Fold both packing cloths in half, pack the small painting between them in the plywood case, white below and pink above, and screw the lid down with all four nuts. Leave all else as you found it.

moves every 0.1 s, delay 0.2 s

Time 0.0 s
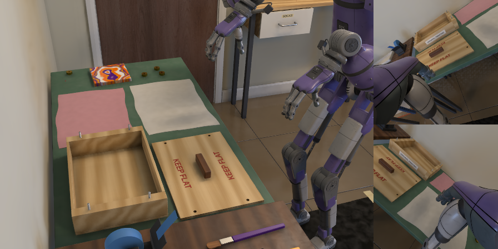C533 R535643579500600500411500455096t515488623i521606624m504606625r487607622e546615662 L588660520500600500589500545096t515512623i521394624m504394625r487393622e668658532

hold
R500500499
R502501493500501498500e497497494
R504502484499502495500e494493485
R506503475499504493500e490488475
R508504467500506492500e488482465
R509503462502508491500e488475458
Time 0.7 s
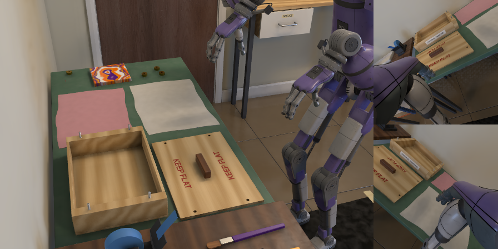C533 R536643575503600499410503457096t515488623i521606624m504606625r487607622e544614659 L588660520500600500589500545096t515512623i521394624m504394625r487393622e668658532

R508500462503511492500e490467453
R506499463504514495500e493460451
R501496466505517499500e498454450
R495491471504519503500e503451453
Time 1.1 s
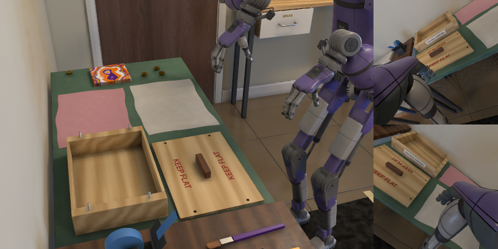C533 R540644560516599501406515468096t515488623i521606624m504606625r487607622e540604642 L587660520500600500589500545096t515512623i521394624m504394625r487393622e668658532

R489487477503521506500e508452458
R485483481502521508500e513454462
R483481486500519509500e515460470
R484482490499516509500e514468477
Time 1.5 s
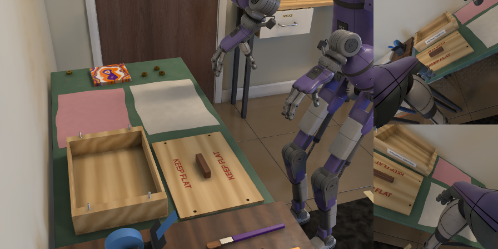C533 R539641548514599503401514497096t515488623i521606624m504606625r487607622e541583621 L588661520500600500589500545096t515512623i521394624m504394625r487393622e668659532

R488485494499512508500e511478484
R493490496499507505500e507487491
R497496498
hold
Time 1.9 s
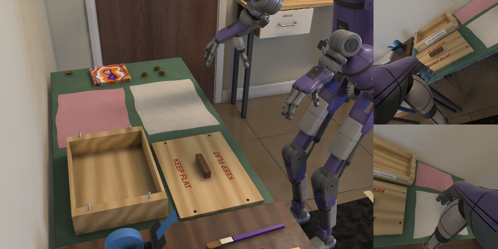C533 R532634543502600500402501521096t515488623i521606624m504606625r487607622e547569611 L588660520500600500589500545096t515512623i521394624m504394625r487393622e668658532

hold
hold
hold
L498501500500501500500
L493502501501503500500
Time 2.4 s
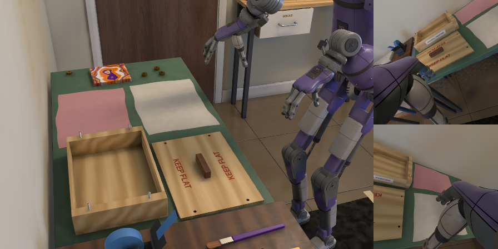C533 R531633542500600500403500523096t515488623i521606624m504606625r487607622e547568610 L588660520500600500589500545096t515512623i521394624m504394625r487393622e668658532

L486503503501506499500
L478504505501508499500
L472506506502511499500e479497490
L467506507503514499500e475494487
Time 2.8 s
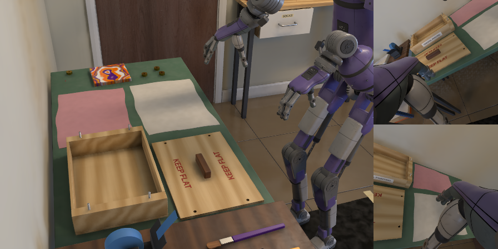C533 R531633542500600500403500523096t515488623i521606624m504606625r487607622e547568610 L583661521501600501592499539096t515512623i521394624m504394625r487393622e665658531

L462505508503516499500e470492485
L458505509502517499500e466490484
L455504509502518499500e463487483
L453501508502518499500e460482481
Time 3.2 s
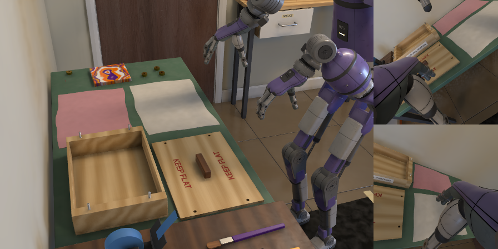C533 R531633542500600500403500523096t515488623i521606624m504606625r487607622e547568610 L568664524504600504598495519096t515512623i521394624m504394625r487393622e654656526

L453498505502518499500e460477481
L455496501502517499500e460473481
L456493498501515499500e461469482
L458490493501513499500e463466482
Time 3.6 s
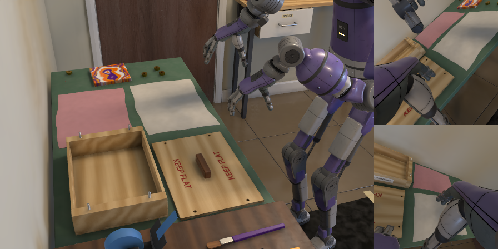C533 R531633542500600500403500523096t515488623i521606624m504606625r487607622e547568610 L549664527508600505599492491096t515512623i521394624m504394625r487393622e637648518

L460486487501511500500e465462483
L464483481500508501500e470461485
L466477476499505502500e473458487
L470475472499502502500e477458488
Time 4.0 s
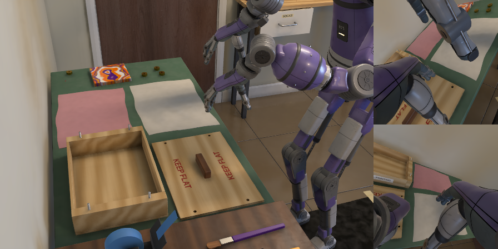C533 R531633542500600500403500523096t515488623i521606624m504606625r487607622e547568610 L531660523511599504596490473096t515512623i521394624m504394625r487393622e620634510

L474473469499500503500e481459490
L478472467499499504500e485462492
L482470468498498504500e488465494
L486472470498497504500e491469495
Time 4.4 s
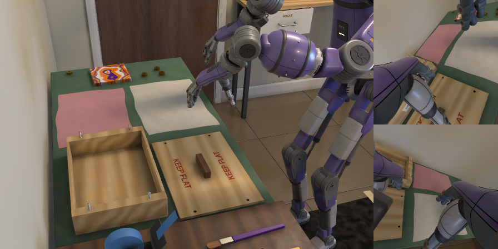C533 R531633542500600500403500523096t515488623i521606624m504606625r487607622e547568610 L519649510508600503595493470096t515512623i521394624m504394625r487393622e610616505

L488473472499497505500e494473496
L492477476499497504500e496479497
L495483483499497503500e498485498
L497489489499498502500e499490498
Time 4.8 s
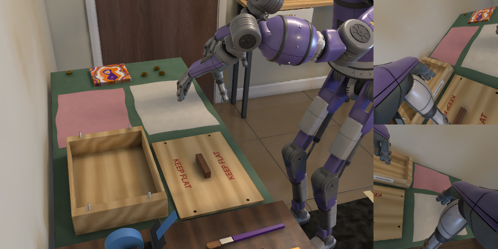C533 R531633542500600500403500523096t515488623i521606624m504606625r487607622e547568610 L513637498502600501597498474096t515512623i521394624m504394625r487393622e605602503

L498494495
hold
hold
hold
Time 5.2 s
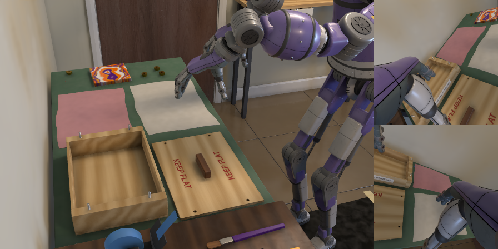C533 R531633542500600500403500523096t515488623i521606624m504606625r487607622e547568610 L511633494500600500597500476096t515512623i521394624m504394625r487393622e605597503

hold
R500504500e497510501 L500505500e500507500
R500513500501500499500e491530502 L500514500500500499500e498519500
R500522501e486549502 L500523500e497532498
R500526500e486557501 L500527500e497539496
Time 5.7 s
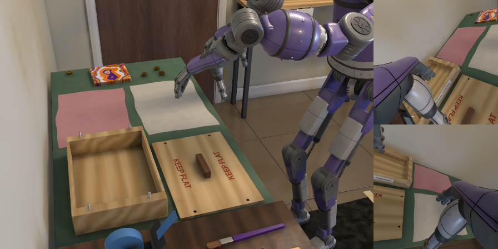C533 R531633542500600500403500523096t515488623i521606624m504606625r487607622e547570610 L511633494500600500597500476096t515512623i521394624m504394625r487393622e604598503

R500525500e489555500 L500525499500500500500e498538496
R500523500e492550499 L500522500e497535497
R500521500e494546499 L500520500e498532497
R500520500e496542498 L500519500e498530498
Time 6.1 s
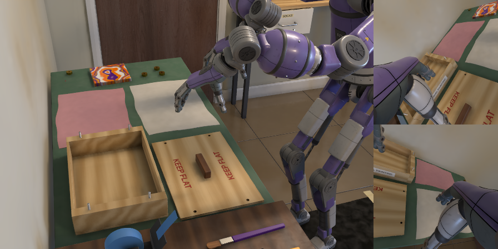C533 R531644542501600501403501523096t515488623i521606624m504606625r487607622e541592610 L512645494501600501597499476096t515512623i521394624m504394625r487393622e603613502

R500519500e496535498 L500518500e498528498
R500517500e496526499 L500517500e498527498
R500518500e496520499 L500517500e498527499
R500517500499500501500e496517499 L500516500500500501500e497527500
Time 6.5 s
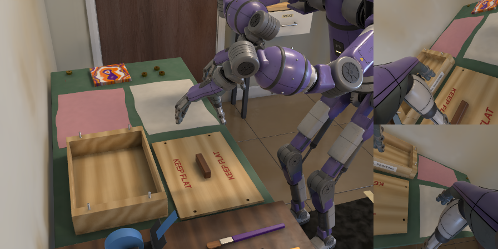C533 R531653542501600501403501523096t515488623i521606624m504606625r487607622e539610610 L512654494501600501597499476096t515512623i521394624m504394625r487393622e602627501

R500512500e496514499 L499510500e496524501
Le496514502
hold
hold
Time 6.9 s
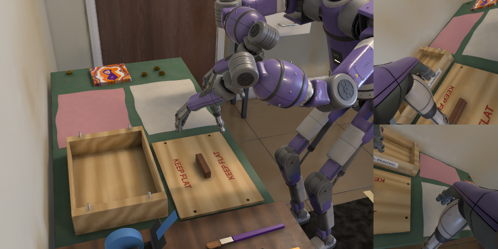C533 R531660542500600500403500523096t515488623i521606624m504606625r487607622e537618609 L512660493500600501597500476096t515512623i521394624m504394625r487393622e601638501

hold
hold
hold
B504502495
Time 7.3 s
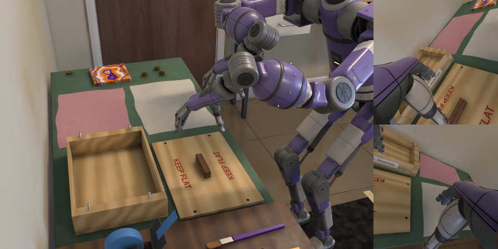C533 R531660542500600500403500523096t515488623i521606624m504606625r487607622e537618609 L511660494500600500597500476096t515512623i521394624m504394625r487393622e600639501

B512505485
L499501499 B523509472
B533513461
B542516450
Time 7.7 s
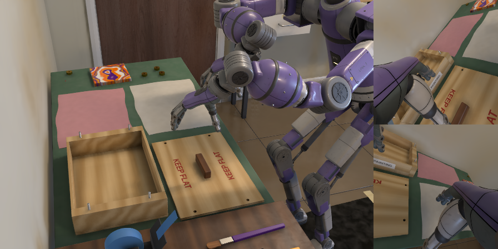C533 R527659543500600500403500526096t515488623i521606624m504606625r487607622e536618610 L507659495500600500596500473096t515512623i521394624m504394625r487393622e597639500

B550519440
B556521433
B560522429
B562522427
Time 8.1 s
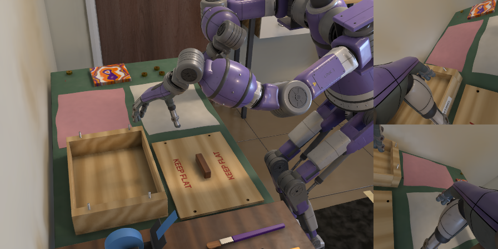C533 R504660549500600500409500541096t515488623i521606624m504606625r487607622e525618612 L476660504500600500591500458096t515512623i521394624m504394625r487393622e569639495

B563522425
B563522425
B559521430
B554520435
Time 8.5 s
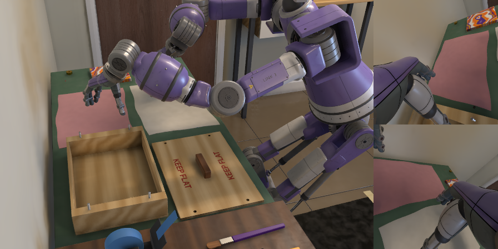C533 R474660562500600500420500560096t515488623i521606624m504606625r487607622e508618619 L437660525500600500579500439096t515512623i521394624m504394625r487393622e526639495

B548518442
B539515452
B531512462
B521508474
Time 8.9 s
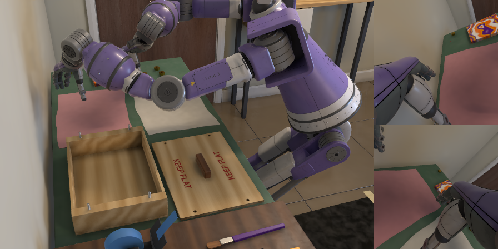C533 R451660578500600500433500574096t515488623i521606624m504606625r487607622e496618629 L408660549501600500567500426096t515512623i521394624m504394625r487393622e489639503

B511504487
hold
hold
hold
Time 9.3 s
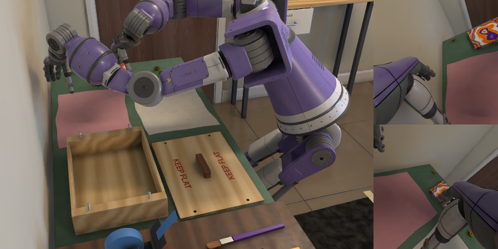C533 R444660585500600500438501578096t515488623i521606624m504606625r487607622e491618634 L399660559501600500562500421096t515512623i521394624m504394625r487393622e474639509

hold
hold
hold
hold
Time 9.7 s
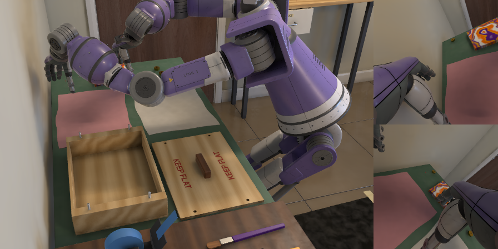C533 R445660585500600500438500578096t515488623i521606624m504606625r487607622e491618634 L400660558500600500562500421096t515512623i521394624m504394625r487393622e474639509

hold
Le499495493
Le498489488
Le499487486
Le499487487
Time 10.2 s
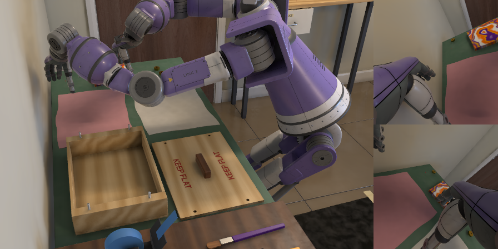C533 R445660585500600500438500578096t515488623i521606624m504606625r487607622e491618634 L399660559500600500562500421096t515512623i521394624m504394625r487393622e474638508

L500500500e499486488
R499503499t500504501i500497501m500496500r500496500 L499502500t500497501i500503501m500504500r500504500e499488491
R497511495500501500500t500509501i500491501m500491500r500491500e498499494 L498511501500501500500t500491501i500509501m500509500r500510500e500497497
R495522490500502500500t500510501i500489501m500488500r500488500e497497488 L496522503500502500500t500488501i500511501m500512500r500512500
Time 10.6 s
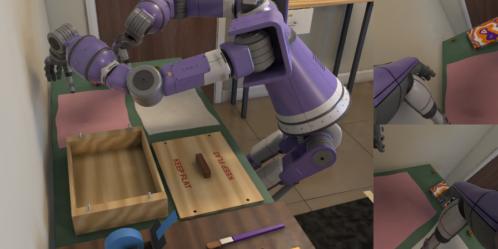C533 R445660585500600500438500578096t515488623i521606624m504606625r487607622e491618634 L399660558500600500562500421096t515512623i521394624m504394625r487393622e473632503

R492532484500504500500t500513500i500488500m500488500r500488500e496503480 L494533506500503500500t500489500i500512500m500512500r500512500
R490539481500504500500t500512500i500489500m500488500r500488500e496514474 L493540506500504500500t500489500i500511500m500512500r500512500
R490542480500504500500t500512500i500489500m500488500r500488500e498521472 L493543506500504500500t500488500i500511500m500512500r500512500
R491536483500504501500t500513500i500489500m500488500r500488500e500519475 L493536505500504501500t500487500i500511500m500512500r500512500
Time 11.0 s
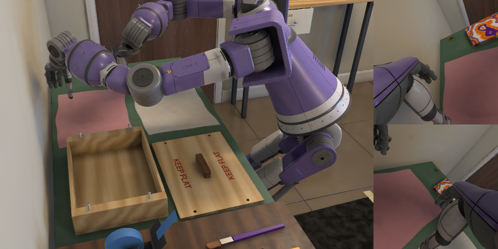C533 R443668581500600500440500580079t515500624i521593626m504594625r488594622e490619629 L398668560500600500560500420079t515500624i521407626m504406625r488406622e473633504

R494528487500503501500t500512500i500489500m500488500r500488500 L495528505500503501500t500488500i500511500m500512500r500512500
R496517492t500510500i500488500m500488500r500489500 L497518503t500490500i500512500m500512500r500511500
R498508496t500508500i500495500m500495500r500495500 L499508501t500492500i500505500m500505500r500505500
Rt500502500i500495500m500496500r500496500 Lt500498500i500505500m500504500r500504500
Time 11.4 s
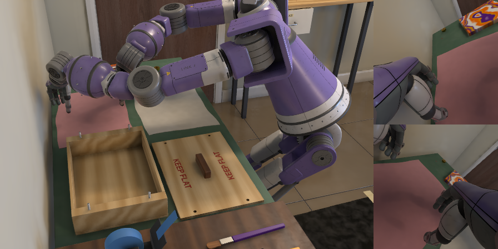C533 R439684574500600500445500583049t515515624i521579626m504579625r488579622e490627617 L395684562500600500555500417049t515485624i521421626m504421625r488421622e473638511

R500500501500501500500t500502500 Lt500497500
Rt500502499i500496499m500497499 Lt500498499i500504499
R500500500500500500500t499500500i500499500m500499500 Lt499500500i500501500
R500502500t500501500 L500502500t500499500i500499500
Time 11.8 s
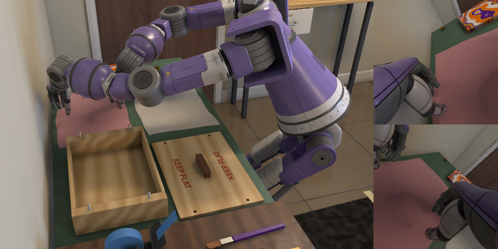C533 R438686573500600500445500584035t515521624i521571626m504572625r488572622e490628616 L395686562500600500555500417036t515479625i521429626m504429625r488428622e474638512

R500508500 L499508501500501500500i500499500
R500514500 L499514501
R500518500 L500518501
R501517500 L500518500
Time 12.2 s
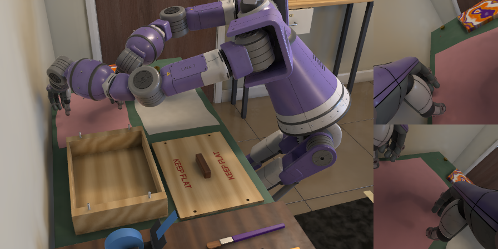C533 R438688573500600500445500584033t515523624i521570626m504571625r488571622e490629616 L395688562500600500555500416033t515478624i521429625m504429625r488429622e474639513

R500511500 L500512500
R500506500 L500505500
R500505499 L500505500
Ri500501500
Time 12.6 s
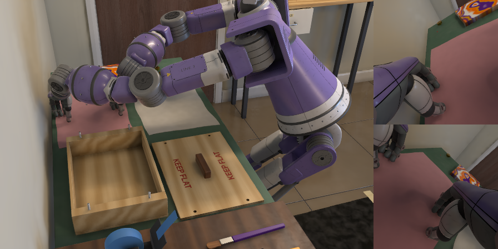C533 R438694573500600500445500584032t515523624i521570626m504570625r488571622e491632615 L395694563500600500554500416033t515477624i521430625m504430625r488429622e474640515

R500504500
hold
R500504500
hold
Li500499501
Rt501499501
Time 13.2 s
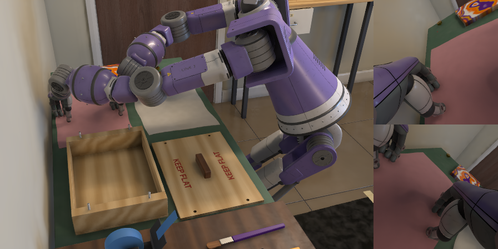C533 R439694573500600500445500584032t515523624i521571625m504571625r488571622e491632615 L395694563500600500554500416033t515478624i521430625m504430625r488429622e474640516

Rt501503500i500496500m500496500r500496500 Lt500496500i500502500m500503500r500504500
Rt500504500i500495500m500495500r500495500 Lt500495500i500505500m500504500r500505500
Rt500505500i500495500m500495500r500495500 Lt500495500m500505500r500505500
Ri500495500m500495500r500495500 Lt500495500i500505500m500505500r500505500
Rt500504500i500495500m500495500r500495500 Lt500495500i500505500m500505500r500505500
R500503500t500505500i500494500m500495500r500495500 Lt500495500i500505500m500505500r500505500
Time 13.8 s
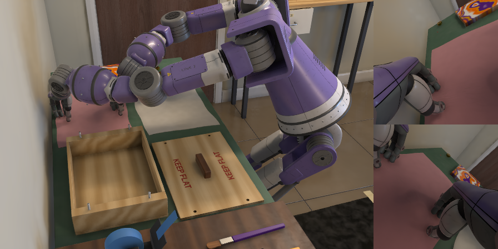C533 R439694573500600500445500584025t515526624i521566626m504566625r488566622e491632615 L395694563500600500554501416025t515474624i521434625m504434625r488434622e474640516

Rt500505500i500494500m500495500r500495500 Lt500494500i500505500m500505500r500505500
R500504500t500505500i500494500m500495500r500495500 Lt500494500i500505500m500505500r500505500
Rt500505500i500494500m500495500r500495500 Lt500493500i500506500m500505500r500505500
Rt500505500i500494500m500495500r500494500 Lt500492499i500506500m500505500r500505500
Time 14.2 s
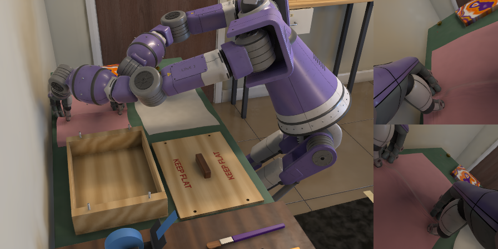C533 R439694573500600500445500584014t515531625i521559626m504560625r488560622e491632615 L395694563500600500554500416016t515471625i521440626m504440625r488441622e474640516

Rt500506500i500493500m500495500r500494500 L500505500t500492499i500506500m500505500r500505500
Rt500506500i500493499m500495500r500494500 Lt500492499i500507499m500505500r500505500
R500504501t500507500i500493499m500495500r500494500 Lt500494500i500506499m500505500r500506500
Rt500507500m500495500 Lt500493500i500506499m500505500r500506500
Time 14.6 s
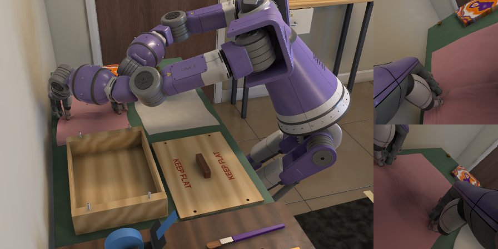C533 R439694572500600500445500584003t515535625i521552626m504553626r488553622e491632615 L395694563500600500554500416003t515464625i521447626m504446625r488447622e474640516

R500504501t501506498m500499499 Lt500498499m500506499
Rt501514495i499491497m500497498 Lt500489496i499505498m500504498
Rt502521492i498487495m500494497 Lt501480493i499508497m500506497
Rt503524490i498485494m501493497 Lt502472490i499511495m501507496
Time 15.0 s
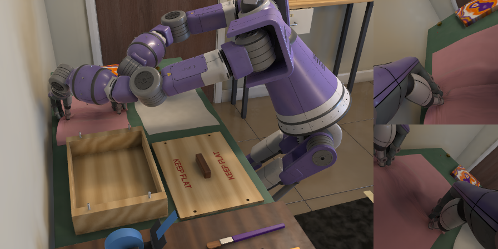C533 R439694573500600500445500584000t515537626i522551626m504550626r488548622e491632615 L395694563499600500554501416000t516465626i521452625m504450626r487453622e474640516

R500502500 L499503498
R500498500t502524490 L499499499
R501495500m500494497 L498495499
R502491501i494489495 L497491499
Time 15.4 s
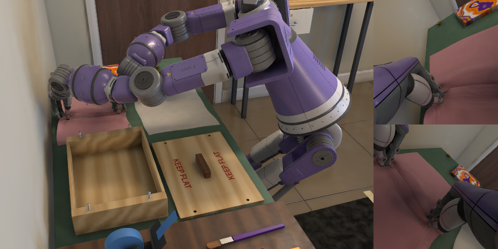C533 R438694573500600500445500584000t517539625i525548625m505548625r488548622e491632615 L395694563500600500554500416000t516461625i523455624m504450625r488453622e474640516

R503490501 L498490499
L499494500
Ri495488495 Li496509496
R500500500
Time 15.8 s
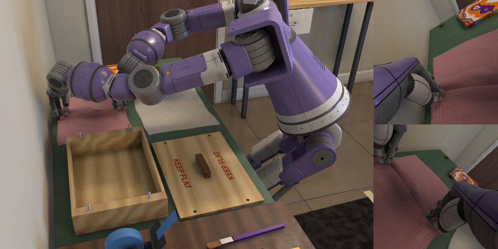C533 R439690573500600500445500584000t516539625i524548625m504548625r488548622e490631616 L394690562500600500554500416000t515459625i524454624m504450626r488453622e473639515

hold
hold
R500489502 L501488498500501500500
R498476505500502500500 L502476496500502500500
R496464507500503500500 L503463493500503500500
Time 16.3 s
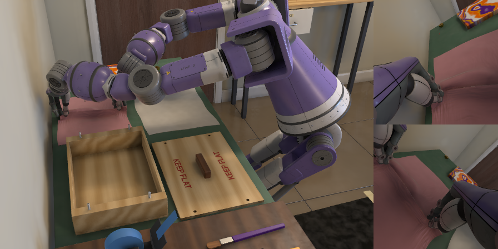C533 R439690573500600500445500584000t516539625i524548625m504548625r488548622e490631616 L394690562500600500554500416000t515459625i523454624m504450626r488453622e473639515

R495458508500503500500e496476504 L505456492500503500500
R492454509500501500500e497467507 L505453490500501500500
R489456510501497500500e498464506 L504457489501497500500
R483462512502488501500e500468511 L502462486502488501500
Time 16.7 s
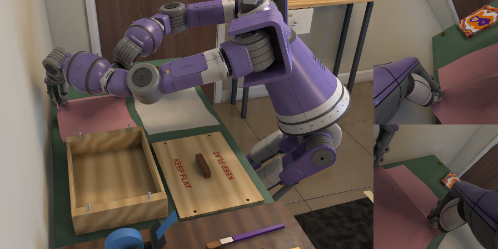C533 R438676576500600500448500586000t516539625i524548625m504548625r488548622e489623618 L395676560500600500551500414000t515459625i523453624m504450626r488453622e473635510

R478471512502480501500t502523491 L500471483502480501500
R474480513502476502500 L500480483502475501500
R472486512502474502500 L501486484502474502500
R470488512502473503500 L503488484502473502500
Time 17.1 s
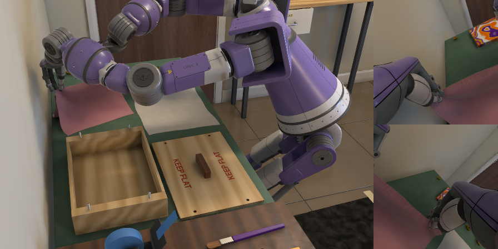C533 R431660580499600502435498576000t515539625i524548625m504548625r488548622e489611623 L396660554498600502565502424000t515459625i523453624m504450626r488453622e474631500

R468488511501473503500 L505488486502473502500
R465487509501473503500 L507488488501473502500e506498485
R465488506500474503500 L508488491501474503500e503496490
R465488503500474503500 L508488493501474503500
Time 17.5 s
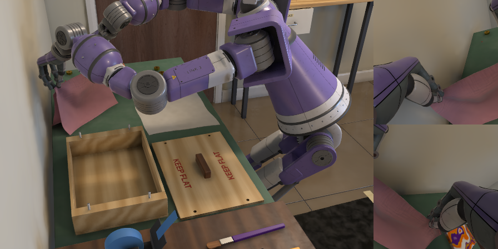C533 R418654585495600503411494545000t515540625i524548625m504548625r488548622e491608631 L397654547494600503589507454000t515459625i523453624m504449626r488453622e477632491

R466489501500473503500 L507489496501473502500
R468491499500473503500 L506490498500474502500
R471496499499474503500 L507494500500475502500
R484512499499481503500 L511510503500480502500
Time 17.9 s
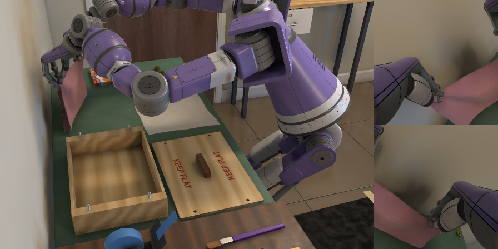C533 R403648587490600501401490508000t514540625i524547625m504549625r488548622e491608632 L400649544489599501599511492000t515459625i523453624m504449626r488453622e478631489

R499528501499487502500 L515527505500487501500
R515537504500494500500 L521536506500494499500
R525538506500498498500 L528538506500498497500e509518492
R531536507500500496500 L531536507501500496500e509516491
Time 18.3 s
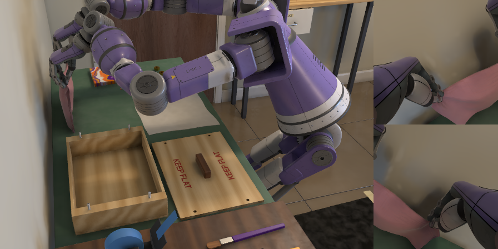C533 R396652587487599497403487478000t514540625i524547625m504549625r488548622e490614631 L405653545486599497597514521000t515459625i523453624m504449626r488453622e477634493

R533535508501500496500e512512529 L533535507501500495500
R533534509501500496500 L533534507501500495500
R533533509501500495500 L533533508501500496500
R534535509501500495500 L534535507501500496500
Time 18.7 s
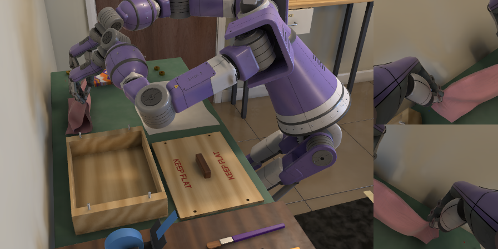C533 R408668590491600498403491477000t514540625i524547625m504549625r488548622e495621644 L418668547491600498597509523000t515459625i523453624m504449626r488453622e481642489

R534533508501500496500 L534533507501500496500
R534531508500500496500 L534531507500500496500
R533528508500500497500e514509519 L533528507500500497500
R527521507e512505516 L527521506
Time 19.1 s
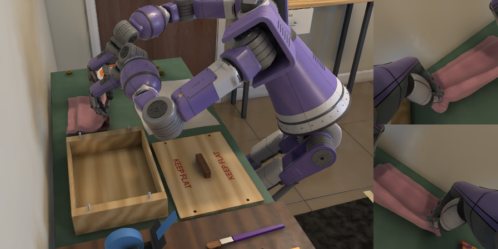C533 R423683594497600500403497477000t514540625i524547625m504549625r488548622e501628654 L433683551497600500597503523000t515459625i523453624m504449626r488453622e486650487

R519513505e509504511 L519513504
R510507503e505504505 L510507502500500499500
R503503501500499499500e501502501
hold
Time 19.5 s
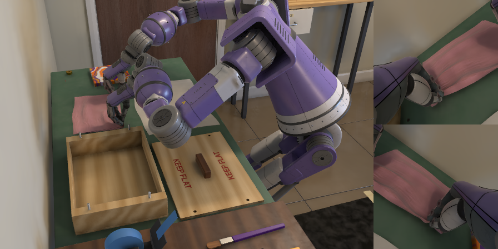C533 R435692597499600500403499477000t514540625i524547625m504549625r488548622e506631661 L445692553499600500597501523000t515459625i523453624m504449626r488453622e490656487

hold
Ri496489495 Lt502479491r500499500
Rt503514494i497494497m500499498r500504500 L500500500t502487495i498505498m500502498r500495500
Rt502499498i498507500m500509499r499514501 Lt501502498i498493500m500493499r500490500
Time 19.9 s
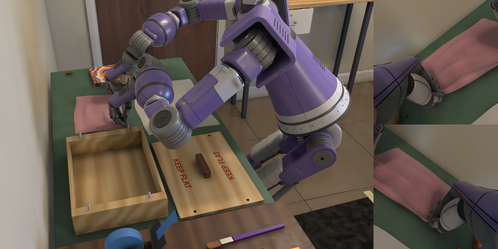C533 R436693597500600500403500476000t514540625i524547625m504549625r488548622e506632661 L446693553500600500597500523000t515458625i523453624m504449626r488453622e490656487

Rt501489500i498516501m500512500r500516500 Lt500513500i498487501m500489499r499480502
Rt502486500i499516500m500514500r501510499 Lt501515500i499484501m500487500r500485501
Rt501488501i499513500r501507499 Lt501511501i499482500m500490501r500492499
Rt500495501i499505500m500504501r500504500 Lt500504500i500491500r501498498
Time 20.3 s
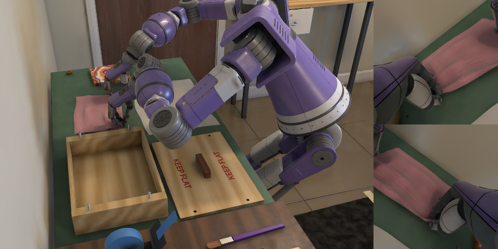C533 R435693597500600500403500476008t515535624i522558625m504559625r487561622e506631661 L446693553500600500597500523007t515465624i521445625m504441625r487439623e490656487

R500499500 Li500497500m500499500r500499499
Rt500501500
L500499500i500501500
R500498500 L500497500
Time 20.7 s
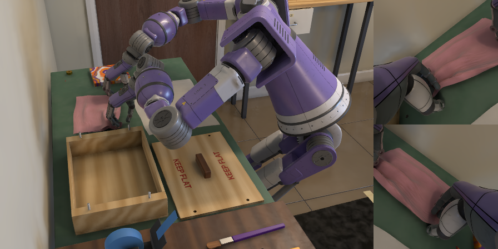C533 R435693597500600500403500476024t515527625i521566625m504566626r488566622e506631661 L446693553500600500597500523023t515472624i521434625m504434625r488434621e490656487

R500489500 L500489500e496493499
R500478500500501500500 L499478500500501500500e493489500
R499467500500504500500 L493467501500504500500e490484501
R498462500501508500500 L484462503500508500500
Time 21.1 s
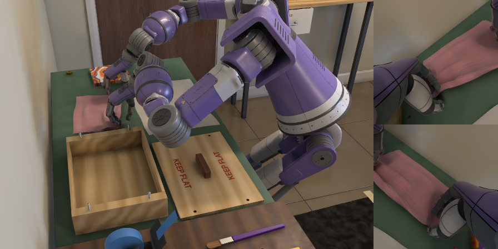C533 R435689597500600500403500476023t515528624i521566625m504566626r488566622e506630661 L445689553500600500597500523023t515472624i521434625m504434625r487434621e489655487

R495467499500515500500 L470467506500514500500
R493478498500521500500 L458478509500520500500
R492487498500524500500 L451487511500524500500
R492492499500525500500 L450492511501525500500
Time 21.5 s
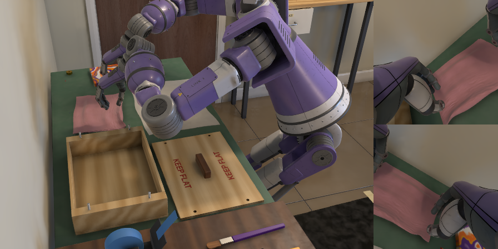C533 R434675597500600500400500493023t515528624i521566625m504566626r488566622e504624661 L436676555500600500600500507023t515472624i521434625m504434625r487434621e485648488

R493494499501525500500e486496478 L449494511501526500500
R493495498501525500500e487494478 L450494511501526501500
R493495499500524500500 L452495511501524501500
R494495499500521500500 L456496510500522501500
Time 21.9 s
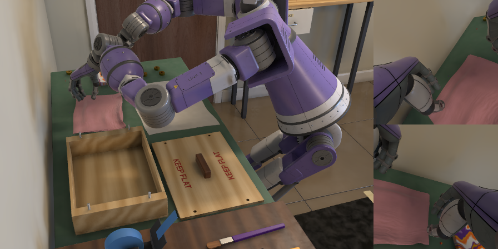C533 R431672596500600500405500530023t515528624i521566625m504566626r488566622e499622652 L415672560501600500595499470023t515472624i521434625m504434625r487434621e480642491

R495496499500516500500 L467497508500516501500
R497497499500511500500 L478498505501511501500
R499499499500506500500 L488500503501506501500
L496500501
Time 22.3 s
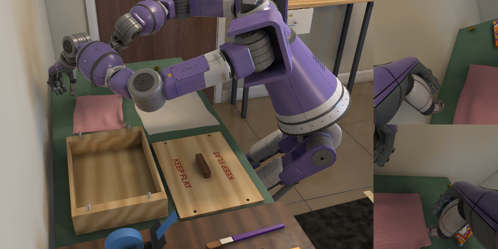C533 R428670596500600500417500556023t515528624i521566625m504566626r488566622e495621644 L398670564501600500583499444023t515472624i521434625m504434625r487434621e474636502

R500500500
hold
hold
B495503495
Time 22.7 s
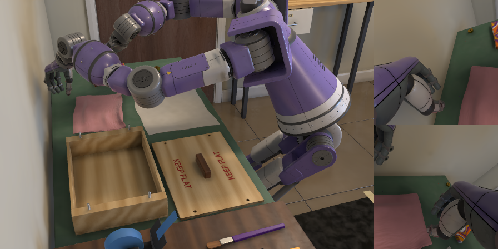C533 R428670596500600500419500559023t515528624i521566625m504566626r488566622e494621642 L396669564500600501581500442023t515472624i521434625m504434625r487434621e474635505

B487508487
B477514478
B468520469
B461526460
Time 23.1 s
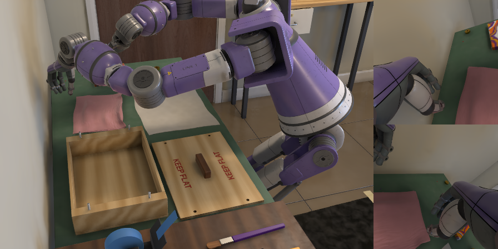C533 R432670597500600500420500560023t515528624i521566625m504566626r488566622e497621642 L399670566500600501580500440023t515472624i521434625m504434625r487434621e475635505

B455531454
B451534450
B447537445
B445538442
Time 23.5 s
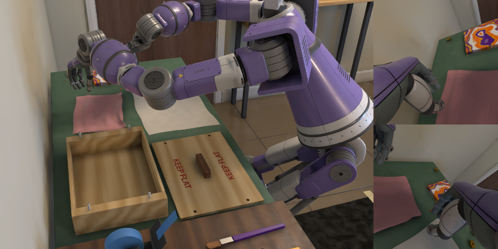C533 R452670599500600500428500570023t515528624i521566625m504566626r488566622e520621636 L415670572500600501572500431023t515472624i521434625m504434625r487434621e482635503

B444538442
B445537444
B449535448
B453533451
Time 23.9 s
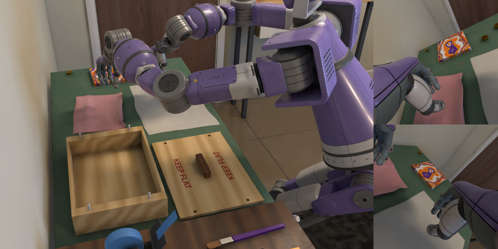C533 R479669598500600500441500581023t515528624i521566625m504566626r488566622e552621624 L439669578500600501559500419023t515472624i521434625m504434625r487434621e492635499

B458529456
B466523465
R499502502500500499500 B473518472
R499501502 B482511482
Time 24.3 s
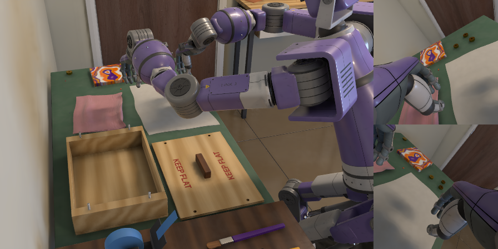C533 R501669593500600500453500588023t515528624i521566625m504566626r488566622e578621608 L458669579500600501547500412023t515472624i521434625m504434625r487434621e500635493

B491505491
hold
hold
hold
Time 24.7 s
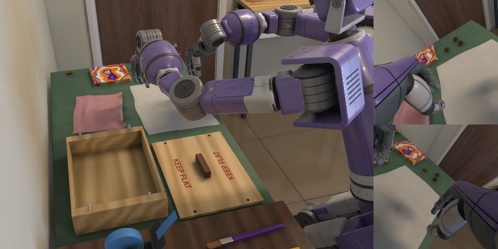C533 R508669592500600500457500590023t515528624i521566625m504566626r488566622e588621600 L465669579500600501543500410023t515472624i521434625m504434625r487434621e504635491

hold
hold
hold
hold
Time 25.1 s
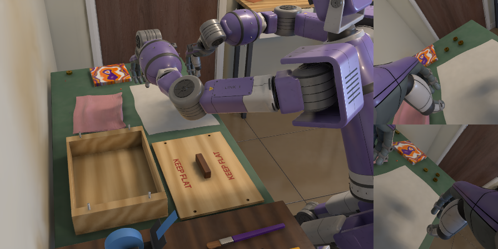C533 R508669592500600500457500590023t515528624i521566625m504566626r488566622e588621601 L465670580500600501543500410023t515472624i521434625m504434625r487434621e504635491

R500510500t500496500i500503500m500504499r500504500 L500510501t500504500i500496500m500495500r500496500
R499521501t500495500i500505500m500505499r500505500 L499521501t500505500i500495500r500495500
R499531502 L498531502
R499537502m500502500 L498537503
R499539501e500518496 L499538503499501501500
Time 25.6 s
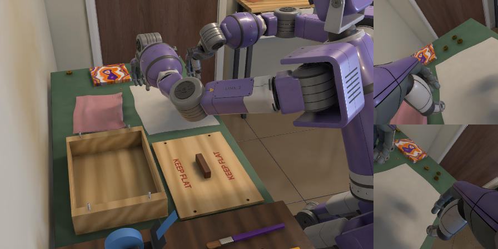C533 R508674592500600500457500590028t515525624i521568625m504569625r488569622e588624600 L464674580501600501543500410029t515475624i521431625m504431625r487431621e504637491

R499535501e500515496 L500535501
R500527501e501511497 L500528500500500500500
R500519500 L500520500
R500510500 L500510500
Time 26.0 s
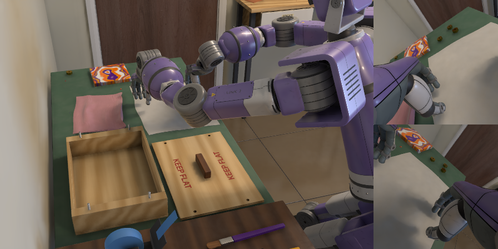C533 R507689593501600500457500590032t515523624i521571625m504570625r488571622e588631598 L464689581500600500542500409033t515477624i521429625m504429625r487429621e507643493

hold
hold
hold
Rt500505500i500495500m500496500r500495500 Lt500495500i500504500m500504500r500505500
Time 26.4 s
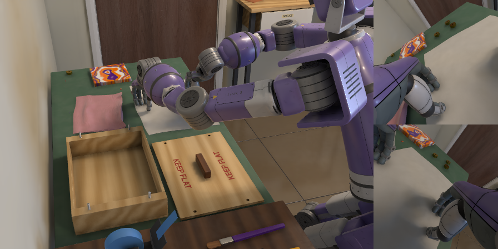C533 R507694593500600500457500590032t515523624i521571625m504570625r488571622e587633598 L464694581500600500542500409032t515477624i521430625m504430625r487429621e508645494

L500503500
R500504500i500495500m500496500r500495500 L500504500i500504500m500505500r500505500
Rt500504500i500495500m500496500r500494500 Lt500496500i500504500m500504500r500505500
Rt501504500i500495500m500496500 Lt500496500i500504500m500504500r500505500
Rt501504500i500494500m500496500r500494500 Lt500496500i500504500m500504500r500505500
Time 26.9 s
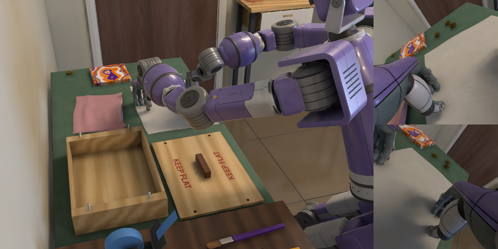C533 R507694593500600500457500590024t514527624i521566625m504566625r488566622e587633598 L464694581500600500543500409025t515473624i521433625m504434625r487434622e508645494

Rt501505500i500494500m500496500r500494500 Lt500495500i500504500m500505500r500505500
Ri500494500m500496500r500494500 L499505500t501495500i500504500m500505500r500505500
R501504500t500505500i500493499m500496500r500494500 Lt501494500i500504500m500505500r500505500
Rt500506500i500492499m500495500r500494500 Lt501493500i500505500m500505500r500505500
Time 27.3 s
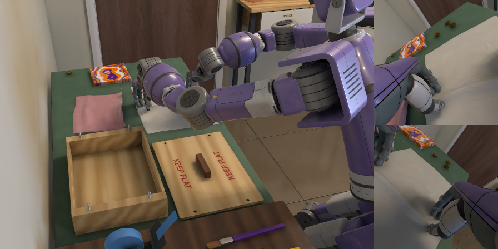C533 R507694593500600500457500590016t515529625i521561626m504561625r488558622e587633598 L464694581500600500542500409018t514471625i521438625m504439625r487441622e508645494

Rt500506500i500493500r500494500 L500505499t500492499i500505500m500506500r500505500
Rt500506500i500495500m500495500r500494500 Lt500492499i500505500m500505500r500505500
R500504502t500506499i500493498m500495500 L499504500t500492499i500506500m500506500r500505500
Rt500507499m500495500 Li500506500m500505500r500505500
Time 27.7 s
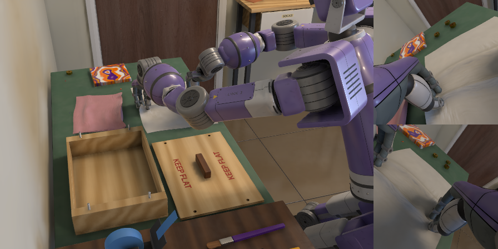C533 R507694592500600500457500590005t515535625i521553626m504556625r487551622e588634598 L464694581500600500542500409008t515467625i521443626m504445626r487447622e508645494

Rt500502500i500496499m500495500 Lt500495500i500506500m500505500
Rm500495500 L500505499t500498499i500507498m500501499
Rt501507498m500498499 Lt501489497m500504498
Rt501516495i499493497m501496498 Lt501480493i499510496m500507497
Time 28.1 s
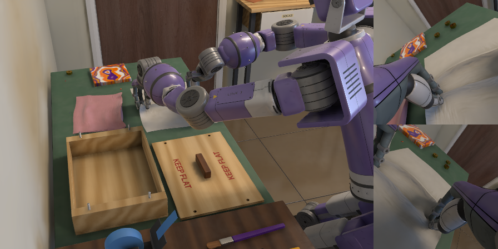C533 R507694593500600500457500590000t515537625i521549625m504550626r487547622e588633598 L464694582500600501542501409000t515464626i521448626m504449626r487452622e508645494

Rt502524492i499489496m501495497 Lt502474491i498512495m501509497
Rt502524491i499488495m501494497
R500501500 L499503499m501508496
R501497501t502522491i497491496m501492496 L499499499
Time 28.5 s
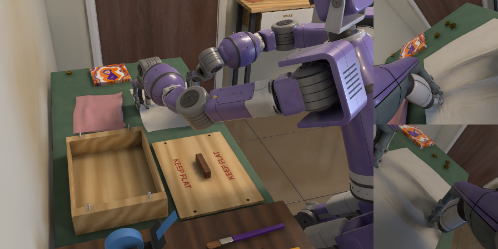C533 R507694593500600500457500590000t515540625i522546624m504551626r487547622e588633598 L464694581500600501542501409000t515463625i521451625m504449626r487453622e508645494

R501493501 L498494498t503475490
R502490501 L497489499i500513495
R502491500m500492496 L498490499
R501495501
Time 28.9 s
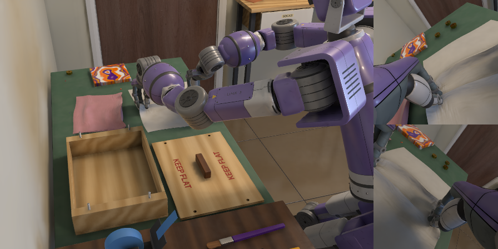C533 R507692593500600500457500590000t514542624i522546624m505551626r487547622e588633598 L463692581500600500542500409000t514463625i520451625m503449626r487453622e508644493

L499499500
hold
Lm501509496
hold
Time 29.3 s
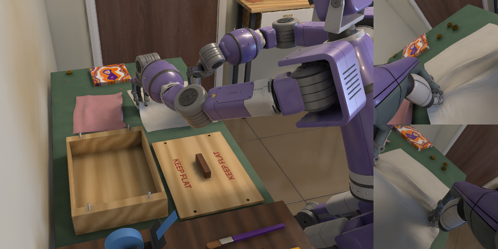C533 R508690593500600500457500590000t514542624i522547624m504551626r487547622e588632599 L463690581500600500542500409000t515462625i521450625m503449626r487453622e507643493

R501499500 L500499500
R501497500 L500497500
R501495500 L499495499
R501494500 L499494499t502475490
R500496500 L499495500
R500498500
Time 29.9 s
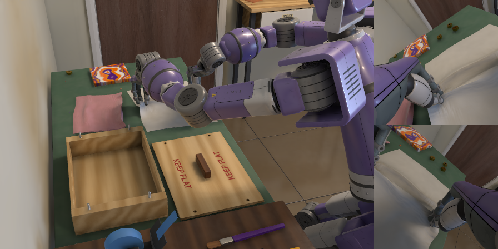C533 R508689593500600500457500590000t514542624i522547624m504551626r487547622e589631599 L463689581500600500542500409000t516462625i522450625m503451626r487453622e507643493

hold
hold
hold
R500488500500502500500 L501488500500501500500
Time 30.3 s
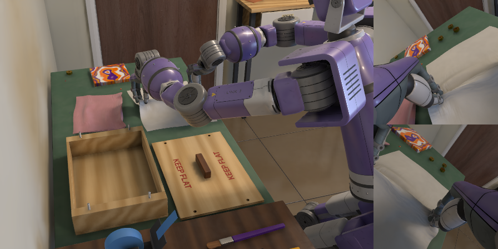C533 R508687593500600500457500590000t514542624i522547624m504551626r487547622e589631599 L463688581500600500542500409000t516462625i522450625m503451626r487453622e507642493

R500475500500503500500 L501474500500502500500
R499462499500503501500e497480502 L501461500500504500500
R499453500500504500500e495474501 L502453500500505500500
R498449500500505500500e495474499 L502450501500505500500
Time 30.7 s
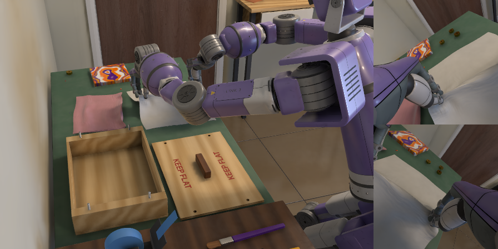C533 R508680593500600500460500592000t514542624i522547624m504551626r487547622e588629600 L463681581500600500541500409000t515462625i522450625m503451626r487453622e506640493

R498448499500505500500e494472497 L502447501500504500500
R498448499500505500500 L502447500500504500500
R498449499500504500500 L502450498499504500500
R496450496500501500500e496464493 L501450493500501500500
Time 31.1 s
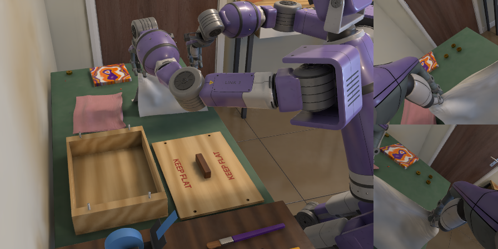C533 R507658593500600500466500594000t513543624i522547624m504551626r487547622e586617600 L464658581500600500534500406000t515462625i522450625m503451626r487453622e504630494

R495452493500497500500e496463492 L501451485500498500500
R492459488500492500500 L500459472500492500500
R489466483500487500500 L499466462500487500500
R486476480500483500500 L499476454500482499500e490496459
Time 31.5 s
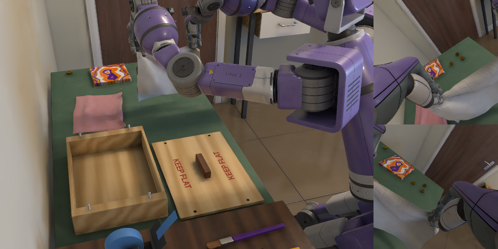C533 R506637591499600500465500594000t513543624i522547624m504551626r487547622e584603597 L464637576500600500534500406000t515462625i522450625m503451626r487453622e502620494

R484484478500480500500 L500484450500480499500
R482488477500478500500 L501489448500478500500
R480490476500477500500 L502491448499478500500
R480492475500478500500 L503492451499478499500
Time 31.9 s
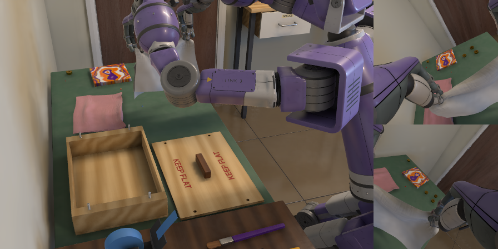C533 R500628582500600500442500581000t513542624i522547624m504551626r487547622e582598593 L464628556499600501558501419000t515462625i522450625m503451626r487453622e498618478

R481492476500480501500e492494489 L504492455500479499500
R485494481500485501500e494496491 L503494466500484499500
R490495486500489501500 L502496477499489499500
R495498493500494500500 L501498489
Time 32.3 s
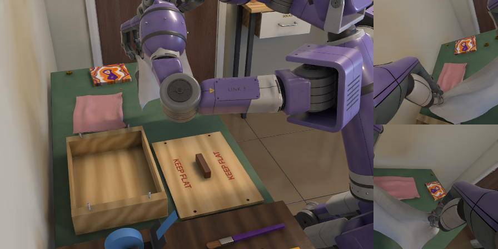C533 R491624571500600500420500560000t513542624i522546624m504551626r487547622e578596588 L466624536499600501580501441000t515462625i522450625m503452626r487453622e498618462

L500499497
L500500500500500500500
hold
hold
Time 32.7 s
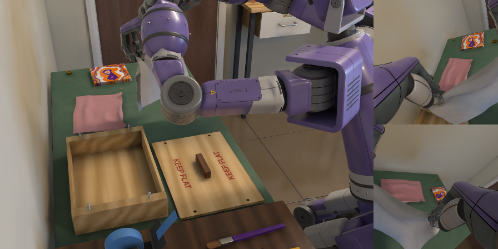C533 R489623569500600500416500554000t513542624i522546624m504551626r487547622e577596586 L466623532500600500584500446000t515462625i522450625m503452626r487453622e498618458

hold
hold
B502498505
B505494514
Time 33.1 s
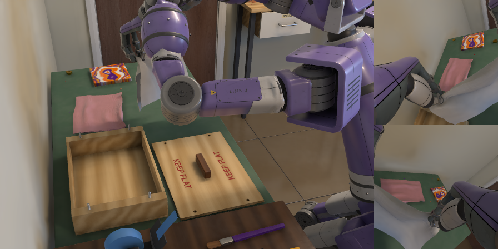C533 R490623569500600500416500554000t513542624i522546624m504551626r487547622e577596586 L466623532500600500584500446000t515462625i522450625m503452626r487453622e498618458

B509489526
B513485537
B517481547
B520478556
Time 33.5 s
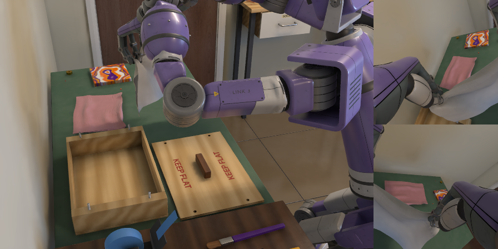C533 R486623566500600500413500549000t513542624i522546624m504551626r487547622e573596587 L464623528500600500587500451000t515462625i522450625m503452626r487453622e499618456

B523476563
B525474569
B527472574
B528470578
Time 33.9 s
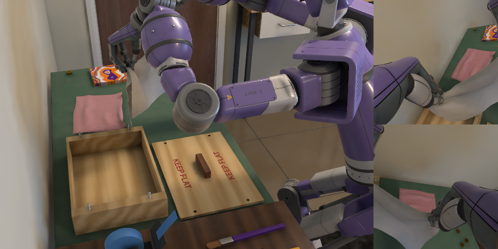C533 R474623554500600500406500533000t513542624i522546624m504552626r487547622e557596591 L460623513500600500594500467000t515462625i522450625m503452626r487453622e506618449

B529469579
B529469579
B528471577
B527472575
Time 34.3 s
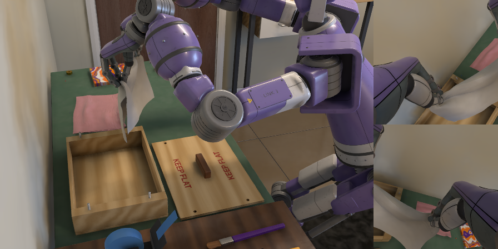C533 R462623536500600500401500510000t513543624i522546624m504552627r487547622e535596591 L458623493500600500599500490000t515462625i522450625m503452626r487453622e517618441

B526473572
B523475564
B520478557
B517481548
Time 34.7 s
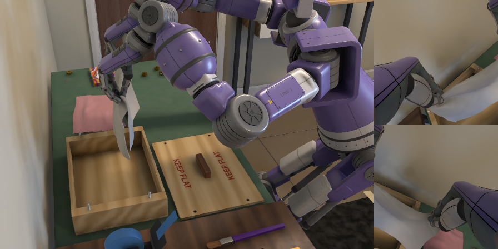C533 R454623517500600500401500489000t513543624i522546624m504552627r487547622e513596586 L460623473500600500599500512000t515462625i522450625m503452626r487453622e529618436

B514485539
B509489527
B505494516
hold
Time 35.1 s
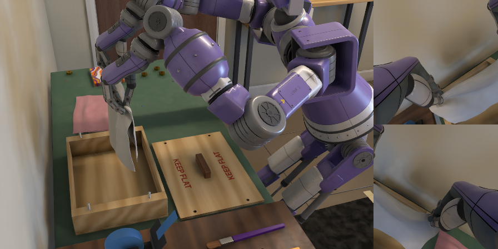C533 R452623504500600500403500475000t512543624i522546624m504552627r487547622e500596580 L463623462500600500597500525000t515462625i522450625m503452626r487453622e538618435

L501500499
hold
hold
hold
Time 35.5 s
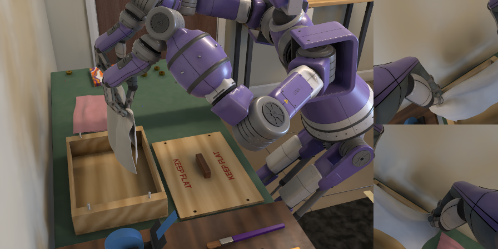C533 R452623502500600500404500474000t512543624i522546624m504552627r487547622e498596579 L464623460500600500596500527000t515462625i522450625m503452626r487453622e540618434

hold
hold
hold
hold
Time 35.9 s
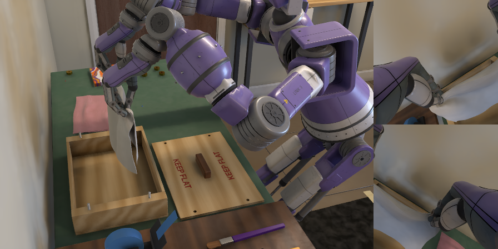C533 R452623502500600500404500474000t512543624i522546624m504552627r487547622e498596579 L464623460500600500596500527000t515462625i522450625m503452626r487453622e540618434

hold
hold
hold
hold
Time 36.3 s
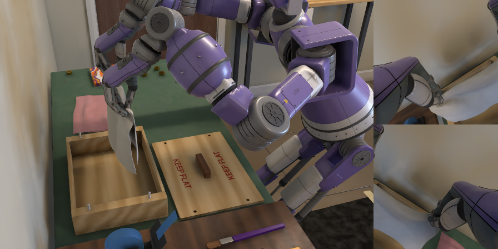C533 R452623502500600500404500474000t512543624i522546624m504552627r487547622e498596579 L464623460500600500596500527000t515462625i522450625m503452626r487453622e540618434

hold
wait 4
R501502500 L501501500
R505509502 L504509502
R509518503 L508518504
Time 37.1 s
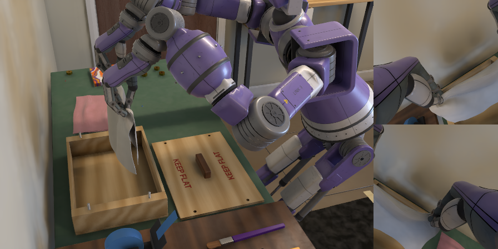C533 R452623502500600500404500474000t512543624i522546624m504552627r487547622e498596579 L464623460500600500596500527000t515462625i522450625m503452626r487453622e540618434

R512526503 L511526505
R513531504 L513530504
R513531504 L513531503
R512532503 L513533503
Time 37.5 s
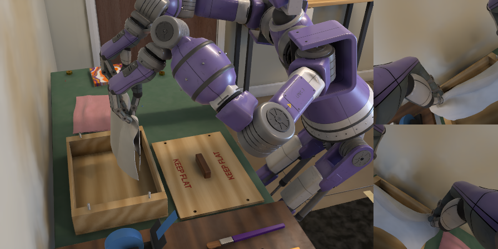C533 R455630503500600500404500474000t512543624i522546624m504552627r487547622e496600582 L467630462500600500596500527000t515462625i522450625m503452626r487453622e544622432

R509534502500500500500e498514509 L509534502500500501500
R503534501500500501500e498516505 L502534500500500502500
R494533499499500503500e499517503 L494533498499500503500e510511497
R487532497499500504500 L487532496499500504500e507510499
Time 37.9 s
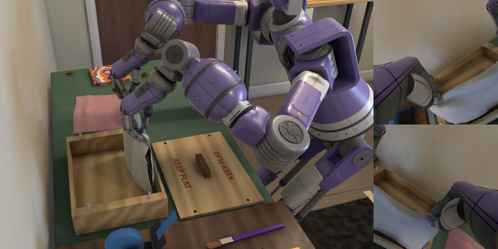C533 R460644505499600500404499474000t512543624i522546624m504552627r487547622e495607586 L472644463499600500596501527000t515462625i522450625m503452626r487453622e552627429

R481528495498500506500 L481528495499500505500
R479527494498500506500 L479527494499500506500
R477527494499500506500 L478527494498500506500
R477526494499500506500 L478526493498500506500
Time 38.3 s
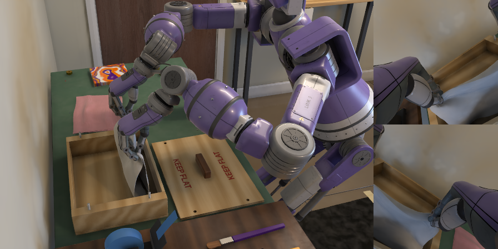C533 R455658504493600498404493474000t512543624i522546624m504552627r487547622e494615586 L467658461494600498596507527000t515462625i522450625m503452626r487453622e554632428

R477526495498500506500 L477526493498500506500
R478526495498500506500 L478526493498500506500
R479526495498500506500 L479525495498500507500
R481524495498500507500e503513491 L481524495499500507500
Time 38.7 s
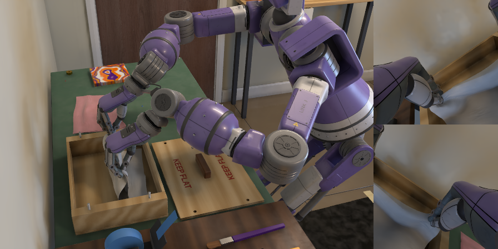C533 R445669501485599496405485474000t512543624i522546624m504552627r487547622e495622583 L457669458485599496595515526000t515462625i522450625m503452625r487453622e553638431

R483522496498499507500 L483523495499500507500
R484522497498500507500 L485522495498500507500
R486521496498500507500 L486521496498500507500
R488520496498500506500 L487520496498500507500
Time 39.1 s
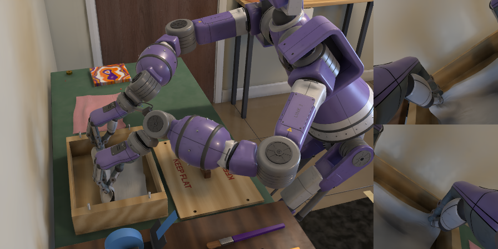C533 R436680499476597494407475474000t512543624i522546624m504552627r487547622e497628579 L448680456476597494593525526000t515462625i522450625m503452625r487453622e552644434

R489518498498500506500 L489518497498500506500e499509506
R491515498498500506500 L492515497499500505500
R495509499 L495509498499500504500
hold
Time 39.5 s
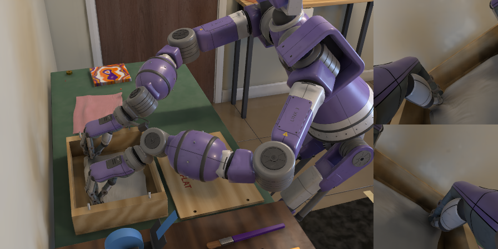C533 R430688497467594491409466475000t512543624i522546624m504552627r487547622e499635575 L442688454467594491591534525000t515462625i522450625m503452625r487453622e551649437

R500500500 L500500500
hold
Rt505519492 L500500500
Rt504512495i499497498m500496497r500504500e501505501 Lt501483494i499507497m501500498r500496500
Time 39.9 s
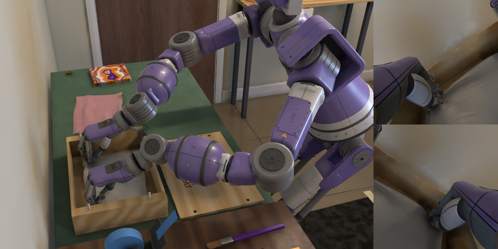C533 R429691497464593490410463475000t512543624i522546624m504552627r487547622e500637574 L441691454464593490589538524000t515462625i522450625m503452625r487453622e551651438

Rt503497499i500510501m500506498r500512500 L500499500t500498498i500492501m501490500r500490500
Rt502486501i500516502m500513499r500516500 Lt500508499i499486500m500486500r500484501
R499499500500500501500t502485501i501516501m501513499r500511500 Lt500510499i499483500m501487500r501489500
R500499500i499512500m500509500r500508500 Lt500511500m500490500r500491500
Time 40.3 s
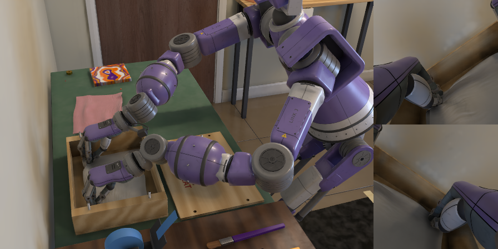C533 R429691497464593490410463475000t513542623i522550625m504555625r487555622e500638575 L441691454464593490589538524000t514462625i521448626m504447625r487446622e551651438

Rm500503500 Lt500505500i500494499
R500500500
Rt500497500 Li500501500
Re502504500
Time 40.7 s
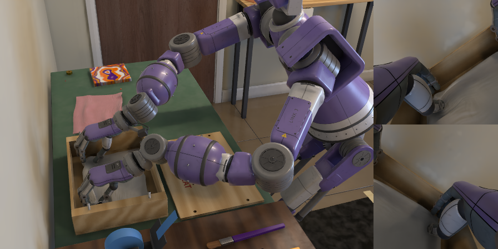C533 R429690497464593490411462475021t515529624i521565625m504566625r487565622e500638575 L441690454464593490589538524023t515472624i521434625m504434625r487435622e551651438

R500498500 L500498500
R502489501501500498500 L502489500501500498500
R504478502501500495500 L504477501501499495500
R507464503502500492500t500501500 L507463502502499491500
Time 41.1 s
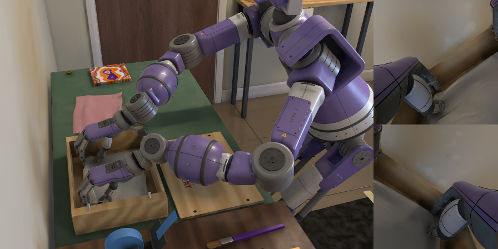C533 R429690497464593490411463475024t515527624i521565625m504566625r487566622e500639575 L441690454464593490590537524023t515472624i521435625m504434625r487434622e551651438

R508456505503500488500 L510456505504500487500
R509457514504500485500 L511456514505500485500
R508465526504499485500 L510465526505499485500e477480506
R502478540502498488500 L506478540504498489500
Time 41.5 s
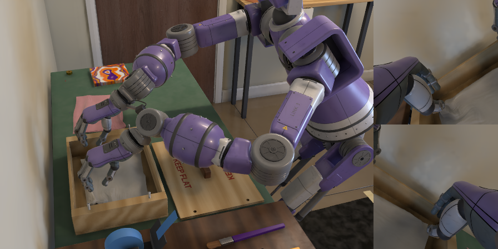C533 R433674499477597493406476474023t515528624i521565625m504566625r487566622e497631578 L445674455478597494594523527023t515472624i521435625m504434625r487434622e548643435

R497491549500498493500e496494546 L502491549503497495500
R495499554499498496500e499499551 L499498552503496498500
R494500554498498498500e503501551 L499500553503496499500
R494501554498498498500e506502548 L500501553502496499500
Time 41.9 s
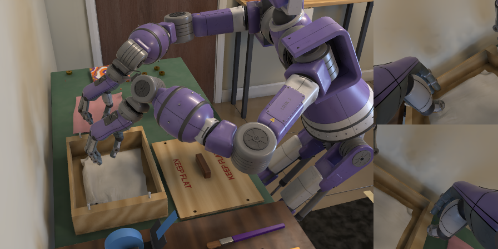C533 R434666517492600495405491471023t515528624i521566625m504566625r487566622e495624592 L447666473491600500595509531023t515472624i521435625m504434625r487434622e538639440

R494501554499498497500e509501545 L500500553502496499500
R495502554499498497500e511501542 L499501553503496499500
R494501554498498497500e513501540 L499501553503496499500
R494501554498498498500e515500538 L500501554503496499500
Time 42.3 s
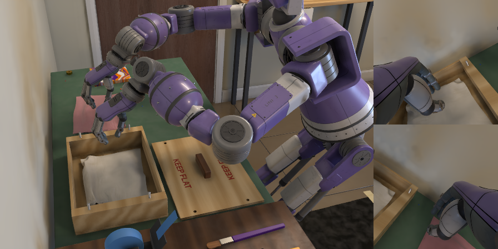C533 R431666540495600493405493469023t515528624i521566625m504566625r487566622e497625613 L447666496492600503593506537023t515472624i521435625m504434625r487434622e528641452

R495501552499498498500e515499533 L500501552502496500500
R495501554499498497500e516499531 L500501553502496500500
R494501554499498497500e516499528 L500501553503496500500
R494500554499498498500e516499525 L499500553503496500500
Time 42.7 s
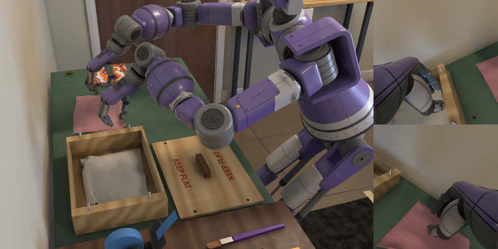C533 R429667563499600490406495466023t515528624i521566625m504566625r487566622e503625629 L447667519493600506590504543023t515472624i521435625m504434625r487434622e519642467

R494500553499498498500e515499521 L500501552503496499500
R495501551499499498500e512499517 L500500550503497500500
R495502545499499498500e510499513 L500501545502497500500
R496501535499499498500 L500501535501497500500e495490530
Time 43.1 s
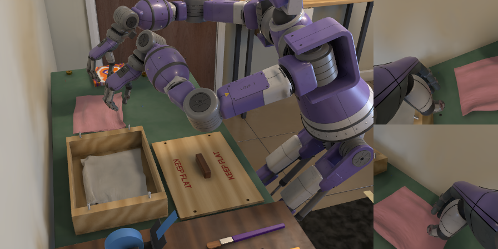C533 R427667586502599488407498463023t515528624i521566625m504566625r487566622e510624640 L447667542493599510588501548023t515472624i521435625m504434625r487434622e512642486

R497500525499499499500 L500500525501498500500e495487518
R499500512 L500500512e497492507
hold
hold
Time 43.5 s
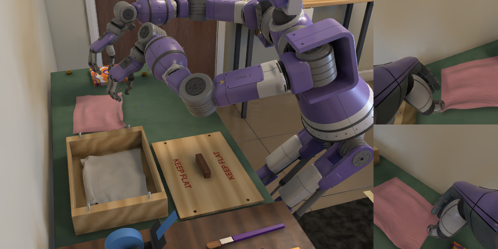C533 R425667599505599487408499462023t515528624i521566625m504566625r487566622e513624644 L447667556493599511586500551023t515472624i521435625m504434625r487434622e510638499

R500500500
hold
B501497499
B503492496
B505486494
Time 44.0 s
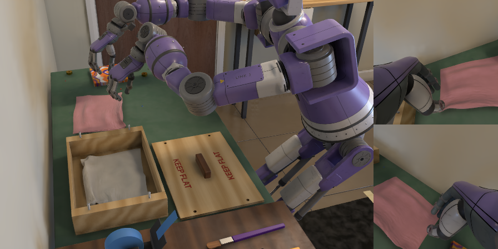C533 R425667600505599487408499462023t515528624i521566625m504566625r487566622e513624645 L447667556493599512586500551023t515472624i521435625m504434625r487434622e510637500

B507480491
B509476490
B511471488
B512468486
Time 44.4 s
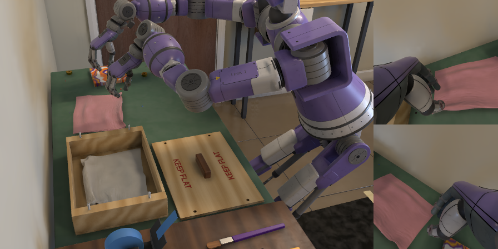C533 R424667607504599487407499463023t515528624i521566625m504566625r487566622e512624651 L444667563493599512587500550023t515472624i521435625m504434625r487434622e506637506

B512465485
B512465485
B513464484
B513464484
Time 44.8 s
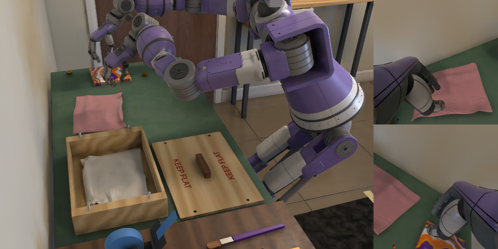C533 R419667627504599487406499467023t515528624i521566625m504566625r487566622e510624667 L438667582494599512589500546023t515472624i521435625m504434625r487434622e498637523

B513465485
B512468486
B510471487
B509475489
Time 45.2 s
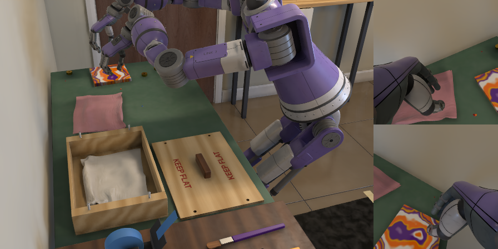C533 R416667650503599486404499472023t515528624i521566625m504566625r487566622e508624686 L433667604494599512591500542023t515472624i521435625m504434625r487434622e490637542

B507480491
B505486494
B503491496
hold
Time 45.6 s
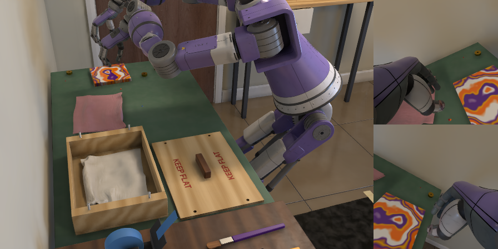C533 R414667667503599486403499475023t515528624i521566625m504566625r487566622e508624699 L429667621495599512592500539023t515472624i521435625m504434625r487434622e484637556

hold
hold
hold
hold
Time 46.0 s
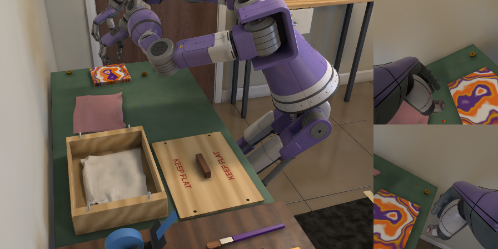C533 R414667670503599486403499476023t515528624i521566625m504566625r487566622e508624702 L429667624495599512592500538023t515472624i521435625m504434625r487434622e483637559

R500502500t500499500i500501500m500501500r500502500 L500502500t500501500i500498500m500499500r500498500
R499509499t500493500i500507500m500506500r500507500 L499509499t500507500i500493500m500494500r500493500e499500497
R498519498t500488500i500512500m500512500r500511500 L499519498t500512500i500488500m500488500r500489500e499500495
R497529498500499499500t500484500i500516500m500516500r500515500 L498528498t500516500i500484500m500484500r500485500e502507495
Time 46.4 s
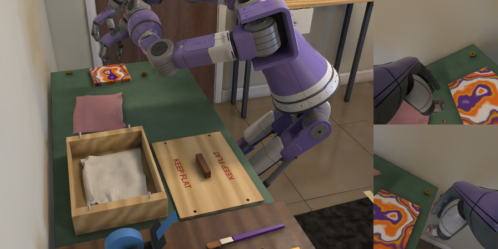C533 R414667670503599486403499476023t515528624i521566625m504566625r487566622e508624702 L429667624495599513592500538023t515472624i521434625m504434625r487434622e483638559

R496532497t500483500i500517500m500517500r500517500 L498532498t500517500i500483500m500483500r500483500e504513497
R497528497t500482500i500518500m500517500r500518499 L499529498t500518500i500482500m500483500r500482500e504513498
R498519498t500482500i500517500m500517500r500517499 L499519498t500518500i500483500m500482500r500483499
R499510499t500482499i500514500m500518500r500517500 L500510499500499500500t500518499i500484499m500482500r501486499
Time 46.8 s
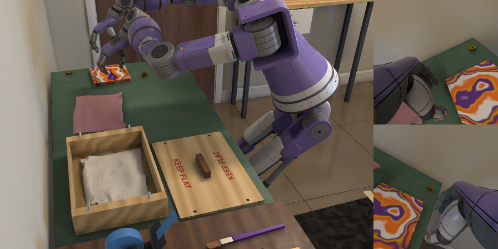C533 R413678669504599486403500475056t515511624i521583626m504583625r487583622e506629700 L428678623495599512592500538057t515489624i521417626m504417625r487417622e484640557

Ri500508499r500510500 Lr501491500
Ri500506499r500507500 Li500495499r500494500
Lr500495500
hold
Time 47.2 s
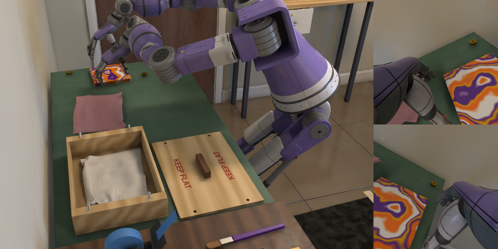C533 R412683668504599487403500475096t515490623i521602625m504605626r487604622e506631698 L428683622495599512592500539096t515510623i521396625m504395625r488398622e485643557

Lr500498500
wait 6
R500502500 L499502500
R500511500500499500500 L499511500
R500521500 L500521500501500500500
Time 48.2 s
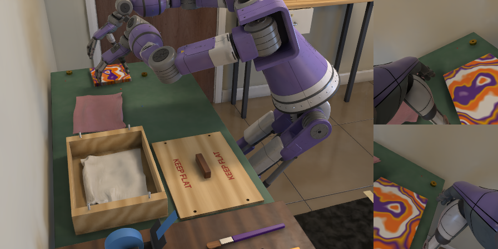C533 R412683668504599487403500475096t515488623i521606624m504606625r487607622e506631699 L428683622495599512592500539096t515512623i521395624m504394625r488393622e485643557

R501524498 L500524501
R501520496 L499520502e501502502
R502512494 L498511506e499495504
R503504493 L497503508e498492508
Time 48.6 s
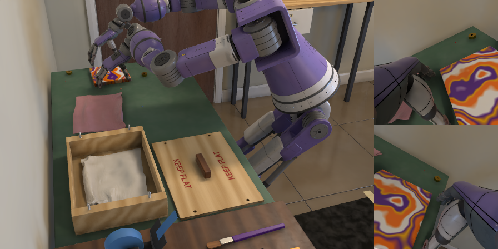C533 R412692668504599487404500474096t515488623i521606624m504606625r487607622e506634697 L428692623495599513592500539096t515512623i521395624m504394625r488393622e486646557

R503500492 L498500509e498492509
R503500492 L497499508e499493508
Rt502500500 L498500505
Rt505499500 Lt505500500
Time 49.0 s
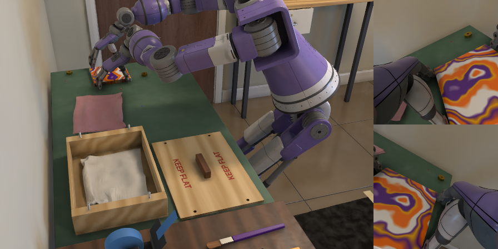C533 R413693665503599487403500474096t512488623i521606624m504606625r487607622e506635697 L427694626495599513592500539096t512512623i520395624m504394625r488393622e486643560

Ri502500500 Lt507500501i502499500
Rt507499500i503500500 Lt508500501
Rt508499500 Lt509500501i503499500
Rt508499500
Rt508499500i503500500 Lt510500501
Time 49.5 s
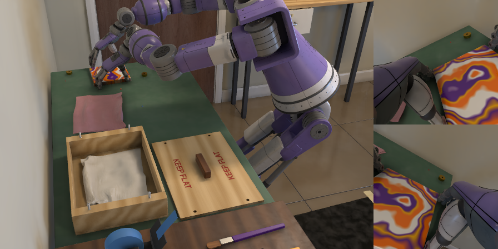C533 R414693665503599487403500474096t511488623i519606624m504606625r487607622e506635697 L427694626495599513592500539096t511512623i520394624m504394625r488393622e486643561

R501499496t509499500i504499500 L500498503t511500500i503500500
R501489496 L500489503e496490501
R501478495t509498500 L500477503t512500500e493479499
R500470495t510499500 L499468502i503499500e491471498
R500467494i504498501 L500465502t513500501e492472498
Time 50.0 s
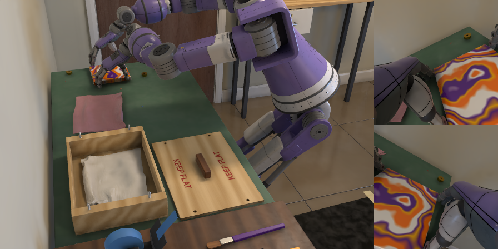C533 R414690665504599487403500474096t513488623i520606623m504606625r487607622e506635698 L427691626495599513592500539096t512512622i521395624m504394625r488393622e485641561

R501465490t511500500i504496502 L500464498500501500500t513500500e493477494
R502466483499501500500i503494502 L499465491e495482486
R503471471499502500500t511502500i503492502 L498470479501502500500t513499500
R504479461499503499500t512503500i503492502 L498478468501503500500
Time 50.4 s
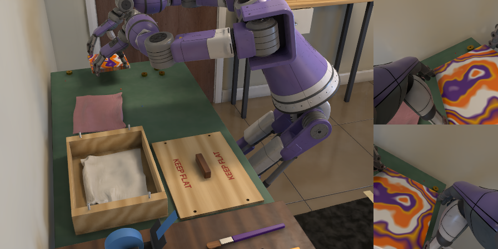C533 R414677664503599487403500474096t514488623i521605624m504606625r487607622e506629699 L426677624495599512593500538096t513513623i521395624m504394625r488393622e481630558

R504487452499504499500t513503501i503492503 L497487460501504500500t512498500
R505494449500505500500e486496487 L497494457501504500500t512498500
R506497448500505500500t510502501i502493502e485496485 L497497456501504500500t511497500i502499499
R506497447499505500500t509503500i502494501e483498481 L497497455500505500500t509497501
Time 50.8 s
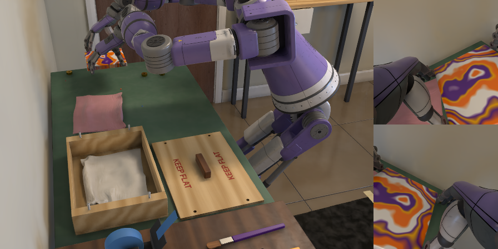C533 R415669649503599487402500480096t514489623i521600626m504606625r487607622e504626698 L426669609496599513594500533096t513512622i521394624m504394625r488393622e480627543

R505497445499504500500t508503500i502497500 L497497454500505500500t511497501
R505497446499504500500t506503500i502499500 L497497454501504500500t510497501
R506497447499505499500i502500500 L497497455501504500500t504496501i502497499
R506497447499505500500t502502501i502498501 L497497456500505500500t507497501
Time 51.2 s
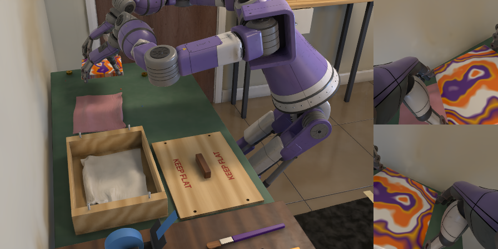C533 R417668629502599487401500487096t514489622i521598626m504606625r487607622e497625691 L424668588497599513597500526096t513512622i521395625m504394625r488393622e484627523

R506497447499505500500t505501501i502498501e481498468 L497497455500505500500t506497501
R506497447499504500500t505501500i502498500e482496466 L498498454500505501500t503497500
R506496447499504500500 L498497454501505501500t507498501i503498500
R505496449499504500500t502501500 L497497456501505500500
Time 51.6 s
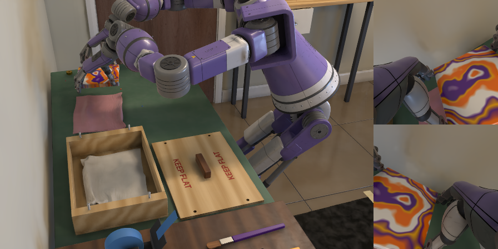C533 R419668609501599486400500495096t512491623i520599626m504606625r487607622e490626679 L423668568498599513598500519096t511511622i520394624m504394625r488393622e491627506

R505497449499504500500t505501500 L497498456500505500500i504500500
R505497449500504500500t506501500 L497497456500505501500
R506497449500504500500i503496501e490495455 L497497456500505501500e521493478
R506497452499504500500e493494458 L498497460500505500500
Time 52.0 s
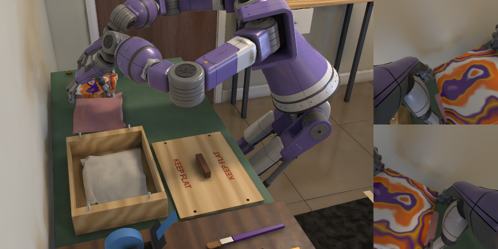C533 R421667589500599486400500502096t512491622i520600625m504606625r487607622e484625663 L422667548499599514599500513096t511510623i521393623m504394625r488393622e501626494

R505497461499503500500i503495502 L498497468500504500500i503501500
R504497471i503494502 L498498479501503501500
R502498483499500500500 L499499491
Ri503494501 L500499500i503501501
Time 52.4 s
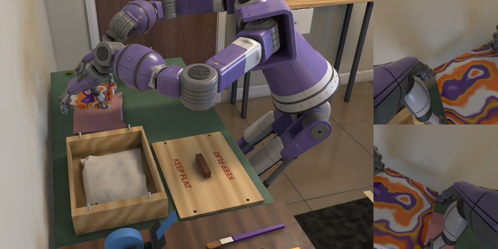C533 R422666572499599486400500508096t513491622i520599626m504606625r487607622e481624647 L421666531500599514600499507096t511510623i521393624m504394625r488393622e509624486

Rt504501501i503495501 Li503502501
Rt503501501
R502499495t506501501 Li503503500
Rt502502500 Li503503501
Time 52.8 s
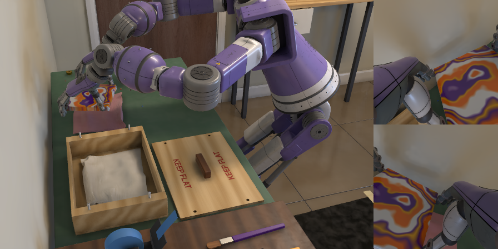C533 R422666570499599486400500508096t513491622i520597626m504606625r487607622e481624643 L421666529499599514600500506096t511511622i521394624m504394625r488393622e511624485

Rt506501500 Lt507498500i502505502 B500501501
Rt504501500 Lt508498500i502508503 B500503503
Rt506501501i504496501 Li502507502 B499504505
R502499495i504497501 L501500503500501500500t507498501i502507502 B499505507
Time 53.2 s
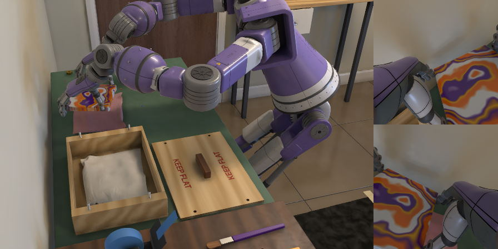C533 R422666570499599486400500508096t513491622i520597626m504606625r487607622e481624643 L421666529499599514600500506096t511510622i521396624m504394625r488393622e511624484

Rt507502501 L501499504t507499501 B499507509
Ri503498500 Lt507498501i503505501 B499508511
Rt504502500i503499500 Li503505501 B499509513
Rt505502501i503500500 B499510514
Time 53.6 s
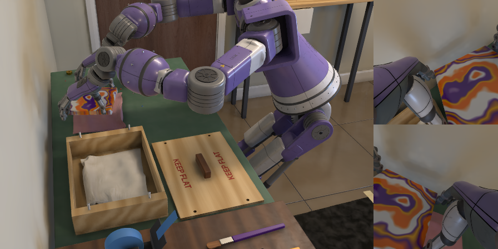C533 R424666564500599486400500506096t512490622i521596627m504606625r487607622e480624639 L423666522499599514600500508096t512510622i520399626m504394625r488393622e513624481

Ri503498501 Li503506502 B499510513
Rt507501501i503498501 B499510514
Rt506501500i503499500 B498510514
Ri503500500 B498510513
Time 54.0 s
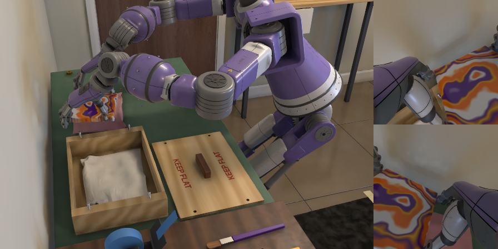C533 R425666553500599486400500502096t512490623i521597627m504606625r487607622e479624631 L427666512498599514599500513096t512509622i520400626m504394625r488393622e518624474

Rt506502501i503501500 Li504504501 B499509511
Rt507502501i503501500 B499507510
Li504503500 B499506509
Rt507501500i503501499 Li504502500 B500505507
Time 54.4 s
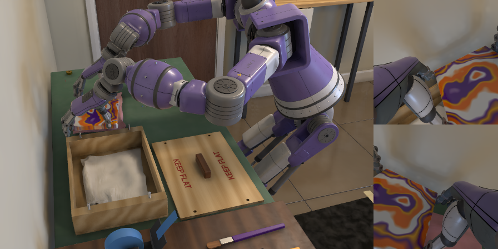C533 R428666543501599486400500498096t512490623i521598626m504606625r487607622e478624623 L430666502498599514599500516096t513509622i520401626m504394625r488393622e524624468

B500503505
Ri503501499 Li504505502
Ri502501500 Lt507499501i503506502 B499503504
Rt506501500i502500500 Li503505501 B499510512
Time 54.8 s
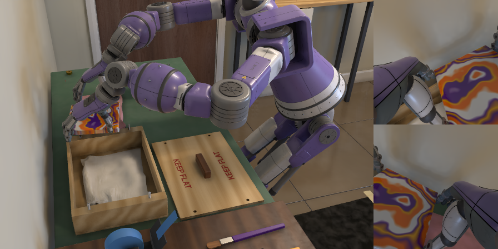C533 R429666539501599486400500496096t512491622i521598626m504606625r487607622e478624619 L432666497497599514598500518096t513508623i521400625m504394625r488393622e527624465

Ri502499501 B498518524
B496525533
Ri503498501 Li503504501 B496528538
Ri503497501 Li503505502 B496527537
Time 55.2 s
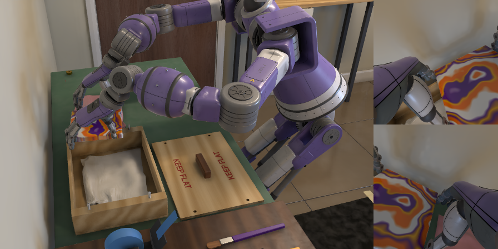C533 R432666527502599486400501491096t511491622i521598626m504606625r487607622e477624611 L438666486497599513597500523096t513509623i521401626m504394625r488393622e532624459

Li503506502 B496524532
Rt507501501i503499500 Li503505501 B497518524
Li503503500 B499509513
Lt506498500i503502500
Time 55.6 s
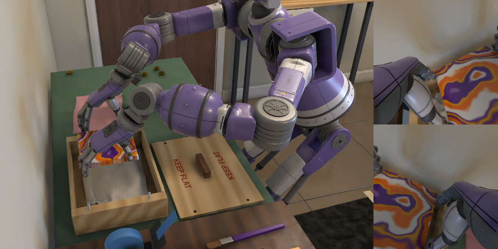C533 R442666500503599487402500481096t512490622i521597627m504606625r487607622e478624589 L452666460495599513594500533096t513510623i521402627m504394625r488393622e548624443

Ri503498501 Li503502500
Ri503497501 Lt506498500i503504501
Ri503498501 Li503505502
Ri503499500 Li503506502
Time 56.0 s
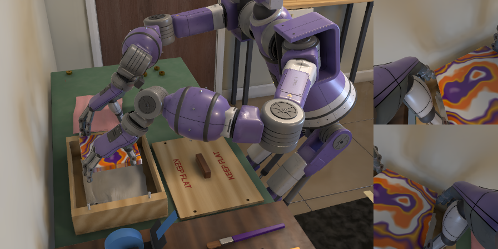C533 R443666498503599487402500479096t512490622i521597626m504606625r487607622e478624584 L453666458495599513594500534096t513508623i521401626m504394625r488393622e552624440

Ri503500500 Li503505501
Li503504501
Li503503500
hold
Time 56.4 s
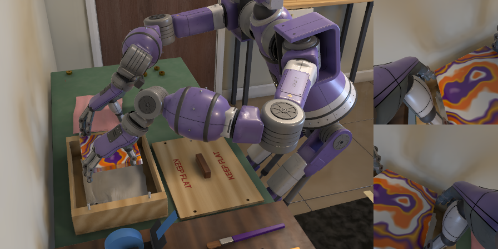C533 R443666498503599487402500479096t512490622i521597626m504606625r487607622e478624584 L454666458495599513594500534095t513508622i521402626m504394625r488393622e552624441

Ri503500500
Li503505502
Li502506502
Li503506502
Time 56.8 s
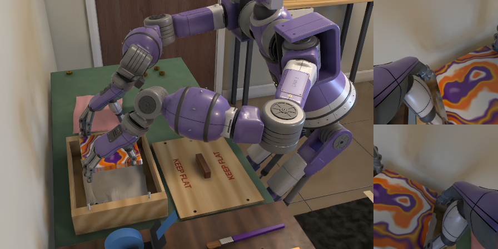C533 R443666498503599487402500479096t512490622i521598626m504606625r487607622e478624584 L454666457495599513594500534096t513508622i521401626m504394625r488393622e552624441

Ri503499500 Li503504501
Li503503500
Ri503498501 Li503502500
hold
hold
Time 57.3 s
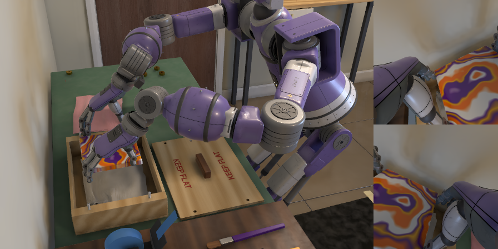C533 R443666498503599487402500479096t512490622i521597626m504606625r487607622e478624584 L454666457495599513594500534095t513508622i521401626m504394625r488393622e552624441

Ri504500500
Li503503501
Ri504501500 Li503504501
hold
R502502496 L500503505i503505501
R502511496 L500512507i502506502
R502521496i503501499 L501523508
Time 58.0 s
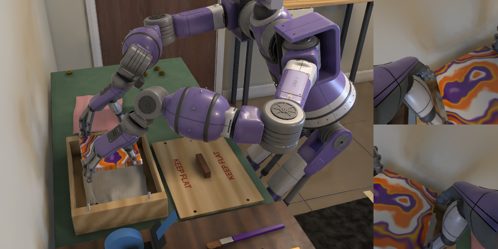C533 R443666498503599487402500479096t512491623i521598626m504606625r487607622e478624584 L454666457495599513594500534095t513508622i521401626m504394625r488393622e552624441

R502528495i503502499 L500530508501502500500i503505501
R502531495499500501500 L500532507
R502531495 L500532507i504504501
R502528495i503502500e504512496 L500530507i505504501
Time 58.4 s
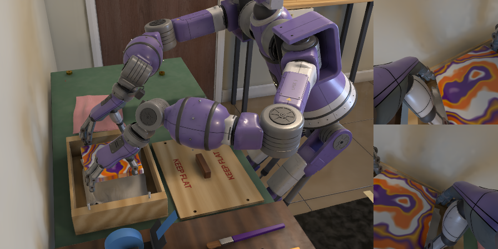C533 R443676498503599487402501480096t511490622i521598626m504606625r487607622e479629584 L454676458495599513594500534095t513508622i519401626m504394625r488393622e553627441

R503522495i503501500 L499524506
R503517495 L499519506
R502513495i503500500 L499514507
R502509495i503499501 L499510507
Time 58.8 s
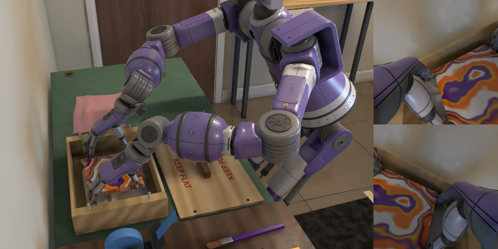C533 R443687498503599487402500480096t510490622i521598626m504606625r487607622e481634584 L454687458495599513594500534095t513507622i520401626m504394625r488393622e553632442

Ri503499501 Li505505501
R503502494i503501500
Ri503502499 Li505505502
Ri503503499 Li505507502
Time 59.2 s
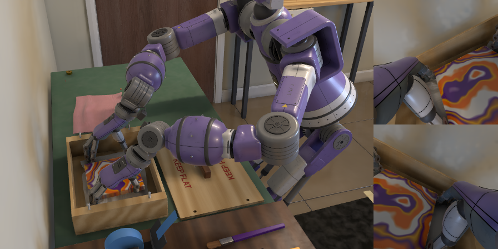C533 R443691498502599487402500480096t510490622i521597627m504606625r487607622e481637584 L454690458495599513594500534095t513507622i520401626m504394625r488393622e552634442

Ri504504499 Li505506501
L500502506i505505501
Ri504502500 Li505504501
R502498496t506507503i502497501m500497500r500497500 L500501505t503490503i502506501m500503500r500504500
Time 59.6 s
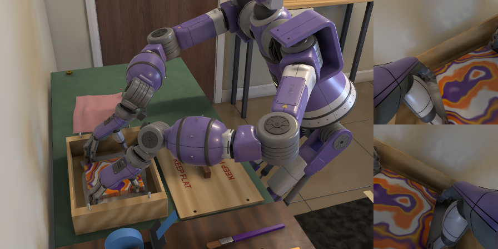C533 R443691498502599487402500480096t510491622i520598626m504606625r487607622e481637584 L454691458495599513594501534095t513507622i521401626m504394625r488393622e552634442

R501496502499499499500t505512503i501493500m500491500r500491500 L502498499t502485502i501509500m500509500r500509500
R499489507t505514502i501491499m500488500r500488500 L503492493t501484502i501511500m500512500r500512500
R498475507m500488500r500489500 L503476493i501509499m500512500r500511500e504486495
R499462504t501506499i500493499m500488500r500488500 L501462497t500493500i500509499m500512500r500512500
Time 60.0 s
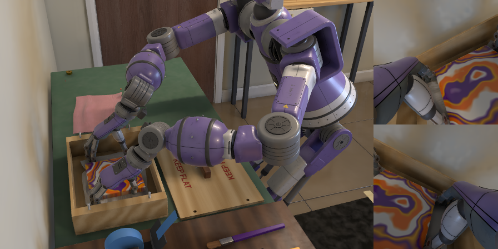C533 R443690499503599486402500479083t513498625i521593627m504600625r487601622e481637585 L455690457495599513594500534078t515497625i521407626m504400625r488400622e553633442

R499454505t500508499i500489500m500488500r500488500e493475506 L500454503t500494499i500510499m500512500r500512500
R498457511t500511500i500488500m500488500r500488500e493475511 L499456511500501499500t500494499i500512500m500512500r500512500
R497468526501500500500t500511500i500488500m500488500r500488500e492481524 L497468527499502499500t500492500i500512500m500512500r500512500
R495482541502499500500t500510500i500489500m500488500r500488500 L495481544498502499500t500491500i500511500m500512500r500512500
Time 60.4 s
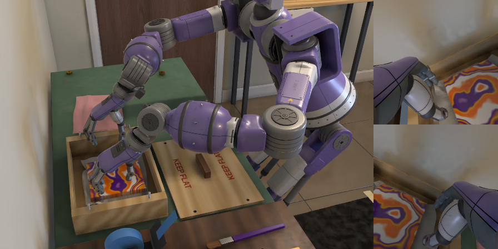C533 R443673501503599486402500479058t515510624i521581626m504585625r487585622e478630588 L455674457495599514594500533054t515486624i521420625m504415625r488415622e554627440

R494494549502499500500t500509500i500494500m500488500r500488500 L494494552498501499500t500491500i500505500m500512500r500511500
R494499551502500500500t500508500i500495500m500495500r500495500 L493499555498502500500t500498500i500503500m500505500r500505500
R495503550503500500500t500503500i500498500m500496500r500496500 L494502554498502499500t500497500m500504500r500504500e471502516
R495503551503499500500 L494502554498502499500i500502500e469500519
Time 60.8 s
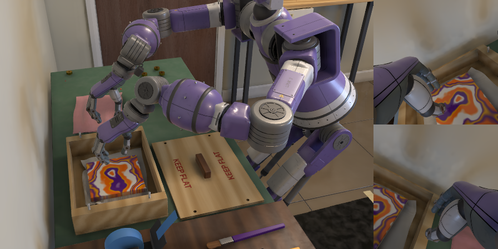C533 R440666519502599488402500478033t515522625i521569626m504570626r487570622e475625603 L453667476497599511595500531031t515477624i521431625m504430625r488430622e547625443

R495503552502499500500t501507498i500495499m500496499 L493501555498502500500t501489498i499506499m500504499e468502522
R494503552502499500500t500502500i499500500m500499500 L494502556498502500500t500498500i500501500m500501500e466503526
R494503550503500500500i500501500 L494502555498502499500i500499500e467502528
R494502551503500500500m500501500 L494502555498502499500e467502532
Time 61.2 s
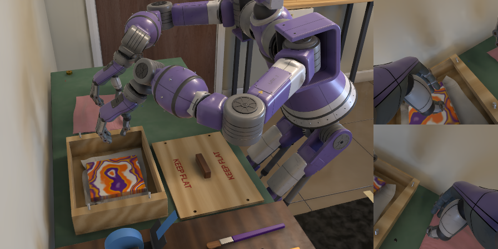C533 R438668542502600491403500478024t515527624i521565625m504566625r487568622e477625623 L450668500498600508596500528022t515471624i521435625m504434625r488432622e533626451

R495502552m500501500 L494502556498501500500m500499500e468501536
R495503551502499500500 L494502554498501500500
R494503551503499501500 L494502555498502499500
R495503550 L494502553498502499500
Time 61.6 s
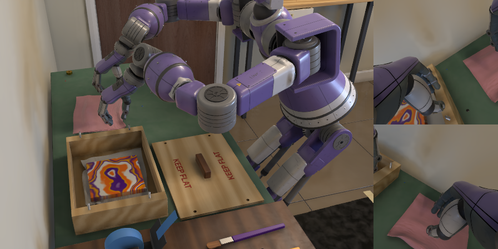C533 R436669564501600494403500477026t515526625i521568625m504567625r487568622e484624642 L447669523499600505597500526026t515473624i521433625m504433625r488432622e519627465

R495502549502500500500e523493531 L494501552498502500500e478498543
R495502545502500500500 L495501548498502500500e482496540
R496501533502500500500 L496501535e488497531
R498501522 L497501523499501500500
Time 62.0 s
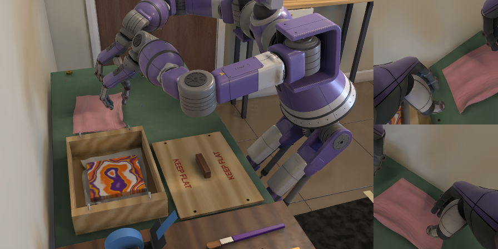C533 R433670585501600498403500476026t515526625i521568625m504567625r487568622e494622657 L445669546500600502597500523026t515474624i521433625m504432625r488432622e508627483

R499500510 L499500511
hold
L500500500
hold
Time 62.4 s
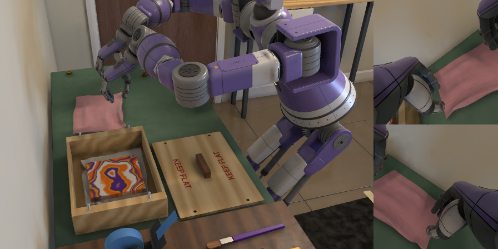C533 R432670594501600499403500476026t515526625i521568625m504567625r487568622e499621663 L444669555500600500598500522026t515474624i521433625m504432625r488432622e504626493

R500503500t500499500i500501500m500501500r500501500 L499503499t500501500i500499500m500499500r500499500
R500511501500501500500 L499511499
R501520503501502501500 L498521499500502500500
R502530504501503501500 L496531499500503500500
R502536505501504500500 L495538498500503500500
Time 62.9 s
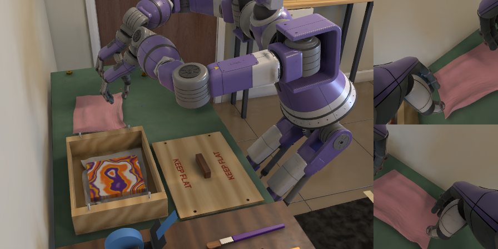C533 R432672594501600499403500477028t515526625i521568625m504568625r487569622e499622662 L443671555500600500598500522027t515474624i521432625m504432625r488431622e505628493

R502538504500504500500 L496539499e504517501
R501533503 L498533499500501501500
R501525502 L500525500
R501518501 L500519500500501500500
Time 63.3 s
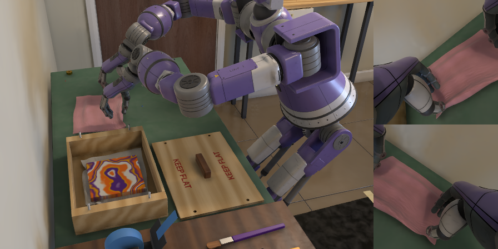C533 R433686596500600500402500482028t515525625i521569625m504568625r487569622e500627662 L442686554500600500598500518028t515474624i521432625m504431625r488431622e506635493

R500510500 L499509500
R500504500500501500500e499499499 L500503500
Re498496499
Li500499501
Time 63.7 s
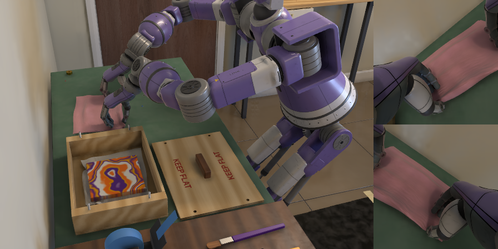C533 R433694596499600500402499482028t515525625i521568625m504568625r487569622e500630662 L441694554500600500599500517027t515474624i521432625m504432625r488431622e507639494

Rm500501501
Rt500504500i500498501m500498501r500496500 Lt500496500i500501501m500502501r500504500
Rt500506500i500496500m500496500r500494500 Lt500495500i500505500m500504500r500505500
Ri500495500m500495500 L500504500t500495500i500506500m500505500r500505500
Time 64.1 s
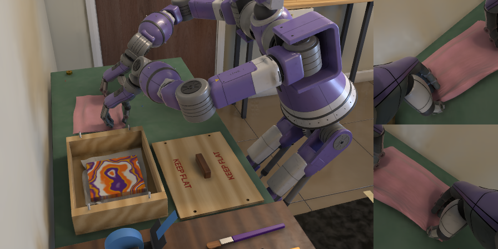C533 R433694596499600500401499483028t515525625i521568625m504568625r487569622e499629661 L441694554499600500599501517027t515474624i521432625m504432625r488431622e507639494

Rt500505500i500494500m500495500r500494500 Lt500495500i500506500m500505500r500505500
Rt500505500i500495500m500496501r500494500 Lt500496500i500506500m500504500r500505500
Rt500505500i500494500m500496501r500494500 Lt500495500i500507500m500505500r500505500
Rt500505500i500494500m500495500r500494500 Lt500495500i500507499m500505500r500506500
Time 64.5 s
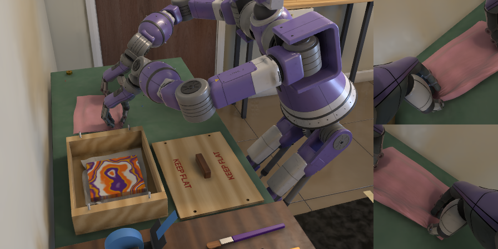C533 R433694596499600500401499483017t515531625i521563626m504563625r487562622e499629661 L441694554499600500599501517018t515470625i521437626m504437625r488437622e507639494

Rt500505500i500494500m500495500r500494500 Lt500495500i500507499m500505500r500506500
R501505501t500506500i500494500m500495500r500494500 Lt500494499i500507499m500505500r500506500
Rt500507499i500494499m500495500r500494499 Lt500493499m500505500r500506500
Rt500508499i500494499m500495500r500494499 L501505499t500493499i500506499m500505500r500506500
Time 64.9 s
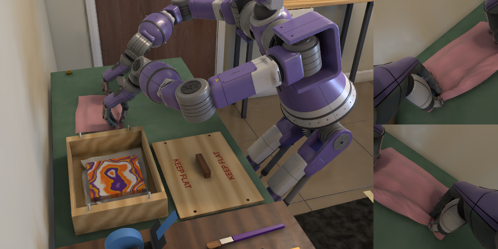C533 R433694596499600500401499483006t515535625i521556626m504557625r487555622e499629661 L441694554499600500599501517008t515466625i521444626m504442625r488444622e507639494

R501505501t500504499i500498500m500494500 Lt500495499i500506499m500505500r500505500
Rt500507498i500498499m500499499 Lt500498499m500501500
R501505501t501516495i499493497m500497498 Lt500492498i499503499m500502499
R501504501t502524492i499488495m501495497 L501504500t501483495i499507497m501504498
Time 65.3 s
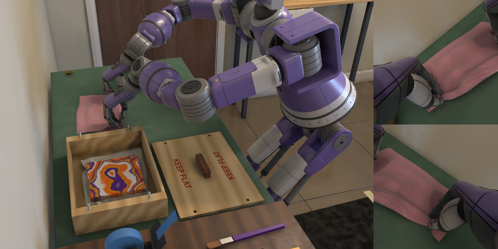C533 R433693596499600500401499483002t515536626i521553626m504553626r487548621e499629661 L441694554499600500599501517002t515464625i521448626m504446626r488451622e507639494

Rt502527490i498485495m501493497 Lt502476491i499511495m501506497
Ri498485494 L500503499t502476491i499513495
R501500501 L500499499
R501496502 L501495498t503484493i498511495
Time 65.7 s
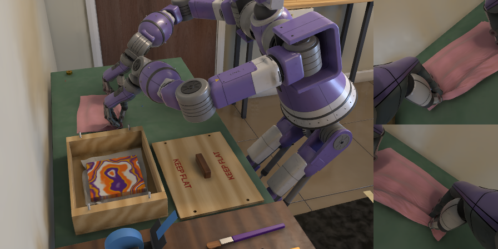C533 R433693596499600500401499483001t515538626i522553626m504553626r487548622e499629661 L441694554499600500599501517000t515459624i522448626m504448625r488453622e507639494

R499491503 L501492498t503486494m500504499
R499489502 L500490498
R500493501 L500493499m500504498
hold
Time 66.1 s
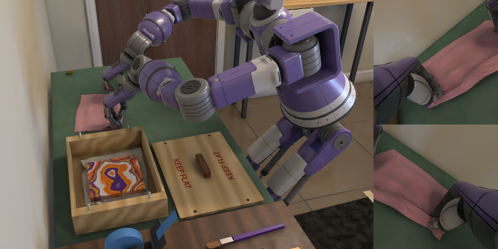C533 R433692597500600500401500483000t515538626i520554626m504553626r487547621e500628662 L442692553500600500599500517000t514453622i523450625m504449624r488453622e507638493

hold
hold
R500499500
R500497500 L500498499
R500496501 L500495499
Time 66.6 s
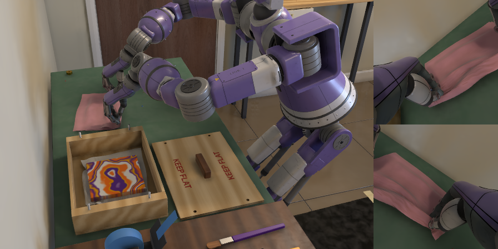C533 R433690597500600500401500483000t515538626i520554626m504553626r487547621e500627662 L442690553500600500599500517000t513453622i523450625m504450624r488453622e507637493

R500495501 L500494499
R500494501 L500495500
L500497500
hold
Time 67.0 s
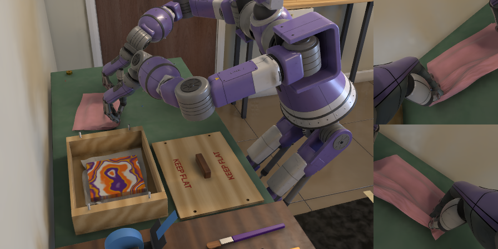C533 R433688597500600500401500483000t515538626i520554626m504553626r487547621e500627663 L442688553500600500599500517000t513453622i523450625m504450624r488453622e507637492

hold
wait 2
R498488499 L498489500
R496475498 L496475500
R494462497 L494461500500499500500e494478502
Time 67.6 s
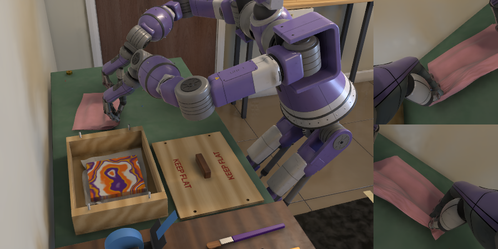C533 R433687597500600500401500483000t515538626i520554626m504553626r487547621e500626663 L442688553500600500599500517000t513453622i523450625m504450624r488453622e507636492

R493456497500499500500 L493455500e494473502
R492452497 L491451500e494472504
R491450497 L491450500e494473507
R492450496 L491450500e495472508
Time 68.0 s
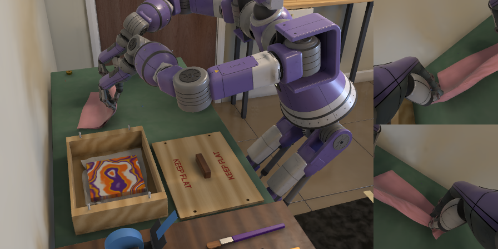C533 R431673596500600500402500483000t515538626i520554626m504553626r487547621e499622662 L439673553500600500598500518000t513453622i523450625m504450624r488453622e505628493

R492450496 L491450500500499500500
R492451493501499500500 L492450497
R492452489e487482485 L492452492
R493456479500500500500e483479478 L492456483
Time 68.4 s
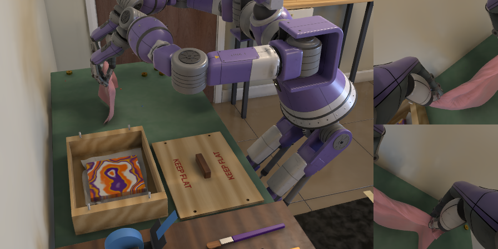C533 R427651595500600500402500482000t515538626i520554626m504553626r487547621e496616659 L435651553500600500598500518000t513453622i523450625m504450624r488453622e503616496

R494461469 L492461472
R496473460500501500500 L493472461500501500500
R497484453 L495483454
R498492449500501500500 L497492449500501500500e510498468
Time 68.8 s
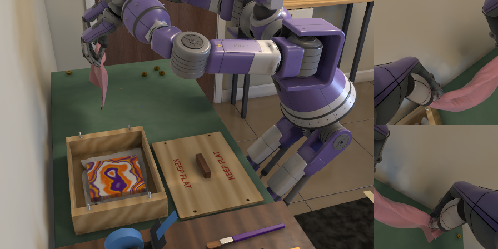C533 R424632586500600500402500482000t515538626i520554626m504553626r487547621e489608650 L432632546500600500598500518000t513453622i523450625m504450624r488453622e503606495

R499496449500501500500 L498497449500501500500e513501467
R500498449500501500500 L498498449500501500500e514501468
R500499450500502501500e489495459 L498499450500502500500
R500500450e491494456 L498500448
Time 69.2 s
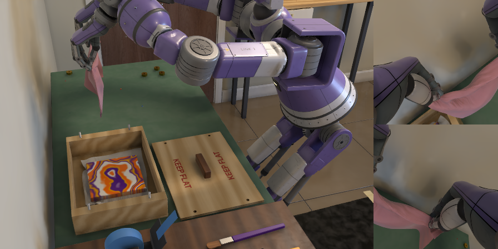C533 R424627565500600501401500483000t515538626i520554626m504553626r487547621e480603633 L430627525500600500599500517000t513453622i523450625m504450624r488453622e508605482

R500495449e494491454 L498495449
R501500450500501500500e497494454 L498500450500501500500
R500499454 L498499453
R500498464499501500500 L499498464500501500500
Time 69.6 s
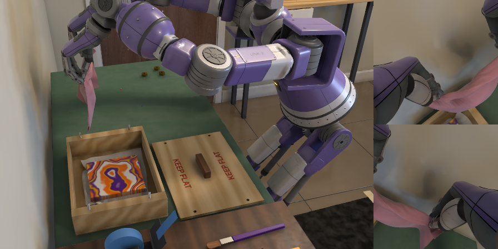C533 R424627544500600501401500485000t515538626i520554626m504553626r487547621e476601614 L430626503500600500599500515000t513453622i523450625m504450624r488453622e514606471

R500500475500501500500 L499499475
R500500488 L499499488
hold
hold
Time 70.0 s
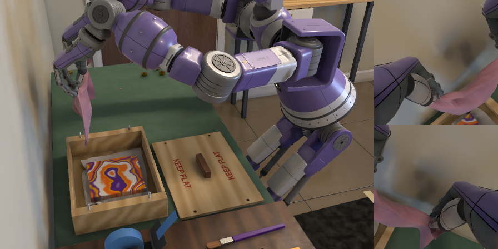C533 R424626527500600501401500487000t515538626i520554626m504553626r487547621e477599598 L429626487500600501599499513000t513453622i523450625m504450624r488453622e518607465

hold
hold
B500500501
B500504510
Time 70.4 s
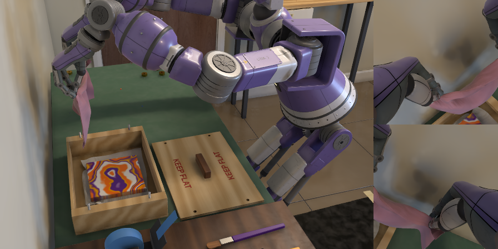C533 R424626527500600501401500487000t515538626i520554626m504553626r487547621e477599597 L429626486500600501599500514000t513453622i523450625m504450624r488453622e518607465

B500512526
B500520542
B499523547
B499520541
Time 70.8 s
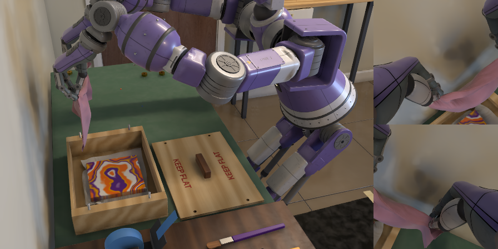C533 R425626520500600500401500483000t515538626i520554626m504553626r487547621e477599591 L432626480500600500599499517000t513453622i523450625m504450624r488453622e522606461

Lt504486494 B500511524
R498499504499500500500
hold
L499500502499500500500
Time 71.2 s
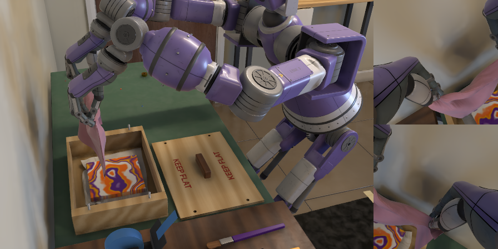C533 R435626492500600501404500472000t515538626i520554626m504553626r487547621e477599571 L447626453500600501596500528000t513453622i523450625m504449624r488453622e537607446

hold
L501500498
hold
hold
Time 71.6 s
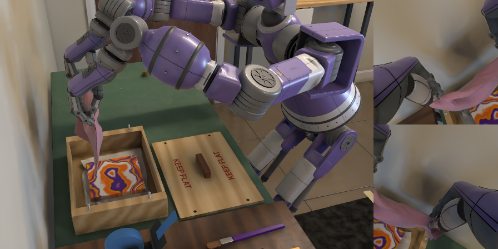C533 R434626494500600500404500472000t515538626i520554626m504553626r487547621e477599572 L446626455500600500596500528000t513453622i523450625m504449624r488453622e537607447

hold
hold
hold
hold
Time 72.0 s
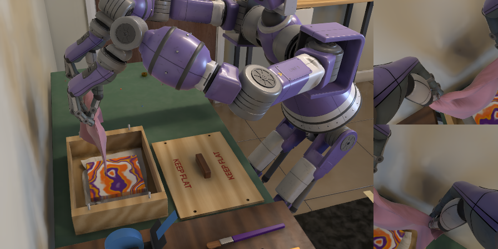C533 R434626494500600500404500472000t515538626i520554626m504553626r487547621e477599571 L446626455500600500596500528000t513453622i523450625m504449624r488453622e537607447

hold
hold
hold
hold
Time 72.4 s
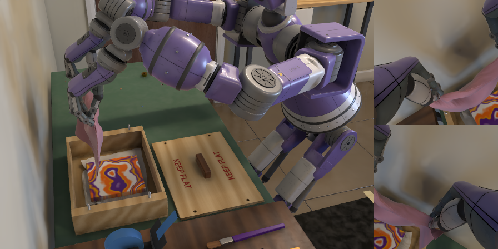C533 R434626494500600500404500472000t515538626i520554626m504553626r487547621e477599571 L446626455500600500596500528000t513453622i523450625m504449624r488453622e537607447

hold
hold
hold
hold
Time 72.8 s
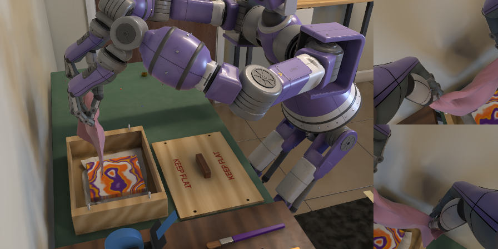C533 R434626494500600500404500472000t515538626i520554626m504553626r487547621e477599571 L446626455500600500596500528000t513453622i523450625m504449624r488453622e537607447

hold
hold
R495509499 L495509498
R490519497 L490519497
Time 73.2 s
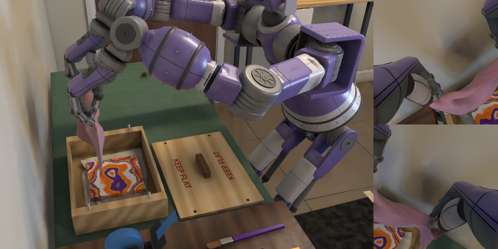C533 R434626494500600500404500472000t515538626i520554626m504553626r487547621e477599571 L446626455500600500596500528000t513453622i523450625m504449624r488453622e537607447

R486527496 L486528496
R485529496 L485530496
R485532496 L486532496
R488533496 L487532496
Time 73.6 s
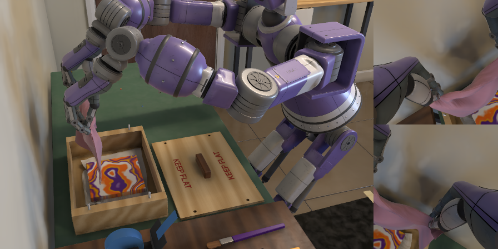C533 R431633493500600500404500472000t515538626i520554626m504553626r487547621e476603570 L442633454500600500596500528000t513453622i523450625m504449624r488453622e535610448

R493533498 L493533498
R500533500499500499500e497515503 L500534500500500500500
R509532503e497513510 L509532502500501499500e511515490
R517530505500500499500 L517530504
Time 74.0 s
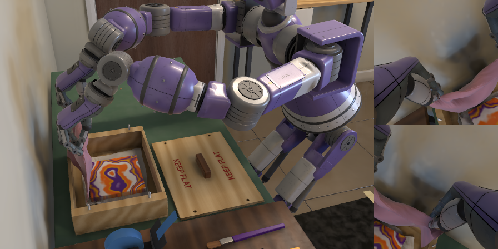C533 R426647491500600500404500472000t515538626i520554626m504553626r487547621e476610569 L437647452500600500596500528000t513453622i523450625m504449624r488453622e533617450

R521527507 L521528505500500499500
R523527507501500499500 L523528506
R523527507501500498500 L523526506501500499500
R522526506 L523526506501500498500
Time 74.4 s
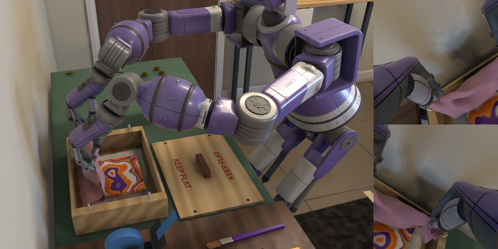C533 R432660493501600500404501472000t515538626i520554626m504553626r487547621e474616574 L443660454501600500596499527000t513453622i523450625m504449624r488453622e539624445

R523526507500500498500 L523526506
R522525507 L522525506
R522525507501500498500e500510507 L522524506501500498500
R522524506501500498500 L522524506501500497500
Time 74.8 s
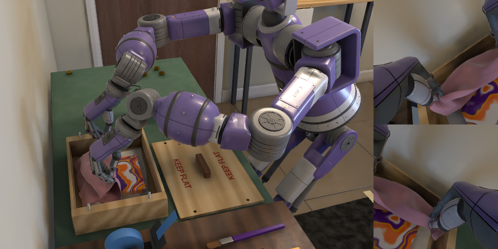C533 R442672496503600501404503472000t515538626i520554626m504553626r487547621e474623579 L453672456503600501596497527000t513453622i523450625m504449624r488453622e547630440

R519520506501500497500 L520521505501500497500e513505494
R518518506501500496500 L519519504501500497500
R517515506501500496500 L517515503501500497500
R514512504501500497500 L514512504501500497500
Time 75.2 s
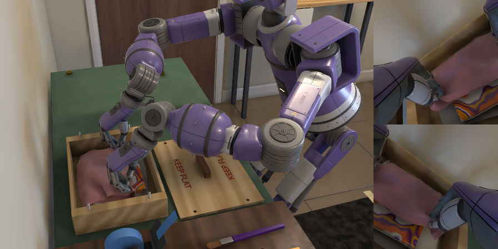C533 R451682499506600502404506472000t515538626i520554626m504553626r487547621e474628581 L463682459506600502596494527000t513453622i523450625m504449624r488453622e554634437

R508507503 L508506502
hold
hold
hold
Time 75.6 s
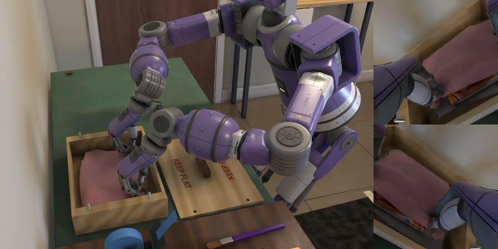C533 R457687501510599503404510472000t515538626i520554626m504553626r487547621e474631583 L469687460509600503596490528000t513453622i523450625m504449624r488453622e557636436

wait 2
Rt502522491i500487495m500494497r500502500 Lt503489495i497509496m500502499r500499500
Rt501510496i501497498m500501499r500509501 Lt502501499i498500499m500495500r499493500
Rt500495498i501508499m500509499r500512501 Lt502514501i500489500m500488501r500485500
Rt500490499i500514500m500511499r500513500 Lt502519502i500487500m500491500r500484500
Rt500488500i499512500m500511500r501508499 Li500488501m500490501
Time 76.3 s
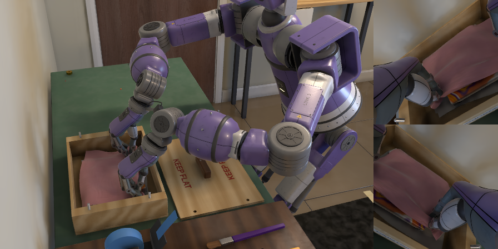C533 R457687501510599503404510473001t515538625i521554626m504554626r487550621e474631583 L469687460510600503596490528000t513453622i521449626m504448624r488451622e557636436

Rt500492500i499510499m500505500r500507500 Li500493500r500494500
Rt500498500i500507499 Li500497500
Ri500505500r500503500
hold
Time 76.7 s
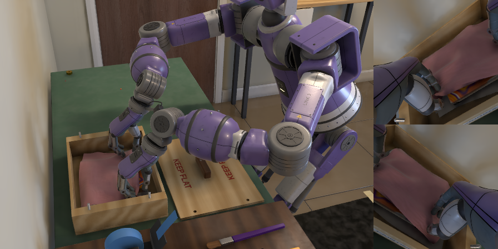C533 R457687501510599503404511473023t515528624i521565625m504566625r488563621e474631583 L469687460510600503596490528021t515471624i521436626m504435625r487435622e557636436

R500499500i500501501
R499493500i500500501 L499493500
R497482500499500502500i501499501 L498481499500500501500
R494469500499500504500i500497500e497482502 L496468497499500503500
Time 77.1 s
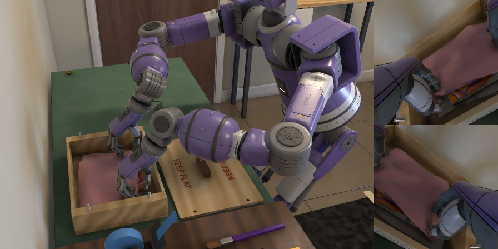C533 R457686501510599503404511473025t515528624i521569625m504566625r488566621e474631583 L469687460510599503596490528023t515472624i521434626m504434625r487434622e557636436

R491456500499500505500i500497500e496475502 L493456495498500505500
R500457498501493506500e497476501 L490455490498503506500
R519469494505480507500e499482498 L490464483499508504500
R534482490508471508500i500499500e500486495 L491473477500511503500
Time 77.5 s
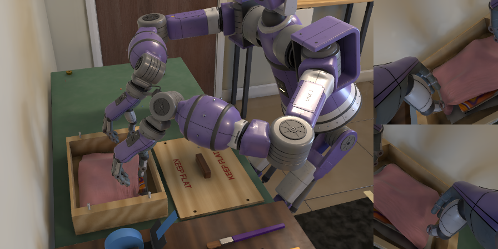C533 R454671501504600501404504471023t515528624i521567625m504566625r488566621e473624584 L466671459504600501596496527023t515472624i521434626m504434625r487434622e557631435

R544493489510467508500e500489493 L494483475500512502500
R547500491510467508500e501492490 L496491476500513501500
R549501491510466509500e501492489 L496490475500513500500
R548501491508467510500e502492487 L496490476500513500500
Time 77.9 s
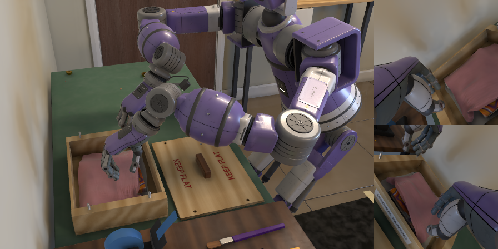C533 R469665498489599512425500434023t515528624i521565625m504566625r488566621e473617582 L463661449501600500599499511023t515472624i521434626m504434625r487434622e558626433

R549502492506466511500e502493488 L496491476500513500500
R549502493505466511500e502493488 L496491476500513500500
R548502494504467512500e502494487 L496492476500513500500
R548501494502467512500e504495485 L496491476500513500500
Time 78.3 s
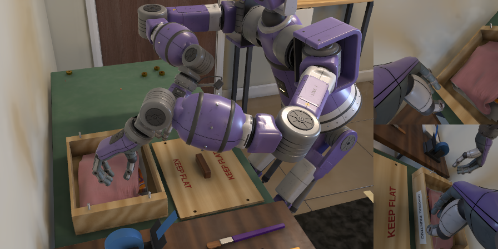C533 R489665494466593512466499406023t515528624i521565625m504566625r488566621e474614577 L461657438501600500600499491023t515472624i521434626m504434625r487434622e557624433

R545501494500468512500e504496486 L497492476499512500500
R538501496499473510500e504497488 L497493481499511500500
R529502497499480507500e502498492 L497495486499508500500
R516501498499488504500 L498496491499504500500
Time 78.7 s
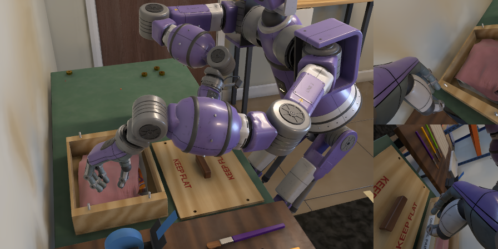C533 R508666491448585492514500401023t515528624i521565625m504566625r488566621e475611571 L459654428501600500596499473023t515472624i521434626m504434625r487434622e552621436

R507501499 L499499496500502500500
L500500499
hold
hold
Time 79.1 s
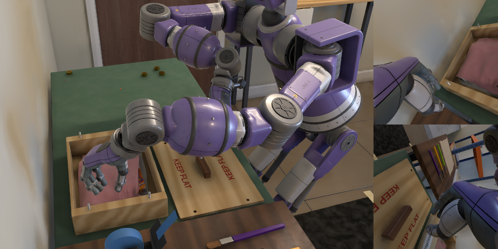C533 R514666490445582483529500404023t515528624i521565625m504566625r488566621e476611568 L459652425501600500594500467023t515472624i521434626m504434625r487434622e548619438

Rt500499500i500502500
Rt499491502i501512503m500506502r500495498
Rt499477502i502523502m501519503r501482485
Rt500469500i502533499m502531501r502473464
Rt501470497i502525497m502532498r502481453
Rt501480497i501516497m501522498
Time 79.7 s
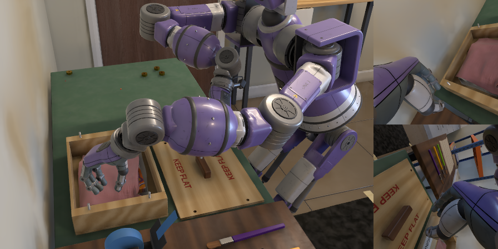C533 R514666490445582484529500404042t514518626i522578628m504573627r488558617e476611568 L459652425501600500594500467023t515472624i521434626m504434625r487434622e548619438

Ri501507498m501511498r500501482
Rr500501493
hold
Lt500501501i500498501
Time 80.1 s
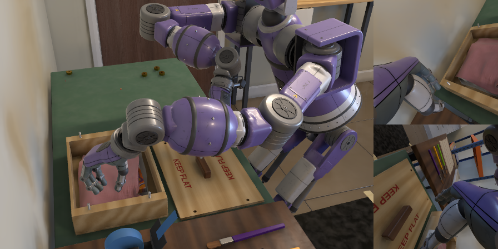C533 R514666490445582484529500404096t515488623i524605625m506606626r490539570e476611568 L459652425501600500594499467023t515472624i521434626m504434625r487434622e548619438

Lt500509502i500488502m500494501r500505497
Lt500523502i501476502m501480502r501519484
Lt500533499i502467498m502469501r502526465
Lt500530497i502475497m502468499r503519455
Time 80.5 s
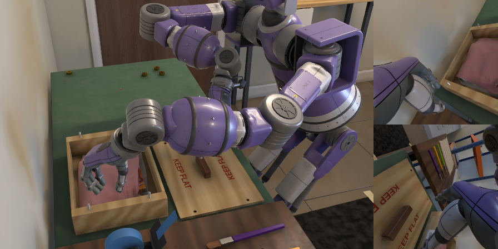C533 R514666490445582484529500404096t515488623i524605625m507607625r490540566e476611568 L459652425501600500594499467034t515477626i521427627m504431626r487437620e548619438

Li501484497m502478498r501507463
Lt500508498
Lr500499493
Lr500499498
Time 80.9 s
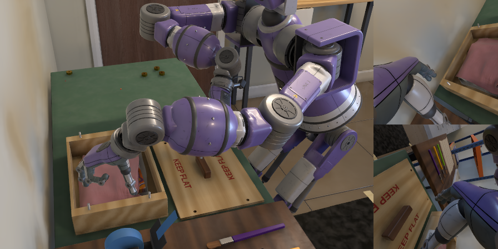C533 R514666490445582484529500404096t515488623i524605625m507607625r490540566e476611568 L459652425501600500594499467096t515510624i523396625m506395626r490461570e548619438

hold
R500505501t500502500i500499500m500497500 Lt500496501i500508501m500506500r500500499
R500514501t500502500 Lt500490501i500514501m500511499
R499524501500499500500t500502500 Lt500489501i501514501m500511500
R499532501 Lt500488500i501511500m500511500
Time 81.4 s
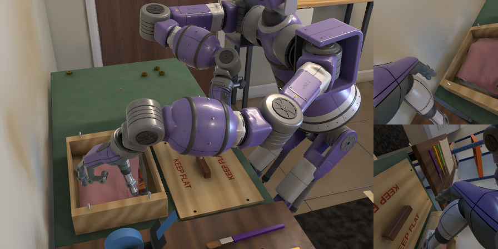C533 R514667490445582484529500404096t515488623i524604625m507606625r490540566e476612568 L459652425501600500594500467096t515511623i523397625m507395626r490460566e548619438

R499532502t500500501e501521500 Lt500489500i500511500m500512500
R500525502i500504499 Lt500488500i500511500m500512500
R501515501 Lt500488500i500511500m500512500
R500506500 Lt500489500i500506500m500512500
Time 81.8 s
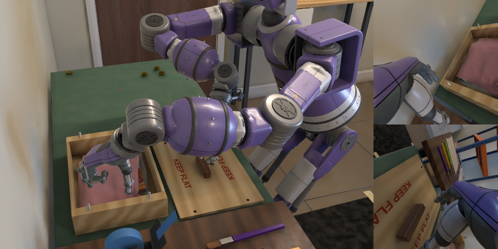C533 R514679491445582483529500404096t515490623i524600626m506604625r490540566e476620568 L459652425501600500594499467069t515496624i524414626m507410625r490460566e548619438

Lt500490500i500506500m500505500
R500500500 Lt500497500m500505500
Lt500497500m500503500
Li500503499
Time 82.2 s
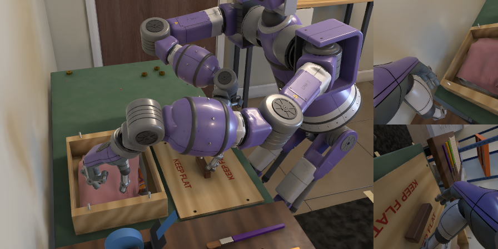C533 R514683491445582483529500404096t515490624i524604625m507604625r490540566e476623568 L459652425501600500594500467043t515482624i524424626m506424625r490460566e548619438

R500505500 Lt500499500i500501500
R499513500 Lt500499500
R499518500500501500500 Li500499500
R500519500
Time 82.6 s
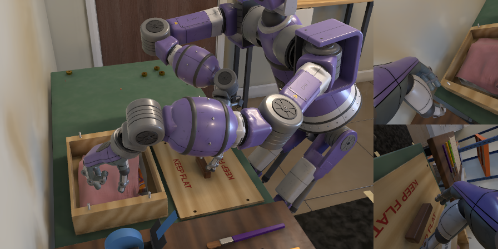C533 R514683491445582483529500404096t515490624i524604625m507604625r490540566e476624568 L459652425501600500594500467037t515480625i524428625m506427625r490460566e548619438

R501513500
hold
R500501500
hold
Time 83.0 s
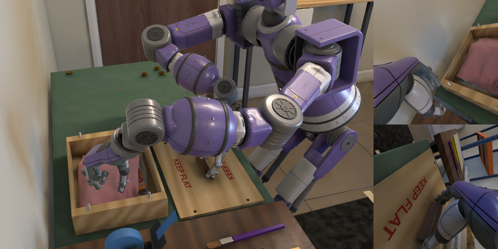C533 R514690491445582484528500404096t515490624i524604625m507604625r490540566e477630569 L459652425501600500594499467037t515479625i524428625m506427625r490460566e548619438

hold
Rt500508500i500495500m500494500
Rt500508500
Rt499507500i500495500m500494500
Ri500499500m500499500
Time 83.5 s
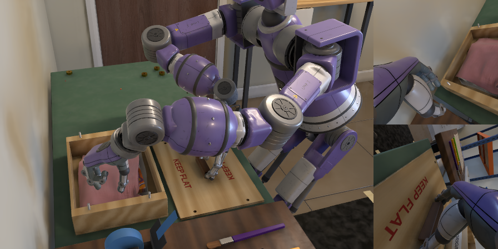C533 R514691491445582484529500404091t516494624i523600626m506601625r490540566e477630569 L459652425501600500594499467037t515479625i524427625m506427625r490460566e548619438

Rt500512502i500495502m500495501r500501498
Rt501522502i500490502m500490501r500500497
Rt501523502r500500497
Rt501522501i499489502m500489500r500500497
Rt501523501i499488502m500488500r500500497
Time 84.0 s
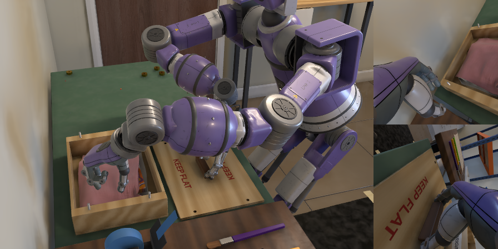C533 R514691491445582484529500404086t515498624i524599626m506598625r490540565e477630569 L459652425501600500594499467037t515479625i524427625m506427625r490460566e548619438

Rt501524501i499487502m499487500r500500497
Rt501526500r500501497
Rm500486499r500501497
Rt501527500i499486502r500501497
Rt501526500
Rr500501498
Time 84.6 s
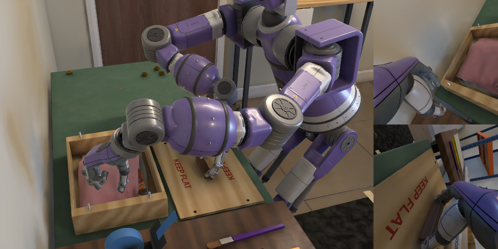C533 R514691491445582484529500404085t515499625i523599626m506598625r490541558e477630569 L459652425501600500594499467037t515479625i524427625m506427625r490460566e548619438

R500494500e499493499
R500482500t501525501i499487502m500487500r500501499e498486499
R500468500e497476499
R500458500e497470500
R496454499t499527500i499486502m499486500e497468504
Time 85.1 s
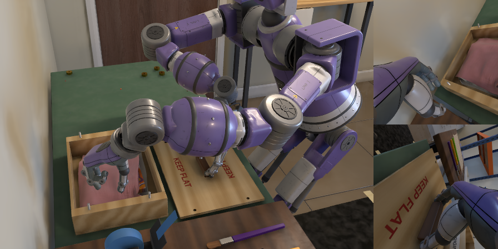C533 R514688491445582484529500404085t517499625i524599626m507598625r490542556e477627568 L459652425501600500594499467037t515479625i524427625m506427625r490460566e548619438

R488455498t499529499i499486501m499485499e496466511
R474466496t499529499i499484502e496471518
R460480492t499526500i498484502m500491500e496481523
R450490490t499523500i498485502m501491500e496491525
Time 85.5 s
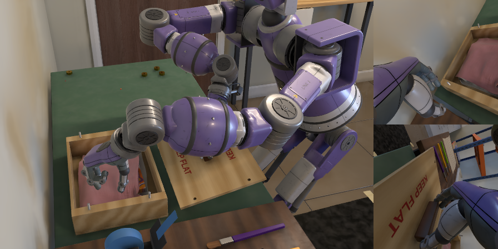C533 R512670491445582484529500404081t517500625i524599626m506594626r490543556e475614571 L459652425501600500594500467037t515479625i524427625m506427625r490460566e548619438

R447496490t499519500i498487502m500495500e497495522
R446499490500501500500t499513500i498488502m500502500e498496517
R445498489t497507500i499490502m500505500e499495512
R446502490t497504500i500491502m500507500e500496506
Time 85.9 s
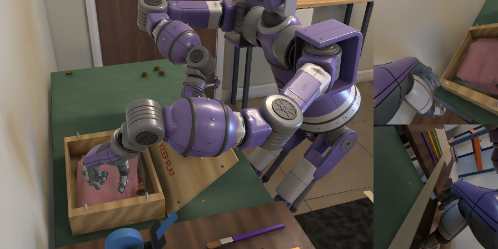C533 R493664487446582484528500404077t517502625i524602625m506586625r490543556e473608580 L459652425501600500594499467037t515479625i524427625m506427625r490460566e548620438

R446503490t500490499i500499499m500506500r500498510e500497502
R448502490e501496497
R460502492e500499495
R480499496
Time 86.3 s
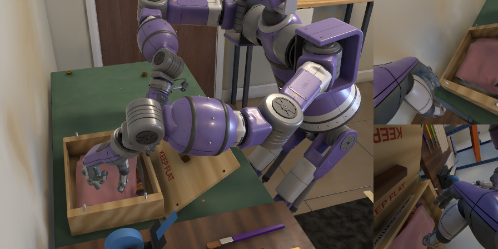C533 R469664482445582484528500404072t515506625i523593626m506593625r490542558e473606584 L459652425500600500594500467037t515479625i524427625m506427625r490460566e548619438

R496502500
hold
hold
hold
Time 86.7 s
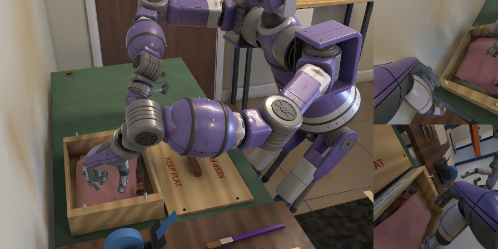C533 R458664480445582484528500404080t515499625i523594625m506594625r490541566e473606582 L459652425501600500594500467037t515479625i524427625m506427625r490460566e548620438

R511500503t500496500i500504500m500505500 Le501496501
R525500506t500491499i500509500m500510500
R538500509
R547502512t500495499
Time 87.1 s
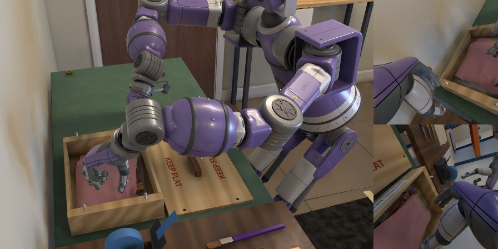C533 R460664481445582484528500404082t515498625i523595625m506595626r490541566e473605583 L459652425501600500594499467037t515479625i524427625m506427625r490460566e548619438

R550499512e500504499
R552500512e501502493
R552501512e501503490
R550505512500501500500e502506484
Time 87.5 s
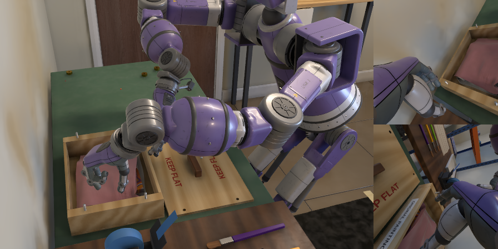C533 R479664485445582484528500404096t515490624i523603625m506604625r490541566e473607584 L459652425501600500594499467037t515479625i524427625m506427625r490460566e548619438

R545513511 L500500500
R537521509
R526530507
R515533504
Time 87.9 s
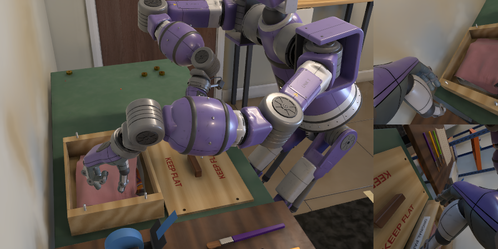C533 R500667490445582484527500404096t515490623i523603625m506604625r490541566e474610579 L459652425501600500594499467037t515479625i524427625m506427625r490460566e548618438

R507530502e502520494
R503524501
R501513500
hold
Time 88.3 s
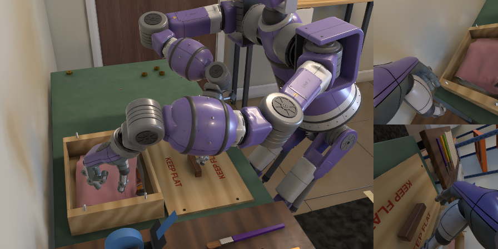C533 R508679493445582485527500404096t515490623i523603625m506604625r490541566e475621574 L459652425501600500594499467037t515479625i524427625m506427625r490460566e548619438

hold
R500500500
R500502500
R500509500
R500517500500499500500
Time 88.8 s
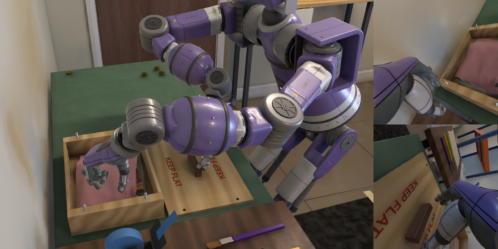C533 R508683493445582485527500404096t515490623i523603625m506604625r490541566e475623574 L459652425501600500594500467037t515479625i524427625m506427625r490460566e548619438

R500519500
R499516500
R500509500
hold
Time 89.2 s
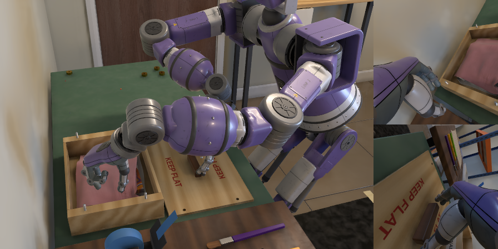C533 R508689493445582484528500404096t515490623i523603625m506604625r490541566e476627574 L459652425501600500594499467037t515479625i524427625m506427625r490460566e548619438

hold
hold
Rt500508501i500496500m500495500
hold
Rt500507501i500496500m500495500
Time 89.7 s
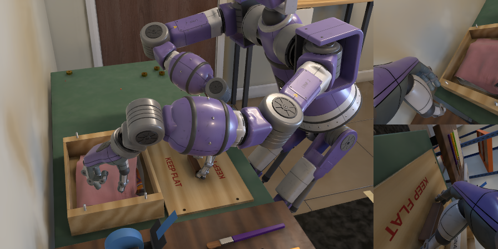C533 R508691493445582484528500404096t515490623i523603625m506604625r490541566e476629574 L459652425501600500594499467037t515479625i524427625m506427625r490460566e548619438

Rt500500501i500498500m500495500
Rt500499500i501500500m500500499
Rt500513501i500494501m500496500r500500499
Rt501528501i499488502m500490500r500500497
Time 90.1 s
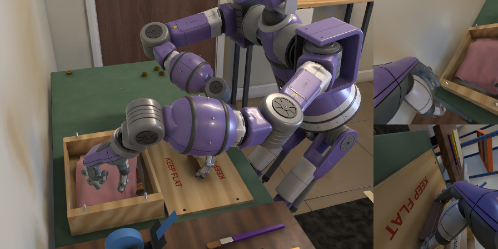C533 R508691493445582484528500404090t515494625i523599625m506599625r490541566e476629574 L459652425501600500594499467037t515479625i524427625m506427625r490460566e548619438

Rt502539498i499481502m500482500
Rt501534499i499482502m500483500r500500497
Rt501531499r500500497
Rt501528499i499483502m500484500
Rt500527500i499484502m500485500r500501497
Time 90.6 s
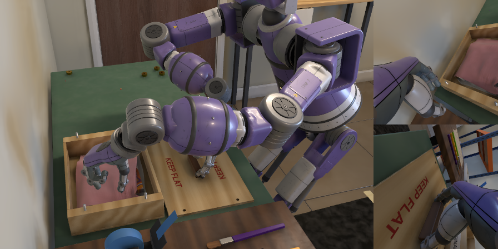C533 R508691493445582484528500404084t515499625i524599625m506599625r490541562e476629574 L459652425501600500594499467037t515479625i524427625m506427625r490460566e548619438

Rt500526500
Rt500525500i499485502m500486500r500501497
hold
Rt500524500i499486502m500487500r500501498
Rr500501498
R500496500t500522500i499487501m500488500
R500488500
R501478500e497482499
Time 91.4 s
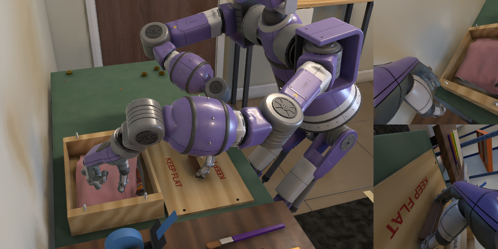C533 R508691493445582484528500404085t516499625i524599625m507599625r490543556e476629574 L459652425501600500594499467037t515479625i524427625m506427625r490460566e548619438

R502470501t499521501i499489502m499490500e497476498
R502465501t499519501i499490502e497475500
R501466501t499518501m500491500e498476501
R501466500i499490501e499475500
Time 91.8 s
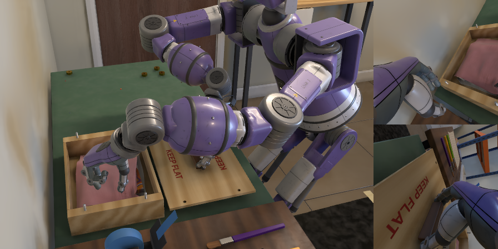C533 R508681493445582484528500404085t516498624i524598625m506598625r490543556e475623574 L459652425501600500594499467037t515479625i524427625m506427625r490460566e548619438

R501468501t499519501e499478502
R501472501e501480500
R501479500e500484501
R501488500e500490501
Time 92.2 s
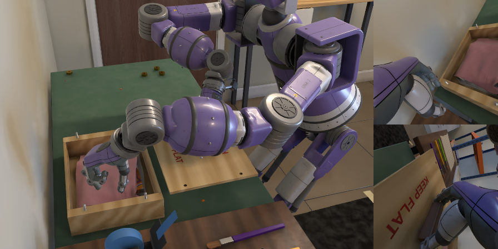C533 R509667493445582484528500404085t516498624i524598625m507598625r490543556e474613575 L459652425501600500594499467037t515479625i524427625m506427625r490460566e548619438

Rt499518501
R500498500
hold
Rt499517501i499491501m499492500
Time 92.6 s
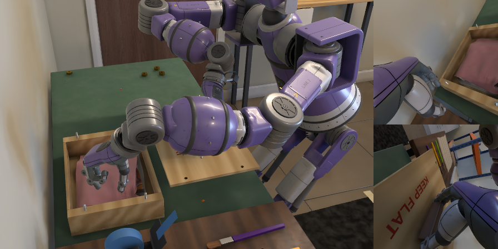C533 R509663493445582484528500404085t516498624i524598625m507598625r490543556e474609575 L459652425501600500594499467037t515479625i524427625m506427625r490460566e548619438

hold
Rt499520501i499490502m500490500
Rt499529500i499485502m500486500
R499499500t499530500i499484502m500485500
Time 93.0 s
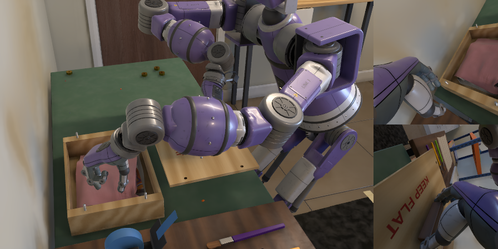C533 R509663493445582484528500404085t516498624i524598625m506598625r490543556e474609575 L459652425501600500594499467037t515479625i524427625m506427625r490460566e548619438

R492499498t499533499i499482502m499483500
R483499496
R473500494t500535498i499482501m499482499
R467500492t500537498i499481501
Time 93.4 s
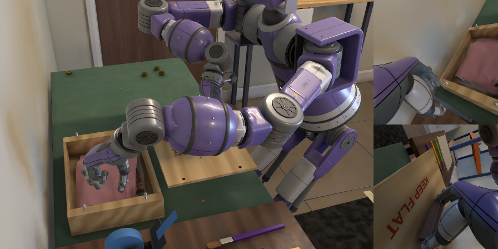C533 R506663493445582484528500404084t516498625i524598626m507598626r490543556e474609576 L459652425501600500594500467037t515479625i524427625m506427625r490460566e548619438

R464500491499500501500t500537497m500481499e498496514
R462499491
R463499491t500536498
R461498491499500501500
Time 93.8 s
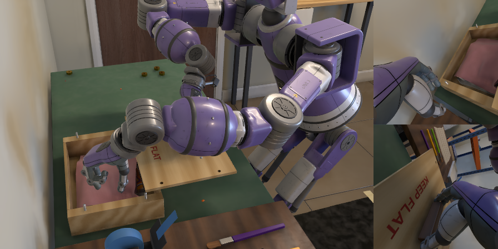C533 R492664489444581484528500404084t515499625i524598625m507598626r490543556e473608582 L459652425501600500594499467037t515479625i524427625m506427625r490460566e548619438

R463499491t500534498i498482501m499483499
R462499491e500496503
R462499491500500501500e501493498
R462499491t500533499i498483502e501495496
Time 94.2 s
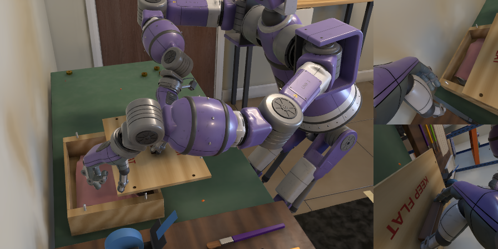C533 R475664485444581483528499404084t515499624i524598625m507598626r490543556e473608585 L459652425501600500594499467037t515479625i524427625m506427625r490460566e548619438

R462499491499499501500t500532499m499484499e501496494
R463501491
R465501491499500501500
R470503493m500483499
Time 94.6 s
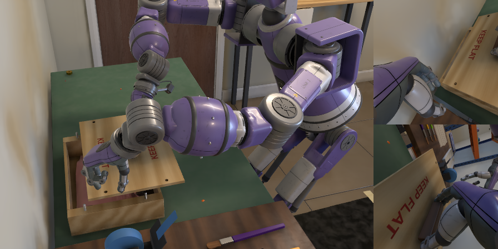C533 R459664481443580482529499404084t516499624i524598625m506598626r490543556e473606584 L459652425501600500594499467037t515479625i524427625m506427625r490460566e548619438

R482507496
R491509498
R498506500500500501500
R500501500
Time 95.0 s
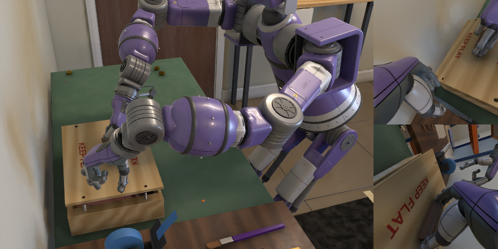C533 R448666478443580482528499404084t516499624i523598625m506598626r490543556e473607581 L459652425501600500594499467037t515479625i524427625m506427625r490460566e548619438

hold
hold
hold
R501499500
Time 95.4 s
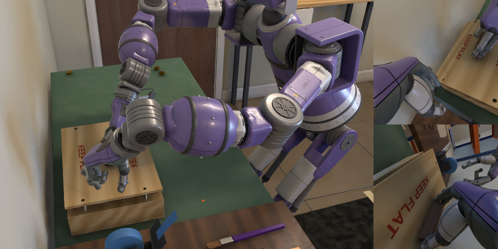C533 R447668478442580482528499404084t516499624i524598625m507598626r490543556e473608580 L459652425501600500594499467037t515479625i524427625m506427625r490460566e548619438

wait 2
R501500501
R501502501
R501504500
R501504500
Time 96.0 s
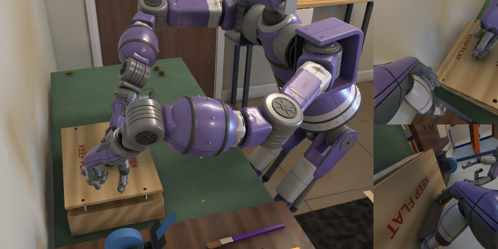C533 R448668478442580482528499404084t516499624i524598625m507598626r490543556e473608580 L459652425501600500594499467037t515479625i524427625m506427625r490460566e548619438

R501504500
R500504500
R500504500
R500504500
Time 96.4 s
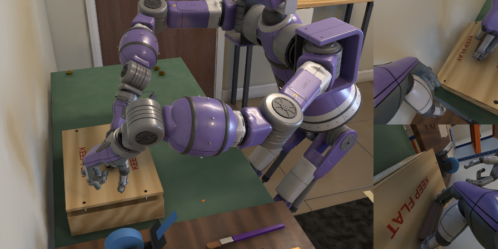C533 R448670478442580482528499404084t516499624i524598625m507598626r490543556e473610580 L459652425501600500594499467037t515479625i524427625m506427625r490460566e548619438

R501504500
R501504500
R501504500t499533498i499482501
R500505500
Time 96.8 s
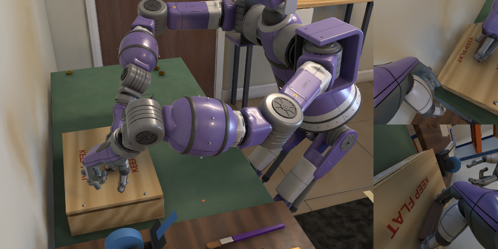C533 R448672478442580482528499404084t516499624i524598625m507598626r490543556e473611580 L459652425501600500594499467037t515479625i524427625m506427625r490460566e548619438

R500503500
hold
R501499500t500531499i499484501m500484499
hold
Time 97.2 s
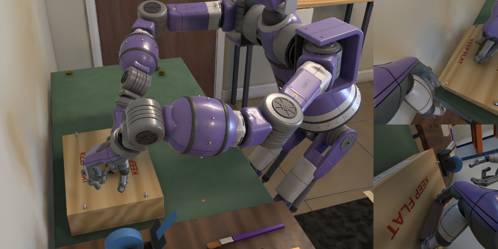C533 R448674478442580482528499404084t515498624i524597625m507598625r490543556e473613580 L459652425501600500594499467037t515479625i524427625m506427625r490460566e548619438

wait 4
R500500500t500516501i499492501m500492500
R500499500t500501500i500500501m500500501
Rt500499500i500501500m500501500 L500499500
Rt500499500i500501500m500501500
Rt500498500i500501500m500502500
Rt500498500i500502500m500503500
Rt500494500i500505500m500506500r500499504
Ri500503500m500503500r500499505
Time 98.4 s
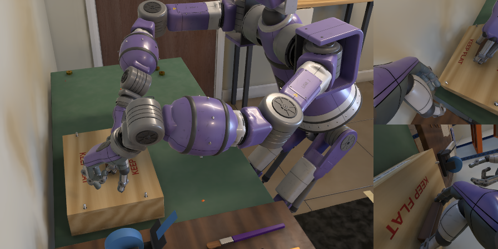C533 R448674478442580482528499404090t515495624i524600625m507600626r490543556e473613580 L459652425501600500594499467037t515479625i524427625m506427625r490460566e548619438

Rt500497500m499500500r500499505
Rr500499505
Rr500499505
Rt500501500r500499504
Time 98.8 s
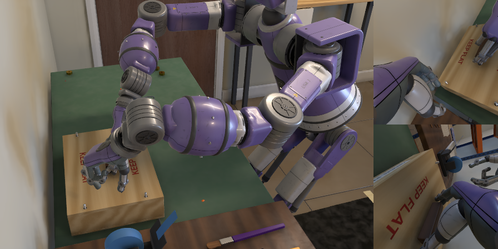C533 R448674478442580482528499404096t515490624i524604625m506604626r490542561e473613580 L459652425501600500594499467037t515479625i524427625m506427625r490460566e548619438

R500493501i500499500 L500500501
R500482503500500499500 L500500503
R499472511500504498500 L501501512
R497467524501510496500 L503503527
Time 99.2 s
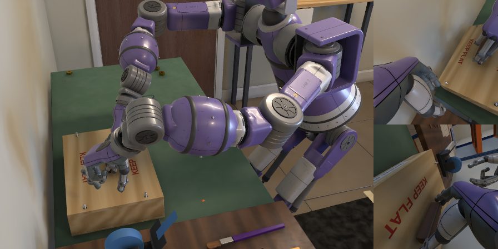C533 R448672478442580482528499404096t515491624i524603625m506603626r490540565e473612580 L459652426501600500594499467037t515479625i524427625m506427625r490460566e548619438

R496470536501515495500 L504504542
R495481544501518494500e500485534 L505505552500499500500
R494488548501519493500e503488535 L504505556
R494491548501519493500e504491536 L504505556
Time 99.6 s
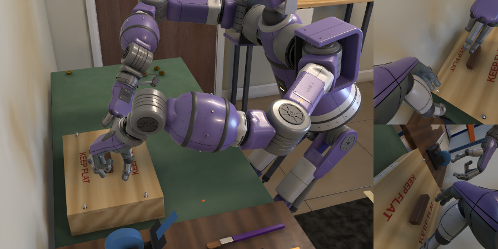C533 R447660490445583492512498401096t515491624i524603625m506603626r490540566e473605588 L460653439501600500595499468037t515479625i524427625m506427625r490460566e552621436

R494492549500520492500e505494535 L505504556e499502501
R495491548500520492500 L505504556501499500500e496500503
R494491548499520493500 L504504556
R494492550499520493500 L505507557
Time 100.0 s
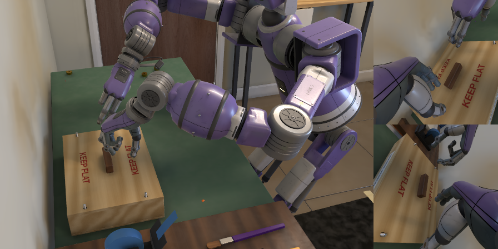C533 R444656512455589506483499401096t515491624i524603625m506603626r490540566e474601604 L462655463500600500595499468037t515479625i524427625m506427625r490460566e554624435

R494491549498519493500 L504504555
R494491549498519494500e514498534 L504505556
R494492549497520494500e516499534 L505505556500499500500
R494492549497520494500e517501532 L505505555
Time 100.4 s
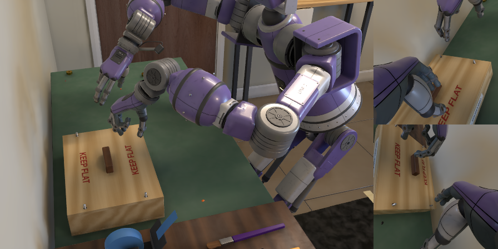C533 R442652533467593515455499411096t515491624i524603625m506603626r490540566e479600620 L464657488500600500595500469037t515479625i524427625m506427625r490460566e548626439

R494492550496519494500e519505532 L504504555
R494491550496519494500e521504532 L504504556
R494491551496520495500 L505505557500499500500
R494491549495520496500 L504504555
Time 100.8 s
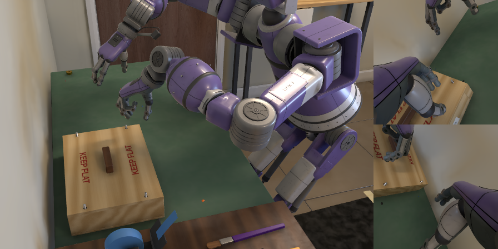C533 R440649555481597517431499428096t515491624i524603625m506603626r490540566e486601635 L465659512500600500595500470037t515479625i524427625m506427625r490460566e538627447

R494491551494520496500 L504505556e473500536
R494491550494519496500 L504505555e476499536
R495491551494519496500 L505505556e477500540
R495492551494520497500 L505505556500499500500
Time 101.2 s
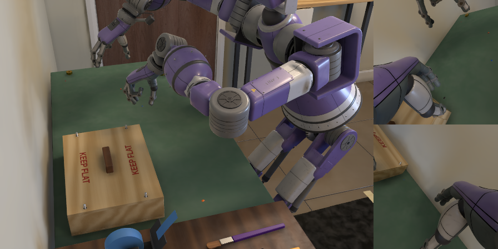C533 R438645577492599513413499451096t515491624i524603625m506603626r490540566e496605648 L467662536500600500596499471037t515479625i524427625m506427625r490460566e526628461

R495492550494520498500 L505504555e482499545
R495492547495518498500 L504504552e485487540
R496493541496515499500 L503503544e487476535
R498495529497511499500 L503503532e492481525
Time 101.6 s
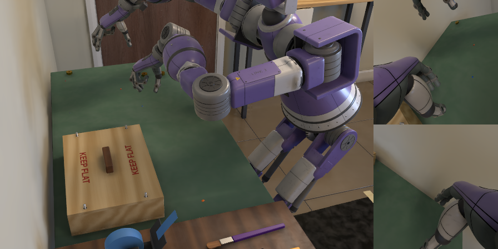C533 R436641598499600505402500478096t515491624i524603625m506603626r490540566e507609657 L469664560501600500596499472037t515479625i524427625m506427625r490460566e517628479

R499497516498507500500 L502501518e497493514
R499499506499503500500 L500500507e499498506
R499500501
hold
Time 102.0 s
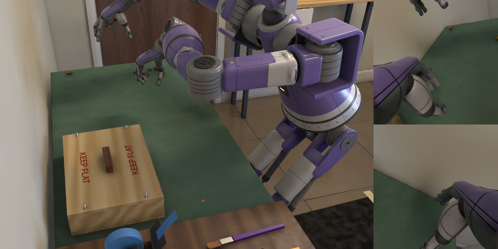C533 R435639609500600500400500493096t515491624i524603625m506603626r490540566e512612660 L470664572500600499596499472037t515479625i524427625m506427625r490460566e513621491

hold
B500499500
B500496499
B499491497
B499485495
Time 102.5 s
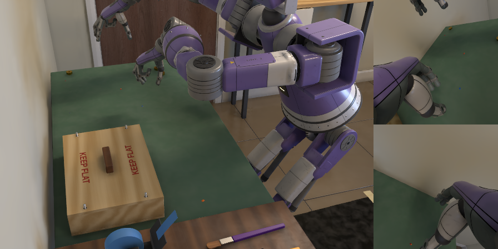C533 R435639609500600500400500492096t515491624i524603625m506603626r490540566e512612660 L470664572500600500596500472037t515479625i524427625m506427625r490460566e513620492

B499480493
B498476492
L500501501 B498473491
B498470490
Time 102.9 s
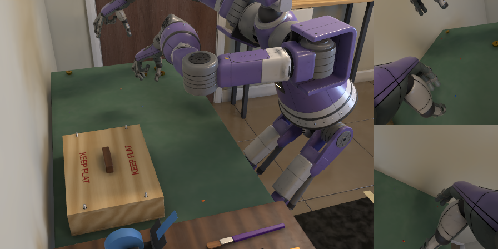C533 R434639618500600500400500494096t515491624i524603625m506603626r490540566e512612667 L468664580500600500596500470037t515479625i524427625m506427625r490460566e510620498

B497467489
B497465489
B497463488
B497463488
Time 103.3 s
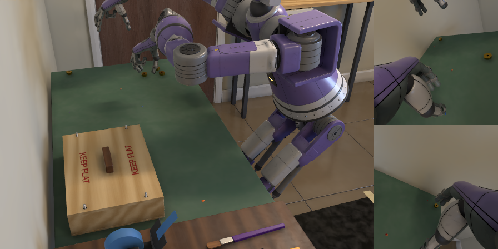C533 R431639635500600500400500497096t515491624i524603625m506603626r490540566e511612681 L464665597500600500595499468037t515479625i524427625m506427625r490460566e504621512

B497463488
B497463488
B497465488
B497467489
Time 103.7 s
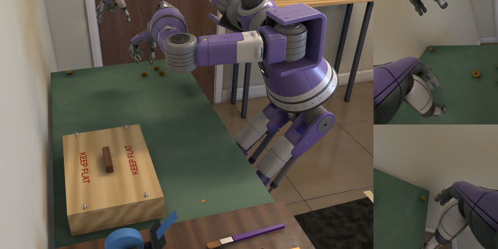C533 R429639656500600500400500501096t515491624i524603625m506603626r490540566e510612699 L461665617500600500593499464037t515479625i524427625m506427625r490460566e497621531

B498469490
B498473491
B498476492
B498480493
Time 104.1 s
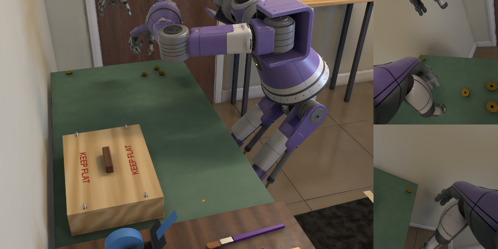C533 R428639675500600500400500504096t515491624i524603625m506603626r490540566e510612715 L458665634500600500592499461037t515479625i524427625m506427625r490460566e492621548

B499485495
B500489496
B500494498
hold
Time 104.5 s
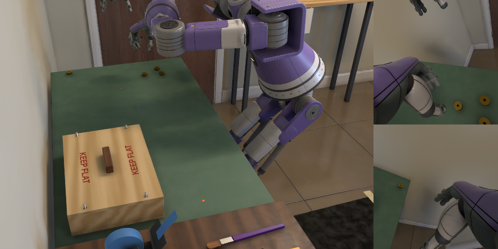C533 R427639686500600500400500506096t515491624i524603625m506603626r490540566e511612725 L457665644500600499591499459037t515479625i524427625m506427625r490460566e489621558

hold
hold
hold
hold
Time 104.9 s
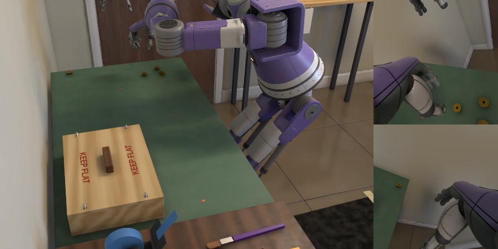C533 R427639686500600500400500506096t515491624i524603625m506603626r490540566e511612727 L457665645500600500591500459037t515479625i524427625m506427625r490460566e488621560

hold
hold
Rt500506501i500496501m500498500 L500512500
Rt500511501i500490501m500493500 L500526500
Rt500514500i500487500m500489499 L499538500
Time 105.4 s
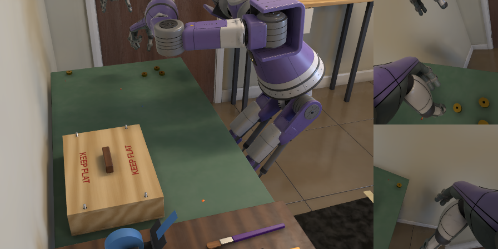C533 R427639686500600500400500506096t515491624i524603625m506603626r490540566e511612727 L457665645500600500591499459037t515479625i524427625m506427625r490460566e488621560

Rt500511500i500490500m500489500 L499543500
Rt500511500i500491500m500488500 L500546500e508536501
Rt500513500i500489500m500488500 L500540500e510539501
Rt500513500i500490500m500488500 L500530500e510533501
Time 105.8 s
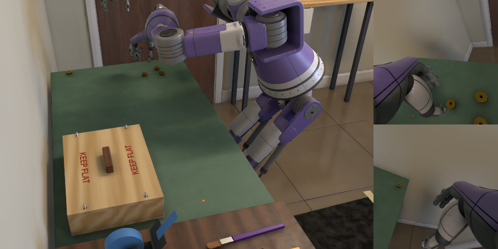C533 R427639686500600500400500506071t515505624i524590626m506592625r490540566e511612727 L456679645501600500591499459037t515479625i524427625m506427625r490460566e489629560

Rt500509500i500490500m500488500 L500520500
Rt500502500i500498500m500498500 L500510500
Rt501514497i499492498m500493498r500500498 L501504500
Rt500501500i500497500m500497500r500500501
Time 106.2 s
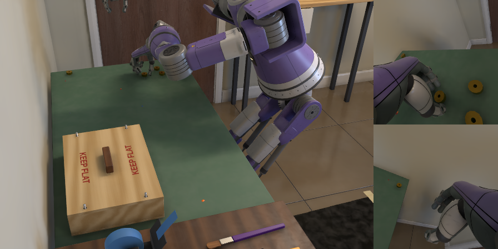C533 R427639686500600500400500506044t515519625i524577626m506577625r490540566e511612727 L456693645501600500591499459037t515479625i524427625m506427625r490460566e493642560

Rt500506499i499494499m500494499r501500500
Rt499495501i500501501m500500501r500500501 Lt500497500i500502500m500503500
Ri500501500 Lt500491500i500508500m500509500
Lt500494500i500506500m500506500
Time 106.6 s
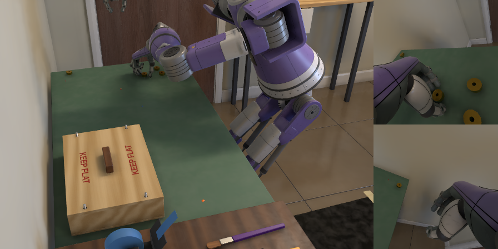C533 R427639686500600500400500506032t516524624i524572625m506572625r490540566e511612727 L456694645500600500591499459037t515479625i524427625m506427625r490460566e493643560

L501500501t501490498i499504499m500504498r500500499
Rt500499500 Lt500499500i500501500m500502500r500499500
L502500501t500497500i500503500m500504500r500500501
L501498500t500503501r500500501
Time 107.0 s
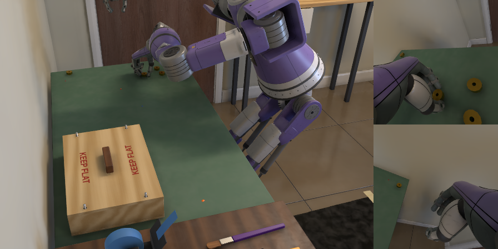C533 R427639686500600500400500506036t515522624i523573625m506573625r490540566e511612727 L457694645500600500591500459023t515472624i524434625m506434625r490460566e493643561

L501488500t500502500i500504500m500499500
L499477498t501491498m500503499r500500499
L498466493501498500500t501482495i499505498m499507497r500500497
L496462485500495500500t501482495i499506498m499508497
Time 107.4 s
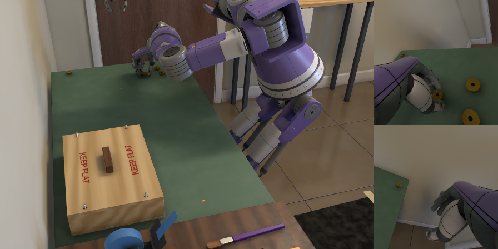C533 R427639686500600500400500506036t515521624i523573625m506573625r490540566e511612727 L457692645500600500591500459021t515473625i524437625m506437625r490460566e493642560

L495468470500490500500t501487496i499506498m500507498r500500497e496483479
L494479458500486500500t499509503i501496501m501496502r500500502e498483470
L496489469500489500500t500504502i500499501m500499501r500500501e500489477
L498497488t499512504i501497502m500495503r500500503
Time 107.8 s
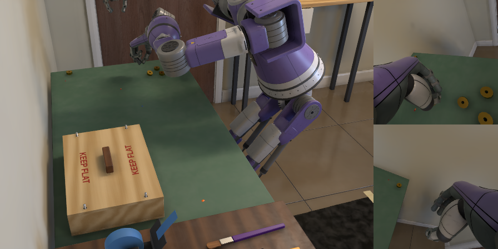C533 R427639687500600500400500506036t515521624i523573625m506573625r490540566e511612727 L456678639500600500594500466000t516454620i523443623m506444622r490460563e491636555

hold
L500500501500500500500
Lm500499500
hold
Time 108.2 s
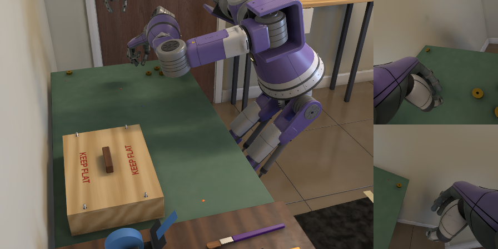C533 R427639687500600500400500506036t515521624i523573625m506573625r490540566e511612727 L455675631500600500597500476010t515465624i524439625m506440625r490460566e491633549

L502503507500502500500t500506500i500494500m500494500
L506507517500506500500t500512500i500488500m500489500
L509511525499509500500m500490500
L510513529499510500500
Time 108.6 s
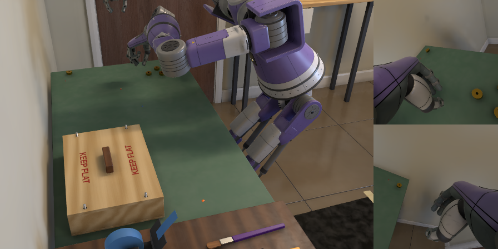C533 R427639686500600500400500506036t515521624i523573625m506573625r490540566e511612727 L455675632500600501597500475016t515468624i524438625m506438625r490460566e491633550

L509515529500509500500
L509519526500509500500m500499500
L507523518500506500500
L503525508
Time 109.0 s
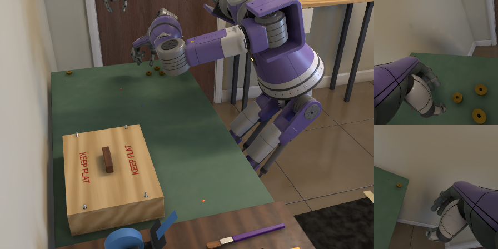C533 R427639687500600500400500506036t515521624i523573625m506573625r490540566e511612727 L459681643500600500592500462036t515479624i524427625m506428625r490460566e491636558

L500524502e508521501
L500520500e508519500
L500513499
L500505500500501500500
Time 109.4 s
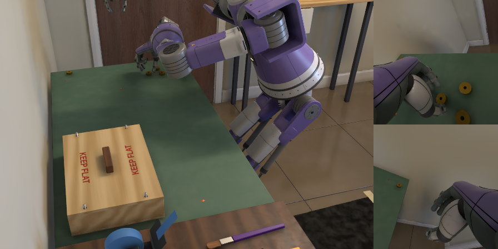C533 R427639686500600500400500506036t515521624i523573625m506573625r490540566e511612727 L461691648500600500590500457037t515479624i524427625m506427625r490460566e493643562

R500500500
hold
Lt500498500i500501500m500501500
Lt500493500i500507500m500507500
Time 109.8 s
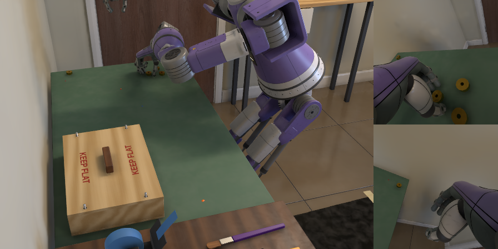C533 R427639686500600500400500506036t515521624i523573625m506573625r490540566e511612727 L460694648500600500590500456037t515479624i524427625m506427625r490460566e494645562

L501500499t500494500i500506500m500506500
Lt501489498i499506499m500505498r500500499
L501500499t500498500i500503500m500503500r500500499
L501500499t500497500i500505500m500504500r501500500
L501500499t499504501m500499501r500500501
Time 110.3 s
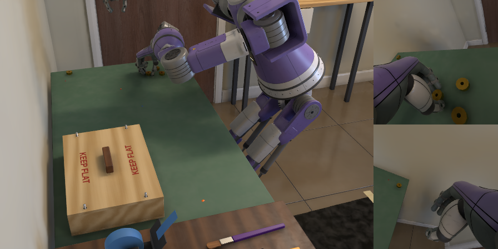C533 R427639686500600500400500506036t515521624i523573625m506573625r490540566e511612727 L461694648500600500590500456021t516470624i523434625m506434624r490460566e494645562

Lt501489497i499505498m500504498r500500499
Lt502477492i498509497m500509496r500500497
Lt502480493i499507497r500500497
Lt501486496m500508498r500500497
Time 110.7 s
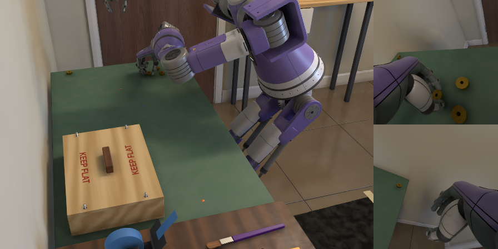C533 R427639686500600500400500506036t515521624i523573625m506573625r490540566e511612727 L461694648500600500590500456018t515469624i524438625m506436625r490460565e494646562

L500499500i499508497m499508497r500500497
L500491500
L500480500t501487496i499507498r500500497
L500471497500499500500
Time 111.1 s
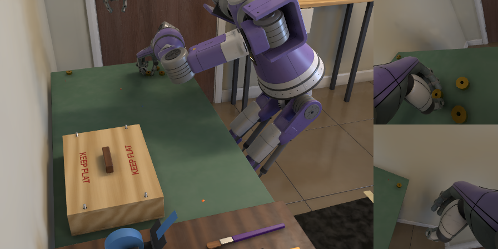C533 R427639686500600500400500506036t515521624i523573625m506573625r490540566e511612727 L461694648500600500590500456016t516468624i524438624m506436625r490460561e494646562

L499466492500497500500i499506499m500506498r500499497
L497467478500492500500t500488497e493480485
L495474464500488500500r500499498e493474473
L492482453500484500500t500487496m500507497r500499498e497480466
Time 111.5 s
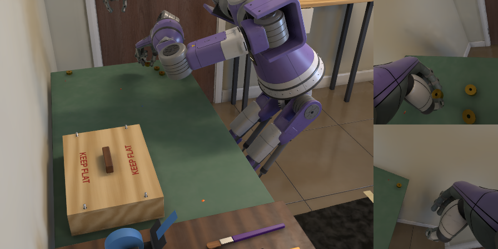C533 R427639687500600500400500506036t515521624i523573625m506573625r490540566e511612727 L461681645500600500591500460016t516469624i524438625m506436625r490459558e493641560

L491486446500481500500e503490463
L491489445500481499500t501484495i498508497m500509497r499499499e507497463
L491490443499481499500t501485495e509497462
L491491443499481500500t501486496r500499500e510495465
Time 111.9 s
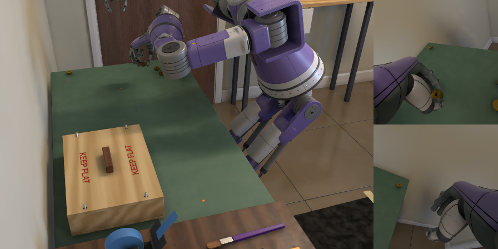C533 R427639686500600500400500506036t515521624i523573625m506573625r490540566e511612727 L458673624500600501599501483016t515469624i524438625m506436625r490458556e492633547

L491489444500480500500i499507498m500508497e511494466
R499501500 L492490445500481499500e512494469
R498501499 L491490443499481499500t501487497i500505499m500506498e514495469
R493505495 L491491443499480500500t501488497e515495471
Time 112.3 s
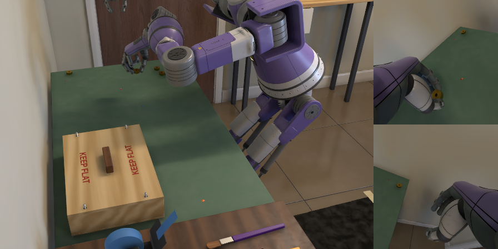C533 R427640686500600500400500506036t515521624i523573625m506573625r490540566e511612727 L454669600500600501599500512016t515469624i523439625m506437625r490457556e496632531

R487510490 L491493443500480500500t500491498i499504499m500505498e516495472
R478516483 L491496444500481500500e517496474
R469522477 L490497443499481500500t500494498i499503499m500504498e518497475
R463527473 L491499444499481500500e517498479
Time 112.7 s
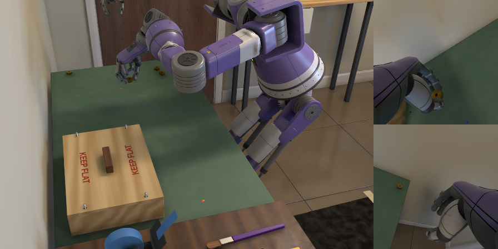C533 R423642684501600500400501506036t515521624i523573625m506573625r490540566e508611726 L450665576500600501592500540017t515469624i524438625m506436625r490457556e503630518

R461530472 L491500444500481500500m500503499r500500501e517497480
R460530471 L491500446500481500500t500492498m500504499
R460530470 L492500446499481500500t501490498
R460529471 L492500446499482500500i500504499m500505498
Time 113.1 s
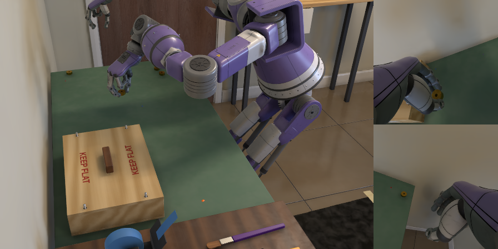C533 R407654672501600500400501506037t515521624i523573625m506573625r490540566e494607718 L447665551500600501577500564018t515470624i523438625m506436625r490457556e511628508

R460529471 L491500447500482500500r500500499
R459530470e466507458 L491500446500482500500t500492498e510496491
R460530471e469509455 L492500447500482500500t500493498i499503499e507494493
R465533475 L493500454499484500500e504495496
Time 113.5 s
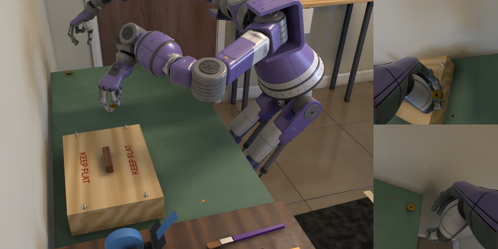C533 R390667659501600500400501506037t515521624i523573625m506573625r490540566e478609703 L443665528500600501557499582017t515469624i524438625m506436625r490457556e516628503

R473537481 L495500465499488500500t500492498e502497498
R484537489 L497499480499493501500m500504499
R493537496 L499500492t500493498
R498529500 Lr500500501
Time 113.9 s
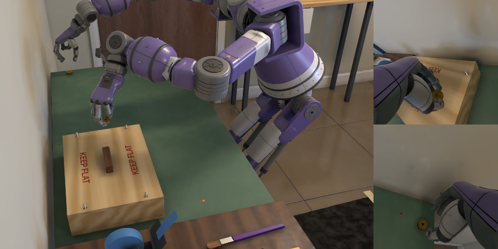C533 R377682649501600500400501506037t515521624i523573625m506573625r490540566e467614684 L441665510500600500538499592017t515470624i523438625m506437625r490457556e518626501

R500523501500500501500 L500500501500500500500
R500513501
hold
hold
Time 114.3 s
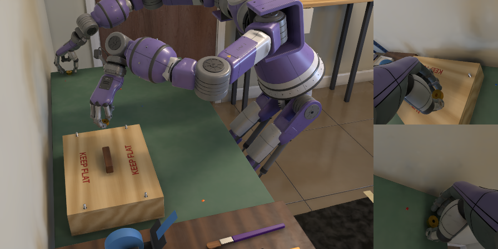C533 R376693649500600500400500506037t515521624i523573625m506573625r490540566e465622679 L440665509500600500537500593018t515470624i523438625m506436625r490457556e518626501

Rt500501500i500499500m500499500
R500500500t500507500i500494500m500493500
Rt500511500i500488500m500489500
Rt500506499i500497500m500497499
Rt502517495i499492498m500492497r500500498
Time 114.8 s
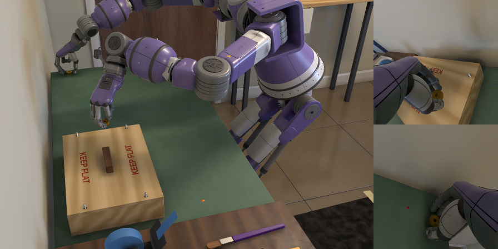C533 R376694649500600500400500506029t515525624i524569625m506569626r490540566e465623679 L440665509500600500537500593018t515470624i523438625m506436625r490457557e518626501

Rt503526490i498488495m500487494r500500497
Rt502521493i499489497m500488496
Rr500500497
Rt501519493r500500497
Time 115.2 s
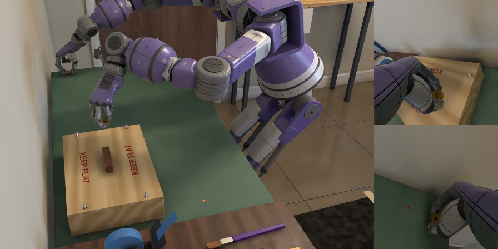C533 R376694649500600500400500506016t516533623i523563624m506565625r490540563e465623679 L440665509500600500537500593018t515470624i523438625m506436625r490457557e518626501

Rt501518494i498492498
Rt501517494m499490496r500501497
Rt500515495i499493498
Rm500491496r500501497
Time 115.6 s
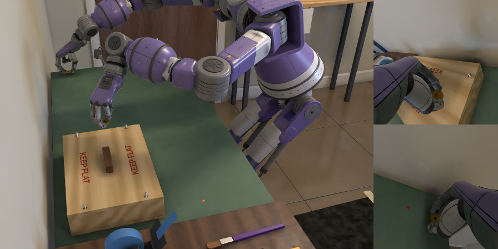C533 R376694649500600500400500506016t516533623i523563625m506564625r490541560e465623679 L440665509500600500537500593018t515470624i523438625m506436625r490457557e518626501

R502492501t500514496i499494498
R504481501m500492497r500501498
R506472498500497500500m500492497 L500499500
R509467493500494500500t500515495r500501499e506480515
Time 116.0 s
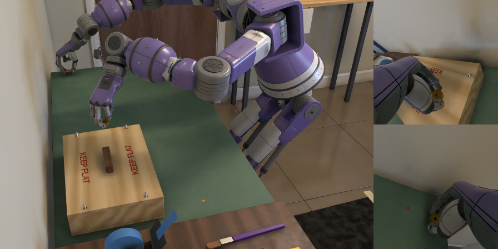C533 R377691649500600500400500506016t516532624i524563625m506564625r490542557e465622680 L440665509500600500537500593018t515470624i523438625m506436625r490457557e518626501

R514468483500487500500e505481514
R518473471500479500500e504487511 Lt501492498m500505498r500500499
R521480461500472499500t501517494i499493497m500491496e503492506
R522486456500467499500t501518494m500490496e501496501 L499500500
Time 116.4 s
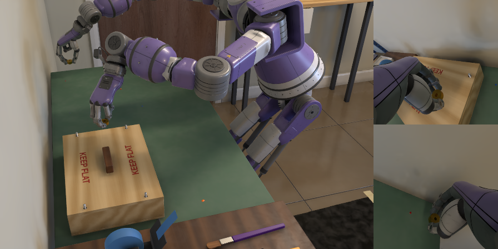C533 R381678644499600500400499492016t515532624i523563625m506564625r490543556e467615686 L440665509500600500537500593017t515470624i523438625m506436625r490457557e518626501

R522490453500466500500t501519493i499492497e498500495
R523492451500464500500t501520492m500489495e495503490
R523491452499465500500t501521492e494503487
R523490452499465499500i498491497m499488495
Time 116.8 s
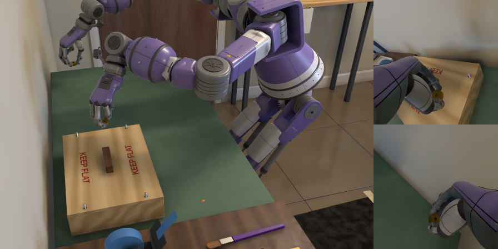C533 R391672625499600501416500446016t515532624i524562624m506564625r490543556e468613686 L440665509500600500537500593017t515470624i523438625m506437625r490457556e518626501

R522490453500466499500 L499498500
R523491452500465500500t502521492
R522491453500466500500
R520492457500468500500
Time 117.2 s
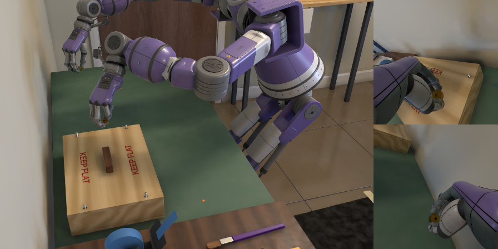C533 R401668604500600500453500411015t515533623i523563624m505564625r490543556e465615679 L440664509500600500537500593017t515470624i523438625m506437625r490457556e518626501

R517493465500474500500e494500465
R512495475500481500500
R506497487500490500500
hold
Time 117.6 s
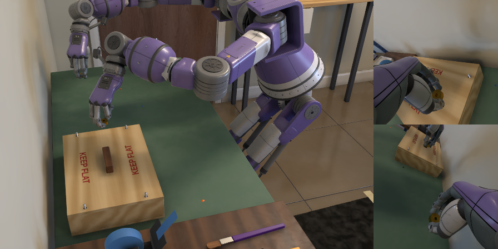C533 R409665587500600500495500400015t515533623i523563624m505564625r490543556e461617663 L440664509500600500537500593017t515470624i523438625m506437625r490457556e518626501

hold
hold
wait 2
B500503500
B501506500
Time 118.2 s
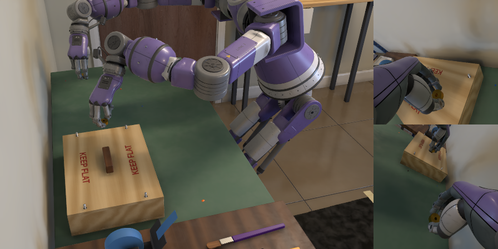C533 R410665585500600500500500400015t515533623i523563624m505564625r490543556e461617659 L440665509500600500537500593017t515470624i523438625m506437625r490457556e518626501

L500500499 B502510499
B503514499
Rt501520492 B503518499
B504521499
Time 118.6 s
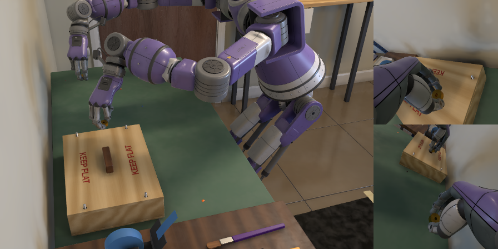C533 R411665583500600500500500400015t515533623i523563624m505564625r490543556e461617657 L440664507500600500537500593017t515470624i523438625m506437625r490457556e518626499

B505525498
B505528498
R500500499 B505530498
B506532498
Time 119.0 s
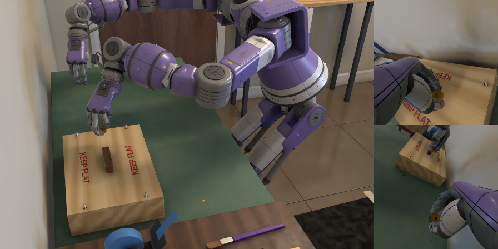C533 R411665574500600500500500400015t515533623i523563624m505564625r490543556e462617648 L440664497500600500537500593017t515470624i523438625m506437625r490457556e518626490

B507534497
B507536497
Lt499492498 B507538498
B507538498
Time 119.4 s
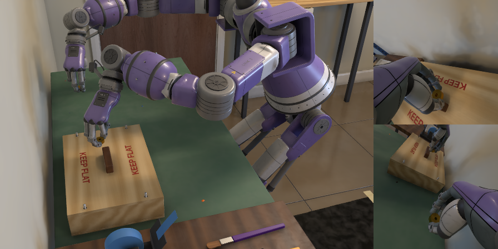C533 R413665560500600500499500400015t515533623i523563624m505564625r490543556e464617635 L441664484500600500538500592017t515470624i523438625m506437625r490457556e519626477

B507539497
B507539497
B507539497
B507537498
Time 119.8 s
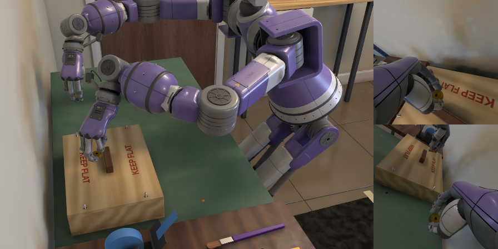C533 R414665545500600500498500400015t515533623i523563624m505564625r490543556e466617619 L442664468500600500539500592017t514470624i523438625m506437625r490457556e519626460

B507537498
B507535498
B506534497
B505531498
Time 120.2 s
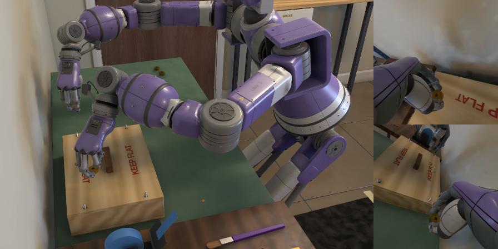C533 R415665529500600500497500400015t515533623i523563624m505564625r490543556e467617604 L442664453500600500540500592017t514470624i523438625m506437625r490457556e520626444

B505528498
B505525498
B505523498
B504520499
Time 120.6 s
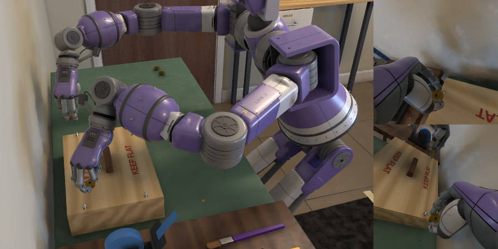C533 R416664517500600500497500400015t515533623i523563624m505564625r490543556e469617590 L443664440500600500540500592017t514470624i523438625m506437625r490457556e520626431

B503516499
B502512499
Rt501521492m500487494 Lt501492498m500506497 B501508500
B500504500
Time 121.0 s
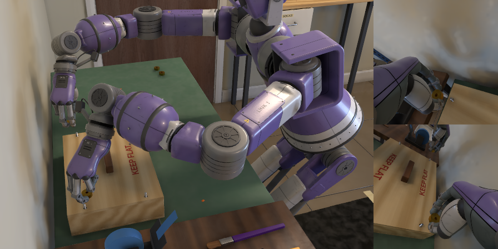C533 R416665509500600500496500400015t515533623i523563624m505564625r490543556e470617582 L443665432500600500540500591017t514470624i523438625m506437625r490457556e520626422

hold
Lm500505498
Lt500491497
hold
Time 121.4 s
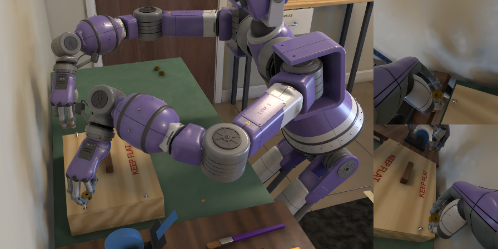C533 R417665508500600500496500400015t515533623i523563624m505564624r490543556e470617580 L443664431500600500541500591017t515470624i523438625m506437624r490457556e520626420

hold
R500501500 L500501501t501490498m500506498
R501502501 L499503502t501488497i499504499
R502504502 L498504502m500507497
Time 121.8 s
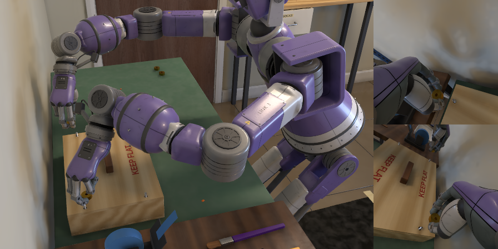C533 R416665508500600500496500400015t515533623i523563624m505564624r490543556e470617580 L443664431500600500541500591017t515470624i523438625m506437624r490457556e520626420

R502504503 L497504502t500489497
R501504503 L497504502
R501504502 L498505502
R501504501 L498505502t500490498i500504499m500506498
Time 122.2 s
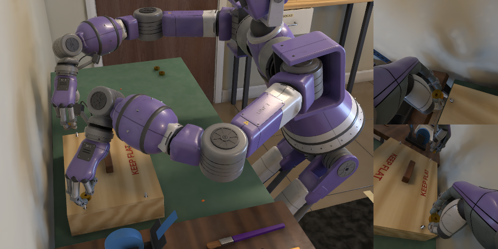C533 R417666509500600500496500400015t515533623i523563624m505564624r490543556e470617581 L442666432500600500541500591017t515469624i523438625m506437624r490457556e520627421

R501504501 L498504502
R502505502 L497504502
R502505502 L497504502t500491497i499503499
R502504502 L498504502t500492498i499502499m500505498
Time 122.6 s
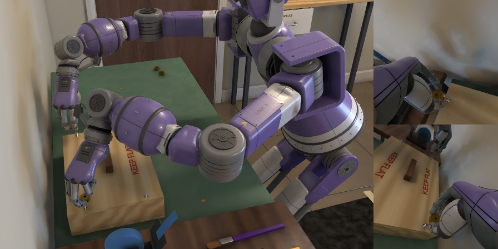C533 R418668509500600500496500400015t515533623i523563624m505564624r490543556e470618582 L441668433500600500541500591017t515469625i524438625m506437625r490457556e519628422

R501504502 L498505502t500493498
R501504502 L498505502r500500501
R501504502 L498505502t500492498
R501504501 L499505501
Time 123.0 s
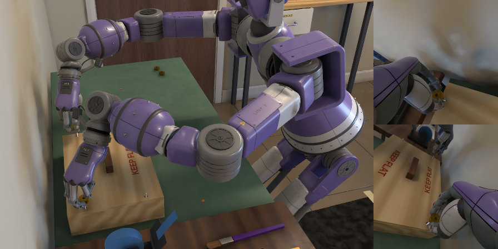C533 R418670510500600500496500400015t515533623i523563624m505564624r490543556e470619583 L440670434500600500541500591018t515470624i523438625m506437625r490457556e518628423

R500505501 L499505500t500491498
R500506500 L500505500r500500499
R500506500 L500505500
R500505500 L500506501
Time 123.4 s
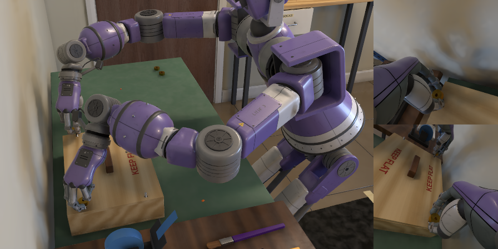C533 R418672511500600500496500400015t515533623i523563624m505564624r490543556e471620584 L439672434500600500540500591017t515470624i523438625m506437625r490457557e518630423

R500506500 L500506500
R500505500 L500504500
hold
R500499500 L500500500t500489497i500504500m500506498
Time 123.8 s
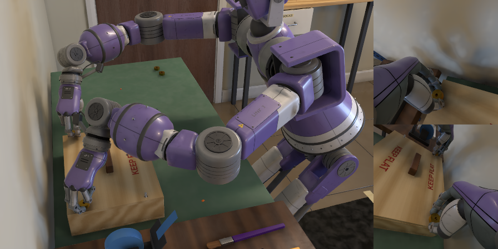C533 R418674511500600500496500400015t514533623i523563624m505564624r490543556e471622584 L439675434500600500541500591017t515470625i523438625m506437625r490457556e518631424

hold
hold
Li499503499
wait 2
R500500499t502520493 L500500499t500493498i500501499m499505498
R499501498500503500500t502519493i499492498m501488495 L500501499500503500500t500494498m499504498r500500501
R499501498500515500500t502518494m501489495 L500501499500515500500
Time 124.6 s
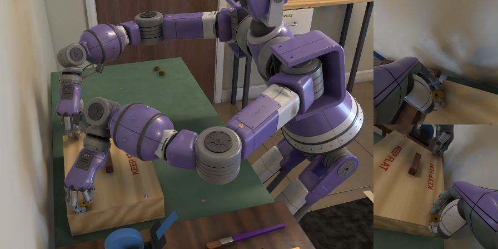C533 R418674511500600500496500400015t514533623i523563624m505564624r490543556e471622584 L439674434500600500541500591017t515470624i523438625m507437625r490457556e518631424

R499500499500528500500i499493499 L500501499500527500500t500493498m500504499
R499500499500535500500t501517494i498494498m500491496 L501500499500534500500t500489497i499503499m500505498
R499501499500538500500t501517494e503479514 L500500499500537500500t499485496i499506499m500507498
R500501499500538500500t501515495i499495498m499492497 L500501499500537500500t499482495i499507498m500508497
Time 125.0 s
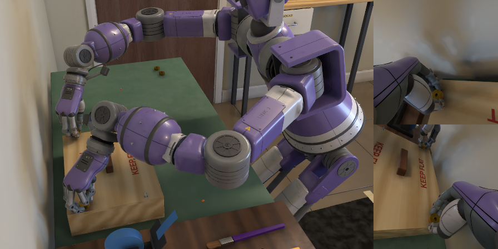C533 R418674510500600500468500405016t515532624i524562625m507563624r490543556e471620588 L440675434500600500564500577017t516470624i524438625m506437624r490457556e522631420

R500500500500539500500e500487500 L500500499500538500500t499483495
R499500500500540500500t501517494i499494498m500490496 L500501499500539500500t498485495r500500499e517494488
R499501500500543500500 L500501499500541500500t498487496i499505498m500507497
R499500500500546500500t502518494i498493498m500489496 L500500498501544500500t498488497i499504499m500506498
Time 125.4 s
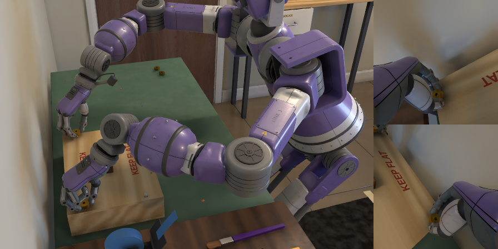C533 R418675510500600501422501437016t514532623i524563624m506564624r490543556e472613591 L440675434501600500595500531016t516469624i524439625m506437624r490457557e531630413

R499500500499548500500 L500501498501546500500t498489497
R499500500500548501500e496500464 L499501499501546500500
R499500501500548500500i499492498 L499501499500547500500t497490497
R499500501500549500500e499502453 L499501499500548500500m500506498
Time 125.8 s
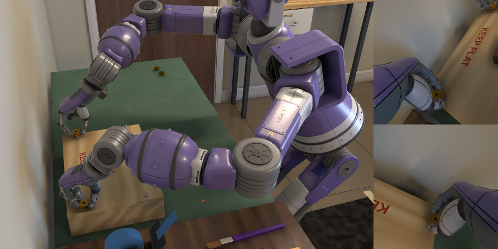C533 R418675510500600500400500500016t515532623i523563625m506564625r490543556e470612582 L440675434501600500594499467017t516469624i524438625m506437625r490457556e535628411

R500500501501546500500 L499501499501545500500t497491497i500504499m500505498
R500500501501542500500t501518494i499494498m500491496 L499500499501541500500
R500501501501529500500 L500500500500529501500
R500500501501512500500t501516494i498495498m500492496 L500500501500513500500m500507498
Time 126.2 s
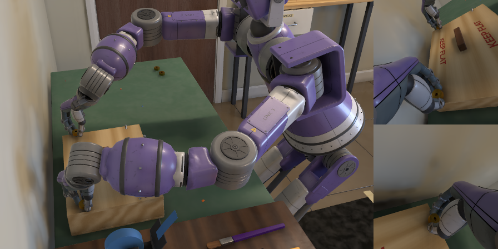C533 R418675510500600500423500564016t515532624i524562625m506563625r490543556e470613563 L440675434500600500553500415017t516469624i524438625m506437625r490457556e524630418

Rt501516495 Lt498489497i499505499
Lt498492498i499503499m500506498
Rm499492497 Lt498494498m500505498
R500501500499499500500t500507498i500498500m500496499 L500501500t499497499i500501499m500502499
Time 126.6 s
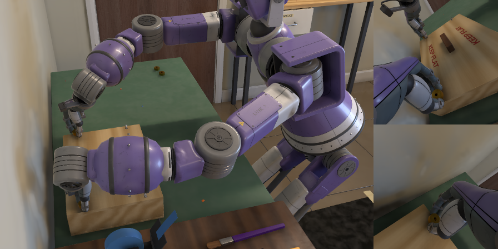C533 R418675510500600501437500577016t515532624i523562624m507564624r490543556e471616555 L440675434500600500537500407017t515469624i524438625m506436625r490457556e516628424

R500501500499498500500t500500499i501500500m501500500 L499501500499499500500t500500499i501500500m500499500
R500501501499487500500t500499500i500501500m501501500 L499501499499488500500t500501500i500499500
R500501500500473500500t500499500i500502500m500502500e496492529 L500501499500473500500t500501500i500498500m500498500e528505476
R500500500500462500500t500499500i499503500m500502500 L500500500500462501500t500502500i500497500m500498500
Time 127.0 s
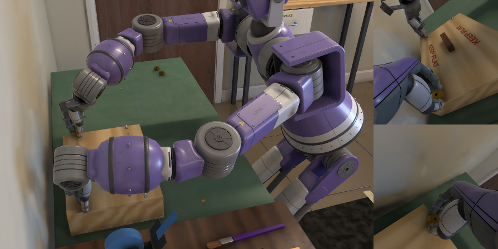C533 R418675510500600500434500575019t515530623i524563625m507565625r490543556e471616556 L439675434500600499539499408019t516470624i525438625m506436625r490457556e516628424

R500500500500455500500i500502500 L500500500500456501500t500503500i500497500m500497500
R500500501500453500500t499499500i500501500e500494545 L500500501500454501500i499498500m500498500
R500500501500454500500i500499500 L500500501501454501500
R500500500499455500500t499500500 L500499501501455501500r500502505
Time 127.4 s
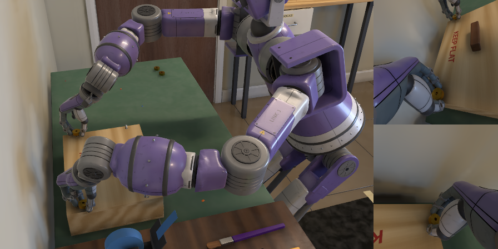C533 R418675510500600500404500527023t516528624i523566625m507567625r490543556e470613571 L439675434501600499583499445025t515473624i525434625m506433625r490457556e529630414

R500500499499453500500e505500533 L500500501501454500500i500499500r500503506
R500500500499452500500 L500500500500453500500r500502508
R500499500499456500500e504498518 L499499500500456501500t500501500
R499499500499459500500 L499500500500459501500r500500504
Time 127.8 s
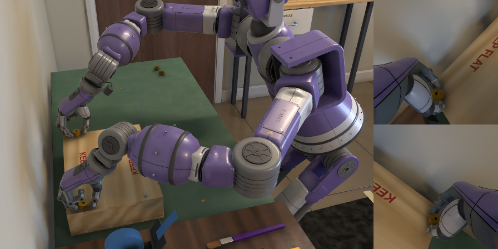C533 R418675510500600500408500461023t515528624i523565625m507567625r490543556e471612586 L440675434501600500600499509026t515474624i524432625m506432625r490459561e535628410

R499498500499462500500 L499500499500462500500
R499500500500463500500t500499500i500501500m499500500r500498504 L499500500500462500500
R499500500500462501500e498526489 L500500500500462500500
R500500499500461501500e498532480 L500500500500461500500
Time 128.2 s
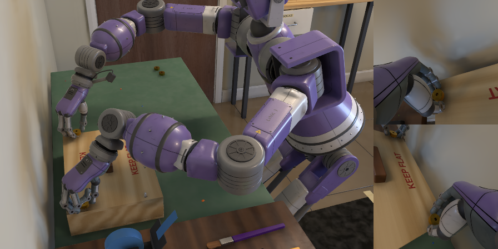C533 R418675510501600500446500416023t515528624i523565625m507567625r490543556e472614591 L439675434500600500577500564027t515474624i524432625m506432625r490460566e528630415

R500501500500458500500i500501500 L500500500500458499500
R500502501500460500500i500501500m500501500r500500503 L500501500500460499500
R500500500499474500500t500499500i500502500r500500504 L500500500499475499500
Rr500499505
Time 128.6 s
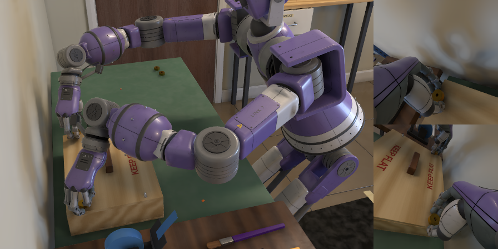C533 R418675510500600500503500400025t515527624i523566625m506567625r490541560e471625583 L439675434500600500528500596027t515474624i524432625m506432625r490460566e517632425

L501500501500499500500
hold
Ri500500501
Rr500500501
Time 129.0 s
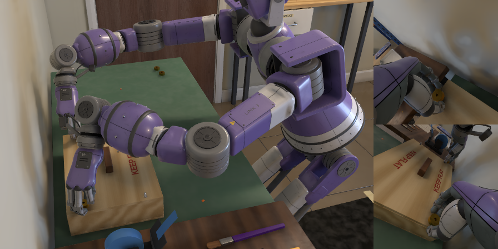C533 R418675510500600499518499402027t515526624i523568625m506568625r490540565e470625575 L440675434500600499514501599027t515474624i524432625m506432625r490460566e512632430

R500500500
Rt500503501i500496500m500496501 Lt500496500i500505500m500504500
Ri500494500 L499500500500501500500
R500500500501501501500t500504500m500495500 Li500505500m500504500
Ri500499499m500499499 L500499499500501500500t500501500i499501500m500501500
R500500499501509500500t501508497i500497498m500497498r500501498 L500499499500509500500t501493499i499504499m500502499e506496491
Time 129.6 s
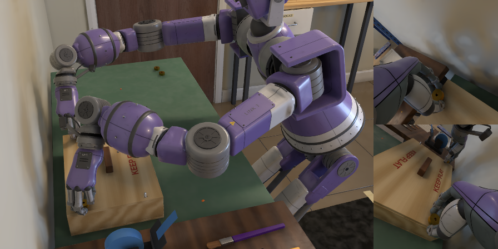C533 R418675510500600499517499402022t515527625i523565626m506565626r490540566e470625575 L439675434500600500515500599022t515472624i524435625m506435625r490460566e512632430

R500500499500524500500t501511497i500496498m500496498r500500497 L500500500500524500500t502483495i498508497m500507497r500500497
R500499500500535500500t501513496i499495499m500495498 L500500500500535500500t503474491i498512496m499511495
R501499500499540500500t502517495i499493498m499493497r500500497 L501499500500540500500t502477492m500510496r500500497
R500499499499541500500t503520493i498491497m499490496r500500497 L500499499501541500500t501479493r500500497e529495474
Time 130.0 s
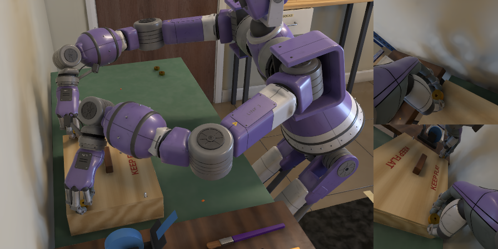C533 R418675510500600501500501400018t515529624i524562625m506563625r490541564e471625581 L439675434500600500531500595018t515470624i523439625m506437624r490460565e515631426

R500499499499541500500t503521493i498490497 L500499499501541500500
R500499499499541500500m500490496r500501497 L500499499500542500500t499481494i499509497m500508497r500500497
R501498500500544500500t504520494 L501500500500544500500t499484495i499508498m499507498r500499497
R500499500500548500500t504518494i499491497r500501497 L501500500501547500500t499485495i499507498
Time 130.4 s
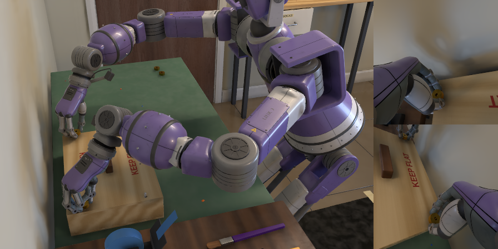C533 R418675510500600501445501417016t514531624i523562625m506562624r490540561e472621592 L439675434501600500579500562016t517470624i523439625m507438624r490460561e527630416

R500499499500549501500t504516495i499491497m500491496r500501497 L500500499501549500500t498487496i499507498m500506498r500499498e513491491
R500499499500549501500t503514496i499492498m500492497 L500500499500549501500t498488497i499507498r500499498
R499499499500548500500t503513496i499493498m500493497r500501499 L500500499500547501500t499489497i499506498
R499499500500547500500r500501499 L500500500501546500500r500499499
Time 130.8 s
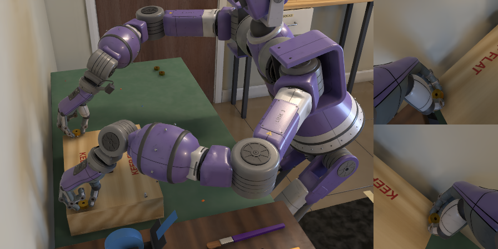C533 R418675510500600500405500470016t514531624i524562625m506563625r490542557e471619587 L439675434501600500600499498016t516469624i524439625m506438625r490459558e534628410

R500499500500548500500t503512496i499495498e498501454 L500500499501547500500t499489497i499505498m500505498r500499499
R500499500501546500500t502511497m500494498 L500500500501546500500t499490497
R500499500501545500500 L499500500500545500500t498490497
R501499501501535500500m500495498 L499500500500534500500
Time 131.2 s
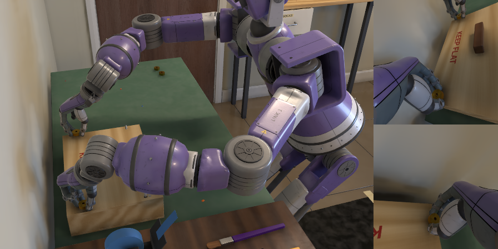C533 R418675510500600499407500538017t515530624i524561625m506562625r490543556e470621571 L439675434500600500576500435017t516470624i524439625m507438625r490457556e529629414

R501499501500518500500t503513496m500494497 L500500501500518500500t498489497m499506498
Rt502511497m500495498 Lt499487496i499506498
Rt502509498i499496499m500496498
Lm500506497
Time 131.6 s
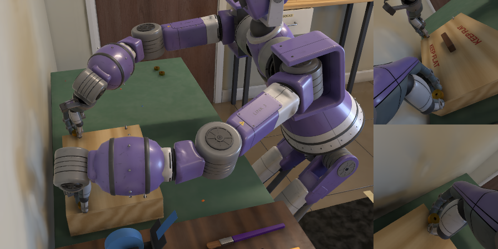C533 R418675510499600500436500576017t515530624i524562625m506562625r490543555e471622556 L439675434500600501537501407017t515470624i524439625m506438625r490457556e516628424

Rm500495498
hold
R500498501
Lt500485495i499507498m500507497
hold
R500498500
hold
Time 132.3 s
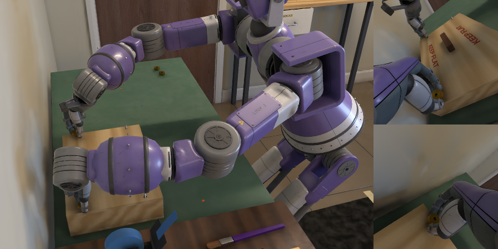C533 R418675510500600500436500577018t515530624i524562625m507563625r490543555e471622557 L439675434500600500537500407016t515470624i524439625m506438624r490457556e516628424

Rt501507498i499497499m499496498 Lt500489497i499505499m500505498
R500498500500499500500t500502500i500499500m500499500 L500499501500499500500t500496499i500502499m500502499
R500498500500496499500t500499500i500501500m500501500 L501499501500496500500t500501500i500499500m500499500
R500498500500484499500t500499500i500501500e497494517 L501499500500484500500t500501500i500498500
R500499500500470500500t500499500i500502500m500502500 L500499500500470500500t500501500i500497500m500498500
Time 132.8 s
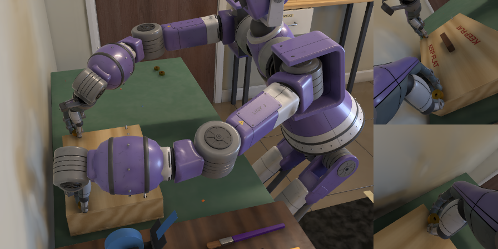C533 R418675510500600500435500576018t515529624i524562625m506563625r490543555e471622557 L439675434500600500538500407017t515470624i524439625m506438624r490457556e516628424

R501500501500460500500t500498500i500503500m500503500 L500499500499460500500t500502500i500497500m500498500e534500473
R501500501500455500500t500497500i500503500 L500500500500455500500m500498500
R501501500500455499500t500498500i500503500m500502500r500500501 L500500501501455501500i500498500r500500501
R500501500500455499500r500498505e503498539 L501500501501455501500i500498500m500498500r500502505
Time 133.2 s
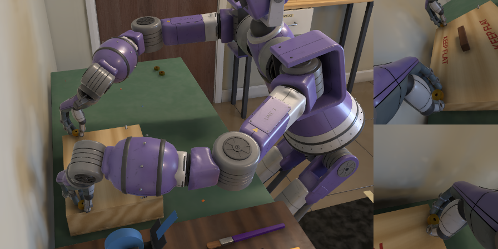C533 R418674510500600500411500545023t515527625i524564625m507565625r490543555e470620568 L439675434501600499571499429022t514472624i524436625m506435624r490457556e527629415

R500500500499454500500m500501500r500497506 L500499501501454500500i500498500r500503506
R500500500499454500500m500501500r500498507 L500499501501453500500r500502506
R500501500499454499500r500499505e505499523 L499500501500453501500r500501505
R500501500500455499500r500500504e503496514 L499500499500455500500t501501500i499499500r500500504
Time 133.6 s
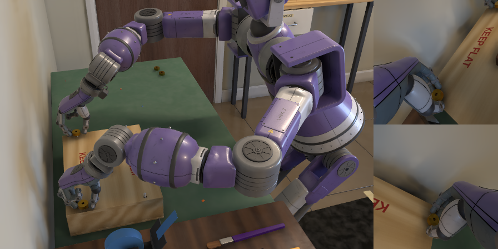C533 R418674510500600501402500480027t515525625i524567625m507567625r490541560e471619585 L440675434501600500599499488025t514474624i524434625m506433625r490459560e535627410

R499500501499457500500 L499500499500456500500m500499501
R499501501499459500500 L500500500500458500500
R499500500499458499500 L500500500499458500500r500500501
R500500499500458499500 L500500499499457499500
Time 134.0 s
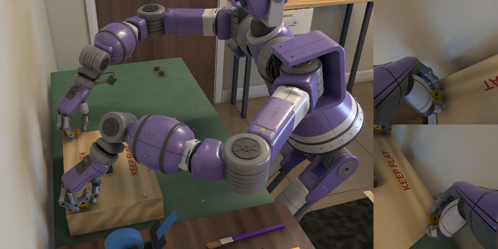C533 R418674510500600501435501424027t515525625i524567625m507568625r490540565e472619592 L439675434500600500586500552027t515474624i524432625m506432625r490460565e529628414

R500501500500458500500 L499500500500458499500e470501528
R500501500500458500500 L500500500500458499500
R500500499500471500500 L501500500500471499500
R501500499500488501500 L501501501500488499500
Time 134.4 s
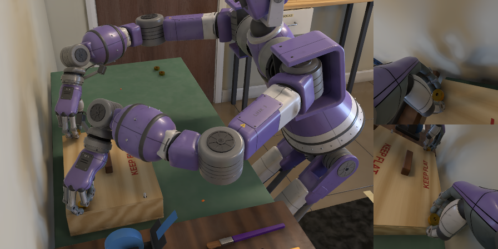C533 R418674510501600501491501400028t515525625i524567625m507568625r490540566e471624584 L439675434500600500539500592028t515474624i523432625m506432626r490460566e517630424

hold
R500500501 L500500501499500500500
hold
hold
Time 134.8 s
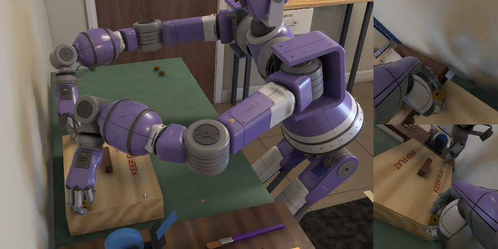C533 R418674510500600500517500401028t515525625i524567625m507568625r490540566e470625575 L439674434500600500514500599028t515474624i523432625m506432626r490460566e512630429

hold
hold
R500501499
hold
R500501500
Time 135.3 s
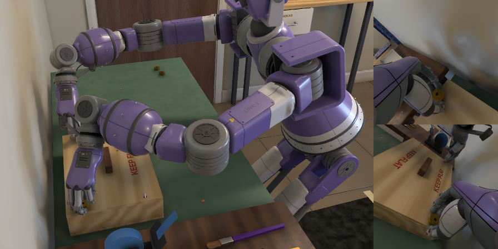C533 R418674510500600500517500401028t515525625i524567625m507568625r490540566e470625575 L439675434500600499514501599028t515474624i523432625m506432626r490460566e512630429

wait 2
Rt500506500i500496500m500496500 L500500499t500496501i500503501m500505500
R500500500500501499500i500495500m500495500 L500500499501501500500
Rt500506500m500495500 Lt500495500i500504500m500506500
R500501500500504500500t500503499i499500500m500500499 L500501500500504500500t500496499m500502499
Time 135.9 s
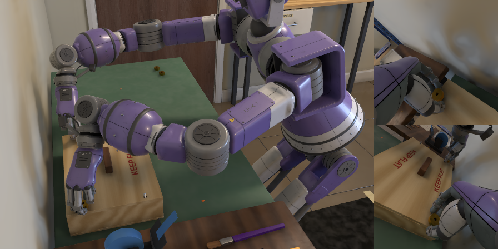C533 R418675510500600500517500401026t515526625i524567625m507567625r490540566e470625575 L439675434500600499514501599026t515474624i523433625m506433626r490460566e512630429

R499501500500516500500t501510497i499498499m499497498r500500498 L500501500500517500500t500491497i500505498m500504498r500500498
R499500501500530500500t501516495i499495498m499495498r500500497e503496534 L500500500500530500500t501486496i499507498m500506497r500500497
R501499500500538501500t501513496 L500500499500538501500t501485496i499508498m500507498
R501499499499540501500t501513496i499493498m500493498r500500497 L500500500501540501500t501483495i499509498m500507498r500500497e529495473
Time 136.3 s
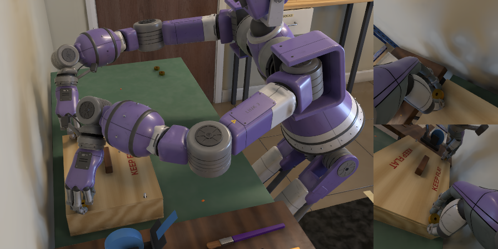C533 R418675510501600501506501400019t515530624i524564625m506564625r490540565e471625579 L439675434500600500525500597018t515470624i523436625m506437625r490460566e514630427

R500499499499541500500t502516495i498491498m500491497r500500497 L500500500501541500500r500500497
R500500499499540499500t502518494i498491497m500490496 L500500500500540500500t501485496i499508498m500506498
R500499500499541500500t502517495m500491497r500501497 L500500500500540500500t500489497i499506498m500504498r500500497
R500499500500544500500t502516495i499493498m500492497 L500500500501543500500t500490497i499505498
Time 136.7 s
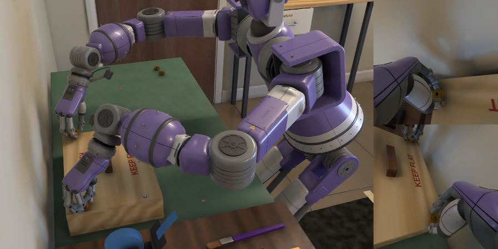C533 R418675510500600501450501413017t515532624i524563625m506564625r490540561e472620591 L439675434500600500574500567016t516468624i524436625m506439625r490460562e526629416

R499499500500546500500t502515495r500501497 L500500500501546500500t500492498m500503499r500499497e517493489
R499499500500548500500t502514495i499494498m500493497r500501498 L500500500500547501500t500493498i499505499
R499499500500546500500t502513496r500501498 L500500500500545501500t500492498i499506499r500499498
R499499500500545500500r500501499 L500500500500544500500m500504498r500499499
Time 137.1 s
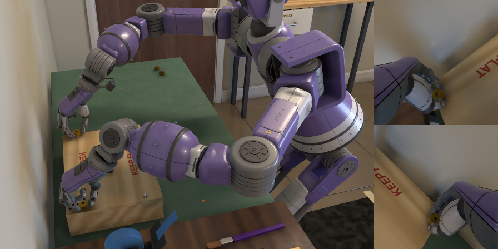C533 R418675510501600500409501459017t515531624i523562625m506564625r490541558e471617589 L439675434501600500600499509017t515468624i524436625m506438625r490459559e534627410

R499499500500545500500r500501499e497500461 L500500501500545500500r500499499
R499499500501547500500 L500500501500547500500t500493498r500499499
R500499500501545500500t502510497i500497499m499496498 L500500500500546500500i499505498m500503499r500499499
R500499501501544500500t502512497i499496499m499495498 L500500500500544500500
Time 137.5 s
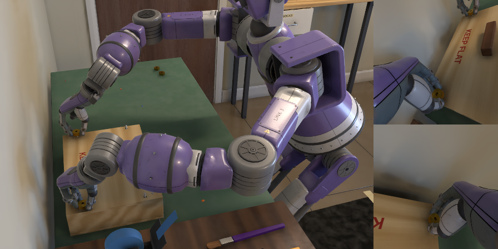C533 R418675510501600499403501526017t515531624i523562625m507563625r490543556e470618575 L439675434500600500584500446017t515469624i524436626m506438625r490458557e531628412

R500499501501531500500t502514496i499495499m499494498 L501500501500531500500
R501499501501514500500t502513496 L501500501500514500500t501491498i499506499m500504499
Rt502510497i500496499m500495498 L501500500499503500500t501488496m500504498
Li499507498
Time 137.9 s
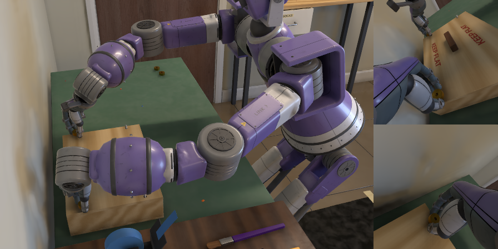C533 R418675510501600500434501575017t515531624i523562625m506563625r490543556e471621557 L439675434500600501540501408017t515469624i523436625m506438625r490457556e517628424

Rm500496498 Lt501489497i499506498
Rt501509498 Li499507498
Lt501488497m500505499
R499498500 Lt501487496i499508498m500505498
hold
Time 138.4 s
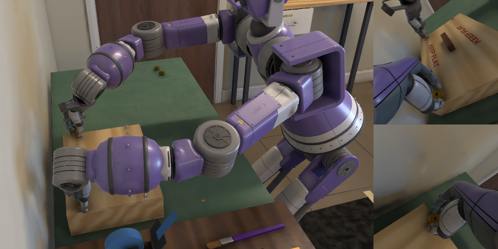C533 R418675510501600500436500577017t515531624i524563625m506564625r490543556e471621556 L439675434500600501537500407017t515469624i523436625m506438625r490457556e516627424

Rt501510497 Lt501489497i499507498m500505498
Rt501511497
Rt502513496i499495498m500495498
Rt501508498i499497499m500496499 Lt500493498i500505499m500503499
R500499500499499501500t500502500i500499500m500499500 L501500500t500498500i500501500m500501500
R500499500499494501500t500499500i500501500m500501500e498495509 L501499501499495500500t500501500i500499500m500499500e509499492
R500499500500481501500t500499500i500502500m500502500 L501500501499481500500t500501500i499499500m500499500
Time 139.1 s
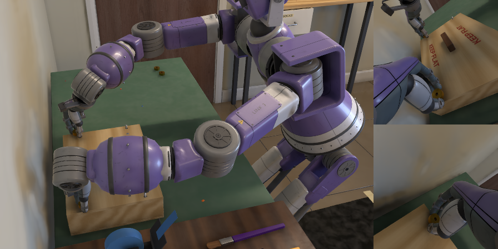C533 R418675510501600500436500577017t515530624i524562625m506564625r490543556e471621556 L439675434500600500538500407017t515469624i524436626m506438625r490457556e516627424

R501499500500468500500t500498500i500503500m500503500 L501500500500467500500t500502500i500498500m500498500
R501500501500458500500t500498500i500503500m500503500 L501500500501458501500t501502500i500497500m500497500e537500471
R501500501500455500500t500498500m500501500 L500499500501455501500t501503500i500497500
R501501500500455500500t500498500i500502500r500499503e502495543 L500499501501454501500t500502500i500498500m500498499
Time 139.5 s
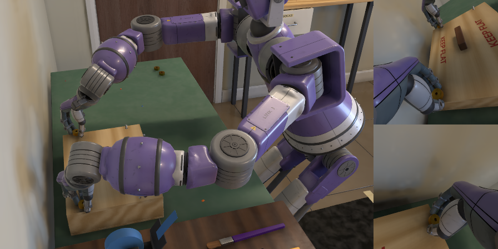C533 R418674510500600500414500551023t515528625i524565625m506566625r490543556e470619565 L439675434501600499566499425022t515471624i523434626m506435625r490457556e524628417

R500500500500456500500m500501500r500499505 L500499501500456501500
R500500500500456499500r500499505 L500500501500457501500m500499500r500502504e507500496
R500501500500455499500i500501500r500499506 L500500501501455501500t500501500r500501505
R500501500499454500500r500499505e505499523 L499499500501453501500r500501505
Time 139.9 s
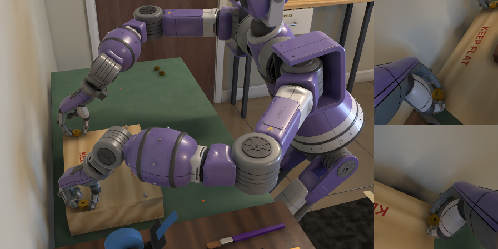C533 R418674510499600500401499487026t515526625i524567625m506567625r490542559e470617582 L440675434500600499598499482026t515473624i523431626m506433625r490457556e535625410

R500501501499456500500r500499504 L499499500500455500500i500501500r500501506
R499500501499460500500 L499500500500459500500r500501505
R499501500500460500500 L499501500500460500500r500501504
R499500500500459500500 L499500500500459500500
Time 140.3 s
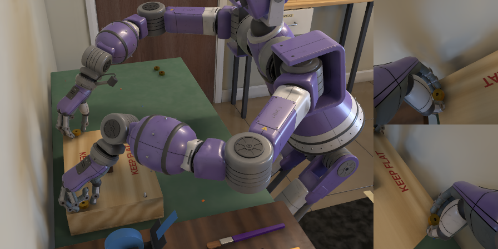C533 R418675510500600500430500429027t515526625i524568625m506568625r490541565e472617592 L440675434500600500589500545027t515474624i523432626m506432625r490459563e531627412

R500500499500460500500 L500500500500459500500e471500523
R500500500500459500500e496520470 L500501500500459499500
R500500500500457500500 L500500500500458499500
R501502500500469500500 L500500500500470499500
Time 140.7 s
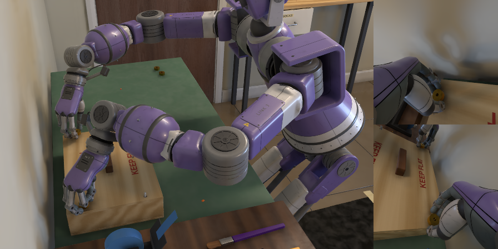C533 R418674510500600500481500402027t515526625i524568625m506568625r490540566e472622588 L439675434499600500548500588027t515474624i523432626m506432625r490460566e521628420

R500500499500487501500 L501500500500487499500
R500500500501497501500
hold
R500500500t500502500m500499500 Lt500499500i500502500m501500500
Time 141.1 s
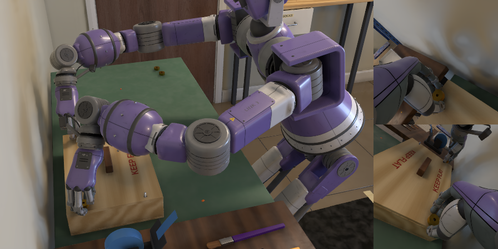C533 R418675510500600499517499401027t515526625i524568625m506568625r490540566e470626576 L440675434500600500514500599027t515474624i523432626m506432625r490460566e513629428

R500500500t500506500i500496500m500495500 L499501500t500495500i500506500m501504500
R500500501500501500500 L499501500500501500500
R500501501501501500500t500501499i500496500m500495500 L499500501t500498500m500504500
R501501500501502499500t501503499i500501500m501500500 L499500500499502500500t500496499i500502499m499500500
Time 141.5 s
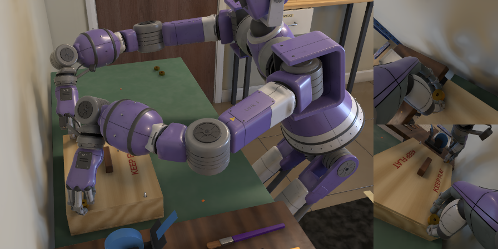C533 R418675510499600500517500401023t515528625i524566625m506565625r490540566e470626576 L439675434500600500515500599022t515472625i523436626m507434625r490460566e512629429

R500501499501512500500t501508498i499499500m500499499r500500499 L499501500499512500500t501489497i499506498m499503499r500500498
R500501500500527500500t502512497i499497499m500498498r500500497 L499501500500526500500t502483495i499509497m500505497r500500497
R501500500499536500500t501512497m500496498e505495537 L500500500500536500500t503483494m500506497e525496474
R501500499499539500500t502513496i499495498m500495498r500500497 L500500499500540500500t502483495i499510497m500506498r500500497
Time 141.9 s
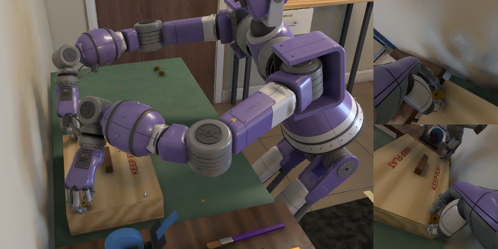C533 R418675511500600501503501400019t514530624i524564625m506564625r490540565e471626578 L439675434500600499528501596018t514470624i523438625m506437625r490460565e513629428

R501499499500541500500t503516495i499494498m500493497r500500497 L500500499501542500500r500500497
R501499499500542501500t504518495i499493498m499492497 L500500499501543500500
R500499498499542501500t504520493i499491497m499490496r500501497 L500500500500541500500m500505498r500500497
R500499498499543501500t504522492i499490497m499489496r500501497 L500500500500542500500t501485495i498509497m500504498e521494485
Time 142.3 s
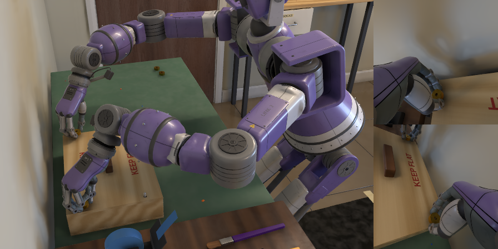C533 R418675511500600501447501415017t513532624i523564625m506564624r490541561e472623591 L439675434500600499577500564017t515470624i524438625m506438624r490460561e524628417

R499499499500545501500 L500500500501545500500t501486496r500499497
R499499498500546500500t504520493i499491497m500490496r500501498 L500500500501546500500i498508497e510494493
R499499499500546501500t504519493m500491496r500501498 L500500499500546500500
R499499499500545501500t504518494m500492497 L500500499500544500500r500499499
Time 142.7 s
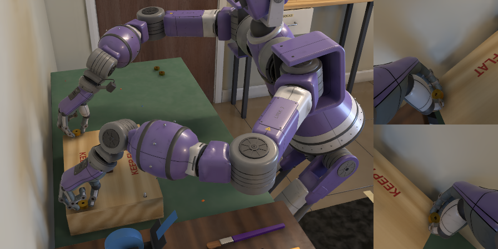C533 R418675511500600500407501463016t514532624i524564625m505563624r490542558e472620590 L439675434500600500600500506017t515469624i524438625m506438624r490459558e533626411

R499499499501545500500i498492498r500501499 L500500500500544500500
R499499499501546500500t504517494m500493497 L500500500500546500500t501484495i499510497r500499499
R499499500501547501500t503517495 L499500500500547500500
R499499500501546501500t503516495e504501452 L499500500500546500500
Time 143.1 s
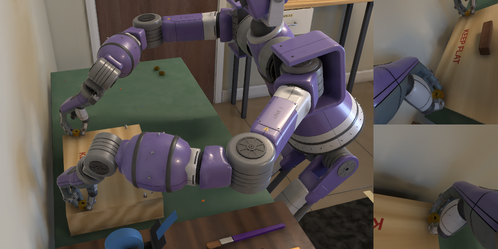C533 R418675510501600500404501528016t514532624i523564625m506563624r490543556e470622577 L439675434500600499583499444017t516469624i523437625m506438624r490458556e532626412

R500499501501537500500 L500500501500537500500
R500499501501519500500i499492498m500494498 L500500501500520500500
Rt502516495 L501499501499506499500
hold
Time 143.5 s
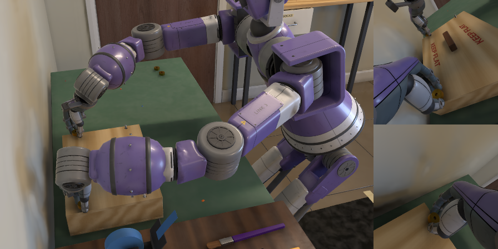C533 R418675510500600500435500576016t515532624i523564625m506563624r490543556e471623558 L439675434499600501538501408017t516469624i524438625m506438624r490458556e518627423

Rt501515496i499493498
Rt501514496m500495498 Lt500485495r500499500
Rt501508498i500496499m500497499 Lt500492498i499505499m500503499
R499498501t500501500i500499500m500499500 Lt500499500i500501500m500501500r500501500
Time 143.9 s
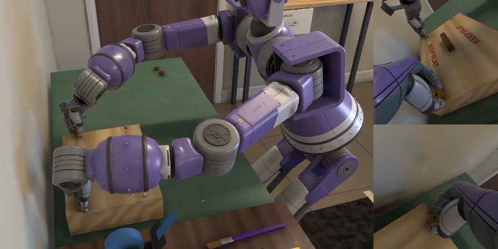C533 R418675510500600500436499577017t515532624i523564625m506563625r490543556e471623557 L439675434500600500537500407017t516469624i524438625m506438624r490458556e516626424

R499498501500492500500t500499500i500501500m500501500 L500499501500492500500t500501500i500499500m500499500r500501500
R499499501500478500500t500499500i500502500m500502500 L500500501500477500500t500501500i500498500m500498500e523503478
R500499500500465499500t500499499i500503500m500503500 L501500500500465500500t500501500i500497500m500497500
R500500500500458499500t500499499i500503500m500503500e497495543 L501500500500458500500t501501500i500497500m500497500
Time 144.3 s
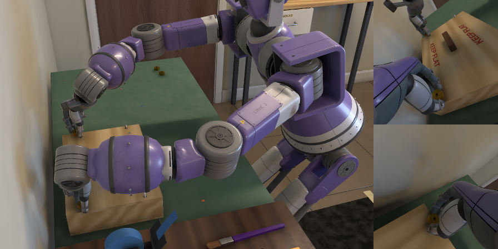C533 R418675510500600501429499570020t515529625i523565625m506563625r490543556e471623558 L439675434500600499545499411020t515472624i524437626m506437624r490458556e517627423

R500500500499454500500i500501500 L500500500500454501500
R501500500499454500500t500499500 L500499501500454501500e523490484
R501500500500456499500 L501499502501457501500t500501500i500499500r500501504
R500501500500456499500 L500500501501456500500i500499500m500499501r500501505
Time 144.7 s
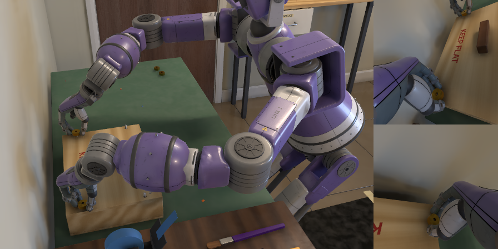C533 R418675511500600501401500516025t515527624i523567625m506566625r490543556e470621575 L439675434501600499589499455024t516473624i524433626m506434624r490458556e531627412

R500501500499454499500t500499500m500501500r500498505e506499530 L500501500501454500500t499501500r500501505
R500500500499453500500r500497506e505495523 L499499500500453501500r500501505
R500500500499455500500i500501500r500497507 L499499500499455501500m500499500r500501505
R500500500499457500500t500499500r500499505 L499500500499457500500t500501500
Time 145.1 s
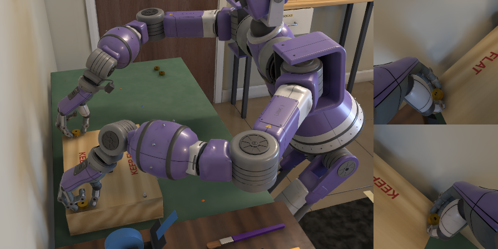C533 R418675511500600501412501452025t515527624i523567625m506567625r490542558e472621589 L439675435501600500598499518026t515473624i524433626m506433625r490459561e534624410

R499500500499459499500r500500504 L499501500500458500500
R499500500500459499500 L500500499500458500500
R500500499500458500500 L500500499500457500500
R500501500500457500500 L500500500500457499500
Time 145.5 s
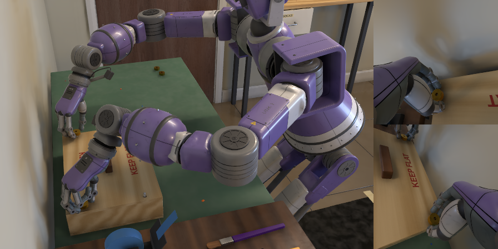C533 R418675511501600501457501409027t515526624i523568625m506567625r490540565e472622591 L439675435500600500568500573027t515474624i524432626m506432625r490460565e525625416

R500501500500460500500 L500501501500460499500
R501500499499476500500 L501501501500476499500
L501501500500492499500
hold
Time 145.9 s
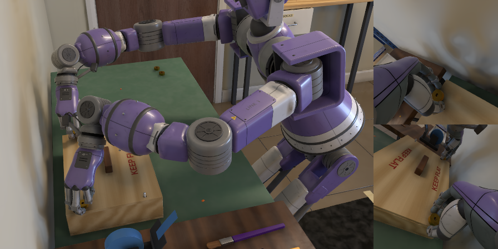C533 R418675510501600500514500401027t515526624i523568625m506567625r490540566e471626577 L439675435500600500517500599027t515474624i524432626m506432625r490460566e513628427

hold
hold
hold
hold
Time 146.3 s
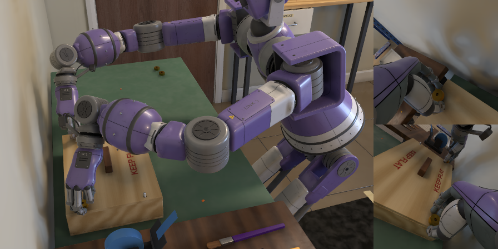C533 R418675511500600500516500401027t515526624i523568625m506567625r490540566e470626575 L439675434500600500514500599027t515474624i524432626m506432625r490460566e512628429

R499501500
hold
hold
hold
Rt500502500i500497500m501498500 Lt500497500i500504500m500503500
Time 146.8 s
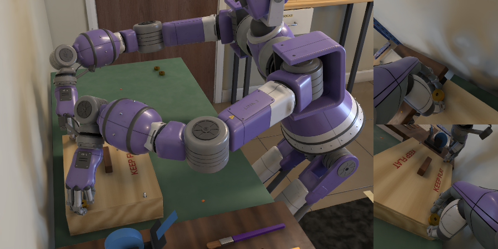C533 R418675510500600500516500401027t515526624i523568625m506567625r490540566e470626575 L439675434500600500514500599027t515474624i524432626m506432625r490460566e512628429

R501500500t500504500i500495500m501496500 L500500500500501500500t500495500i500506500m500505500
R501500500500501501500 L500500499t500495500m500505500
R500500500500504501500t500503500i500496500m500496500 L501501499500504500500t500499500i500501500m500501500
R500500500501516500500t500503499m499498499e501497521 L500501499500516500500t501492498i499504499m500502499r500500499e512496487
R500500500500530500500t501512497i499495498m499495498r500500498 L500500499500530500500t501484495i498508497m500505497r500500497
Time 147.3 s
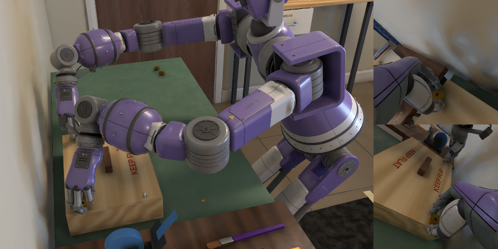C533 R418675510500600500515500401021t515528624i523564625m507564625r490540566e470626576 L439675434500600500516500599020t515472625i524437626m506436625r490460566e512628429

R501500500499538500500t502517495i499492497m499493497r500500497 L501499500500538500500t501482494i498509497m500507497
R501499500499541500500t503517495i499492497 L500500500500541500500t501481494i499510497m500507498r500500497
R500499500499541500500t504518494i499490497m500492497r500500497e503483519 L500499499500542500500t501483495i499511497r500500497e528495476
R500499499499541500500t504519493i498489496m500491496r500500497e501486510 L500499499501541500500
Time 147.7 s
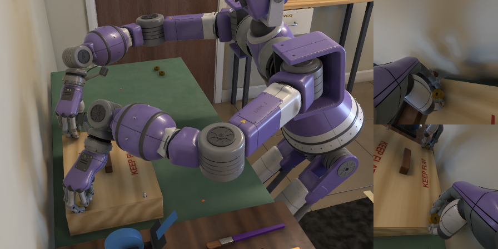C533 R418675511500600501471501404017t514531624i524563625m506563624r490540563e472625587 L439675434501600499557500582017t516469624i524437625m506438624r490460563e519627421

R501499499499541500500t504520493i498488496m500490496 L500500500501540500500t501485496i498510497m500505498r500500497
R500499499500542500500t504519494r500501497 L500500500501542500500t500487496i498508497m500504498r500499497
R500499499500545500500t504518495i498489497m500491497 L501500500501545500500t500488497i499507498e517493489
R500499499500547500500m500492497r500501497 L501500500501546500500t500490497i499506498m500503499r500499498
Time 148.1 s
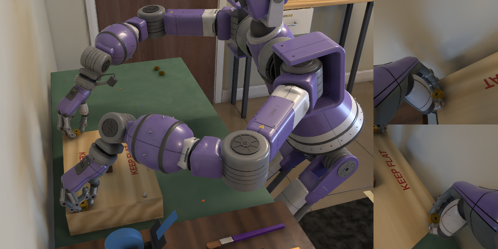C533 R418675511500600500422500437016t514532623i524563625m506562624r490540560e472620592 L439675434501600499593499535017t516469624i524437626m506438625r490460559e530626413

R500499499500546500500t504517495i498490497m500493497 L500500500500545501500i499508498r500499498
R500499500500544500500t503515495i499491497m500494497r500501498 L500500500500543501500
R500499500500545500500t503513496i499493498m500495498e497502462 L500500500500545500500i499507498r500499499
R500499500500545500500t503511497r500501499 L500500500500545499500
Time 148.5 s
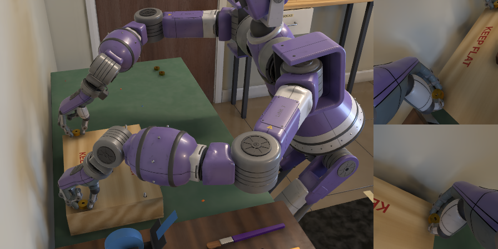C533 R418675510500600500400500498016t514531624i523563625m506562625r490541557e470619583 L439675434500600499596500471017t515469624i524437626m507438625r490458556e534624410

R500499500501545500500r500501499 L500500500500545500500
R500499500501544500500t503511497m500496499e504503453 L500500500500544500500
R501499500501535499500t503511497i499494498 L500500500500535500500
R501499500501518499500 L500499500500517500500
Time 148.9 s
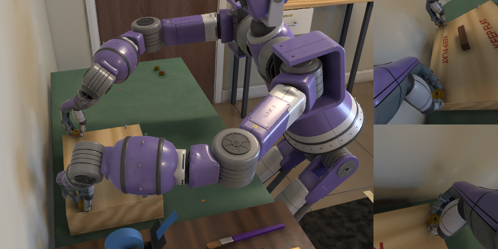C533 R418675510499600500419500559017t514530624i524562625m506562625r490543556e470621567 L439675434500600500558500418017t515469624i524437626m507438625r490458556e525627416

Rt503510497 L501499500
R501499501500501500500
Rt503509498
Rt503510497 Lt501491498i499506499m499503499r500499500
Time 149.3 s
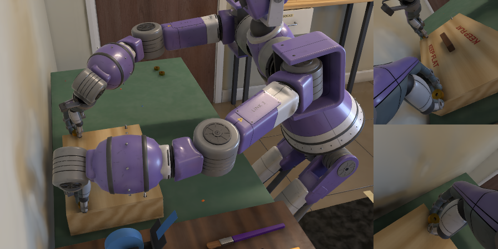C533 R418675510500600500436500577017t515531624i524563625m507563625r490543555e471622556 L439675434500600500537500407017t515470624i524438626m507438625r490458556e516626424

Rt501505499i499497499m500498499 Lt501495499i499503499m500501499
R500499500500499500500t499500500i500501500m500501500 L500499500499499500500t500499500i500500499m501500500r500501500
R500499500500491500500t499499500 L500499500499491500500t500501500i500499500m501499500r500501500
R500499500500476500500t500499500i500501500m500502500 L500499500500476500500t500501500i500498500m500498500e525501477
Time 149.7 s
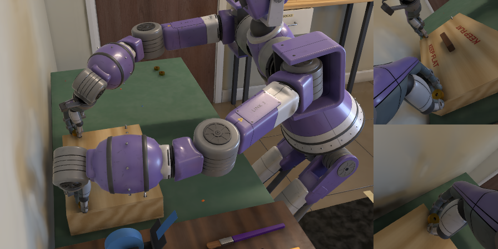C533 R418675510500600500436500576018t515530624i524563625m507563625r490543555e471622557 L439675434500600500537500407018t515470624i524437626m506437625r490457556e516626424

R500500500500464499500t500498500i500502500m500502500e496494539 L501500500500464501500t500502500i500498500m500498500
R501500500500457499500t500498500i500503500m500503500 L501500500500457501500t500502500i500497500m500497500
R501500500499455500500t500498500m500503500 L500500500501455501500
R500500500499457500500i500502500r500499503e502498540 L500500501501456501500
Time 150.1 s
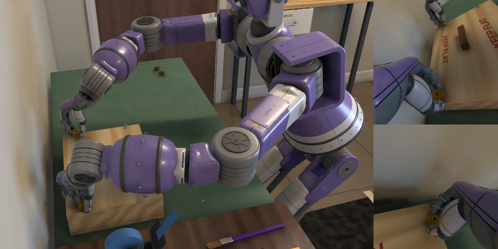C533 R418675510500600500411500545022t515528624i524565626m507565625r490543555e470621566 L439675434500600499570499429023t515472624i524435625m507435625r490458556e525626416

R499500500500458500500r500497506 L500500501501457501500i500498500m500499500r500501504
R500500500500458500500r500498508 L500500501501458500500i500499500r500501505
R500501501499456499500r500499506e505499528 L500500500500456500500m499499500r500500507
R500500501499457499500t500499500r500500504 L499499500500456501500r500501506
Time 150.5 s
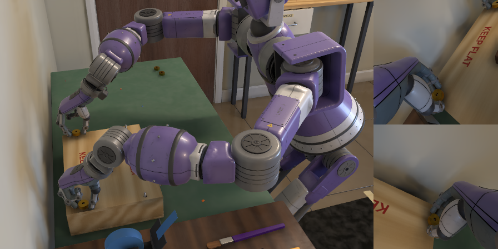C533 R418675510500600501402500482026t515526624i524568626m507568625r490541560e470619583 L439675434500600499599500486026t514474624i524432626m507433625r490459558e534623410

R499499500499458500500r500500503e503497513 L499499500500456501500r500501505
R499500500499460500500 L499500500500458500500
R499500500500460500500 L499500500500459500500
R499501500500460500500 L500501499500460500500
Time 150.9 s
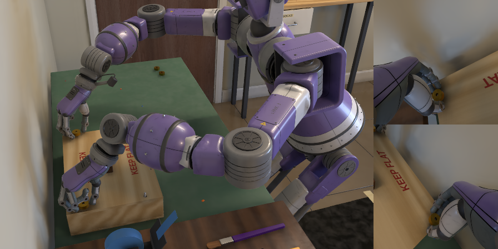C533 R418675510500600500431500428027t515526624i524568626m507568625r490540565e472619592 L439675434500600500588500547027t514474624i524432626m506432625r490460565e531623412

R499500500500459500500 L500501500500459500500
R500501500500459500500 L500501500500458499500
R500501500500459500500 L500500500500459499500e470500530
R501500500500471500500 L501500500500472499500
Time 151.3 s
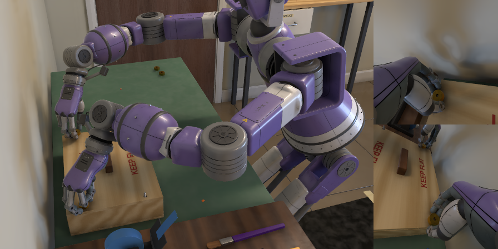C533 R418675511500600500483500401027t515526624i524568626m507568625r490540566e472623588 L439675434499600500546501589027t514474624i524432626m506432625r490460566e520625420

R501499499500487500500 L501500501499488499500
hold
L500500500500500500500
Rt500502500i500498500m500498500 Lt501498500i500503500m500501500
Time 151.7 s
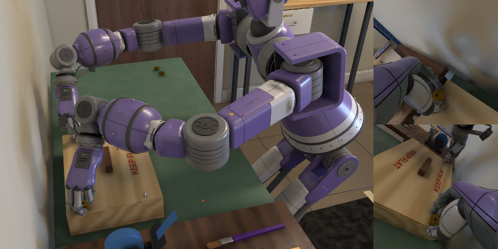C533 R418675510500600500517500401027t515526624i524568626m507568625r490540566e470625575 L439675434500600499514501599027t514474624i524432626m506432625r490460566e512626428

Rt500505500i500494500m500495500 Lt501495500i500506500m500504500
R499501500500501500500m500495500 L500501500501501500500t500495500
Rt500504500m500496500 Lt500500499m500504501
R499501500500502500500t501506498i499497498m499497498r500500499 L499500499500502500500t500496499i499502499m500500499
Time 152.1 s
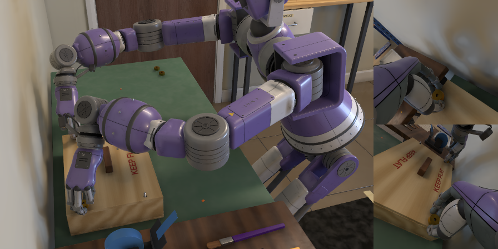C533 R418675510500600500517500401021t515528624i524564626m507565626r490540566e470625575 L439675434500600500514500599022t515472625i524436626m506435625r490460566e512626429

R499501500501514500500t501514495i499494497m499493496r500500497 L499500499500514500500t501491498i499504499m500502499r500499498
R499501500501528501500t502518494i499492497m499492496e503496533 L499500500500528500500i499504499r500500497
R500500500500536501500t501515495m500494498r500500497 L501500499500536500500t501489497i499504499m500503499r500500497
R500499500499539500500t501518494i498491497m500492497r500500497 L501500499500539500500t500488496i499505498m500503498r500500497
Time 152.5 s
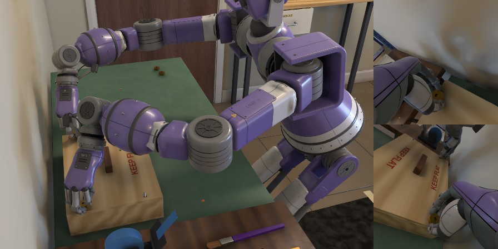C533 R418675510500600501502501400017t515531623i524563625m506562624r490541564e470625578 L439675434500600500529500596018t515471624i524438625m506437624r490459565e513626427

R500499500499540500500t502520493i498489497m500491496 L500500499500540500500t500487496i499506498m500504498r500500497e528496476
R500500500499540500500t502519493i498490497r500500497 L500500499501540500500t500485496i499508498m500505498r500500497
R500499500499540500500t502518494m500491497r500501497 L500500499501541501500t500483495i499509497m500506498r500500497
R500499500500541500500t502517495i498491497m500492497 L500500499500541501500t500482494m500507498r500499497
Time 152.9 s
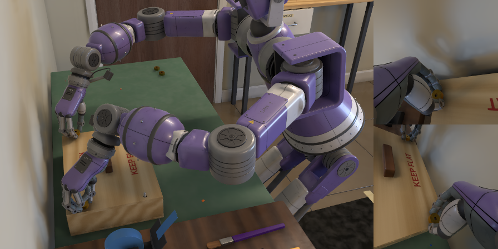C533 R418675510500600501447501415015t514532623i524562625m506563624r490541561e472621591 L439675434501600500576500565017t516470624i523439625m506437624r490460561e524625417

R500499500500544500500t502516495r500501497 L500500499500543501500m500506498e517495489
R500500500500544500500t502515495r500501498 L500500498500544500500t500483495i499507498r500499498
R499500500500543500500t502513496i498492498m500493497r500501498 L500500498500543500500t500484495r500499498
R499499500500542500500t502512496r500501499 L500500498501542501500t500485496e498501501
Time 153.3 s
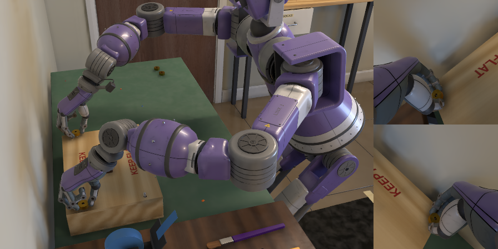C533 R418675510500600500408500461016t514532623i524562625m506563625r490542557e471617590 L439675435500600500600500508016t516469624i524439625m506437624r490459557e533624411

R499499500500543500500i498493498m500494498 L499500499501542501500t499486496m500505498r500499499
R500500500500545500500t502512497 L499500499500544501500t499487496
R500500500500544501500e500501458 L499500499500544500500i499507498
R500499500501544500500m499495498 L499500499500545500500t499488497i499506498
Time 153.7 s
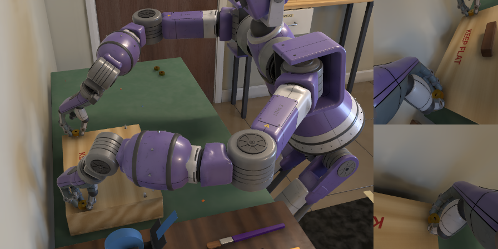C533 R418675510500600500403500524016t515531624i524562625m507563625r490543556e470618577 L439675434500600500586500449017t516469624i524439625m507437624r490457556e532624411

R500499501501540500500t501512496 L499500499500542500500t499489497m499505499
R501500501500525500500t501511496i499494498 L500500500501526500500
R501500501500509500500m500496498 L500500501500510500500t499490497
Rt501511497 Lm500505498
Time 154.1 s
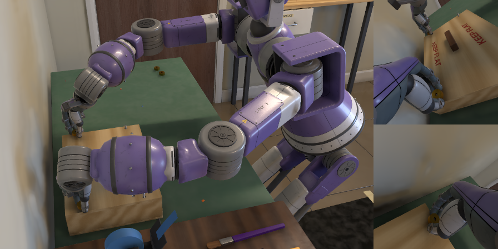C533 R418675510500600500433500575016t515531624i524562625m506562625r490543556e471620559 L439675434500600500541500409017t516469624i524438625m506437625r490457556e519626421

Rt501513496i498493498m500495498 L500500500500500500500
Rt501510497i499495498m500496498 Lt499493498i499504499m500503498
R500499500t500503499i500498499m500499499 Lt500497500i500501500m500501500
R500499500500496500500t500499500i500501500m500501500 L500500500499497500500t500501500i500499500m500499500
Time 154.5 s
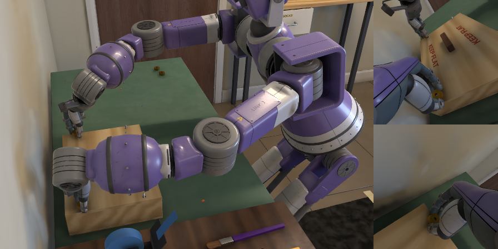C533 R418675510500600500436500577016t515531624i524562625m506562625r490543556e471620556 L439675434500600501537501407017t515469624i524439625m506437625r490457556e516625424

R499499500500483500500t500499500i500501500m500501500 L500500500499484499500t500501500i500499500
R499499500500470500500t500498500i500502500m500502500e495493532 L500500500500469500500t500502500i500498500m500498500e531500473
R500499500500461500500t500498500i500503500m500502500 L501500500500461500500t500502500i500498500m500498500
R501499500500456500500m500502500 L501500500501456500500t500503500i500497500m500497500
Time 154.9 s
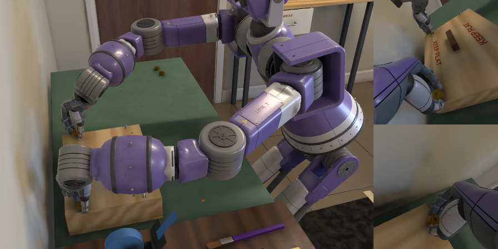C533 R417675510500600500424500565020t515528624i524563625m506564625r490543556e471620560 L439675434501600499552499414020t515471624i525437625m506435625r490457556e519626421

R500500501500456500500e501496543 L500500501501456501500
R500501500500457500500i500501500m500501500 L500500501500457501500i500498500
R500500500500457500500i500501500m500501500r500498505 L500500501500458500500m500501500r500501502
R500500500499457499500t500499500m500501500r500498506 L500500500501457500500i499499500m500501500r500501505
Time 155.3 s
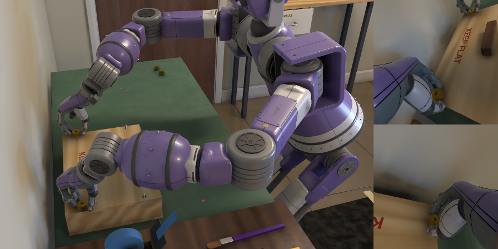C533 R417675511500600501400500508024t515527624i524566625m506566625r490543556e470617577 L439675434500600500592499462026t515474624i525434626m506432625r490457556e532624411

R500500500499456499500r500498506e505499525 L499499500501455501500r500501506
R500501500500456500500m500501500r500499505e503495516 L499500500500456501500r500501506
R499500500500459500500r500500504 L499500500500458500500r500501504
R499500500499460499500t500499501r500500503 L499500500500458500500m500499500r500501503
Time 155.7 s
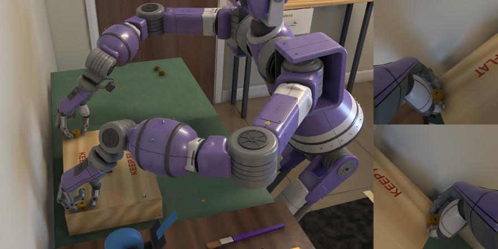C533 R418675511500600501415500447026t515526624i524567625m506567625r490540562e472617589 L439675434500600500597500524027t515474624i524432626m506433625r490459561e533622410

R499500500499461499500 L499500500500460500500r500501502
R499500500500459500500i499501500 L500501500500460499500r500500502
R500500500500459500500 L500501500500459499500e470501526
R500501500500458500500 L500500500500458499500
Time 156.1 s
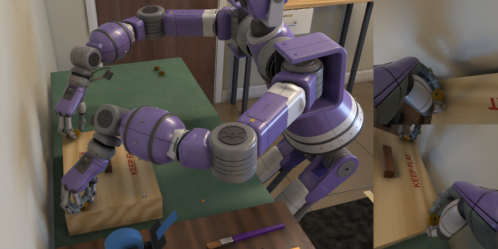C533 R418675510500600501460501408027t515525625i524567625m506568625r490540566e472620591 L439675434499600501566500575027t515474624i524432626m506432625r490460565e524623416

R500501500500462500500 L501500500500462499500
R501500499500477500500 L501501500500477499500
hold
hold
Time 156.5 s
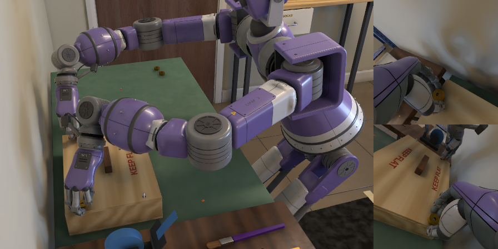C533 R418675510500600500515500401028t515525625i523568625m506568625r490540566e470624577 L439675434500600501516499599027t515474624i524432626m506432625r490459566e513624427

L500500501
R499501500500500500500
Rt500502500 Lt500499500i500502500m500501500
Rt500506500i500496501m500496501 Lt500495500i500506500m500504500
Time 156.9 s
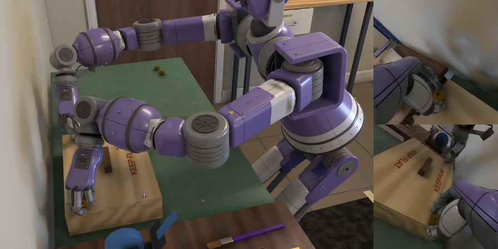C533 R418675510500600500517500401028t515525625i523568625m506568625r490540566e470624575 L439675434500600500514500599027t515474624i524432626m506432625r490459566e512625429

R500500500500501500500t500506500 L500500500500501500500
Rt500502500i500495500m500496500 Lt500496500m500504500
R500501500500502500500t500504499i500498499m500499499 L499500500499502500500t500498499m500501500
R500501500500512500500t501509497i500497498m500498498r500500498 L499501500499512500500t501489497i499507498m500504499r500500498
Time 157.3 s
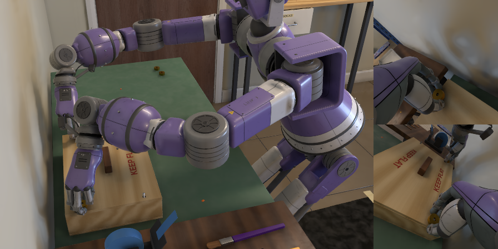C533 R418675510500600500517500401021t515529625i523565626m506564626r490540566e470624575 L439675434500600500515500599021t515471625i524436626m506435625r490459566e512625428

R499501500500526500500t500507498i500499499m500499499r500500497 L500501500500527500500t502481494i498511497m500507497r500500497e517495480
R500500500499536500500t501507498i500498499 L501500500500536499500t502484495i499508497m500506497
R500499499499540501500t501509497i499496499m500497499r500500497 L501500500501539499500t502483495i499509497m500507497r500500497
R500499499499540500500t502515496i499493498m500494498r500500497e503483522 L500500499501540500500t501485496r500500497
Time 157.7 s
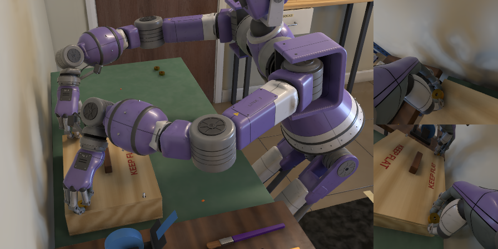C533 R417675511500600501491501400018t515530624i524564625m506564624r490540564e471624581 L439675434500600499540501592017t515469624i524438626m506437625r490459564e515624425

R500499499499540500500t503517495i499492498m500493498 L500500499501540500500t501486496
R500499499499540500500t503519494i498491498m500493497r500501497e500490504 L500500500500539500500m500506498r500500497
R500499499499541500500t504520493i498490497m500492497 L500500500500541500500t500488497i498508498
R500499499500543500500r500501497 L500500500501543500500t500492498i499505499m500503499r500499497e519496488
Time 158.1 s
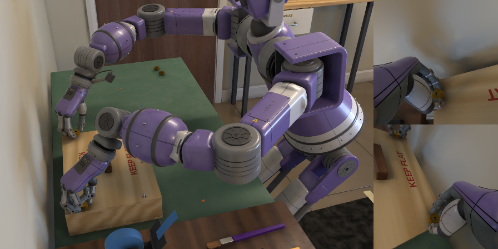C533 R418675511500600500437500422016t514532624i524563625m506563624r490540560e472619592 L439675434501600500584500555016t516469624i524438625m506437625r490459560e526623415

R499499499500545500500t504518494i498491497 L500500500501545500500t500493498
R499499499500544500500t504517495m500493497r500501498 L500500500501543500500r500499498e505496497
R499499500500544500500t504516496i499493498 L500500500500542500500t501492498r500499499
R499499500500544500500t504515496m500494498r500501499 L500500500500543500500
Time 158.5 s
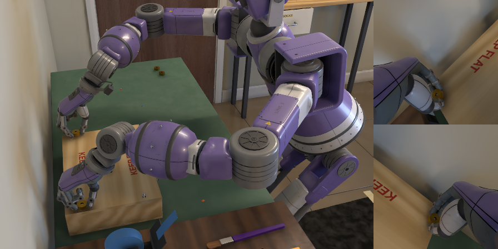C533 R418675510500600500404500473016t514532624i524563625m506562624r490542557e471617588 L439675434501600500600499494017t515469624i524438626m506436625r490458557e533622410

R500499500500545500500t504514496i499494498m500495498r500501499e497501459 L500500501500545500500
R500499500501545500500t504513496 L500500501500545500500
R500499500501546499500t504511496i498494498m500496498 L500500501500545500500
R500500501500544499500t504511497i499495498 L500500501500543500500
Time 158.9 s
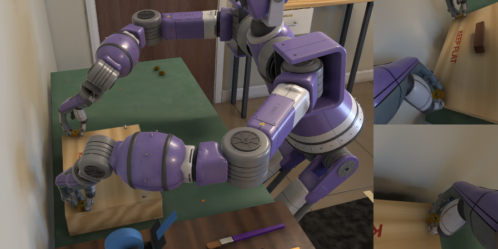C533 R417675510499600499407500536016t514531624i524563625m506563625r490543556e470618574 L439675434501600499577499437017t515470624i524438626m506436625r490458556e530624413

R501500501501528500500t504511497 L501500501500528500500
R502499501501512499500t504514496i499494498m500495498
Rt503513496
Rt503510498m500496499
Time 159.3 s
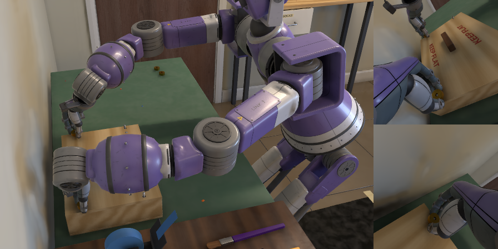C533 R417675510499600500435500576017t515531624i524563625m506563624r490543555e471620557 L438675434500600500538500407017t515470624i524438626m506437625r490458556e516625424

hold
Rt502510497 L500500500500500500500t501495499i499503499m500501500
Re500496500 Lr500500501
R501498500t501509497i499494498 Lr500500502
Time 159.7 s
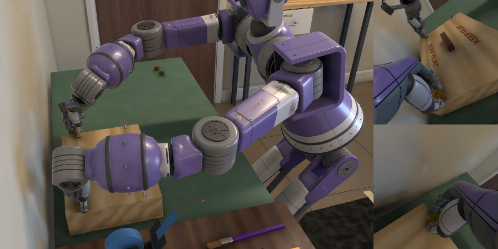C533 R417675510500600500436500577017t516531625i524564625m506563625r490543555e471620556 L439675434500600500538500407017t515470624i524438626m506437625r490458556e516625424

hold
Rt501511497i498493498m500495498
Rt501512496i498492498m500494497
Rt501513496i498491498
Rt501507498i499495499m500497499 Lt500497499i500502499
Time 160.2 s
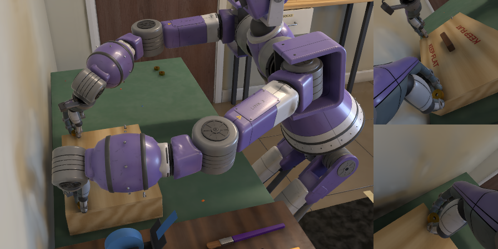C533 R418675510500600500436500577016t516532624i524564625m506563625r490543555e471619556 L438675434500600500538500407018t515470625i524438626m506436625r490458558e515625424

R500498501500499501500t500501500i500499500m500500501 L501500499t500499500i500501500m500501500
R500498501500492501500t500499500i500501499m500501500 L501500499500492500500t500501500i500499500m500499500
R500499500500478500500t500499500i500502500m500502500 L501500499500477500500t500502500i500498500m500498500e525500476
R500499500500465500500t500499500i500503500m500503500 L501500499500465501500t500503500i500498500m500497500
R501499500500458500500t500498500i500503500m500503500e497494543 L501499500500459501500t500503500i500497500m500497500
R500500500500457500500t500498500i500501500 L500499500500456501500t500503500i499497500m500497500
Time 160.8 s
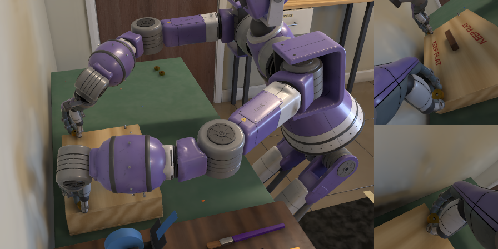C533 R417675511500600500425500566020t516529625i524565625m506564625r490543555e470619561 L439675434501600499551499414021t515471625i524436626m506435625r490458558e520625420

R500501501500457500500t500497500r500499503 L499499500501457501500m500499500
R500501501500458499500t499498500r500499505e504498538 L500500501501458501500t500501500r500501503
R500500500500459499500m500501500r500499505 L500500501501458500500r500501505
R500500500500456500500t499499500r500499505 L500500500501456500500r500501505
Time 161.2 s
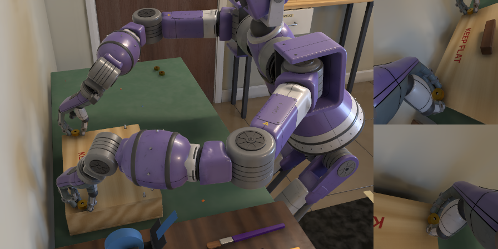C533 R418675511499600500400499509025t516527625i524568625m506567625r490543556e470618579 L439675434500600499592500461028t515475625i524432626m506432625r490458558e533622411

R500501500499456500500i500501500r500499505e505498523 L499500500500455500500r500501504
R500501500499458500500r500499504 L499499500500457501500t500499500r500501503
R499500500499460500500r500499503 L499499500500459501500
R499500500500461499500 L499500500500460500500
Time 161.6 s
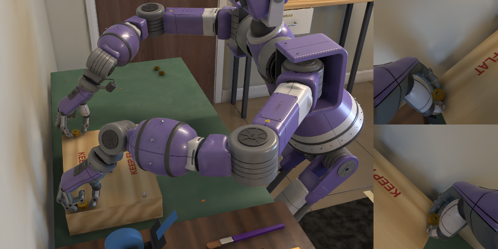C533 R418675511499600501415500448027t515526624i524567625m506568625r490541563e472617591 L439675434501600500598499522028t515475625i524432626m506432625r490459564e532620411

R499500501500461500500 L499500500500461499500i500500499
R499500500500460500500 L500501500500460499500
R499500500500459500500e496520472 L500501500500458500500e471501526
R500500499501458500500 L500501500500458500500
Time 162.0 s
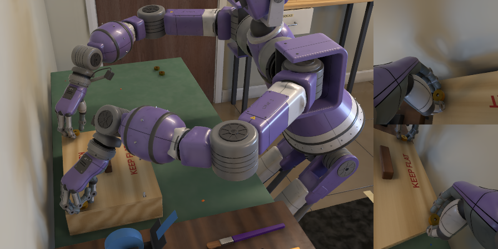C533 R418675511500600500457500410027t515526624i524568625m506568625r490540566e472620591 L439675434500600500569500573027t515474625i524432626m506432625r490460566e523622417

R501502500500466500500 L500500500500467499500
R501500500500483500500 L501501500500484499500
hold
R500499500
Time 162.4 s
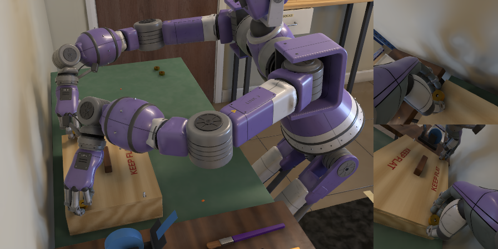C533 R418675511500600499513499401028t515526624i524568625m506568625r490540566e470626577 L439675434499600500519500598027t515474625i524432625m506432625r490460566e512623427

hold
Rt500505500i500495500m500495500 Lt500494500i500504500m500505500
R499501500 L500500501
R499501500500501501500t500505500i500495500m500495500 Lt500498500i500504500m500505500
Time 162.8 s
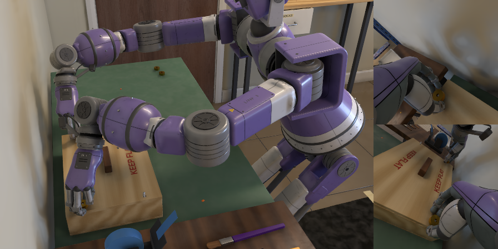C533 R418675511500600500517500401028t515526624i524568625m506568625r490540566e470626575 L439675434500600500515500599027t515474625i524432625m506432625r490460566e512623428

Rt500503499i499500500m500500499 L499500500500501499500t500498499m500501500
R499501499500509500500t500509497i499498499m500497498r500500498 L499500500500510499500t500493498m500502499
R499501499500524500500t501513495i499496498m500495497r500500497 L499500500500524500500t501486496i499503499m500504498r500500497
R500500500500535500500t501515495i499495498m500495498 L500500500500534500500t502481495i499507498m500508497e524495475
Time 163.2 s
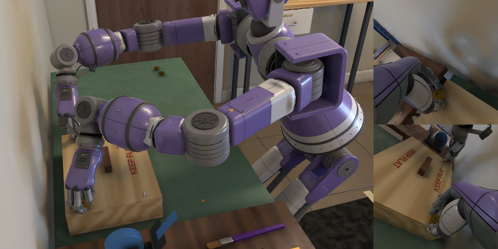C533 R418675511499600500516500401019t516529625i524563625m506564625r490540566e470626576 L439675434500600500516500599020t515471625i524436625m506437625r490460566e512623428

R501500500499539500500t502516495i499494498m500492497r500500497 L501500500500539500500t501483494m500508496r500500497
R501500500499541500500t503521493i499491497m500489496r500500497e503486524 L500500500501541500500t501483495i499508498m499509497r500500497
R501499500499542500500t503523491i499489496m499488495e502487516 L500500500501541500500t500485496m499508497
R500499500499542500500m499487495r500501497 L500499500501542500500t500488496i499506498m500507497r500500497
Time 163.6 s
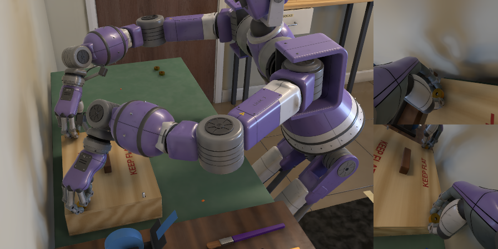C533 R417675511499600501471501404017t515532623i523563624m506564624r490540563e472625588 L439675434501600499557500582016t516468624i524436625m506437625r490460563e520622420

R500499499499542500500t503521492i498489497 L500500500501542500500t499489497m500506498r500500497
R500499500500544500500r500501497 L500500500500543500500t499490497i499505498m500505498e517494489
R500499500499545500500t502520493i498490497m500488495 L500500500500544500500t499492498i499504499r500499498
R499499500499544500500t502518494i499491497r500501498 L500500500501543501500t500491497
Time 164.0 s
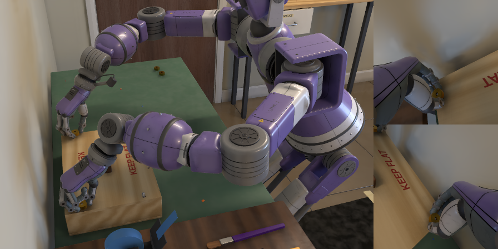C533 R417675510499600500422500438015t516533623i524562624m506564625r490541559e472621592 L439675434501600500594499534016t516468624i524436625m506437625r490460559e530621412

R499499500500543500500t502517494i499492497m500490496 L500500500501543501500t500489497i499505499m501506498r500499499
R500500500500543500500t501515495m499491496r500501499 L500500500500543500500r500499499
R500500500500543500500t501514496i499494498m499491497r500501499e498500462 L500499500500543500500
R500499500500544500500 L501500501500544500500r499499499
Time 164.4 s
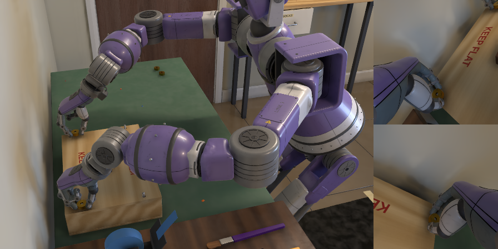C533 R417675510500600500400500499016t516532624i524562625m506564625r490542556e470621582 L439675434500600500596500470017t516468624i524436625m506437625r490459557e533621410

R500499501501544500500 L501500501500544500500
R501500501500542500500t502516495i499493498 L501500501500542500500t499491497m500505498r500499499
R501500500500527500500 L500500501500528500500
Rt501515496 Lt499492498
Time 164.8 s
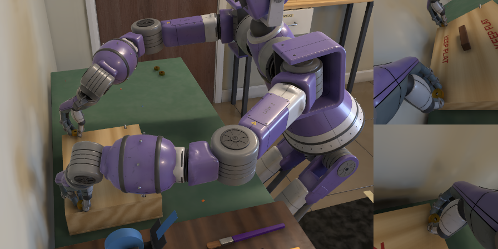C533 R417675510500600500420500559016t516532624i524562625m506563625r490543556e470622564 L438675434501600500559500419017t515468624i524436625m506437625r489457556e523625418

Rt501514496 L501500500499502500500t500490497i499504499
Rt501513496i499494498 Lt500491497i499503499
Rt501510497i499495499m500493498 Lt500494499i500502500m500503499
R500499501t500504499i500498500m500497499 Lt500498500i500501500m500501500
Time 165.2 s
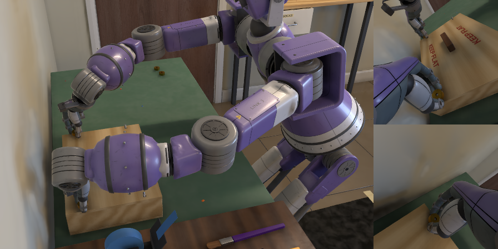C533 R417675510500600500436500577016t516532624i524562625m506564625r490543556e472623556 L439675435500600501537500407017t515469624i524437625m506437625r490457555e515625425

R500499501500498500500t500499500i500501500m500501500 L501499500499497500500t500501500i500499500m500499500
R500499501500486500500t500499500e497495518 L501500499499485500500t500501500m500499500
R500500501500471500500t500499500i500502500m500502500 L501500499499471501500t500502500i500498500m500498500
R501500501500461500500t500498500i500503500m500503500 L501500499500461501500t500502500i500498500m500498500e537497470
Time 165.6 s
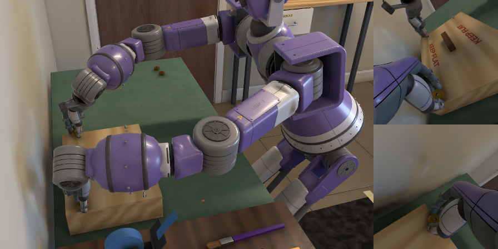C533 R417675510500600500433500574019t516530624i524563625m506565625r490543556e471623557 L439675435500600499541499409020t515471625i524436625m506436625r490457555e516625424

R500500501500456500500t499498500i500503500 L501499500500456501500t500503500i500497500m500497500
R500500500500456500500m500501500 L500499501500456501500
R500500500500457500500t499498500r500498504e502496537 L500500500501458501500i500499500
R500500500500457500500m501500500r500497506 L500500500501458501500t500501500i500501500r500501503
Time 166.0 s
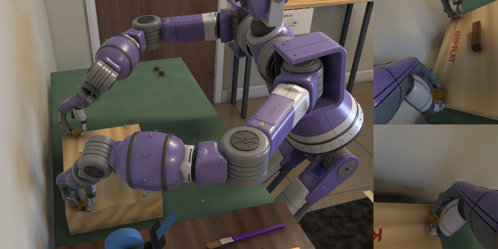C533 R417675511500600500403500526024t516528624i524566625m506567625r490543556e470622573 L439675434501600498584498446025t515473625i524432625m506433626r490457555e529623413

R500500500500457499500i500501500r500498508 L500499501501457501500r500501505
R500500501500455499500m500501500 L499499501500455501500r500501505
R499500501499456500500m500501500r500500504e505495521 L499500500500455501500r500501505
R499500500499458500500 L499500500500457501500i500499500r500501505
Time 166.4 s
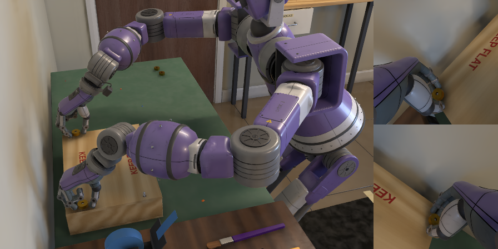C533 R418675511500600501407501463026t516526624i524567625m506567625r490540563e471621587 L439675434500600499600500506027t514474625i524433625m506432626r490458559e534620410

R499499500500460500500 L499500499500459500500r500501504
R499500500500459500500r500500501 L499500499500459500500r500501503
R499500500500458500500 L500500500500458500500
R500500500500459499500 L500501500500459500500e471502525
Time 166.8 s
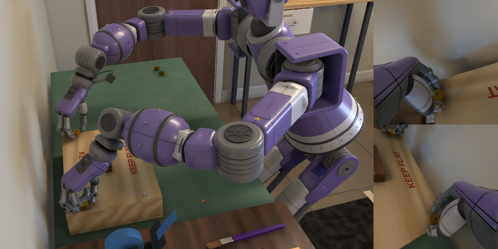C533 R418675511499600501446501416027t516526624i524568625m506568625r490540565e472621592 L439675434500600500577501564027t514474625i524432625m506432626r490459565e527621414

R500500500500458499500 L500501500500457499500
R500500500500462500500 L500500500500462499500
R500501499500477500500 L501501501500478499500
R500500500 L501501500500493499500
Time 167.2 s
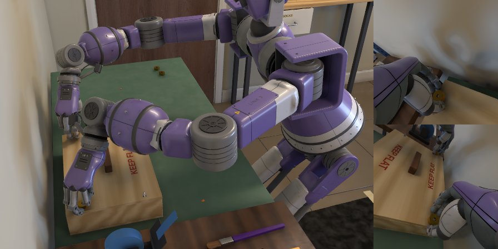C533 R417675511500600501504500400027t515526624i524568625m506568625r490540566e471625582 L439675434499600500526501596027t514474625i524432625m506432626r490460566e515622424

R500499501500499501500
hold
R500501500
hold
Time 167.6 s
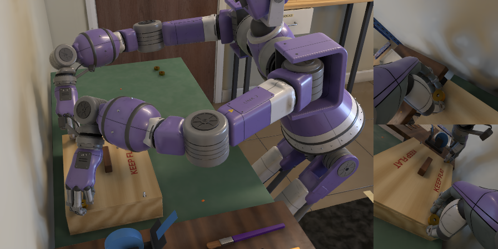C533 R417675511499600500517500402027t515526624i524568625m506568625r490540566e470625575 L439675434500600499514501599027t514474625i524432625m506432626r490460566e511623429

R500500500
Rt500504500i500497500m500496500 Lt501495500i500504500m500504500
Rt500505500i500496500m500495500 Lt501494500i500505500m500506500
R500500499500501499500t500505500i500496500m500495500 L500500500500501501500i500505500
Rt500501500i500498500m500499500 L500500500t501496499i500501500m500501499
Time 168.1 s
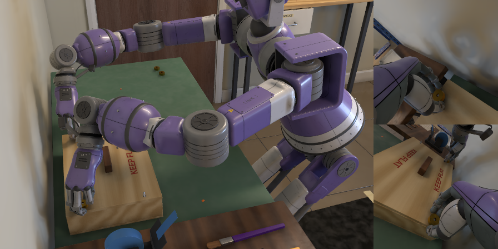C533 R417675511499600500517500401025t515527624i524567625m506567625r490540566e470625575 L439675434500600499514500599026t515473625i524433625m506433626r490460566e511623429

R500500499500506500500t500507498i499498500m500498499r500500499 L500500500500506500500t501491497i499502499m500502498r500500498
R499500500500520500500t501515495i499496498m500495497r500500497e502498526 L500500500500519500500r500500497
R500500500500532500500t502520494i499494498m500493497 L500500499500532500500t501491498i499504499m500503499e522494476
R501500499500538500500t502517494r500500497 L500499499500538500500t501486496i499507498m500505498r500500497
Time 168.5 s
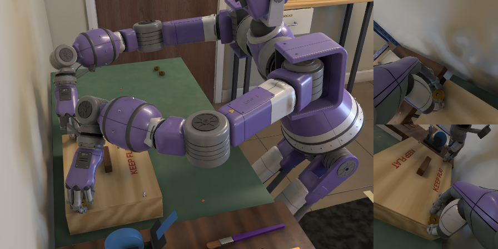C533 R417675511500600500513500401020t515528625i524563625m506563625r490540566e470625576 L439675435500600500519500598019t515470624i524436625m506437625r490460565e512623428

R501499499499541500500t502520493i499491497m499491496r500500497 L500499499500541500500t501482494i499509497m499507497r500500497
R500499499499541500500 L500500500500542500500t501483494
R500499499499541500500t503519494r500500497 L500499500501541500500t501483494i499510497m500507497r500500497
R500499499500540500500m500491497r500501497 L500499500501539500500t501484495m500507498e521494485
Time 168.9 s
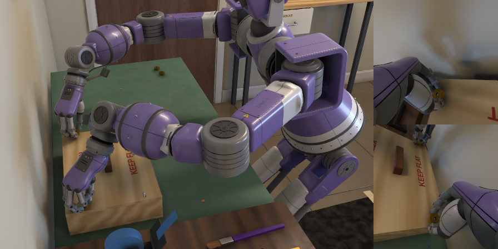C533 R417675511500600501461501408017t514531624i524563625m506563624r490540562e472622590 L439675435500600499565501576017t515469624i523436625m506438624r490460561e522622418

R500499499500541501500 L500499500500541500500t501484495r500499497
R500499499500543501500t504519494r500501497 L500499500500543500500
R499499499500544500500 L500500500500543500500t501485495e508497495
R499499499500543500500t504518494i498492498r500501498 L500500500500542500500t501486496i499509498r500499499
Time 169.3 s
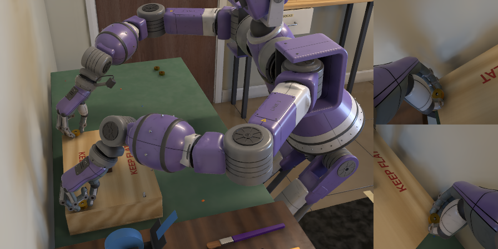C533 R418675511501600500416501445016t514531624i524563624m506563625r490541558e472618591 L439675434500600499597500525016t515468624i524436625m506438625r490459558e532621411

R499499499501543500500t504517495i498493498m499492497 L500499501500542500500t501487496i499508498m500506498
R499499499501544500500r500501499 L500500501500543500500r500499499
R499499500501545500500t504516495i499493498e498501456 L500500501500545500500t501488497i499507498m500505498r500499499
R499499500501545500500m500493497 L501500501500545500500t501489497m500504498
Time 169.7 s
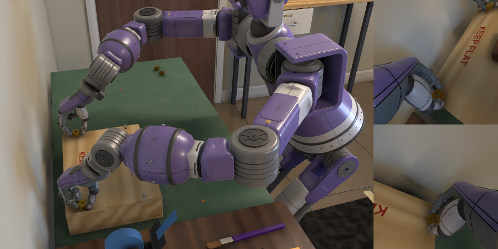C533 R418675511501600499400501505017t514531624i523563625m506562625r490542556e470619580 L439675434500600499593500464016t515469624i524436625m506438625r490458557e533621410

R499499500501545500500 L500500501500544499500t501490497i499506498
R501499501501536500500 L500500501500536500500
R501499501501519500500t502516495 L501499501500519500500i499505498m500503499
Rm500494498 Lt501488497
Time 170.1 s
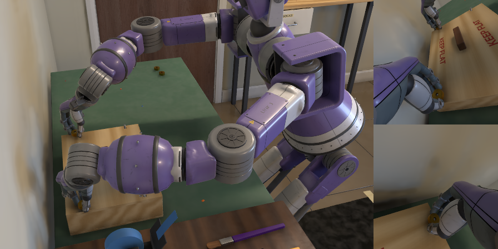C533 R417675510500600499424501565017t515531624i523563625m506562625r490543555e470620562 L439675434500600500552500415017t515469624i524437625m506439624r490457556e521625419

Rt502515496 Lt501487497i499506499m500504499
Lt501486496i499506498
hold
Rt501508498i500496499m500497499 Lt500492498i499504499m500502499
Rt500501500i500499500m500499500 L501499501499499500500t500499500i500501500m500500499
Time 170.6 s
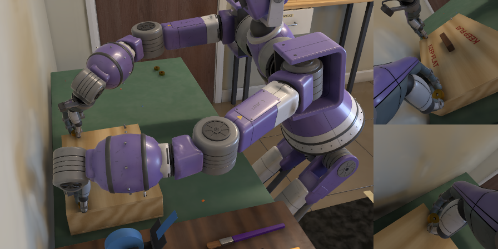C533 R417675511500600500436500577017t516531624i523563625m506562625r490543555e471621556 L439675435500600500537500407017t514469624i524437625m506439625r490457556e516625424

R500499501501492500500t500499500i500501500m500501500 L501499501499492500500t500501500i500499500m500499500
R500499501500477500500t500499500i500502500m500502500e496494526 L501500500499478500500t500501500i500498500m500498500
R501499501500466500500t500498500i500502500m500503500 L501500500499465500500t501501499i500497500m500498500
R501499501500459500500i500503500m500503500 L501500500500458501500t501502500i500497500m500497500
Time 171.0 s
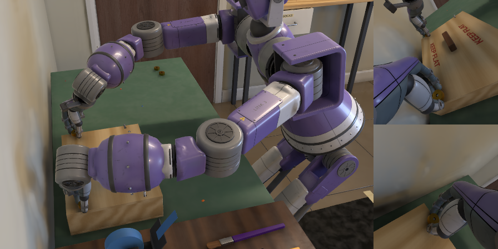C533 R417675511500600501429500571020t516529625i524565625m506563625r490543555e471621558 L439675435500600499545499411020t514472625i524436625m506438625r490457556e518625422

R500501500500456499500t500498500 L500500500500456501500t501503500m500497500
R500500500500456499500m500502500r500500501e502496541 L500500500501456501500t500502500e521488485
R500500500499458499500t500498500i500499500r500498505 L500499501501458501500r500500501
R500500501499458499500i500499500r500498507 L500500500501458501500m500499500r500501505
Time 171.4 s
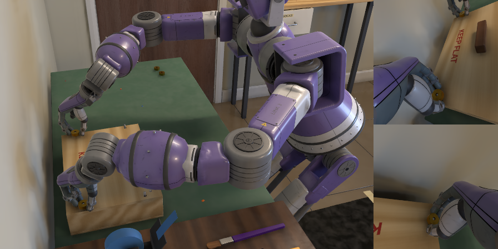C533 R417675511500600501402500517025t516527625i524568625m506566625r490543555e470619574 L439675435500600498588499453026t515474624i524433625m506434625r490457556e531624412

R500500501499457500500i500500501m500501500r500498507e505499529 L500500500500456501500i500499500
R500501500499456500500i500501500r500499505 L499500500500455500500r500501505
R499500500499457499500e503497513 L499499500500456501500r500501505
R498499500499459499500 L499499500500458501500m500499500r500501505
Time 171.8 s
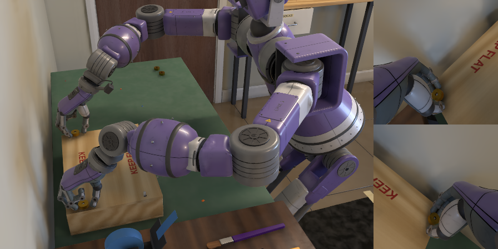C533 R418675511500600501411501455027t515526625i524568626m506568625r490540563e471618588 L439675435500600499599500514027t514474624i524432625m506433625r490458560e534620410

R499499500500460500500 L500500499500459500500
R500501500500460500500r500500501 L500501500500459500500t501500500r500501502
R500501500500460500500 L499500500500459500500
R499501500500458500500 L499500500500458500500
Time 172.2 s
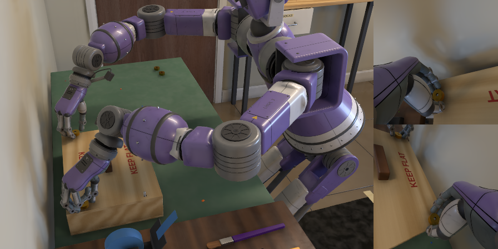C533 R417675511500600501452501412027t515526625i524568625m506568625r490540565e472619592 L439675435500600499573501568027t514474624i524432625m506432625r490459565e526621415

R499500500500458500500 L500501500500458499500
R501500499500468500500 L501501500500468499500e478501524
R501500500500484500500 L501501500500484499500
L501500500
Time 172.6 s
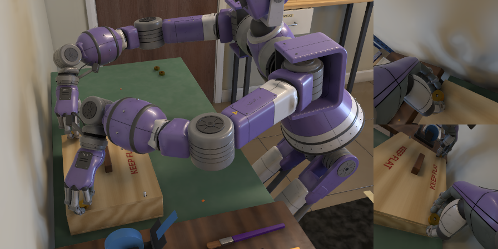C533 R417675511500600500510500400027t515526625i524568625m506568625r490540565e471625580 L439675435499600500522501598028t515474624i524432625m506432625r490460566e514623426

R500500500 L501500501
Rt500501500 Li500499500
R499501500500501500500t500506500i500495500m500495500 L500500500500501500500t500495500i500504500m500504500
L500500500
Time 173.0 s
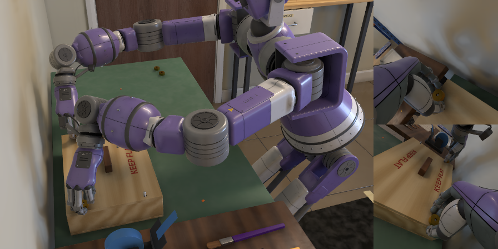C533 R417675511500600500517500402027t515526625i524568625m506568625r490540565e470625574 L439675435500600499514501599028t515474624i524432625m506432625r490460566e511623429

R500501500500501500500i500495500m500495500 L500500500500501500500m500504500
R500501500500502500500t500504499i500499500m500498499 L499500500501502500500t499500500i500499500m500499500
R500501500500511500500t501512496i499496498m500495497r500501498 L499501500501511500500t500491498i499503499m500503499r500500499
R500501500500525500500t501517495i499494498m500493497r500500497 L500501500500525500500t502481494i499508498m500508497r500500497
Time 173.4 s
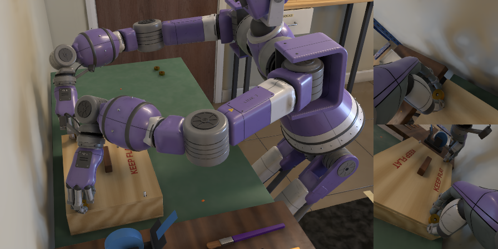C533 R417675511500600500516500401019t515529625i524563625m506564626r490540565e470625575 L439675435500600499515501599021t515471624i524435625m506436625r490460566e511623428

R500500500500535501500t501511496i499496498m500496498r500500497 L501500499500535500500t503473489i498512496m500512495
R500500500500540501500t501511497i499496499m500495499r500500497 L500500499500540500500t502475490r500500497e528495473
R500500499499542500500t501513496i499494499m500493498r500500497e503484524 L499499499500542500500t501477491i499512496r500500497
R500500499499540500500t502516495i499492498m500491497 L500499499500540500500t501478492m499510496r500500497
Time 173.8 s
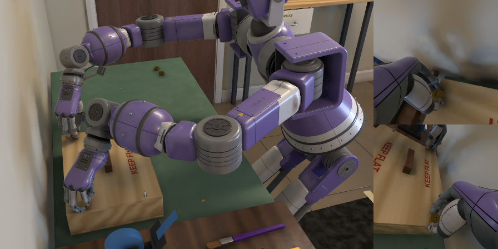C533 R417675511500600501477501403017t515532624i524563625m506564625r490540562e471625585 L439675435500600500552500585016t516468624i523436625m506437624r490460563e517623422

R500500500499540500500t502517494m500491496r500501497e501491506 L500499500500539500500t501479492r500500497
R500500500499541500500t502513496i499495498m500493497 L500500500501541500500t500481493i498511497m500508497r500499497
R500500500500542500500t502512496r500501497 L500500500501542500500t500483494i498510497
R499500500500544500500r500501498 L500500500501544500500i498509498r500499498e513494492
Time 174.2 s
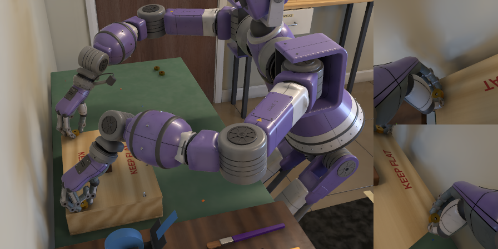C533 R417675511500600500426500433016t515532624i524563625m506564625r490541559e472619592 L439675435501600499591500541015t516467624i524437625m505437624r490460560e528621413

R499500500500545500500t502514496i498493498 L500500500501544500500t499485495m500507497r500499498
R499500500500543500500t503515495m499492497r500501499e495498469 L500499500500542500500i498508497
R499500500500542500500t503517495i498492498m499490497r500501499 L500500499500542500500t499486496i498508498m500506498r500499499
R499500500500544501500t502515495i499492498m500491497 L499500500500544500500t499487496r500499499
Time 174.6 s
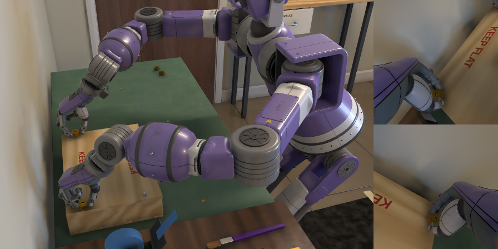C533 R417676511500600500400500490017t515532624i524563625m506564625r490542557e471619585 L439675435501600500598499479016t516468624i524437625m506437624r490458557e534620410

R500500500500544501500t501511497i499495499m500495498 L500500500500544500500
R500500500500544500500t500508498i499496499m500496498e502503455 L500500500500544500500
R500500500500541500500 L500500500500541500500t498488496i499507497
R501500500501527500500 L500500501500528500500m500505498
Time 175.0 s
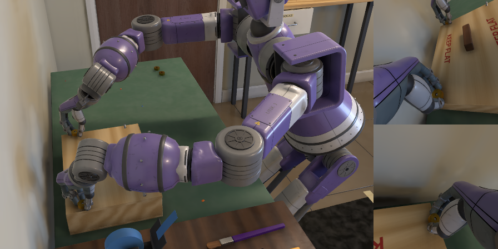C533 R417675511500600500415500553017t516532624i524563625m506564625r490543556e470620569 L439675435500600500565500424017t516468624i524436625m506437625r490457556e527624415

Rt502509498 Lt498489497i499507498
R501500500500501500500 L501499500499502500500t499486496m500506498
Lt500484495i499507498
Rt502510497m500494498 Lt500489497i499505499m501504499
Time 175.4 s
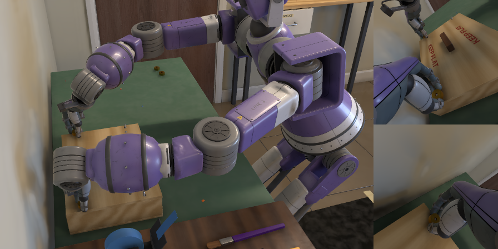C533 R417675511500600500436500577017t515532624i523563625m506564625r490543556e471621556 L439675435500600500537500407017t514469624i524437625m506437625r490457556e516625424

Rt502511496i499494498 Lt500491497
R499500500t503513496m500493497 Li499504499
R499501500t502510497i499495498 L500500500t500492497m500504498
Rm500494498 Lt500492498
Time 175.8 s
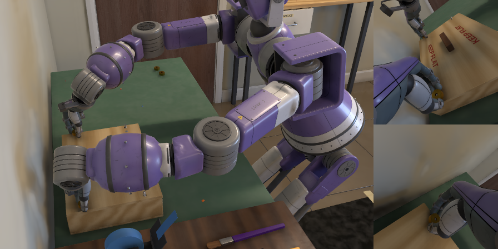C533 R417675511500600500436500577017t515532624i523563625m506564625r490543556e471621556 L439675435500600500537500407017t514469624i524437625m506436625r490457556e516625424

Rt503512497
Ri499495499 Lt500490497i499505498
Rt503514496i499494498m500492497 Lt500489497
Rt501507498i499496499m500496498 Lt500494498i499503499m500502499
R500500501t500501500i500499500m500499500 L500500500500499500500t500499500i500501500m500501500
R500500501501493500500t500499500i500501500m500501500 L499500500500492500500t500501500i500499500m500499500
R500500501501479500500t500498500i500502500m500502500 L499500499500478500500t500502500i500498500m500498500
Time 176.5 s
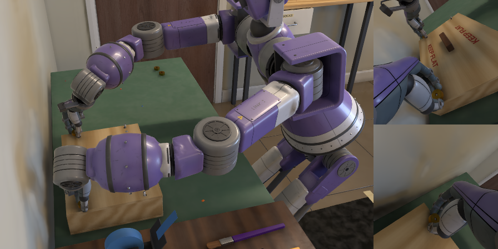C533 R417675511500600500436500577017t515532624i523563625m506564625r490543556e471621556 L439675435500600500537500407018t514469624i524437625m506436625r490457556e516625424

R500500501500468500500t499498500i500502500m500503500e496494536 L500500499500466500500t500502500i500498500m500498500
R500500500500462500500t499498500i500502500 L501500500500459500500t500502500i500498500m500498500
R500500500500459500500i500501500 L501500501500456501500t500502500m500498500
R500501500500459500500 L500500501501456501500m500499500
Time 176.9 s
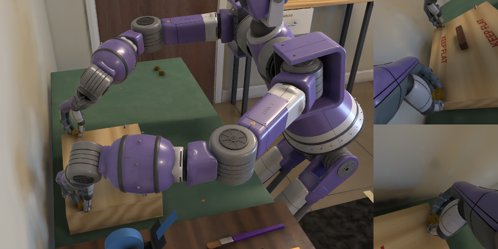C533 R417675511500600501414500551022t516529624i524565625m506567625r490543556e470620565 L439675435501600499568499427023t514472624i524434625m506434625r490457556e524625417

R500500501499460500500e502497536 L500499501501458501500
R500500500499460499500t499500500 L500500501501458500500i500499500r500500501
R500500500500459499500 L500500500500456500500r500501505
R500500500500458500500 L499499500500455500500t500501500r500503506
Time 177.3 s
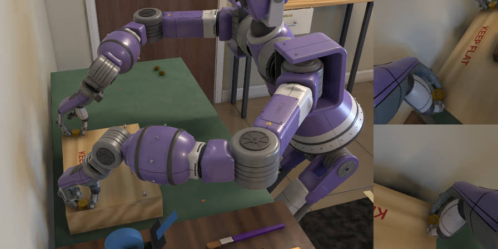C533 R417675511500600501400500494024t516528624i524566625m506568625r490543556e470619581 L439675435500600500598500482025t514473624i524433625m506433625r490457556e534622410

R500500500499458500500t499500499e504499518 L499499500500455501500r500502507
R499501501499460500500t499500499e502496510 L499500499500456500500t501501500r500501505
R499500501499460500500i500499500 L499501499500456500500r500500504
R499500500500460499500 L499501500500456500500e471500522
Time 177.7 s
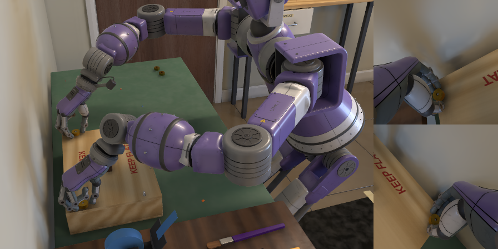C533 R417675511500600501422501437024t515528624i524566625m506567625r490543556e472619591 L439675435500600500589500545027t514474624i524432625m506433625r490460563e530621412

R499500499500460500500t500500501 L500501500500456499500
R500500499500459500500 L500500499500456499500
R500501500500462500500 L500501500500460499500m500499500
R500501499499476500500 L501501501499475499500
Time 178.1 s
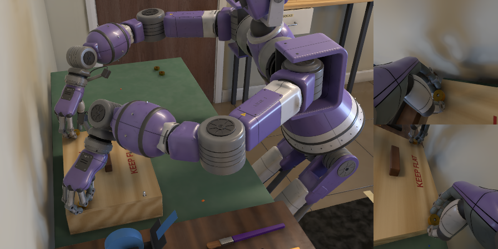C533 R417675511500600501470501404024t514527624i524565625m506567625r490543556e472621590 L439675435499600501544500590027t515474624i524432625m506433625r490460566e519622420

L501501501499490499500
R501500500500498500500 L501500500
Rt501501499i500501500
hold
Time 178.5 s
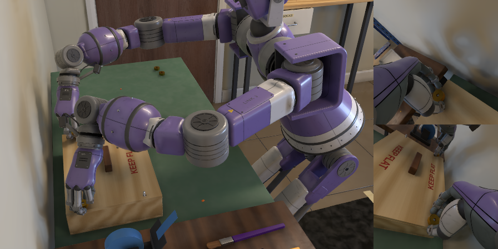C533 R417675511500600500499500400024t515527624i524565625m506567625r490543556e471625582 L439675435500600499514501599028t515474624i524432625m506432625r490460566e511624429

Rt500503500i500498500m501497500r500497510 Lt500498500i499502500m500502500
R500500500501501500500t500499500i500496500m501495500 L500500500501501500500t500496500i499505500m500504500
Rt500498500m500495500 Lm500504500
R499500500501501500500t500498500i500496500m500495500r500500503 L500501499500501500500t500497500i500505500m500504500
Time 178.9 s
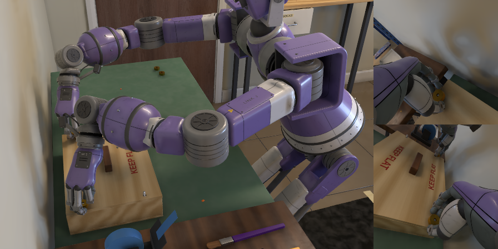C533 R417675511500600500499500400022t515528624i524565625m506566625r490541561e471625581 L439675435500600500514500599026t515473624i524433625m506433625r490460566e511624429

R499500501500503501500t501507499i500499500m500497499 L499501499500503500500t500502500i500505500m500504500
R500500501500508501500t502521494i499493497m499492496r500501498 L500501500500512500500i500502500m500504500e507496491
R500501501500513500500t503532488i498487495m499487493r500500497 L500500500500523500500t501487497i499504498m500504498r500500499
R500500500500518500500t504532487i497484494m499485492r500500497 L500500500500532500500t502474492i498511496m500509496r500500497
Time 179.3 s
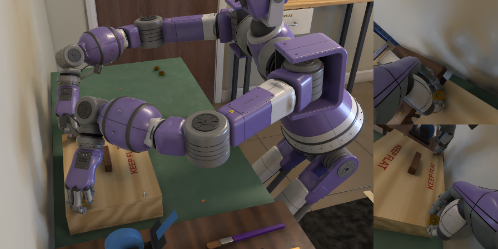C533 R417675511499600501496500400019t515529624i524562625m507562625r490540566e471624582 L439675435500600500519500598021t515474624i524438626m506438625r490460566e512624428

R500500500500521500500i497484494m499484493r500500497e503491517 L500500500501536500500t503465486i498516493m499513493
R499500500500522500500r500500497 L500500500501539500500t502471488i498516494m499511494r500500497
R499500500500523500500t507530488i497486495m500485493r500500497 L500500500500540500500t503471487i497517493m499512494r500500497e526496479
R500499500499521500500t506528489i497487495m501486494r500501497 L500500500500536500500t503472489m500511495
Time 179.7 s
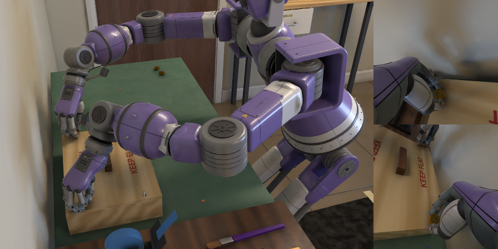C533 R417675511500600501469501405014t512531623i524560624m505562625r490541562e472623588 L439675435500600501563499578015t516469624i524438625m506440624r490460563e520622420

R500499500499520500500t505526490i498488495m501488494r500501497 L500499500501532500500t502474489i497517494m500510495r500500497
R500500500500520500500t505524491i498488495m500488494r500501497 L500499500501528501500t501475490i498517494
R500500499500522500500t504522492i498489496m499489495r500501498 L500500500500525501500t501476491i499516495m500509496r500499497
R500500499500524500500t504521492 L500500500500524500500t500480493i499514495m500507497
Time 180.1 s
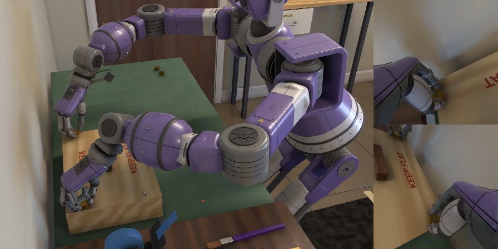C533 R417675511500600501441500419015t514531624i524561625m507562625r490541558e472619592 L439675435501600500593499537015t516469624i523437625m506440624r490460560e529621412

R500500499500524500500t504521493i498490497r500501499e499492496 L500500500500524500500t499486495i499511496m500504498r500499498
R500499500500524500500r500501499 L500500500500523500500t500487496i498510497r500499498e505496497
R500499500500524500500 L501500500500523500500m500504498
R500500500500524501500 L500499500500524500500t500485496m500505498r500498499
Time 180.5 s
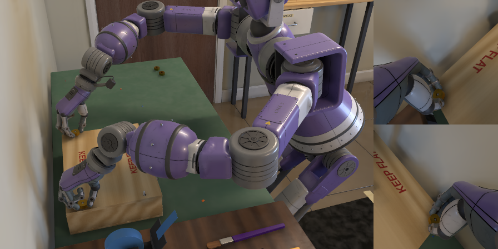C533 R417675511500600501418500443015t513531624i524561625m506562625r490543556e472616591 L439676435500600500600500502016t516469624i524437625m506440624r490459557e533622410

R500500500500523501500 L500500500500524500500t500484495i498512496m500506498
R500500500499524500500 L500500500500524500500t499482494i498514495m500507497
R500500500500524500500t507520493m500490495 L501500500500524500500
R500500500500524500500e497497481 L501500500500524500500t499481493
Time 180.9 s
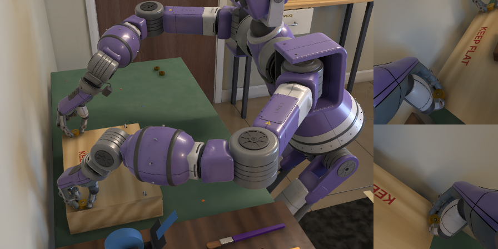C533 R417675511499600501403500475015t512531624i524560625m506562625r490543556e471615587 L439675435500600500595500468016t517469624i523437626m506440624r490457555e533622410

R500500500500522500500t509520493 L501500500500522500500t499478492i498516495m500508497
R500499500500514500500t510521493 L501500500500514500500t498476491i498517494m500509497
Lt497474490i498519493
Rt512522492i497490496 Lt496475490
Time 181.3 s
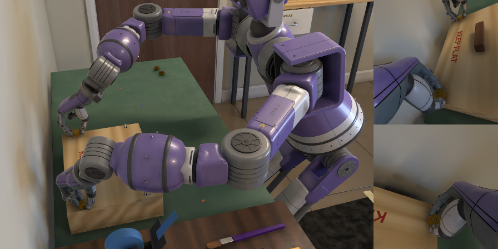C533 R417676511500600501400500507015t510531623i524560625m507562625r490543556e470615580 L439675435500600501580501440015t519469624i523436626m506442624r490456555e530624413

Lt496476491i498518494m500507497
Lt496477491i498517494m500506497
Lt495478492i498516494m500505497
R500499500500501500500t513523492i498489496m499488496 L500500500500501500500t495480493i498515495m500505498
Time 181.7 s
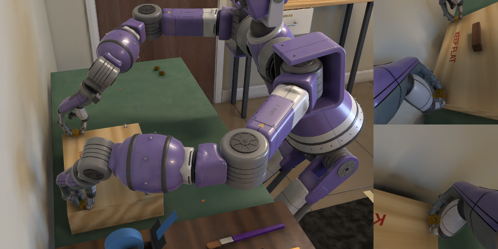C533 R417675511500600501400500509015t511531623i524560625m507562625r490543556e470615579 L439675435500600501579500438015t518469624i524437626m506442624r490456555e529625413

Rm499488495 Lt495481493i497514495m500504498
Rt513524491i498488495
Ri498488496m499489495 Lt495482494i497513496
Rt513523492
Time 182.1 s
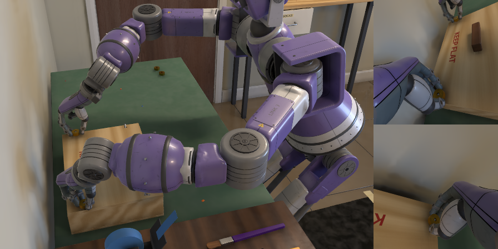C533 R417675511500600501400500509016t512531624i524561625m506562625r490543556e470615579 L439675435500600501579500438015t517469624i525437626m506441624r490456555e529625413

Lt495481493i498514495
L501500501499500500500t497490497i499507498m500502499
Rt512522492m500490496 Lt501500500i499500500m500501500
Rm500491496 L501499502499494500500t501501500i500499500m500499500
Rt513521493i497489496 L501499501500483500500t500501500i500498500m500498500
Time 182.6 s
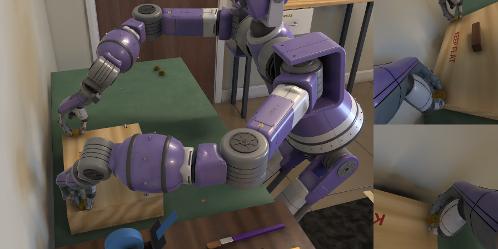C533 R417675511500600501400500509016t513531624i524561625m506561625r490543556e470615579 L439675435500600500579500438016t516469624i525437626m506441624r490456555e529625413

L501500501500473500500t500501500i500498500m500497500
L501500501500465500500t500502500i500497500m500497500e510489493
L500500501500462501500t500503500i500496500m500496500
L500500500500461501500i500497500
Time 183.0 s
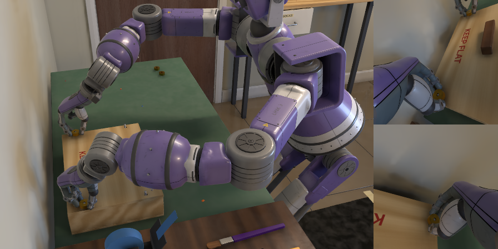C533 R417675511500600501400500509016t514530624i524561625m506561625r490543556e470615579 L439675435501600500591499458021t517472624i524435626m506438624r490456555e533623411

L500500500500462500500t500501500m500497500r500501502
L499499500500466501500t499500500r500501505
L499499500500474501500i500501500m500498501r500501505e491498505
L500500500500487500500r500501505
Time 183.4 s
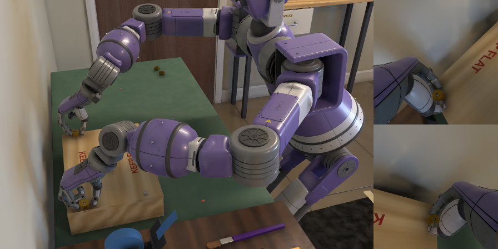C533 R417675511500600501400500509016t514530624i523561625m506561625r490543556e470615579 L439675435501600499599500512027t517475624i524431626m506434624r490457556e533620410

L500500500500497500500t499500500r500501505
Lr500501504
Lr500501503
Lt500495500i500507500m500505500r500501502
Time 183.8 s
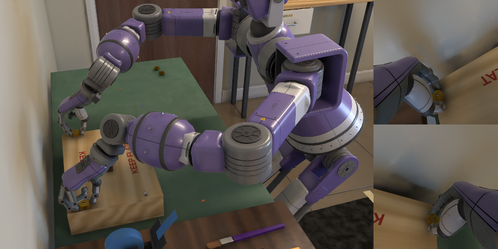C533 R417675511500600501400500509016t515530624i523561625m506561625r490543556e470615578 L439675435500600499594501535028t516475624i524432626m506432625r490458563e531620412

hold
L500500500501501500500t500495500i499507500m500505500
Rm499493497 Lt500499499i499502499m500501499
L500501500501505499500t501487496i498507497m500506497r500500499
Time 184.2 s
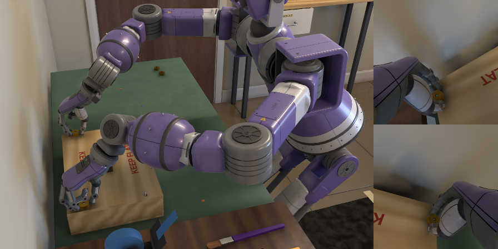C533 R417675511500600501400500509016t515530624i523561625m506561625r490543556e470615579 L439675435500600499594501535021t515472624i524437626m506436626r490460566e531620412

L500501500500513499500t502475491i498513495m499512495r500500497
L500500500500518500500t503469488i498516494m499515494
L500499500500519501500t503469487i498516494m499515493r500500497
L500499500500519500500i497516494m500515493r500500497
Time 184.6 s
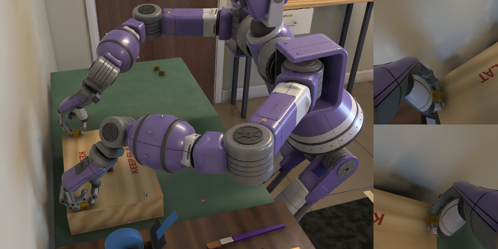C533 R417675511500600501400500509016t515530624i523562625m505561625r490543556e470615579 L439675435501600500597499526017t516470624i524439625m506437625r490460565e532620411

L500500500500520500500t500472489i497515495m501514494r500500497
L500500500501520500500t498475490i497514495m501513495r500500497
L500500501501519500500t496477491i497514495m501511495r500500497
Rt510522492i498487495 L500500501500515500500t494480492i497512495m500509495
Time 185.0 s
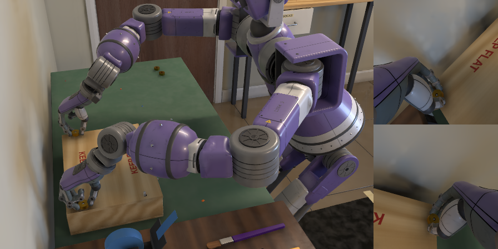C533 R417675511500600501400500509016t515530624i523562625m505561625r490543556e470615579 L439675435500600500600500497014t519468624i525440625m505439625r490460561e534621410

L500500501500508500500t493482493i497511496m500508496r500499498
Lt492484494i498509497m500508497
Lr500499499
Lt493482494r500499499
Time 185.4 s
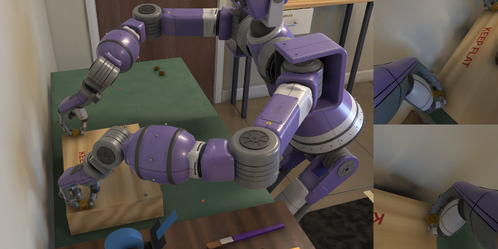C533 R417675511500600501400500509016t515530624i524562625m505561625r490543556e470615579 L439675435500600501597500477014t520468624i524440625m505439624r490459558e534621410

hold
Lt495487496i499507498m500507497
L501499500499500500500t498495499i500502499m500502499
L501499499499497500500t500501500i500499500m500499500r500501501e502495499
L501500499499484500500t500501500i500499500m500499500
L501500500500469500500t500502500i500498500m500499500
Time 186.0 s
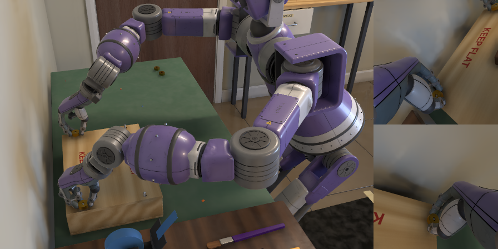C533 R417675511500600501400500509016t515530624i524562625m505561625r490543556e470615578 L439675435500600500597500477015t519469624i524440625m505438625r490458556e534621410

L501500500500463500500t500502500i500498500m500499500
L500500500500463500500t500504500i499496500m500498500
L500500500500477501500t500502500m500498499
Li499497499
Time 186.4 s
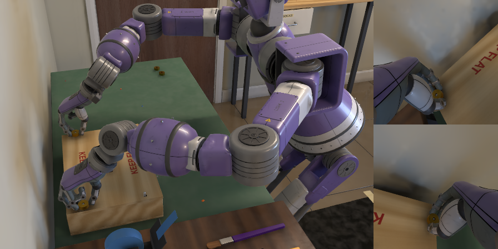C533 R417675511500600501400500509016t515531624i524562625m505560625r490543556e470615578 L439675435500600500599500515020t519471624i525437625m505434626r490459557e533620410

Rt509522492i497486495m501494498 L500500500500499500500i500499500
Lt499500500i500499500r500500501
Lt496498500i500501500m501502500r500501509
Lt496496500i500505500m501504500
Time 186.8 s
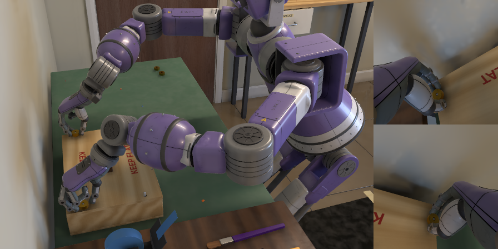C533 R417675511500600501400500509016t515531624i524562625m506561625r490543556e470615578 L439675435500600500594500535025t519473624i524434625m505432625r490459557e531620411

L499500500500501500500
L499500501t499497500i500499500m500504500
L500500501500503499500t500495499i499503499m500502499
L500500501500509499500t502482494i498509497m499507497r500500498
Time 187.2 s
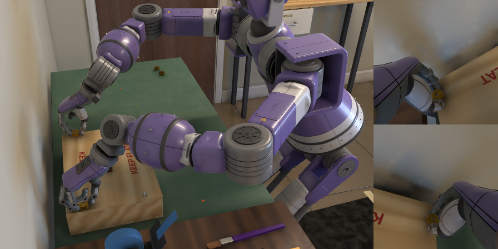C533 R417675511500600501400500509016t515530624i523562625m507561625r490543556e470615578 L439675435500600499594500535020t516471624i524436626m506435625r490460566e531620412

L500500500501515500500t503476491i498513496m499511495r500500497
L500500500501519500500e506496496
Rt508521492i498487495m499494498 L500500500500520500500t502478492i499513496m500511496r500500497
L500500501500519500500r500500497
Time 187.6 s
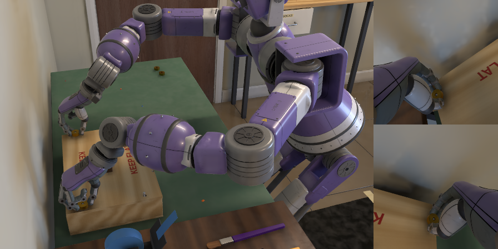C533 R417675511500600501400500509016t515531624i523562625m507561625r490543556e470615578 L439675435501600500597499523017t516468624i523437625m505436624r490460564e532620411

L500500501500519500500t499479492r500500497
L500500501500520500500t498476490i497513495m501511495r500500497
L500500502501518500500t497474489i497514495m501511495r500499497
Rt508522492i498486495 L500499502501511500500t496473488i497515495m501512495
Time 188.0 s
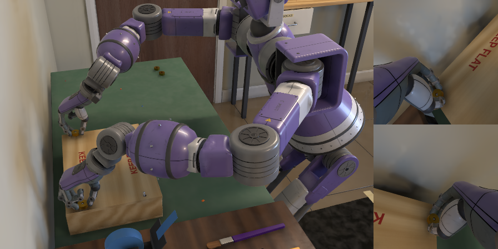C533 R417675511500600501400500509016t515531624i523562625m506561625r490543556e470615579 L439675435501600499600499494014t520467624i525438625m505438624r490460561e534620410

L500499502500505500500m500511495r500499498
Lt494474489
Lt493476490i498515495m501510496r500499498
Rt506517494i498489496m500495498 Lt496482494i498511497m501507497r500499499
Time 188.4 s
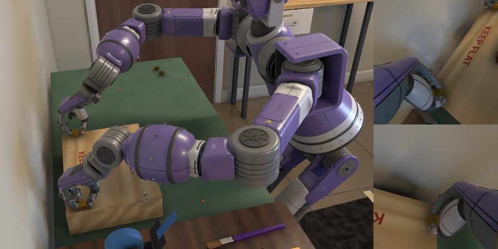C533 R417675511500600501400500509016t514531624i523562625m506561625r490543556e470615579 L439675435500600500597500477014t521466623i524437625m505439624r490459558e534620410

R501499499t502506499i499496499m500498500 Lt498494498i499504499m501503499r500500501
Rt500499500i500501500m500501500 Lt500501500i500499500m499500500
Rt501499500i500501500m500501500 Li500499500m500499500
Rt501498500i500502500m500502500 Lt499501500i500498500m500498500
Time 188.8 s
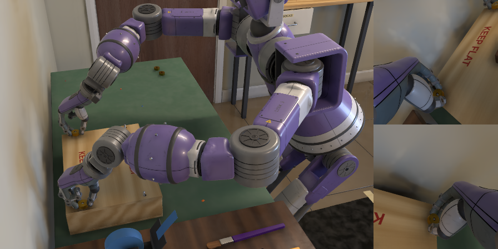C533 R417675511500600501400500509017t513530624i523563625m506561626r490543556e470615579 L439675435500600500597500477015t521467624i524437626m505438624r490458557e534620410

Rt501498500i500502500m500502500 Lt499501500i500498500m500497500
Rt501495500i500506500m500507500r500499502 Lt498506500i500494500m500494500r500501501
Rt501493500i500508500m500511499r500499505 Lt496510500i500493500m501490500r500501504
Ri500506500m501508499r500497506 Lt495509500m501493500r500501506
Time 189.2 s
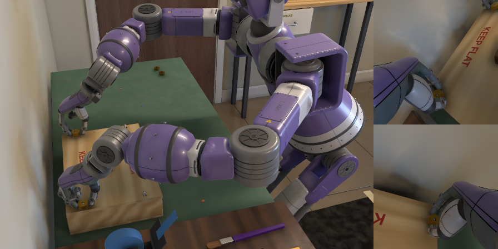C533 R417675511500600501400500509022t514528624i523565625m506564626r490543556e470615578 L439675435500600500597500477020t521470624i524434626m504435625r490458558e534620410

Rm501503500r500498507 Lr500501506
Lm501500501
Rr500500503 L500500500r500500502
R500497500r500500502 L500498500r500500501
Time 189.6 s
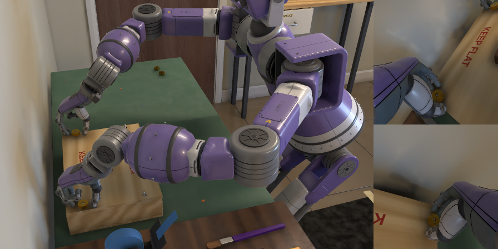C533 R417675511500600501400500509036t515521624i523572625m506573625r490540563e470615578 L439675435500600500597500477037t516479624i524428626m505427625r490460564e534620410

R500487502500499500500 L500488502
R500477505500498500500 L500478507500498500500
R502473515500495500500 L500474523500494500500t499500501
R503473525500492500500 L499477539500489500500e489486506
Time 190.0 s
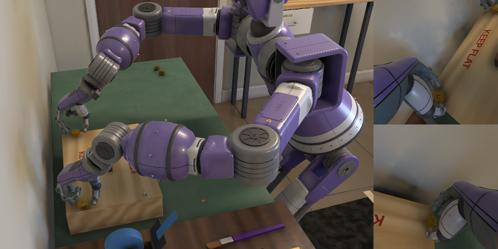C533 R417671511500600500400500509036t515521624i523572625m507573625r490540566e470614579 L439672436500600500597500477037t516480624i524428626m506427626r490460565e534620410

R504480532500489500500 L498487549500487500500e482488511
R505488535500488500500 L498495554500485500500t500499500e476493516
R505493536500487499500 L498500555500484500500e471497521
R505494536500487499500 L499500556501485500500e468498526
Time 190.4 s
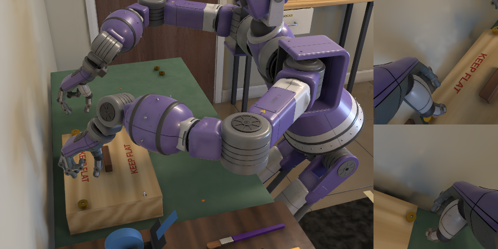C533 R419661523499600501400499495036t515521624i523572625m507573625r490540566e472609591 L438664453500600500600500493037t515480625i524428626m506427626r490460565e529615412

R504493536500488500500 L499500556501485500500e467498530
R504493536500488500500 L499500555500485500500e465498537
R505494536500487499500 L498501555500485500500e466499541
R505492536499487499500 L498499557500484500500e467499547
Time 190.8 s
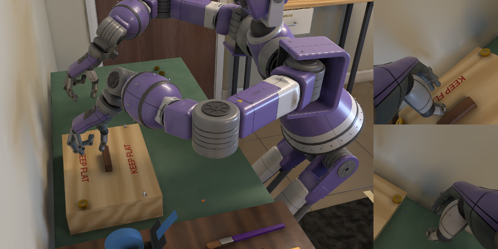C533 R421659538499600501403499477036t515521624i523572625m507573625r490540566e479608609 L438664477500600500599500516037t515479625i524428626m506427626r490460565e516613423

R505494537500488499500 L499501557500484500500e469500552
R504492536500488500500 L498499556500485500500e473499556
R505494534500488500500 L499501554500485500500e478501557
R504494532500489500500 L499500549500487500500e484501555
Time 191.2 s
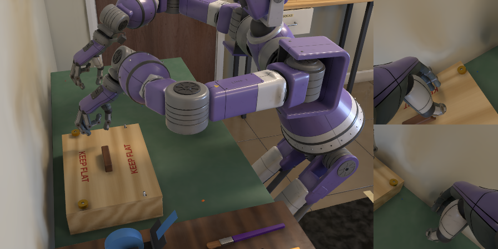C533 R423656554500600500409500459036t515521624i523572625m507573625r490540566e489609623 L437664501500600500592500538037t515479625i524428626m506427626r490460565e501613443

R503495525500491499500 L499501538500490500500e490501544
R502497517500494499500 L500500526500493500500
R501499508501497500500 L500501512
L500500504501499501500
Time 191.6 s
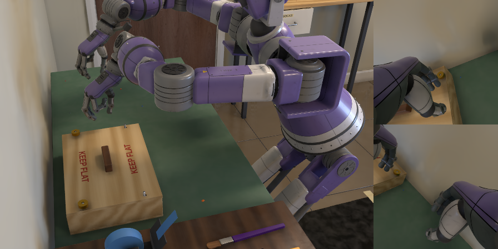C533 R424653566500600499416500446036t515521624i523572625m507573625r490540566e497609631 L436664520501600500584500554037t515479625i524428626m506427626r490460565e494613466

L500500499
L500500499500500500500
hold
hold
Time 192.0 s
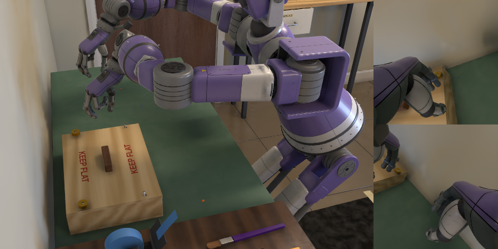C533 R424653567500600500417500444036t515521624i523572625m507573625r490540566e498610632 L436664522500600501583500556037t515479625i524428626m506427626r490460565e493614469

hold
R500501500
hold
R501501500
hold
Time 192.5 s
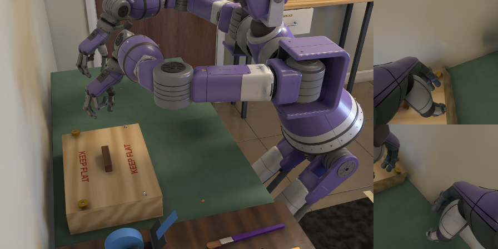C533 R424653567500600500417500444036t515521624i523572625m507573625r490540566e498610632 L436664522500600500583500556037t515479625i524428626m506427626r490460565e493614469

R500500500
hold
B500499497
B499495488
B497490476
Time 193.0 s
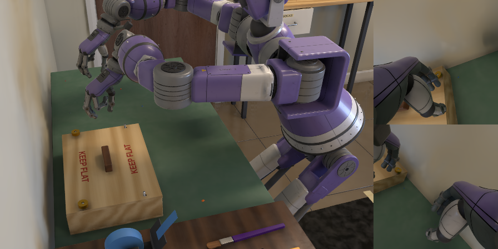C533 R425653568500600500417500444036t515521624i523572625m507573625r490540566e498610632 L436664522500600500583500556037t515479625i524428626m506427626r490460565e493614469

B495485463
B493481451
B492477441
B491474434
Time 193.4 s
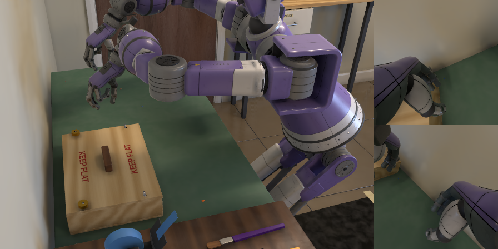C533 R429653585500600501412500452036t515521624i523572625m507573625r490540566e505610641 L436664539500600500587500548037t515479625i524428626m506427626r490460565e490614479

B490472429
B489471426
B488470424
B489471425
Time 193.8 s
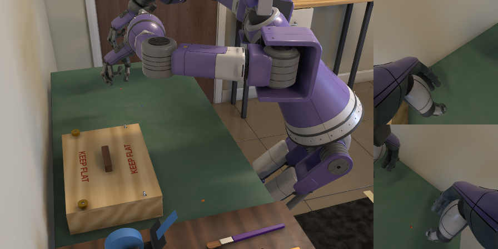C533 R444653626500600500404500470036t515521624i523572625m507573625r490540566e530610665 L443664580500600500595500530037t515479625i524428626m506427626r490460565e483614508

B490472426
B491474434
B491476440
B493481451
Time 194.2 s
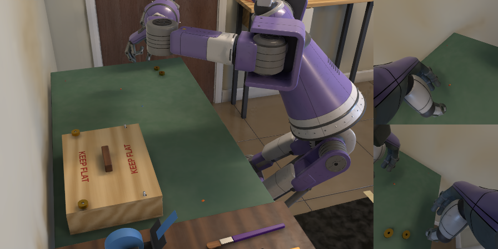C533 R472653667500600500400500492036t515521624i523572625m507573625r490540566e564610685 L460664622500600500600500508037t515479625i524428626m506427626r490460565e483614543

B495485462
B497490473
B498495487
hold
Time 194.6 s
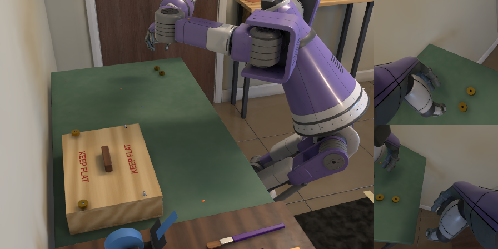C533 R493653689500600500400500506036t515521624i523572625m507573625r490540566e589610695 L475664645500600500600500494037t515479625i524428626m506427626r490460565e487614567

hold
hold
hold
hold
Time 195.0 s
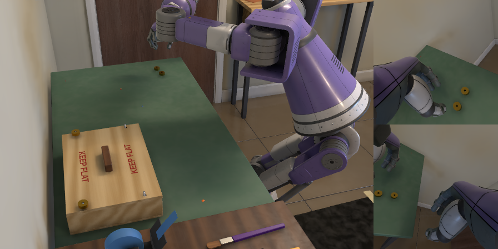C533 R495653690500600500400500507036t515521624i523572625m507573625r490540566e593610696 L476664647500600500600500493037t515479625i524428626m506427626r490460565e488614571

hold
hold
L499512500
L498526501
L497539501
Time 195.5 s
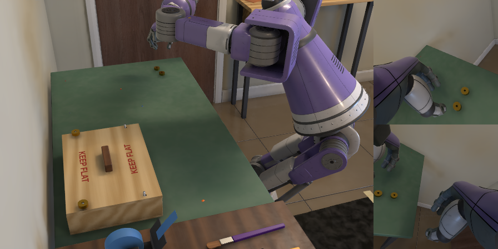C533 R495653690500600500400500507036t515521624i523572625m507573625r490540566e593610696 L476665647500600500600500493037t515479625i524428626m506427626r490460565e488614570

L497545501500499500500e504532501
L497545500e506537502
L498541500e507535500
L499530500e506524500
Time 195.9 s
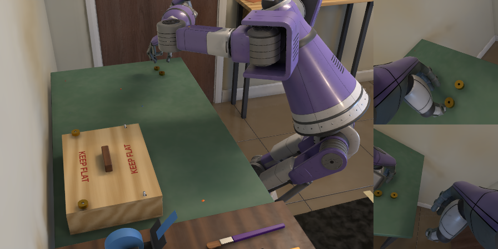C533 R495653690500600500400500507036t515521624i523572625m507573625r490540566e593610696 L475682648501600500600499494037t515479625i524428626m506427626r490460565e489623571

L500521500
L500510500
L500504500
hold
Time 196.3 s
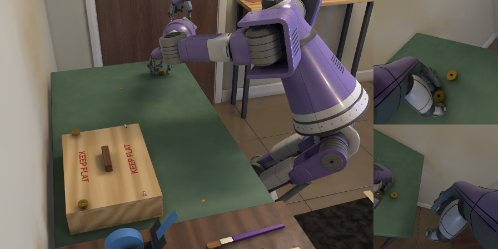C533 R495653690500600500400500507036t515521624i523572625m507573625r490540566e593610696 L474694648501600500600499494037t515479625i524428626m506427626r490460565e492634571

hold
Lt500493500i500507500m500506500
Lt500488500i500511500m500511500
Lt500490498i499505499m500505498
L501500500t500499500i500502500m500502500
Lt500499499i500503499m500502499
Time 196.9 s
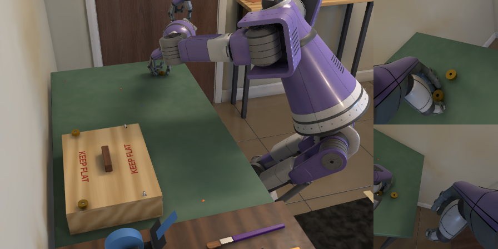C533 R495653690500600500400500507036t515521624i523572625m507573625r490540566e593610696 L474694648500600500600500494025t515473625i524434626m506433626r490460565e492635571

Lt501489497i499509498m500507498r500499499
Lt502475491i498514496m500513495r500500497
Lt504470488i497516495m499513495
Lt503475491i498514496m499510496r500500497
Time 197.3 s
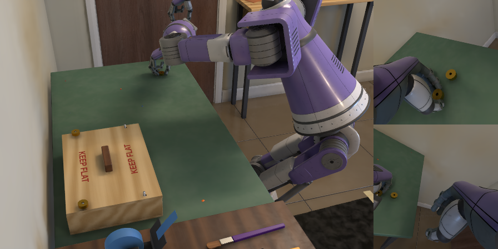C533 R495653690500600500400500507036t515521624i523572625m507573625r490540566e593610696 L475694648500600500600500494018t515470624i524436625m506437624r490460565e492635571

L500500501t502484495i498510497m500506498r500500497
Lt502486496
L501500500t502488496i499508497m500504498r500500497
L501500500t502489497i499507498
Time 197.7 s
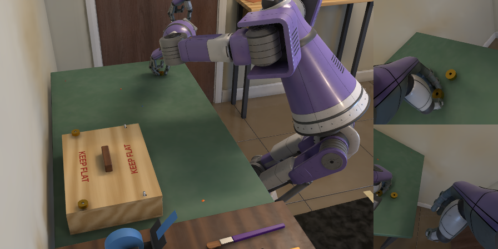C533 R495653690500600500400500507036t515521624i523572625m507573625r490540566e593610696 L475694648500600500600500494015t515468624i524437626m506439624r490460561e492635571

Lt502491497i499506498m500503499r500499497
L500494500
L500483500
L499473498t501489497i499507498r499499499
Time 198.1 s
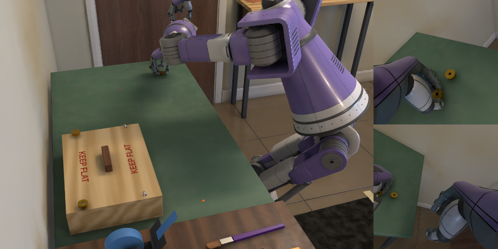C533 R495653690500600500400500507036t515521624i523572625m507573625r490540566e593610696 L475694648500600500600500494016t515469624i524437626m506438624r490459558e492635571

L498467494t501488497m500504498
L495466485500499500500r500499499
L493469472500497500500r500499499e483483476
L491474460500497500500t502487496i499508497m499505498e480485466
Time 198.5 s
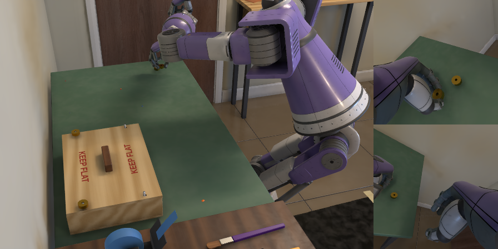C533 R495653690500600500400500507036t515521624i523572625m507573625r490540566e593610696 L474684647500600500600500494017t515469624i524437625m506438625r490458556e490630570

L490480452499496500500t502486496i498509497e481490459
R499500499 L489483448499496500500t502484495i498510497m499506498e483493455
R499501498 L488483447500496500500t503482494m500507497e486493452
R495504494 L488485446500496499500i498511497e489490450
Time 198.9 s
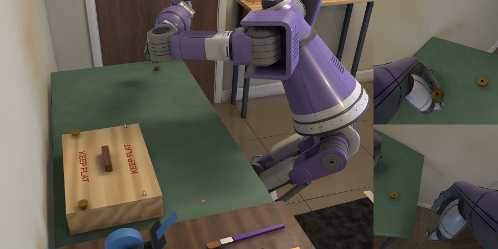C533 R495653690500600500400500507036t515521624i523572625m507573625r490540566e593610696 L471672631500600500600500498016t515469624i524437625m506439624r490457556e482625556

R490509488 L489488446499496499500e493483452
R483516481 L488492445499495500500e496484449
R476521473 L488495446499495500500t502483495e500491449
R471526467 L489498448499496499500e504497450
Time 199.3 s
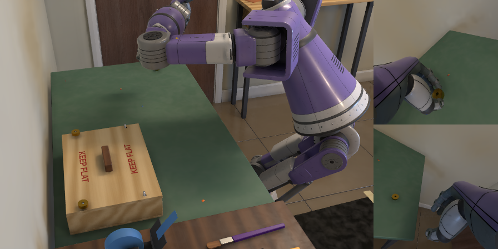C533 R493655688500600500400500507036t515521624i523572625m507573625r490540566e591610696 L466666608500600501600500504016t515468624i523437626m506439624r490457556e477620535

R469527465 L489499450499496499500e507498451
R468529464 L489500451500496500500t501487496i499509497m500504499e511499452
R468530463500499501500 L490500452500496500500t501489497i499508498m500503499e514499453
R472531468 L491500458500497500500t501488497m500504499
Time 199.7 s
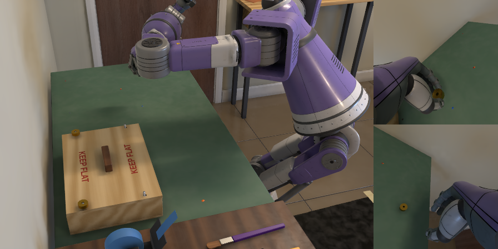C533 R481665675500600500400500508036t515521624i523572625m507573625r490540566e577612694 L462664586500600500599500510016t515469624i523437626m506439624r490457556e479617513

R481536477 L494501469499498500500t501490497i499507498m500504499
R488538486 L496499481t501491498m500503499
R495536495 Lt501492498i499506498
R499530499 L500500499
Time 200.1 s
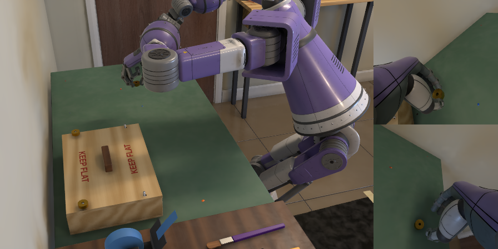C533 R469679661500600500400500507036t515521624i523572625m507573625r490540566e562618689 L458664568500600500599500515016t515469624i524437626m506438625r490457556e485617496

R500522500 Lm500502499
R501514500
hold
hold
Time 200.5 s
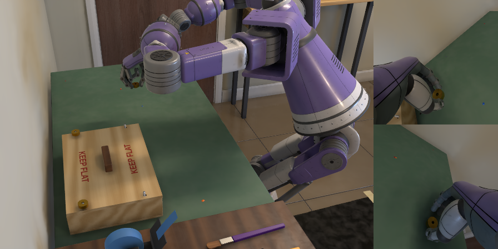C533 R468692660500600500400500507036t515521624i523572625m507573625r490540566e559625687 L458664566500600500599501515017t515469624i524437625m506439625r490457556e486617494

hold
Rt500505500i500495500m500494500
R500500501t500510500i500489500m500489500
Rt500511500m500492500
Rt501507499i500496499m500496499r500500499
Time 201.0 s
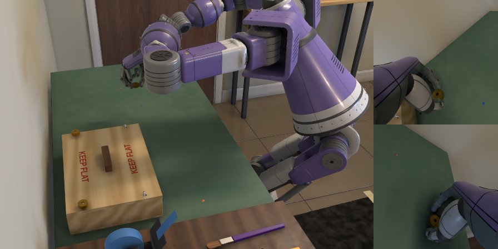C533 R468694659500600500400500507034t515522624i523571625m507571625r490540566e559626687 L458664566500600500599501515017t515469624i524437625m506438625r490457556e486617494

Rt502519494i499492497m499491496r500500497
Rt503529488i498487495m499485493
Rt502524491i498488496m499487494r500500497
Rt501517494i499491497m500488495r500500497
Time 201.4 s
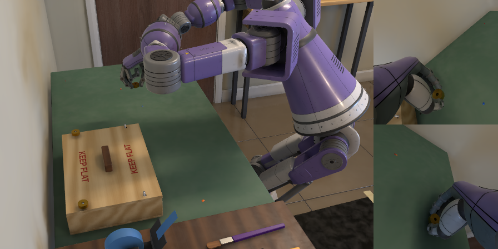C533 R468694660500600500400500507017t516531624i523563625m506564625r490540565e559626687 L458664566500600500599501515017t515469624i524437625m506438625r490457556e486617494

Rt500515495m500489496
Ri499492498m500490496r500500497
R500500501t500514495i499493498r500501497
R501500501t500513496i499494498m499491496e498496500
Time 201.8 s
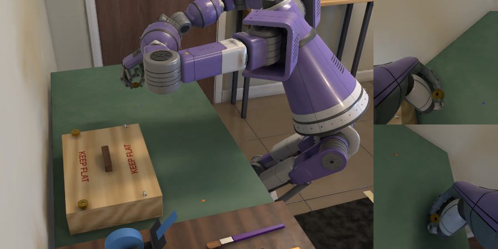C533 R468694660500600500400500507016t516532623i524562624m507564625r490540561e559626687 L458664566500600500599501515017t515469624i524437625m506438625r490457556e486617494

R501493500r500501498
R500482499t500513496i499495498m499492497r500501498
R501471498500497500500i499495499
R504463495500491500500
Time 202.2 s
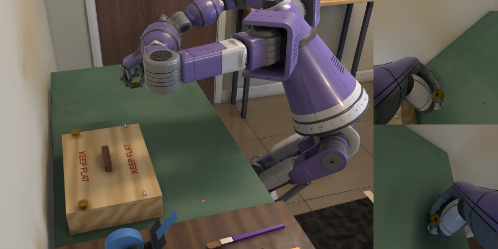C533 R468693660500600500400500507016t515531624i524561624m506563625r490541558e559624687 L458664566500600500599500515017t515469624i524437625m506438625r490457556e486617494

R510463489499481499500r500501499 L499500500
R517467483499469499500
R522474479500460500500t501516495i499493497m500490496
R524479478500457500500t501518494i499492497 L500501500
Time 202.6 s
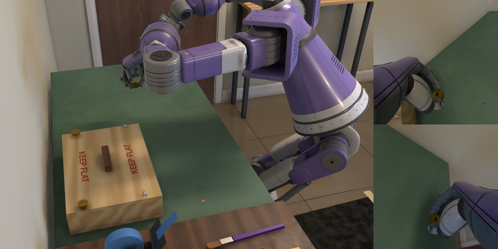C533 R471679657500600500400500492016t515531623i524561625m506563625r490542556e563618689 L458664566500600500599501515017t515469624i524437625m506438625r490457556e486617494

R525482477499456500500m500489496e502498501
R523485477499458499500t501519494 L500500500500499499500
R520486481499464499500
R515490485499472500500 L499500500
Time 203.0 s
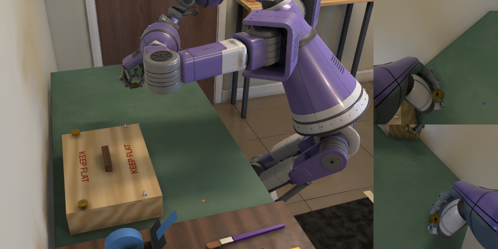C533 R481669648500600500423500436016t515531623i524561624m506563625r490543556e567615691 L457665566500600500599500515017t515469624i524437625m506438625r490457556e486618494

R509494491500484500500
R504498496500493499500t500514495i498495498m500491496
Rt500510497i499497499m500493497
Lt502491498m500503499
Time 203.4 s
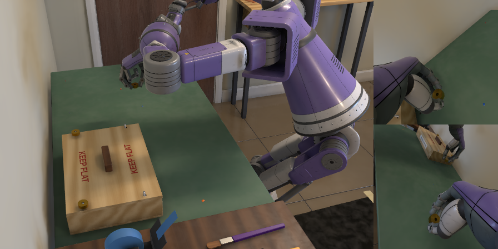C533 R487664642499600500454500411015t515532624i524561624m506563625r490543556e565616690 L457665566500600500599500516017t515469624i524437625m506438625r490457556e485618494

Rt500511497
Rt500512497i499495499 B500501503
B501504511
B502509523
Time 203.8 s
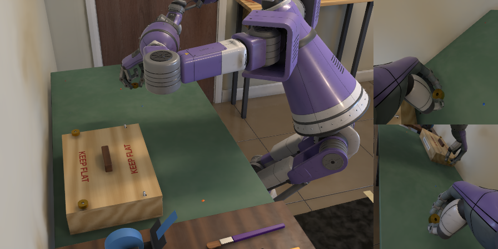C533 R487664642500600499456500410016t515531624i524561625m507563625r490543556e564616690 L457665566500600500599500516017t515469624i524437625m506438625r490457556e485618494

B504514536
B505519548
Rt500511497i499497499 B505522557
B505525565
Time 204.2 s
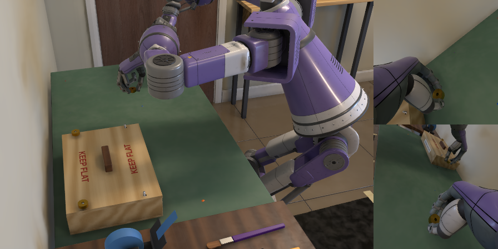C533 R481664632500600499462499408016t515531624i523561625m507563625r490543556e554617685 L456665555500600500598500522017t515469624i524437625m506439625r490457556e488618485

Rt500510497 B505527570
Ri500497499m500494497 B506529576
B506530578
B506529578
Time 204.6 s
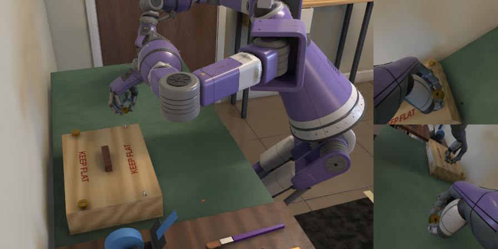C533 R464664601501600499480500402017t515531624i523562625m507563625r490543556e526616667 L454665521500600500592500540017t515469624i524437625m506439625r490457556e499618458

B506528574
Rt500512497i499496499m499493498 B506527571
B505524562
Rt501512496m499492497 B505521556
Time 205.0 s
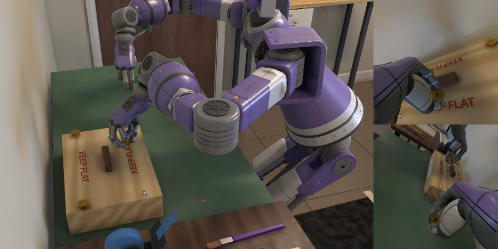C533 R453664560501600500503500400017t515531624i524562625m507564625r490543556e498616638 L461665479500600500580500560017t515469624i524437625m506439625r490457556e520618428

Rt501511497 B504517546
B503513534
B502508522
B501504510
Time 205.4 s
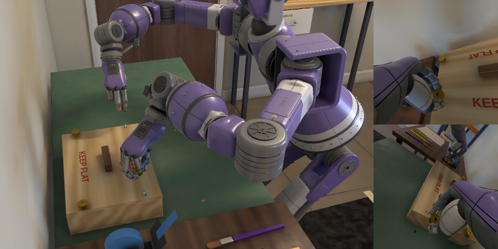C533 R450664528501600500520500402016t515532624i523562625m506564625r490543556e481616613 L472665450500600500569499573017t515469624i524437625m506439625r490457556e538618410

hold
Rt500510497m500493498
hold
hold
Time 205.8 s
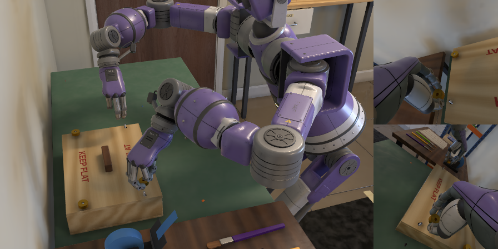C533 R450664521501600500524500403016t515531624i523562625m506564625r490543556e478616607 L476665443500600500566500575017t515469624i524437625m506439625r490457556e543618406

hold
R500501500i500497499m500493497 L500501500
R501503501 L500503501
R503504501t500509497 L500505501
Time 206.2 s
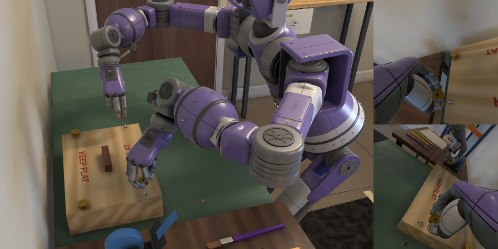C533 R450664521501600500523500403016t515531624i523562625m506564626r490543556e478616607 L475665444501600500566500575017t515469624i524437625m506439625r490457556e543618407

R503505500 L500505501
R503505500 L500504501
R503505500t500511497i499496499 L499505501
R502505501t500512497 L499505501t501492498i500505499m500502499
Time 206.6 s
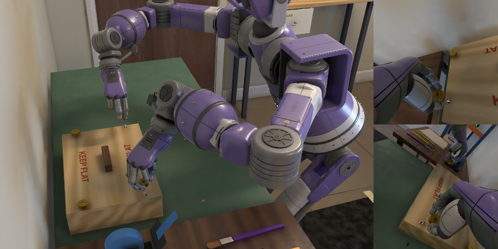C533 R451666521501600500523500403017t515531624i524562625m506563625r490543556e479617608 L476667444501600500566500575017t515469624i524437625m506439625r490457556e543619407

R502505501t500513497i499495499m500492497 L500505501
R502505501 L500505501
R503505500 L500505501
R503505500t500511496 L500505501
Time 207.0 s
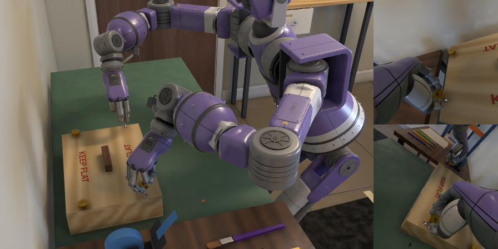C533 R452669521501600500523500403016t515531624i523561625m507563625r490543556e479618608 L475669444501600500566500575017t515469624i525437626m506438625r490457556e542620407

R502505501t500510497i500497499m499493498 L500504501
R501505501 L500505501t501493498
R501505500 L500506501r500500501
R501505500t500509497m500493497 L500506500
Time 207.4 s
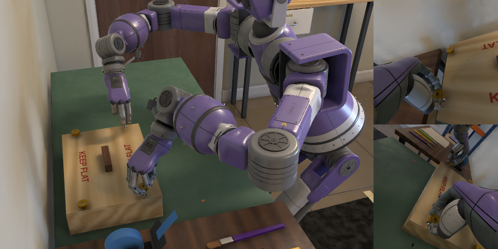C533 R454671522501600500523500403016t515531624i524561625m506563626r490543556e479619609 L475671445500600500566500575017t515469624i525437626m506438625r490457556e542621407

R500505500 L500505499
R500506500 L500505500t501492498
R500499500t500511497i499497499 L500499500
Rt501513497i499496499m500492497 Lr500500499
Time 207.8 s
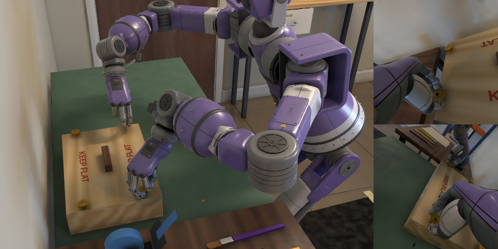C533 R454673522500600500523500403016t515531624i524561625m506563625r490543556e480620609 L475673445500600500566500575017t515469624i525437626m506438625r490457556e542622407

hold
hold
hold
hold
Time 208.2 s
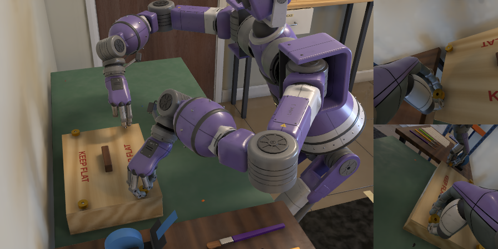C533 R454672522501600500523500403016t515531624i524561625m507563625r490543556e480620609 L475673445501600500566500575017t515469624i525437626m506438625r490457556e542622407

R500501500t500510497i499497499m499493497 L500500501
R500503500 L500502501
R500505501t500509497 L500504501
R499506501m500494498 L499505500
R499505501t500510497 L499504500
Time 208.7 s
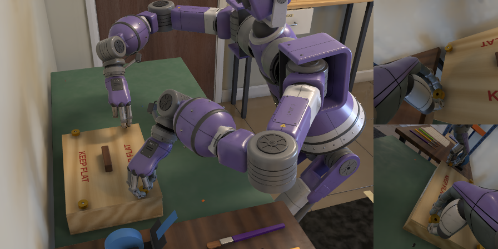C533 R454673522501600500523500403016t515531624i523561625m506563625r490543556e480620609 L475673445500600500566500575017t515469624i525437626m506438625r490457556e542622407

Rt500511497i500496499m500492497 L500503501
R500500500t500513496i499495498m500491496 L500500500t502491497i498506498
Rt501514496i499494498m500490496 Lt502490497m500503499
hold
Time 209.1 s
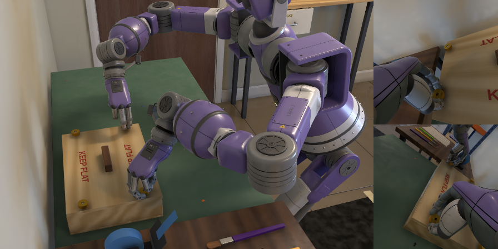C533 R454674522501600500523500403016t515531624i523561625m506563625r490543556e480621609 L475675445500600500566500575017t515469624i524437626m506438625r490457556e542623408

R500500501
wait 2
R499501500t500515495 L499500501
R499501499500503501500i499494498m499490496 L498500501500503500500
R499501499500511501500 L498500501500517501500
R499501499500519500500t500514496i499495499 L498500501500531501500
R499500499500526500500 L500500501500543500500t502491498
R499500500500531500500 L500500501501550499500
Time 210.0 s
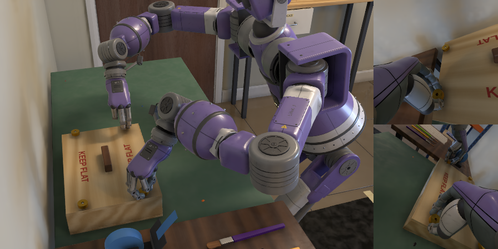C533 R453675522500600500516500401016t515531624i523561625m506563625r490543556e480621610 L475675445500600500573500568017t515469624i524437625m506439625r490457555e544623406

R500501500500532500500t501514496i500496499m500492497 L500500501501549500500e532491492
R500501500499530500500t501513496i500497499 L500501501501547500500t502490497i499507498
R500501500500528500500t501512497 L500501501500544500500t502489497i499508498m499504499e512492497
R500501500500527499500m500493497 L500500500500543501500t502488497
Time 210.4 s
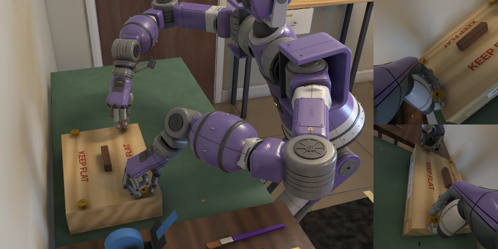C533 R453675521500600501474500403016t514531624i523561625m506563625r490543556e483618614 L475675445501600500600499507017t515469624i524436626m506438625r490457555e559620402

R500500500500526500500t501511497i499498499e497501495 L500500500501542501500
R500500500500527500500 L500500500501542500500t501489497m500503499
R500500500500527500500t501510497 L500500501500543500500
R500501500500529500500t501509497e492502488 L500500501500546500500t500491498i499507498m501502499
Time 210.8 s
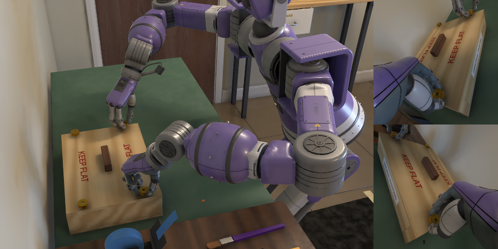C533 R453675522500600500439500421016t514531624i524561625m507564625r490543556e483618614 L474675445500600500584500446016t516469624i524436626m505439625r490457555e561618401

R500501500500532500500t501507498i500498500m499493498 L501501501500551500500t500492498
R500500500500533500500t501508498i500497499m499492497 L501501500500554500500m500502499
R500500500500534500500t501512497i499495499m499491497 L501500500500555500500t501493498i499506498e453503520
R500500501500533500500t501510497i499496499m500492497 L501500500499551500500
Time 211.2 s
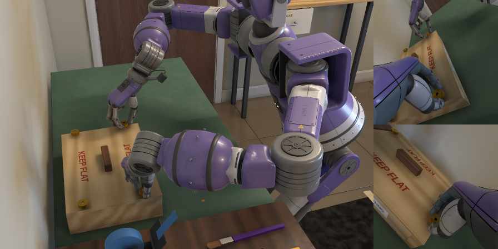C533 R453675521500600500411500454017t515531624i523562625m507564625r490543556e479620609 L474675445500600500533500406017t515469624i524436626m506438625r490457555e550621404

R501500501500530500500e489502473 L501500500499547500500t501495499m500501500r500500501e462495522
R501500501500522500500t500508498i499497499 L501500500500534500500i500505499
Rt500509498 L501500499500517500500t501494499
L501500499499505500500t501493498r500500501
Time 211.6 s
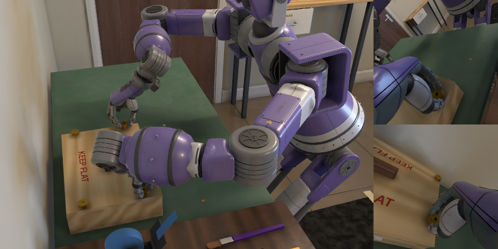C533 R453675521500600500400500500016t515531624i524562625m507564625r490543556e474622598 L474675446500600501459501409017t515469624i524436625m506438625r490457556e532621413

Rt500510497i499496499
Rt500511497m499492497 Lm500502499
R500501500t500506499i500498500m499496499 L500500499499499500500t501497499i499503499m500501499
R500501501501499499500t500499500i501500500m501500500 L501501499t500500501i499500500m500500501
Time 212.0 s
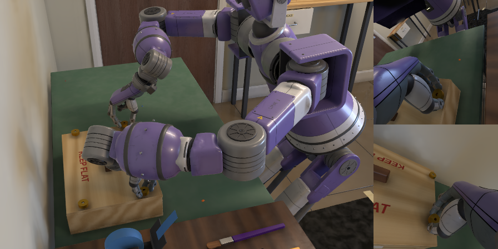C533 R453675521500600500400500509017t516531624i523562625m507564625r490543556e474622595 L474675446500600501445501417017t515469624i524436626m506438625r490457557e528621415

R500501501501491499500i500501500m501501500 L501501499499490500500t500501500i500499500m500499500
R500502501500476499500t500498500i500502500m500502500 L501501499499475500500t500502500i500498500m500498500
R501501500500462500500t500498500i499503500m500502500e513494534 L500501499499461501500t500502500i501498500m500498500e531498481
R501500500500453500500t499498500i500503500m500503500 L500500500500452501500t500503500i500497500m500498500
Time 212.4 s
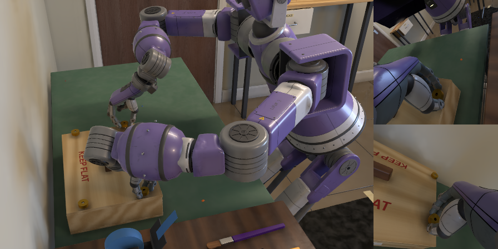C533 R453675522501600501400501499020t516529624i524563626m507565626r490543556e474622596 L475675445500600500453500412020t514471625i524435626m505437625r490457557e529621414

R500499500499449500500t499498500i500503500 L500499500500449501500t500503500i500497500m500497500
R500500500499450499500i500501500e515491528 L500500500501450501500e544494482
R500499500499452500500t500499500i500501500r500500501e509485515 L500500500501452501500r500501501
R499499500499455500500r500499503 L500499500501455501500t501500500r500502504
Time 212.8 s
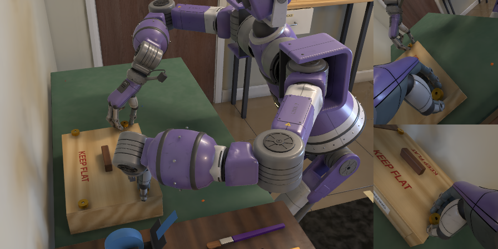C533 R453675522501600502423502436025t515527624i524567626m507568626r490543556e480620610 L475675445501600498520498402027t514474624i524432626m506433625r490457557e544620406

R498499500499458500500i500501500r500498504 L500499500501457501500m501500500r500502506
R498500500499459499500t500499500m499500500r500498506 L500499501501458501500i500501500r500501506
R499500500499459500500r500499505e492504487 L501500501500459501500r500501505
R500500499499458500500r500499505 L500500501500458501500
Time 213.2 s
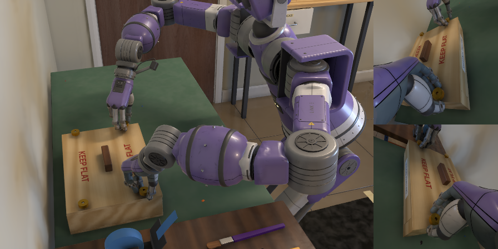C533 R453675522500600502477502403026t515527624i523568626m507568626r490541559e482616614 L475675445501600499576498435028t515474624i524431626m506432625r490459562e558617402

R500499499499457500500 L499499500501457501500
R501500500500456499500r500500502 L499500500501456501500
R500500500500452500500r500500501e484505462 L499499500500452501500
R500500500500449500500r500500501 L499500500500448501500
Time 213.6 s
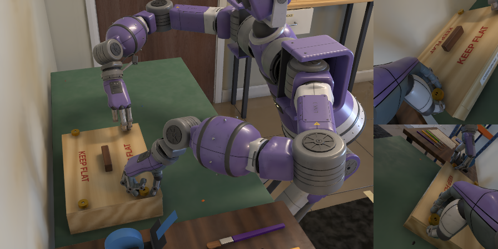C533 R453675522500600500539500408027t515526624i523568626m506568626r490540565e478619607 L475675445501600499600499491027t515474624i524432626m506432625r490460566e561617401

R500500499500450500500 L499500500500449501500
R500501499501453500500e489500454 L499500499499453500500
R499500500501467500500 L500499499499468500500
L500500500499485500500
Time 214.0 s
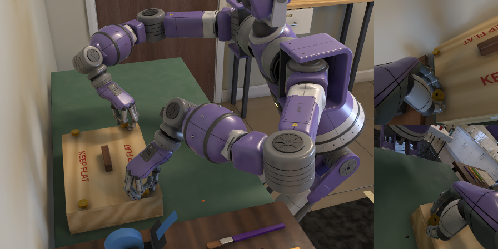C533 R453675521501600500590499457027t515526624i523568626m506568626r490540566e472621589 L475675445500600500580500560027t515474624i524432626m506432625r490460566e549620404

R500501501501497501500
hold
R500500500i500499500m500499500 L500500500500500499500t500499500i499502500m500501500
Rt500505500i500494500m500494500 Lt500495500i499506500m500505500
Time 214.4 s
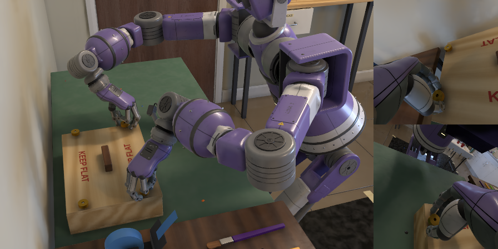C533 R453675522501600500597500477027t515526624i523568626m506568626r490540566e470621581 L475675445499600499566501575027t515474624i524432626m506432625r490460566e541621408

L500500500501501499500t500495500m500505500
R500500500500501501500 Lt500499500i500502500m500501500
R500500500499502501500t500503499i500499499m500499499 L500500500501501500500t501493498i500503499m500501499r500500499
R500500500499511500500t501509497i499496498m500497498r500501498 L500500500500511500500t501488497i499505498m500503498r500500497
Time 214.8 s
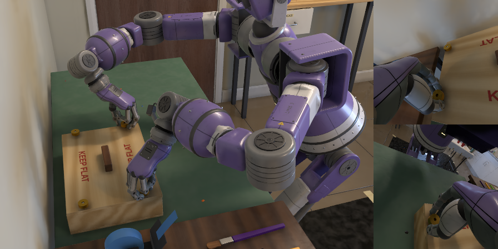C533 R453675522500600501597500477020t515528625i524563626m506563626r490540566e470621581 L475675445501600500566500575021t515472625i523437626m506437625r490460566e541621408

R500500500500525500500t501515496i499493498m500494497r500500497e504499522 L500500500500525500500t501485495i499507497m499505497e522494490
R500500500500538500500t502516495i499492498m500493497r500500497 L500500500500538500500t501485495m499505497r500500497
R500499500500548500500t503518494i499491497m499492496r500500497e512498544 L500500500501548500500t501485495i499507498m500505498r500500497
R500499500499550500500t503517495m499492497r500500497 L500500499501551500500t501483494i499508497m500506498
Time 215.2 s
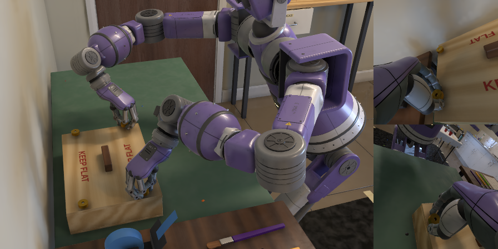C533 R453675522499600501588501453017t514530624i524562625m507562625r490540564e471621586 L475675446501600500582499557017t516470624i523438625m506437624r490460563e545620406

R500499500499548500500i498491497e516493541 L500500499501549500500t501481494i499510497m500507498r500499497e528492493
R500499500499545500500r500501497 L500500499501546500500m500508497r500499497
R500499500499543501500t503515496i498492498 L500499499501544501500t500480494i498511497m500509497
R500499500499542501500m500493498r500501497 L500500499501542501500t500482494m500508497r500499498
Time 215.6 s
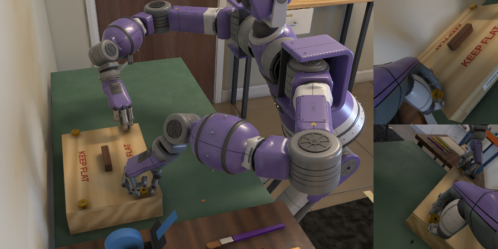C533 R453675522500600501536501407016t515531624i524562625m506562625r490540560e477620604 L475675446502600500599498489016t516469624i524438625m506437624r490459559e560617402

R500499500499541500500t502514496m500494498e509487514 L500500500501541501500
R501500500500539499500t502512497r500501498 L499500500501539500500t499485495i498510497m500507498r500499498
R501500500500539499500t501510497i499494498m500495498 L499500500501539500500t499487496i499509497m500506498r500499499
R501500500500541500500t502509497r500501499 L500500500500541500500t499488496i499508497r500499499
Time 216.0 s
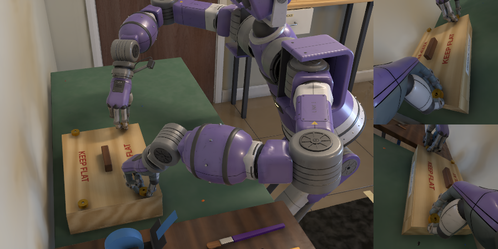C533 R453675522499600501476500403016t515531624i523562625m506562625r490542557e482615613 L475675445501600500575499434016t516468624i524438625m506437624r490458557e560617401

R500499500500543500500m500496498 L500500500500543500500t499489496m500505498
R499499499499547500500t502508498 L500500500500547500500t499489497i498506498e461504514
R499499500500551501500t502510498i499493498m500495498 L500500500500550500500
R499499500500552501500t502512497m500495498 L500499500500551500500t500486496i498507498m500506498
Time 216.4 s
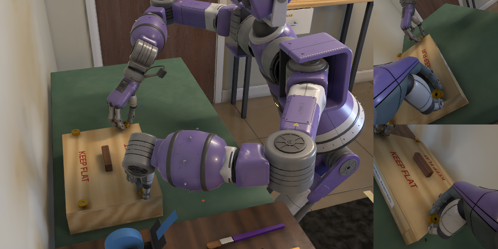C533 R453675522500600500425501434017t515530624i524562625m506562625r490543556e482615613 L475675445501600500523500403016t515469624i524439625m506437624r490457556e549620404

R499499500500548500500i499493498m500494498e482505459 L499500500500547500500e460497523
R500499500501537500500m500495498 L500500500500537500500
R500499500501519501500t503511497i499494498 L500499500499518500500
L500499500499505500500
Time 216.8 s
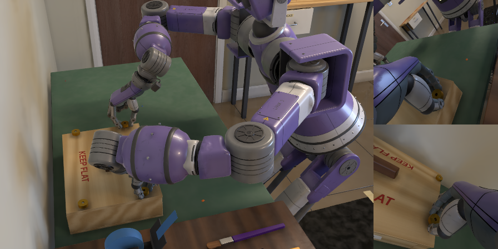C533 R453675521500600499400500499017t514530624i524561625m506562625r490543556e475618599 L475675445501600501454501411017t515469624i523438625m506437624r490457556e532620413

Rt503510497i499495498m500496498
Lt500487496i499507498m500505498
Rm500496499
Rt503511497i499494498m500495498
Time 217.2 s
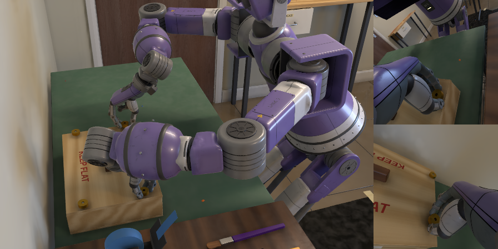C533 R453675522499600500400499509017t514530624i524562625m506562625r490543556e473619595 L475675445501600501446501416017t515469624i523438625m506437625r490457556e528620415

R499498500t503513496i499493498
Rm500494498 L500500500t499488497
Ri498493498
R500498500t503513497 Li499506498
Lt500489497
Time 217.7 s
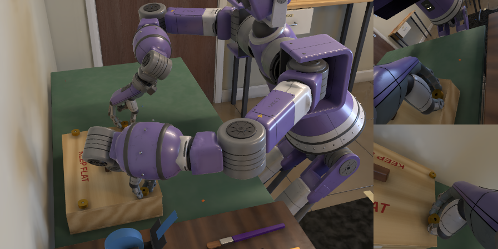C533 R453675522499600500400499509016t515530624i524561625m506562625r490543556e473619595 L475675445501600500446501416017t515469624i523438625m506437625r490457556e528620415

Rt502510497i499495498m500496498 Lt500491497i499505498m500504498
R500498500500500499500t501504499i500498499m500498499 L500499501t500497499i500502499m500501499
R500498499500497499500t500499500i501500500m500501500 L499499501499498501500t500501500i500499500m500499500
R500498499500485499500t500499500i500501500m500501500 L499499501499485501500t500501500m500499500e511496492
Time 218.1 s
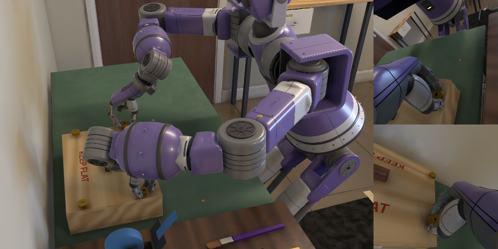C533 R453675522499600500400499509017t515530624i524562625m506562625r490543556e473619595 L475675445501600500446501416017t515470624i523438625m506437625r490457556e528620415

R500498500500471499500t500499500i500502500m500502500 L500499500500471501500t500502500i500498500m500498500
R501500501500458500500t500498500i500503500m500502500e515493535 L501500500500458500500t500502500i499498500m500497500
R501501501500450500500t500497500i500503500m500503500 L500500500500450500500t500503500i499498500
R501501501500450500500t499497499 L500500500501451501500t500502500i500498500e542495481
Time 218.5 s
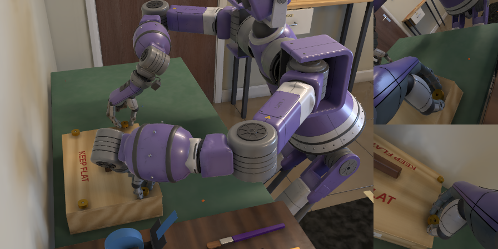C533 R453674521501600500402501479021t515528624i524563625m506564626r490543556e475618600 L474675446500600499473499404022t515472624i524436625m506435624r490457556e533619412

R500501501499453499500t500499499i500502500m500503499r500499502e513489521 L500500500501453501500i500498500r500501502
R500501500499456499500i500502500m500502500r500499505 L501500500501456501500m500499500r500501505
R500501500499460499500t500501500r500499505 L501501500501460500500i500499500m500499501r500501505
R499501501500461500500r500499506 L500500500500462500500r500501506
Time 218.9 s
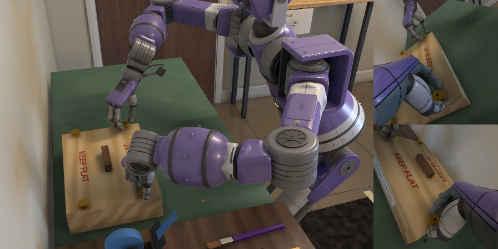C533 R453674522500600501440501420027t515525624i524566625m506567625r490542557e482614613 L474675446500600499543499410026t515474624i523433625m506433625r490458557e550617404

R499500501500460500500t500500501r500499505 L500500500500461500500r500501505
R500500499499460500500r500499504e494520490 L501500500500460500500r500501504
R500500499499460500500 L501500500500460500500
R501501500500457499500 L499500500500458501500r500500501e498509501
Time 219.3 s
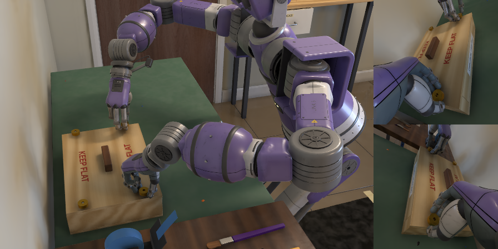C533 R453674522500600501494501400028t515525624i524568625m506568626r490541564e482614613 L475675446501600499585499448027t515474624i523432625m506432626r490459564e560616401

R500500500500454500500r500500501 L499500500500455501500
R500500499500451500500 L499500499501451501500
R500500500500449500500 L498499499500448501500
R500501500500451500500e487498455 L499500500500450500500
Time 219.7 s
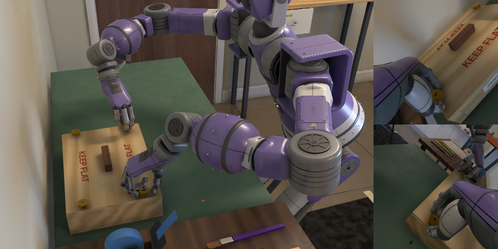C533 R453674522500600500556500417028t515525625i524568625m506568626r490540566e477621603 L475675446501600500600499510027t515474624i523432625m506432626r490460566e560618402

R500501500501455501500 L499500500500454500500e459504515
R500500500501468501500 L500500500499468500500
hold
L501501500499497499500
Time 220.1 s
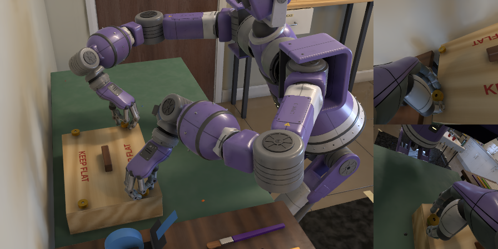C533 R453674521501600499596499472028t515525625i524568625m506568626r490540566e471622584 L474675446499600501570500571027t515474624i523432625m506432626r490460566e545620406

Le498496500
hold
R500500500500500500500
Rt500502500m500498500 Lt500499500i500501500m500502500
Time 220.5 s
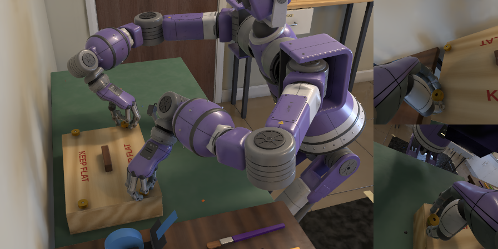C533 R453675521500600500597500477028t515525625i524568625m506568626r490540566e470622581 L475675446500600499566501575027t515474624i523432625m506432626r490460566e541620408

Rt500506500i500496500m500494500 Lt500495500i500505500m500505500
L500500500501501500500m500506500
R499501500500501500500t500505500i500496501m500496500 L499500500t500496500i500504500
R499501500500502501500t500502499i499500500m500499499e500496502 L500500500501502500500t501495498i500502499m500503498
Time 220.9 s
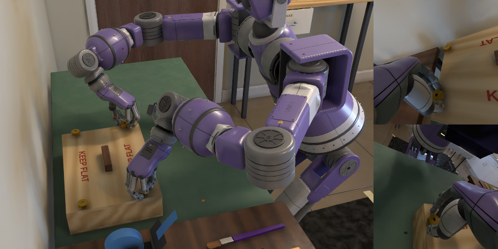C533 R453674521500600500597499477022t515528625i524566625m506565626r490540566e470622581 L474675446500600499566501575022t515472624i523435625m506435626r490460566e541620408

R500501500500512501500t501506498i499499499m500498498r500500499e502497512 L500500500500512499500t502485496i499506498m500507497r500500498
R500500500500526500500t501510497i499496498m500496498r500500497 L500500500500527500500t502480493i499508497m500509495r500500497
R500500501500540500500t501512496i499495498m500495498 L500500500500540500500
R501500501500549500500t503517494i499492497m500492497r500500497e512498545 L500500500500548500500t501481494i499508498m500509497r500500497
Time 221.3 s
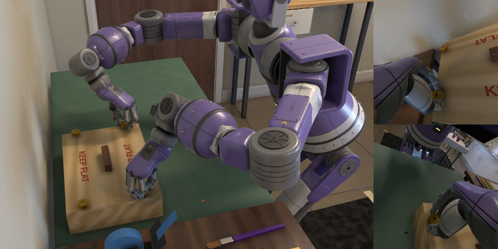C533 R453675521499600500594501465018t514530624i523564625m506562625r490540566e471621583 L474675446501600500575499566017t516470624i523438625m506438625r490459565e543619407

R501500500499550500500t503519494i499491498m500491497r500500497 L500499499500550501500i499507498r500500497
R500499500499548500500t504520494i499491498 L500499499501549501500t500482494e527492494
R501499500499545500500r500500497 L500500499501546500500t500483495i499506498m499508497r500499497
R501499500499543500500t504518494i499492497r500501497 L499500499501543500500t500485496
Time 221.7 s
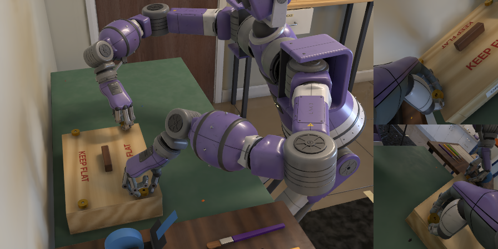C533 R453675522499600501550501413016t514531624i523563625m506561624r490540562e475620600 L475675446501600500600499503016t516469624i523439625m507438625r490459561e558618402

R501499500499542500500t504515495i499493498m500494497e512486522 L499500499501542501500t499487496i499505498m499507497r500499497
R501500500499542500500t503513496i499494498m500495498r500501497 L499500499501541501500t499488497i499504499m500506498
R501500499500540500500t503512497i499495499 L499500500500540500500m500505498r500499498
R501500499500539500500t503511497r500501498 L499500500500540500500t498488497e478502505
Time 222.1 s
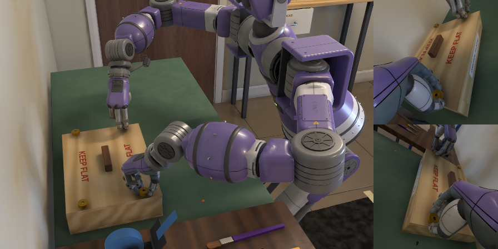C533 R453675522500600501488501401016t514532624i524563625m506562625r490541558e481616612 L475675446501600500582500443016t516470624i523439625m506438625r490458557e561617401

R500500499500541500500 L499500500501542500500t498489497r500499499
R500499499499544501500m499495498r500501499 L499500500501544500500i500504499
R500499499500547501500t503510497 L499500501500547500500t498490497m500505498
R499499499500550501500i499495498m500496498 L499500501500550500500t497491497i500503499m500504498e455503520
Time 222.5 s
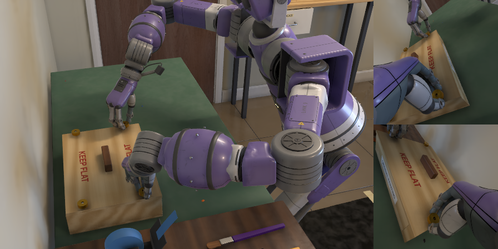C533 R453675522501600501434501425016t514531624i524564625m506562625r490542556e482614614 L475675445500600500534500406017t516470624i523438625m506438625r490457556e552618403

R499499498500551501500 L499500501500551499500
R499499498500548501500 L499500502500548499500e460496524
R499499499500534501500t503513496m500496498 L500500502500534499500t498490497m500505498
R499498499501515501500t504515495i499495498m499495498 L500499502500515499500t499487496i499504499m500506498
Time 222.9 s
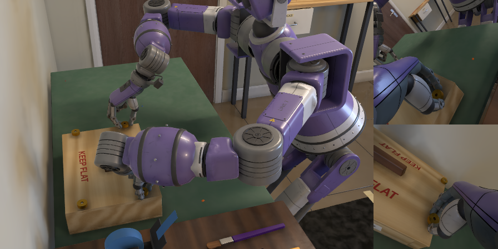C533 R453675522501600500401501487017t514530624i523563625m506561624r490543555e476617603 L474675445500600500464500407017t515470624i524439625m506437625r490457556e535620411

Rt504516495i499494498m499494498 Lt499486496i499505499
Rt504517495i499492498m500493498 L500499502500501500500t499485496
Rt504518494i499491497m500492497 Lt499486496
Rt504517495 Lt499487497i499504499
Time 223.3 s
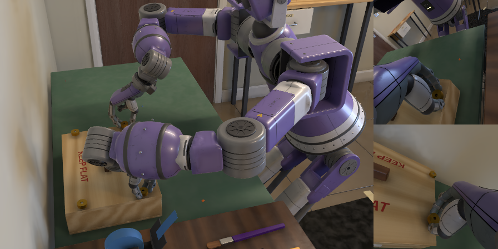C533 R453675522500600500400500509016t514532624i523564625m505562625r490543555e473619595 L474675445500600501445501416017t515470624i524439625m506438625r490457556e528619415

Rt502508498i500496499m500496499 Lt499494498i500502499m500503499
R499498498499499501500t500499500i500501500m500501500 L500500502499499499500t500501500i500500499m500500499
R499498498499489501500 L500500502499490499500i500499500m500499500
R499499499500474500500t500499500i500502500m500502500 L500499502499475500500t500501500i500498500m500498500e517497488
R499499499501461500500t501499500i500503500m500502500 L500500501500462500500t500501499i500497500m500497500
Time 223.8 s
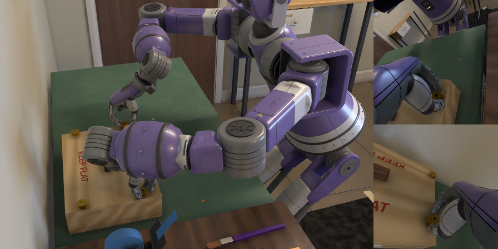C533 R453675522500600500400500507019t513530624i524564625m506563625r490543555e473619595 L474675446500600500447500415019t516472624i524439625m506437625r490457556e528619415

R500499500500452500500t500499500i500502500m500502500e518493538 L501500500500452500500t500502500i500497500m500496500
R500500501500451500500t500499499i499500500 L501500500500450500500t500502500
R500500501500453500500i500499500e514491525 L501499500501453501500m500499500
R500501501500455500500i500499500 L500500500501455501500t500499500i500498500m500499500r500501503e536494487
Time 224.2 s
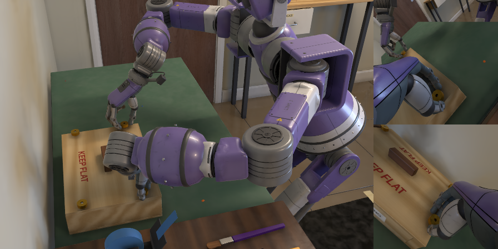C533 R453675521500600500414500449023t514528624i523567625m506565625r490543555e478617607 L474675446501600499504499400025t515474624i524435625m506434625r490457556e540618408

R499500500500457500500t500499500m500502500r500499503 L500500500500458501500t500499500i500498500r500502506
R498500500499460500500i500501500r500498504 L500499500500460501500i500498500r500502508
R498500500499462500500t500499501r500499504 L500500500500461500500r500501506
R499500500500460500500m500501500r500499504e494516490 L500500500501461500500r500501504
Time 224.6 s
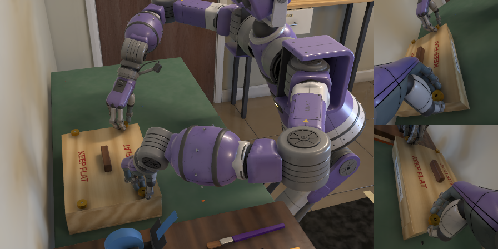C533 R453675521500600501462501408024t514527623i523566625m506566625r490542557e482614614 L474675446500600499563499422026t515474624i524433625m506432625r490459560e555616403

R501500500500459500500r500499504 L500500500501460500500
R501500500500458500500t501500500i500501500r500499504 L500500500500459500500e501507500
R500500500500455500500i500501501r500500504 L500500500500455500500r500500501
R500500499500453500500 L499500499500452501500
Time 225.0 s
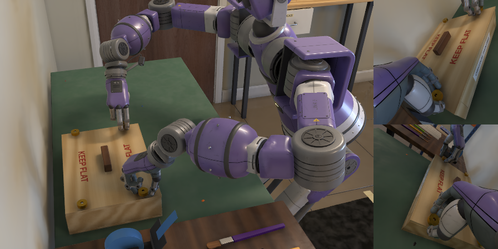C533 R453675522500600500520500402026t514526624i523567625m506567625r490540562e480618610 L475675446501600500595499470027t515474624i524432625m506432625r490460565e561615401

R500500499501448500500 L499499500499448501500
R500501500501449501500r500500501e486499454 L498500500499449501500
R500501500501452500500t500499500e489493455 L499500500500452500500
R500500500501464500500 L500500500500463500500
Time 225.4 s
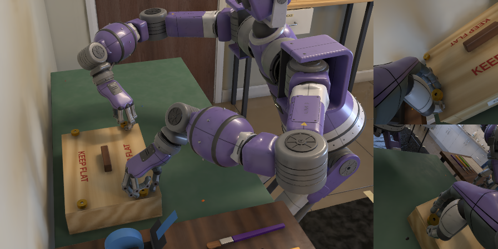C533 R453674521500600499580500439026t515526624i523568626m506568625r490541566e474623595 L475675446500600500592500540027t515474624i524432625m507432625r490460566e554618403

R500500500501482501500 L500500499499481500500
L500500500
hold
hold
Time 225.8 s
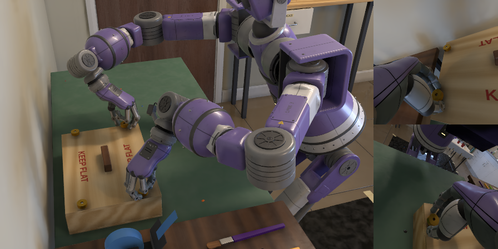C533 R453675521500600499597500478027t515525624i523568626m506568625r490540566e470621581 L474675446499600500566501575027t515474624i524432625m507432625r490460566e541620408

hold
hold
R500501500
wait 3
Rt500504500i500494499m501495500 Lt500495500i500504500m500505500
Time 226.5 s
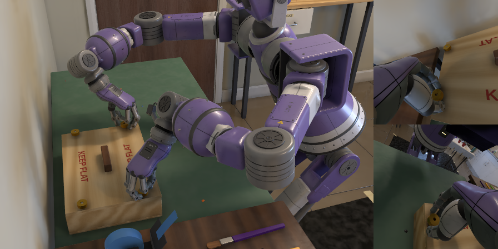C533 R453675521499600500597501478027t515525624i523568626m506568625r490540566e470621581 L474675446500600500566500575027t515474624i524432625m507432625r490460566e541620408

R500500501500501499500 L500501499500501499500
Rt500504500i500495500m500495500 Lm500505500
R500501501500504500500t500502500i501500500m500499500 L501500499500504500500t499500500i500499500m500501500e504495498
R500501501500517500500t502512497i499496499m499496498r500500498 L501500499500516500500t501489497i499504499m500504498r500500499
R500500501500531500500t503521493i498491497m499491496r500500497e506499530 L500501499501531500500t502479493i498509498m499509496r500500497
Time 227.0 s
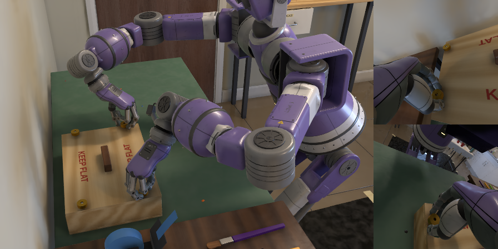C533 R453675521500600500597500476020t514528624i524563625m506563625r490540566e470621581 L474675446501600500567500574020t515471625i524436625m507436625r490460566e541620408

R500500500500543500500t503521492i498490496m499490495 L500500500501543500500t502478492i498510497m499510496
R500500500500549500500t503520493i499489496m500488495r500500497e513496545 L500500500500550500500t502476491i499511496m499510496r500500497
R500499500499549500500t502516495i499491497m500490496r500500497 L500500500500550500500t501478492r500500497
R500499500499547500500t501514496i499493498m500492497 L500500500501547500500t501479493i499511497m500509497e522492495
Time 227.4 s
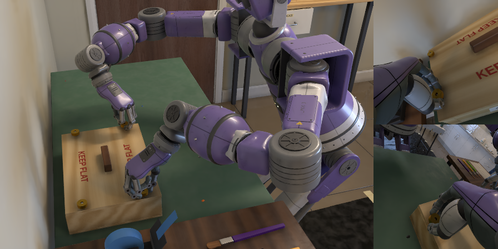C533 R453675522500600501574501432016t515531623i523562625m506563624r490540563e473621592 L475675446501600500594499533016t516468624i523436625m506438624r490460563e551618404

R500499500499544500500t501516495i499493498m500491497r500500497 L500500500501544500500t501480493i498510497m500508497r500499497
R500499500500541500500t502517495i499492498 L500500500501541501500t500481493r500499497
R500499500500540500500t502517495r500501497e510486518 L500500500500540501500t500484495i499508498m501507498
R500500500500540500500t502516495 L500500500500540500500t500485495m501506498r500499497
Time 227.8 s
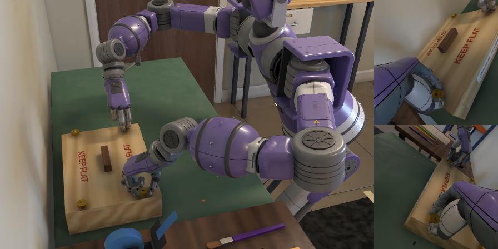C533 R453675522500600501515501401016t515531624i524561625m507563625r490541560e479619608 L475675445501600500594499466016t516468624i524436625m505438625r490459560e561616401

R500500500500540500500t502514496i498493498r500501498 L500500501500540500500
R500500501500540500500t502512497i498494498m499492497r500501498 L500500501500541500500t499487496i499507498m500506498r500499498e476503506
R500500501500542500500r500501499e498507496 L500500501500543500500t499488496m500505498r500499499
R500500500499544500500t502511497i499494498r500501499 L500500501500544500500
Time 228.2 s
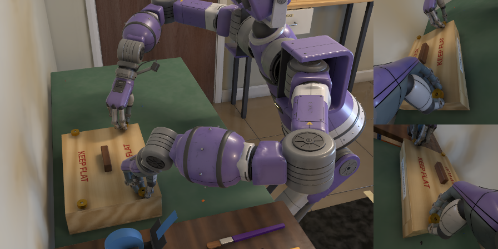C533 R453675522500600501457501409016t514531624i524561625m507563625r490542557e482614614 L474675445500600500560499420016t516468624i524436625m506438625r490458556e557617402

R499499500500548500500e487507478 L501500501500547500500t499488497i499506498r500499500
R499499500500552500500t502510497i499495498m500493497 L501500501500551500500
R499499500500551501500 L500500500500550500500t500486496e456500523
R500499500501545501500t501510497 L500500500500544499500
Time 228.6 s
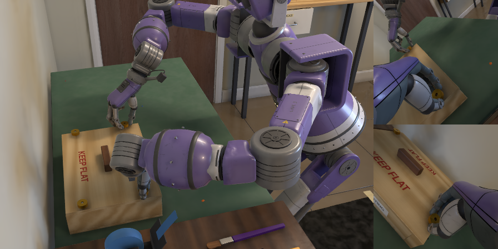C533 R453675522501600500410501456017t515530624i524562625m506563625r490543556e480616610 L474675445500600500496500400017t515469624i524437625m506438625r490457556e543619407

R500499500501530500500t502512497i499495499e489501471 L500500500499529500500e476494515
R500499500501513500500t502513496i499494498m499493497 L501500500499512500500t501487496
Rt502514496m499492497 L501499500t500490497i499505499m500504499
Rt502510498i500496499m499494498 Lt500491498i499504499m500503499
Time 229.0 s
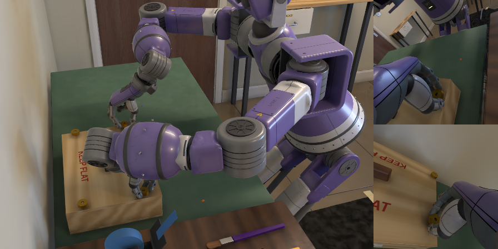C533 R453675522500600499400500508017t514530624i523561625m507563625r490543556e474619596 L474675445500600501446501416017t515469624i524437625m506438625r490457556e528619415

Rt502509498 L500500500t500492498
Rm500495498
Rt501509498i499497499 Li499504499
R500498500t501508498
Rt501507498m500496498
Lm500503499
Rt501508498m500495498
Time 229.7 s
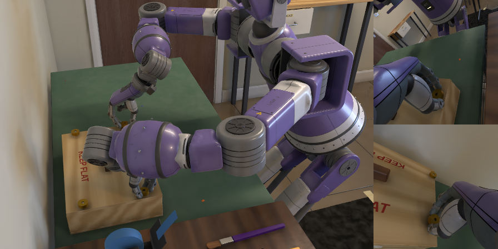C533 R453675522500600500400500509018t515530624i523562625m506563625r490543556e473618595 L474675446500600500446500416018t515469624i524436625m506437625r490457556e528618415

Rt501510497i499496499
Rt501506498i500497499m500497498 Lt500495499i500502499m500502499
R501499501t500501500i500499500m500499500 Lt500499500i500501500m500501500
R501498501500493500500t500499500i500501500m500501500 L501500500499494501500t500501500i500499500m500499500
R501499501500479500500t500498500i500502500m500502500 L501500500499480501500t500501500i500498500m500498500
R501499501500465500500t500498500i500502500m500502500 L501500500500466500500t500502500i500498500m500498500
R501500501500455499500t500497500i500503500m500503500e518494539 L501500500501454500500t500502500i500497500m500497500e538498478
R500501500500450499500t500498500 L500500500501450500500t500503500i500499500
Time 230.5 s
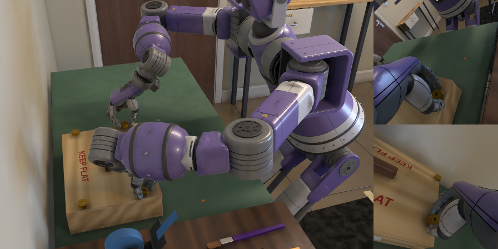C533 R453675522500600500401500488022t515527624i524564625m506565625r490543556e474618599 L474675445500600499463499407022t515471625i524434625m506435625r490457556e531618413

R500501500499451500500e516491528 L500500500501452500500i500499500m500498500
R500500501499454500500i500501500m500501500r500499502 L500500500500454501500r500502504
R500500501499457500500i500501500r500499505 L500499500500456501500r500503506
R499500500499460500500i500501500r500497506 L501499500501460501500r500503507
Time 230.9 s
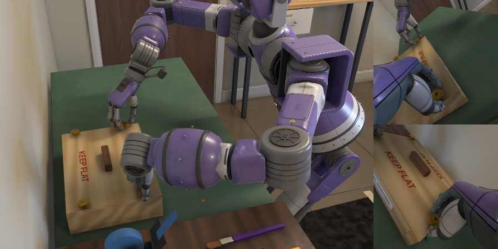C533 R453675522500600501432501426026t515526624i524566625m506567625r490543556e481615612 L474675445501600499533499405027t515474625i524433625m507432625r490457556e547617405

R498500500500462500500i500501500r500498506 L500500500501462500500r500501506e521493495
R499500500500461500500r500499505e494509491 L500501500500461500500
R500500500499460500500r500500504e493520488 L500500501500460500500
R501501500499459499500 L500500501501459500500r500500501e505504499
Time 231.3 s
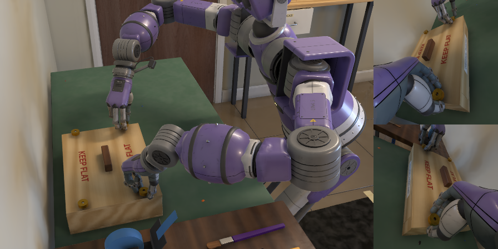C533 R453675522500600501484501401027t515525624i524567625m506568625r490540563e482614614 L475675445500600499580499440027t515474624i524432625m507432626r490460564e559615402

R500500500500457500500 L500499500501457501500
R500500499500454500500 L500501499500455501500
R500500499500452500500 L498499499500452501500
R500501500500449501500e483502453 L498500500500448500500
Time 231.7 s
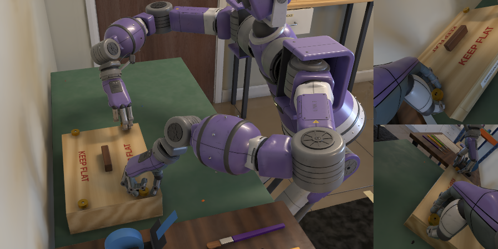C533 R453675522500600500545500411027t515525624i524568625m506568625r490540566e478621606 L475675446500600500600500497027t515474625i524432625m507432626r490460566e561616401

R500501500501451501500e487495455 L499500500500450500500
R500500500501458501500 L500499500499458500500
R500499500501474500500e496494476 L500499499499474500500
hold
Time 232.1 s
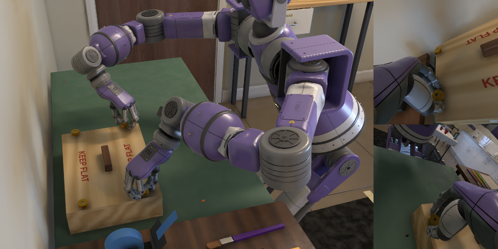C533 R453675522501600499593499462027t515525624i524568625m506568625r490540566e472622588 L475675446499600501577500564027t515474625i524432625m507432626r490460566e547618405

hold
hold
hold
hold
R500501499
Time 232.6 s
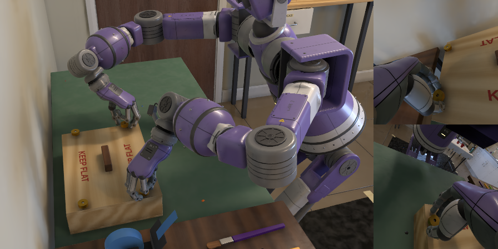C533 R453674522501600500597499477027t515525624i524568625m506568625r490540566e470621582 L475675445500600500566500575027t515474625i524432625m507432626r490460566e541619407

R499501499
R499501500
hold
hold
hold
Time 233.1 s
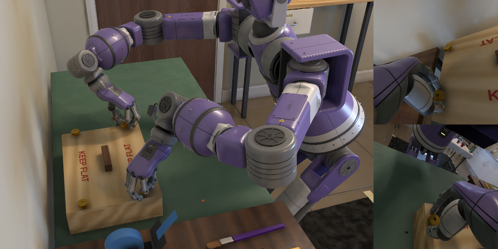C533 R453675522501600500597499477027t515525624i524568625m506568625r490540566e470621581 L475675445500600500566500575027t515474625i524432625m507432626r490460566e541619407

Rt500505500i500495500m500495500 Lt500494500i500505500m500506500
R501500500500500501500 L500501501500501500500
R501500500500501501500i500495500m500495500 Li500505500
R500500500500504500500t501503499m500498499 L500500500500504500500t501494498i499501499m500501498
R500501500500516500500t502513496i499495498m500494497r500501498 L499500500500516500500t502490497i499503499m500503498r500500497
R500501500500531500500t502521493i498491496m499490495r500500497 L499501500500530500500t502489497
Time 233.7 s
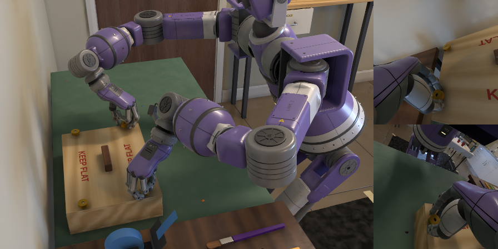C533 R453675522500600500597500476020t515528624i524563625m506564626r490540566e471621582 L475675446500600500567500574019t514471625i524437625m507437626r490460566e541619407

R500500501500543500500m499491496r500500497e509499539 L500500500500543500500t501486496i499505498m499505498r500500497
R500500500499550500500i499491497r500500497 L501500500500550500500t501483494i499507497m499507497r500500497
R500499500499549500500t503519494m500491497r500500497 L500500500500550500500t500484495i499507498e532494492
R500499500499546500500 L500500500501546500500t500483495i499509498m500509497r500499497
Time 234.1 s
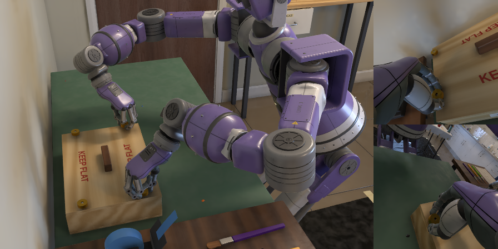C533 R453675522500600501580501440016t514531624i523562624m506562624r490540563e473621592 L474675446500600500591500542017t516469624i524437625m506437625r490460563e551618404

R500499500499543500500t503518494r500501497e515489531 L500500500501543500500t500482493i499510497m500510496r500499497e511493498
R500499500499541500500t503517495i498492498 L500500500500541500500t501482494
R500499500499540500500t503515495i498493498m500492497r500501497 L500500500500540500500t501484495i498508498m500509497r500499497
R500500501500539500500t503514496 L500500500500539500500t501485495m500508497
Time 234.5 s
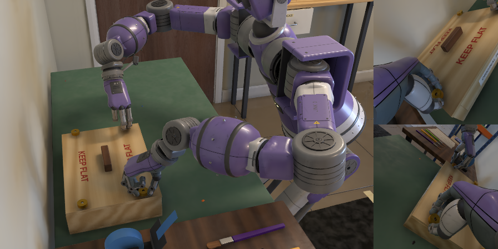C533 R453675522499600500523501403016t514531624i524561625m506562625r490541560e479618609 L475675446501600500597499474016t515468624i524437625m505437625r490459559e561616401

R500500500500539500500t503513496m500493497r500501498 L500500500500540500500t500486495i498507498
R501500500500541499500t502512497i499493498 L500500501500541500500t500487496i499507498m501507498r500499499
R501500501500543499500t502512497i499494498m500494497r500501499 L500500501500543500500t499488497m501506498
R500500500500545500500 L500500501500545500500
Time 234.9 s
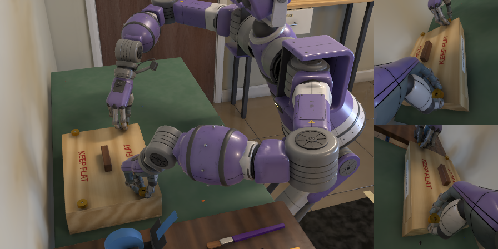C533 R453675522499600501465500406016t515531624i524562625m506563625r490542557e483614615 L474675445500600500566499425016t515468624i523437625m505437625r490458556e557616402

R499499500500548501500t502511497 L500500501500548500500i499506498
R499499500500551500500e482506468 L500500500500551500500t500488497i499504499m500505498e457502520
R499499500500551500500m499494498 L500500500500550500500t500490497
R499499500500545501500t503511497 L500500500499544500500i499503499m500504498
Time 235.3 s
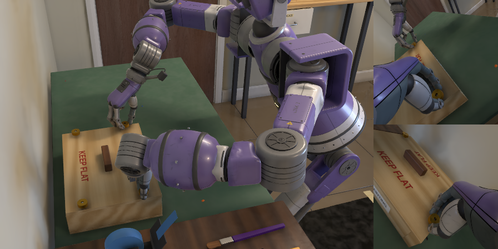C533 R453675522500600500415500447017t514531624i524562625m507563625r490543556e480617610 L474675446500600500506500400017t514469624i524438625m506437625r490457556e543620407

R500499500501530501500e489502471 L501500501499529500500t500491498
R500499500501513500500 L501500501499512500500m500504499
L501500500t500490497
hold
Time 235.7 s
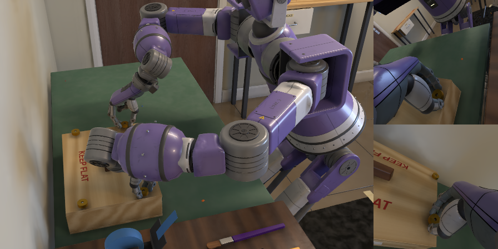C533 R453675522499600499400499505017t514530624i524562625m506562625r490543556e474619596 L474675446500600501448501415017t514470624i523438625m506437625r490457556e529620415

hold
hold
hold
R500498501 Lt500489497m500505498
hold
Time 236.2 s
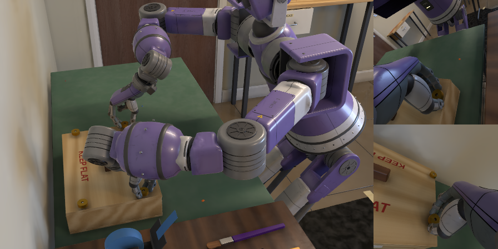C533 R453675522500600500400500509017t514531624i524562625m506563625r490543556e473619595 L474675446500600500445500416017t514470624i523438625m506437625r490457556e528620415

hold
R500498500500499500500t501510497i499495498m500496498 L500500500500499499500t500491497m500504498
R500498500501496500500t500504499i500498499m500498499 L500500500500496499500t500496499i500501499m500502499
R500498500501484500500t500499500i500501500m500501500 L501500500500484500500t500501500i500499500m500499500
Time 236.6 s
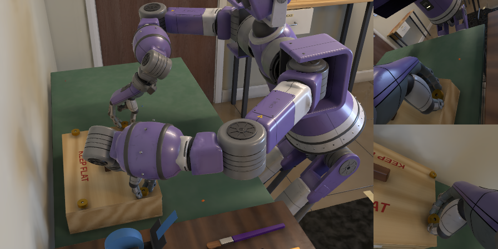C533 R453675522500600500400500509017t515530624i524562625m506562625r490543556e473619595 L474675446500600500445500416017t514469624i523438625m506437625r490457556e528620415

R500499500500470500500t500499500i500501500m500501500 L501499500500469501500t500501500i500499500e525497483
R501499500500458500500t500499500i500502500m500502500 L500499500500458500500t500502500i500498500m500498500
R501500501500451500500t499498500i500503500m500502500e518492536 L500500500500451500500t501502500i500498500m500498500
R500501501500450500500t499498500i500503500m500503500 L500500500500450500500t501503500i500497500m500497500
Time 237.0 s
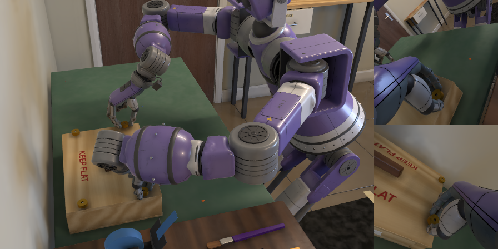C533 R453675522500600501403500477020t516528624i524563625m506564625r490543556e476618601 L475675446500600500474500403021t513471624i524436625m506436625r490457556e534620412

R501501501500453499500e513489521 L500499500500453501500i500498500r500500501e538493485
R500500500500456499500t500499500i500502500m500502500r500498504 L500499500500457501500m500498500r500501503
R499500500499460499500r500497506 L500500500501460501500t501500500i500499500r500501505
R500501500499462499500m501501500r500498508 L500501500501462500500r500501505
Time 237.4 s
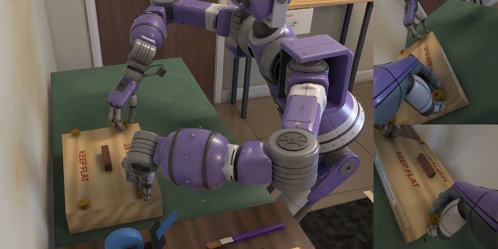C533 R453675522500600502442501419025t515526624i524566625m506567625r490543556e482614613 L474675446501600499545499411026t514474624i524433625m506433625r490457556e550618404

R499501500500462500500i500501501 L500499500500462500500r500501506
R499500500500461500500r500500504e493520488 L500499500500461500500r500501505
R500500500500459500500 L500500500500460500500
R501501500500456499500 L500500500500456500500r500501502e500510500
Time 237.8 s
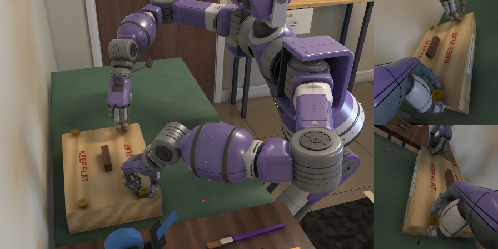C533 R453675522499600501495501400027t515526624i524568625m506568625r490540564e482614613 L475675446501600500586499449027t515474624i524433625m506432625r490459563e560616401

R500500499500454500500 L499500500500453501500
R500500499500451500500 L499500499500450501500
R500500500500448500500e483502454 L498499499499448501500
R500501500501450500500 L499500500499449500500e457504513
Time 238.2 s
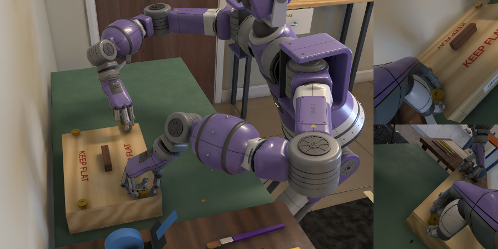C533 R453675522500600500557500418027t515526624i524568626m507568625r490540566e477621603 L475675446501600500599499511027t515474624i524433625m506432625r490460566e560619402

R500500500501455501500e489493457 L499500500500455500500
R500499500501471501500 L499499500499471500500
R500500500501488500500 L500500500499487499500
hold
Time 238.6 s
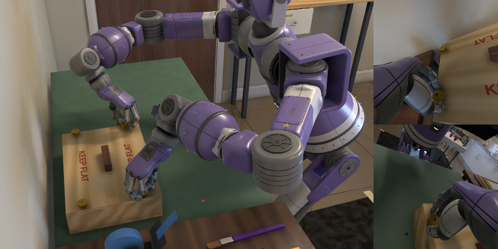C533 R453674522500600499596500473027t515526624i524568626m507568625r490540566e471621585 L474675446499600501570500572027t515474624i524433625m506432625r490460566e544621406

hold
R500500500500500501500
hold
Rt500504500i500494500m500496500 Lt500496500i500503500m500504500
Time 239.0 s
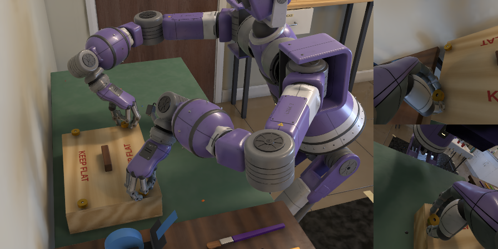C533 R453675522500600500597500477027t515526624i524568626m507568625r490540566e470621581 L474675446500600500565500576027t515474624i524433625m506432625r490460566e541622408

R499500500t500505500m500495500 L500500500500501500500t500495500m500505500
R499501500500501500500t500505500m500495500 Li500503500m500505500
Rt500504499i499498499m500499499 L501501500500501500500t500501500i500503500m500503500
R499501500500507500500t501511497i499494498m499497498r500501498 L500501500500507500500t501493498i500502500m500503499e506497497
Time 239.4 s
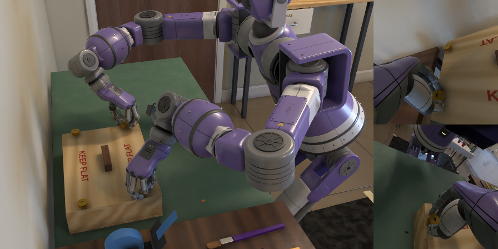C533 R453675522500600500597500477020t515529625i524564626m507564625r490540566e470621582 L474675446500600500566500575021t515472624i524435625m506436625r490460566e541621408

R499501500500521501500t502516495i498492497m499495497r500500497 L500501500500521500500t502482494i499506498m499508496r500500497
R500500500500535501500r500500497e507500533 L500500500500535500500t503475491i498510497m499511495
R501500500499545500500t502515495i498489497m500493498r500500497 L501500500500545500500t501477492i499508497r500500497
R500500500499549500500t503516495r500500497e515497546 L500500499501549500500i499509497r500500497
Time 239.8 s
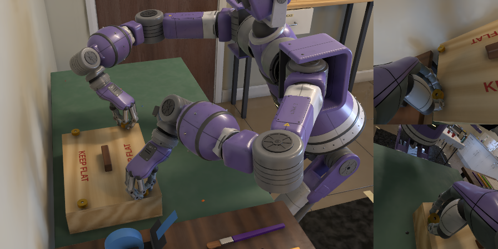C533 R453675522499600501590501457017t514532624i524563625m506563624r490540563e471621585 L474675446501600500580500559017t516469624i523437625m506438625r490460564e545621406

R500500500499549500500t502512496i499491497m500496499 L500500499501549500500t500480493e531491492
R500500500499546500500r500501497 L500500499501546500500t499480493r500500497
R500500500499544500500t503513496 L500500500501544501500t499482494i499508498r500499497
R500500500499541500500t503515496r500501497e513488524 L500500499501542501500i499507498m500509497
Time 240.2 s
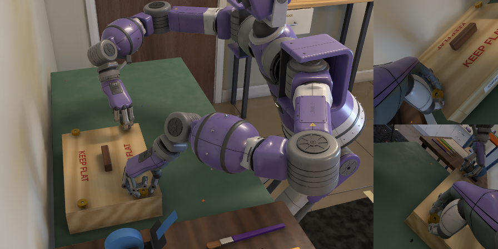C533 R453675522499600501540501408016t514531624i524562625m506562624r490540560e476620603 L475675446501600499600499493016t517468624i524437624m505437625r490460561e559618402

R499500500499540500500i498491497m500495498r500501498 L500500499500540500500t499483495r500499498
R500500500499540500500r500501498 L499500500500540500500t499485495m500509497r500499498
R500500500499539500500r500501499 L499500500500539500500i499506498
R500500500499540499500 L500500500500540500500t499486496m500508497r500499499
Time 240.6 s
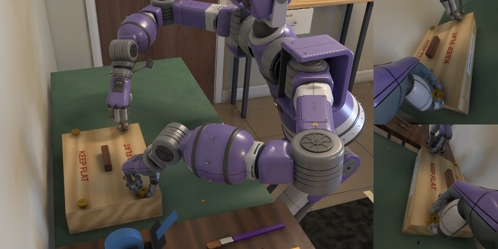C533 R453675522499600501480501402016t514531624i524563625m506562624r490542557e482615613 L475675446501600499578499437016t516468624i524437625m506437625r490459558e560617401

R499500500499543500500 L500500500500543500500t498487496i499505498r500499499
R499500499500545500500t504513496m500495498 L500500500500545500500m500507497r500499499e465504512
R499499499500550500500 L500500500500550500500i499505499
R499499499499552500500 L500500500500551500500
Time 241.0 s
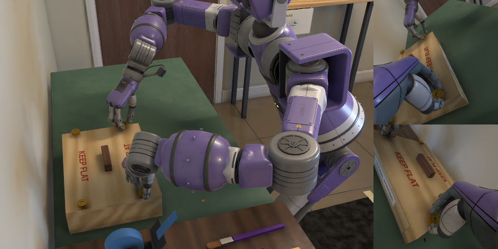C533 R453675522500600500428500430016t514531624i524563625m506562624r490543556e482615614 L475675446500600500528500404017t515469624i524438624m506437625r490458556e551620404

R499499499499549501500i499492498m500496499 L500500501500548500500e460500522
R499499499500541501500 L500500501499540500500
R499499500501524501500 L500500501499523500500
R500499500501508500500 L500500501499508500500t500487496i499504498
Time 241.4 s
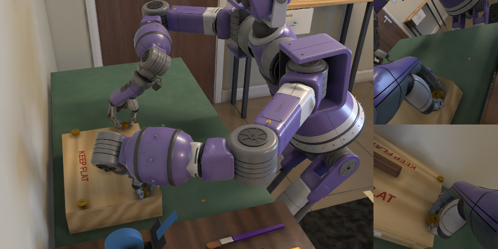C533 R453675522499600499400499495017t514531624i524562625m506562625r490543556e476619601 L474675446500600501458501409017t514469624i524438625m506437625r490457556e533621412

Rt504512497
Rt504509498i498493498m500497499 L500500500499500500500i499503499
Rt504507498i498494498m500498499 Lt500486496
Lt500485495i499505499
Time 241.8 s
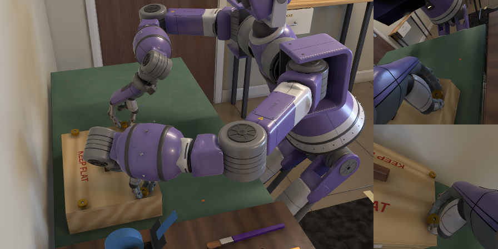C533 R453675522499600500400499509017t514531624i524563626m506562625r490543556e474620595 L474675446500600501446501416017t514470624i523438624m506437625r490457556e529621415

R500500499t502505499i499496499m500499500 Lt500491497i500503499m500505498
R500500499500500499500t500502500i500499500 L500499501t500497500i500501500m500501500
R500500500500496499500t499500500i500501500m500501500 L500499501499496500500t500501500i500499500m500499500
R500500500500482499500t500499500i500501500m500501500e506495518 L500499500499482500500t500501500i500498500m500498500
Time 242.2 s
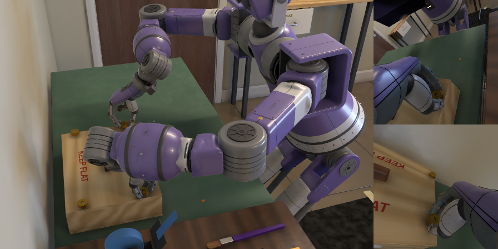C533 R453675522499600500400499509018t514530624i524563626m506563625r490543556e473620595 L474675446500600500446500416017t515470624i523438625m506437625r490457556e529621415

R500500500500468499500t500498500i500502500m500502500 L500500500500468500500t500501500i500497500m500498500
R501500500500457500500t500498500i500502500m500503500 L501500500500457501500t500502500i500497500m500498500
R501501500499450500500t500497500i500503500m500504500e518494537 L501500500500450501500e543497478
R500500501499451500500t500498500i500503500 L500499499501451501500i500500499
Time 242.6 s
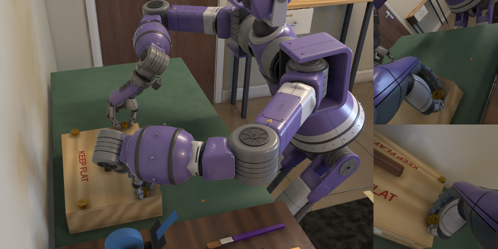C533 R453675522501600501403501475022t514528624i524565626m506565625r490543556e476618601 L474675446500600499477499403022t515472624i523435625m506435625r490457556e534621412

R500500501499455500500t501499500r500499504e511488518 L500500500501455501500t500501500i500499500m500498500r500502504
R499500501500457500500r500498506 L500501500501457501500r500501505
R499499501500461500500r500498506 L500500500501460501500r500500506e528491492
R499500500499461499500r500499505 L500499500500461500500i500499501r500501506
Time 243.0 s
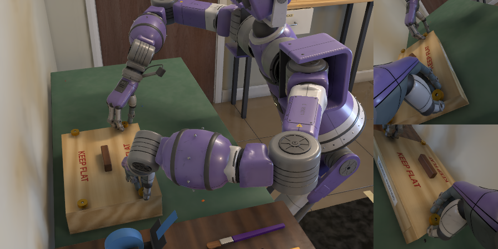C533 R453675522500600501443501418027t514526624i524568626m506568625r490542558e482615614 L474675446500600499546499411025t514473624i523434624m506433625r490458558e551620404

R499500500500460500500r500500504e495513492 L501499500500461500500m501500500
R499500500500459500500r500500503e493522488 L501500500500459500500r500501503
R500500500499458500500 L500500500501458500500r500500502
R501501499499457500500 L499501500500457500500
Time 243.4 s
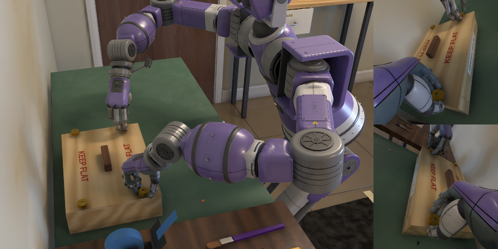C533 R453675522500600501497501400027t515526624i524568626m506568625r490540565e482616613 L475675446500600499587499451027t514474624i523432626m506432625r490460565e560617401

R501500499500454500500 L499500500500455501500
R500500500501452500500 L499500500500452501500
R500501500500448500500e484500454 L499499500500448501500
R500501500500451500500 L499500500500451501500
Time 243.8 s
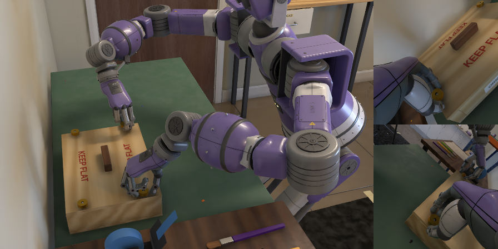C533 R453675522500600500559499419027t515526624i524568626m506568625r490540566e476622602 L475675446501600500599499514027t514474624i523432626m507432625r490459566e559617402

R499500500501456501500e490492458 L499500500499456500500
R500500500501472501500 L500500499499472499500
L500500500499489500500
hold
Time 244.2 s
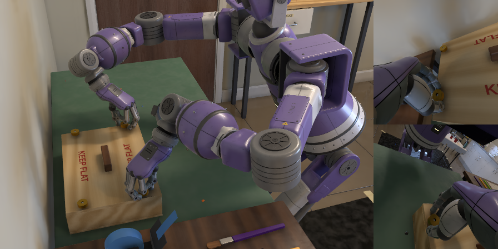C533 R453675522501600499596499473027t515526624i524568626m506568625r490540566e471622584 L474675446500600500569500572027t514474624i523432626m507432625r490459566e543620407

R500500500 L500500500500500499500
hold
hold
hold
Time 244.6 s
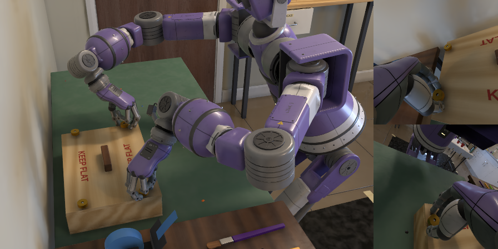C533 R453675522501600500597499477027t515526624i524568626m506568625r490540566e470621581 L474675446500600499566501575027t514474624i523432626m507432625r490459566e541621408

hold
hold
R500501500
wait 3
Rt500505500i500493500m500495500 Lt501495500i500506500m500505500
R499500501 L500501500500501500500
R499500501500501500500t501500500m500495500 Lt500495500m500505500
R500500500500504500500t501503499i499499499m500500499 L500501500501504500500t501495499i500502499m500501499r500500499
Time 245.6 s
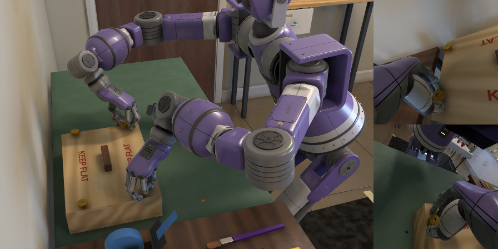C533 R453675522500600500597500477026t515526624i524567626m506567625r490540566e470621581 L474675446500600499566500575025t515473624i523434626m507433625r490459566e541621408

R501500500500516500500t501509497i499497498m500498498r500500498 L500501500501516500500t501488496i499504498m499503498r500500497
R500500500500531500500t501516495i499494497m500495497r500500497 L500500500500531500500t502486495i499506497m499504497
R500499501500543500500t502517495i499492498m500494498e510498541 L500500500500543500500t501490497i499505499m500503499r500500497
R500499500500549500500t503520494i499491497m500491497r500500497 L500500500500550501500t501487496i499507498m500504498r500500497
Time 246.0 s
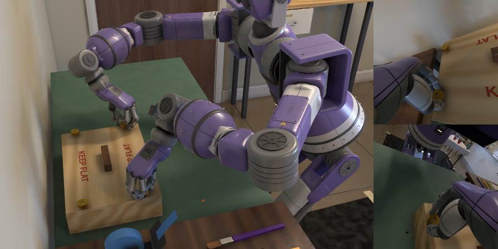C533 R453675522500600500594500467019t515529624i523562625m506563624r490540565e471622584 L474675446500600500573500568018t515470624i524437625m506437625r490459565e544620406

R500499500499550500500t503522492i498490496m499490496r500500497 L500500500500550501500t501482494i499510497m500506498e534492491
R500499500499547500500 L500500500500547500500t502481493i499511496m500507497r500500497
R500499500500544500500t503521493i498490497m499490496r500501497e515490531 L500500500501544500500t502480493i499512496m500508497r500499497
R500499500500542500500t503519494 L500500500501543500500t502481494
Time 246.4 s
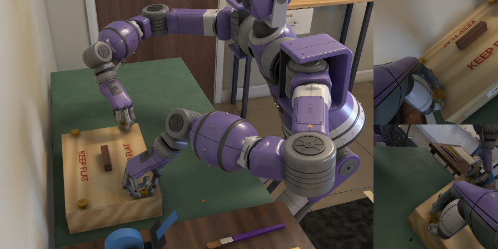C533 R453675522500600500552500415016t515531624i524561625m506563624r490540561e476621602 L475675446500600499600500507017t515469623i523437625m506438624r490459561e559618402

R500499500499542500500r500501497 L500500500500542500500r500499497
R500499500499541500500t502518494i499490497m500491496 L500500500500541501500t502482494
R500499500500540500500t502516495i499491497m500492497r500501498 L500499500500541501500t502483495i498510497m499507498r500499498
R500499500500540500500t502514496i499492498 L500499501500541500500t502484495m500506498
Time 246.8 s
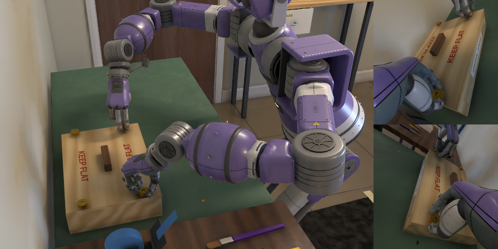C533 R453675522500600501492501400016t515531624i523561625m505563624r490541558e482617613 L474675446501600500585499447016t515468624i524437625m506438624r490458558e561617401

R500499500500543500500t502513496i498493498m500492497r500501499 L500500501500543500500t501485495r500499499
R499499500500546500500t502512497 L501500501500545500500t501486496i498510497m500505498
R499499500500548500500t502511497i499494498m500493497e486505478 L501500500499548500500i498509497e460502516
R499499500500551500500 L500500500499551500500t501487496
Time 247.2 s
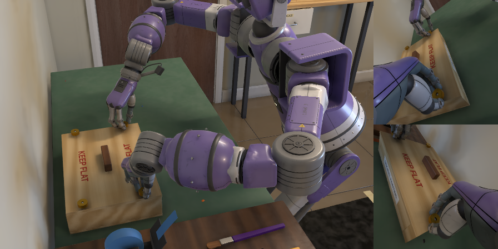C533 R453675522500600500437500423016t514531624i524561625m506563625r490543556e482616614 L474675446500600500538500407016t515469624i524437625m506438624r490457556e551620404

R499499500500550500500t502511497m500494498 L500500500499549500500t501489497i499508498m500504499
R500499500500543501500i499495498e484504462 L501500500500543500500t501488496m500505498e466499521
R500499500500528501500t502511497 L501499500500528500500t500490497i499508498m500504499
R500499500501511500500 L501500500499510499500t500492498i499506498m500502499
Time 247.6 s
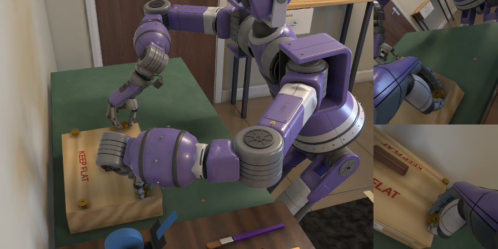C533 R453675522501600500401501484017t515530624i524561625m506563624r490543556e476619602 L474675446499600500468500405017t515469624i524437625m506438625r490457555e534621411

hold
Lt501491498
Rt502507498i499497499m500496498 Lt502489497i499506498m500504499
Lt502486496i499508498m500505498
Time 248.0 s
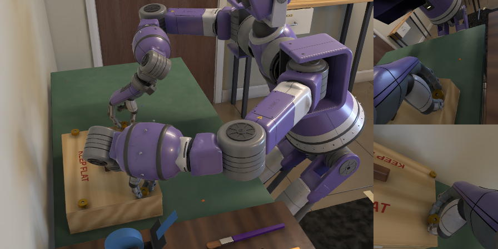C533 R453675522500600500400500509017t515530624i524561625m506563625r490543556e473619595 L474675446500600500445500416017t514470624i524437625m506438625r490457555e528621415

hold
R500498500t501509498 Lt502485496i499509498m500506498
Rt501510497i499496499m500495498 Lm500505498
Rt501511497
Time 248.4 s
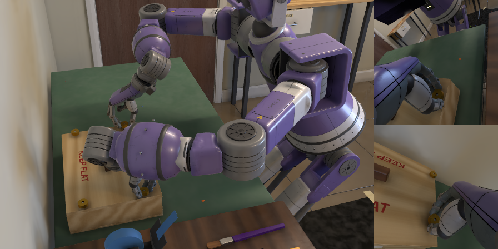C533 R453675522500600500400500509017t515530624i524561625m506563625r490543556e473619595 L474675446500600500446500416017t514469624i524437625m506438625r490457555e528621415

Ri499495499 Lt502488496i498508497
Rm500494498 Lt502489497i498507498m500504499
R501498501t501506499i500497500m500497499 Lt501494499i499504499m500502500
R501498501500499500500t500501500i500500499m500499500 L500500499500500501500t500499500i501500500m500501500
R501498501500492500500t500499500i500501500m500501500 L501499499500492501500t500501500i501499500m500499500
R501498500500478500500t500498500i500502500m500502500 L501500499500478500500t500501500i500499500m500499500
R501499500500464500500t500498500i500502500e513494533 L501500499500464500500t500502500i500498500m500498500
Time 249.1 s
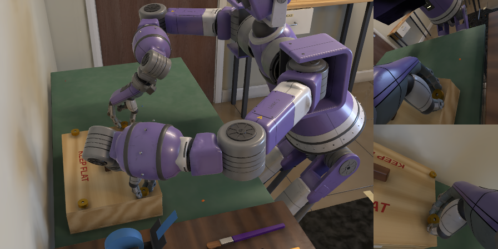C533 R453675522500600500400500508018t515529624i524562626m506563625r490543556e474619595 L474675446500600500446500416018t514470624i524437626m507437625r490457555e528621415

R501501501500453500500t500498500i500502500m500503500 L500500499500453500500t500502500i500497500m500498499
R500501500500450500500m500502500 L500500500501450501500t500503500i500497500m500498499e542496479
R500501500499452500500e515491525 L500500500501451501500m500498499
R501500500499455499500i499502500r500499502 L500499500501454501500i500498500m500499500r500500501
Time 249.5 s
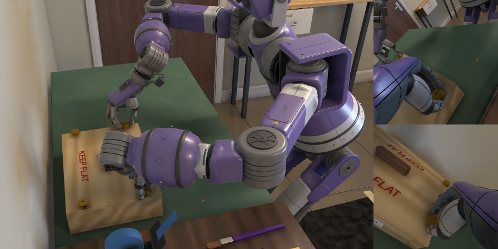C533 R453675522500600501408500461023t515527624i524565626m506566625r490543556e478618607 L475675446500600499490499400023t514472624i524434626m507433626r490457555e539621409

R500499501499458499500r500499505 L500499500501458501500t501501500i500499500r500501505
R499500500499461500500i500502500m500501500r500499505 L500499500501461501500
R498500500500462500500r500499506 L500500500501462500500r500501505
R499500500500460500500r500499505 L500500501501460500500r500501505
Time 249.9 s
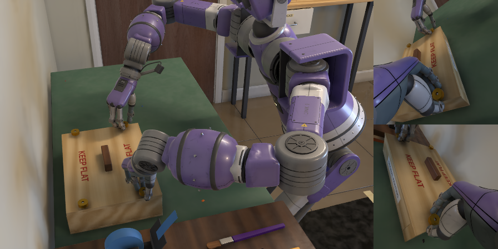C533 R453675522500600501453501412026t515526624i523567626m506567625r490542558e483614615 L475675445500600499556499417027t514474624i524432626m507432625r490457557e555619403

R500500500500458500500r500499504e492519486 L500500501501459500500r500501505
R501500500499456500500 L500500501501457500500r500501504e502503500
R501501499500454500500 L499500500500454500500e494510501
R500500499500453500500 L499500499500452501500
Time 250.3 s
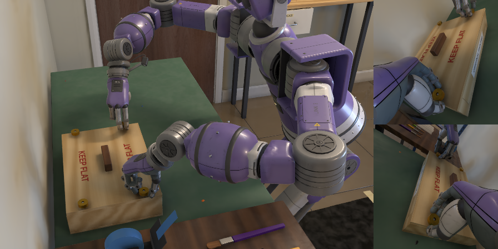C533 R453675522500600500509500400027t515526624i524568626m506568625r490541565e481618611 L475675446500600500592500461028t515475624i524432626m507432625r490459564e562617401

R500500499500450500500 L499499499500449501500
R500501500500449501500e485499455 L499499500500449500500
R500501500501452501500 L499500500500452500500
R499500500501462501500e492493463 L499500500499462500500e464503513
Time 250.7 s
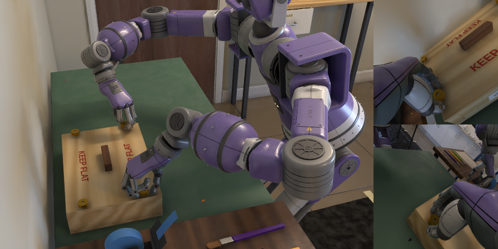C533 R453675522500600499572499430027t515526624i524568626m506568625r490540566e474623596 L475675446500600500595500530028t515475624i524432626m507432625r490460566e556622403

R500500500501480500500 L500500499499480500500
R500499500
L501501500500499499500
hold
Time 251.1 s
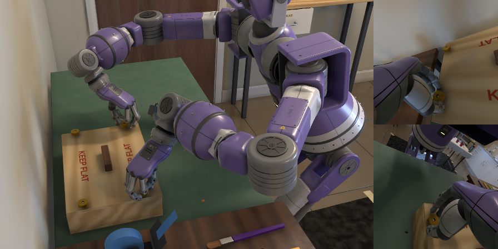C533 R453675522501600499597499477027t515526624i524568626m506568625r490540566e471621582 L474675446499600500567501574028t515475624i524432626m507432625r490460566e542623407

hold
hold
hold
R500501500
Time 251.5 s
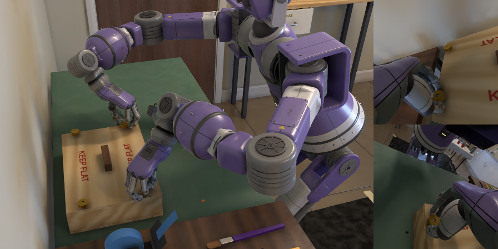C533 R453675522500600500597500477027t515526624i524568626m506568625r490540566e471621582 L474675446499600500566500575028t515475624i524432626m507432625r490460566e542623408

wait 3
Rt500505500i500495500m500496500 Lt500495500i500506499m500504500
R499501500500501501500i500494500m500495500 L500500501500501500500i500507499
Rt500505500m500495500 Lt500495500m500504501
R500501500501504500500t500503499i500499499m500500499 L499500500500504499500t501497499i499500500m499500500
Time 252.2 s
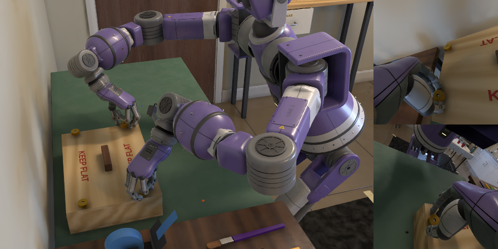C533 R453675522500600500597500477025t515527624i524567626m506567625r490540566e471621582 L474675446499600500566500575026t515474624i524433626m507433625r490460566e542623408

R500501500501517500500t500509497i499497498m500498498r500500498 L499501500500516499500t502488496i499504498m499503498r500500498
R500501500500531500500t501515495i499494497m499495497r500500497 L500500500500530500500t503480493i498508497m499507496r500500497
R500500501499542500500e510499541 L500500500500542500500t502478492i499509497m500508496e537491486
R500499500499549500500t503518494i498491497m499491497r500500497 L500500500500549500500t502477492i498511497m500509496r500500497
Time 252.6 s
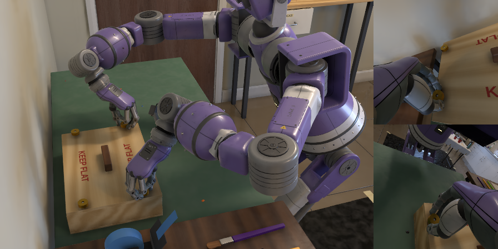C533 R453675522499600501594501466019t515530624i524563625m506564624r490540565e471621584 L474675446501600500574499567019t515471624i524437625m506437625r490460566e544623407

R500499500499550500500t504521493i498489497m500490497r500500497 L500499500500549501500m500510496r500500497
R500499500499549500500e517493540 L500499500501548501500t501477492i498512496
R500499500499546500500i498488497r500501497 L500500500501546500500t501479492r500499497
R500499500499544500500t503519493i498489496 L499500500500543500500t501481493i498511497m500509497
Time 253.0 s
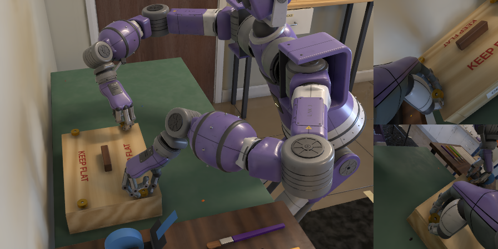C533 R453675522499600501552501415016t515532624i524563625m505563624r490540561e476621602 L475675446501600499600499508015t516468623i524438625m506437624r490459562e558620402

R499500500499542500500t503517494i498490497m500492497r500501497e510487517 L499499500500541501500t501483494i498509497m500508497r500499497
R499500500500541500500t502515495i498491497m500493497 L500499500500541501500t501484494r500499497
R500500500500540500500t502513496i498492498m500494498r500501498 L500500500500540500500t500485495i499508497m501506497
R500500500500541500500 L500500500500540499500t500486496m501506498r500499499
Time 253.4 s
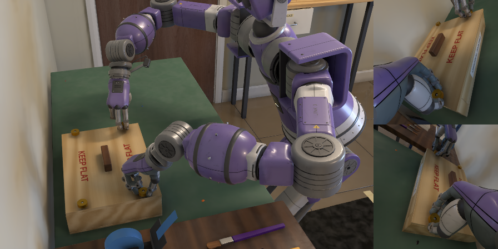C533 R453675522499600501489501401015t515532624i524562625m506563625r490541558e482616613 L474675446500600500584500446016t515468624i523438625m505438624r490458558e561619401

R500500500499543500500t502512497i499493498m500495498r500501499 L500500500500542500500r500499499e472504508
R499500500499546500500t502511497 L500500500500545500500
R499499500499549500500 L500500500500548500500i499507498
R499499500500552500500t502510497 L500500501500551500500e457502520
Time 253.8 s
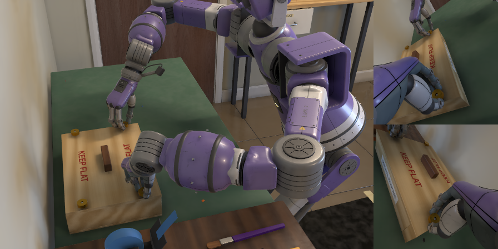C533 R453675522500600501434500425016t515532624i524563625m506563625r490543556e482615614 L474675446500600500539500408016t515469624i524438625m506437624r490457556e551621404

R499499500500549501500t501509497i498494498m500495498 L500500501499547500500
R500499500500542501500m500496498 L500500501499540500500t500487496
R500499500500524500500 L501499500499523500500i498506498m500506498
Rt502512497i499494498m500495498 Lt500488496m500505498
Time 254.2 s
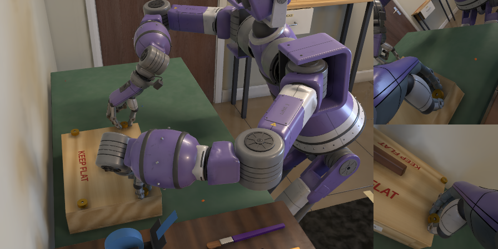C533 R453675522500600500401500488017t515531624i524563625m506563625r490543556e476619601 L474675446500600501469500405016t515469624i524438625m506437625r490457555e534623411

Rt502514496i499493498m500494498 L501500500499501500500t500490497i499505499m500504498
Rt502515496i499492498 Lt500493498i499504499m500503498
Rt502514496 Lt500492498
Rt502513496m500494497 Lm500504499
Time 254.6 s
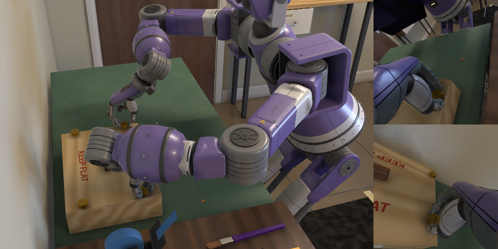C533 R453675522500600500400500509016t515531624i524563625m506563625r490543556e474620595 L474675446500600500450500413017t514469624i524438625m506437625r490457555e530623414

Rt502512496 Lt501490498
R500498501t502511497i498493498m500495498 Lt501490497
Ri498494498
Rt501510497m500496498
R500499500
Ri499494498 Lt501491498
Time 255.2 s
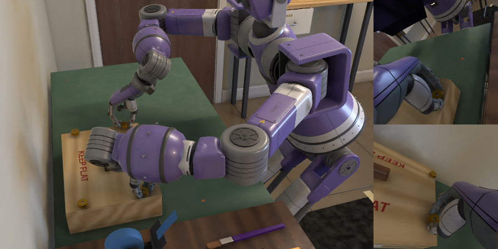C533 R453675522500600500400500509017t516531624i524563626m506563625r490543556e474620596 L474675446500600500450500413017t514469624i523438625m506436625r490457555e530623414

Rt500505499i500497499m500498499 Lt500496499i500502499m500502499
R500498501t501500500i500501500m500500501 L500499501500499500500t500501500i500499500m500499500
R500498501500490500500t500499500m500501500e503494510 L500499501500490500500
R500499500500475500500t500499500i499502500m500502500 L500500500500476500500t500501500i500498500m500498500
R500500500500461500500t500498500i500502500m500503500 L500500500500462500500t500502500i500498500m500498500e530497482
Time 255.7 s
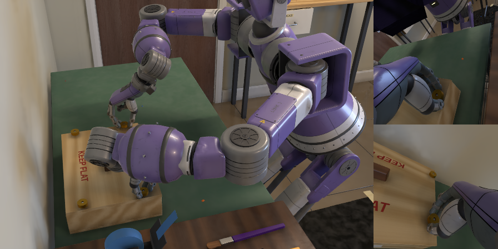C533 R453675522500600500400500507019t516530624i524564626m506564625r490543556e474620596 L474675446500600500452500412020t514471624i524437625m506436625r490457555e530623414

R501500501500452500500t500498500i500503500m500503500 L500500500500453500500i500498500m500498500
R500500501500449500500t499497500 L500499500500450501500t500502500
R500501501500451500500i500502500r500499502e514490523 L501500500501453501500i500498500m500499500r500501503
R500501500500455499500t499499500r500499505 L500500500501457501500t501501500m500499500r500503506
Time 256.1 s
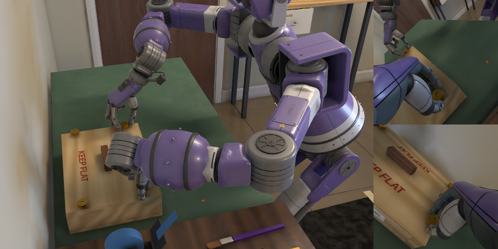C533 R453675522500600501414500450024t516527624i524566626m506567625r490543556e479618608 L474675446501600499509499400024t514473624i524434625m506433625r490457555e541622408

R500500500500458499500r500499505 L500500500501459500500t501501500r500502507e529491491
R500500500499461500500m500501500r500499506 L500499500501461500500r500501506
R499500501499461500500r500499505 L500499500500461500500r500500504
R499499500500460500500r500499504e494515490 L500500501500461500500r500500503
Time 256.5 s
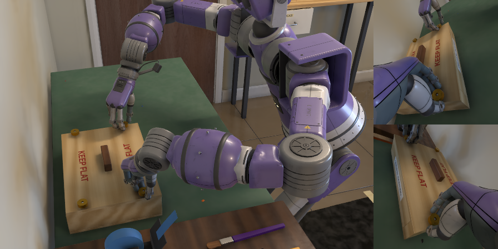C533 R453675522500600501461501408027t515526624i524568626m506567625r490542561e483614615 L474675446500600500566499425026t515474624i524433625m506432625r490459562e556620402

R500500499500458500500 L500500501500459500500
R501501500500455500500r500500501 L500501500500457500500
R501501500500454500500r500500501 L499500500500455501500
R500500499500452500500 L499499500500452501500
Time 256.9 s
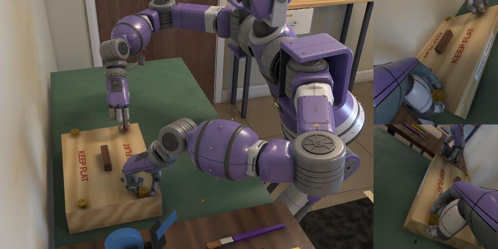C533 R452675522499600500520501402027t515526624i524568626m506568625r490540565e480619611 L475675446501600500597499474027t515474624i524433625m506432625r490459565e561618401

R499500499501449500500 L499500499500449501500
R500501500501450500500e485499454 L499500499500451501500
R500500500501452500500e488492455 L499500500500453500500
R500499500501465500500 L500499500499466499500
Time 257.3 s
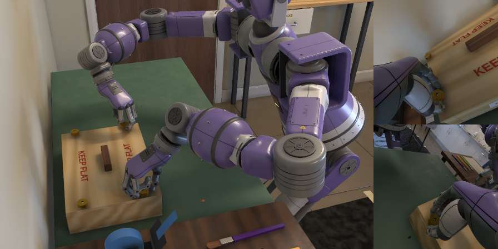C533 R453675522500600500580500440027t515526624i524568626m506568625r490540566e474623595 L474675446500600500590500543027t515474624i524433625m506432625r490459566e554621403

R500500500501483500500 L500500500499483499500
hold
R500500500
L500500500
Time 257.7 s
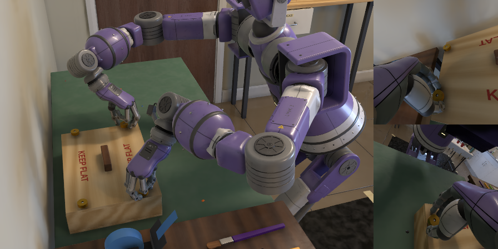C533 R453675522501600500597499477027t515526624i524568626m506568625r490540566e471621582 L474675446500600500566500575027t515474624i524433625m506432625r490459566e541623408

hold
hold
R500501500
hold
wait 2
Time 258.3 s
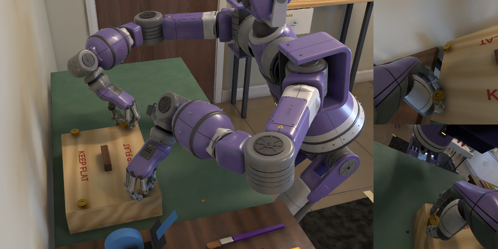C533 R453675522500600500597500477027t515526624i524568626m506568625r490540566e471621582 L474675446500600500566500575027t515474624i524433625m506432625r490459566e541623408

R499501500t500505500i500494500m500496501 Lt500496500i500504500m500504500
R499501500500501501500 L500500500500501500500
Rt500505500m500495500 Li500504500m500504500
R500500501500504500500t500502499i500498499m500499499 L500500499500503500500t501500500i500499500m500499500
R500501500500516500500t501509497i499496498m500497498r500500498 L500501499500516500500t501490497i499504499m500504498r500500499
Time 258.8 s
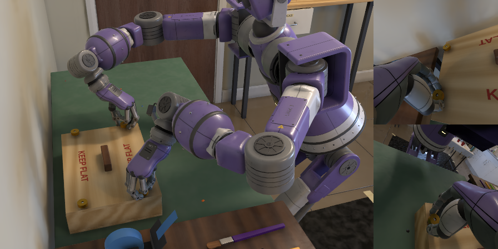C533 R452675522499600500597501476020t515529625i524564626m506565626r490540566e471621582 L474675446500600500567500574021t515472624i524436625m506436625r490459566e541623408

R500501500499530500500t502515495i499493497m500494497r500500497e505500528 L500501499500530500500t502479493i499509497m499509496r500500497
R500500500499542500500t502518494i498492497m500493497 L500500499500542500500t502474490i498512496m499511495
R500500500500550500500t503520493i498490497m499491496r500500497e514497547 L500500499500549500500m499511495r500500497e540491487
R500500501499550500500t504520493i498489497r500500497 L500499499500549501500t501476491i498512496m500512495r500500497
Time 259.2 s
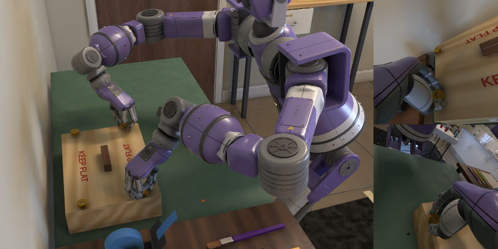C533 R452675522499600500585501447017t514531624i524563625m506564625r490540564e472622588 L474675446501600500586500551016t516469623i524438625m506437624r490459564e547623405

R500499501499549500500t505521493m499491496 L500499499501548500500t501477492m500511496
R499499500499546500500t504520493r500500497e516491532 L500500499501545500500t500479492i499511496r500499497
R499500500499545501500t504519494 L500500499501544501500t500480493i499510497m500510496r500499497
R500500500499542501500t503517494i498490497m500492497r500501497 L499499499500542501500t500482493i499509497
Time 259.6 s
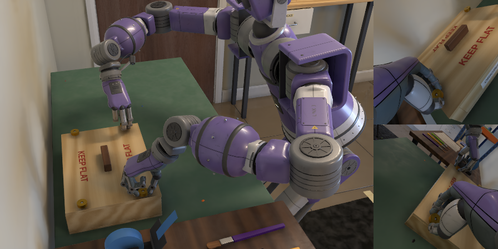C533 R453675522500600501528501404016t514532623i524563625m505563624r490540561e478620606 L474675446501600500598499482016t517468623i523438625m506437624r490459560e560620401

R500500501500541500500 L499499500500540500500t499483495m500509497r500499497
R500500500500541499500t503515495i498491497m501493497r500501498 L499500500501540500500t499484495i498508498m500508497
R500500500500541500500t503514495r500501499 L500500500501540500500t499485495
R500500500500542500500r500501499 L500500500500542500500t499485495i499507498e472503508
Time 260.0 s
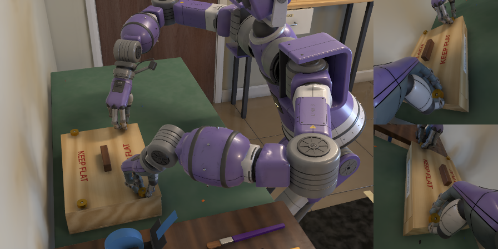C533 R453675522500600501467501406016t515532623i524563625m505563625r490541557e483616614 L474675446500600500570500429016t516468624i524438625m506437625r490458557e559619402

R499500500499545500500t503513496r500501499 L500500500500544500500t499486496m500507497r500499500
R499499500500549501500 L499500500500548500500t499487496
R499499500500552501500t503516495e481504465 L500500500499550500500
R499499500500549500500i498490497 L500500500499547500500t500487496i499506498
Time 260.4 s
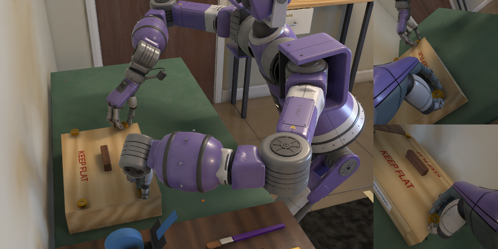C533 R453676522500600500417500445017t515532624i524563625m506563624r490543556e481617612 L474675446500600500514500401016t516468624i524438625m506437625r490457556e547622405

R500499500500542500500 L500500500499541500500e466498520
R500499500500524501500 L500499500500523500500
hold
Lt497486495i498508497
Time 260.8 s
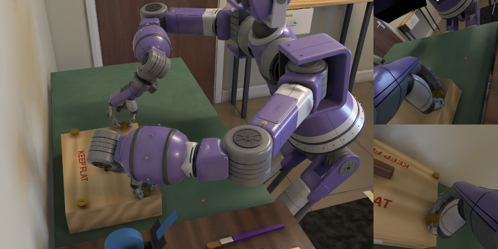C533 R452676522500600500400500506017t515531624i524563625m506563624r490543556e474620598 L474675446500600500453500412017t517469624i524437625m506437624r490457556e531623413

L501500500
hold
Lt497484494i499509497m500508497
R500498501 Lt497483494
L501499499t497482494i499510497m499509497
hold
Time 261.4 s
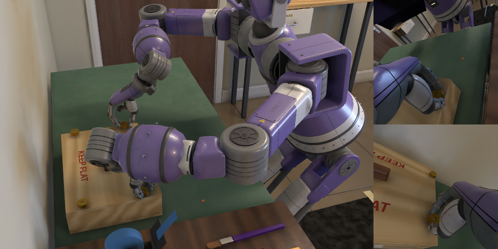C533 R452676522499600500400499509017t515531624i524563625m507563624r490543556e474620595 L474675446500600500451500413016t518469624i523437625m506437624r490457556e530622414

Li499509497
Lm500510496
Rt502515496i499491498m499494498 Lt499484495i499508498m500509496
R500498500500500499500t501507498i499496499m500497499 L500499501t500493498i499504499m500505498
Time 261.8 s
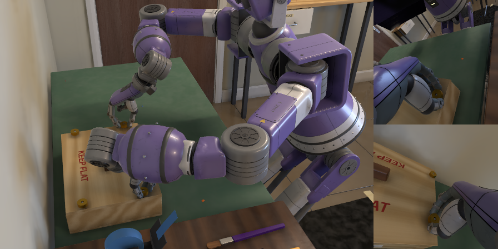C533 R452676522499600500400499509017t516531624i524563625m506563624r490543556e474620596 L474675446500600501451500413016t515468623i523438625m505437625r490457556e530622414

R500497500t500500499i499500500m501500500 L500499501499500500500t500501500i499500500m499500500
R499497500500491500500t500499500i500501500m500501500 L500499501499491500500i500499500m500499500
R500498500500478500500t500499500i500502500m500502500 L500499501499478500500t500501500i500498500m500498500
R501500500500466500500t500499500i500502500m500503500e512493530 L500500500500466500500t500501500i500498500m500498500
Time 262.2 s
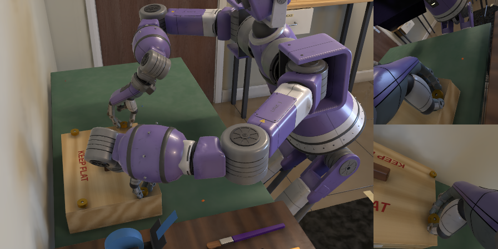C533 R452675522500600500400500509018t516530624i524564626m507563625r490543556e474620596 L474675446500600500451500413018t516470624i523437625m505437625r490457556e530622414

R501500501500458500500t500499500i500502500 L500500500500458500500i500498500m500498500e535497481
R500500501500454499500 L501500500501453500500
R501501501500453499500t500499500i500501500r500499502 L501500500501452501500
R500501500500455500500t500498500i500501500m500501500r500499505 L500500500500455501500
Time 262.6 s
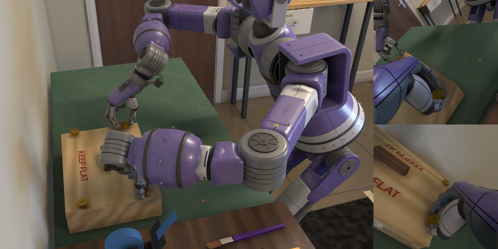C533 R452675522500600500407500464023t516528624i524566626m507566625r490543556e478617607 L474675446501600499494499400022t515471624i523434625m505434625r490457556e540622408

R500500500499458500500r500498506e506490509 L500500500500457501500t500501500i500499500r500502503e532491490
R499500500499460499500r500499505 L500500500501459501500t500502500m501499500r500501505
R499500501500461500500i500501500r500499504 L500500500501461501500i500499500r500501505
R499500500500461500500r500500503 L500500500500460500500r500501504
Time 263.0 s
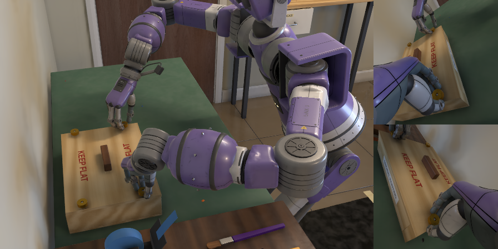C533 R453675522500600501449501414026t515527624i524567626m507567625r490541560e483615615 L474675446500600499558499419023t515471624i523434625m505433625r490457556e555620403

R500500500500461500500r500500503 L500499501500461500500t500501500r500502504
R501500499499462499500r500500502 L500500500501463500500i500499500r500501504
R501500499499474499500 L499500500501474501500
R500500499499489500500 Lr500500502
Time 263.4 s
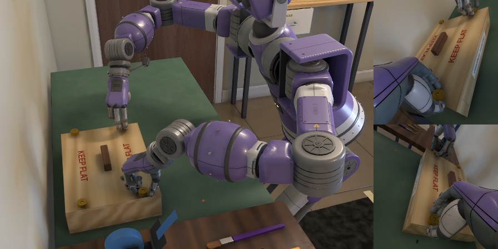C533 R452675523500600501503501400027t515526624i524568626m507567625r490541565e481616612 L474675446501600499593499463026t515473624i523433625m506432625r490459563e561618401

Rm500501501
hold
hold
L500500499500499500500
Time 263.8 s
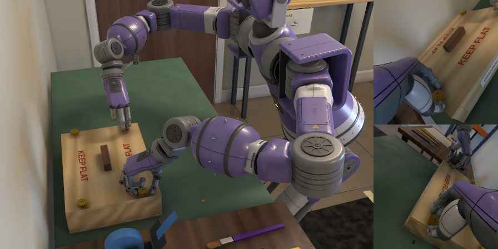C533 R452675522500600499526499403027t515526624i524568626m507568625r490540566e479619608 L474675446500600500599500485026t515474624i523432625m506432625r490460566e561619401

hold
R500501501
hold
R500501500501500500500
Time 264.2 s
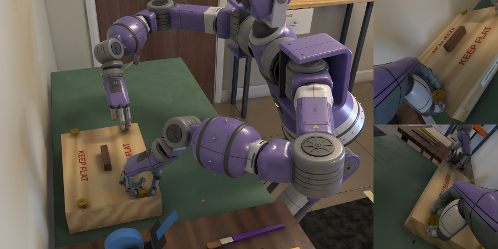C533 R452675522500600500526499403027t515526624i524568626m507568626r490540566e479619608 L474675446500600500599500486026t515474624i523432625m506432625r490460566e561619401

hold
hold
Rt500503501i500495500m500495500 L500501500500501500500t500497500i500503500m500504500
R500501500500501500500t500504501i500494500m500494500 Li500504500m500505500
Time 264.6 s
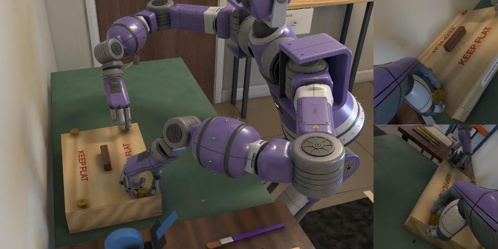C533 R452675522500600500526500403027t515526624i524568626m507568626r490540566e479619608 L474675446500600500599500486026t515474624i523432625m506432625r490460566e561619401

Rt500504500i500494499m500494499 L500501500500501499500
R500501499500504500500t500506500i500495500m500495500e501496502 L500500500500501499500t500497500i500504500m500505500
R500500500500514500500t500507498i499497499m499496498e504493508 L500500500500501500500i500499500
R500500501500526501500t501519494i499493498m499492497r500500498 Lt500501500i500501500m500501500
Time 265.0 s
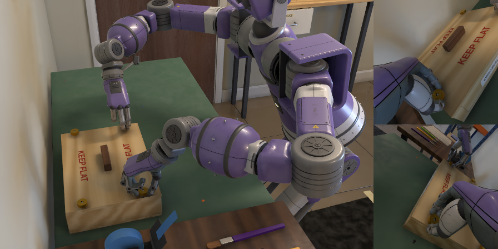C533 R452675522500600500524500403019t515529625i524562625m507564626r490540566e479619608 L474675446500600500599500485020t515471624i523435625m506437625r490460566e561619401

R500501501500534501500t503528489i498488495m499487494r500500497 Lt501488497i499506498m500505497r500500499
R500500500500537500500t503524491i498489496m499488495 Lt502478492i499512496m499510494r500500497
R500500500499538500500i498488496m499487495r500500497 Lt502481494i499510497m500510496
R500500499499538500500t503522492i498489496r500500497e502493503 Lt502479492i498511496m500510495r500500497
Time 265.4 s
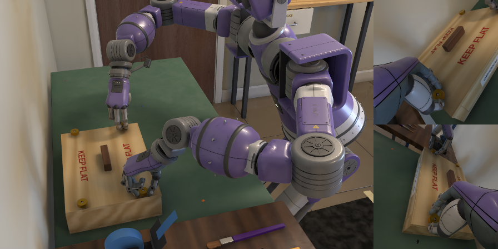C533 R452675522500600501485501401015t515532624i524561625m506563625r490541564e482615613 L474675446500600500599500484017t515469624i523436625m506438625r490460565e561619401

R499499499499534500500 L500500501500506500500m500510496r500500497
R499499499499529500500t505520493m500488495r500500497 L500500501500514500500t502478492i498513496m499512495
R499499499500525500500t505516495i498492498m500491496 L500500500500519500500r500500497
R500499499500523500500t506516495i498493498r500501497 L500500500500521500500t501477491i498514496r500499497
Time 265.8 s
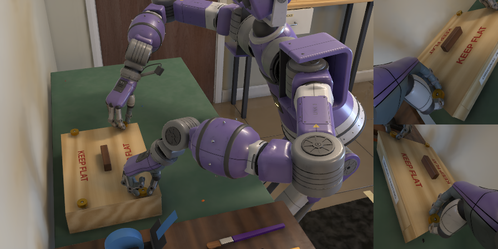C533 R452675522500600500438500422015t513532624i524560625m505562626r490541560e483613614 L474675446500600500598500478016t516468623i523436625m506439625r490460561e561619401

R500499500500524500500t507515495i498494498e493502489 L500500501500522500500
R500499500500524500500t506517495i498493497r500501498 L500500501500522500500t499476490r500499498
R500499500500524500500r500501499 L500500500500522500500t498475490i498514495r500499498e493498501
R500499499500523500500t506518494i498492497r500501499e491500483 L500500500500521500500i498515495m500511495
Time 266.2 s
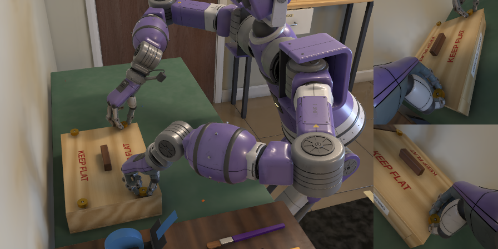C533 R452675522500600500415500448015t513531624i524561625m506562625r490541557e480615611 L474675446500600500586500449015t518468624i523437625m505440624r490459558e561619401

R500499500500524500500t507519494m500490496r500501499 L501500500500522500500t498474490r500499499
R500499500500524500500t508520494i498491498 L501500500500522500500t496475490r500499499
R500499500500523500500t509520493i498491497m500489495e491500479 L501500500500521500500
R500499500500524500500t510519494 L500500501500522500500t494478491i498515495m501509496
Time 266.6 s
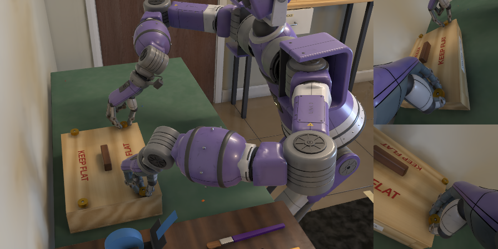C533 R452675522500600500402500480015t512531624i524560625m506563626r490543556e477615604 L474675446500600500566500425014t519467623i524436625m505441624r490457556e558618402

R500499500500518500500t512517495i498494498m500490496 L501500500500517500500t492479492m501508497
R500499500500509500500t513517495 L501500500t491480492i498514495m501507497
Rt514517495 Lt490481492m501507497
L500500500499501500500t490481493i498513496m501507497
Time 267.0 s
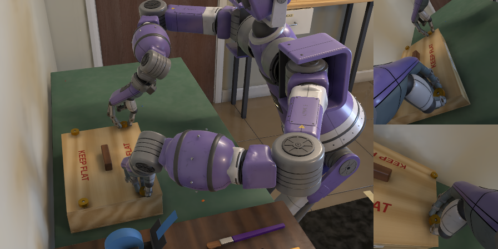C533 R452675522500600500400500508015t510531624i524559625m506563626r490543555e474616596 L474675446500600501545500411014t521467623i524436626m505441625r490457556e553620403

Rt512516495 Lt489482493
Rm499491496 Lt492482493i498512496m500506497
Rt505507498i499497499m500496498 Lt495491497i499506498m500503498
Rt500501500i500501500m501500500 Lt501500500i500499500m500501500
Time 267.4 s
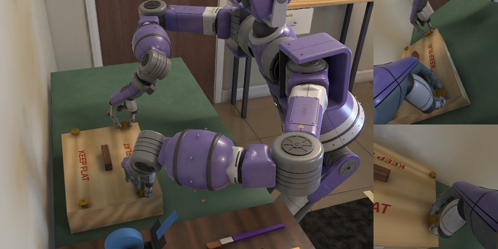C533 R452675522500600500400500509016t511531624i524560625m507563626r490543556e473616595 L474675446500600500545500411015t520468624i524436625m506441625r490457556e552620403

Rt500499500m500501500 Lt500501500m500499500
Rt501499500i500502500m500502500 Lt500502500i500499500m500498500
Rt501499500i500502500m500502500 L501500500t499502500i500498500m500497500
R500500500t501497500i500503500m500503500 Lt499503500i500497500m500496500
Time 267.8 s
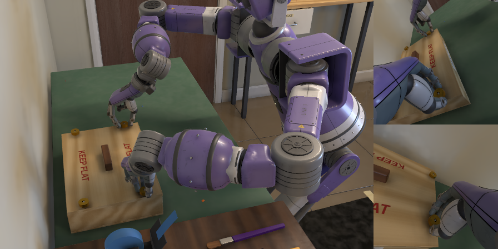C533 R452675522500600500400500509019t510529624i525562625m507564626r490543555e473616595 L474675446500600500544500410018t522469624i524434626m505440625r490457556e552620403

Rt503492500i500509500m500508500r500498504 Lt497509500i499491499m501487500r500502504
Rt503489500i499512500m500510500r500499505 Lt496511501i500491500m501483500r500503506
Rt503492500r500499505 Lt495508500i500494500m501489500r500503507
Rr500499506 Lt496504500m500497500r500501506
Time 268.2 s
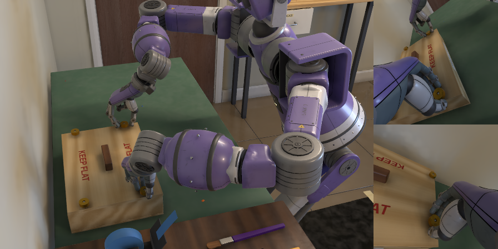C533 R452675522500600500400500509031t512523624i525568625m507570626r490542558e473616595 L474675446500600500544500410031t520476624i524428625m506431625r490458558e552620403

Rt501499500i500502500m499501499r500499505 Lt498502500
Rt501500500r500499504 Lr500499503
hold
R500499500 L500499500r500500501
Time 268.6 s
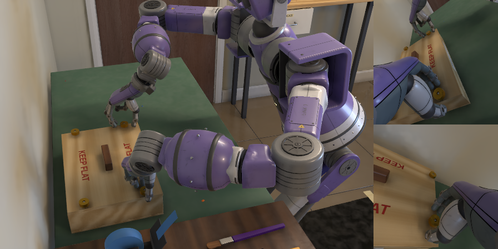C533 R452675522500600500400500509043t514517624i524575625m506576625r490540565e473616595 L474675446500600500544500410043t516482624i524424625m506424625r490460565e552620403

R500493500500499500500 L500493500
R501483500 L501483500
R503470501500494500500 L503470501500498500500
R507460502500487500500e506478514 L507460502500495500500
R512456503500479500500e511475523 L513456504500492500500e514484496
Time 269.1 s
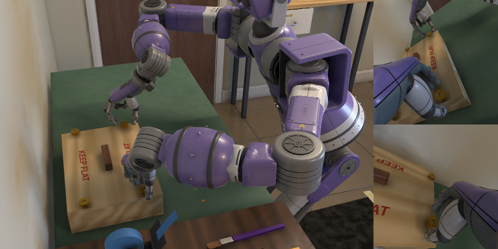C533 R452672522500600500400500509043t515518624i524576625m506576625r490540566e473615595 L474672446500600500544500410043t515482624i524424625m506424625r490460566e553619403

R517460505501472499500e514481530 L518460505500490500500e519483496
R518464505500468499500e518485532 L518464505500489500500e520484496
R518471505500469499500e518492531 L518471505500490499500
R514475504500475500500e514495521 L514476504500492500500
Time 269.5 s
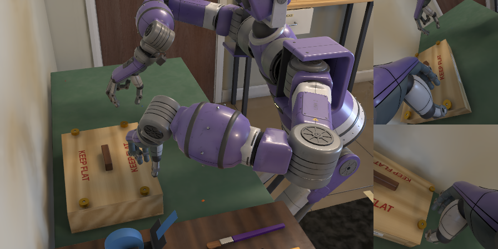C533 R457654523500600500402500480043t515518624i524576625m506576625r490540566e478606605 L479654447500600499554500416043t515482624i524424625m506424625r490460566e559613402

R510481503500481500500e511495514 L510482503501494500500
R506490501500489500500 L506490502501496500500
hold
R500499500
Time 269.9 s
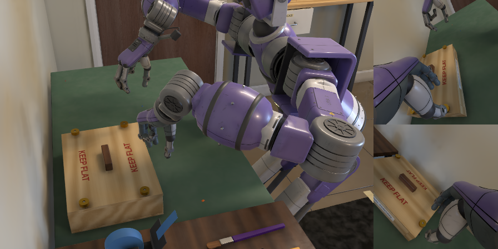C533 R464643525500600500417500444043t515518624i524576625m506576625r490540566e484603615 L486644449500600500564500423043t515482624i524424625m506424625r490460566e565609401

hold
hold
hold
hold
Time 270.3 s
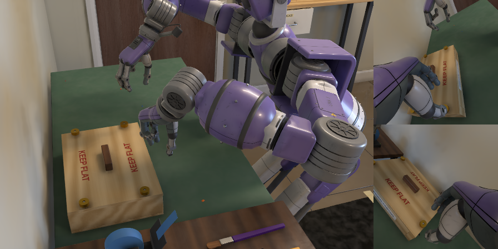C533 R464643525500600500419500442043t515518624i524576625m506576625r490540566e484602615 L486643450500600500565500424043t515482624i524424625m506424625r490460566e566610401

hold
hold
hold
hold
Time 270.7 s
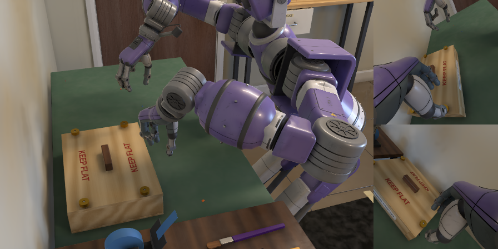C533 R464643525500600500419500442043t515518624i524576625m506576625r490540566e484602615 L486643450500600500565500424043t515482624i524424625m506424625r490460566e566610401

hold
hold
hold
hold
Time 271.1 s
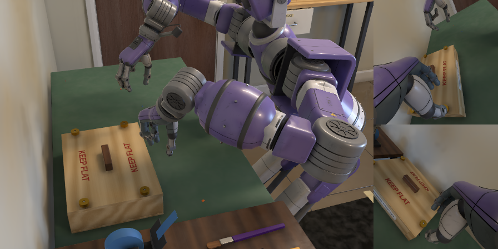C533 R464643525500600500419500442043t515518624i524576625m506576625r490540566e484602615 L486643450500600500565500424043t515482624i524424625m506424625r490460566e566610401

done
